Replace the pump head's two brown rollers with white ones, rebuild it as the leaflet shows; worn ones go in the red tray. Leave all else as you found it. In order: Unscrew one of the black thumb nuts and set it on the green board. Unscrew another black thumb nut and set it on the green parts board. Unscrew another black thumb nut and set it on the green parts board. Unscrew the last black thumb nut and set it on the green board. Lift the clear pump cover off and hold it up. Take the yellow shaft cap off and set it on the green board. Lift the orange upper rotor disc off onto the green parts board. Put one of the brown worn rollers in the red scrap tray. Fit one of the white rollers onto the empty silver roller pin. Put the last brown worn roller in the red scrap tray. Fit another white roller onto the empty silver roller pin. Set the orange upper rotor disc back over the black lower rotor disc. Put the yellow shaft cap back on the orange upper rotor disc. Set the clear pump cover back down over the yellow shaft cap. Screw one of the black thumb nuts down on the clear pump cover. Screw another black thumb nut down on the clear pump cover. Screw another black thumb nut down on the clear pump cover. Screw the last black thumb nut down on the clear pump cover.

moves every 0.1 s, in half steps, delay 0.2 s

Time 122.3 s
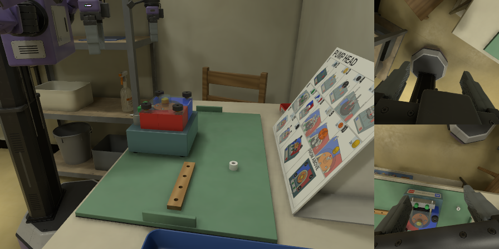C523 R439529445500600500484500599094e369502408 L467532553500600500516500401094e400454598

hold
R500504500 L500506500
R500518500e500518500 L500520500e500518500
R500538500e500536500 L500538500e500536500
R500554500e498550501 L500552500e500548500
R500558500e496550501 L500556500e502550499
R500552500e498548501 L501552502e500548500
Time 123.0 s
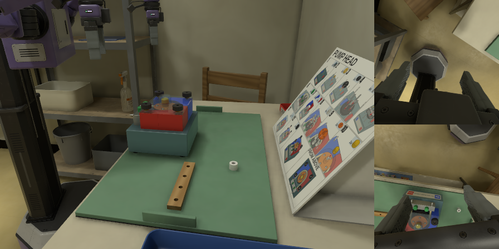C523 R439533445500600500485500599094e369505408 L467537553500600500516500401094e400457598

R500546500e500546500 L499546502e500548500
R500534500e504546501 L498536501e496546501
R499520502e506534500
Re502516499
R500500500
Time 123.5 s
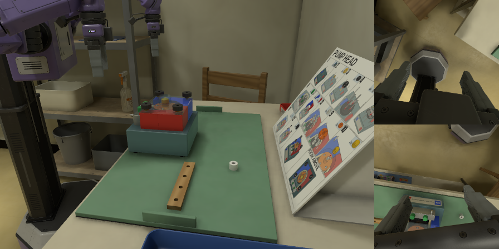C523 R439544445500600500485500599094e369516408 L467547553500600500515500401094e400469598

hold
hold
hold
hold
B500500496
B500500489
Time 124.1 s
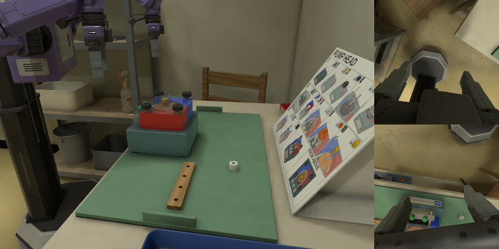C523 R439545445500600500484500599094e369518408 L467548553500600500516500401094e400470598

L500500500 B500500480
R498500499 B500500472
B501500464
L499500498 B501500457
B501500451
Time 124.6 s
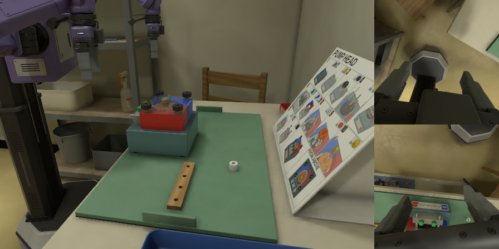C523 R433545439500600500491500600094e362518407 L467548544500600500509500400094e403470595

L499500498 B500500444
R498500499 B501500438
B501500433
B501500429
L500500500 B501500425
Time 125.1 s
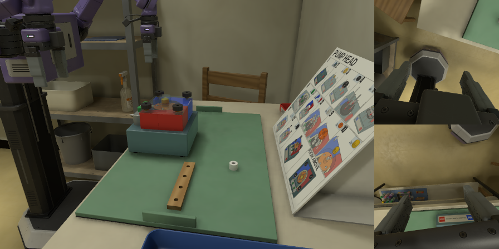C523 R413545424500600500509500600094e336518405 L467548521500600500491500400094e413470582

B501500422
B501500419
B501500417
B501500416
L500500500 B501500417
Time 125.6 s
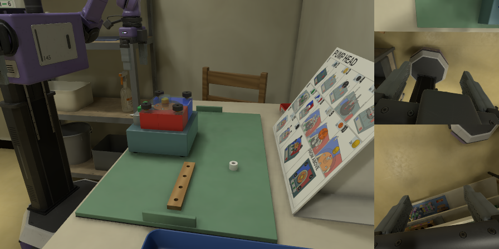C523 R374545407500600500540500592094e299518412 L455548483500600500460500408094e423470560

B501500418
B501500419
B501500421
B501500424
B501500428
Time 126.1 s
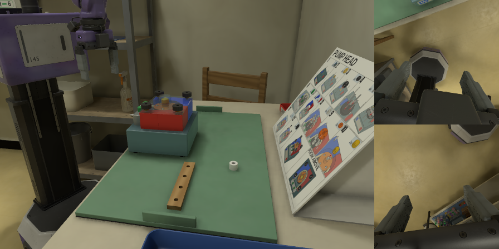C523 R333545403500600500566500575094e263518432 L433548450500600500434500425094e426470533

B501500433
B501500439
B500500445
B500500451
B501500457
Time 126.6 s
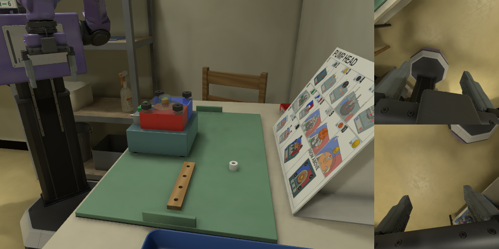C523 R299545410500600500583500556094e238518456 L408548430500600500417500444094e422470511

L502500501 B501500465
R504500499 B500500473
B500500481
L503498503 B500500488
R502498499 B501500496
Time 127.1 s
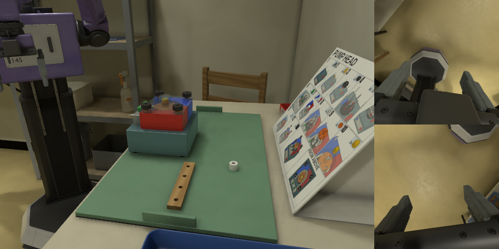C523 R282545417500600500590500544094e227518472 L393548422500600500410500456094e417470500

B506500500
B515500501
B525500501
B534500501
B542500501
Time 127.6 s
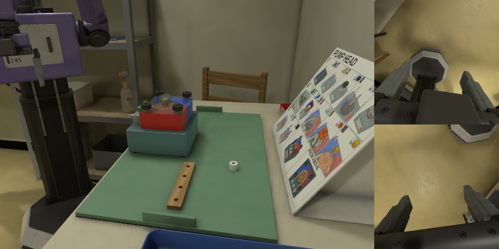C523 R282544415500600500590500543094e227518472 L393547419500600499410500457094e418470496

B550500501
B556500501
B561500501
B565500502
B568500502
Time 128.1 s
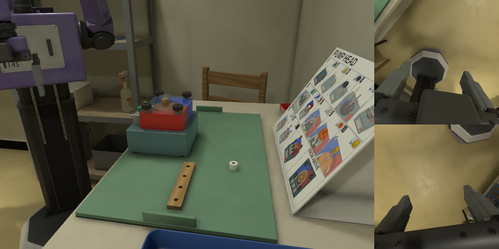C523 R294545390500600500590500543094e237518450 L405548395500600500410500457094e428470475

B569500502
B569500502
B567500502
B564500502
B560500501
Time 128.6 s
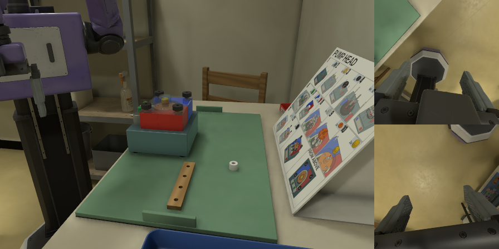C523 R309545360500600500590500544094e254518416 L420548365500600500410500456094e444470442

B555500501
B548500501
B541500501
B532500501
B523500501
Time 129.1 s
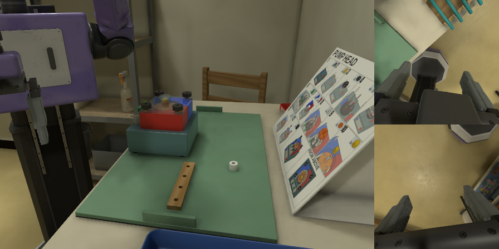C523 R325545329500600500590500544094e268518387 L436548335500600500410500456094e458470414

B514500500
B505500501
B500500508
B500500519
B500500531
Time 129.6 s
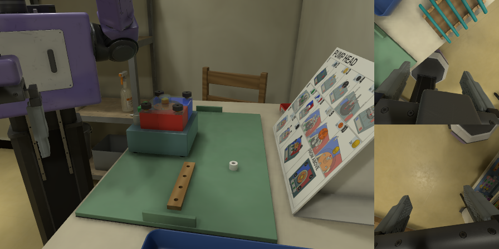C523 R329545321500600500590500545094e273518377 L440548327500600500410500455094e463470404

R505500496 L506502498 B500500541
R506500498 B500500551
L502500501 B501500560
R502500501 B501500567
L502500501 B501500573
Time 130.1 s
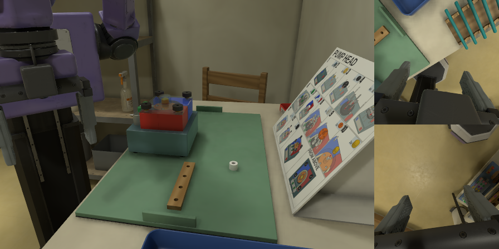C523 R347545313500600500582500557094e282518363 L456548336500600500418500443094e468470414

B500500576
B500500578
B501500578
B501500577
B501500573
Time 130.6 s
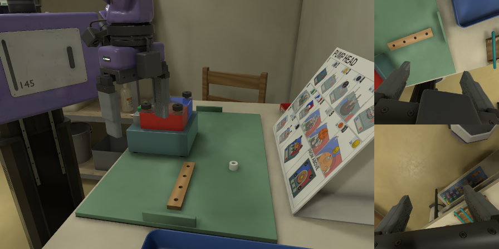C523 R386545307500600500563500578094e308518336 L484548359500600500437500422094e473470436

B501500568
B500500560
B500500552
B500500542
B501500532
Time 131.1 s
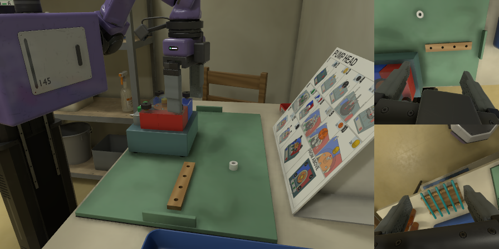C523 R420545310500600500541500591094e339518318 L502548385500600500459500409094e472470458

R498500499 L499500498 B500500520
B500500509
R496500499 L497500497
hold
hold
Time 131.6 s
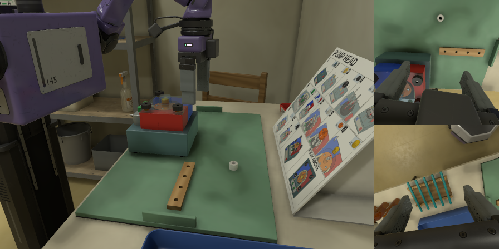C523 R432545313500600500533500594094e352518314 L507548395500600500467500406094e470470467

hold
hold
hold
R503500510500516500460 L501500502500518500460
R509502523500532500460 L503500503500540500460
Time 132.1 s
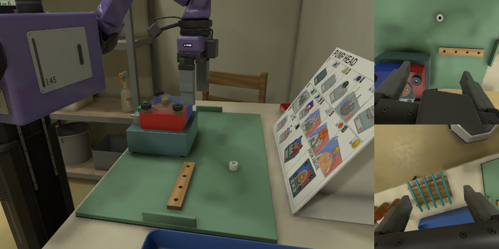C523 R431545313500600500533500594094e352518314 L507548395500600500467500406094e470470466

R523504552500546500460 L507500510500568500460
R535504577500550500500 L514500519500592500475
R546506603500552500500 L526500534500612500500e548524551
R553508620500550500500 L537500548500622500500e555530561
R557510627502546499500 L546500560500626500500e556536571
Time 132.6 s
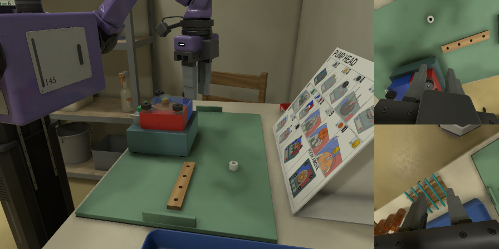C523 R436546323500600500559500580036e356517312 L508548397500600500427500432036e473472470

R558510629502544499500 L553502568500628500500e553538574
R556508630502540499500e632500483 L559500577500628500500e549544577
R556508630502538499500e636480496 L564500584500630500500e543548579
R556508630500538500500e634458509 L567500589500630500500e537552579
R556508630500538500500e629440523 L570502590500628500500e532556574
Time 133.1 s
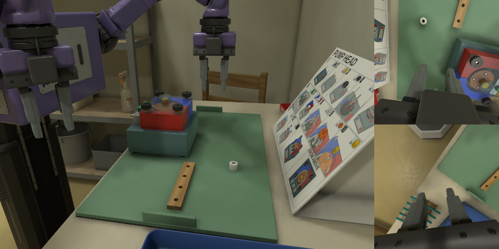C523 R447548350500600500582500557036e382520306 L518548410500600500401500517036e486480486

R556508630499538498500e622420540 L570502590502628499500e526556568
R556508630501538498500e606390559 L567502589502628499500e520556563
R555508628501540498500e589354585 L564500586500630500500e514552554
R555506626501544498500e568332614 L561500582500630500500e511550547
R555506619501546498500e547332641 L557500575499630498500e509548539
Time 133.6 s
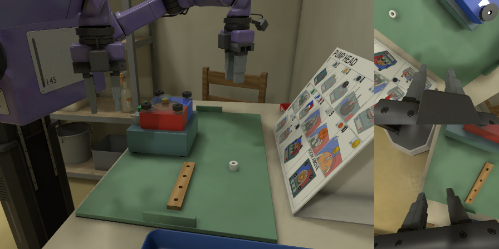C523 R461550383499600499596501526036e412505313 L536548433500600500475500597036e493493504

R553506612501548498500e527352659 L550500567499628498500e507544531
R547506593501550498500e506378660 L540500553500624500500e506540521
R537502572501550496500e491406648 L531500541500616500500e506534513
R528500546503542495500e479434614 L520500526502600499500e505528509
R517498524503534495500e477456579 L513500515501582498500
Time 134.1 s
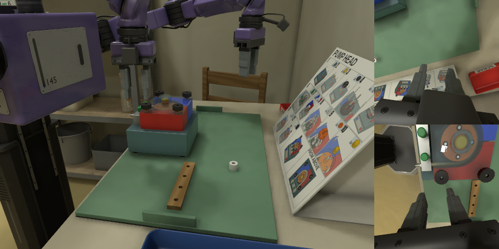C523 R472552409498600499599502489036e423469345 L548548448499600500571501571036e495504512

Re482476540 L504500505500560500500
R504498499501508498500 L502500501500540500500
L500500500500520500500
hold
hold
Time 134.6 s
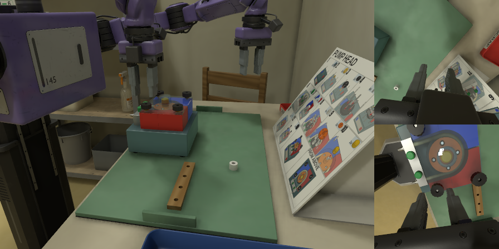C523 R475552414500600500595500470036e420460363 L550548451500600500597500524036e496509513

L500498500500500500500
hold
R500502500 L499500498
R500512500e500498515
R501526502e501496527
R501532502e502494537
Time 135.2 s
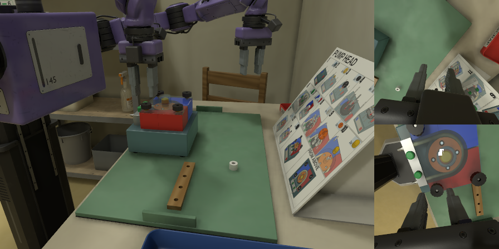C523 R475552413500600500595500470036e420460362 L550548451500600500597500523036e496509513

R500534500e502494537
R499528498500500500500
R499524498
R500514500
R500506500500500500484
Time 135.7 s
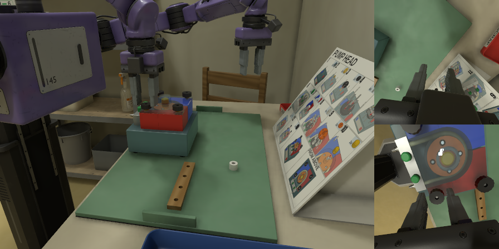C523 R475558414500600500595500470036e420459369 L550548451500600500597500523036e496509513

hold
hold
hold
R498500501500492500492
R498500501500452500500
R498500501500406500500e525524449
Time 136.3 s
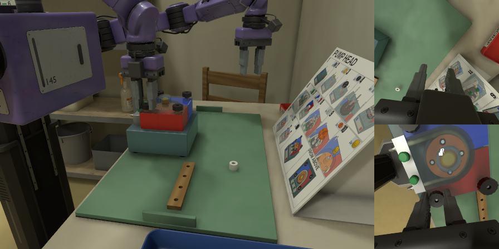C523 R475561414500600500595500470026e421459370 L550548451500600500597500523036e496509513

R498498501500374500500
R498498501500364500500e536546429
R498498501501364502500
R498498501501364502500e536556436
R498498501501366502500
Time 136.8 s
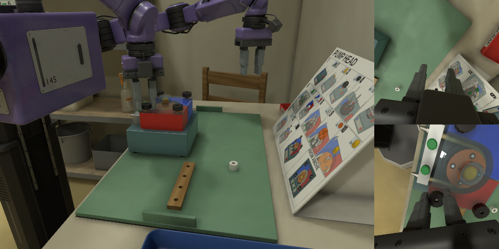C523 R475561414500600499596500528026e426464360 L550548451500600500597500523036e496509513

R498498501501366502500e533560447
R498498501501366502500
R498498501501364502500e529562456
R500498500500364500500
R500498500500366500500e526564466
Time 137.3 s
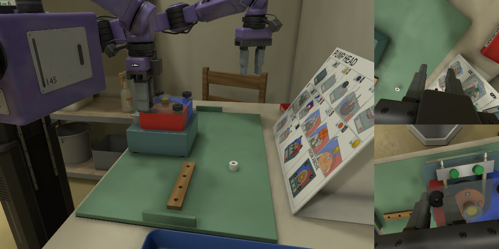C523 R475561414500600500508500600026e433477347 L550548451500600500597500523036e496509513

R500498500500366500500
R498498501500366500500e522564475
R498498501500366500500
R498498501500366500500e518564482
R498498501501364502500
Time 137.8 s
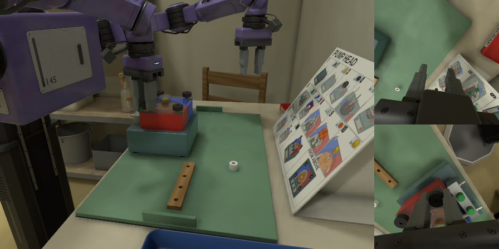C523 R475561414501600500415501552026e439491339 L550548451500600500597500523036e496509513

R498498501501364502500e516564489
R498498501500366500500
R498498501500366500500e513560494
R498498501500366500500
R498498501500364500500e513566502
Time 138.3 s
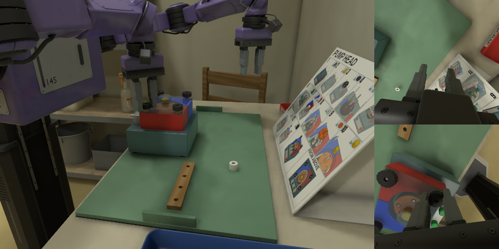C523 R475561414500600500409500458026e443505336 L550548451500600500597500523036e496509513

R498498501500364500500
R498498501500364500500e511562509
R498498501501366502500
R498498501501366502500e508560512
R498498501500366500500
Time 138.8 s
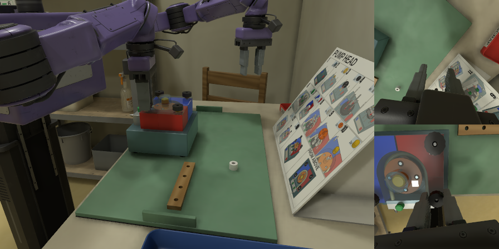C523 R475561414500600500507500400026e445519336 L550548451500600500597500523036e496509513

R498498501502364499500
R500498500502364499500e501538510
R500498500500374500500e502520508
R500498500500414500500
hold
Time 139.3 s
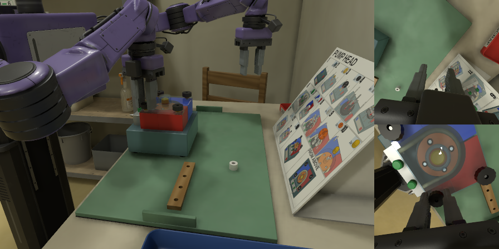C523 R475561414500600500592500460026e446532339 L550548451500600500597500523036e496509513

hold
hold
R500498500500500500500
R500498500500500500510
R500498500500500500508
hold
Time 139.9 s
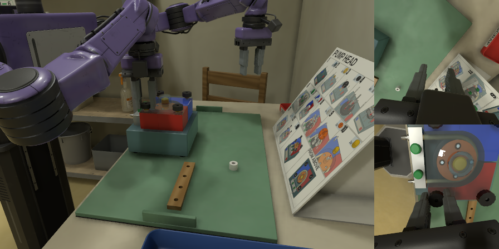C523 R475561414500600500600500497026e447533340 L550548451500600500597500523036e496509513

R498500501
R498500501500508500500
R498500501500548500500
R500500500500594500500
R500500500500624500500e496444487
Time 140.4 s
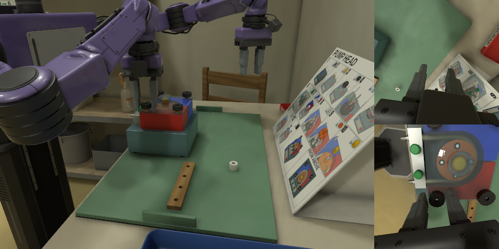C523 R475560414500600500600500493034e447533340 L550548451500600500597500523036e496509513

R500500500500634500500
R500500500502634499500e493446490
R499498498502634499500
R499498498502634499500e490442495
R500498500500636500500
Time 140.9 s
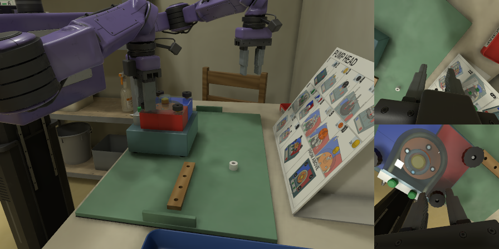C523 R475561414500600500548500412034e446521337 L550548451500600500597500523036e496509513

R500500500500636500500e490442501
R500498500500634500500
R500500500500634500500e487444504
R500498500500634500500
R500498500500634500500e484442509
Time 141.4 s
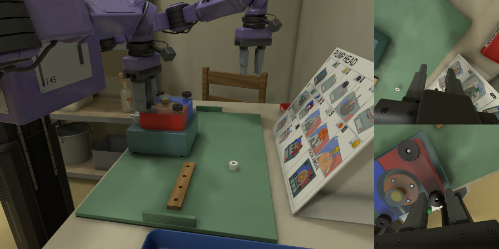C523 R475561414500600500454500411034e443506336 L550548451500600500597500523036e496509513

R500498500500634500500
R500500500500634500500e484444515
R500500500500636500500
R500498500502636499500e479444523
R500498500502634499500
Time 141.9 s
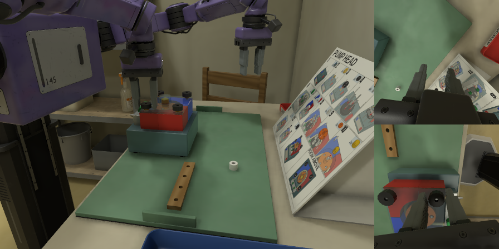C523 R475561414500600500401500511034e439492339 L550548451500600500597500523036e496509513

R498498501500634500500e477444529
R500500500500634500500
R500500500500634500500e474444541
R500500500500634500500
R498498501500634500500e470446548
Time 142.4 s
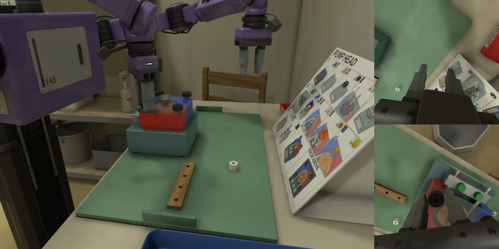C523 R475560414500600500454501589034e434478346 L550548451500600500597500523036e496509513

R500498500500636500500
R499498498502636499500e468452555
R499500498502634499500
R500500500500634500500e466460564
R500500500500634500500
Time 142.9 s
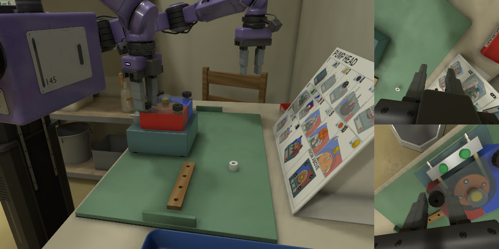C523 R475560414500600500567500574034e427465358 L550548451500600500597500523036e496509513

R500498500500634500500e466470570
R500500500500626500500
R500500500500586500500
R500500500500540500486
hold
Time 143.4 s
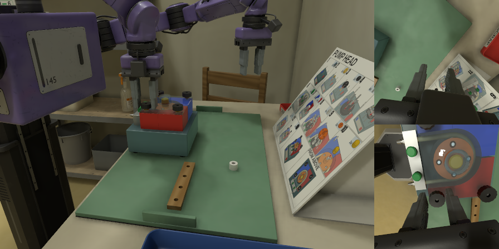C523 R475560414500600500598500478034e419457374 L550548451500600500597500523036e496509513

hold
hold
hold
hold
R498500501500492500500
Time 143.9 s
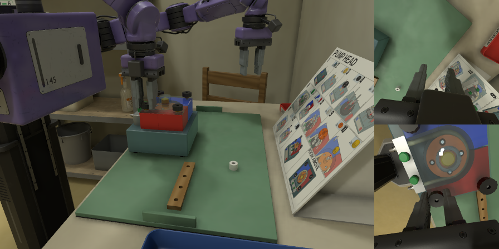C523 R475560414500600500595500469026e418457377 L550548451500600500597500523036e496509513

R498500501500452500492e512508469
R498500501500406500500
R498500501500374500500e533526426
R498500501500366500500
R500498500502364499500e536540423
R500498500502364501500
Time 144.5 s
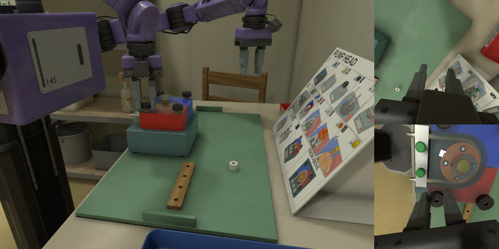C523 R475560414500600499598500518026e421459370 L550548451500600500597500523036e496509513

R500498500501364502500e536550429
R500498500501366502500
R500498500501366502500e533556441
R500498500500366500500
R500498500500364500500e530560452
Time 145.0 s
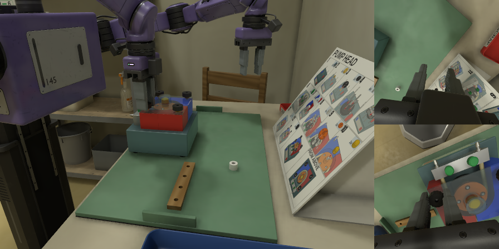C523 R475560414500600499529501596026e429469354 L550548451500600500597500523036e496509513

R500498500500364500500
R500498500500366500500e526564461
R500498500500366500500
R501498502501366502500e523564471
R499498502501366502500
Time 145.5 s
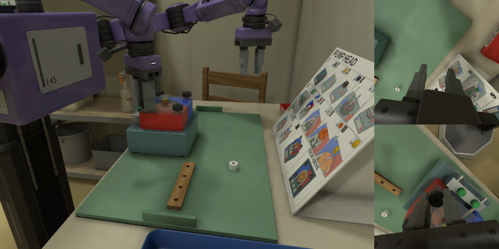C523 R475560413501600499428501570026e436483343 L550548451500600500597500523036e496509513

R499498502500366500500e519560478
R499498502502364499500
R498498501501364502500e516562483
R498498501501366502500
R498498501500366500500e514562492
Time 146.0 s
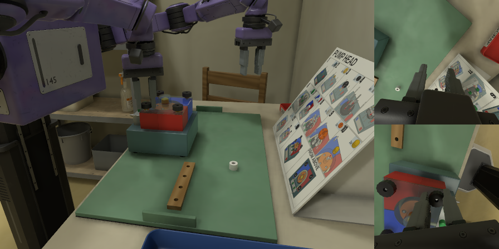C523 R475560413500600500405500468026e440497338 L550548451500600500597500523036e496509513

R498498501500366500500
R498498501500364500500e514568498
R498498501501364502500
R498498501501364502500
R498498501501366502500e510562505
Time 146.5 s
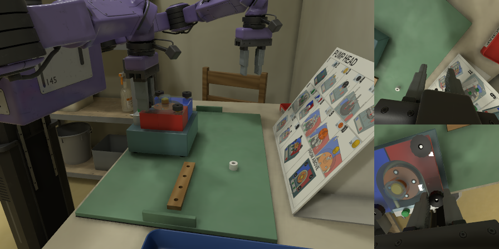C523 R475560414500600500474500404026e444511336 L550549451500600500597500523036e496509513

R498498501502366499500
R498498501502366499500
R498498501502364499500e506558515
R498498501500372500500
R500498500500414500500
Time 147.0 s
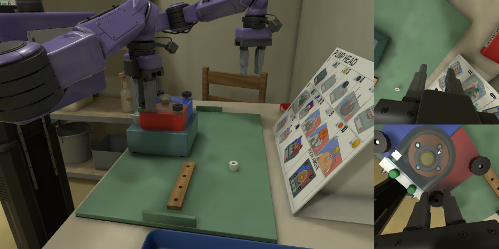C523 R475560414500600500581500441026e446525337 L550549451500600500597500523036e496509514

R500498500500460500500
hold
hold
hold
R500498500500500500510
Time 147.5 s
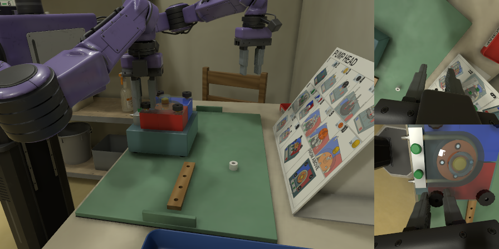C523 R475560414500600499600500497026e447532340 L550548451500600500597500523036e496509513

R500498500500500500508
hold
R498500501
R498502501500526500500e496498495
R498500501500572500500
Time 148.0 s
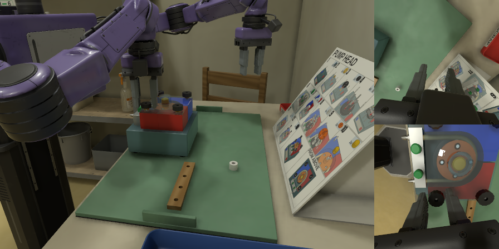C523 R475560414500600499600500497034e447532340 L550548451500600500597500523036e496509513

R500500500500612500500e497456488
R500500500500632500500
R500500500502636499500e491444484
R500498500502636499500 L500498500
R499498498502634499500e489442491
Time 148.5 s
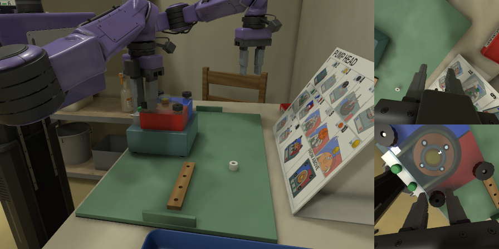C523 R475560414500600499581500441034e446525338 L550549451500600500597500523036e496509513

R499498498500634500500
R500498500500634500500e489442497
R500498500500634500500
R500500500500634500500e488446503
R500500500500634500500
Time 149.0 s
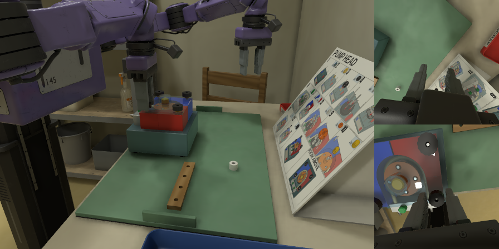C523 R475560414500600500485500401034e444510336 L550548451500600500597500523036e496509513

R500500500500636500500e486444510
R500498500500636500500
R500498500500634500500e484442515
R500498500500634500500
R500500500500634500500e481444520
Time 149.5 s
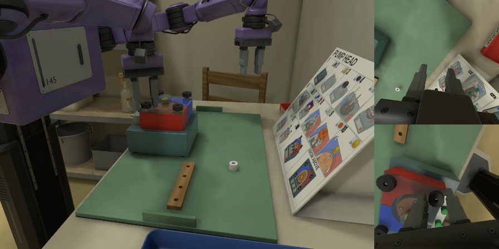C523 R475560414500600500402500479034e440496338 L550548451500600500597500523036e496509513

R500498500502634499500
R500498500500634500500e477444527
R498498501500634500500
R498500501500636500500e476442538
R500500500500636500500
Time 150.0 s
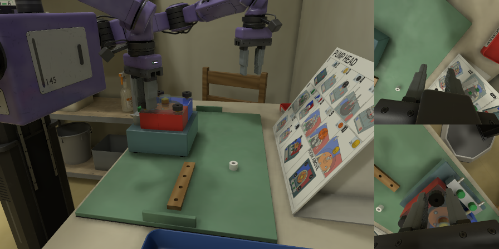C523 R475560414501600500428501569034e436482343 L550548451500600500597500523036e496509513

R500500500500634500500e471446546
R500498500502634499500
R500498500502634499500e467452553
R499498498500634500500
R499500498500634500500e468458563
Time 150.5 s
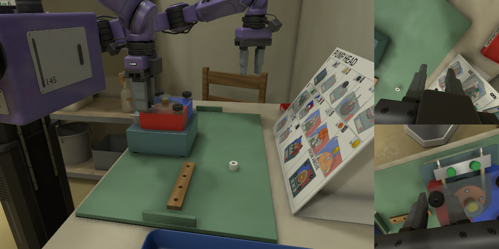C523 R475560414500600500539500592034e429469354 L550548451500600500597500523036e496509513

R500500500500634500500
R500500500500634500500e467468568
R500498500500634500500
R500498500500608500500
R500500500500562500500
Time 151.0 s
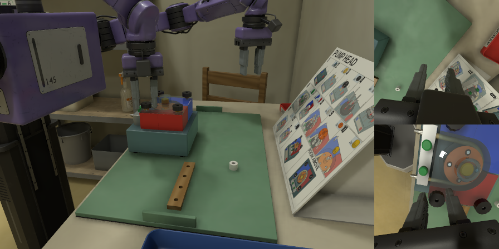C523 R475560414500600500600500507034e421459369 L550548451500600500597500523036e496509513

R500500500500522500486
hold
hold
hold
R499500498500472500493e508504479
R498500499500426500500
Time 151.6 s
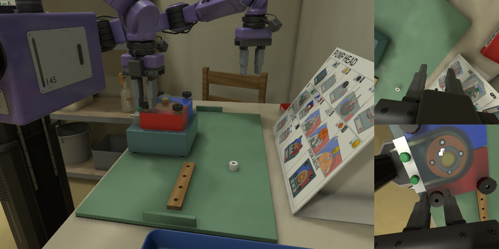C523 R475560414499600500595501469026e417457377 L550548451500600500597500523036e496509513

R498500499500388500500e529522433
R500500500500370500500
R500500500502366499500e536536423
R500500500502366501500
R500500500501366502500e536548429
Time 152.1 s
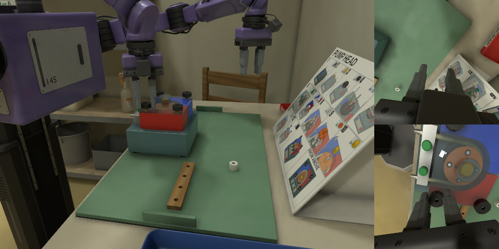C523 R475560414500600499596500529026e422460368 L550548451500600500597500523036e496509514

R500500500500366500500
R500500500500366500500e534556438
R500500500500366500500
R500500500501364502500e531560449
R500500500501364502500
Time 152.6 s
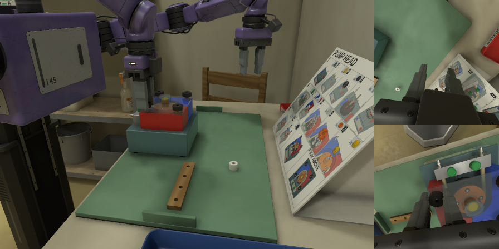C523 R475560414500600499519501598026e430470352 L550548451500600500597500523036e496509513

R501500502500366500500e528562461
R501500502500366500500
R501500502500366500500e524564468
R501500502500366500500
R501500502500366500500e521564477
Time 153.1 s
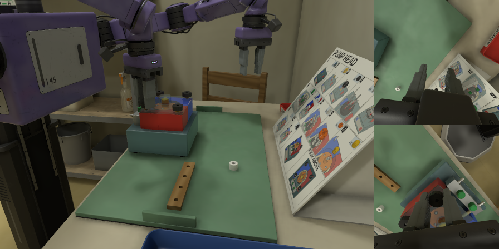C523 R475560413500600500421501561026e436484342 L550548451500600500597500523036e496509513

R501500502501364502500
R499500502501364502500e518562484
R499500502500364500500
R499500502500366500500e516564489
R499500502501366502500
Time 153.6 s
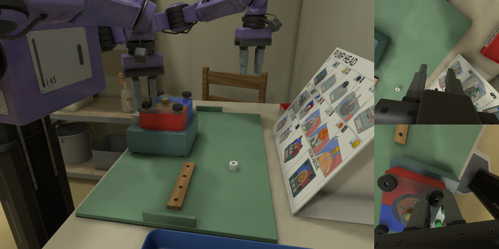C523 R475560413500600500409500458026e441498337 L550548451500600500597500523036e496509513

R499500502501366502500e513564494
R498500501500364500500
R498500501500364500500e511562501
R498498501500364500500e509562504
R498498501501366502500
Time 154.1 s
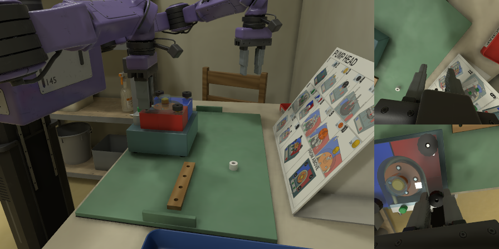C523 R475560414500600500495500400026e444512336 L550548451500600500597500523036e496509513

R498498501501366502500e510564514
R498498501500366500500
R498494501502364499500
R498496501500390500500
R500498500500438500500
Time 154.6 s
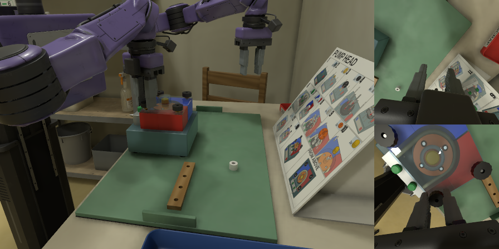C523 R475559414500600500581500441026e446526338 L550548451500600500597500523036e496509513

hold
R500500500500496500500
hold
hold
R498484501500506500500
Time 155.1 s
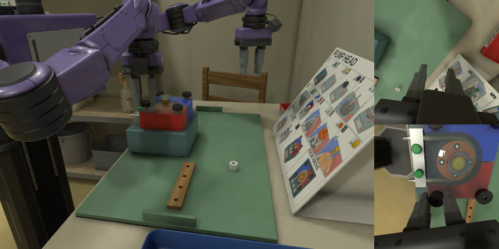C523 R475559414500600500600500497026e447531339 L550548451500600500597500523036e496509513

R499468498500514500500e502470499 L498500499500502500500
R498452492500540500500e497450488 L484500496500510500500
R495448483500566500500e488432479 L466502491500518500500
R491462463500590500500e472432460 L435506483500524500500
R486484446501604502500e458446449 L407508475500526500500
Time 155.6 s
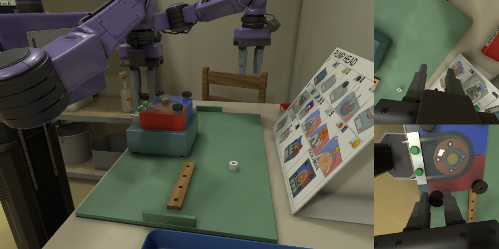C523 R475553413500600500598500481026e447526339 L548548451500600500598500519036e496509514

R483518428501614502500e441472432 L382508467500528500500
R483550418500618500500e432494428 L369510463500528500500
R482580416500616500500e429518433 L366510461501526502500
R484598421500612500500e428536437 L373510464501526502500
R486610435500602500500e438542451 L391510469501524502500
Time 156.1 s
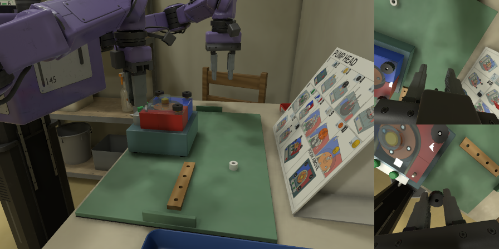C523 R472555398500600500549500413026e436516326 L525551444501600500600499498036e493509521

R488612449498594501500e448544465 L410508476501524502500
R492604465498578501500 L437506483501522502500
R494590479500564500500 L459502489499520502500
R497570490500546500500 L480502495499512502500
R499552496500532500500
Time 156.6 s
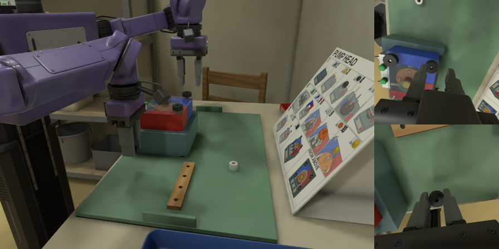C523 R469580385500600500474500403026e423525316 L503552438501600500598499479036e493509521

R500536500500518500500 L498500501
R500528500
R500514500
Re498510501
R500500500
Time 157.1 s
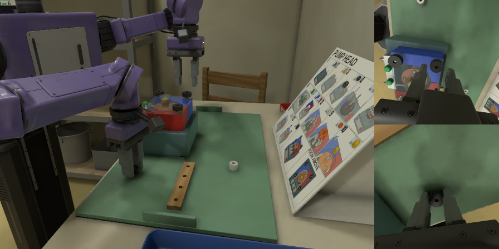C523 R469591384499600500456500410026e422530315 L502553438500600500597500475036e493509521

hold
hold
L500512500
L500524500
L500534500
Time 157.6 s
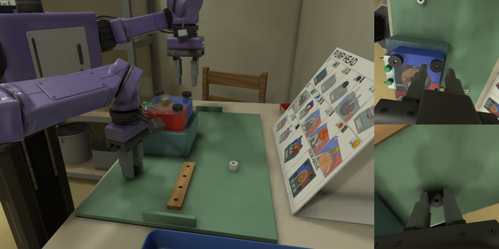C523 R469591384500600500456500410026e421531315 L501553438500600500597500475036e493509521

L500534500
L500528500
L500522500
L500512500
L500506500500500500484
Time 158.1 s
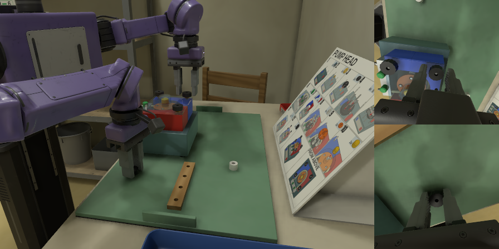C523 R469591384500600500456500410026e421531315 L502560438500600500597500475036e494512521

hold
L500500500
hold
R500500500500500500510 L500500500502492499492
L500500500502452499500
R500498500 L500500500500406500500e496476499
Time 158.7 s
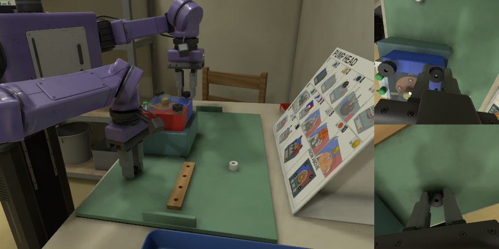C523 R469591384500600500456500410026e421531315 L502561438500600500597500475026e494513521

R500486500 L500500500500376500500
R500472500500502500500 L500500500500366500500e493466498
R500468500500520500500 L500500500500366500500
R500470500500544500500 L500500500500364500500
R499468498500576500500e499468498 L500500500500364500500e489462497
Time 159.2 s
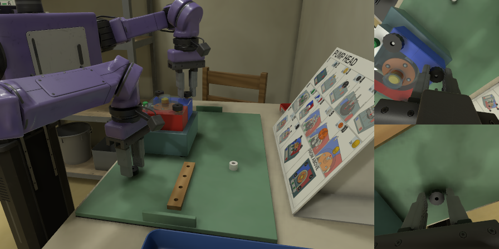C523 R469589384500600500456500410036e421530315 L501561438500600500590500544026e493507521

R499460496500600500500e499462498 L500500500500364500500
R498454494500618500500e495452497 L500500500500366500500
R498452492500626500500e493444498 L500500500500366500500e488462495
R497450490500630500500e489440499 L500500500500366500500
R497450488501630502500e485442498 L500500500500366500500
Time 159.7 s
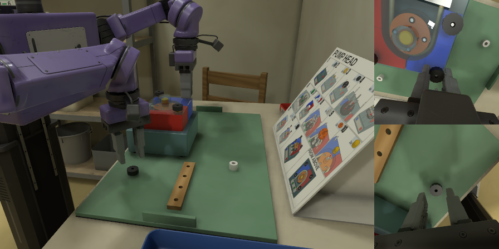C523 R469580384500600500412501453036e421522315 L501561438500600500502500600026e490498521

R497448488501632502500e484440501 L500500500500366500500
R496450487501632502500e482444501 L500500500500364500500
R496452487500630500500e478446502 L500500500500364500500
R496454485500630500500e476446505 L500500500500364500500
R496454485500630500500e474446505 L500500500500366500500
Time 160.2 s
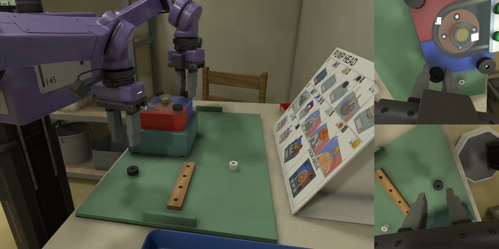C523 R468569382500600500411500545036e417508314 L501561438500600500418500557026e487488519

R496456485501630502500e473448506 L500500500500366500500
R496460487501630502500e473450508 L500498500500366500500
R496462487501630502500e472452510 L500498500500364500500
R496464487500630500500e472452512 L500498500500364500500
R496468487500632500500e471452515 L500498500500366500500
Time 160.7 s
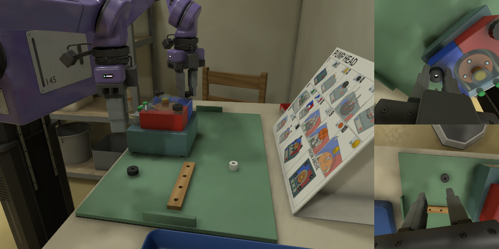C523 R467558378500600500505500600036e411496315 L502561438500600500417500444026e481477514

R497472488500632500500e473454516 L500498500500366500500
R497476490500630500500e474454520 L500498500500366500500
R496480493500624500500e477456521 L500498500500364500500
R496486495500618500500e477448529 L500498500500366500500
R498490494500602500500e477446536 L500498500502366499500
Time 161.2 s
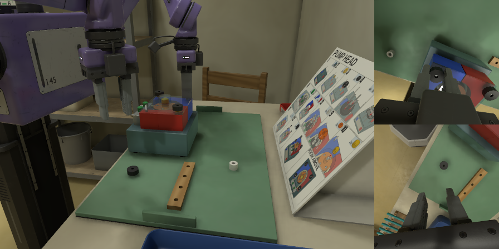C523 R466551375500600500590500544036e405485319 L502561438500600500512500401026e471466505

R499494496500584500500e478438546 L500498500502366499500
R499496498500560500500e479438552 L500498500502366499500
R499498498500540500500e483444551 L500498500502374499500
R500500500500520500500 L500498500502414499500e458486449
R500500500500508500500 L500498500500460500500
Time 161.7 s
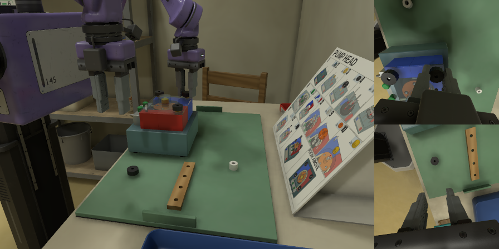C523 R466548374500600500595500468036e399471328 L502561438500600500594500465026e459457492

L500498500500490500500
hold
hold
L500498500500500500510
R500500500 L500498500500500500508
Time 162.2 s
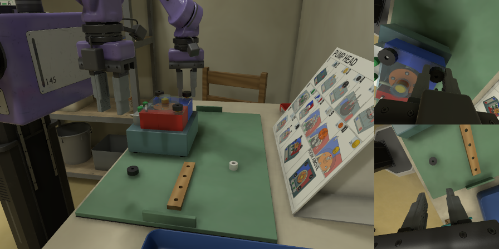C523 R466548374500600500591500459036e398467332 L502561438500600500600500503026e454455486

hold
hold
L500500500500526500500
L500502500500574500500
L500502500500614500500e544518552
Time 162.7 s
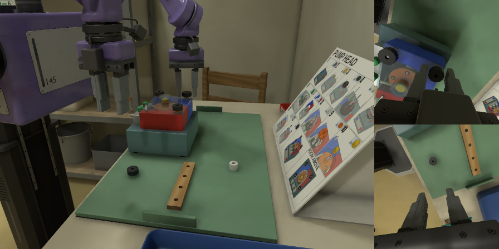C523 R466548374500600500592500460036e398467332 L502560438500600500600500503034e454455486

L500500500500630500500
L501500502500634500500e556530563
L500500500500634500500
L500500500500634500500e554540559
L500500500500634500500
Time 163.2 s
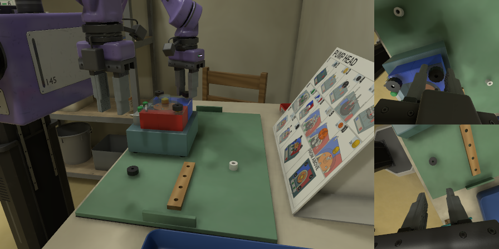C523 R466548374500600500592500460036e398468332 L502560438500600500570500429034e463459496

L500500500500634500500e550550552
L500500500500634500500
L500500500500634500500e543554542
L500500500500634500500
L500500500500634500500e537554533
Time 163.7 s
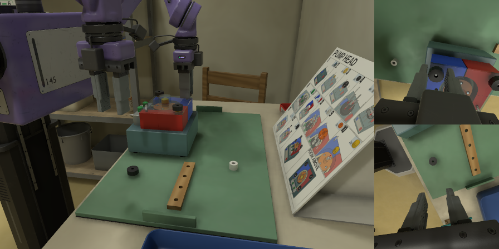C523 R466548374500600500592500460036e398468332 L501560438500600500479500402034e475469509

L500500500500634500500
L500500500500634500500
L500500500500634500500e527550521
L500500500500634500500
L500502500500634500500
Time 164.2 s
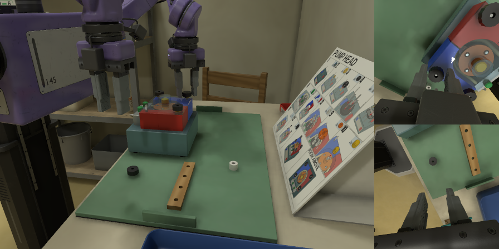C523 R466548374500600500592500460036e398468332 L502560438500600500401500484034e483481516

L500502500500636500500e520546513
L500500500500636500500
L500500500500634500500e518546512
L500500500500634500500
L498500501500634500500
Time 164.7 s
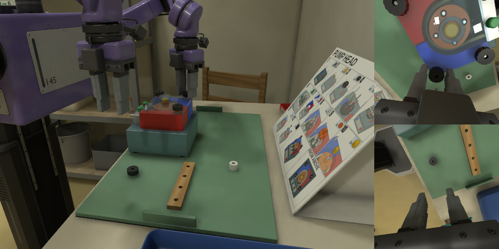C523 R466548374500600500592500460036e398468332 L502560438500600500441500581034e488492519

L500500500500634500500e513542509
L500500500498634501500
L500502500500636500500
L500500500500636500500e511540501
L500500500500636500500
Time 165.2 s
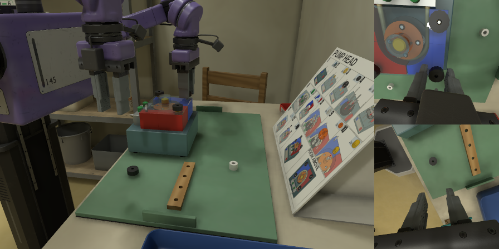C523 R466548374500600500592500460036e398468332 L502560438500600500544500590034e492502521

L500500500500634500500
L500500500500634500500e508538498
L500500500500608500500
L500500500500562500500
L500500500500522500486
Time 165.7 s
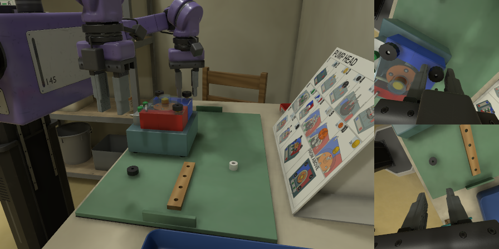C523 R466548374500600500592500460036e398467332 L502560438500600500600500502034e494511521

hold
hold
hold
L500500500500474500500
L500500500500428500493
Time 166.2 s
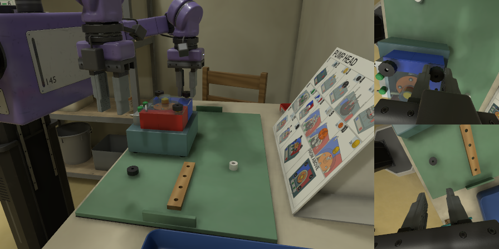C523 R466548374500600500592500460036e398467332 L502560438500600500597500475026e494513521

L500500500500388500500e494470502
L500500500500368500504
L500500500500366500500e492466500
L500500500500364500500
L500500500500366500500e491466498
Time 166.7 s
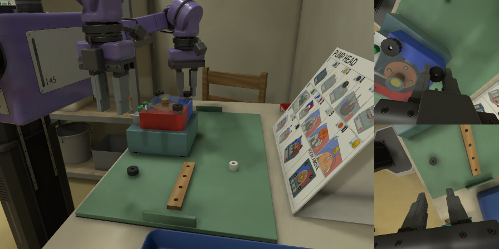C523 R465548374500600500592500460036e398468332 L502560438500600500594500534026e493508521

L500500500500364500500
L500500500500366500500
L500500500500366500500e486460496
L500500500500366500500
L500500500500364500500e486462494
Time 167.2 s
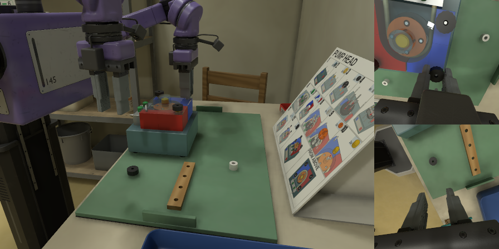C523 R466548374500600500592500460036e398468332 L502560438500600500513500599026e491499521

L500500500500364500500
L500500500500364500500e483458490
L500500500500366500500
L500500500500366500500e479456485
L500500500500366500500
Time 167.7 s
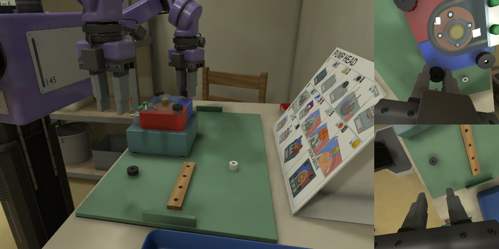C523 R466548374500600500592500460036e398468332 L502560438500600500418500557026e487489519

L500500500500364500500e475452478
L500500500500364500500
L500500500500364500500e469450471
L500500500500366500500
L500500500500366500500e462450463
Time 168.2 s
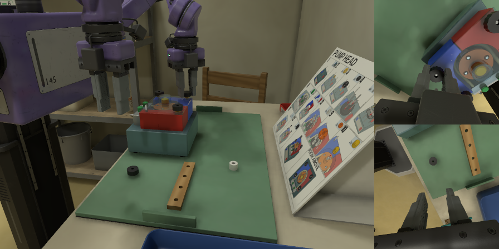C523 R466548374500600500592500460036e398467332 L502560438500600499412500453026e481478515

L500500500500366500500
L500500500501366502500e456454454
L500500500501366502500
L500500500500364500500e452460447
L500500500502364499500
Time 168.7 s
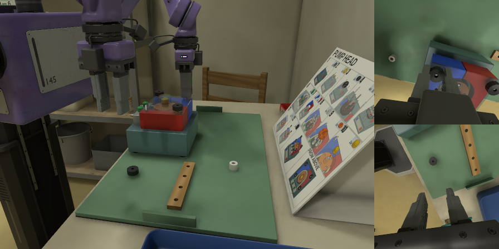C523 R466548374500600500592500460036e398467332 L502560438501600500490500401026e472466506

L500500500502366499500e449466440
L500498500502366499500
L500498500502366499500e446476436
L500498500502392499500
L500498500502438499500
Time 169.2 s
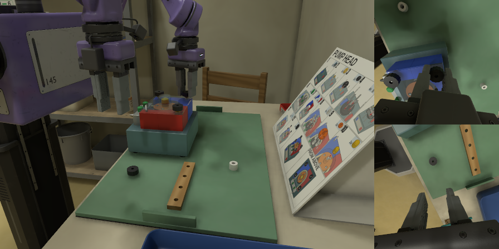C523 R466548374500600500592500460036e398468332 L502560438500600500584500446026e460457493

hold
hold
hold
L500498500500500500510
L500498500500500500509
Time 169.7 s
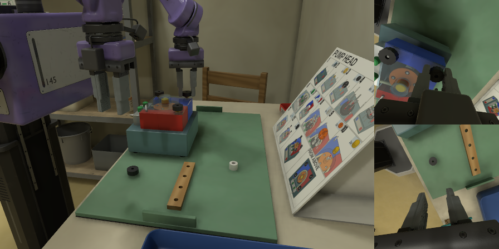C523 R466548374500600500592500460036e398468332 L502560438500600500600500503026e454455486

hold
hold
L500502500500510500500
L500502500500550500500
L500500500500594500500e540514545
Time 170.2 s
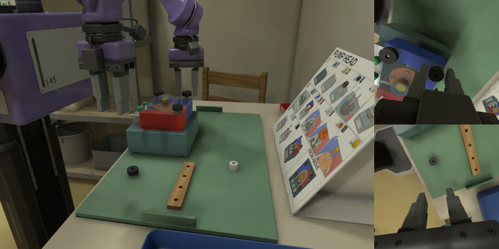C523 R466548374500600500592500460036e398468332 L502560438500600500600500503035e454455486

L501500502500624500500
L501500502500634500500e556528563
L500500500500634500500
L500500500500634500500e554540557
L500500500500634500500
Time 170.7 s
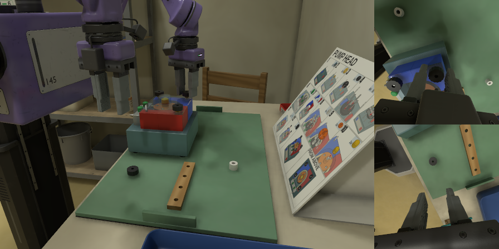C523 R466548374500600500592500460036e398468332 L502560438500600500570500428035e462458495

L500500500500634500500e550548552
L500500500500634500500
L500500500500634500500e546552543
L500500500500634500500
L500500500500634500500e539554535
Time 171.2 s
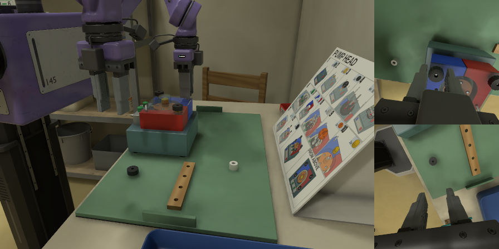C523 R466548374500600500592500460036e398468332 L502560438500600500469500405035e474468508

L500502500500634500500
L500502500500634500500e532554526
L500500500500634500500
L500500500500634500500e526550519
L500500500500634500500
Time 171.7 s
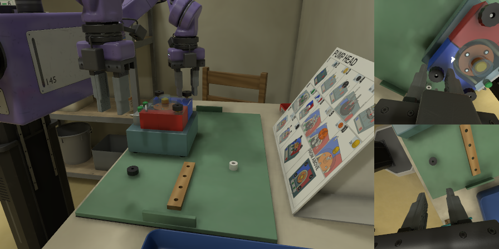C523 R466548374500600500592500460036e398468332 L502560438500600500404500473035e483481516

L500500500500636500500e521548515
L500500500500636500500
L498500501500634500500
L498500501500634500500e517544508
L498500501500634500500
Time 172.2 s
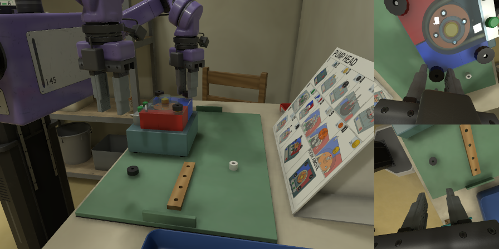C523 R466548374500600500592500460036e398468332 L502560438500600500432500574035e488492519

L500502500498634501500
L502500499498634501500e512540505
L500500500500636500500
L500500500500636500500e511542503
L500500500500634500500
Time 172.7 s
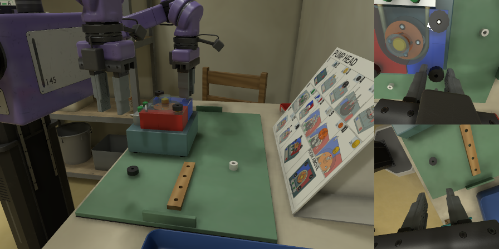C523 R466548374500600500592500460036e398468332 L502560438499600500544500590035e491501521

L500500500500634500500
L500500500500634500500e508540500
L498502501500628500500
L500502500500586500500
L500500500500540500486
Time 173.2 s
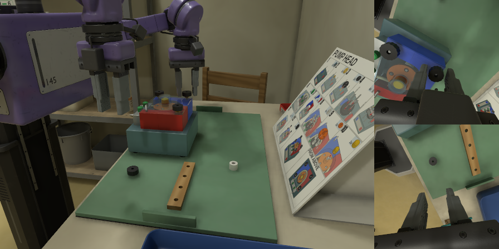C523 R466548374500600500592500460036e398468332 L502560438500600501599500513035e493510521

hold
hold
hold
L500500500500492500492
L500500500500452500500
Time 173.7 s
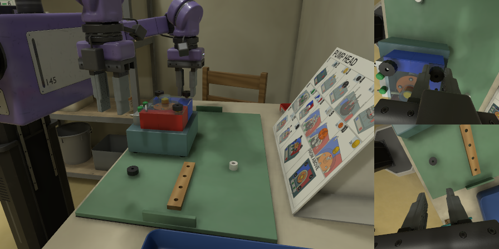C523 R466548374500600500592500460036e398468332 L502560438500600501597500475026e494513521

L500500500500406500500e496476501
L500500500500376500500
L500500500500366500500
L500500500500364500500e490462503
L500500500500364500500
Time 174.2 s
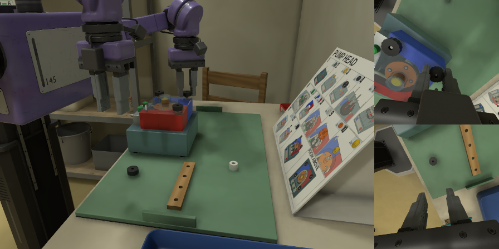C523 R466548374500600500592500460036e398467332 L502560438500600500594500534026e493509521

L500500500500366500500e490466501
L500500500500366500500
L500500500500366500500
L500500500500364500500e486460496
L500498500500364500500
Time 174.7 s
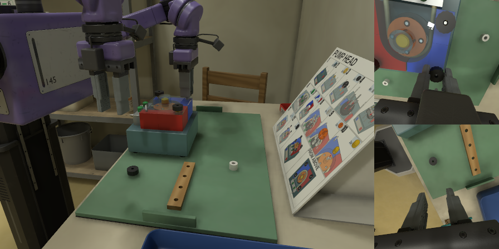C523 R466548374500600500592500460036e398468332 L502560438500600500513500599026e491500521

L500498500500364500500e485462492
L500498500500366500500
L500498500500366500500e482458488
L500498500500366500500
L500498500500366500500e479454483
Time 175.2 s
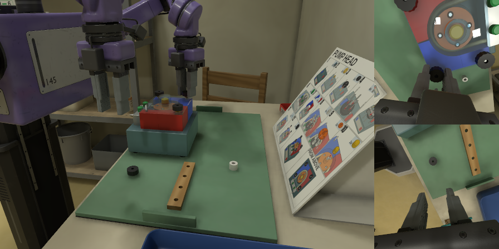C523 R466548374500600500592500460036e398468332 L502560438500600499418500557026e487491519

L500498500500364500500
L500498500500364500500e473452477
L500498500500364500500
L500498500500366500500e466450470
L500498500500366500500
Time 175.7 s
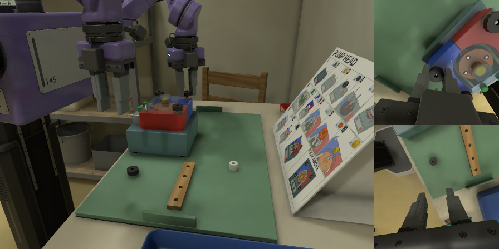C523 R466548374500600500592500460036e398467332 L502560438500600499407500463026e482479515

L500498500500366500500e462450463
L500498500500364500500
L500498500500364500500e456454454
L500498500500366500500
L500498500500366500500
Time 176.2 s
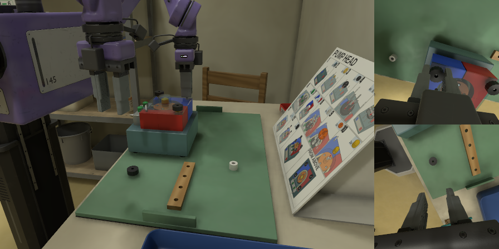C523 R466548374500600500592500460036e398467332 L502560438500600500501500400026e473467507

L500498500500366500500e448464442
L500498500500366500500
L500496500500366500500e448474442
L500492500502374499500
L500494500500414500500
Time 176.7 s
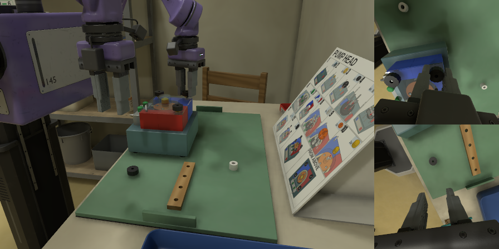C523 R466548374500600500592500460036e398467332 L501560438500600500584500446026e461458494

L500498500500460500500
hold
hold
hold
L498484501500506500500
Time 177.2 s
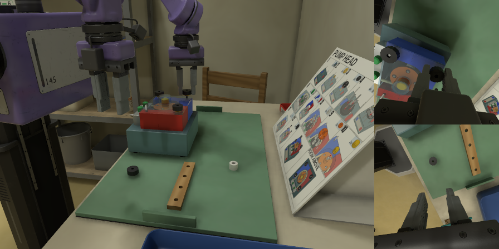C523 R466548374500600500592500460036e398467332 L502559438500600500600500503026e454455486

R501500502 L499466502500516500500
R510502514500502500500 L502452508500542500500e501498546
R525502530e530482533 L507450517500570500500e514504565
R544504552500504500500e553474555 L518462534500596500500e530514583
R562506570e570474571 L528484552500612500500e541526592
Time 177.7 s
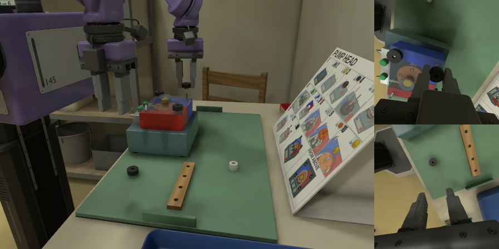C523 R467549375500600500591500459036e399467332 L502553438500600500599500486026e453454490

R575510587500504500500e584482584 L532518568500620500500e555540597
R581512595e588488596 L534548576502622499500e561556597
R580512596500504500500e579490608 L535576577502622499500e566570591
R573510589e563492617 L536596573500620500500e565582583
R563508575501504498500e544496610 L528612563500612500500e563586567
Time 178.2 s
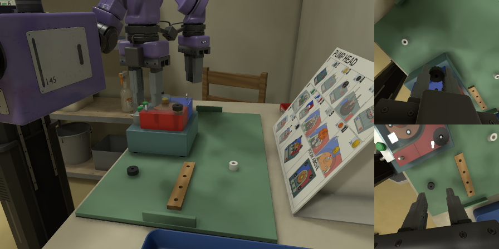C523 R480550391499600500590501457036e416462349 L507553450500600500557500418026e463461511

R553506560e531500593 L523616550500604500500e557586552
R539504541501504498500e520504569 L514608534501588498500e547576534
R524502526e513504546 L508594521501574498500
R512500513e505502524 L503574510499554498500
L501554504500536500500
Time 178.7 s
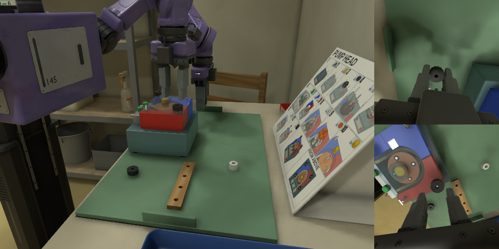C523 R494552408499600500589501455036e426462373 L514577464500600500473500404026e477481527

L500538500500518500500
L499526498500508500500
L499516498
hold
hold
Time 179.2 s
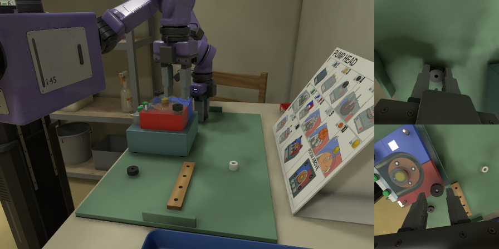C523 R496552409500600500589500454036e427462376 L514591465500600500447500415026e482488527

hold
R500514500
R502526499
R500536500
R500534500
R500530500
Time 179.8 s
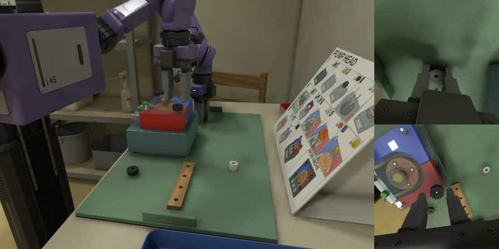C523 R496554409499600500589500454036e428463376 L514591465500600500447500415026e483488527

R499524498
R499514498
R498506499499500498484
hold
R500500500
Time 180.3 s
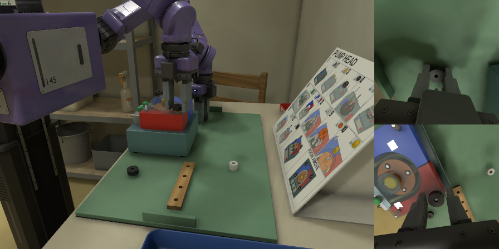C523 R496561409499600500589500454036e430465377 L514591465500600500447500415026e483488527

hold
R500500500500492500500 L500500500500500500510
R501500502500452500493e510508470
R501500502500406500504 L500498500
R501500502502376499500 L500484500
R500500500502366499500e522532431 L498472501500502500500
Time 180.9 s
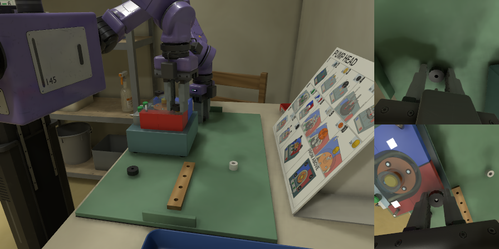C523 R496561409500600500593500463025e431465376 L514591465500600500447500415036e483488527

R498500501502364501500 L498468501499518498500
R498500501501364502500e525544435 L498472501500540500500
R498500501501364502500 L501468502500570500500
R498500501501364502500e523550443 L501462504500594500500e491524534
R498500501501364502500 L500452506500614500500e488528539
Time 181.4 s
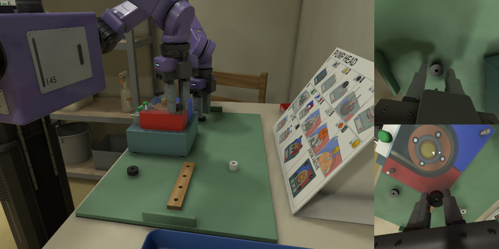C523 R496561409500600500585500553025e436472362 L514587465501600500441500419036e481487529

R498498501501366502500 L501448510500622500500e486528539
R498498501501366502500 L501446512500626500500e485524535
R498498499501366502500 L501446512500628500500e488524531
R498498499500366500500 L504444513502628499500e489522526
R498498499500366500500 L504444515502628499500e490522524
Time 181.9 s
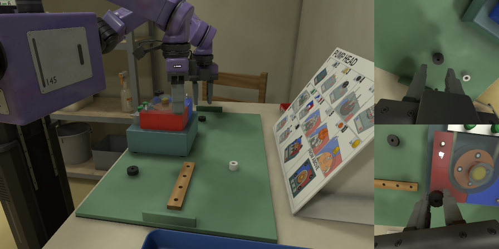C523 R496561409500600500481500598025e441483350 L515575467500600499400500499036e477493538

R498498499500364500500 L502446516502628499500
R498498499500364500500e513552480 L502448516500628500500
R499498496500366500500 L502450516500626500500
R499498496500366500500e512556484 L504454515500626500500
R499498496500366500500 L504456515502628499500
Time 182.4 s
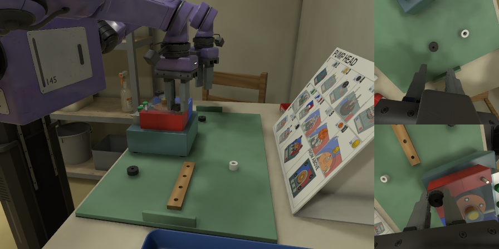C523 R496561410500600500408500538025e444496344 L516564470500600499440500580036e475498544

R499498498500364500500e512556492 L504460513502628499500
R499498498500364500500 L503466512500628500500
R501498498500366500500e509556495 L503470512500626500500
R501498498500366500500 L501476510500622500500
R501498498500366500500e509556504 L500482508500614500500
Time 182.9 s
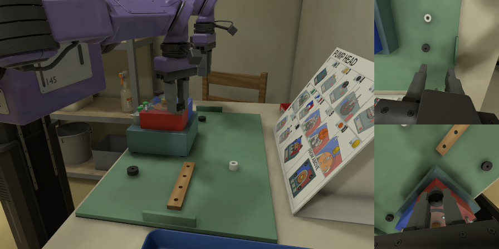C523 R496561409500600500431500427025e447508341 L517552474500600500547500588036e473501546

R501498498500364500500 L501488504501598502500
R502498499500364500500e507554504 L502494501502580499500
R502498499500364500500 L502496499502558499500
R502498499502366499500e506556513 L499500498500540500500
R502498499502366499500
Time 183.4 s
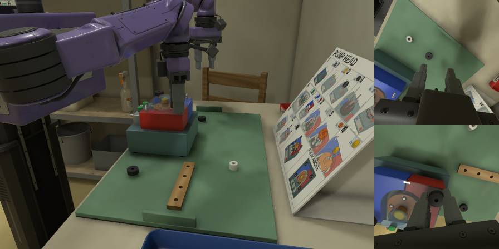C523 R495561409500600500533500406025e448521341 L517548476500600500598500522036e474503547

R500498500502374499500e502554514 L500500500500508500500
R500498500502414499500
R500498500502458499500
hold
hold
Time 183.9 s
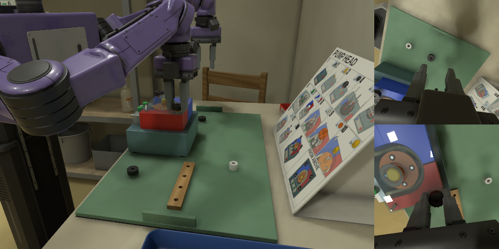C523 R496561409500600500597500475025e449532344 L517548476500600500600500503036e474504547

hold
R500498500500502500510
R500498500500502500509
hold
hold
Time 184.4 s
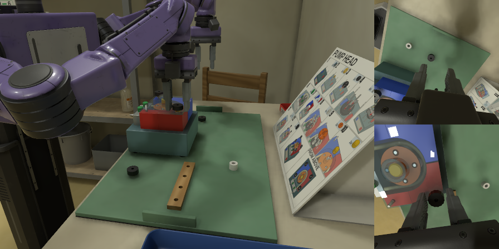C523 R496561409500600500598500481035e449533344 L517548476500600500600500503036e474504547

R499500502500526500500
R499500502500572500500e500474494
R500500500500612500500
R500500500500630500500e496448485
R500498500500634500500
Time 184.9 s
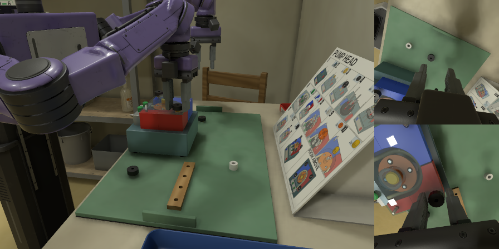C523 R496561409500600500593500463034e449530344 L517548476500600500600500504036e474504547

R498498501502636499500e495450491
R500498500502636499500
R500500500500634500500e492450494
R499500498500634500500
R500500500500634500500e492448500
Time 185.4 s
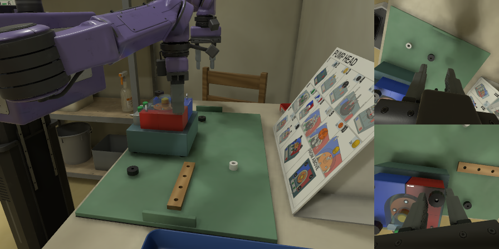C523 R496561409500600500500500400034e448518341 L517548476500600500600500504036e474504547

R500498500500636500500
R500498500500636500500e491450507
R500498500500634500500
R500500500500634500500e488450510
R500498500500634500500
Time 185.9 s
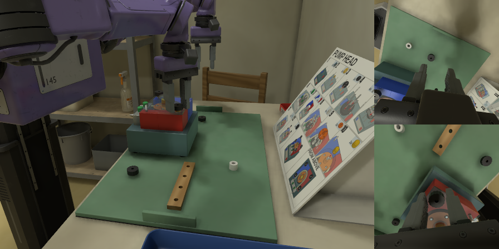C523 R496561409500600500411500454034e446505342 L517548476500600500600500504036e474504547

R498498501500634500500e487450514
R498498501500634500500
R500500500500634500500e485450521
R500500500502636499500
R500500500500636500500e483450528
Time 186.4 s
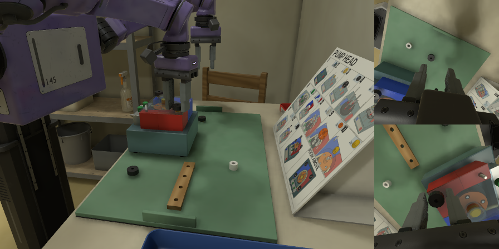C523 R496561409500600500418500557034e443493345 L517548476500600500600500504036e474504547

R500498500500634500500
R499498498500634500500e483452534
R499498498500634500500
R498500501500634500500e481454543
R500500500500634500500
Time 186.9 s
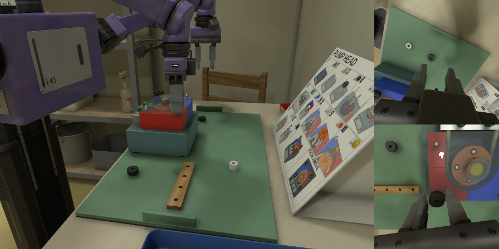C523 R496561409500600500513500599034e439481352 L517548476500600500600500504036e474504547

R500500500500634500500e479458550
R500498500500636500500
R500498500500636500500e477464557
R500498500499634498500
R500500500499634498500
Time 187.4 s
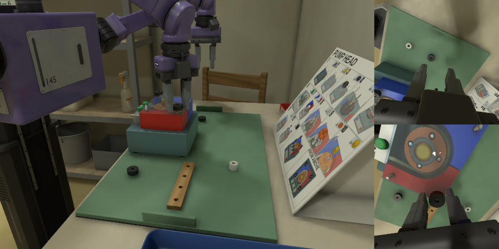C523 R496561409499600500590501544034e435470364 L517548476500600500600500504036e474504547

R500500500500608500500e481480551
R500500500500562500500
R500500500500522500486
L499500498
R499500498
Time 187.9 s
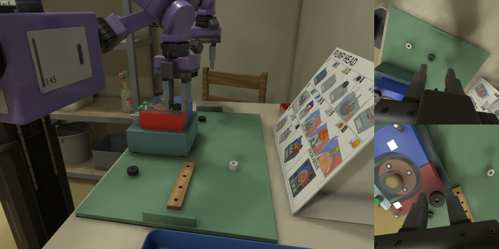C523 R496561409500600500589500455034e430464377 L517548476500600500600500504036e474504547

hold
R499500498500472500492
R499500498500426500500
R499500498500388500500e518522441
R499500498500370500500
R499500498502366499500
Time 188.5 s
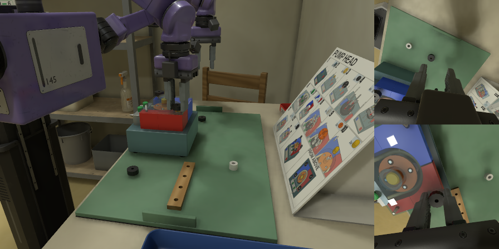C523 R496561409500600500596500471026e431465375 L517548476500600500600500504036e474504547

R499500498502364501500e523540435
R499500498501366502500
R499500498501366502500e525548441
R500500500500366500500
R500500500500366500500e523552450
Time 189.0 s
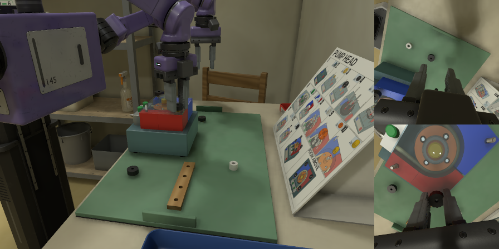C523 R496561409500600500571500570026e436473360 L517548476500600500600500504036e474504547

R500500500500366500500
R500500500501364502500e520556461
R500500500501364502500
R500500500500366500500e516556468
R500500500500366500500
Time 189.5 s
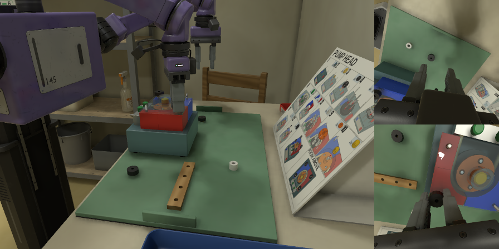C523 R496561409500600500470500596026e441484349 L517548476500600500600500504036e474504547

R500500500500366500500e514556475
R500500500500364500500
R500500500500364500500e513558482
R500500500500364500500
R500500500501366502500e511558488
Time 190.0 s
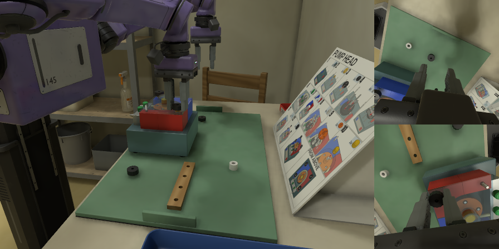C523 R496561409500600499402500518026e444497344 L517548476500600500600500504036e474504547

R500500500501366502500
R500500500500366500500e508556491
R500500500500366500500
R500500500500366500500e508560498
R500500500500364500500
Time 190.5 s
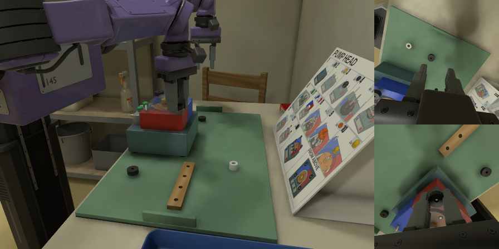C523 R496560409500600500439500421026e447509341 L517548476500600500600500504036e474504547

R499500498500364500500e508558506
R499500498500364500500
R499498498500366500500e505556511
R499498498500366500500 Le502506499
R499498498500366500500
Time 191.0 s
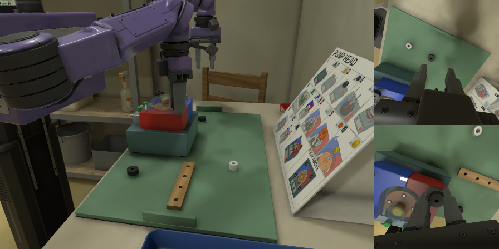C523 R496560409500600500533500406026e449522342 L517548476500600500600500504036e474504547

R499498498500390500500
R499500498500438500500
R499500498500478500500
hold
hold
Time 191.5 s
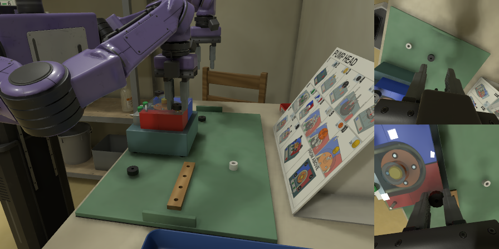C523 R496560409500600500598500479026e449532344 L517548476500600500600500503036e474505547

R499500498500500500500
hold
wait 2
R499500498500502500510
R499500498500502500508
R500500500500504500500
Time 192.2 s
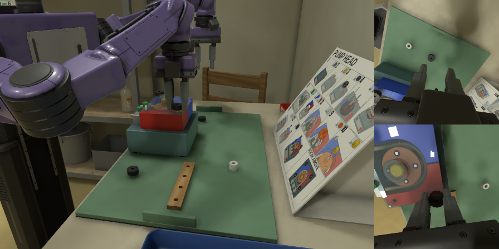C523 R496560409500600500598500481026e449533345 L517548476500600500600500504036e474505547

R498500501500540500500
R499500502500588500500e500468492
R500498500500622500500
R500498500500632500500
R499498498502634499500e494446487
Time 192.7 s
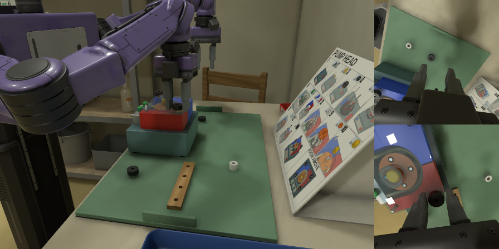C523 R496560409500600500591499458034e449530343 L517548476500600500600500503036e474505547

R500500500502634499500
R498500501502636499500e495450495
R500500500500636500500
R500498500500634500500e491448498
R500498500500634500500
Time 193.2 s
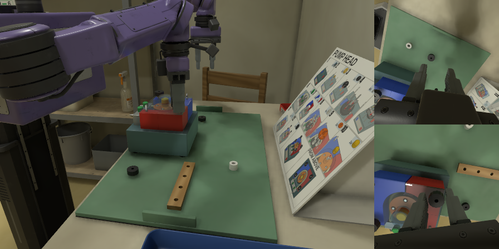C523 R496560409500600500505500400034e448517341 L517548476500600500600500504036e474504547

R500498500500634500500e491448505
R500498500500634500500
R500500500500634500500e488448508
R499500498502636499500
R498500501502636499500e487450512
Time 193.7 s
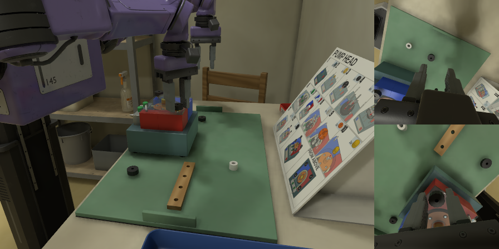C523 R496560409500600499414500450034e446504342 L517548476500600500600500504036e474505547

R500498500500634500500
R498498501501634502500e488450522
R500498500500634500500
R500500500500634500500e484452525
R500500500500634500500
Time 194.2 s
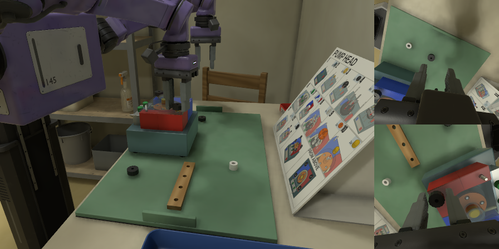C523 R496560409500600500410500544034e443491346 L517548476500600500600500504036e474505547

R499500498500636500500e482452532
R500498500500636500500
R500498500500634500500e481452541
R500498500500634500500
R500500500502634499500e478458548
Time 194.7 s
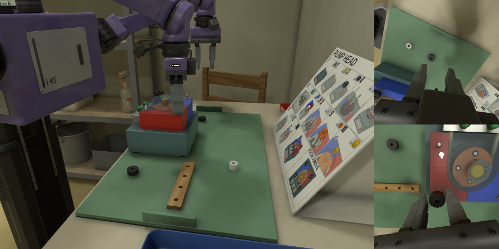C523 R496561409500600500509500600034e439479353 L517548476500600500600500504036e474505547

R500500500500634500500
R500500500500634500500e477464557
R500498500500634500500
R498500501500634500500e478470560
R499500498500632500500
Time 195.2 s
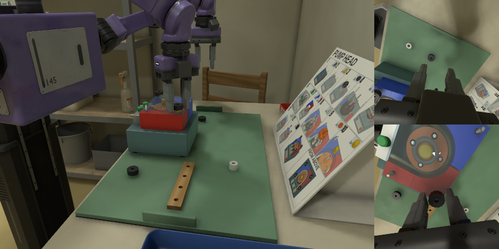C523 R496560409500600500593500538034e434469366 L517548476500600500600500504036e474505547

R499500498500596500500
R499498498499548498486
R500498500
hold
hold
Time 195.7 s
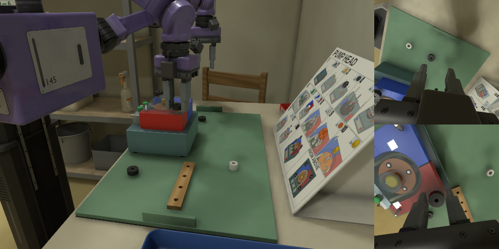C523 R496560409500600500589500454026e429464378 L517548476500600500600500504036e474504547

R500500500500496500493
R500500500500460500504e507508475
R500498500500414500500
R500498500500380500500e521524436
R500498500500366500500
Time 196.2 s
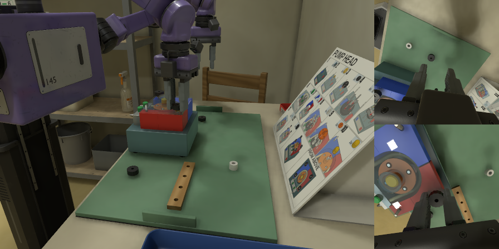C523 R496560409500600500590500456025e430464377 L517548476500600500600500504036e474505547

R500498500500364500500e524534433
R498498501500366500500
R498498501502366499500e522542440
R498498501501366502500
R498498501501366502500e524552445
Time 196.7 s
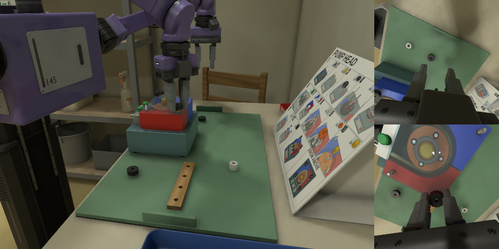C523 R496560409500600500587500550026e435471363 L517548476500600500600500504036e474505547

R498498501501366502500
R498498501501366502500e521554457
R498498501501366502500
R498498499500364500500e517554466
R498498499500364500500
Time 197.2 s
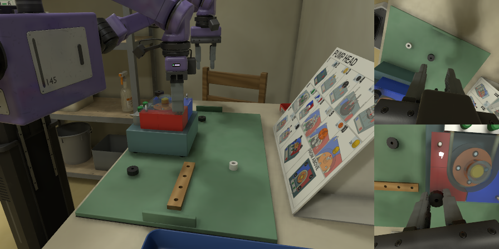C523 R496560409500600500485500599026e440482351 L517548476500600500600500504036e474505547

R498498499500366500500e517556472
R499498498500366500500
R499498498500366500500e515556481
R499498498500364500500
R499498498500364500500e513558488
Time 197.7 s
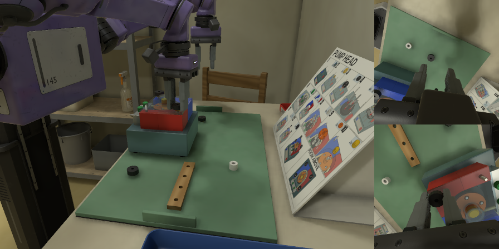C523 R496560409500600500405500532025e444494344 L517548476500600500600500504036e474504547

R499498498500366500500
R499498498500366500500e510554493
R499498498500366500500
R499498498500364500500e510554499
R499498498500364500500
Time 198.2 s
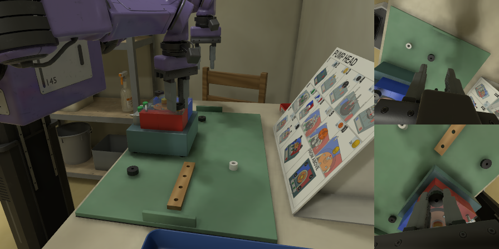C523 R496560409500600500421500439025e446507341 L517548476500600500600500504036e474505547

R500498500500366500500e510558505
R500498500500366500500
R500498500500366500500e507558510
R500498500500364500500
R500496500500364500500
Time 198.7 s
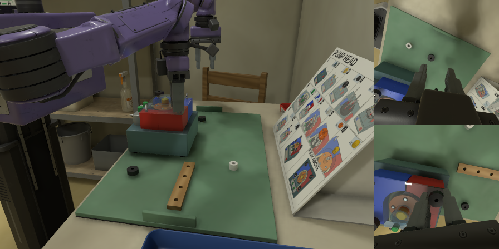C523 R496560409500600500528500404025e448520341 L517548476500600500600500504036e474504547

R500496500500368500500e504548515
R500496500500404500500
R500498500500452500500
hold
hold
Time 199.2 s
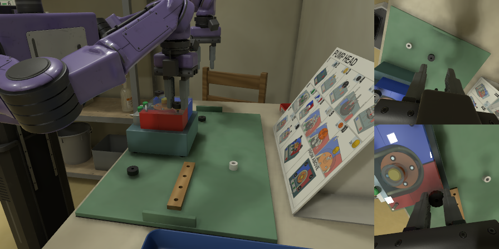C523 R496559409500600500597500474025e449531344 L517548476500600500600500503036e474505547

R498500501500500500500
hold
hold
R500482500500508500500 L489500491500510500500
R499464496500518500500 L474502476500522500500
R496450485500546500500 L451504454500530500500
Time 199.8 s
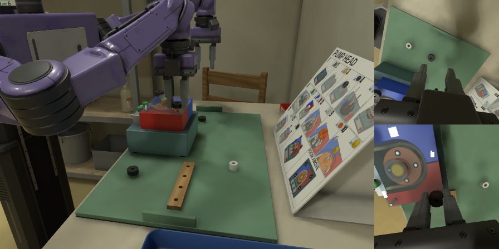C523 R496559409500600500598500480025e450532344 L517548476500600500600500503036e474505547

R491452467500574500500e482436466 L431506434500532500500
R485472442502596499500e466450445 L412508417500532500500
R479504419502608501500e451470431 L403510407500532500500
R477548405501610502500e438498420 L400512406501532502500
R476584403501610502500e435522425 L405510409499532502500
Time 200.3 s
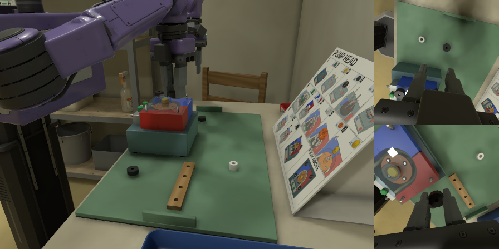C523 R494551402501600500576499434025e447520339 L503550463500600501598500480036e477502543

R480612416500600500500 L417508422498530501500
R483622434500590500500 L432506438498528501500
R488618458498574501500e463550471 L452504457498526501500
R493606475498560501500e475552486 L469504473499524502500e519506474
R497586488500542500500 L486502487e513512488
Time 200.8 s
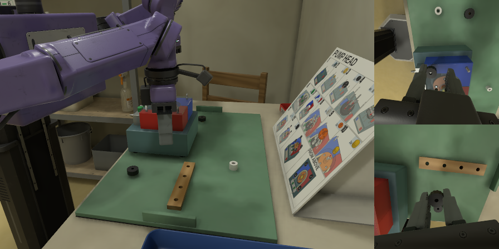C523 R490570384500600501510501400025e433525323 L485552445501600501591500458036e484494529

R499566496500528500500
R499546498500516500500 L500500500500502500500
R498530501
R500516500
R500508500
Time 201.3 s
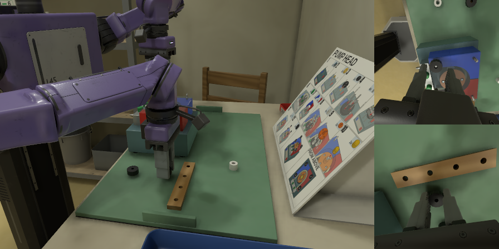C523 R489589380500600500476500403025e429534321 L481552442500600501586500449036e487495525

R500502500 L500500500
hold
hold
L498512499
L498526499498500501500
L498534499
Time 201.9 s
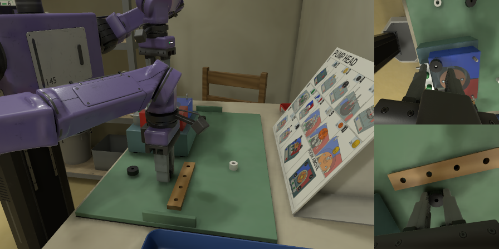C523 R489591380500600500475500403025e429535321 L481552442500600501586500449036e487495525

L498534501
L498530501
L500524500
L500514500
L500506500500500500484
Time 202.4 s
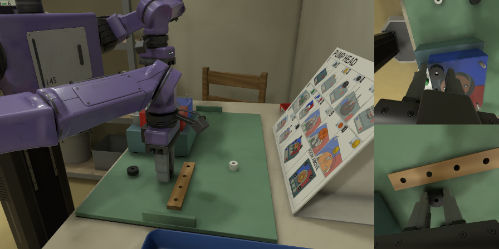C523 R489591380500600500475500403025e429535321 L481559442500600500586500449036e488498525

hold
hold
hold
R500500500500500500511 L500500500500492500493
L500498500500452500500
R500498500 L500498500500404500504
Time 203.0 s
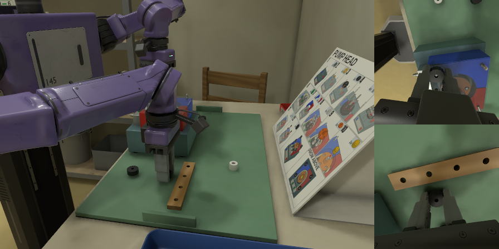C523 R489591380500600500475500403025e429535321 L481561442500600500586500449026e488499525

R500484500 L500498500500374500500e485464498
R500468500499502498500 L500498500500366500500
R499454496499516498500 L498498501500366500500
R496442493500532500510 L498498501500366500500e481458491
R494418485500544500500e493450490 L498498501502364499500
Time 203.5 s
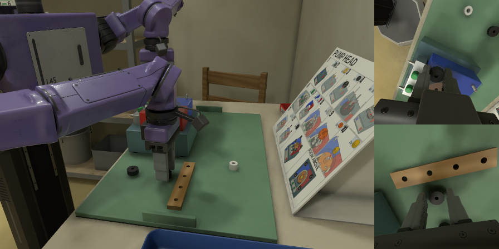C523 R489589380500600500475500403036e429534321 L481561442500600500599500517026e486493525

R492392479500548500500 L498498501502364499500
R490376474500548500500 L498498501502364499500
R490374472501548502500 L498498501500366500500e466450483
R491388476501546502500 L498498501500366500500
R493408481501544502500 L498498501500366500500
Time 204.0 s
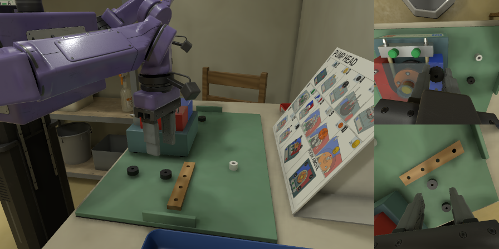C523 R487568377501600500446500416046e427520318 L481561442500600500530500595026e481482522

R494436487501538502500 L498498499500364500500e459446474
R495462491500532500500 L498498499500364500500
R498484494 L498498499500366500500
R499494498500508500500 L498498499500366500500e447448461
L498498499500366500500e461464472
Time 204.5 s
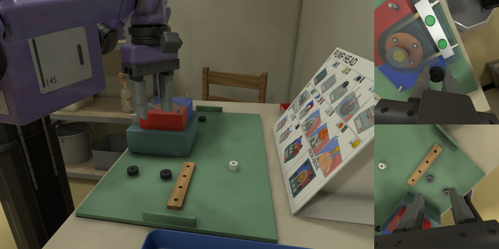C523 R486549373500600500421500438046e423507318 L481561442500600500429500570026e471469517

L498498499500364500500e482484487
L499498498500364500500e490492493
L499498498500366500500e495496495
L499498498500366500500e497498497
L499498498500366500500e500500500
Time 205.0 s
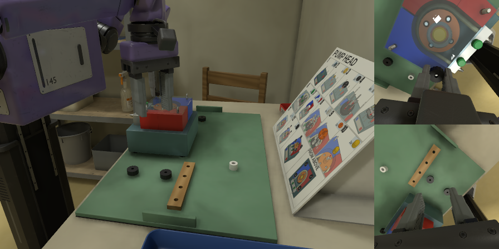C523 R486548372500600500419500441046e423506318 L481561442500600500405500469026e464462511

L499498498500364500500e500500500
L499498498500364500500e498498501
L499498498500366500500e498498501
L500498500500366500500e499500502
L500498500500364500500e493494496
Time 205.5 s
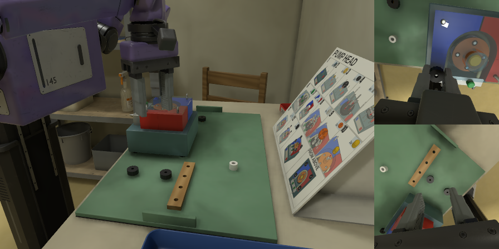C523 R486548373500600500419500441046e423506318 L481561442500600500484500401026e463461511

L500498500500364500500e471478479
L500498500500366500500
L500498500500374500500
L500498500499414498500
L500498500501458498500
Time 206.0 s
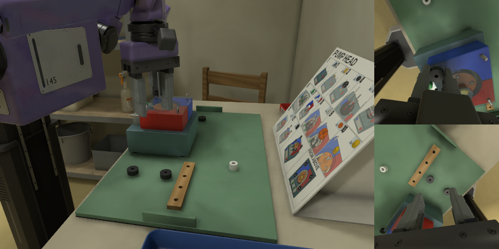C523 R486548372500600500419500441046e423506318 L481561442499600500580500440026e458458507

R500500500
hold
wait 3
L498496501
hold
hold
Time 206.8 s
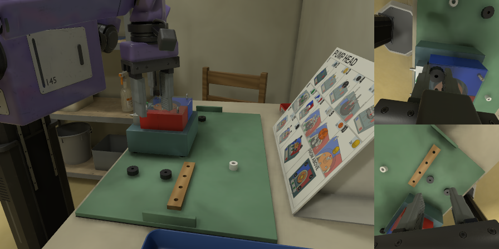C523 R486549372500600500419500441046e423506318 L481561442500600500597500475026e452454501

hold
L498496501500500500510
L498496501500500500509
hold
hold
L500500500500508500500
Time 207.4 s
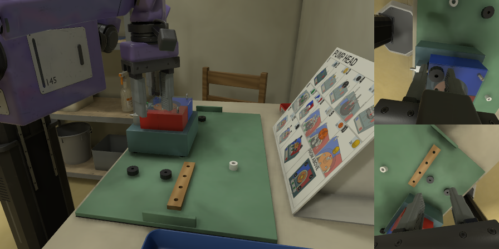C523 R486549372500600500419500441046e423506318 L481561442500600500597500475035e452454502

L500500500500550500500
L500500500500594500500e547526541
L501500502500624500500e573546558
L501502502500634500500e585562565
L502500501500634500500
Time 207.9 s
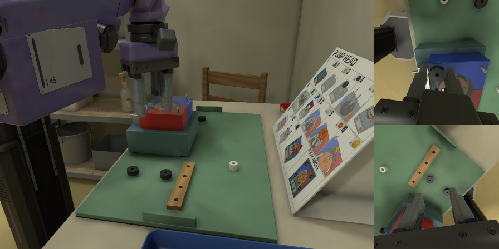C523 R486549372500600500419500441046e423506318 L480560442500600500586500449035e455456505

L502500499500634500500e565562546
L499500498500634500500
L498500501500634500500e551558531
Re502506499 L500500500500634500500
L501500502500634500500
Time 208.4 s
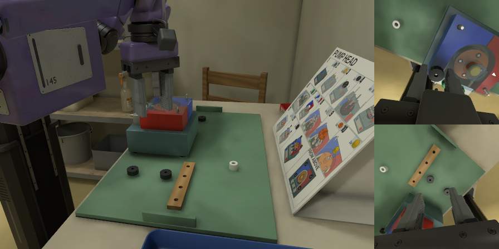C523 R486549372500600500419500441046e423506318 L481560442500600500494500400035e472470517

L500502500500634500500
L500500500500634500500
L500500500500634500500
L500500500500634500500e526546509
L500500500500636500500
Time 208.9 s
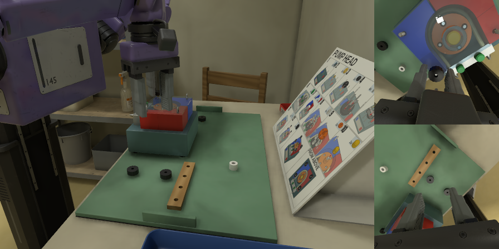C523 R486549372500600500419500441046e423507318 L481560442500600500409500459035e480482523

L500500500500636500500e525548507
L500500500500634500500
L500500500500634500500e520546505
L498500501500634500500
L500500500500634500500
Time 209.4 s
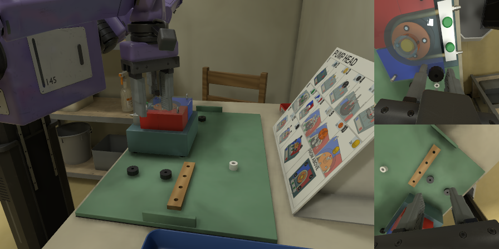C523 R486548372500600500419500441046e423506318 L481560442500600500422500562035e486492525

L500500500500634500500e515542502
L500500500500636500500
L500502500500636500500
L500500500498634501500e511540501
L498500501498634501500
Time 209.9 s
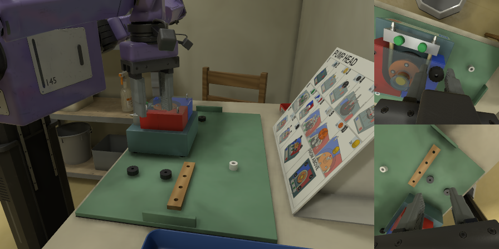C523 R486549372500600500419500441046e423507318 L481560442500600500519500598035e489502525

L498500501500634500500e512546499
L500502500499636498500
L500500500500636500500
L500500500500634500500e509548493
L500500500500626500500
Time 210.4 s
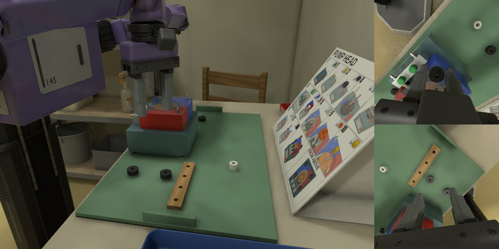C523 R486548372500600500419500441046e423507318 L481560442500600500592500538035e492511525

L500502500500586500500
L500500500500540500486
hold
hold
hold
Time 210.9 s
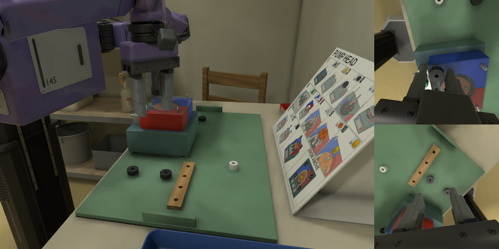C523 R486549372500600500419500441046e423507318 L481560442500600500587500450035e493519524

L498500499500492500492
L498500499500452500500
L498500499500406500500e497474503
L498500499500374500500
L498498499500366500500
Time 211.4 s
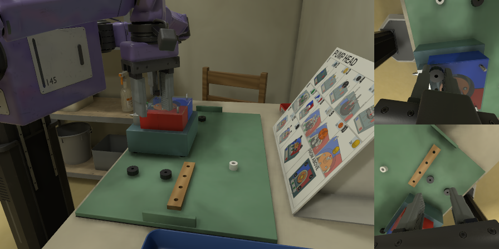C523 R486548372500600500419500441046e423507318 L481560442500600500590500457026e493518524

L498498499500364500500e493462504
L498498499500364500500
L499498498500362500500
L500498500500362500500e488460503
L500498500500364500500
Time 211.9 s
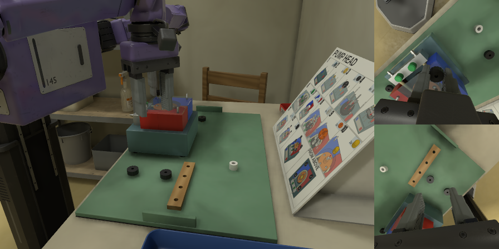C523 R486549372500600500419500441046e423507318 L481560442500600500583500556026e492510525

L500498500500364500500
L500498500500364500500e487460499
L500498500500364500500
L500498500500366500500e487462498
L500498500500366500500
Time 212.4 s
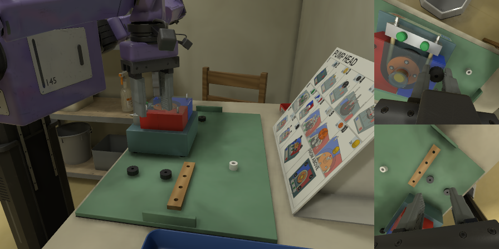C523 R486548372500600500419500441046e423507318 L481560442500600500487500599026e489500525

L498498501500366500500e482458495
L498498501500364500500
L498498501500364500500e479458492
L498498501500366500500
L498498501500366500500e476456488
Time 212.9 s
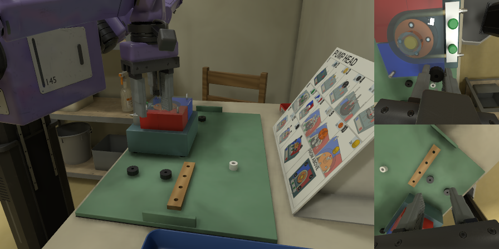C523 R486549372500600500419500441046e423507318 L481560442500600500406500534026e485490524

L498498501500366500500
L498498501500364500500e468450484
L498498501500364500500
L498498501501366502500e462448478
L498498501501366502500e457448475
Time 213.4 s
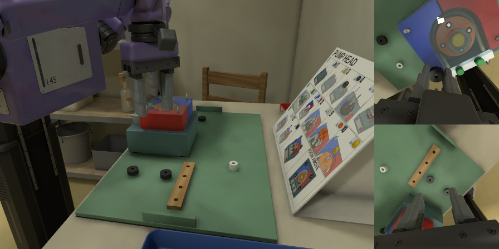C523 R486549372500600500419500441046e423506318 L481560442500600500427500432026e479479522

L498498501500366500500e454448471
L498498499500364500500
L498498499500364500500e445446460
L498498499500366500500
L498498499502366499500e437452454
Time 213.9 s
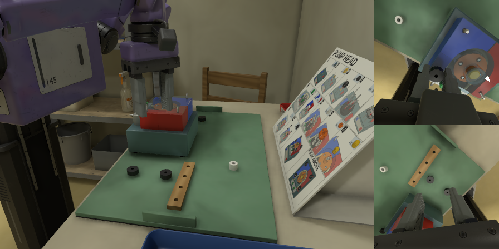C523 R486549372500600500419500441046e423507318 L481560442500600500516500401026e468466516

L498498499502374499500
L498498499502414499500
L498498499500460500500
L498498499500490500500
hold
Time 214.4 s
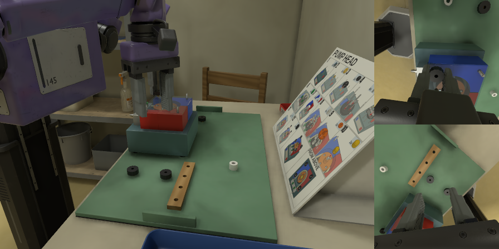C523 R486549372500600500419500441046e423507318 L481560442500600500595500470026e455456505

hold
L498498499500502500510
L498498499500502500508
hold
hold
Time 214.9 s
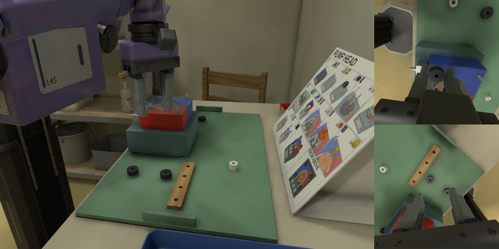C523 R486549372500600500419500441046e423507318 L481560442500600500597500475031e454456504

L501500502500526500500
L501500502500572500500e540524532
L500500500500612500500
L502500499500630500500e569550551
L502500499500634500500
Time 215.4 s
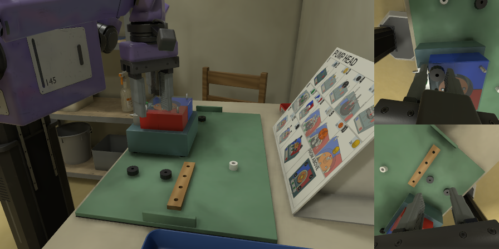C523 R486548372500600500419500441046e423507318 L480560442500600500586500449034e457457507

L500500500500634500500e560556543
L500500500500634500500
L500500500500634500500e551558531
L500502500500634500500
L500502500500636500500e542556523
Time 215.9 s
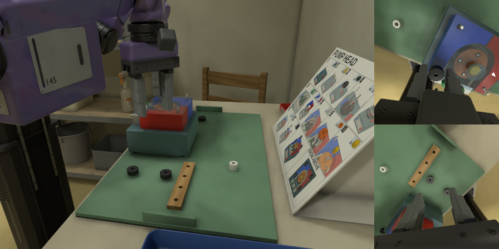C523 R486548372500600500419500441046e423507318 L481560442500600500506500400034e471469517

L500500500500636500500
L500500500500634500500e534552515
L500500500500634500500
L500500500500634500500e528550511
L500500500500634500500
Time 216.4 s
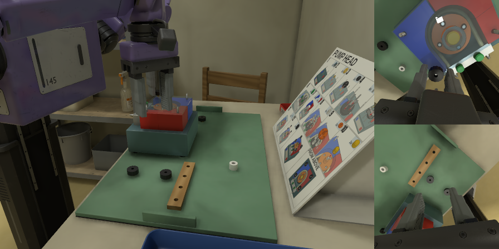C523 R486548372500600500419500441046e423507318 L481560442500600500414500450034e480482523

L498500501500634500500e525548507
L498500501500634500500
L500502500500636500500
L500502500499636498500e518544503
L500500500499634498500
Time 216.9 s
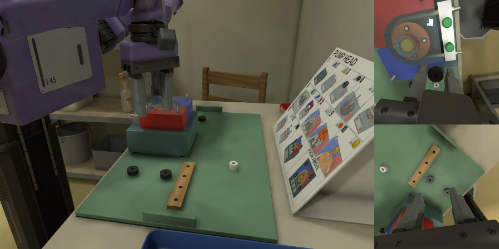C523 R486548372500600500419500441046e423506318 L481560442500600500415500553034e486493525

L500500500500634500500
L500500500500634500500e513540501
L500500500500634500500
L500500500500634500500e513546501
L500500500500636500500
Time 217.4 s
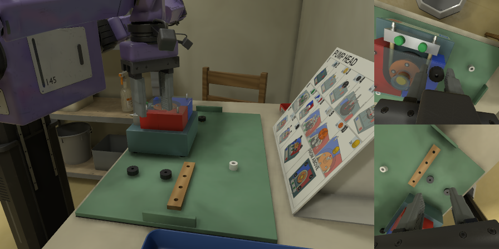C523 R486548372500600500419500441046e423507318 L481560442500600500508500600034e489502525

L500500500500636500500
L500500500500634500500e510542497
L498500501500634500500
L498502501500634500500
L500502500500636500500e507540494
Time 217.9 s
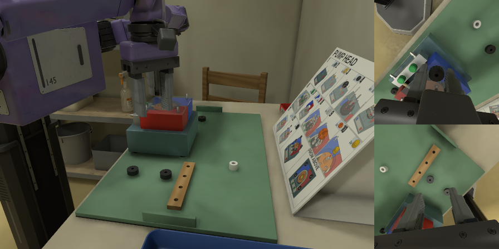C523 R486548372500600500419500441046e423507318 L481560442500600500596500528034e492511525

L500500500500608500500
L500500500500562500500
L500500500500522500486
hold
hold
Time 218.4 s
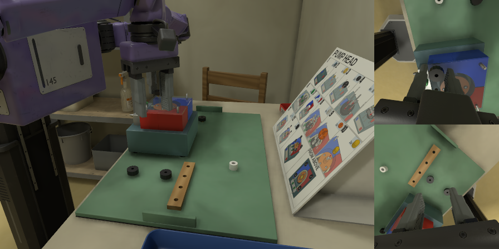C523 R486549372500600500419500441046e423507318 L481560442500600500586500449031e493519524

hold
L498500501500474500493
L498500501500428500500e497480505
L498500501500388500500
L498500501500368500500e494464508
L498500501500364500500
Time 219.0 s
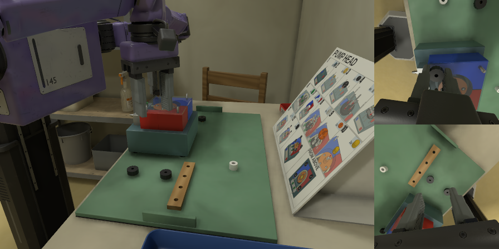C523 R486549372500600500419500441046e423507318 L481560442500600500594500465026e493518524

L498500501500364500500
L498500501500364500500e491460505
L498500501500362500500
L498500501500362500500e490464501
L498500501500364500500
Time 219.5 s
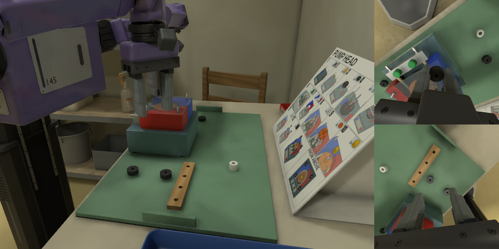C523 R486549372500600500419500441046e423507318 L481560442501600500583500556026e491508525

L498500501500364500500
L498498501500364500500e487460499
L498498501500364500500
L498498499500366500500
L498498499500366500500e482456497
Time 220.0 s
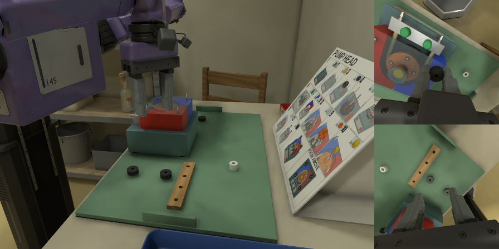C523 R486548372500600500419500441046e423507318 L481560442501600500476500597026e488499525

L498498499500366500500
L498498499500364500500e480460495
L498498499500364500500
L498498499500364500500e477458492
L498498499500366500500
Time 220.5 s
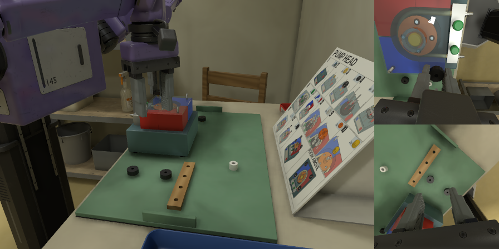C523 R486549372500600500419500441046e423507318 L481560442500600501406500534026e484489524

L499498498500366500500e471452487
L499498498500366500500
L499498498499364498500e463448481
L499498498500364500500
L500498500500364500500e457448475
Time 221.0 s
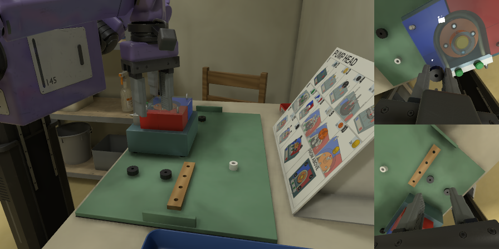C523 R486548372500600500419500441046e423507318 L481560442499600500427500432026e478478521

L500498500502366499500
L500498500502366499500e448446465
L500498500500366500500
L500496500502366499500e437450456
L498494501502366499500
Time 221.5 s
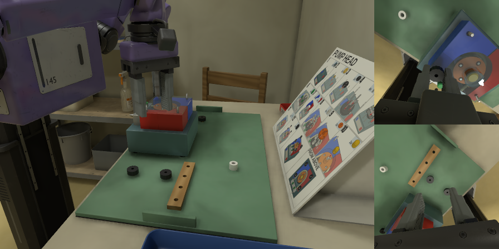C523 R486548372500600500419500441046e423507318 L481560442499600500527500404026e467465515

L500494500500392500500e445464462
L500496500499438498500
hold
L500500500500496500500
hold
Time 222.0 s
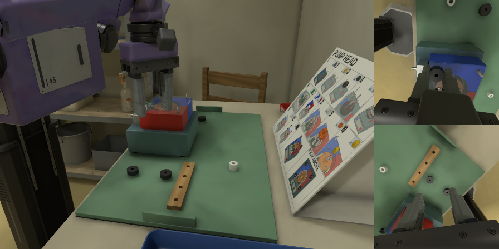C523 R486548372500600500419500441046e423506318 L481559442500600500596500473026e454456506

hold
L500484500500506500500
L501470502500514500500
L504458507500538500500e506512542
R499500504 L509456516500564500500e521524558
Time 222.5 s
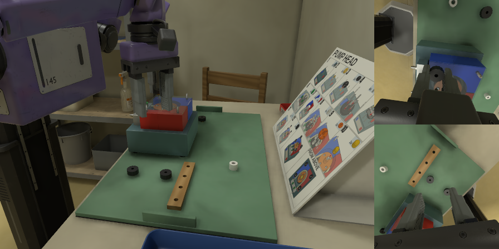C523 R486549372500600500419500441046e423507318 L481558442500600500597500474026e454456506

R500502521 L521466531500592500500e549550584
R501504546 L534484546501610502500e583594609
R502506579 L550512567500620500500e595632620
R504506607 L563538582500622500500e574640612
R504508630 L568562591501620498500e542630596
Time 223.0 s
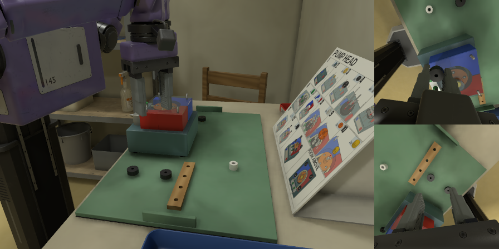C523 R485549376500600500419501441046e425506319 L484550447500600499568500426026e461465522

R500508639 L566578591501618498500e519622582
R500510637500500500500 L560588587501618498500e503610568
R500510631 L559596581502616499500
R501508614 L553600574502616499500
R502506593e538494568 L545598564501614498500
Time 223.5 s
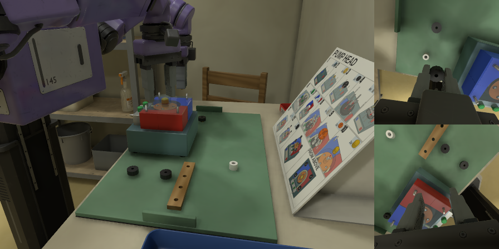C523 R486551404500600499419500441046e440502335 L499563466499600499477499403026e471495545

R500504566e526502549 L532584545501602498500
R500502544e518504532 L519568530501586498500
R500502521 L510550514499564498500
L504536505500544500500
L501528502500524500500
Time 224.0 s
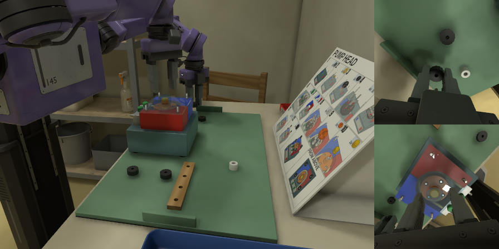C523 R486552425500600499419499441046e449500350 L508584480499600500412500453026e470510552

L500524500
hold
L499506498
hold
hold
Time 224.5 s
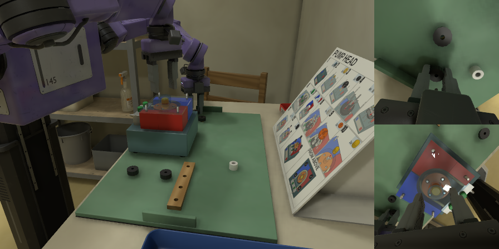C523 R486552426500600500419500441046e449500350 L509591481500600500404500472026e471512551

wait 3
L500502500
hold
hold
R501512502
R501524504
R501532502
R500532500
R500530500
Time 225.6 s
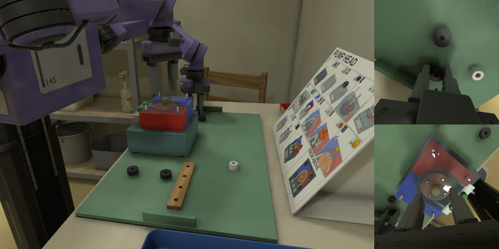C523 R486554426500600500419500441046e450501351 L509591480500600500404500472026e471512551

R500524500
R500514500
R500506500500500500482
hold
hold
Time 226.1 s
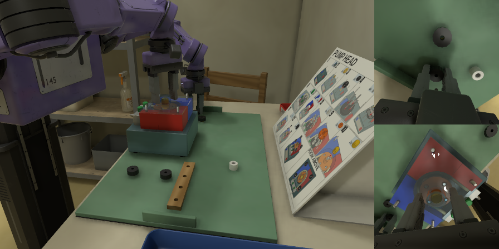C523 R486560426500600500419500441046e450504350 L509591480500600500404500472026e471512551

hold
R500498500 L500502500500500500510
R500486500500500500494e499500498
R500474500 L500498500
R500464500 L500478500
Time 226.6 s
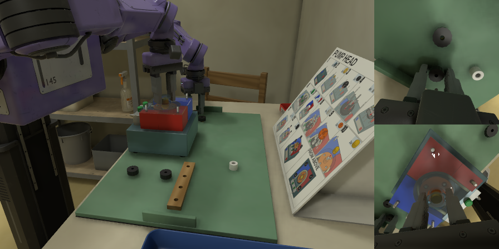C523 R486560426500600500419500441033e450504350 L509591480500600500404500472036e471512551

R499458496 L498454499
R491458477 L495422489500496500500
R485462454 L490398478500492500495e495474497
R475468420e459492431 L482384453500488500500e509454481
R467476393e443500410 L472384431500486500500
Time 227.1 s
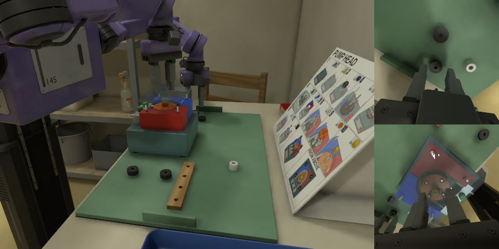C523 R486552424500600500419500441033e449500349 L508581480500600500404500471036e470510552

R462482376501500502500e428504400 L462398405500486500500
R458490368e417512401 L454416390501486502500
R458494367e408518406 L448436378501486502500
R458498367e400522412 L445450372501486502500
R458500367e394524422 L444468370500486500500
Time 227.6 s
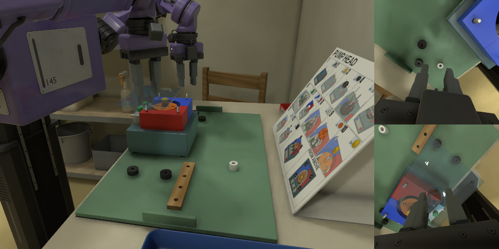C523 R478547398500600501419501441033e435500330 L501558461500600500408500461031e474495542

R458502367e391526433 L448478376498486501500
R459504372e392530444 L454490390498486501500
R462504382e401530458 L462498411498486501500
R469504401e416528470 L472504437498488501500
R475504420 L482506457496488501500
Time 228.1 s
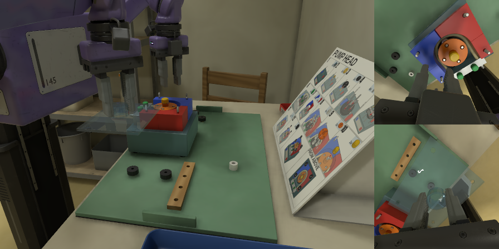C523 R468548368500600501419501441033e411507312 L489552433500600501413501450031e480478516

R483504440 L491504477
R488502460 L496502493498496501500
R494500479
hold
L500500500
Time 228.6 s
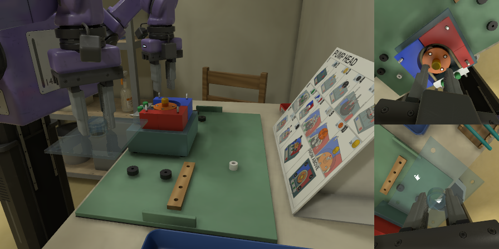C523 R464549352500600500419500441033e396512307 L486552426500600500417500445031e481475507

R500500500
hold
L500502500
L500514500
L500526500
L502534501
L502534501
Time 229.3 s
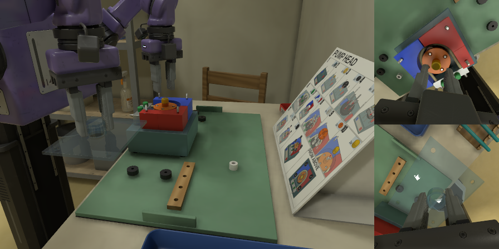C523 R464549352500600500419500441033e395512307 L486553426500600500417500445031e481475506

L500530500
L500524500
L500514500
L500506500500500500482
hold
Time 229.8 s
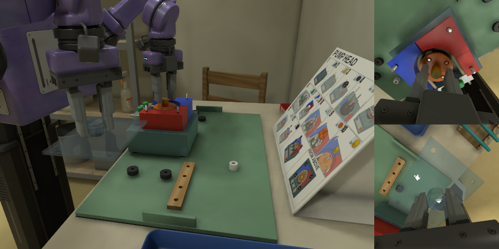C523 R464549352500600500419500441033e395512307 L486560426500600500417500445031e483477505

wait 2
L499498502500500500492
L499490502
L501480502
L504464501500502500500
L516458499499506498500e496498509
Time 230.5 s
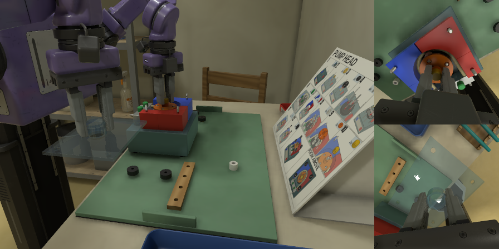C523 R464549352500600500419500441033e395512307 L487561426500600500417500445019e483477505

L549456496500512500500e504508507
L584464495500516500500e515518500
L616488492500516500500e528532488
L631520492500516500500e537544477
L629556492501516498500e541556469
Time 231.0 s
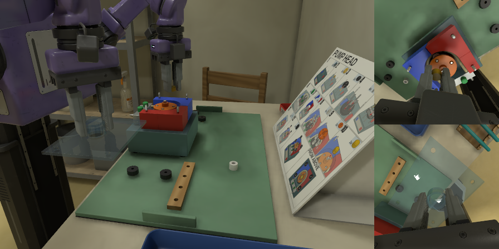C523 R463549352500600500419500441033e395512307 L492553426500600500414500449019e483477506

L615586494501514498500e543566467
L592610494499512498500e539572470
L568622497499510498500e536574473
L545620497499510496500
L527608499499508496500
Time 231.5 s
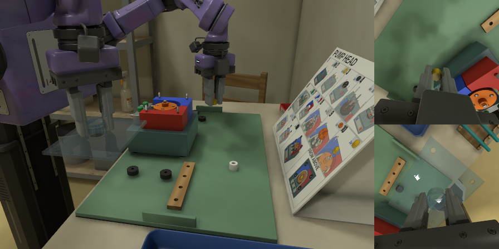C523 R464549352500600500419500441033e395512307 L522565424499600501408499461019e492491499

L510586499
L502564499498504499500
L500546500
L500532500e506522498
L500518500
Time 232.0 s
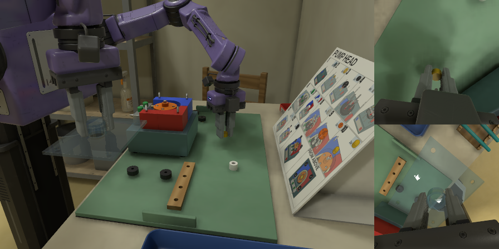C523 R464549352500600500419500441033e395512307 L528588423500600500406500466019e497502495

hold
hold
hold
L500500500500500500512
hold
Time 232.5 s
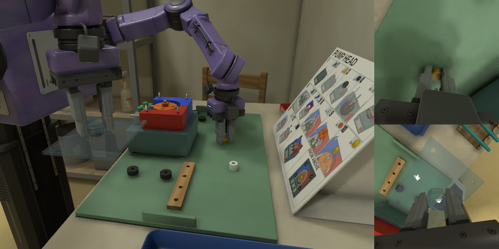C523 R464549352500600500419500441033e395512307 L528592423500600500406500467019e498505495

hold
hold
L498490501
L498474501
L498448501500498500500
L496422501500496500500
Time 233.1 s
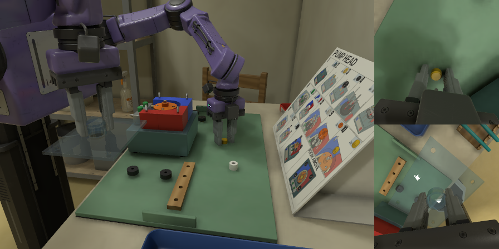C523 R464549352500600500419500441033e395512307 L528592423500600500406500467031e498505495

L488398501500494500500e484452517
L476384503502494499500e479444521
L457382504502492499500e473438522
L438388503501490502500e467434524
L416406505501488502500e464438527
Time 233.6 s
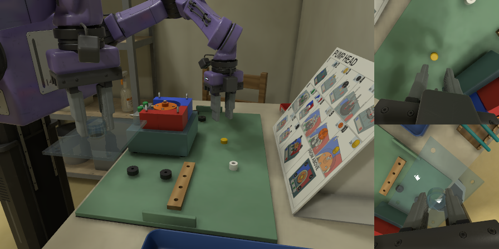C523 R464549352499600500419500441033e395512307 L526573424501600500407500464031e494496498

L395426505501488502500e462442528
L386452508501486502500e463450525
L386476508501486502500e468458520
L396498507501488502500e474468512
L412510506502488501500e483478505
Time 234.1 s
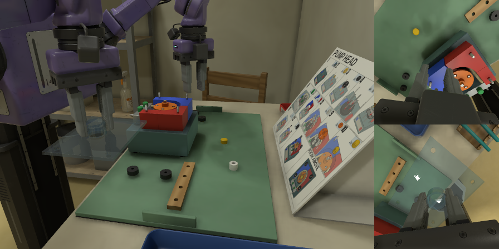C523 R464549352499600500419500441033e395512307 L507553425501600499411500455031e486481505

L433516505501488502500e488486501
L455516503501490502500
L474512503501492502500
hold
hold
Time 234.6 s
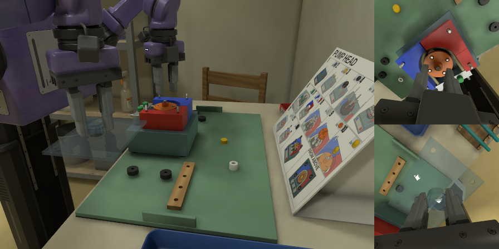C523 R464549352500600500419500441033e395512307 L487555426500600500416500446031e482476506

hold
L499512498
L498524499
L498534501
L500534500
L500530500
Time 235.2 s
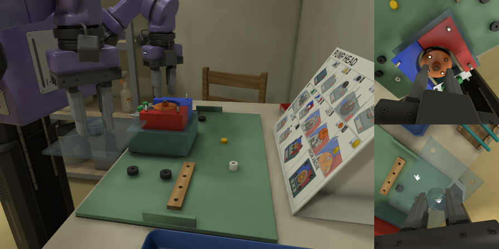C523 R464549352500600500419500441033e395512307 L486557426500600500417500445031e482476505

L500522500
L498514501
L500506500498500501482
hold
L501500502500500500500
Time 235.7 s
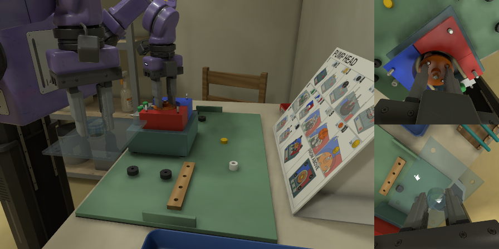C523 R464549352500600500419500441033e395512307 L486563426500600500417500445031e484478504

hold
L498498501
L498486501500500500493e500500506
L500472500
L500460500500500500504
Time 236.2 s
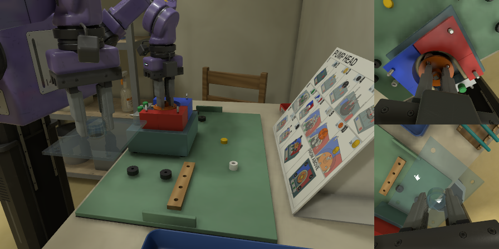C523 R464549352500600500419500441033e395512307 L486563426500600500417500445018e484478504

L502454501
L521448508500502500500
L547444518500504500500
L582454531500506500500e504516534
L612472543500506500500e514530535
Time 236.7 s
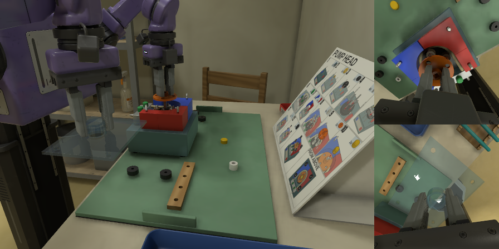C523 R463549352500600500419500441033e395512307 L487555426500600500416500445018e481476507

L628504548500506500500e523542529
L631532550502506499500e526546519
L621564544501506498500e532554510
L607586540e535558505
L584610532499504498500e535562500
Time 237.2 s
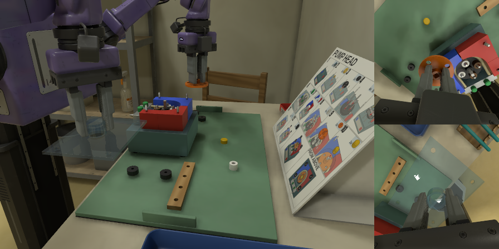C523 R464549352500600500419500441033e395512307 L512551435499600500414499450018e484482514

L563622525499504498500e532562495
L540622516499504498500e527558492
L523608508e522550490
L509586504499502498500e516538491
L502564501499502498500e510526493
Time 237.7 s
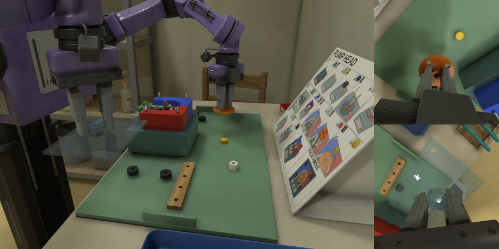C523 R464549352500600500419500441033e395512307 L530572442499600500412499452018e492496513

L500546500e507520496
L500532500
L498518501
L498508501
hold
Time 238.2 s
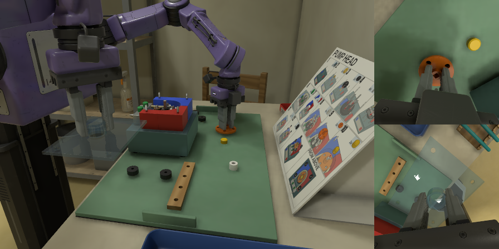C523 R464549352500600500419500441033e395512307 L532590443500600500412500453018e495503511

hold
L500502500
L500502500500500500512
hold
L500498500
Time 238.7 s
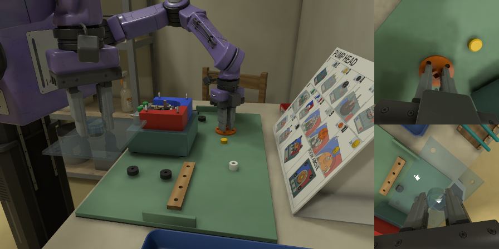C523 R464549352500600500419500441033e395512307 L532590443500600500411500453018e495503511

L500480500
L499456498500502500500
L495424497500508500500
L486398494500516500495e484462515
L469382486500522500500e479456514
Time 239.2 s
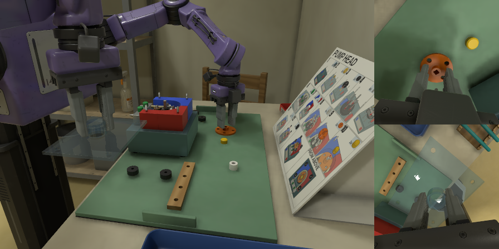C523 R464549352500600500419500441033e395512307 L532587443500600500411500454030e494502512

L452378476500528500500e476452511
L428388467500530500500e475448501
L409404458502532499500e477450492
L391430448502534501500e480456483
L380452445502536501500e487464475
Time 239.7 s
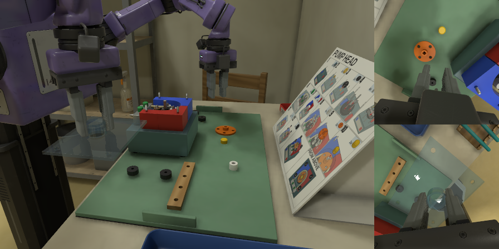C523 R464549352499600500419500441033e395512307 L524562439500600499405500470025e489491515

L378476444501536502500
L385492446501536502500
L399508454501536502500
L419518463501534502500
L445522474499530502500
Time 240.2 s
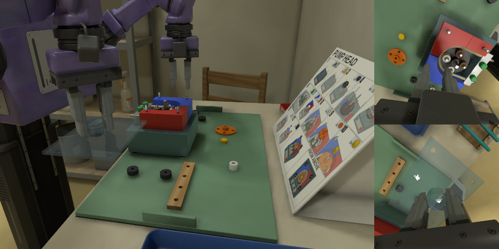C523 R464549352500600500419500441033e395512307 L495552425500600500400500500025e486483509

L466522485498524501500e513516486
L486514494498516501500
L495506497
hold
hold
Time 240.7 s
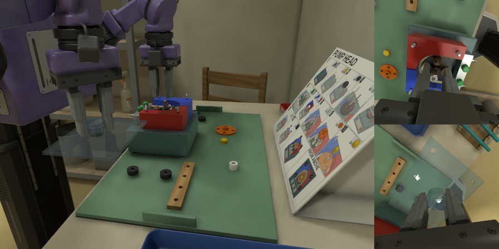C523 R464549352500600500419500441033e395512307 L485556421500600500402500520025e488483503

L498506501
L499516502
L499526502
L499530502
L498530501
L500526500
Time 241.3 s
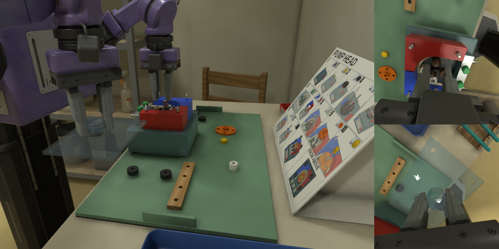C523 R464549352500600500419500441033e395512307 L485558421500600500402500520025e489485503

L500520500
L499514498
L499510496
L498508492
L498508494
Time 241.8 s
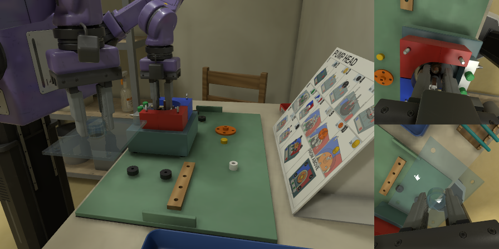C523 R464549352500600500419500441033e395512307 L485564421500600500402500520025e490486502

L499510496
L500512500
L500512500
hold
L500502500500500500490
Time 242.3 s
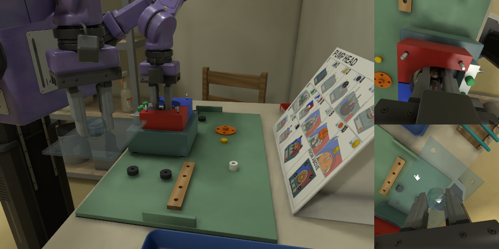C523 R464549352500600500419500441033e395512307 L485566420500600500402500520025e490487500

hold
hold
hold
L500498500500500500494
L500484500e499500502
L500468500e495492505
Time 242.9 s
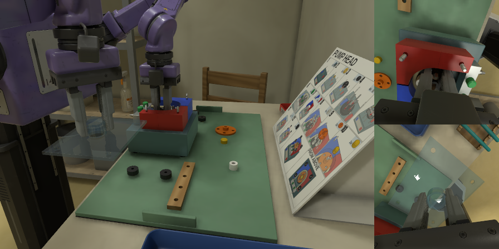C523 R464549352500600500419500441033e395512307 L485567420500600500402500520019e490487500

L500454500e491486507
L501450502500498500500
L505444503498488501500
L515440508494474502500
L542444523490458503500
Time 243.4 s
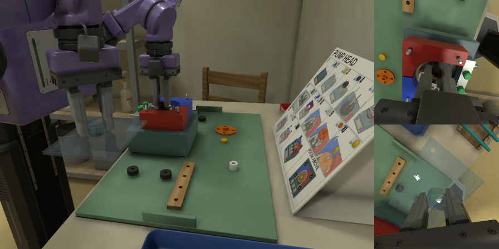C523 R464549352500600500419500441033e395512307 L485560420500600500402500520019e489485502

L572452540488448501500e483498565
L599468555487446499500e488514574
L614486565487448498500
L621502567489454497500
L624510569491458496500
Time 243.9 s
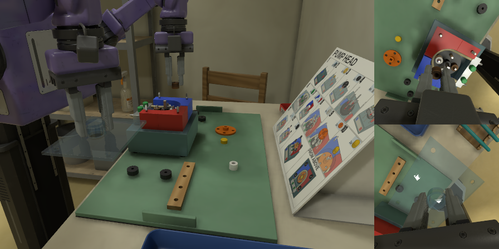C523 R463549351500600500419500441033e395512307 L494549425500600493400499492019e485483513

L624518569493460496500e500534544
L624522570492462494500e504536534
L624528570494464493500e506536527
L624532570494466493500
L622536569494466493500
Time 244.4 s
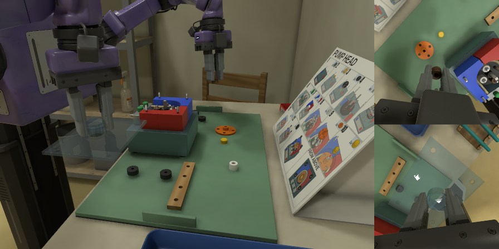C523 R464549352500600500419500441033e395512307 L522550440506599485410499457019e484490525

L622536569494466493500
L622538569493464491500
L622540569493464491500e519532488
L622544569495464491500e524536481
L621546567495464491500e527536471
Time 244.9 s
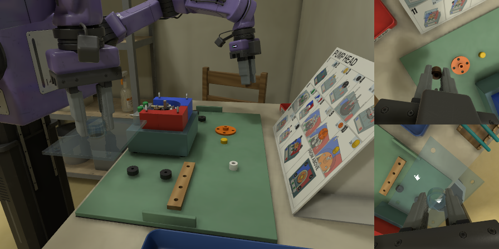C523 R464549352500600500419500441033e395512307 L554558458515597482427499432019e486497527

L621548567495460489500e529536463
L619550566497458488500e530540452
L612550564496456487500e531546447
L601550556496454487500
L582546547498452484500
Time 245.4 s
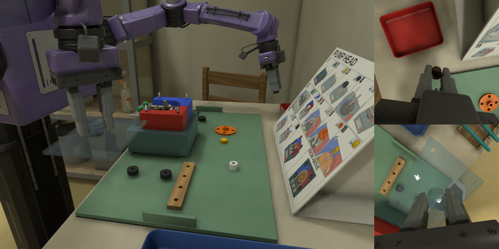C523 R464549352500600500419500441033e395512307 L582569475525595484452499412019e493505520

L562542534498452486500
L537532521499464488500
L519524507500476492500
L506514500
hold
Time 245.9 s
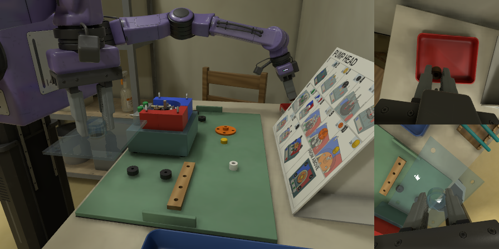C523 R464549352500600500419500441033e395512307 L599579486538592494486499401019e498514509

hold
hold
hold
L504512499501500496500
L510524497499500490500
L508532498499500490500
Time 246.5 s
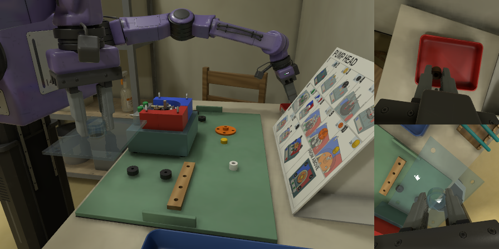C523 R464549352500600500419500441033e395512307 L600581486540591496491500400019e498515508

L504530499
L502526501
L500524500
L500524500
L500520500
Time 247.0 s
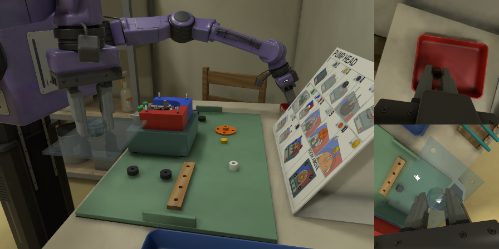C523 R464549352500600500419500441033e395512307 L601587485545589496491500400019e498517508

L500512500
hold
hold
L500502500500500500511
L500502500
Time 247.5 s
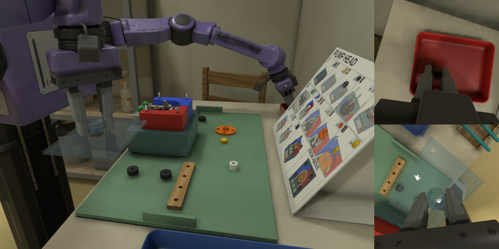C523 R464549352500600500419500441033e395512307 L601591485545589496491500400019e498519508

hold
hold
L498496501
L498480501
L500462500
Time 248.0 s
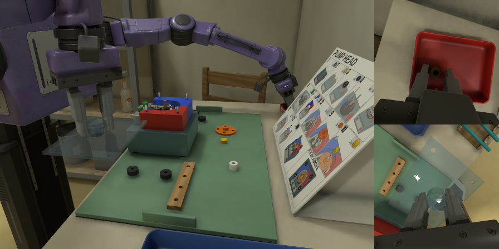C523 R464549352500600500419500441033e395512307 L601591485545589496491500400030e498519508

L498454499501504502500
L489456497502512506500
L461462495501522512500e488474539
L431468491502530516500e480464562
L399472487504534515500e463454588
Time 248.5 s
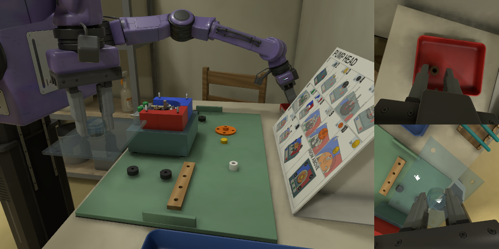C523 R464549352500600500419500441033e395512307 L601585485544589495489500401030e498515509

L372476483505534517500e454454592
L357480481505532517500e447462592
L353484480504530515500e445472584
L351490480506528515500e445482576
L349492481506528515500e447494569
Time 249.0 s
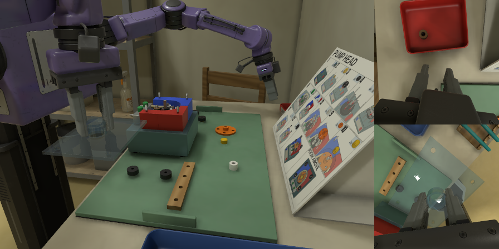C523 R464549352499600500419500441033e395512307 L581578482532594489466501406030e489505528

L351494480506526515500
L351496482506526513500
L351498482508526512500
L349500483508528514500
L349504483510528514500e466522535
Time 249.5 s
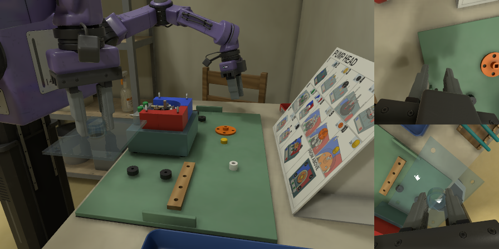C523 R464549352499600500419500441033e395512307 L543575477520597488444501417030e477504544

L352506484510530514500e471524529
L363510485512530513500e482516518
L376514488512532513500
L397518490514532513500
L421524493513532511500
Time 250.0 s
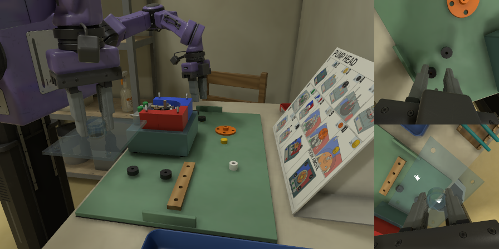C523 R464549352500600500419500441033e395512307 L509576473509599492427501432030e468508552

L451532497511524509500
L477540500506516507500
L492542500
L498536501501504502500
L500520500
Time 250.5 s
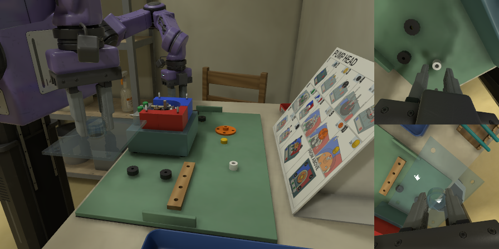C523 R464549352500600500419500441033e395512307 L493582472501600500414501449030e471507550

L500508500
hold
hold
hold
L499508502
L497516505
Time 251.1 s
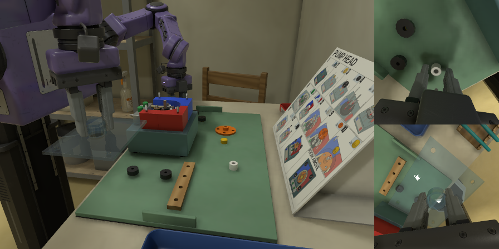C523 R464549352500600500419500441033e395512307 L493587472500600500413500451030e472507549

L497520503
L499514502
L500508500
hold
hold
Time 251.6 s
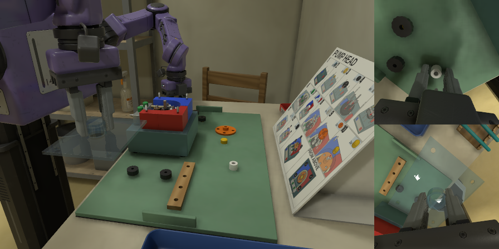C523 R464549352500600500419500441033e395512307 L493590472500600500413500451030e472508549

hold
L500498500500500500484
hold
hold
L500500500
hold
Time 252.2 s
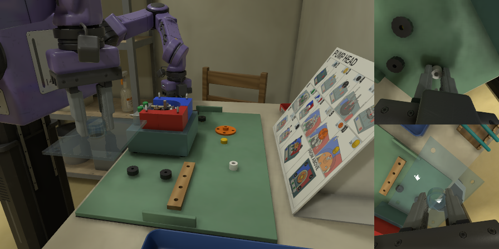C523 R464549352500600500419500441033e395512307 L493590472500600500413500451019e473508549

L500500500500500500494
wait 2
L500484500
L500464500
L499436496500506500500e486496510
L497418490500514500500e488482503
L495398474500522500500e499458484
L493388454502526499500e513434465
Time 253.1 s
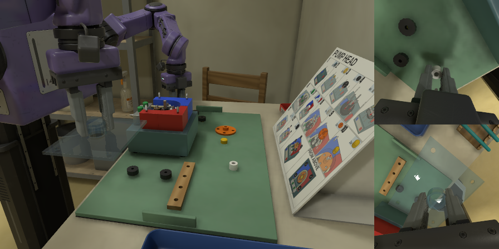C523 R464549352500600500419500441033e395512307 L493584472500600500412500452019e471507550

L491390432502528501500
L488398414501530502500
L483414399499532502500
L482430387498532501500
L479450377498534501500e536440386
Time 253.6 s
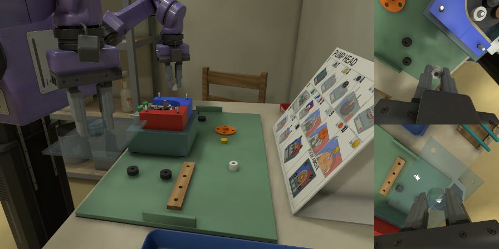C523 R464549352500600500419500441033e395512307 L491558458500600501404501472019e474492541

L480468371498536501500e538460379
L479494375498538501500e539480383
L482516387498538501500e535498390
L485536413498536501500
L489548441496532501500
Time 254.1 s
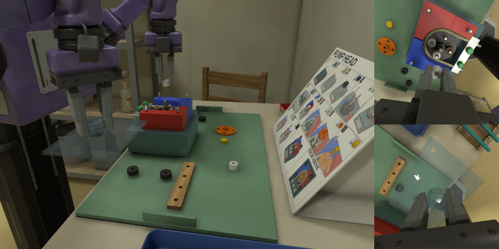C523 R464549351500600500419500441033e395512307 L487549431500600501400500500019e482479515

L495546468496522501500
L497536488498514501500
L499522498
hold
hold
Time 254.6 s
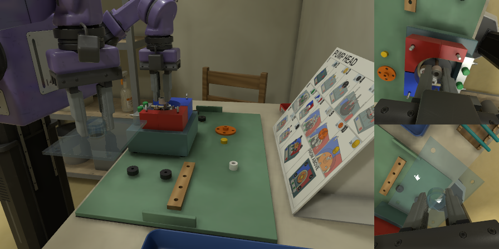C523 R464549352500600500419500441033e395512307 L485558420500600500402500519019e487483502

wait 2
L498502501
L498504501
L498508501500502500500
L500510500
L500512500
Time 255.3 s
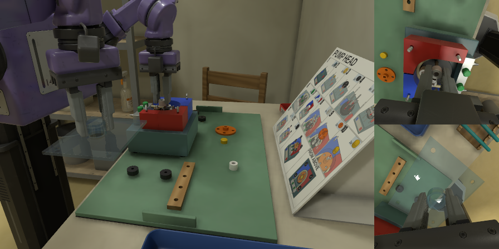C523 R464549352500600500419500441033e395512307 L485559420500600500402500520019e488483501

L500512500
L500510500
L500510500
L500512500
L500512500
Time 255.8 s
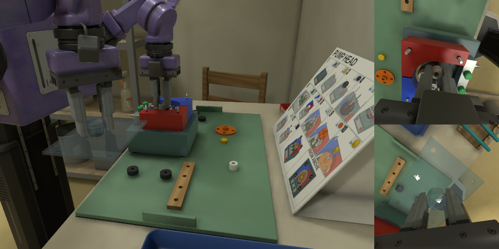C523 R464549352500600500419500441033e395512307 L485562420500600500402500521019e488484501

L500512500e507510502
L501512502
L501512502
L500510500
L498510501
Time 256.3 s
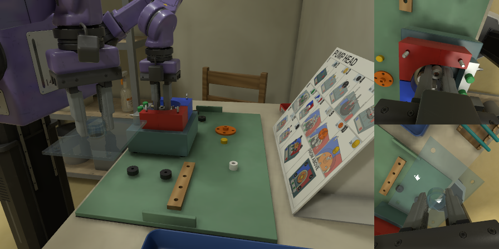C523 R464549352500600500419500441033e395512307 L485565420500600500402500521019e489486500

L500512500
hold
L500504500
hold
hold
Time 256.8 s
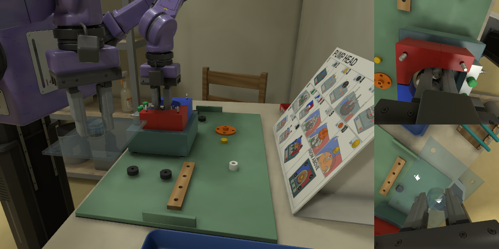C523 R464549352500600500419500441033e395512307 L485567420500600500402500521019e490487500

L500500500498500501510
L500500500500500500505
hold
hold
L500490500
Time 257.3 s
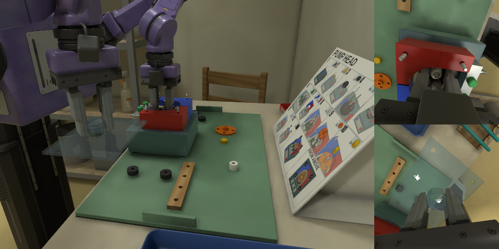C523 R464549352500600500419500441033e395512307 L485567420500600500402500521024e490487500

L498472501
L500458500
L500452500
L500456500500512500500e495492512
L499462502500532500500e502504514
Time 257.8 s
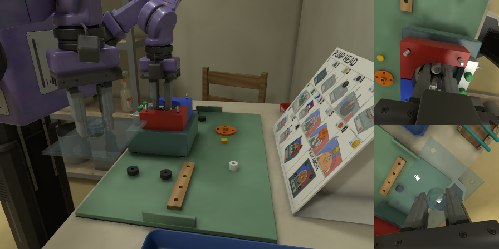C523 R464549352500600500419500441033e395512307 L485562420500600500402500521024e489485501

L496468507500558500500e507514517
L495468512500584500500e510522520
L490470517500602500500e513530525
L488480522500614500500e516538527
L486492523500616500500e517542524
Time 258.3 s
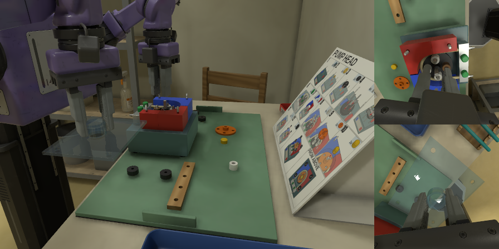C523 R464549352500600500419500441033e395512307 L484554422500600500419500559024e489485504

L488506522500612500500e518546520
L490514517500598500500e517546516
L493518512500582500500e515542508
L496516507500564500500e512534505
L497514503500546500500
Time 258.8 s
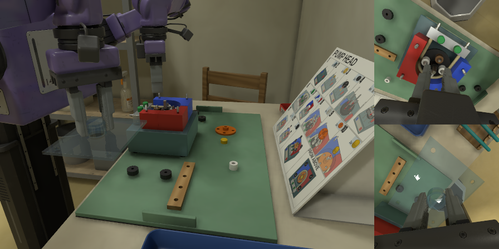C523 R464549352500600500419500441033e395512307 L482553426500600499493501600024e493495509

L499510502500526500500
L500504500500512500500
hold
L500500500
hold
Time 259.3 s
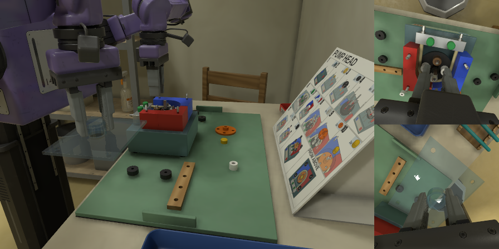C523 R464549352500600500419500441033e395512307 L481556427500600500521500598024e495500510

hold
L501508502500498500500
L501516502502498499500
L500526500
L500530500500498500500
L498530501
L499528502
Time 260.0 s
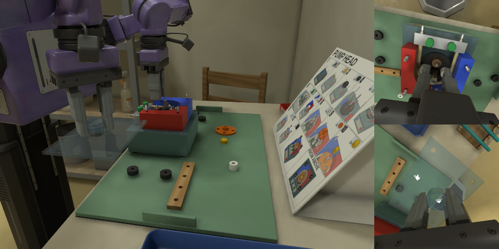C523 R464549352500600500419500441033e395512307 L481559427500600500520500598024e495501510

L498522501
L498514501
L496508501
L494506502
L494508502
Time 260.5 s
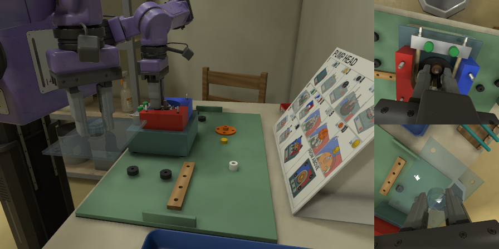C523 R464549352500600500419500441033e395512307 L481564427500600500520500598024e496504510

L496510501e502510499
L498512501e503516497
L500510500e502510499
L500506500e501506498
L500502500500500500490
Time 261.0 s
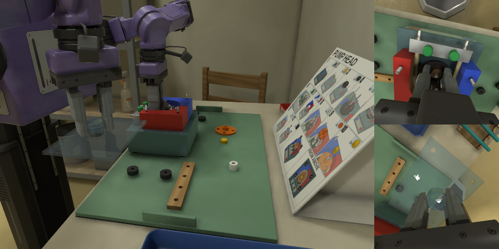C523 R464549352500600500419500441033e395512307 L480567427500600500520500598024e496506510

hold
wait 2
L500498500500500500494
L498484501
L498468501
L500454500
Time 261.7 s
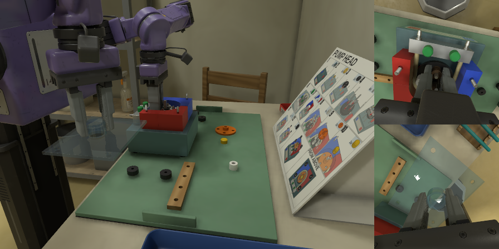C523 R464549352500600500419500441033e395512307 L480567427500600500520500598019e496507509

L501448502500496500500
L505442503501476504500
L514440506502452508500
L540442516501424512500e481466526
L568448526498404515500e478478546
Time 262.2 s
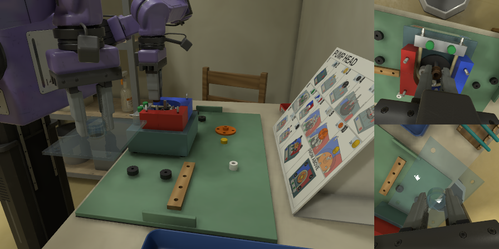C523 R464549352500600500419500441033e395512307 L480558427500600500518500598019e494500510

L598466538496396514500e479494558
L620482547493398512500e479504558
L631500550493406510500e485516550
L635510551492412509500e489522543
L635520551491420507500
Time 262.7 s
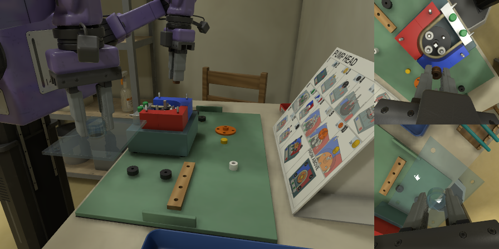C523 R464549352500600500419500441033e395512307 L497547434490599494445500584019e489496520

L635526551491424505500
L635532551490428503500
L637534550492430500500
L635538549492432500500e510526497
L635540549491432498500e512528492
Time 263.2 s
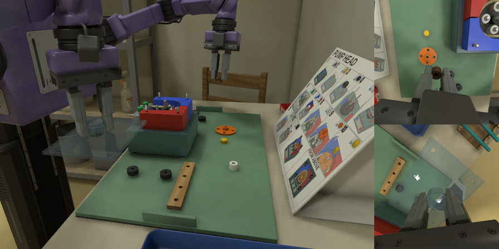C523 R464549352500600500419500441033e395512307 L525550445491598481407499538019e488501527

L635544549491430496500
L637544548490430495500
L635548551490426495500
L635550551491424492500
L635554551491418490500
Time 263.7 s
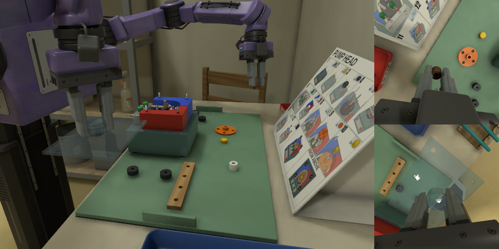C523 R464549352500600500419500441033e395512307 L560560457505596472403498477019e491506525

L633554549492412488500e525534443
L624556548492404486500e525536437
L608554544494400485500e522538431
L578544534496410485500
L550534521498424486500
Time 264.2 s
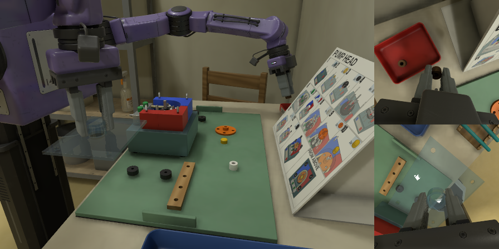C523 R464549352500600500419500441033e395512307 L591572470529593476439499420019e497513512

L524524510499450490500
L509518502500470494500
L502512499
hold
hold
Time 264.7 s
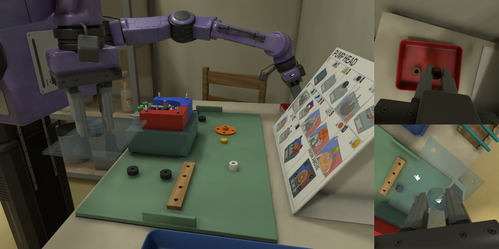C523 R464549352500600500419500441033e395512307 L602580475545589494489499401019e499516503

L499500498500500500500
hold
L499502498
L499514498
L499526498
L499530498
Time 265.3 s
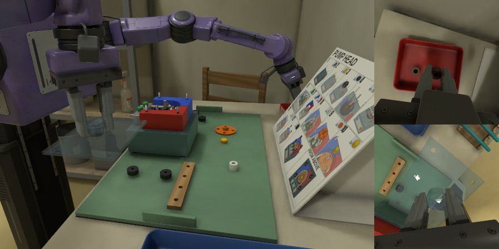C523 R464549352500600500419500441033e395512307 L602581475545589496491500400019e499516502

L499528498
L498526501
L498524501
L500522500
L500522500
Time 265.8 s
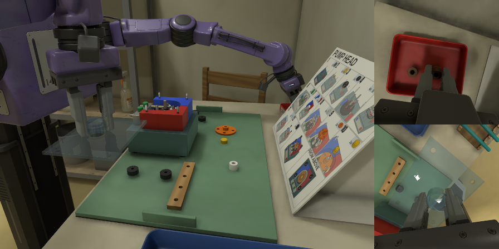C523 R464549352500600500419500441033e395512307 L602587474545589496491500400019e499519501

hold
hold
hold
L500502500500500500511
hold
hold
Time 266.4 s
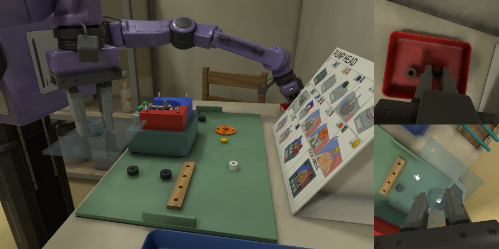C523 R464549352500600500419500441033e395512307 L602591475546589496491500400019e499522500

hold
L498488501
L498470501
L498446501501502502500
L498426499501506502500
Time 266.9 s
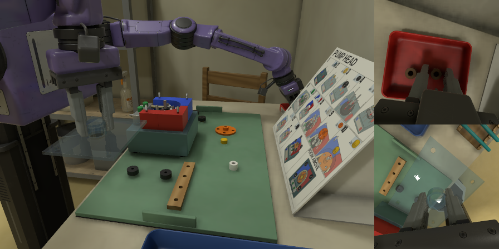C523 R464549352500600500419500441033e395512307 L602591475545589496491500400030e499521500

L496404495501510504500
L493384491502516506500
L484372482502522508500e494458502
L475366472503528510500
L463372459503530510500
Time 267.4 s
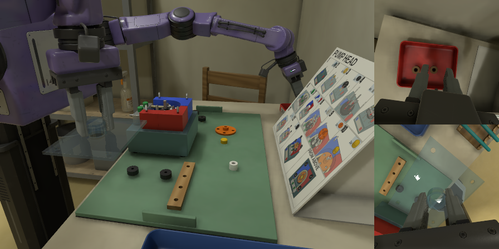C523 R464549352500600500419500441033e395512307 L602573474543590494485500401030e498512502

L452382443503534512500
L437400425504538513500
L424422409506540513500
L414450398506540513500
L409476393508538512500e491476492
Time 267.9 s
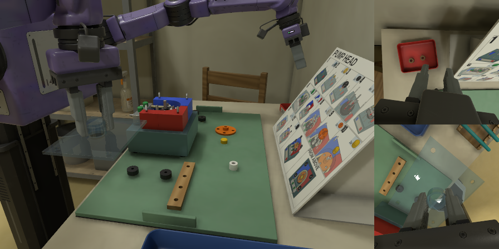C523 R464549352500600500419500441033e395512307 L594546465535593487464500407030e496501501

L406500392508538512500
L406518390507536510500
L406534392507536510500
L410544395507534510500
L413552398507534509500e504512463
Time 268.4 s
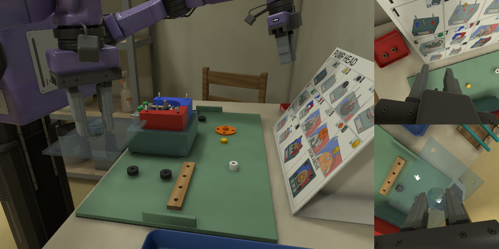C523 R464549352500600500419500441033e395512307 L572539439521596483435501424030e494495498

L416560401507532509500e504518457
L416566403509532508500e505522451
L417570405508534506500e504522443
L420576409510536505500e501528437
L423580412510536505500e499536430
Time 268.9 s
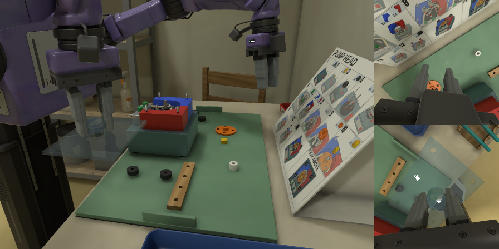C523 R464549352500600500419500441033e395512307 L552551415510598486417500444030e495497489

L429582418510536505500
L435580427512538505500
L446574441511540503500
L458566456511540503500
L474558474511534501500
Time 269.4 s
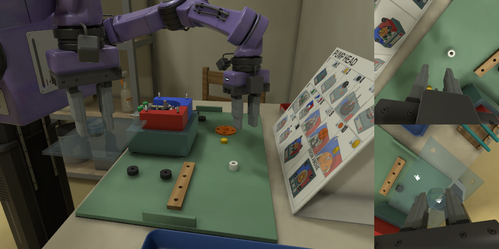C523 R464549352500600500419500441033e395512307 L535570395502600493404500471030e494505473

L488550489506522500500
L497544497504512499500
L500538500
L500526500
L500514500
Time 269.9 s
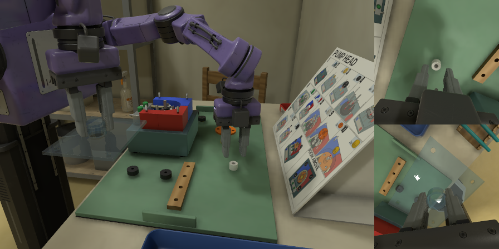C523 R464549351500600500419500441033e395512307 L529582389500600500400500493030e492513462

hold
hold
hold
hold
L498508501e503512503
L498516501
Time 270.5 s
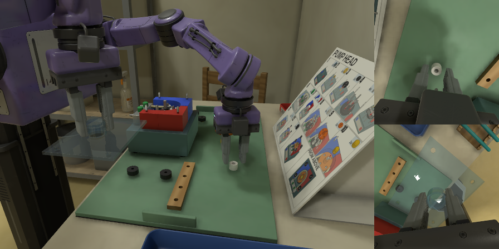C523 R464549352500600500419500441033e395512307 L529587389500600500400500494030e492515462

L498518501
L501512502
L500506500
hold
hold
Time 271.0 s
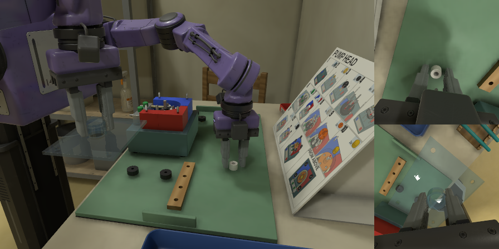C523 R464549352500600500419500441033e395512307 L529590389500600500400500494030e492517462

hold
L500500500498500501484
hold
hold
hold
L501500502500500500494
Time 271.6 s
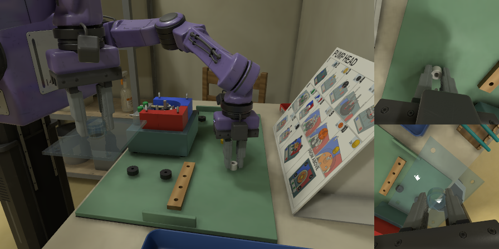C523 R464549352500600500419500441033e395512307 L529590389500600500400500494019e492517462

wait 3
L500480500500502500500
L498458501500508500500
L491430507500528500500
L480410516501550502500
L459394532501566502500e514444556
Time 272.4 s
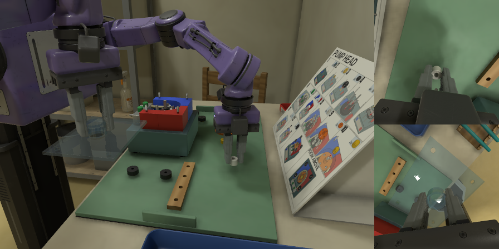C523 R464549352500600500419500441033e395512307 L529585389500600499400500498019e492515463

L443390548502574499500e514440577
L426396561502576499500e511442590
L414404569502576501500e506448592
L403418576503576503500e502458593
L398430581503576503500e497466592
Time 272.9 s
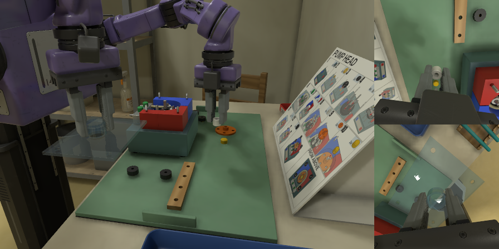C523 R464549352500600500419500441033e395512307 L519564397501600499410501544019e495502477

L393448585502580501500e497480590
L392462587502584501500e496494587
L395486582502588501500e497510578
L405510575503588503500e502526564
L429536558503584503500e506540544
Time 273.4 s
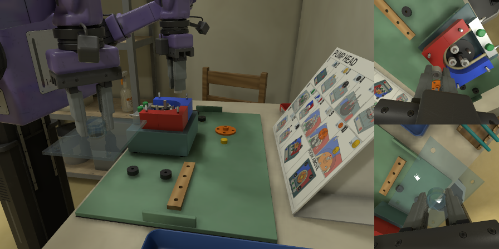C523 R464549352500600500419500441033e395512307 L493548417501600499460501592019e494496499

L453550539502574501500e510548528
L474552520501554502500e510546512
L488540508501532502500e509538502
L496522501500514500500e506524500
Le502508499
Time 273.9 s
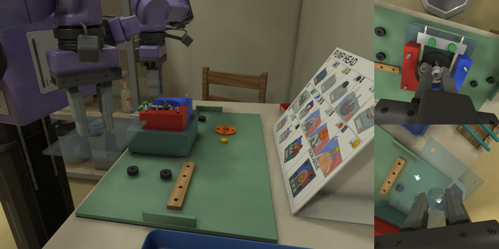C523 R464549352500600500419500441033e395512307 L480557427500600500516500599019e496504509

L498502501
hold
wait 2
L501502502
L501504502
L501508502
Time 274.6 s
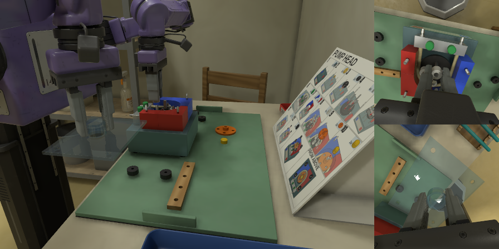C523 R464549352500600500419500441033e395512307 L480559427500600500520500598019e496507509

L500510500
L500512500
L500512500
L500512500
L500512500
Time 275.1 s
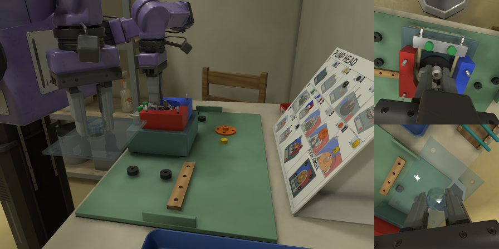C523 R464549352500600500419500441033e395512307 L480561427500600500520500598019e496508509

L500512500
L500512500
L500512500
L500512500
L500512500
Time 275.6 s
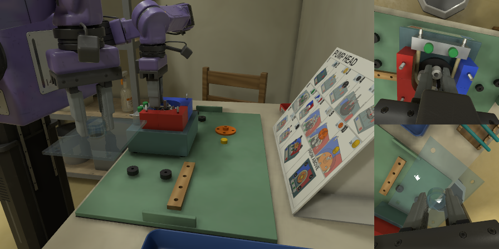C523 R464549352500600500419500441033e395512307 L480564427500600500520500598019e497509509

L499512502
L499512502
L500510500
L500508500
hold
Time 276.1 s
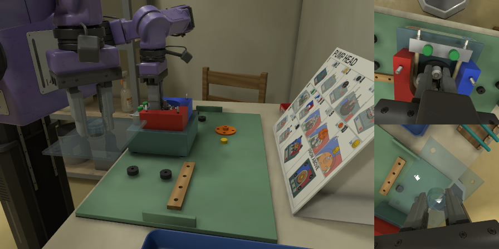C523 R464549352500600500419500441033e395512307 L480566427500600500520500598019e497511510

hold
L498500501501500502510
L500500500501500502505
L500496500
L500478500
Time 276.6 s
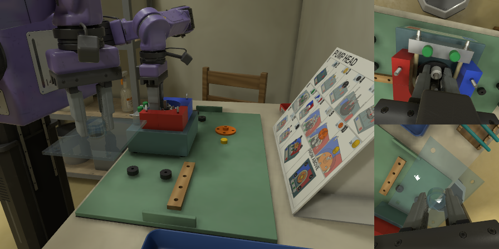C523 R464549352500600500419500441033e395512307 L480567427500600500520500598029e497511510

L500458500e496478501
L504440501500494500500e493468506
L514432504500486500500e490462509
L543436513500474500500e487466520
L576448524500466500506e486476531
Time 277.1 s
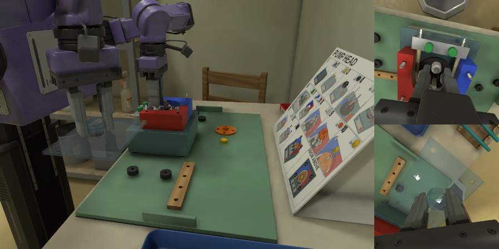C523 R464549352500600500419500441033e395512307 L480561427499600500519500598024e496508510

L607470534500462500500e488494537
L628492540500460500500e492508536
L637518542500462500500e498526528
L637538542502464499500
L628562540502466499500
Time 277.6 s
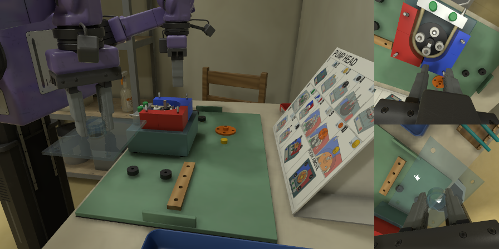C523 R463549352500600500419500441033e395512307 L495551432499600500496500600030e494504517

L614582536501466498500
L592602530499466498500e507556504
L567614522499468498500
L539610512499476498500
L518596505501484498500
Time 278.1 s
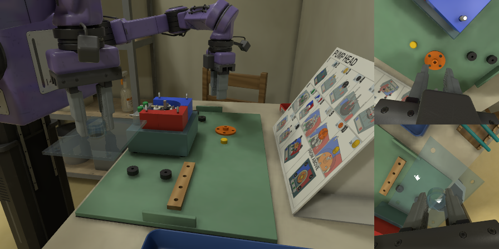C523 R464549352500600500419500441033e395512307 L527565442499600500465499594030e495513519

L504572501
L499550498499498498500
L498526499
hold
hold
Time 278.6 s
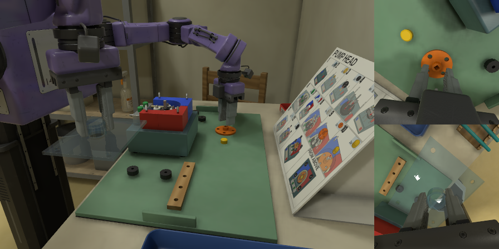C523 R464549352500600500419500441033e395512307 L532585443499600501454499589030e496521518

hold
L499508498499500498500e501510502
L498518499e499512502
L498520501e499512502
L498514501e499508502
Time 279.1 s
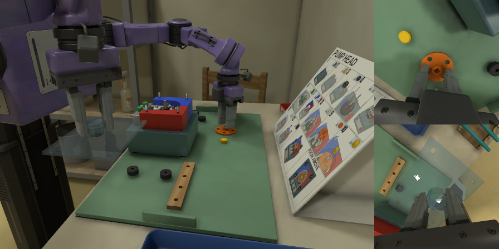C523 R464549352500600500419500441033e395512307 L532588443500600500454500589030e496522518

hold
hold
hold
L500500500500500500483
hold
hold
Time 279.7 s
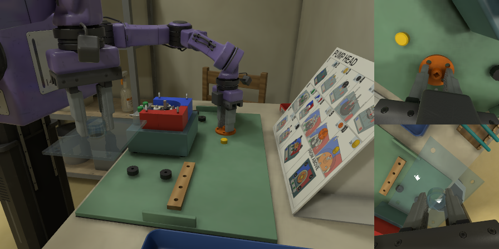C523 R464549352500600500419500441033e395512307 L532590443500600500454500589030e496524518

hold
L500500500500500500493
hold
L500500500500500500504
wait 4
L498480501
L498458501
L496426499500498500500
L489404497e498458501
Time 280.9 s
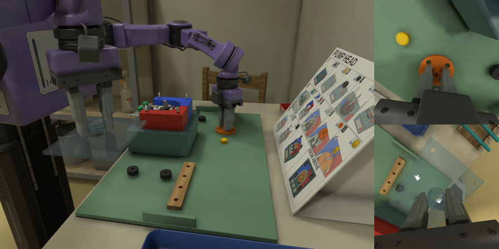C523 R464549352500600500419500441033e395512307 L532588443500600500454500589018e496523518

L476382490500498500500e495448504
L460372484500496500500e494442500
L437374475e492434494
L413388467502496501500e492434486
L392414458502496501500
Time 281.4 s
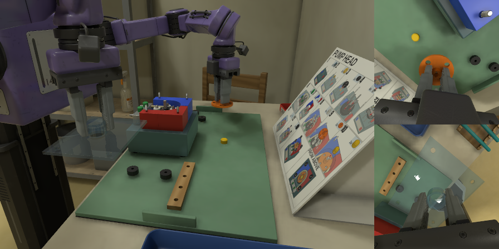C523 R464549352499600500419500441033e395512307 L528567442501600499452501588018e494513519

L379438454501494502500
L372470452501494502500
L375492455501494502500e499468467
L393516462501494502500e505486465
L416528470
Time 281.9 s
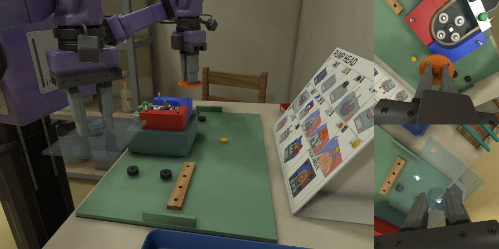C523 R464549352499600500419500441033e395512307 L501548431501600500448501585018e492499516

L448534479499496502500
L473532491
L489522497
hold
L500502500
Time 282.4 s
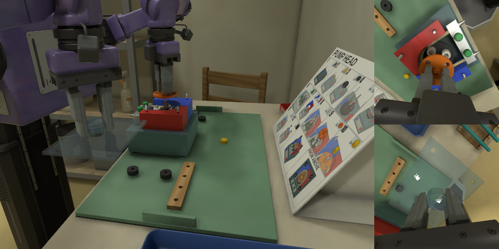C523 R464549352500600500419500441033e395512307 L486554426500600500445500584018e494498510

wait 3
L501502502
L500506500502502499500
L500510500
L500510500
L500510500
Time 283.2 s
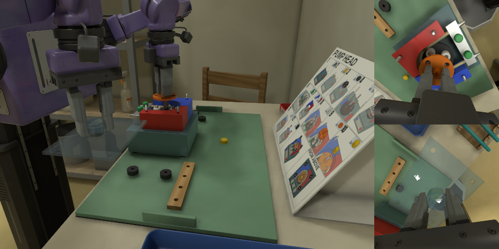C523 R464549352500600500419500441033e395512307 L486556426500600500446500584018e494498509

L500512500
L500512500
L500512500
L500514500
L500514500
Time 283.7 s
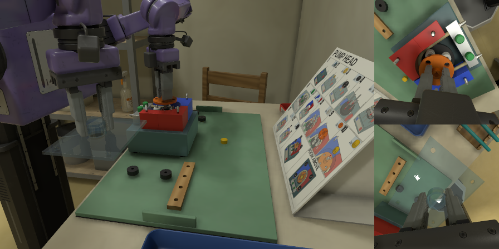C523 R464549352500600500419500441033e395512307 L486558426500600501446499584018e494499509

L500512500
L500512500
L500512500
L500512500
L500512500e504514501
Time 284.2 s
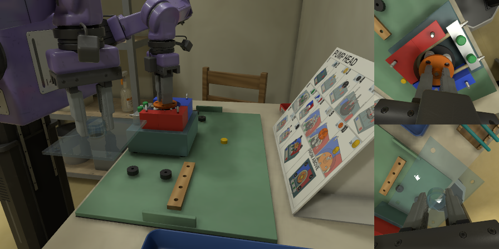C523 R464549352500600500419500441033e395512307 L486561426500600501446500584018e495501509

L500510500
hold
L500500500
hold
hold
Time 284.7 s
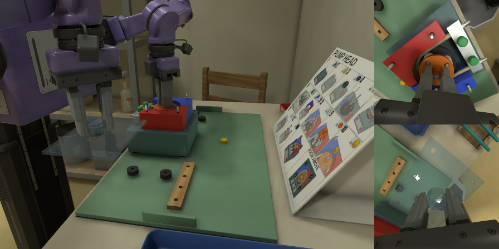C523 R464549352500600500419500441033e395512307 L486563426500600501446500584018e495503509

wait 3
L500500500500500500512
L500496500
L500480500
L502462499
L516450499498498501500
L537448498498496501500
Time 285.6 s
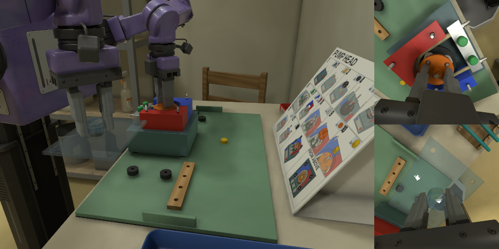C523 R464549352500600500419500441033e395512307 L486563426500600501446499584030e495502509

L576458495500494500500
L609476494500494500500e505508488
L629506492500494500500e512528484
L631534494500494500500e517542479
L621566494499494498500e518550476
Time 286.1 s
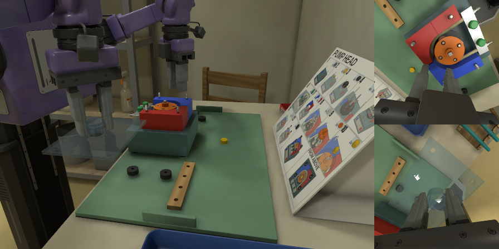C523 R463549352500600500419500441033e395512307 L498552425500600500444500583030e494498509

L603592495499494498500e519562474
L576610497
L551618498499496498500
L527608499
L511592501e504548499
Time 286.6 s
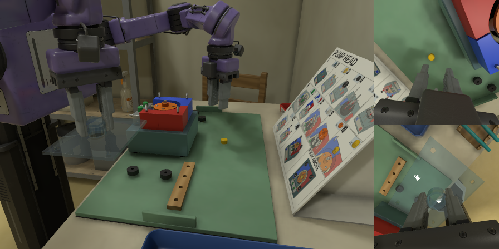C523 R464549352500600500419500441033e395512307 L523564424499600500440499580030e498510503

L502568499e503538497
L500546500e502530499
L500524500e500510500
Le499504504
hold
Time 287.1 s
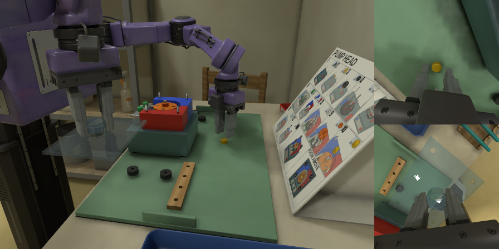C523 R464549352500600500419500441033e395512307 L528586423500600500439500579030e499520501

hold
hold
L498512499
L498522499
L498524501
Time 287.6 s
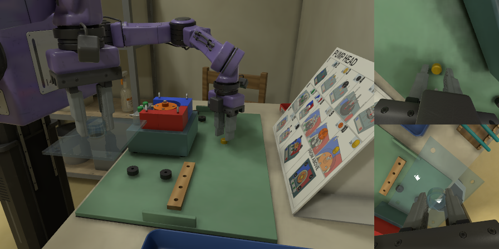C523 R464549352500600500419500441033e395512307 L528588424500600500439500579030e499521502

L501518502
L500510500
hold
hold
hold
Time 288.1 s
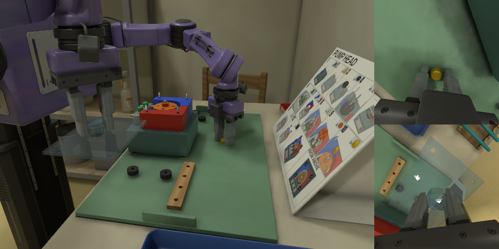C523 R464549352500600500419500441033e395512307 L528592423500600500439500579030e499522501

L501500502500500500483
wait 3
L500500500500500500492
hold
hold
L500482500
L498462501
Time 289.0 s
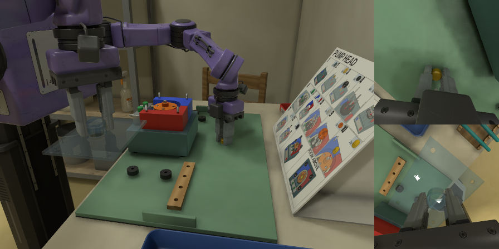C523 R464549352500600500419500441033e395512307 L528592424500600500439500579019e499522501

L496434499e499472504
L490416501e498466507
L480394502e495448510
L465382502e491438513
L443382504e488434516
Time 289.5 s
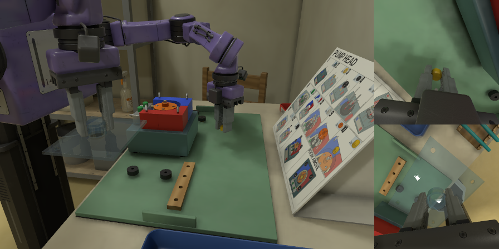C523 R464549352500600500419500441033e395512307 L527579423500600500439501579019e499518502

L420392504e484434517
L400412506e483442520
L388434507e481448520
L382460509e484460517
L384484508e487470512
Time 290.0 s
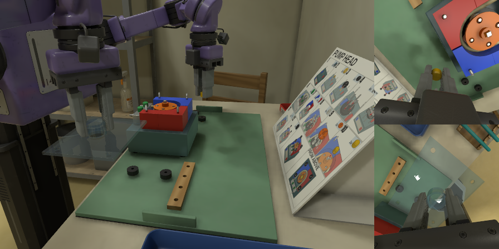C523 R464549352499600500419500441033e395512307 L510555424501600499439501579019e496503507

L400506508e493484506
L423522506e498496501
L453528503e503508497
L477528500
L492518500
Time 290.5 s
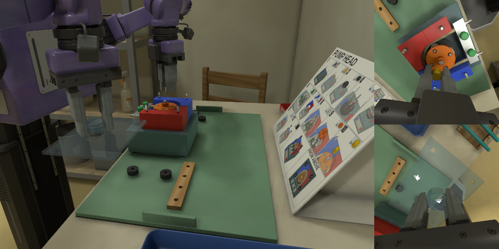C523 R463549352500600500419500441033e395512307 L488554426501600500439500579019e493497510

hold
hold
L500500500
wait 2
L500502500
L501504502
L501508502
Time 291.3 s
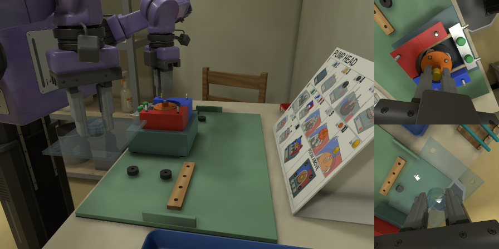C523 R464549352500600500419500441033e395512307 L486557426500600500439500579019e494499509

L500510500
L500510500
L500510500
L500510500
L500510500
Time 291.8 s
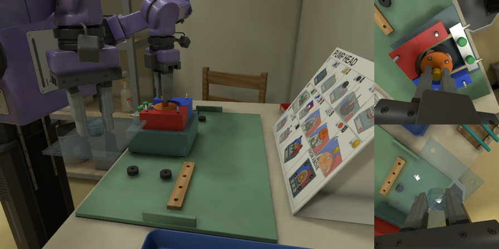C523 R464549352500600500419500441033e395512307 L486559426500600500439500579019e494499509

L500510500
L500512500
L500512500
L500512500
hold
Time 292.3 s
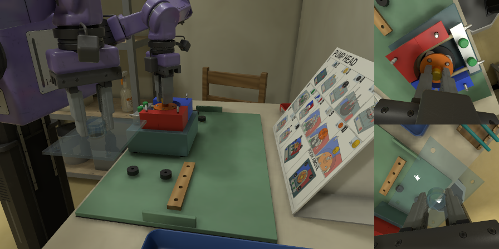C523 R464549352500600500419500441033e395512307 L486561426500600500439500579019e495500509

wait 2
L500510500502500501500
hold
L500510500501500502512
hold
L502506499
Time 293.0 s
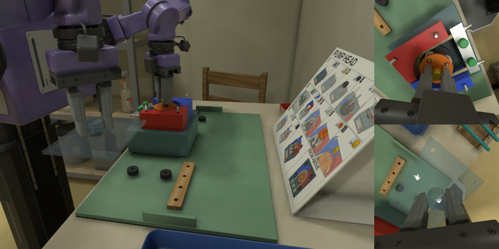C523 R463549352500600500419500441033e395512307 L486561426500600501439499579019e495500509

hold
R499498504 L500496500
R506498519 L500482500
R512496542 L501466504
R523496574 L507456517500498500500
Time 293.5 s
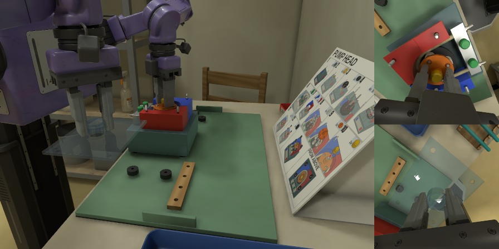C523 R464549352500600500419500441033e395512307 L486563426499600500439499579031e495501509

R532494603 L515458537500496500505e486488537
R538494624 L528470569500494500500e480504568
R541494636e613470553 L541484599500494500500e471518596
R543494642e615472567 L551502619e461532611
R543496644e612474578 L553516628502496499500e451544614
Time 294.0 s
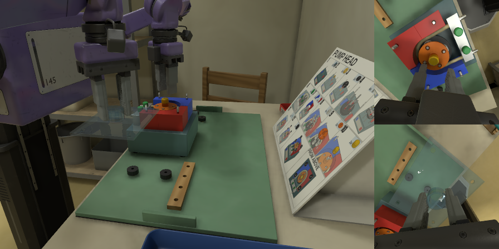C523 R469548369499600500419499441033e410506312 L489554432499600500437499578036e492498516

R543498642e604476589 L552532629502496499500
R542502640e597480597 L550544625502496499500
R541506634e585488600 L549562619502496499500
R538510626e572494600 L546576610502496501500
R532514605e556500588 L539590591502494501500
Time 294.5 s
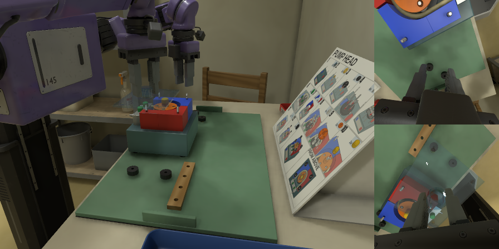C523 R478547399499600499419499441033e436500331 L500557457500600500435500576036e481508542

R524518585e543508569 L529598571
R515524552 L517596543502496499500
R508524527 L508586521
R504518507 L502564506
L498544501
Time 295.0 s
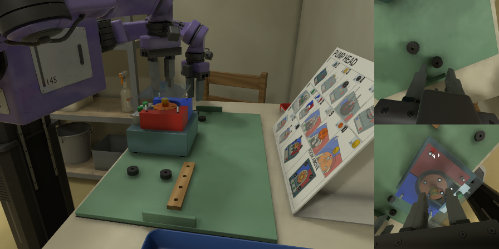C523 R486551425499600499419499441033e449500350 L509578480498600500432499573036e470519553

R500500500 L500522500499500498500
L500510500
hold
hold
hold
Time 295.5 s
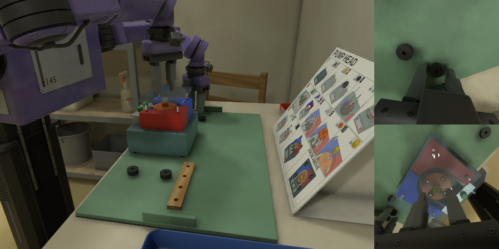C523 R486553426500600500419500441033e450501351 L509588480499600501432499573036e470521553

R499500498
R499502498
R499506498
R499510498
R500512500
R500512500
R500512500
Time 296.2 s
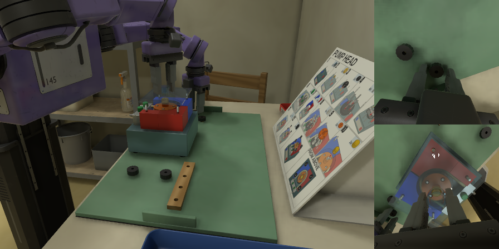C523 R486554426500600500419500441033e450501350 L509588480499600500432499573036e470521553

R500512500
R500510500
R500510500
R499512498
R499512498
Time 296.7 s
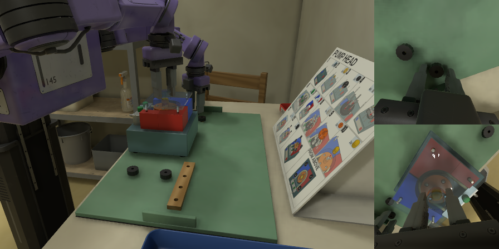C523 R486557426500600500419500441033e450503350 L509588480499600500432499573036e470521553

R499512498
R500512500
R500510500
hold
R500498500
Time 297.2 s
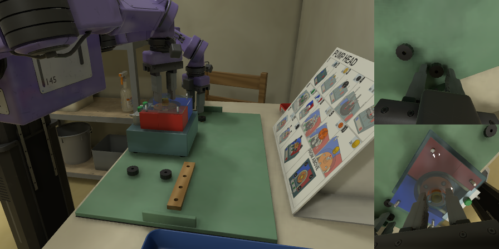C523 R486560426499600500419499441033e450504350 L509588481499600500432499573036e470521553

hold
hold
hold
hold
R499500498
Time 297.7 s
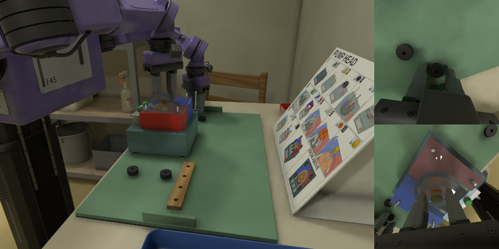C523 R486560426500600500419500441033e450504350 L509588480499600500432499573036e470521553

hold
R500502500
R500502500499498498500
R498504501
R498502501502496499500
R498502499502496499500
hold
R499502496
hold
R501502496
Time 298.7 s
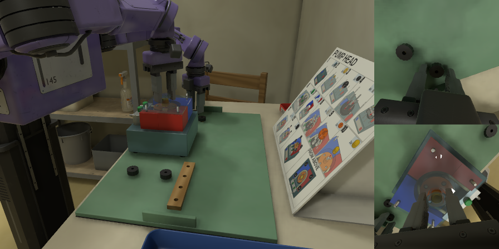C523 R486560426500600500419500441033e450504350 L509588481499600500432499573036e470521553

R501502498500498500500
R501502498500500500500
R502502499
R502502499499502498500
R501502502
R498502501501502498500
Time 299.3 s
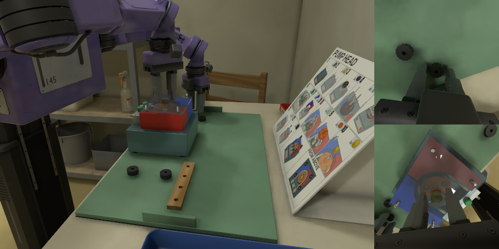C523 R487560426499600500419499441033e450504350 L509588480499600500432499573036e470521553

R496500501502502499500
R496502499
hold
R499500496500502500500
R501500496
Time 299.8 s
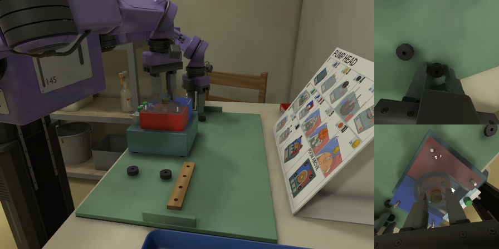C523 R486560426500600500418500442033e450504350 L509588480499600500432499573036e470521553

R501500496500500500500
R501502498
R501502498500498500500
R500502500
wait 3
R499500498501500502513 L499508498
R499498498 L498516499499500498500
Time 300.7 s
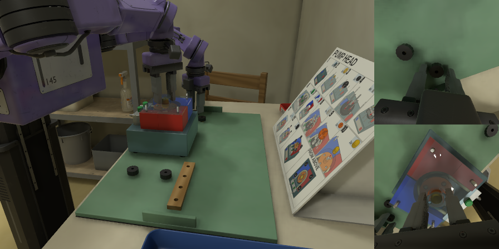C523 R486560426500600500419500442033e450504350 L509588480499600500432499573036e470521553

R499484498 L498518499
R499466498 L498512499
R495452489500502500500 L500506500
R488448474500504500490 L500502500500500500484
R476454445500506500500e468478455
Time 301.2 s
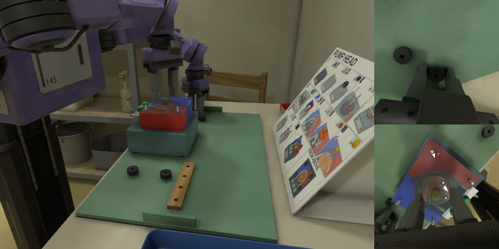C523 R486558426500600500419500442046e450502350 L509591480500600500432500573036e470521553

R465466414500508500500e452488426
R455488392500508500500e438502407
R450510383499508502500e428512402 L499496498
R451538387499506502500e425530407 L498486501500500500492
R455560394499506502500e426544415 L500474500500496500500
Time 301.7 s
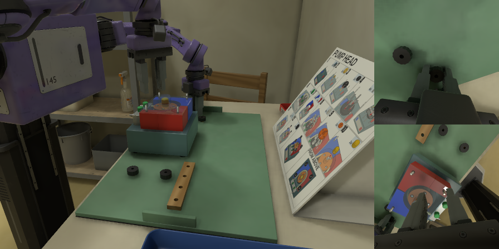C523 R479549409501600501416501446036e441498337 L509591480500600500432500573026e470521553

R462584411499506502500e436558429 L500472500500480500500
R468602426498506501500e447566445 L499474496500458500500
R477612448498506501500e464566462 L500470492500428500500
R485608469e479562477 L498462484500404500500
R494594485500504500500 L497452476500388500500
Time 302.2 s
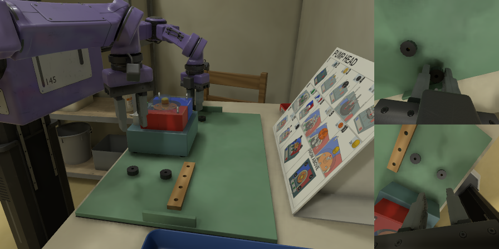C523 R471566387500600500413500451036e425508318 L509586480500600500420500560026e469520553

R496578493 L493446467501378502500
R499556496 L492440457501374502500
R498538499 L490436451500372500500
R500520500 L488434445500372500500e531458464
L488434443498374501500e530452458
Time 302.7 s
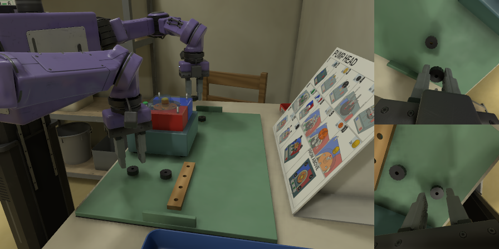C523 R469584384499600500412500453036e422520315 L508575474500600500402500481026e473515550

L489436439498374501500e529450456
L488438437498372501500e525440451
L488444437500372500500e520434446
L488448437500372500500e514430446
L487456441500372500500e507432446
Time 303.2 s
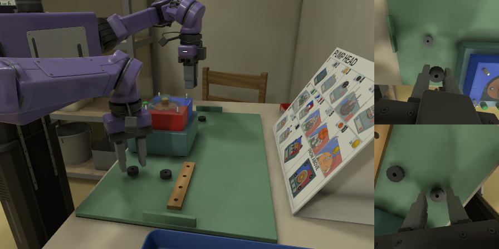C523 R469587384500600500412500453036e422521315 L505559459500600500475500403026e480504540

L488462443498372501500e500434448
L490476451498374501500
L489486455500376500500e473412443
L492498465500380500500e449388431
L494506473499388498500e424374416
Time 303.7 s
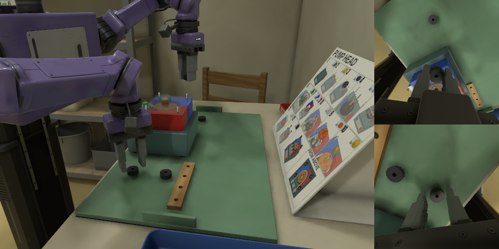C523 R469587384500600500412500453036e422521315 L502550446499600500570501429026e482487527

L498512484499404498500e409384408
L500516492499422498500e410406405
L501516498499448498500e435442425
L502516501499468498500e463470450
L502512501e485488475
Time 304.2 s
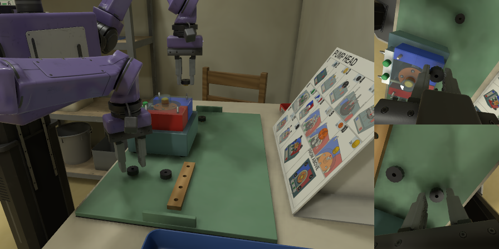C523 R469587384500600500412500453036e422521315 L501553440500600500600500500026e466462508

hold
hold
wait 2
L499502496
L498502494501500502500e496496485
L499504490e493494477
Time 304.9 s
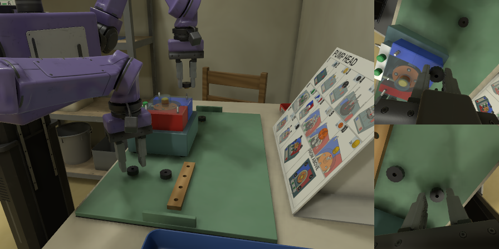C523 R469587384500600500412500453036e422521315 L501555441500600500600500510026e461458501

L501502489e491494476
L501504489e491496477
L500504492e492496479
L498508494e493496481
L499510496e493496483
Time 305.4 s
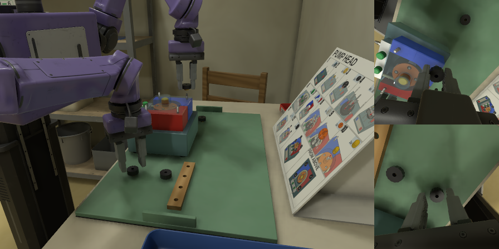C523 R469587384500600500412500453036e422521315 L501555438500600500600500510026e459457497

L499512498
L500512500
L501512502
L501512502e496498487
L500512500e493496481
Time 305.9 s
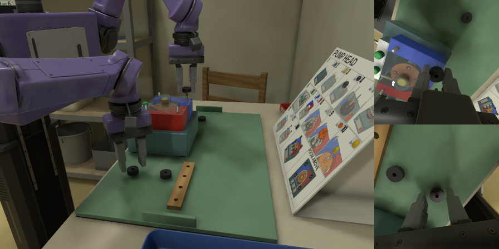C523 R469587384500600500412500453036e422521315 L501558438500600500600500510026e459457493

L500512500e493496481
Le495498489
hold
hold
R499512502 L498502501500548500500
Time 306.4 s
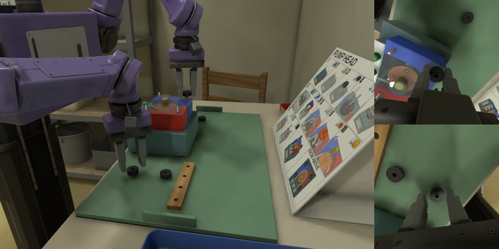C523 R469587384500600500412500453036e422521315 L501560438500600500600500510026e458456490

R497522503 L498502501500594500500e538518545
R497526505 L498502501500626500500
R501518502 L498502501498632501500e555534561
L498502501499634502500
R500504500500500500484 L498502501501632502500e554546557
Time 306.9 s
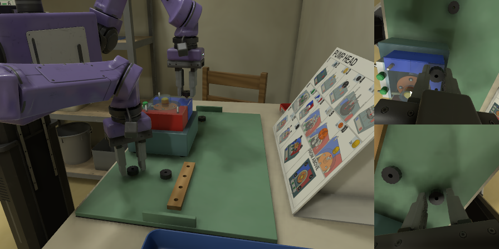C523 R469590384500600500412500453036e423522316 L501560438500600501596500473026e463459496

L498502501500632500500
L498502501501634502500
L498502501501634502500e546552543
R500498500500500500493 L498502501501634502500
R500486500500500500504 L499502502501632502500e542556536
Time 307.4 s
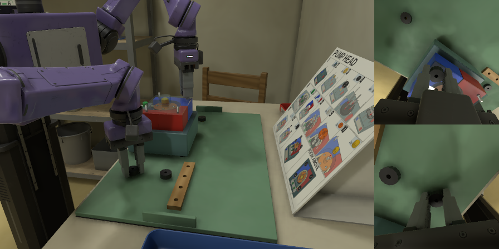C523 R469591385500600500412500453025e423523316 L501560438501600500512500401026e474468508

R500474500500496500500 L501502502501632502500
R498470499500480500500e498494499 L500502500500632500500e533554528
R498474499500460500500e495500497 L500502500500634500500
R498468494500430500500e492504494 L500502500500634500500
R499454490500406500500e490498493 L500502500500634500500
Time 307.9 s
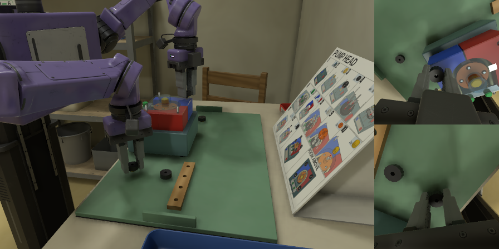C523 R469588385500600500414500449025e422521315 L501560438501600500419500441026e482480516

R499434484500388500500e485490492 L500502500500632500500e513530511
R498420480498380501500e483484492 L500502500500632500500e520548511
R499410473498376501500e483482492 L500502500500632500500
R499406473498376501500e483480492 L500502500500634500500
R498406471501376502500e483484492 L498502501500634500500
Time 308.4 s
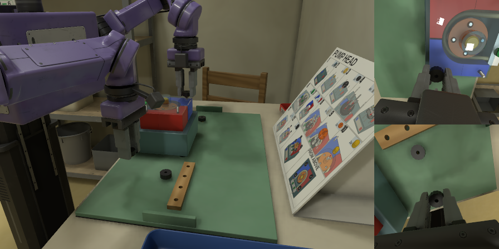C523 R469578382500600500462500407025e419520314 L502560438500600500406501533026e487490519

R497412474501376502500e488486495 L498502501500632500500
R498424478500380500500e493492498 L498502501500632500500
R499440482500388500500e498500499 L498502501500634500500
R499460488498404501500e502506499 L498502501500634500500
R498476492498422501500e504510501 L498502501500632500500
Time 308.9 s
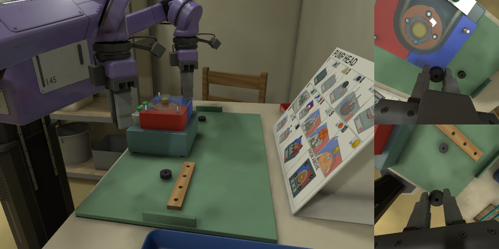C523 R468555376500600500566500424025e416517312 L502560438500600500495500600026e491501521

R499488498498444501500 L498502501500632500500
R500494500500462500500 L498502501500632500500
R500498500500480500500 L498502501500634500500e509540493
L498504501500626500500
L498502501500586500500
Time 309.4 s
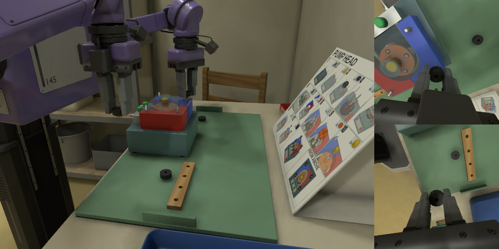C523 R468549374500600500597499474025e417519312 L502560438500600500585500553026e493509521

L498502501500540500510
L498502501500510500508
hold
hold
L500500500500492500500
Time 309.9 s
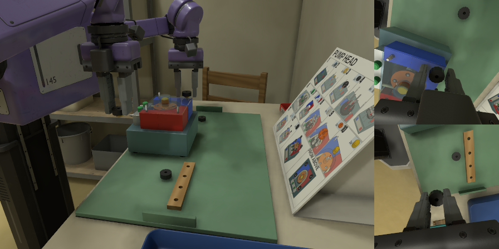C523 R468549374500600500597499477025e417519312 L501561438500600500600500496035e494514521

L500500500500452500500
L500500500500408500500e496476501
L500500500500378500500
L500500500500370500500e492464502
L500500500502368499500
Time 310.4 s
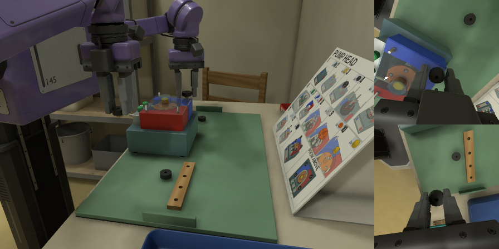C523 R468549374500600500597499477025e417519312 L501561438499600500597501523034e494512521

L500498500502368499500e493466498
L500498500500368500500
L501500502500368500500
L501500502500368500500e489462497
L500498500500368500500
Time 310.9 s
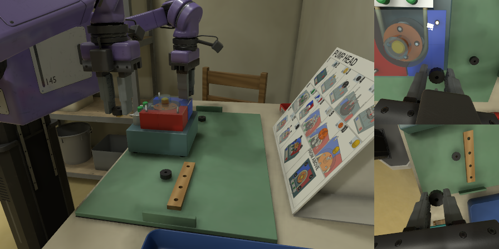C523 R468549374500600500597499477025e417519312 L501561438500600500527500596034e492504521

L500498500500368500500e488464495
L500500500500368500500
L500500500500368500500
L500500500500368500500e484458488
L500498500500368500500
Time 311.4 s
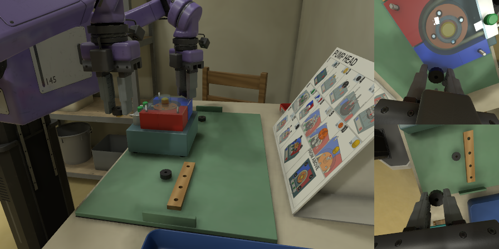C523 R468549374500600500597499477025e417519312 L501561438500600499428500570034e489494520

L500498500500368500500e482460487
L500498500500370500500
L500500500500370500500
L498500501500368500500e473452479
L500500500500368500500
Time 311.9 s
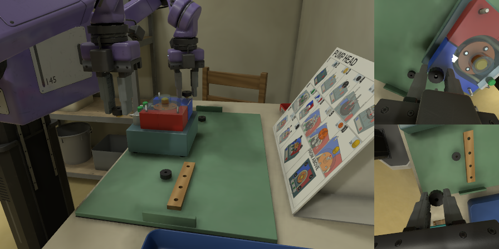C523 R468549374500600500597499477025e417519312 L501561438501600500404501471034e485484517

L498500501500368500500e469454473
L500498500500368500500
L500498500500368500500e463452465
L500498500500368500500
L500500500500368500500e457454458
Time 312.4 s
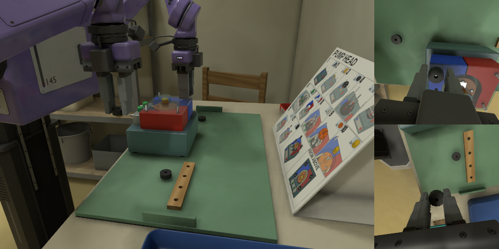C523 R468549374500600500597499477025e417519312 L501561438501600500469501405034e477472511

L500500500500368500500
L500500500500370500500e453460451
L500498500500370500500
L500498500499368498500e449468446
L500500500499376498500
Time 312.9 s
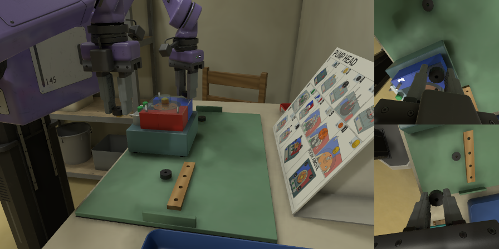C523 R468549374500600500597499477025e417519312 L501561438500600501569501428034e467462500

L500500500500416500500
L501500502500462500500
hold
L501500502500500500500
hold
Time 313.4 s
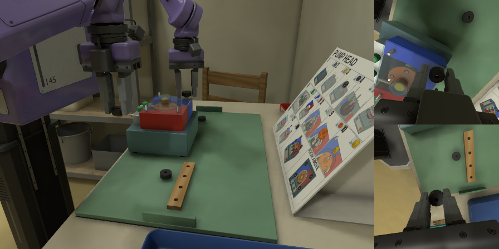C523 R468549374501600500597499477025e417519312 L501561438500600500600500510034e458456490

L499500498500500500486
hold
hold
L498500501
L498500501500508500493
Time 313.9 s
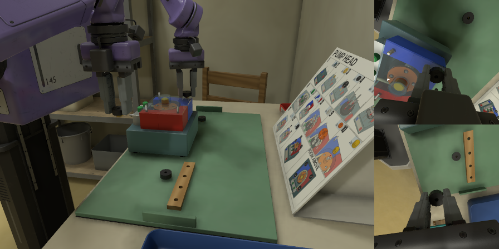C523 R468549374500600500597499477025e417519312 L501561438500600500599500510026e458456490

L498500501500548500504
L498500501500594500500e540520545
L498500501500622500500
L498500501500632500500e555536561
L498500501501634502500
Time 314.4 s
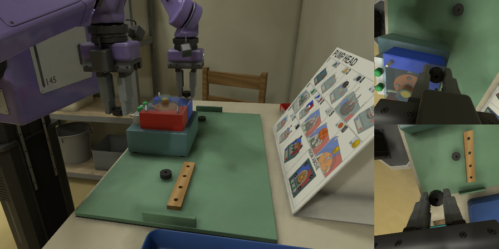C523 R468549374501600500597499477025e417519312 L501561438500600501596500473026e461458493

L498500501499634502500e554546557
L498500501499632502500
L498500501501632502500e549552548
L498502501501632502500
L498502501501632502500e542556538
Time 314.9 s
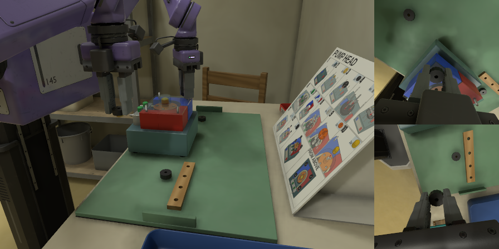C523 R468549374501600500597499477025e417519312 L501561438501600500523500403026e472466506

L498502501501632502500
L498502501501632502500e535554529
L498502501501632502500
L498502501501632502500e529552523
L498502501501632502500
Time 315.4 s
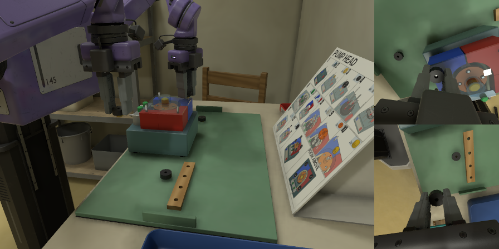C523 R468549374500600500597499477025e417519312 L501561438501600500425501434026e481478515

L498502501501632502500e524550518
L498502501501632502500
L498502501501632502500e520548513
L498502501501632502500
L498502501501632502500
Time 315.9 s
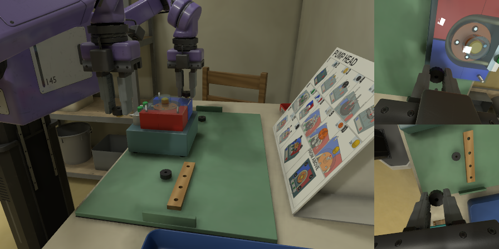C523 R468549374501600500597499477025e417519312 L501561438501600500406501534026e487489519

L498502501501632502500e516544506
L498502501501632502500
L498502501501632502500
L498502501500632500500e511540501
L498502501500632500500
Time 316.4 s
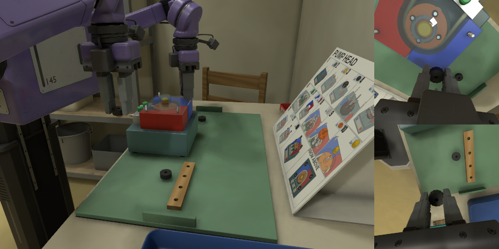C523 R468549374500600500597499477025e417519312 L501561438500600500474500597026e491499521

L498502501500632500500e510542499
L498502501500632500500
L498502501500632500500
L498502501500632500500e509540493
L498502501500626500500
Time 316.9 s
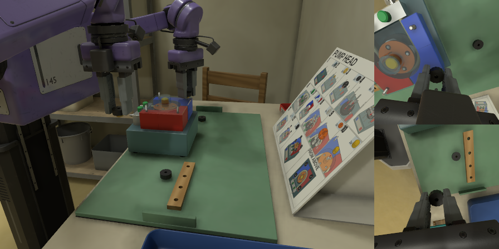C523 R468549374500600500597499477025e417519312 L501561438500600500579500561026e493508521

L498502501500586500500
L498502501500540500510
L498502501500510500509
hold
hold
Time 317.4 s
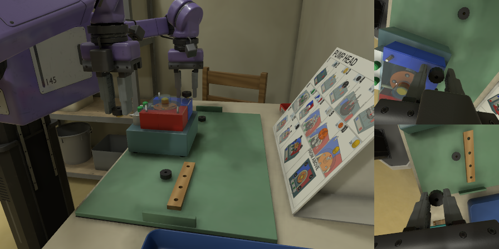C523 R468549374500600500597499477025e417519312 L501561438500600500600500496035e494515521

L499500498500492500500
L499500498500452500500
L500500500500408500500e496476501
L500498500500378500500
L500498500500370500500e494468502
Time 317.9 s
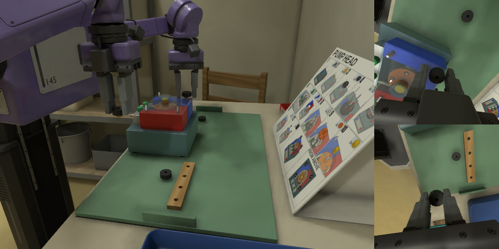C523 R468549374500600500597499477025e417519312 L501561438500600500600500505035e494514521

L500498500500368500500
L500500500500368500500
L500500500500368500500e491464498
L500500500500368500500
L501500502500368500500
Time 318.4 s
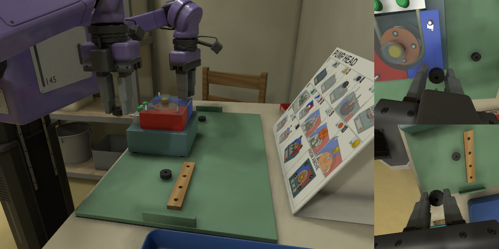C523 R468549374500600500597499477025e417519312 L501561438500600500538500593035e492505521

L501498502500368500500e488462495
L500498500500368500500
L500500500500368500500e488462493
L500500500500368500500
L498500501500368500500e485460490
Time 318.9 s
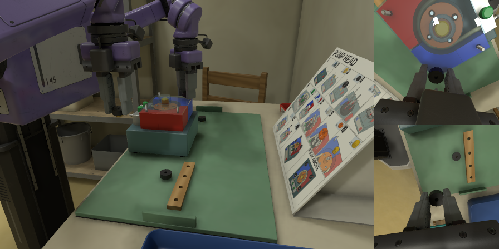C523 R468549374500600500597499477025e417519312 L501561438500600500437501577035e490497521

L498498501500368500500
L500498500500368500500e482458487
L500498500500368500500
L500500500500368500500e478456481
L500500500500368500500
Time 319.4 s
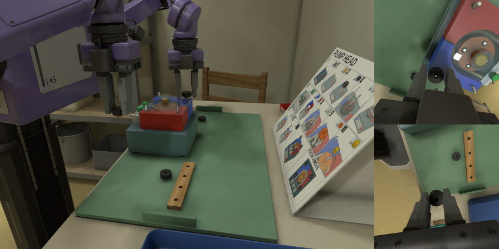C523 R468549374500600500597499477025e417519312 L501561438501600500402501481035e486486518

L500500500500368500500
L500498500500368500500e469452471
L500498500500368500500
L500498500498368501500e464454469
L500500500500368500500
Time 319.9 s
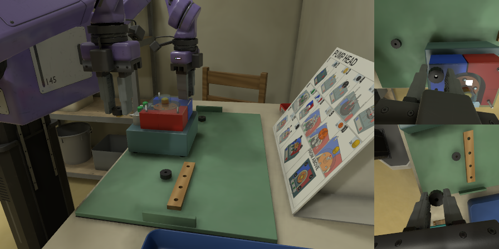C523 R468549374500600500597499477025e417519312 L501561438500600501470501405035e479475512

L500500500500370500500e457454458
L500500500500370500500
L500498500500368500500e453460453
L500498500500368500500
L500498500500368500500e451468445
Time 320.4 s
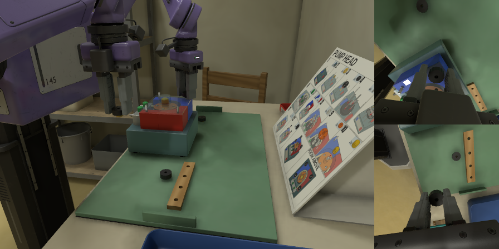C523 R468549374500600500597499477025e417519312 L501561438500600500569501427035e470464503

L500500500499378498500
L500500500500416500500
hold
L500500500500490500500
L501500502
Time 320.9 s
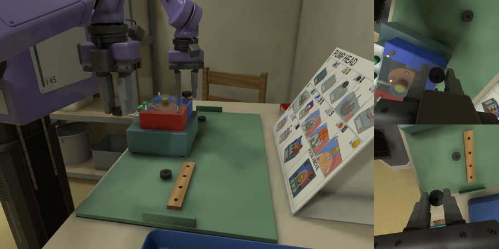C523 R468549374500600500597499477025e417519312 L501561438499600500600501509035e459457490

hold
L500500500500502500486
hold
L500500500
hold
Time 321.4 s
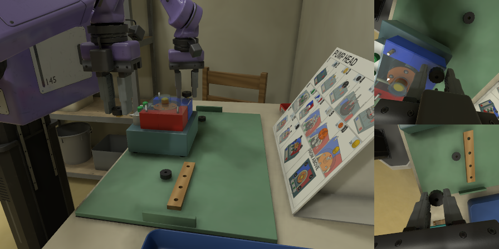C523 R468549374501600500597499477025e417519312 L501561438500600500600500510026e458457490

L498500501500508500500
L498500501500550500493e524510526
L498500501500596500500
L498500501500628500500e554532559
L498500501500636500500
L498500501501638502500e557546561
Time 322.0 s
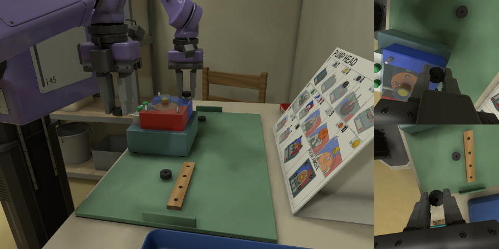C523 R468549374501600500597499477025e417519312 L501561438500600500600500491026e462458494

L498500501501638502500
L498500501499638502500e553554554
L500500500499638502500
L500500500501638502500e546556543
L500500500500638500500
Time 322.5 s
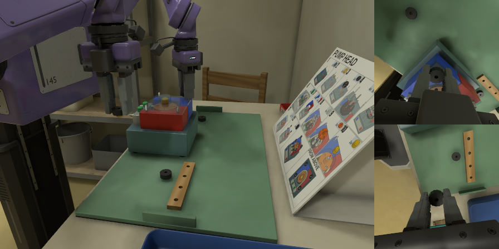C523 R468549374501600500597499477025e417519312 L501561438501600501527500404026e473468507

L500500500500638500500e538558533
L500500500500638500500
L500500500500636500500e530554525
L500500500501636502500
L499500498501638502500e524550518
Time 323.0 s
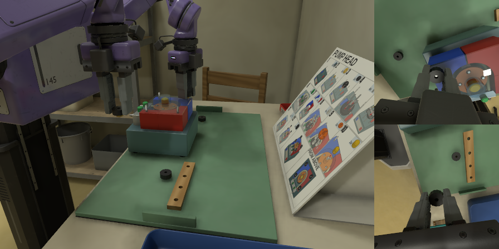C523 R468549374501600500597499477025e417519312 L501561438501600500425501434026e483480515

L499500498500638500500
L498502499498638501500e521550515
L498502499498638501500
L498502499500638500504e517546510
L498502501500638500500
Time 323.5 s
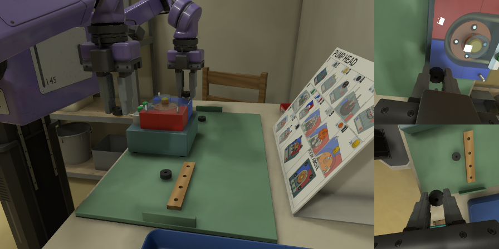C523 R468549374500600500597499477025e417519312 L501561438500600500404500527026e488491519

L498502501500638500500e512542507
L498502501501638502500
L498502501501638502500e513544501
L498502501501638502500
L498502501500636500500
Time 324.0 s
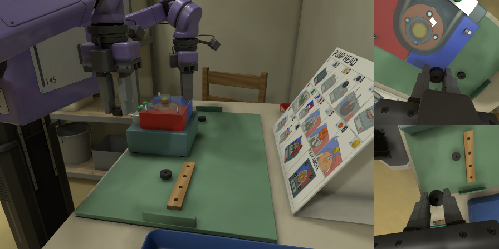C523 R468549374500600500597499477025e417519312 L501561438500600500493500600026e491501521

L498502501500636500500e509540502
L498502501500638500500
L498502501501634502500e508544500
L498502501501608502500
L498502501500576500500
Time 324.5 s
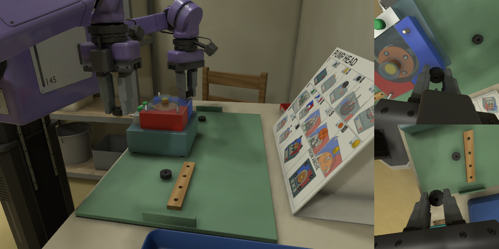C523 R468549374500600500597499477025e417519312 L501561438500600500586500550026e493510521

L498502501500542500500
hold
hold
hold
L498502501500500500511
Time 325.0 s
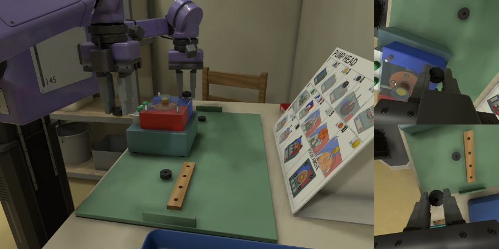C523 R468549374500600500597499477025e417519312 L501561438500600500600500496026e494515521

hold
L500498500
L499482498
R499498504 L500466500500494500500
R504498520500494500500 L501456504500472500500
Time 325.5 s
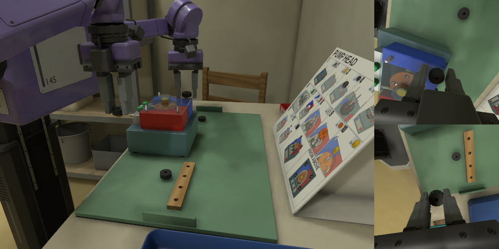C523 R468549374500600500597499477025e417519312 L501561438500600500600500496037e494515521

R508496543500486500500 L505454511500444500500
R516496577500482500500 L515458529500412500500e482462526
R520496607500480500500 L523468552500390500500e473468543
R523500624500480500500 L533496572500376500500e466484562
R524506628502480499500 L539526585500370500500e460500572
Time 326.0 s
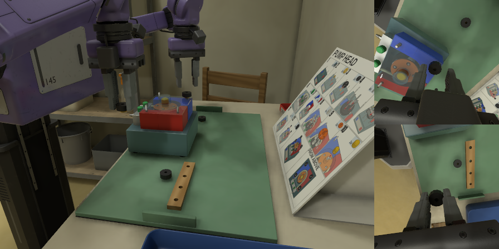C523 R470548381500600500599500484025e423518316 L502552440500600500596500527037e492507523

R522516612502482499500 L540562588500368500500e462520569
R517526589501482498500 L538588583500370500500
R510530555501486498500 L529610566500378500500
R504530528502490499500 L522618548500390500500
R500520508 L510610528500416500500
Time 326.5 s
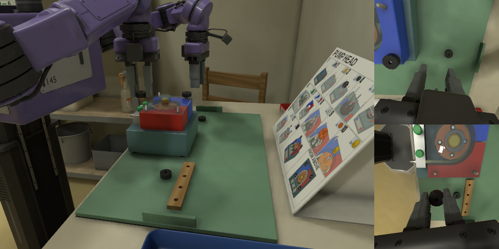C523 R475551407500600499600500499025e443518333 L511560458500600500525500597037e484509538

R500510500 L506592513502442499500
L501568504502470499500e504526501
L500546500e505520496
L500524500499498498500
hold
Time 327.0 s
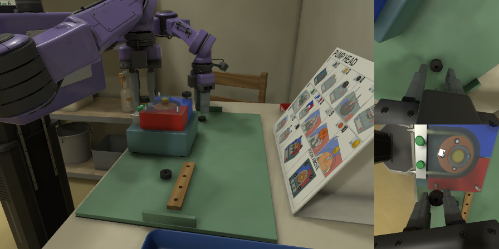C523 R475555411500600500600500504025e445521336 L514584465499600500463500593037e482515541

hold
hold
hold
R499502504
R500504508
R499504511
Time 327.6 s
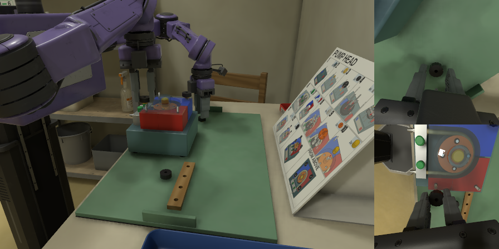C523 R475555411500600500600500504025e445521336 L514587465500600500462500593037e482517541

R499506511
R500508508
R501510504
R500510500
R500512500
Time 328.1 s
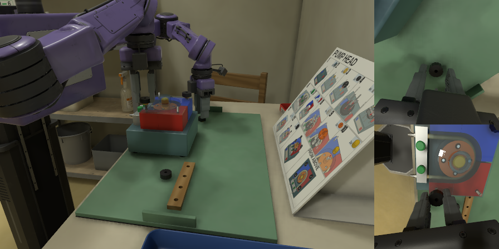C523 R475556413500600500600500504025e446522337 L514587465500600500463500593037e482517541

R500512500e501516502
R500516500
R502500499500500500500
R500500500
hold
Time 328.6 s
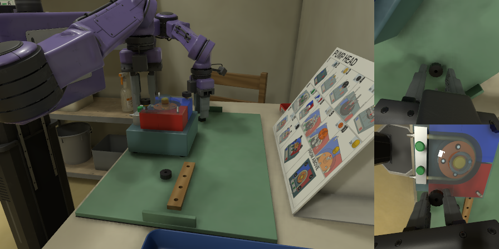C523 R475557413501600500600499503025e446524337 L514587465500600500463500593037e482516541

R499500498
hold
hold
R499498498
R498492494501500502500
R498484492
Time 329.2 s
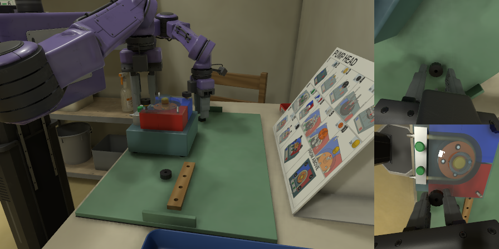C523 R475557413501600500600499504025e446524337 L514587465500600500463500593037e482516541

R498484486499498502500
R499490484
R500496485
hold
R501500498
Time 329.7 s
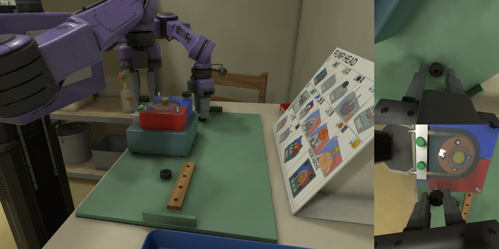C523 R475555411499600500600501504025e445521336 L514587465500600500463500593037e482516541

hold
hold
hold
R499502504
R498502509501500498500
R499504511
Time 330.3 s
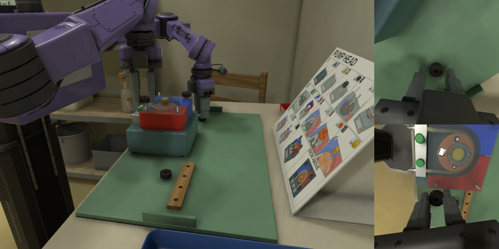C523 R475555410499600500600501504025e444521335 L514587465500600500463500593037e482516541

R499504511
R499504511500502500500
R501504510
R500506508
R499510504
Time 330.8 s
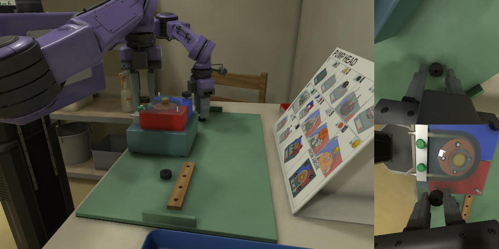C523 R475555412500600500600500504025e445522337 L514587465500600500463500593037e482516541

R498512501
R499512498
R499512498
R499516498
R501520498
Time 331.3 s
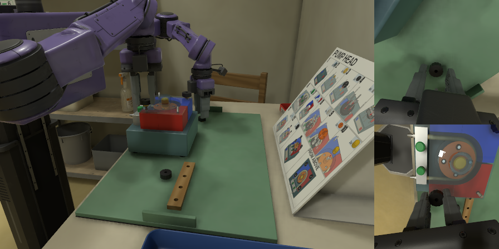C523 R475557413500600500600500504025e446523337 L514587465500600500463500593037e482516541

R501498498
R501486498500500500500
hold
hold
hold
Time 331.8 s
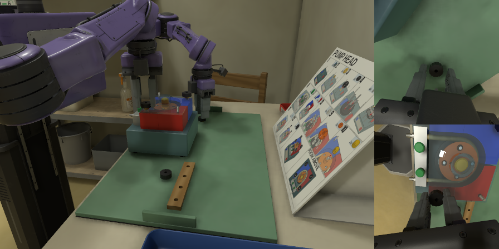C523 R475559413500600500600500504025e446525337 L514587465500600500463500593037e482516541

R499494498
hold
R499500498
R499502498
R499506498
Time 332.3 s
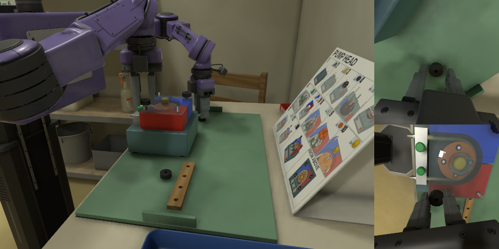C523 R475557413500600500600500503025e446523337 L514587465500600500463500593037e482516541

R499512498498500501500
R499514498
R499512498
hold
hold
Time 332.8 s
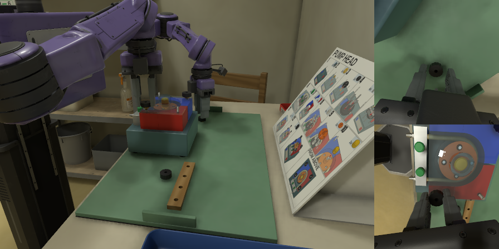C523 R475559413500600500600500503025e446524337 L514587465500600500463500593037e482516541

R499502498500546500500 L499510498
R498502499500594500500e496462495 L499522498
R498502499500626500500 L499524498
R496504499500632500500 L501518498
R496504499498634501500e491440498 L500510500
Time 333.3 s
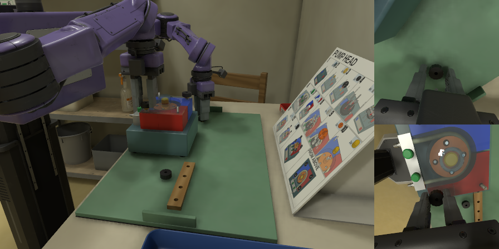C523 R475559413500600500597500478025e445521337 L514589465500600500463500593037e482517541

R496504499498634501500 L500504500500500500484
R496504501499634502500e488440503
R496504501501634502500e487438506
R497504503501634502500e488442510
R497504503501634502500 L500496500
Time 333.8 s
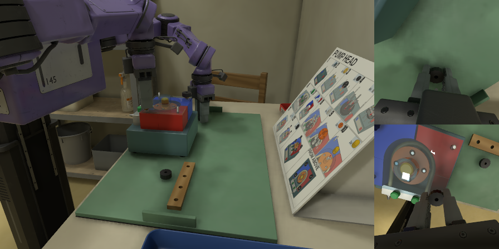C523 R475559414500600500517500401025e443507336 L514591465500600500463500593026e483518541

R497504503501634502500e485442515 L500484500500500500493
R497504505501634502500e486446516 L500472500500496500500
R497504505501634502500 L501474502500480500504
R499504504501634502500e484444523 L501482502500456500500
R499504504501632502500 L501484504500426500500
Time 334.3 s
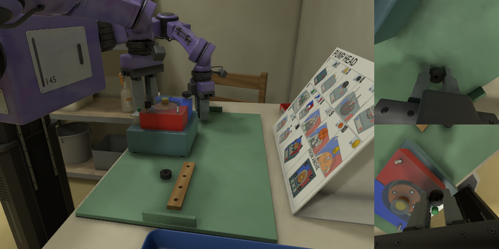C523 R475560414500600500422500438025e440493338 L514588465500600500461500592026e483517541

R501504504501632502500e479444529 L502478506500404500500
R501504504500634500500 L502468508500386500500
R501504504500634500500e475446536 L503462510501378502500e491482507
R501504504500634500500 L503456512501374502500e490478507
R502504501500634500500 L506452513501374502500e488478510
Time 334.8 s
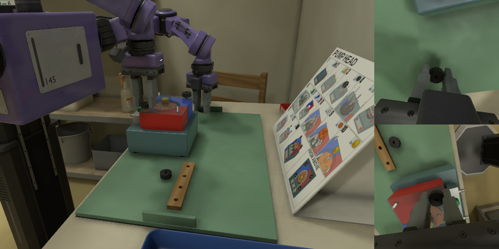C523 R475560414500600500408500539025e435480345 L514582466500600500411500546026e481513542

R502504501500634500500 L504446515500372500500e484472511
R502504501500634500500 L505446517500372500500e484476511
R502504499500634500500 L505444517500372500500
R502504499500634500500 L507444517501372502500
R502504499500632500500e465460568 L507444517501372502500
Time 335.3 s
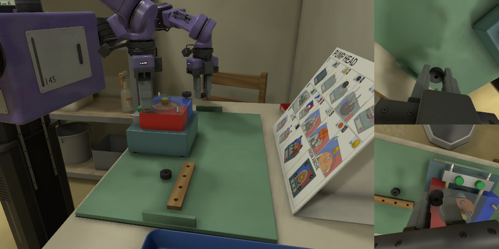C523 R475560414500600500490500599025e428467355 L515570469500600500415500447026e478508544

R501504498500632500500 L507444517501372502500
R499504498499632498500e467472572 L506446515500372500500e483474505
R499504498498634499500 L506450515502372499500e485474504
R499504498498634501500e473482564 L504456513500372500500e484474502
R499504498498626501500e478488554 L503462512500374500500e484470501
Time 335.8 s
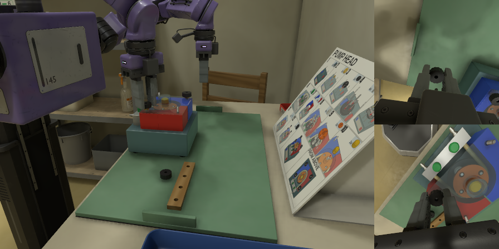C523 R475560413500600501576500565025e420458371 L516558473500600500492500400026e474501546

R499504498498586501500 L503468510500378500500e485470498
R499504498498540501510 L502476508501386502500e487472498
R499504498500510500509 L503484503500402500500e489476497
R499504498500492500500 L502490501500420500500e493480496
R498500501500452500500 L501494502502442499500
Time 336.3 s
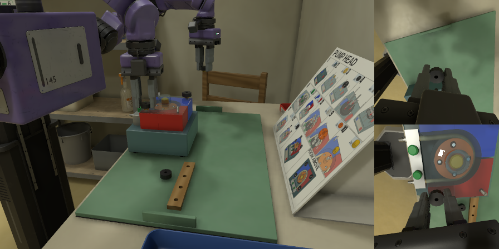C523 R475560413500600500599500490035e415455381 L517549476500600500584500446026e471494546

R498500501500408500500 L498498501500460500500
R500500500500378500500e530520431 L500500500500480500500
R500500500500368500500 L499500498500492500500
R502500499500368500500e534532424
R500500500499368498500
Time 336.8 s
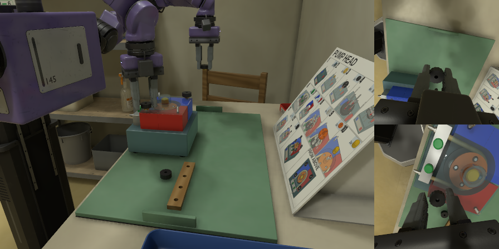C523 R475560413500600500588500547034e419457374 L517549476500600500598500480026e469491545

R500500500499370498500e536540429 L500500500500500500500
R500500500500370500500
R500500500500370500500
R500500500500368500500e532554443
R498500501500368500500
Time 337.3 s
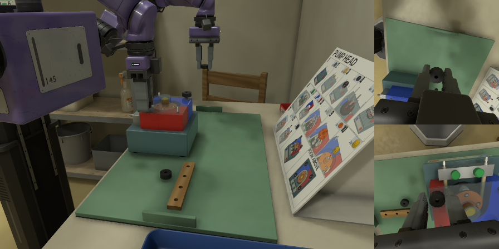C523 R475560413500600500501500600034e427465357 L517548476500600500598500481026e469491545

R500500500500368500500e532560451
R500500500500368500500
R500502500500368500500e527560463
R500502500500370500500
R500500500500370500500e523562473
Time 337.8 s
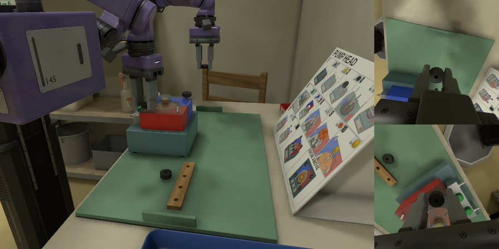C523 R475560413500600501413500549034e434478345 L517548476500600500598500481026e469491545

R500498500500368500500
R500500500499368498500e521562479
R500500500499368498500
R498502501500368500500e519560486
R498502501500368500500
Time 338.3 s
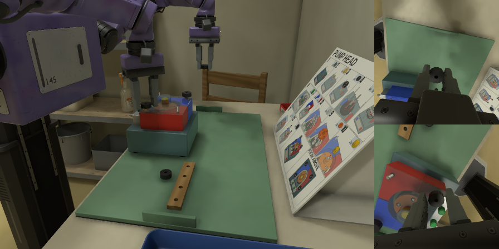C523 R475560413500600500415500447034e439492339 L517549476500600500598500481026e469491545

R500502500500370500500e516560491
R500500500500370500500
R500500500500368500500e513560496
R500500500500368500500
R500500500500368500500e510560499
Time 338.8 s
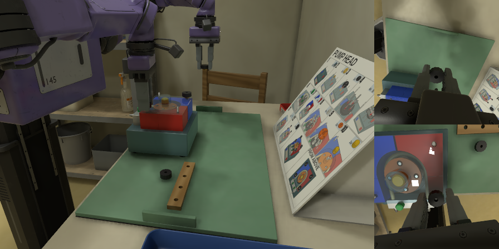C523 R475560413499600500495500400034e443505336 L517549476500600500598500481026e469491545

R500500500500368500500
R498502501500368500500e510564505
R499500502500368500500
R499500502500376500500e508562512
R500500500500416500500
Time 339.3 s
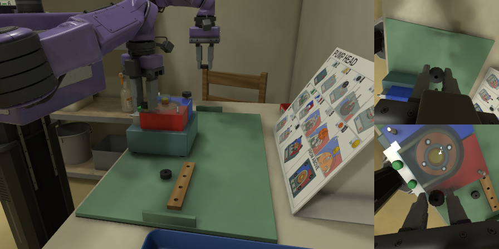C523 R475560413500600500590500457034e445519336 L517548476500600500598500481026e469491545

hold
hold
R500500500500500500500
hold
R500500500500500500486
hold
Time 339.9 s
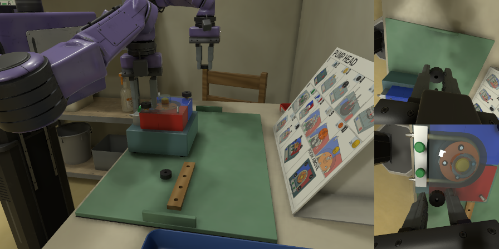C523 R475560414500600500600500504034e446527338 L517549476500600500598500481026e469491545

hold
L498500501
R498500501500508500500
R498500501500548500492
R498500501500592500500
R498500501500622500500e492442488
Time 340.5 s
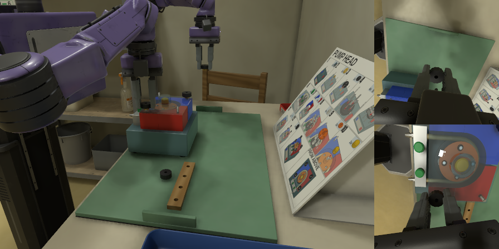C523 R475560413500600500600500504026e446527338 L517549476500600500598500481026e469491545

R498500501500632500500
R498500501500634500500e493446496
R498500501500634500500
R498500501500632500500
R498500501500632500500e488440501
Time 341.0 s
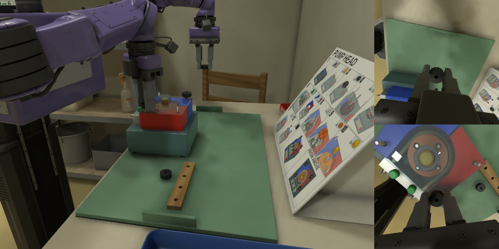C523 R475560413500600500565500424026e445515336 L517549476500600500598500481026e469491545

R498500501501632502500
R498500501501632502500e488446510
R498500501501632502500
R498500501500632500500e485444513
R498500501500632500500
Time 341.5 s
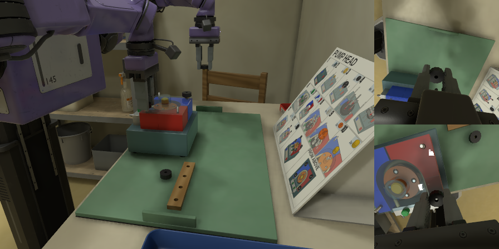C523 R475560414500600500464500407026e442501337 L517549476500600500598500481026e469491545

R498500501500632500500e482444518
R498500501500632500500
R498500501501632502500e477442523
R498500501501632502500
R498500501500632500500e476444534
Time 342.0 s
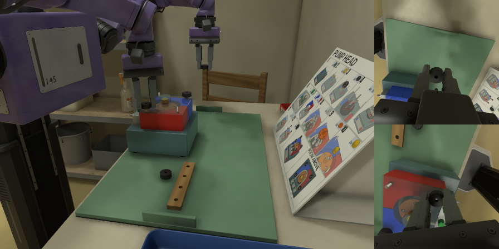C523 R475560414500600500401500487026e438488340 L517549476500600500598500481026e469491545

R498502501500632500500
R498502501501632502500e475446543
R498502501501632502500
R498502501501632502500e473448551
R498502501499632502500
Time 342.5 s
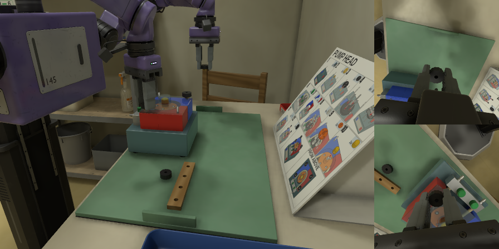C523 R475560414501600501441500581026e432474348 L517549476500600500598500481026e469491545

R498502501499632502500e470454561
R498502501500632500500
R498502501500632500500e467462568
R498502501498632501500
R498502501498632501500e469472573
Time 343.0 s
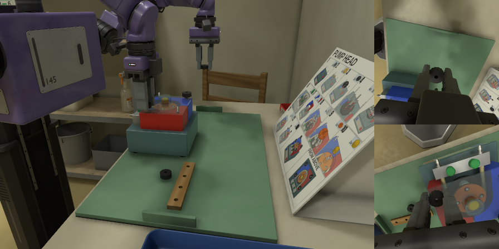C523 R475560413500600500533500595026e424463362 L517549476500600500598500481026e469491545

R498502501498632501500
R498502501498624501500
R498502501498584501500
R498502501498538501510
R498502501500508500508
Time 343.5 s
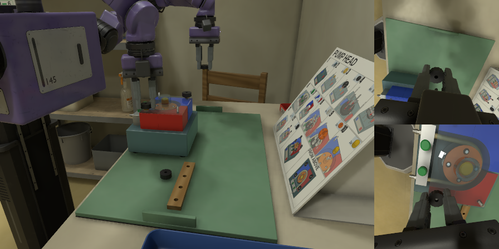C523 R475560413500600500600500507026e417456379 L517549476500600500598500481026e469491545

R498500501500500500500
hold
R500498500500492500500
R500500500500452500500e516506468
R500500500500406500500
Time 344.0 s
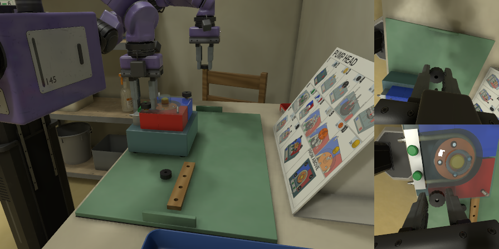C523 R475561413500600500599500489034e415455382 L517549476500600500598500481026e469491545

R500500500500378500500
R499500498500370500500e535526426
R500500500500368500500
R500500500500368500500e537538425
R500500500500368500500
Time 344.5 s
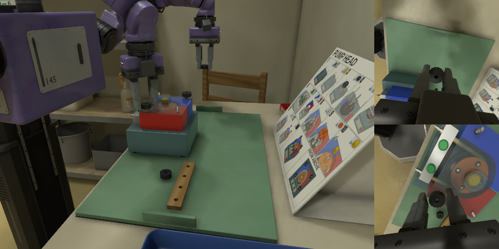C523 R475560414500600500583500556034e420458370 L517549476500600500598500481026e469491545

R500500500500368500500e535546434
R500500500500368500500
R500500500500370500500e533554443
R500502500500370500500
R500502500500368500500e530560452
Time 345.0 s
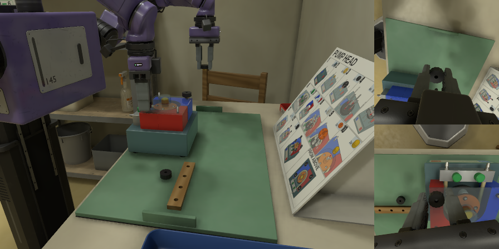C523 R475560414500600500490500600034e428468354 L517549476500600500598500481026e469491545

R500500500500368500500
R500500500500368500500e525560464
R500500500500370500500
R500500500500370500500e523560471
R500500500500368500500
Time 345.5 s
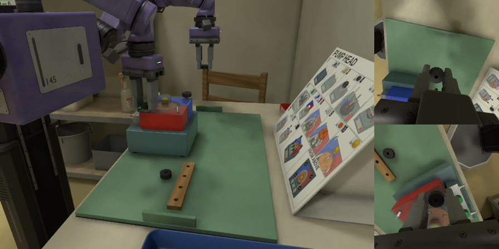C523 R475560414500600500408499539034e435481344 L517549476500600500598500481026e469491545

R500502500500368500500e521560477
R498502501500368500500 L500500500
R500500500500368500500e518562484
R498500501500368500500
R500500500502368499500
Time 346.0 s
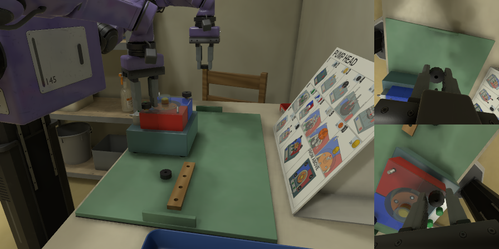C523 R475561414499600500415499447034e440495338 L517549476500600500598500481026e469491545

R500500500502368499500e512558492
R500500500500368500500
R499500498499370498500e513562501
R500502500499370498500
R500502500500368500500e509562502
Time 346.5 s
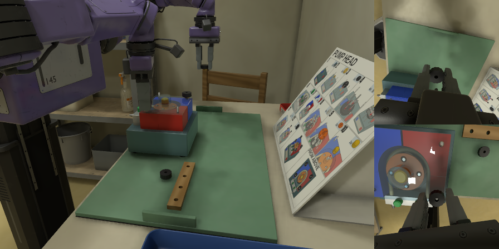C523 R475560414499600500517500401034e443508336 L517549476500600500598500481026e469491545

R500500500500368500500
R500500500500368500500e506560507
R500500500500376500500
R500500500500416500500e505540511
hold
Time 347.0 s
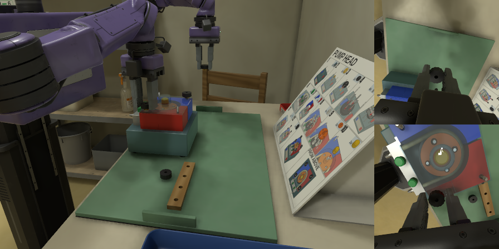C523 R475560413500600500594500467034e446522337 L517549476500600500598500481026e469491545

R498500501500490500500
hold
hold
R500500500500502500486
hold
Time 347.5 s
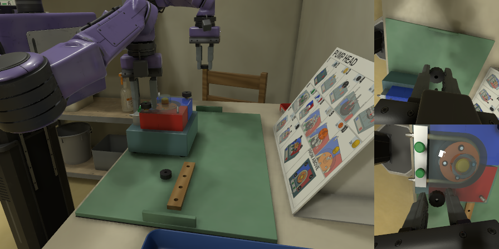C523 R475560414500600500600500504034e446527338 L517549476500600500598500481026e469491545

hold
hold
R498500501500508500492
R498500501500550500500
R498500501500596500500e498458492
R498500501500628500500
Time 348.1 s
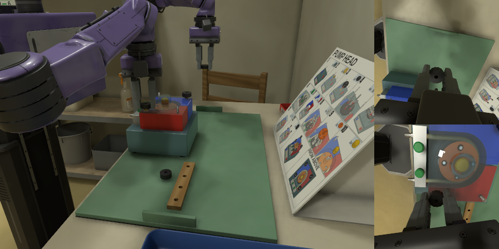C523 R475560413501600500600499503026e446527338 L517549476500600500598500481026e469491545

R498500501501636502500e491440492
R498500501501638502500
R498500501501638502500e492442500
R498500501501638502500
R498500501500638500500e488440503
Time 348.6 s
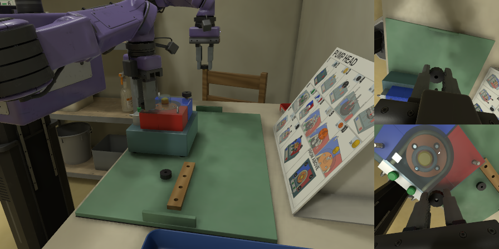C523 R475560413500600500562500421026e444515336 L517549476500600500598500481026e469491545

R498500501500638500500
R498500501500638500500e486442508
R498500501500638500500
R498500501500638500500e485444513
R498502501500638500500
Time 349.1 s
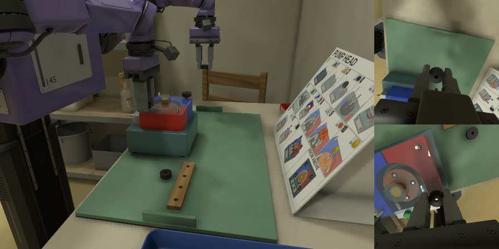C523 R475561414500600500456500410026e442500337 L517549476500600500598500481026e469491545

R498502501500638500500
R498502501500638500500e478440525
R498502501500638500500
R498502501500636500500e477444529
R498502501500636500500
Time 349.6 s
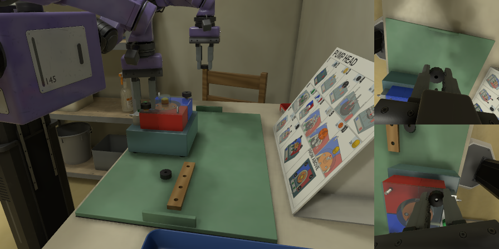C523 R475561414500600500401500489026e437486341 L517549476500600500598500481026e469491545

R498502501500638500500e474442541
R498502501500638500500
R498502501500638500500e469446553
R498502501500636500500
R498502501500638500500
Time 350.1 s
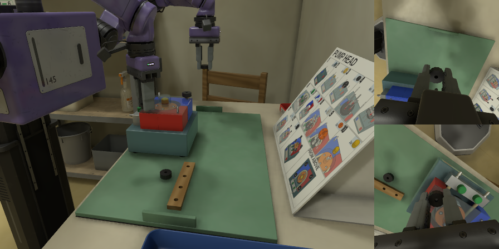C523 R475561414501600500456500590026e431472350 L517549476500600500598500481026e469491545

R498502501500638500500e467454568
R498502501500638500500
R498502501500636500500
R498502501500636500500e466470576
R498502501500632500500
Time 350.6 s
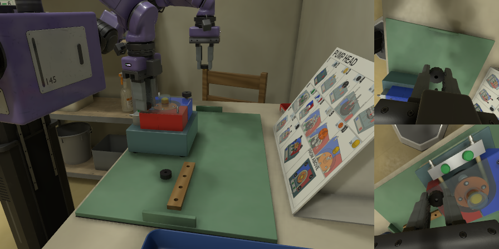C523 R475561413501600500562500579026e423461365 L517549476500600500598500481026e469491545

R498502501500608500500
R498502501498576501500
R498502501498542501500
hold
hold
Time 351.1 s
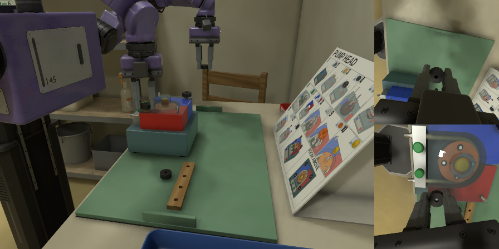C523 R475561413500600500600500498026e416456380 L517549476500600500598500481026e469491545

hold
R498502501500500500510
hold
hold
hold
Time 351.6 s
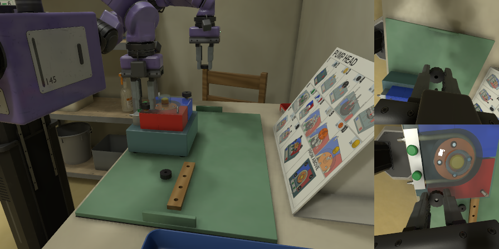C523 R475561413500600500599500490028e416456382 L517549476500600500598500481026e469491545

R500488500500498500500
R500472500500496500500
R502454493500480500500e487494468 L492498494
R507444481500454500500e495500433 L478498481e496482493
R517450458500430500500e511512399 L457496460e490456480
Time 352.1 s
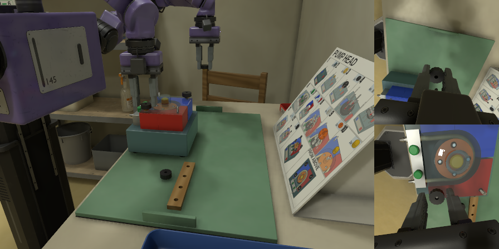C523 R475559413500600499600500491036e415455381 L517549476500600500598500481026e469491545

R526470432500416500500e520524390 L435494440e481428462
R536502408500410500500e527536392 L416496424e472410446
R541536395500408500500e535550396 L403498415e465402429
R541566397500410500500e541562403 L400502414e462406419
R538588406500414500500e542564423 L403506415e461416414
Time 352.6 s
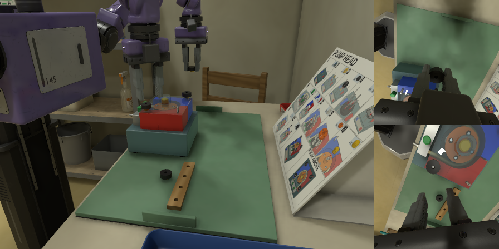C523 R481551400501600500587499550036e417458360 L504548464501600501598499481026e466479539

R530604425498420501500e544564442 L414514425e466434418
R522610446498428499500e545566454 L429522439e475452428
R512606468499442498500 L451526458e486470446
R506592486499458498500 L473528477
R503572495499476498500 L487522489
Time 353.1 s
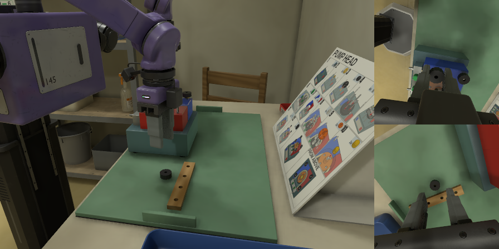C523 R488573381500600500539500592036e427473343 L484551447501600501598499481026e458461519

R501550502 L495514497
R501530502
R499514502500500500500
hold
hold
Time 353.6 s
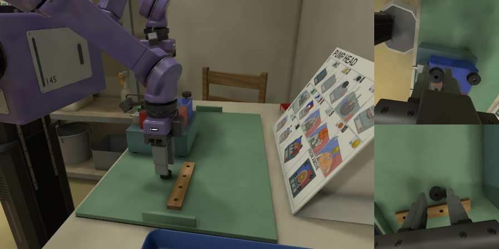C523 R489586380500600500524500597036e433481341 L481555445500600500598500481026e458459514

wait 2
L499500496
L498502492
L497504490500498500500
L499504490
L499504490
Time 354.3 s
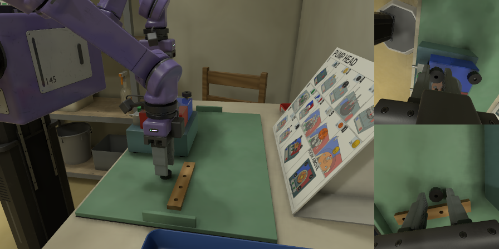C523 R488587381500600500525500597036e433482341 L481555444500600500598500481026e458459514

L498504492
L498506494
L499508498
L500510500
L500512500
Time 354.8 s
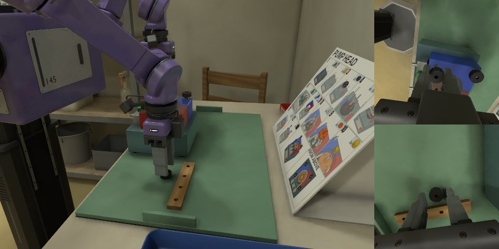C523 R488587380500600500525500597036e433482341 L481556442500600500598500482026e459459511

L500512500
L498512501
L498512501
L500514500
L502510499
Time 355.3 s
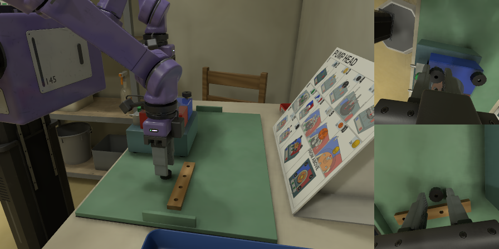C523 R488587380500600500525500597036e434482341 L481558442500600500598500482026e460459510

hold
hold
hold
R501512498 L500498500500548500500
R503524495 L500498500500596500500e545536535
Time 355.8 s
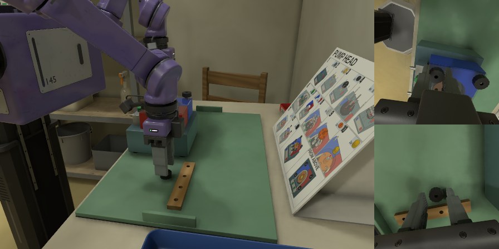C523 R488587381500600500525500597036e433482341 L481560442500600500598500482026e460459509

R503528497 L499498498500626500500
R502520499 L499498498500630500500e558556542
R498510501 L499498498500632500500
R498504499500500500484 L499498498500632500500e549558534
L499498498501632502500
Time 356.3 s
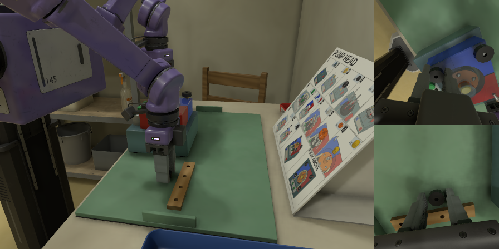C523 R489591380500600500525500597036e435484341 L481560442500600500555500417026e469466515

R500500500 L500498500501632502500e541556526
L500498500501632502500
R500498500500500500493 L500500500500632500500e534554517
R500484500500500500504 L500500500500632500500
R500472500500496500500 L500500500500632500500e529550513
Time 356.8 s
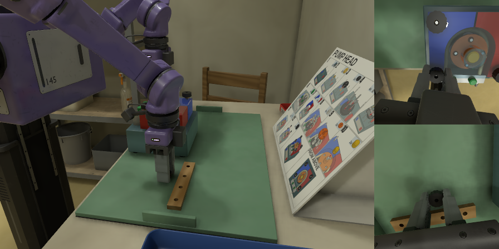C523 R489591380500600500525500597025e436484341 L481560442500600500453500412026e479479522

R500470500500478500500e485498485 L500500500500632500500
R498474501500456500500e487508477 L500500500500632500500
R499470498500426500500e484516467 L500500500500632500500
R499462498500400500500e483520463 L500500500500632500500
R499456496500384500500e480524460 L500500500500632500500
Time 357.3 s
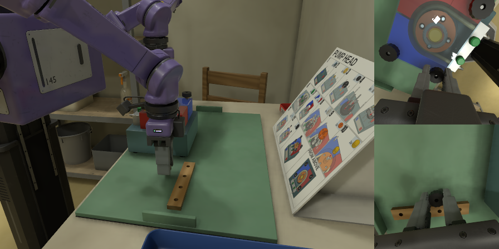C523 R489586380500600500506500600025e433483339 L481560442500600500400500499026e485491524

R498454494500376500500e481524462 L500500500500632500500
R498452492498374501500e481526464 L500500500500632500500
R498450492498372501500e482526468 L500500500500632500500
R496450493500372500500e481526470 L502500499500632500500
R495450491500372500500e482524472 L502500499500632500500
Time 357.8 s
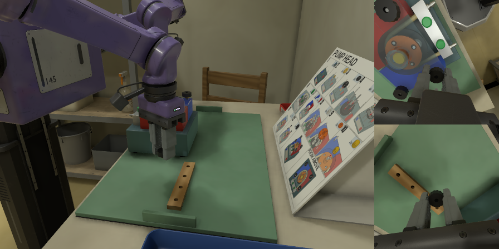C523 R488575379500600500422500563025e429488330 L481560442500600500451500587026e489500525

R495452489500372500500e485524475 L502500499500632500500
R497454488500372500500e488522479 L502500499500632500500
R497456490500370500500e491522482 L502500499500632500500
R497456490500370500500e491522484 L502500499500632500500
R497458488500372500500e494524485 L502500499500632500500
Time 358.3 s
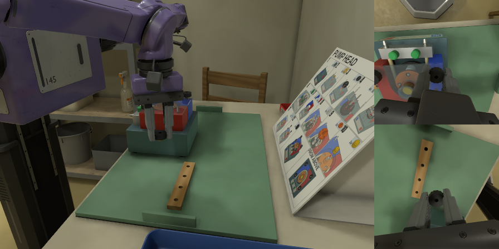C523 R487564376500600500407500464025e424494323 L481560442500600500553500585026e491509525

R497462488500372500500e496528487 L502500499500632500500
R497466490500372500500e497526488 L502500499500632500500
R497468490498372501500e502528491 L502500499500624500500
R498472492500372500500 L502500499500584500500
R496476495500372500500 L499500498500540500510
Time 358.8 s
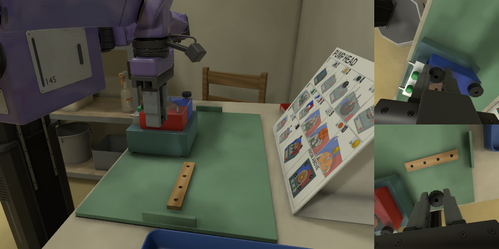C523 R486554374500600500484500401025e423500320 L481560442500600500600500495026e493518524

R496482495500376500500 L499500498500510500509
R499486496500384500500e505526496 L499500498500494500500
R499490496500400500500e508530498 L499500498500452500500
R499494498500420500500 L499500498500406500500
R499498498500442500500 L500500500500376500500
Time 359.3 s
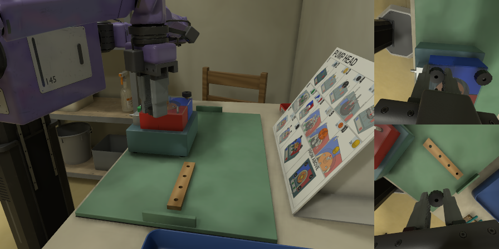C523 R486549373500600500568500427025e423506318 L481560442500600500595500469026e494521523

R502500499500460500500 L499500498500368500500e494460508
R500500500500478500500 L500500500500368500500
L498498501500368500500e493464504
L500498500499368498500
R500500500 L500500500500368500500e491464505
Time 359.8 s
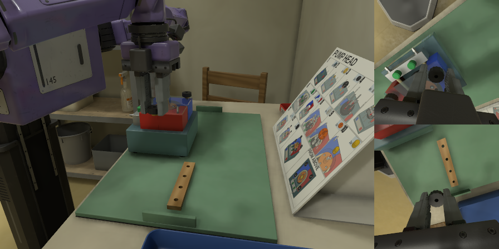C523 R486549372500600500593500464025e424510318 L481561442500600500584500555035e492513525

L500500500500368500500
L500500500500368500500e490464501
L500498500500368500500
L500498500500368500500e489464499
L500498500500368500500
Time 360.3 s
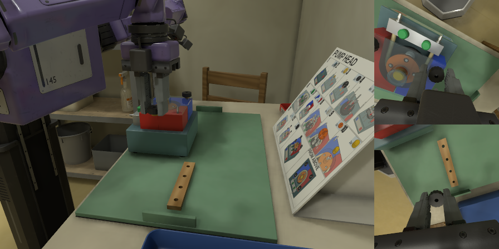C523 R486549372500600500594500465025e424510318 L481561442500600500481500598035e490504526

L498500501500368500500e487462498
L498500501500368500500
L500500500500368500500e486462494
L500498500500368500500
L500500500500368500500e481460493
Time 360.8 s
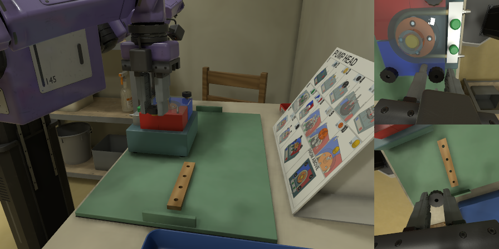C523 R486549372500600500594500465025e424510318 L481561442500600500405500530035e487495525

L500500500500368500500
L500498500500368500500e478456490
L500498500500368500500
L500500500500368500500e473454487
L500500500500368500500
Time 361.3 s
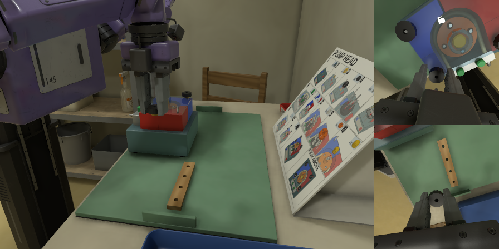C523 R486549372500600500594500465025e424510318 L481560442500600500428501431035e482485523

L500498500498368501500e466452483
L500498500500368500500
L498500501500368500500e460450476
L500500500500368500500
L500500500500368500500e452452470
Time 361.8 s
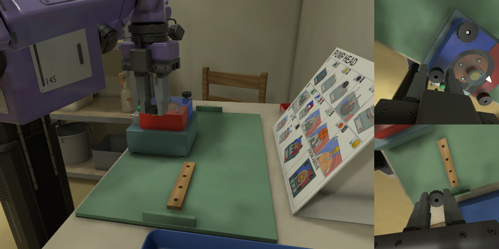C523 R486549372500600500594500465025e424510318 L481561442500600500526500403035e475473519

L500498500500370500500
L500498500500378500500
L500498500499416498500
L500500500499460498500
hold
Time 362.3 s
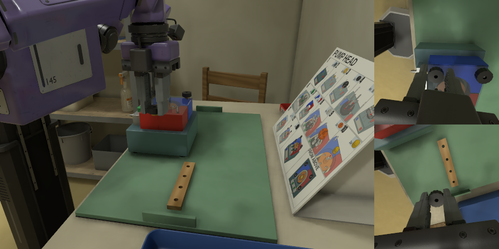C523 R486549372500600500594500465025e424510318 L481561442499600500594501465035e463461510

hold
hold
L500498500500502500486
hold
hold
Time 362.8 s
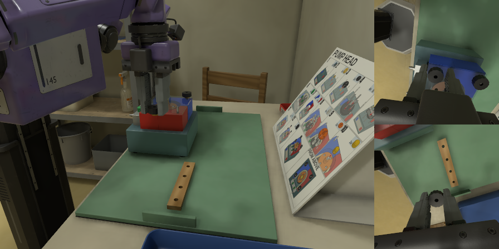C523 R486549372500600500594500465025e424510318 L481561442500600500598500482035e460459508

L502500499500500500500
L500500500500508500500
L500500500500548500493e529520521
L500500500500592500504
L500500500500622500500e558550542
L500500500500630500500
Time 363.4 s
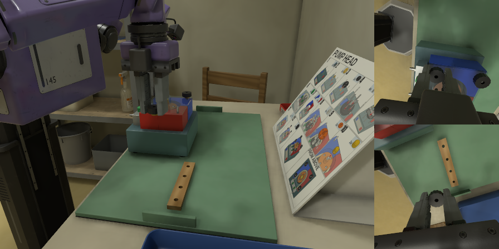C523 R486549372500600500594500465025e424510318 L481561442500600500596500472026e461460509

L500500500501632502500e555558538
L500500500501632502500
L500500500501632502500e548558528
L500500500501632502500
L500500500500632500500e537556521
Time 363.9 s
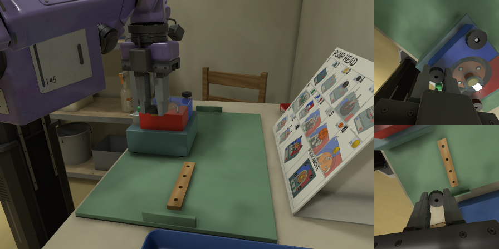C523 R486549372500600500594500465025e424510318 L481561442500600500526500403026e473471518

L500500500500632500500
L500500500500632500500e529552515
L500500500500632500500
L500500500500632500500e526548509
L500500500500630500500
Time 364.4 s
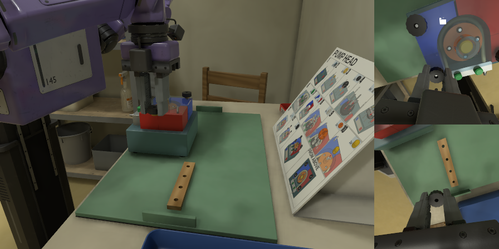C523 R486549372500600500594500465025e424510318 L481561442500600500428500431026e482484523

L500500500500630500500e521546507
L500500500500632500500
L500500500500632500500e518544503
L500500500500632500500
L500500500500632500500e515542502
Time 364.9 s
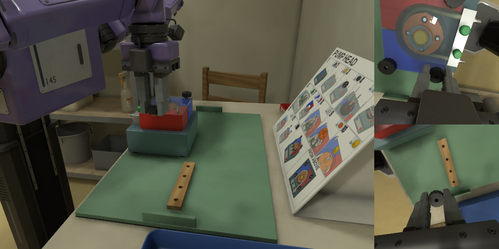C523 R486549372500600500594500465025e424510318 L481561442500600500402500519026e487494525

L502500499500632500500
L502500499500632500500
L502500499500632500500e511538501
L502500499500632500500
L502500499500632500500e511544495
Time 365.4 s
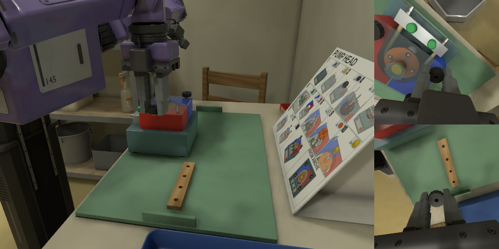C523 R486549372500600500594500465025e424510318 L481561442500600499470501595026e490503526

L502500499500632500500
L502500499500632500500
L502500499500632500500e508538491
L502500499500632500500
L502500499500632500500
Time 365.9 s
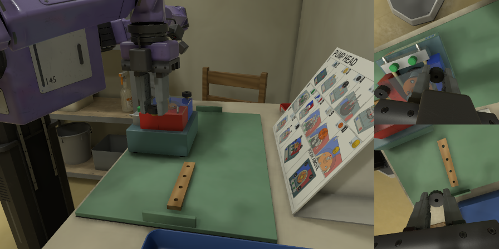C523 R486549372500600500594500465025e424510318 L481561442500600500577500564026e492512525

L502500499500624500500e506540492
L500500500500584500500
L500500500500540500510
L500500500500512500509
hold
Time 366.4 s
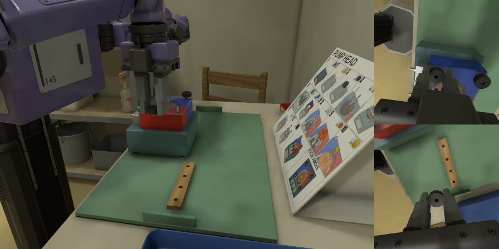C523 R486549372500600500594500465025e424510318 L481561442500600500596500473026e493521524

hold
hold
hold
L500500500500490500500
L500500500500452500500
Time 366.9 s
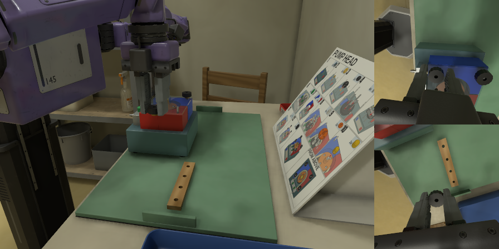C523 R486549372500600500594500465025e424510318 L481561442500600500595500468035e494521523

L500500500500408500500
L500500500500378500500e495464510
L500500500500370500500
L500500500500368500500e493464506
L500498500500368500500
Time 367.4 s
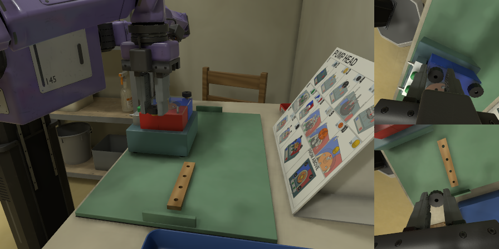C523 R486549372500600500594500465025e424510318 L481561442500600500600500505035e493516524

L498498501500368500500e492464502
L498498501499368498500
L500500500500368500500
L500500500500368500500e490464501
L500500500500368500500
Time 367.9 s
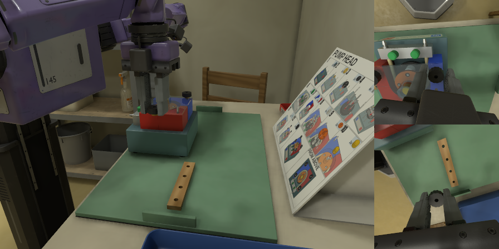C523 R486549372500600500594500465025e424510318 L481561442500600500534500594035e491508525

L500500500500368500500e489466497
L500498500500368500500
L500498500500368500500e486460496
L500498500500368500500
L500500500500368500500e486462494
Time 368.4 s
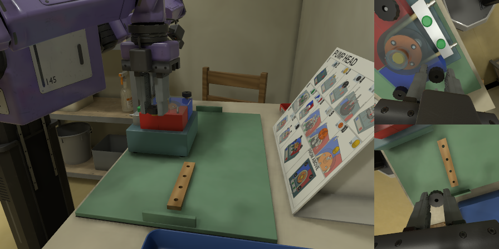C523 R486549372500600500594500465025e424510318 L481561442500600500434500575035e488499526

L500500500500368500500
L500500500500368500500e483462492
L500498500500368500500
L500498500500368500500e478458490
L498498501500368500500
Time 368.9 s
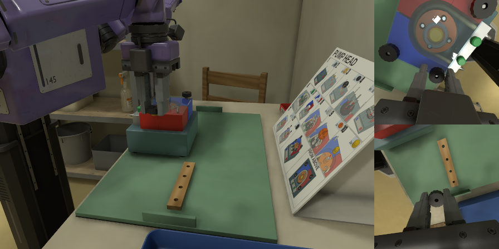C523 R486549372500600500594500465025e424510318 L481561442501600500403500477035e485489524

L498500501500368500500e473454487
L500500500500368500500
L500500500500368500500e468452482
L500498500500368500500
L500498500500370500500e460448476
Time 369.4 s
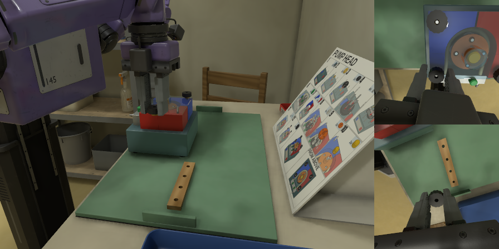C523 R486549372500600500594500465025e424510318 L481561442500600501473501404035e478478521

L500500500500370500500
L500500500500368500500e451448468
L500500500499368498500
L500498500499376498500e443452460
L500498500499416498500
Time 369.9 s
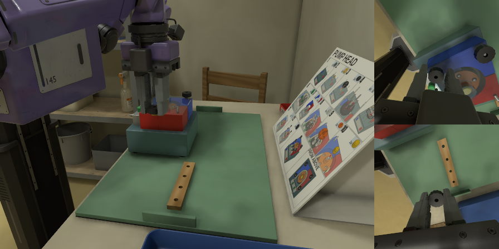C523 R486549372500600500594500465025e424510318 L481561442499600501572501430035e469465514

hold
hold
L501500502500500500500
hold
L500500500500500500486
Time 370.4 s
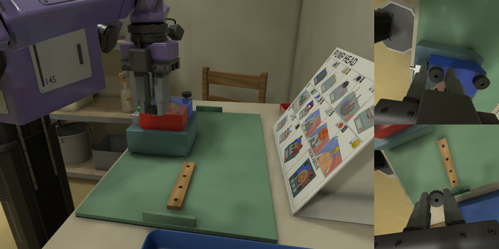C523 R486549372500600500594500465025e424510318 L481561442500600500598500482035e461459508

hold
hold
hold
L500500500500508500500
L500500500500550500493
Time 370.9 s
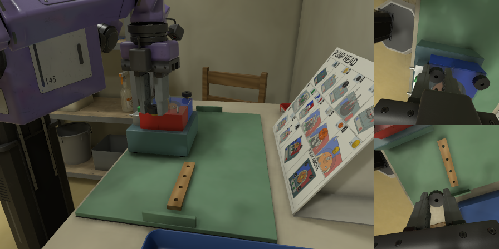C523 R486549372500600500594500465025e424510318 L481561442500600500598500482026e461459508

L500500500500596500500e545538535
L500500500500628500500
L500500500501636502500e560558543
L500502500501638502500
L500502500501636502500e554562535
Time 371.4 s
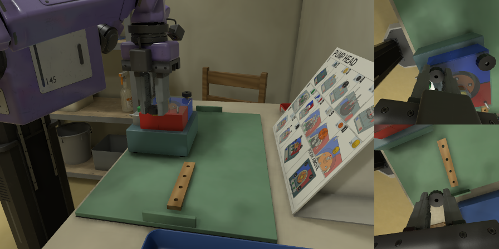C523 R486549372500600500594500465025e424510318 L481561442501600500570500428026e467464513

L500502500501638502500
L500502500501638502500e543560525
L500502500501638502500
L500502500501636502504e534554517
L500502500500638500500
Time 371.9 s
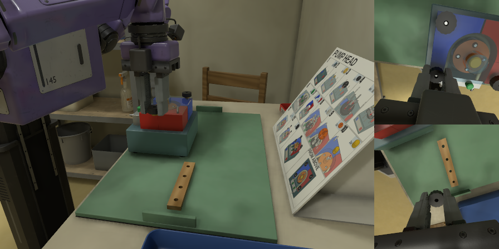C523 R486549372500600500594500465025e424510318 L481561442500600500466500406026e478477521

L500502500500638500500e529552513
L500502500500638500500
L500502500500636500500e521548508
L500502500500638500500
L500502500500638500500e519546507
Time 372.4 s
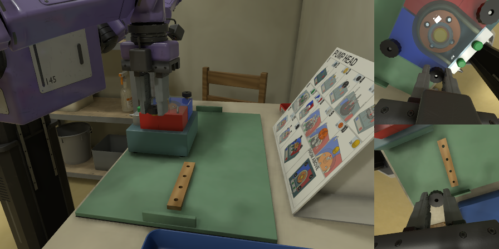C523 R486549372500600500594500465025e424510318 L481561442500600500401500489026e485489524

L500502500500638500500
L500502500500638500500e518548503
L500502500500638500500
L502502499501638502500
L502502499501638502500e512540499
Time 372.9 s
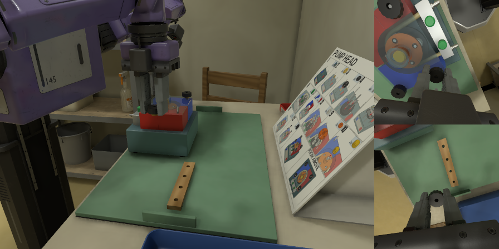C523 R486549372500600500594500465025e424510318 L481561442500600500446500584026e489499525

L502502499500638500500
L502502499500636500500e511542501
L502502499500636500500
L502502499500638500500e510544497
L502502499500638500500
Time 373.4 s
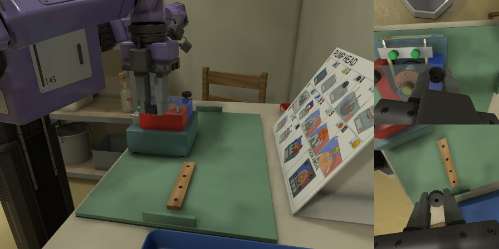C523 R486549372500600500594500465025e424510318 L481561442500600500552500586026e491508525

L500502500500638500500
L500502500500634500500e507546494
L500502500500608500500
L500502500500576500500
L500502500500540500500
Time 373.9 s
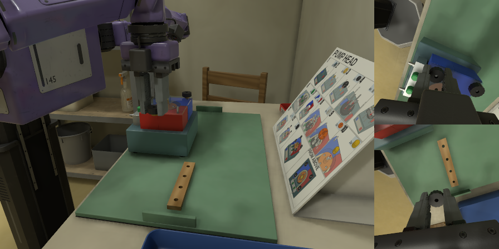C523 R486549372500600500594500465025e424510318 L481561442500600500600500493026e493518524

L500502500500518500500
hold
hold
hold
L500502500500508500500
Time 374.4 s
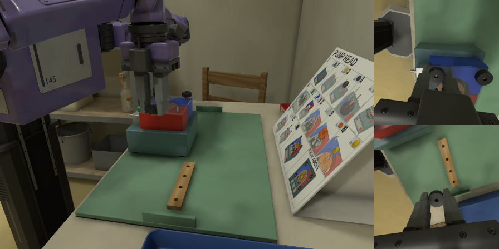C523 R486549372500600500594500465025e424510318 L481561442500600500595500468026e493521524

L500502500500518500500
L500502500501526502500
L500502500501526502500
L500502500500518500500
hold
hold
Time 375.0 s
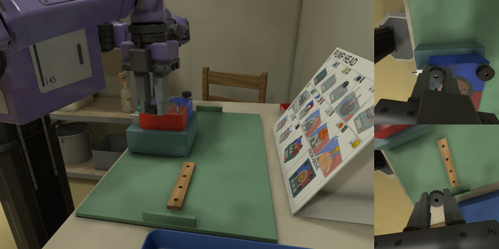C523 R486549372500600500594500465025e424510318 L481561442500600500590500457026e494522523

hold
L500502500500500500510
hold
hold
hold
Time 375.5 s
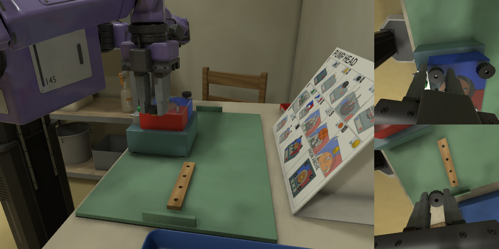C523 R486549372500600500594500465025e424510318 L481561442500600500588500452035e494522523

L498488501
L500468500500498500500
R503498510500496500500 L505450511500492500500
R508498527500492500500 L515440529500482500500
R516496556500486500500 L530446562500476500540
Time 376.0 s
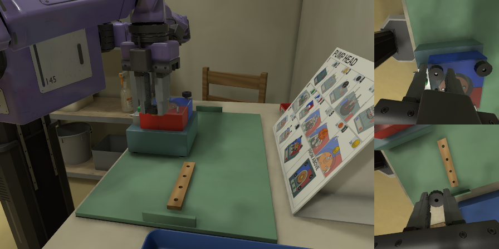C523 R486549372500600500594500465025e424510318 L481559442500600500588500452036e494521523

R523494587500484500500 L548458594501472502540e447488590
R530496610500482500500 L558474616501470502540e432508603
R534502619500484500500 L562490624500472500520e420512600
R531512610499484498500 L558500614500474500500e421514587
R526522590499484498500 L548506596502476499500
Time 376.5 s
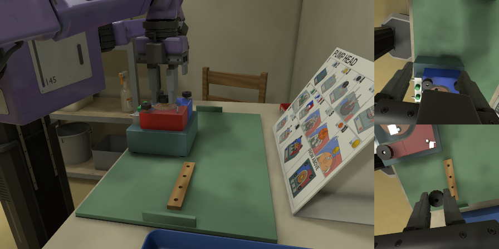C523 R491548389499600500597501476025e434508326 L490548460500600500596500472094e485516538

R516530562501486498500e537524543 L536506573502476499500
R509532533502490499500e521532521 L524506547502478499500
R503526512 L514504527502482499500
hold
R500504500 L501502504
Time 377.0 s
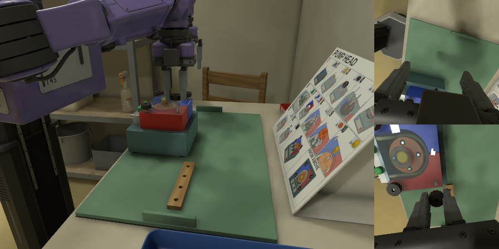C523 R495554406500600500599500487025e446511339 L500549479500600499600500490094e470518553

hold
hold
hold
R500502500
R501502504
R500504508
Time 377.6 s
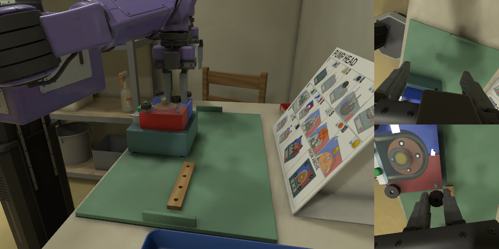C523 R495555406500600500599500487025e446512339 L500549480500600500600500493094e469518554

R501504510
R501504510
R501502510
R500504508
R499508504
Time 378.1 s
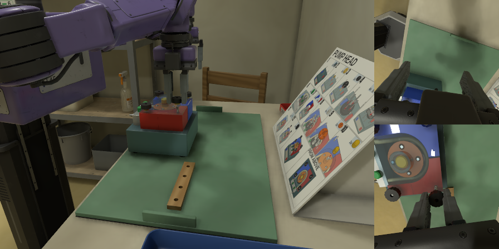C523 R496555408500600500599500487025e447513340 L500549480500600500600500493094e469518554

R501512502
R500512500
R500512500
R500512500
R500512500
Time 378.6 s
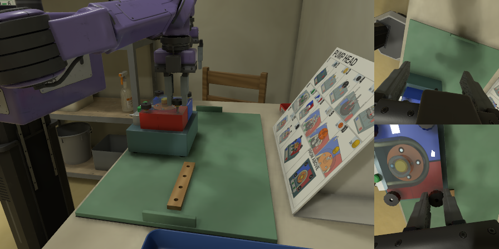C523 R496557409500600500599500487025e448514341 L500549480500600500600500493094e469518554

R499512498
R499510498
hold
R499502498
hold
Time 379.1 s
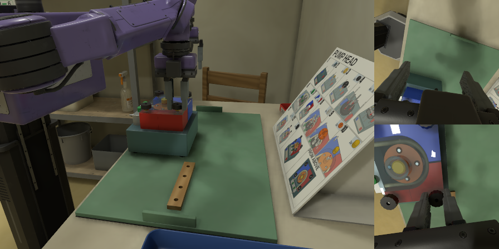C523 R496560409499600500599501487026e448515341 L500549480500600500600500493094e469518554

hold
R499502498499546498500
R499502498499594498500e496466501
R499502498498626501500
R499502498498632501500e493450506
R500502500498634501500
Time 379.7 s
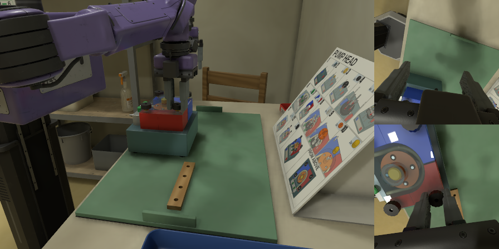C523 R496560409500600500596500471025e447512341 L500549480500600500600500493094e469518554

R500502500498634501500e490448509
R500502500498634501500
R500502500498632501500e489450513
R500502500500632500500
R500502500500632500500
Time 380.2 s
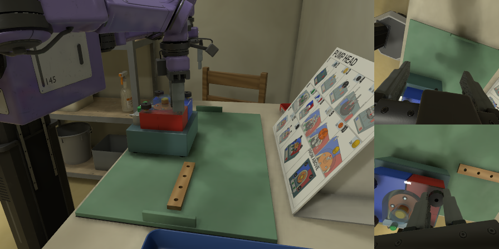C523 R495560409500600500510500401025e445500342 L500549480500600500600500493094e469518554

R500502500499632502500e488448524
R500502500501632502500
R500502500501632502500
R500502500501632502500e485450534
R500502500501632502500
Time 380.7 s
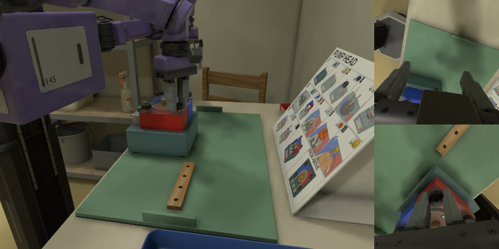C523 R496560409500600500418500443025e442488347 L500549480500600500600500493094e469518554

R499502498499632502500e484456540
R499502498499632502500
R499502498499632502500
R499502498501632502500e481460551
R499502498500632500500
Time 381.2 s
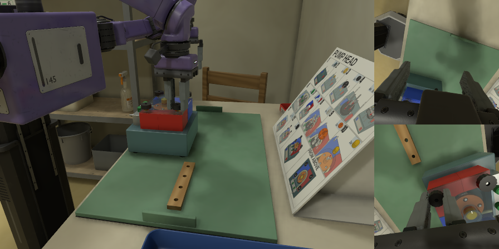C523 R496560409500600500406500535025e438476356 L500549480500600500600500493094e469518554

R499502498500630500500
R499502498500630500500e480470560
R499502498501632502500
R499502498501632502500
R499502498500632500500
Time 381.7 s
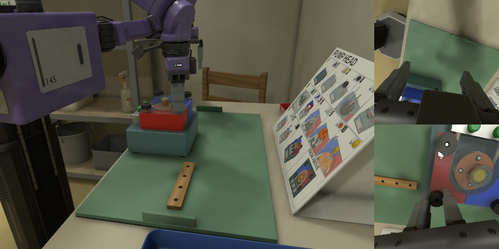C523 R496560409500600500486500599025e433467369 L500549480500600500600500493094e469518554

R499502498500632500500e485488550
R499502498498632501500e493494527
R499502498498630501500e498498509
R499502498498630501500e500498506
R499502498500624500500
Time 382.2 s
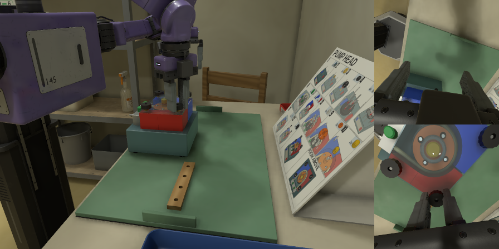C523 R496560409500600501586499551025e429463381 L500549480500600500600500493094e469518554

R499502498500584500500
R499502498500540500510
R499502498498510501509
R500502500500494500500e504504493
R500500500500452500500e510506470
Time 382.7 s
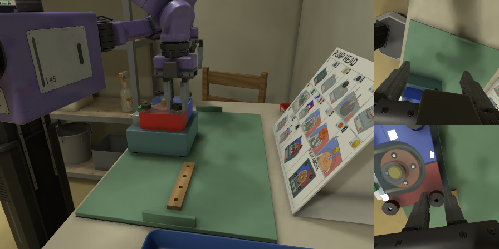C523 R496560409501600500597499474036e427462385 L500549480500600500600500493094e469518554

R498500501500406500500
R500500500500378500500
R500500500500370500500e524520433
R500500500500368500500
R500500500500368500500
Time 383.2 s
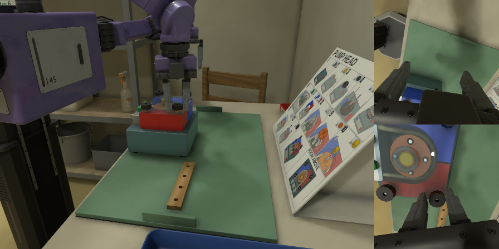C523 R496561409500600500598500521034e430464378 L500549480500600500600500493094e469518554

R500500500500368500500e524534437
R500500500500368500500
R500500500500368500500e523544441
R499500498500368500500
R500500500500370500500e521548450
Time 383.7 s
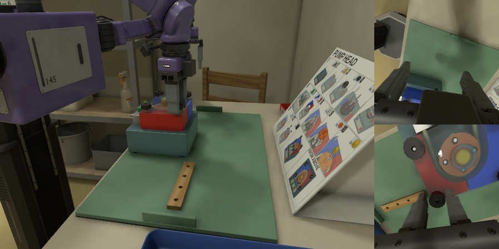C523 R496561409500600500528500596034e435471362 L500549480500600500600500493094e469518554

R500500500500370500500
R500500500500370500500e521550458
R499500498500368500500 L500500500
R500500500500368500500e517554466
R500500500499368498500
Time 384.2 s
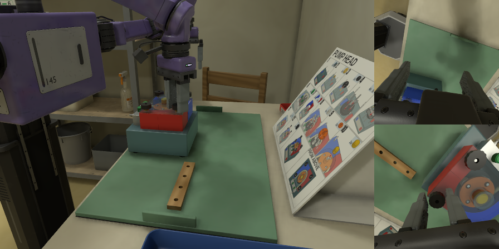C523 R496561409500600500429499571034e440481351 L500549480500600500600500493094e469518554

R500500500499368498500e516554475
R500500500500368500500
R500502500500368500500e515554481
R500502500500370500500
R500500500500368500500e513554488
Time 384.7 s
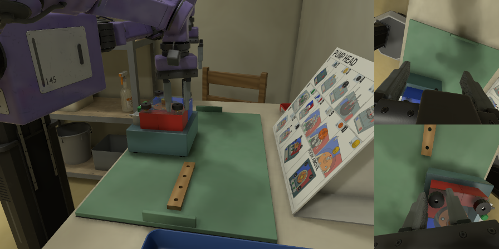C523 R496561409500600500404500472034e443494344 L500549480500600500600500493094e469518554

R500500500500368500500
R500500500500368500500e510556491
R498500501500368500500
R499500498500368500500e509556495
R500500500500368500500
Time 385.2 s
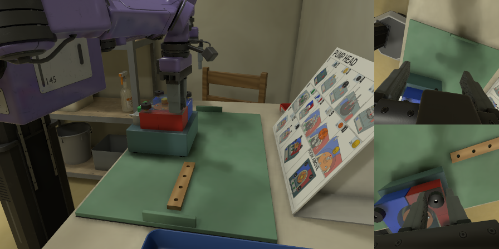C523 R496561409499600500479500402034e446506341 L500549480500600500600500493094e469518554

R500502500500370500500e506554498
R500502500500370500500
R500500500500368500500e507554504
R500500500500376500500
R500500500502416499500
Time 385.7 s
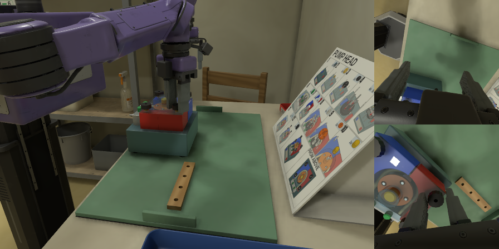C523 R496561409500600500575500434034e448518341 L500549480500600500600500493094e469518554

R500500500500460500500
hold
hold
hold
R498500501500502500486
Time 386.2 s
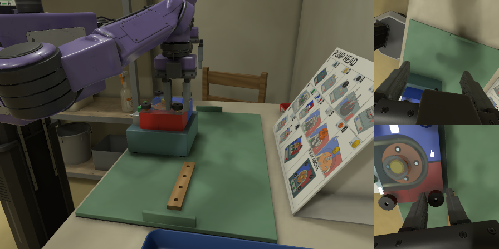C523 R496561409500600500599500488034e449525342 L500549480500600500600500493094e469519554

hold
hold
hold
R500500500500526500500
R500500500500570500493e498480494
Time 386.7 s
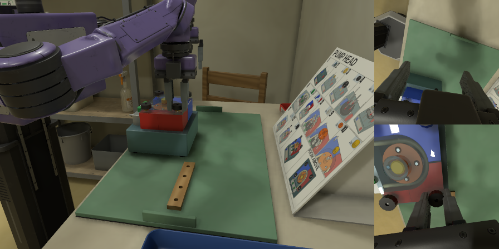C523 R496561409500600500599500487026e449524342 L500549480500600500600500493094e469519554

R500500500500610500500
R500500500500628500500
R500500500500632500500e491450492
R502500499500632500500
R501500498500632500500e491450498
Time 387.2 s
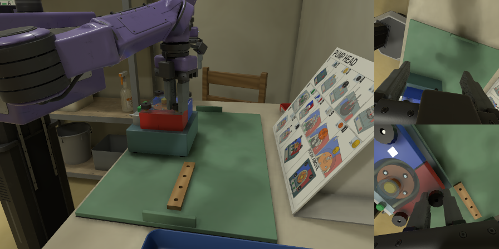C523 R495561409500600500582500443026e448518341 L500549480500600500600500493094e469518554

R501500498500632500500
R501500498500632500500e491450505
R501500498498632501500
R501500498498632501500e491450511
R501500496498632501500
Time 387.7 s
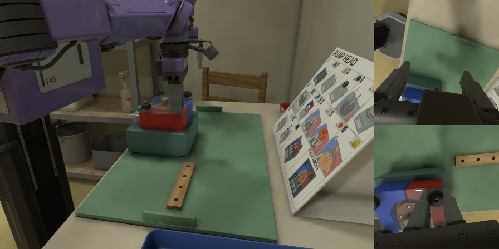C523 R495561409500600500479500402026e446506341 L500549480500600500600500493094e469518554

R501500496498632501500e487448514
R501500496498632501500
R501500496500632500500e488448522
R501500496501632502500
R498500494499632502500e485450527
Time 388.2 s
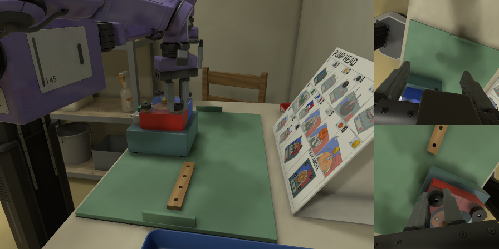C523 R496561410500600500408500462026e444494344 L500549480500600500600500493094e469518554

R498500494499632502500
R498500494499632502500e483450536
R498500494498632501500
R497500497499632502500e482452545
R497500497499632502500
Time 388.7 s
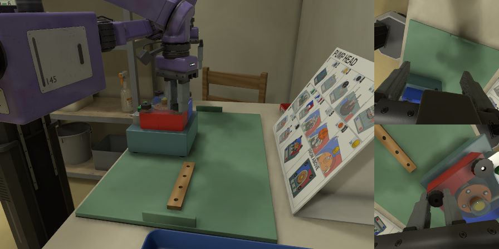C523 R496561409500600501429500571026e440482351 L500549480500600500600500493094e469518554

R497502497499632502504e481458551
R497502497498632501500
R497502497498632501500e479464558
R497502497498632501500
R498502499498630501500
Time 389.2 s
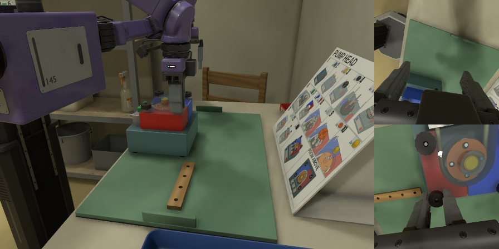C523 R496561409500600501518499598026e435471362 L500549480500600500600500493094e469518554

R498502499498630501500e479474566
R498502499498632501500
R498502499499632502500
R498502499501606502500
R499502498498560501500
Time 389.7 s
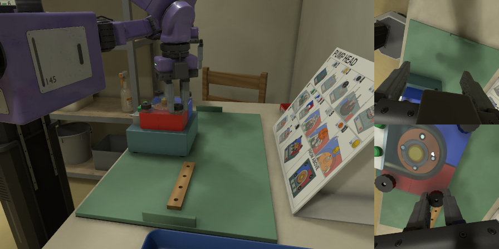C523 R496561409501600500598499521026e430464377 L500549480500600500600500493094e469518554

R500500500498522501510
R500500500498504501508
hold
R500500500
R500500500500474500500
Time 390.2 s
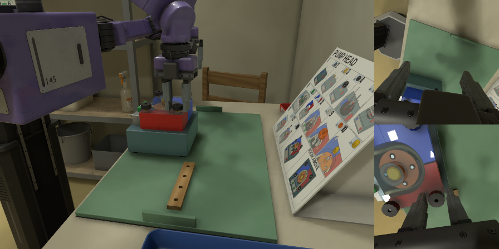C523 R496561409500600500596500473034e428463385 L500549480500600500600500493094e469518554

R500500500500428500500e513506457
R500500500500390500500
R499500498500372500500
R499500498500368500500e522522431
R500500500500368500500
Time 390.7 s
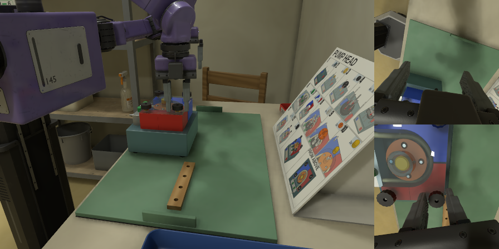C523 R496561409500600500599500511034e430464379 L500549480500600500600500493094e469518554

R500500500500368500500
R500500500500368500500e522536438
R498500501501368502500
R500500500500370500500
R500500500500370500500e521546448
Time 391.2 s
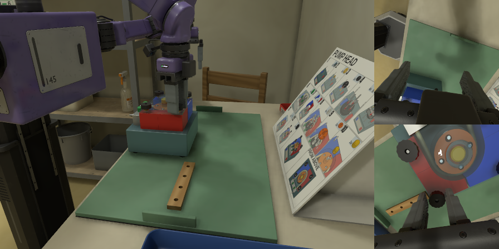C523 R496561409500600500538500593034e435470364 L500549480500600500600500493094e469518554

R500500500500368500500
R499502498500368500500e520552455
R500500500500368500500
R500500500500370500500e519554465
R500500500500368500500
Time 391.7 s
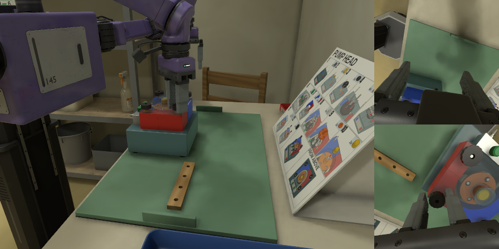C523 R496561409500600500437500578034e439481352 L500549480500600500600500493094e469518554

R500502500500368500500e517554472
R500500500500368500500
R498500501500370500500e515554479
R500500500500370500500
R500502500500368500500e512556484
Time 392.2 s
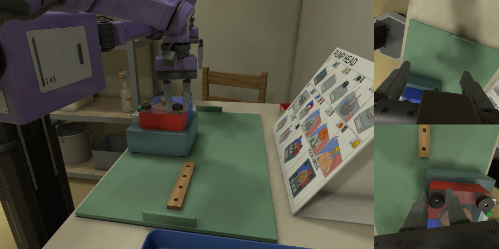C523 R496561409500600500402500482034e443493345 L500549480500600500600500493094e469518554

R500500500500368500500
R500500500499368498500e509554489
R500500500499368498500
R500502500500368500500e509554495
R500500500500368500500
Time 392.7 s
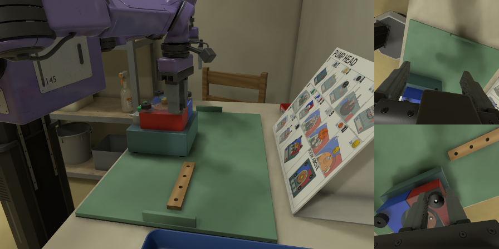C523 R496561409500600500468500405034e446505341 L500549480500600500600500493094e469518554

R500500500500368500500e505556496
R500500500500368500500
R498502501500368500500e507558504
R500500500500370500500
R500500500500394500500
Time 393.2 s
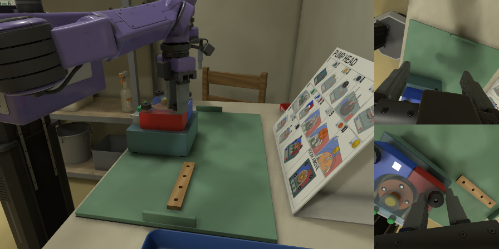C523 R496561409500600500568500427034e448517341 L500549480500600500600500493094e469519554

R499500498500440500500
R498500501500478500500
hold
R500500500
hold
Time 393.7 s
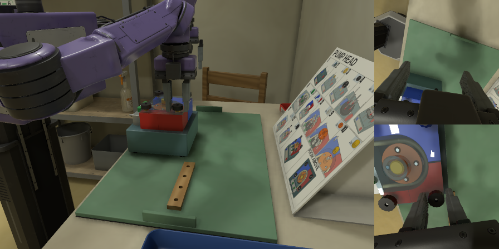C523 R496561409500600500599500487034e449525342 L500549480500600500600500493094e469518554

R500500500500500500486
hold
R500500500
hold
R500500500500528500492e500498500
R500500500500574500500
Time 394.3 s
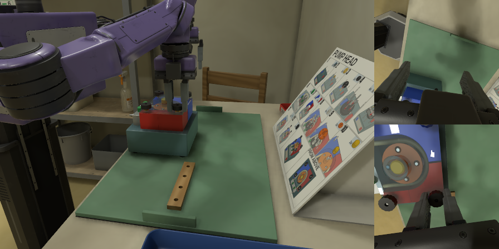C523 R496561409500600500599500488026e449525342 L500549480500600500600500493094e469518554

R500500500500614500500
R500500500500634500500e493448491
R500500500500638500500
R502500499500638500500e494448500
R502500499500638500500
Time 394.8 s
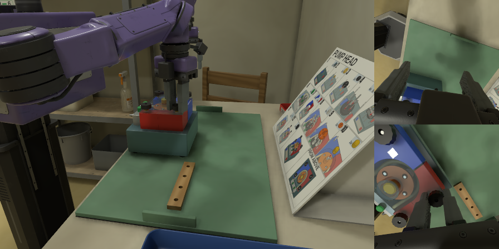C523 R495561409500600500574500433026e448518341 L500549480500600500600500493094e469518554

R501500498501638502500e493446506
R501500498501638502500
R501500498500638500500e490448507
R501500498500638500500
R501500496500638500500e489450513
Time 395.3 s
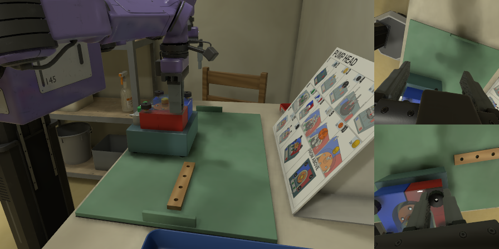C523 R495561409500600500472500404026e446505341 L500549480500600500600500493094e469518554

R501500496498638501500
R501500496498638501500e487446520
R501500496498638501500
R500500494501638502500e485446527
R498500494501638502500
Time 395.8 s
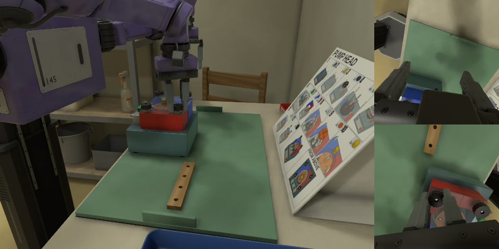C523 R496561410500600500404500472026e443493345 L500549480500600500600500493094e469518554

R498502494499636502500e483448534
R498502494499636502500
R496502495499638502500e482452545
R497502497499638502500
R497502497499638502500e479456552
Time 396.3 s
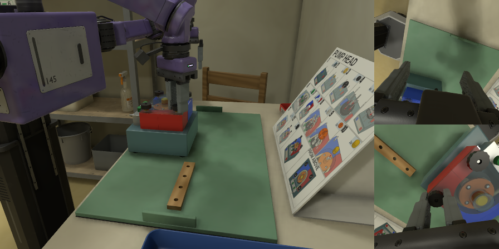C523 R496561409501600501441500581026e439480352 L500549480500600500600500493094e469518554

R497502497499638502500
R495502497499638502500
R495502497498636501500e478464562
R496502499498636501500
R498502499498638501500
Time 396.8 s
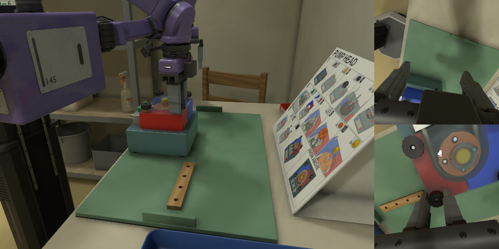C523 R496561409500600501537499593026e434469365 L500549480500600500600500493094e469518554

R498502499500638500500
R498502499500622500500e482486561
R498502501498592501500
R500502500498558501500
hold
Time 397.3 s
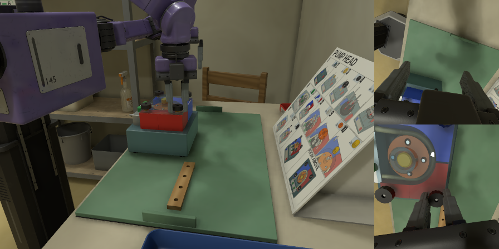C523 R496561409501600500600499499026e429463380 L500549480500600500600500493094e469518554

R500502500500510500500
hold
hold
R501500502501500502510
R501496502
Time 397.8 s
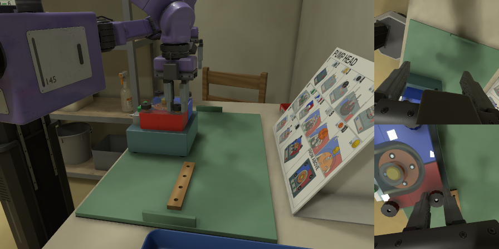C523 R496561409500600500596500474026e428463384 L500549480500600500600500493094e469518554

R501480502
R499462498
R503446482
R511440459500502500540
R522444425500502500540
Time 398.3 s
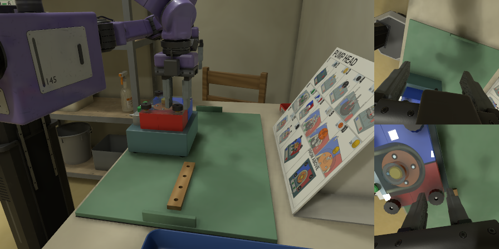C523 R496559409499600500596500474036e427462384 L500549480500600500600500493094e469518554

R531452399500500500528e496498441
R533466384
R532476387
R528486401
R523490421
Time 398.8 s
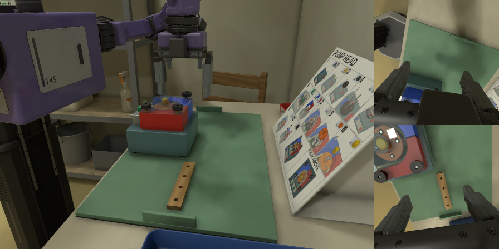C523 R501546392500600500596500473094e425461373 L500549480500600500600500493094e469518554

R517496443
R510498462
R505500480
hold
hold
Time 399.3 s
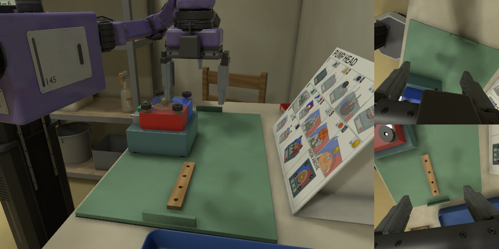C523 R506544374500600500596500473094e427463366 L500549480500600500600500493094e469518554

hold
hold
hold
hold
hold
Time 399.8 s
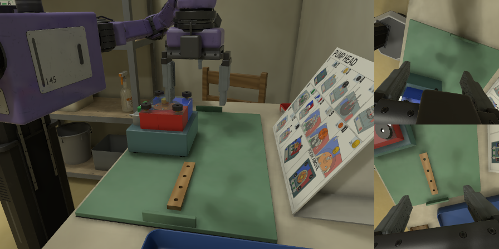C523 R506544373500600500596500473094e427463366 L500549480500600500600500493094e469518554

hold
hold
hold
hold
hold
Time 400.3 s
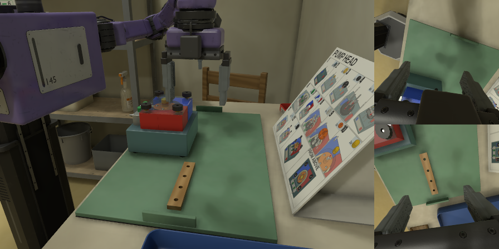C523 R506544373500600500596500473094e427463366 L500549480500600500600500493094e469518554

done
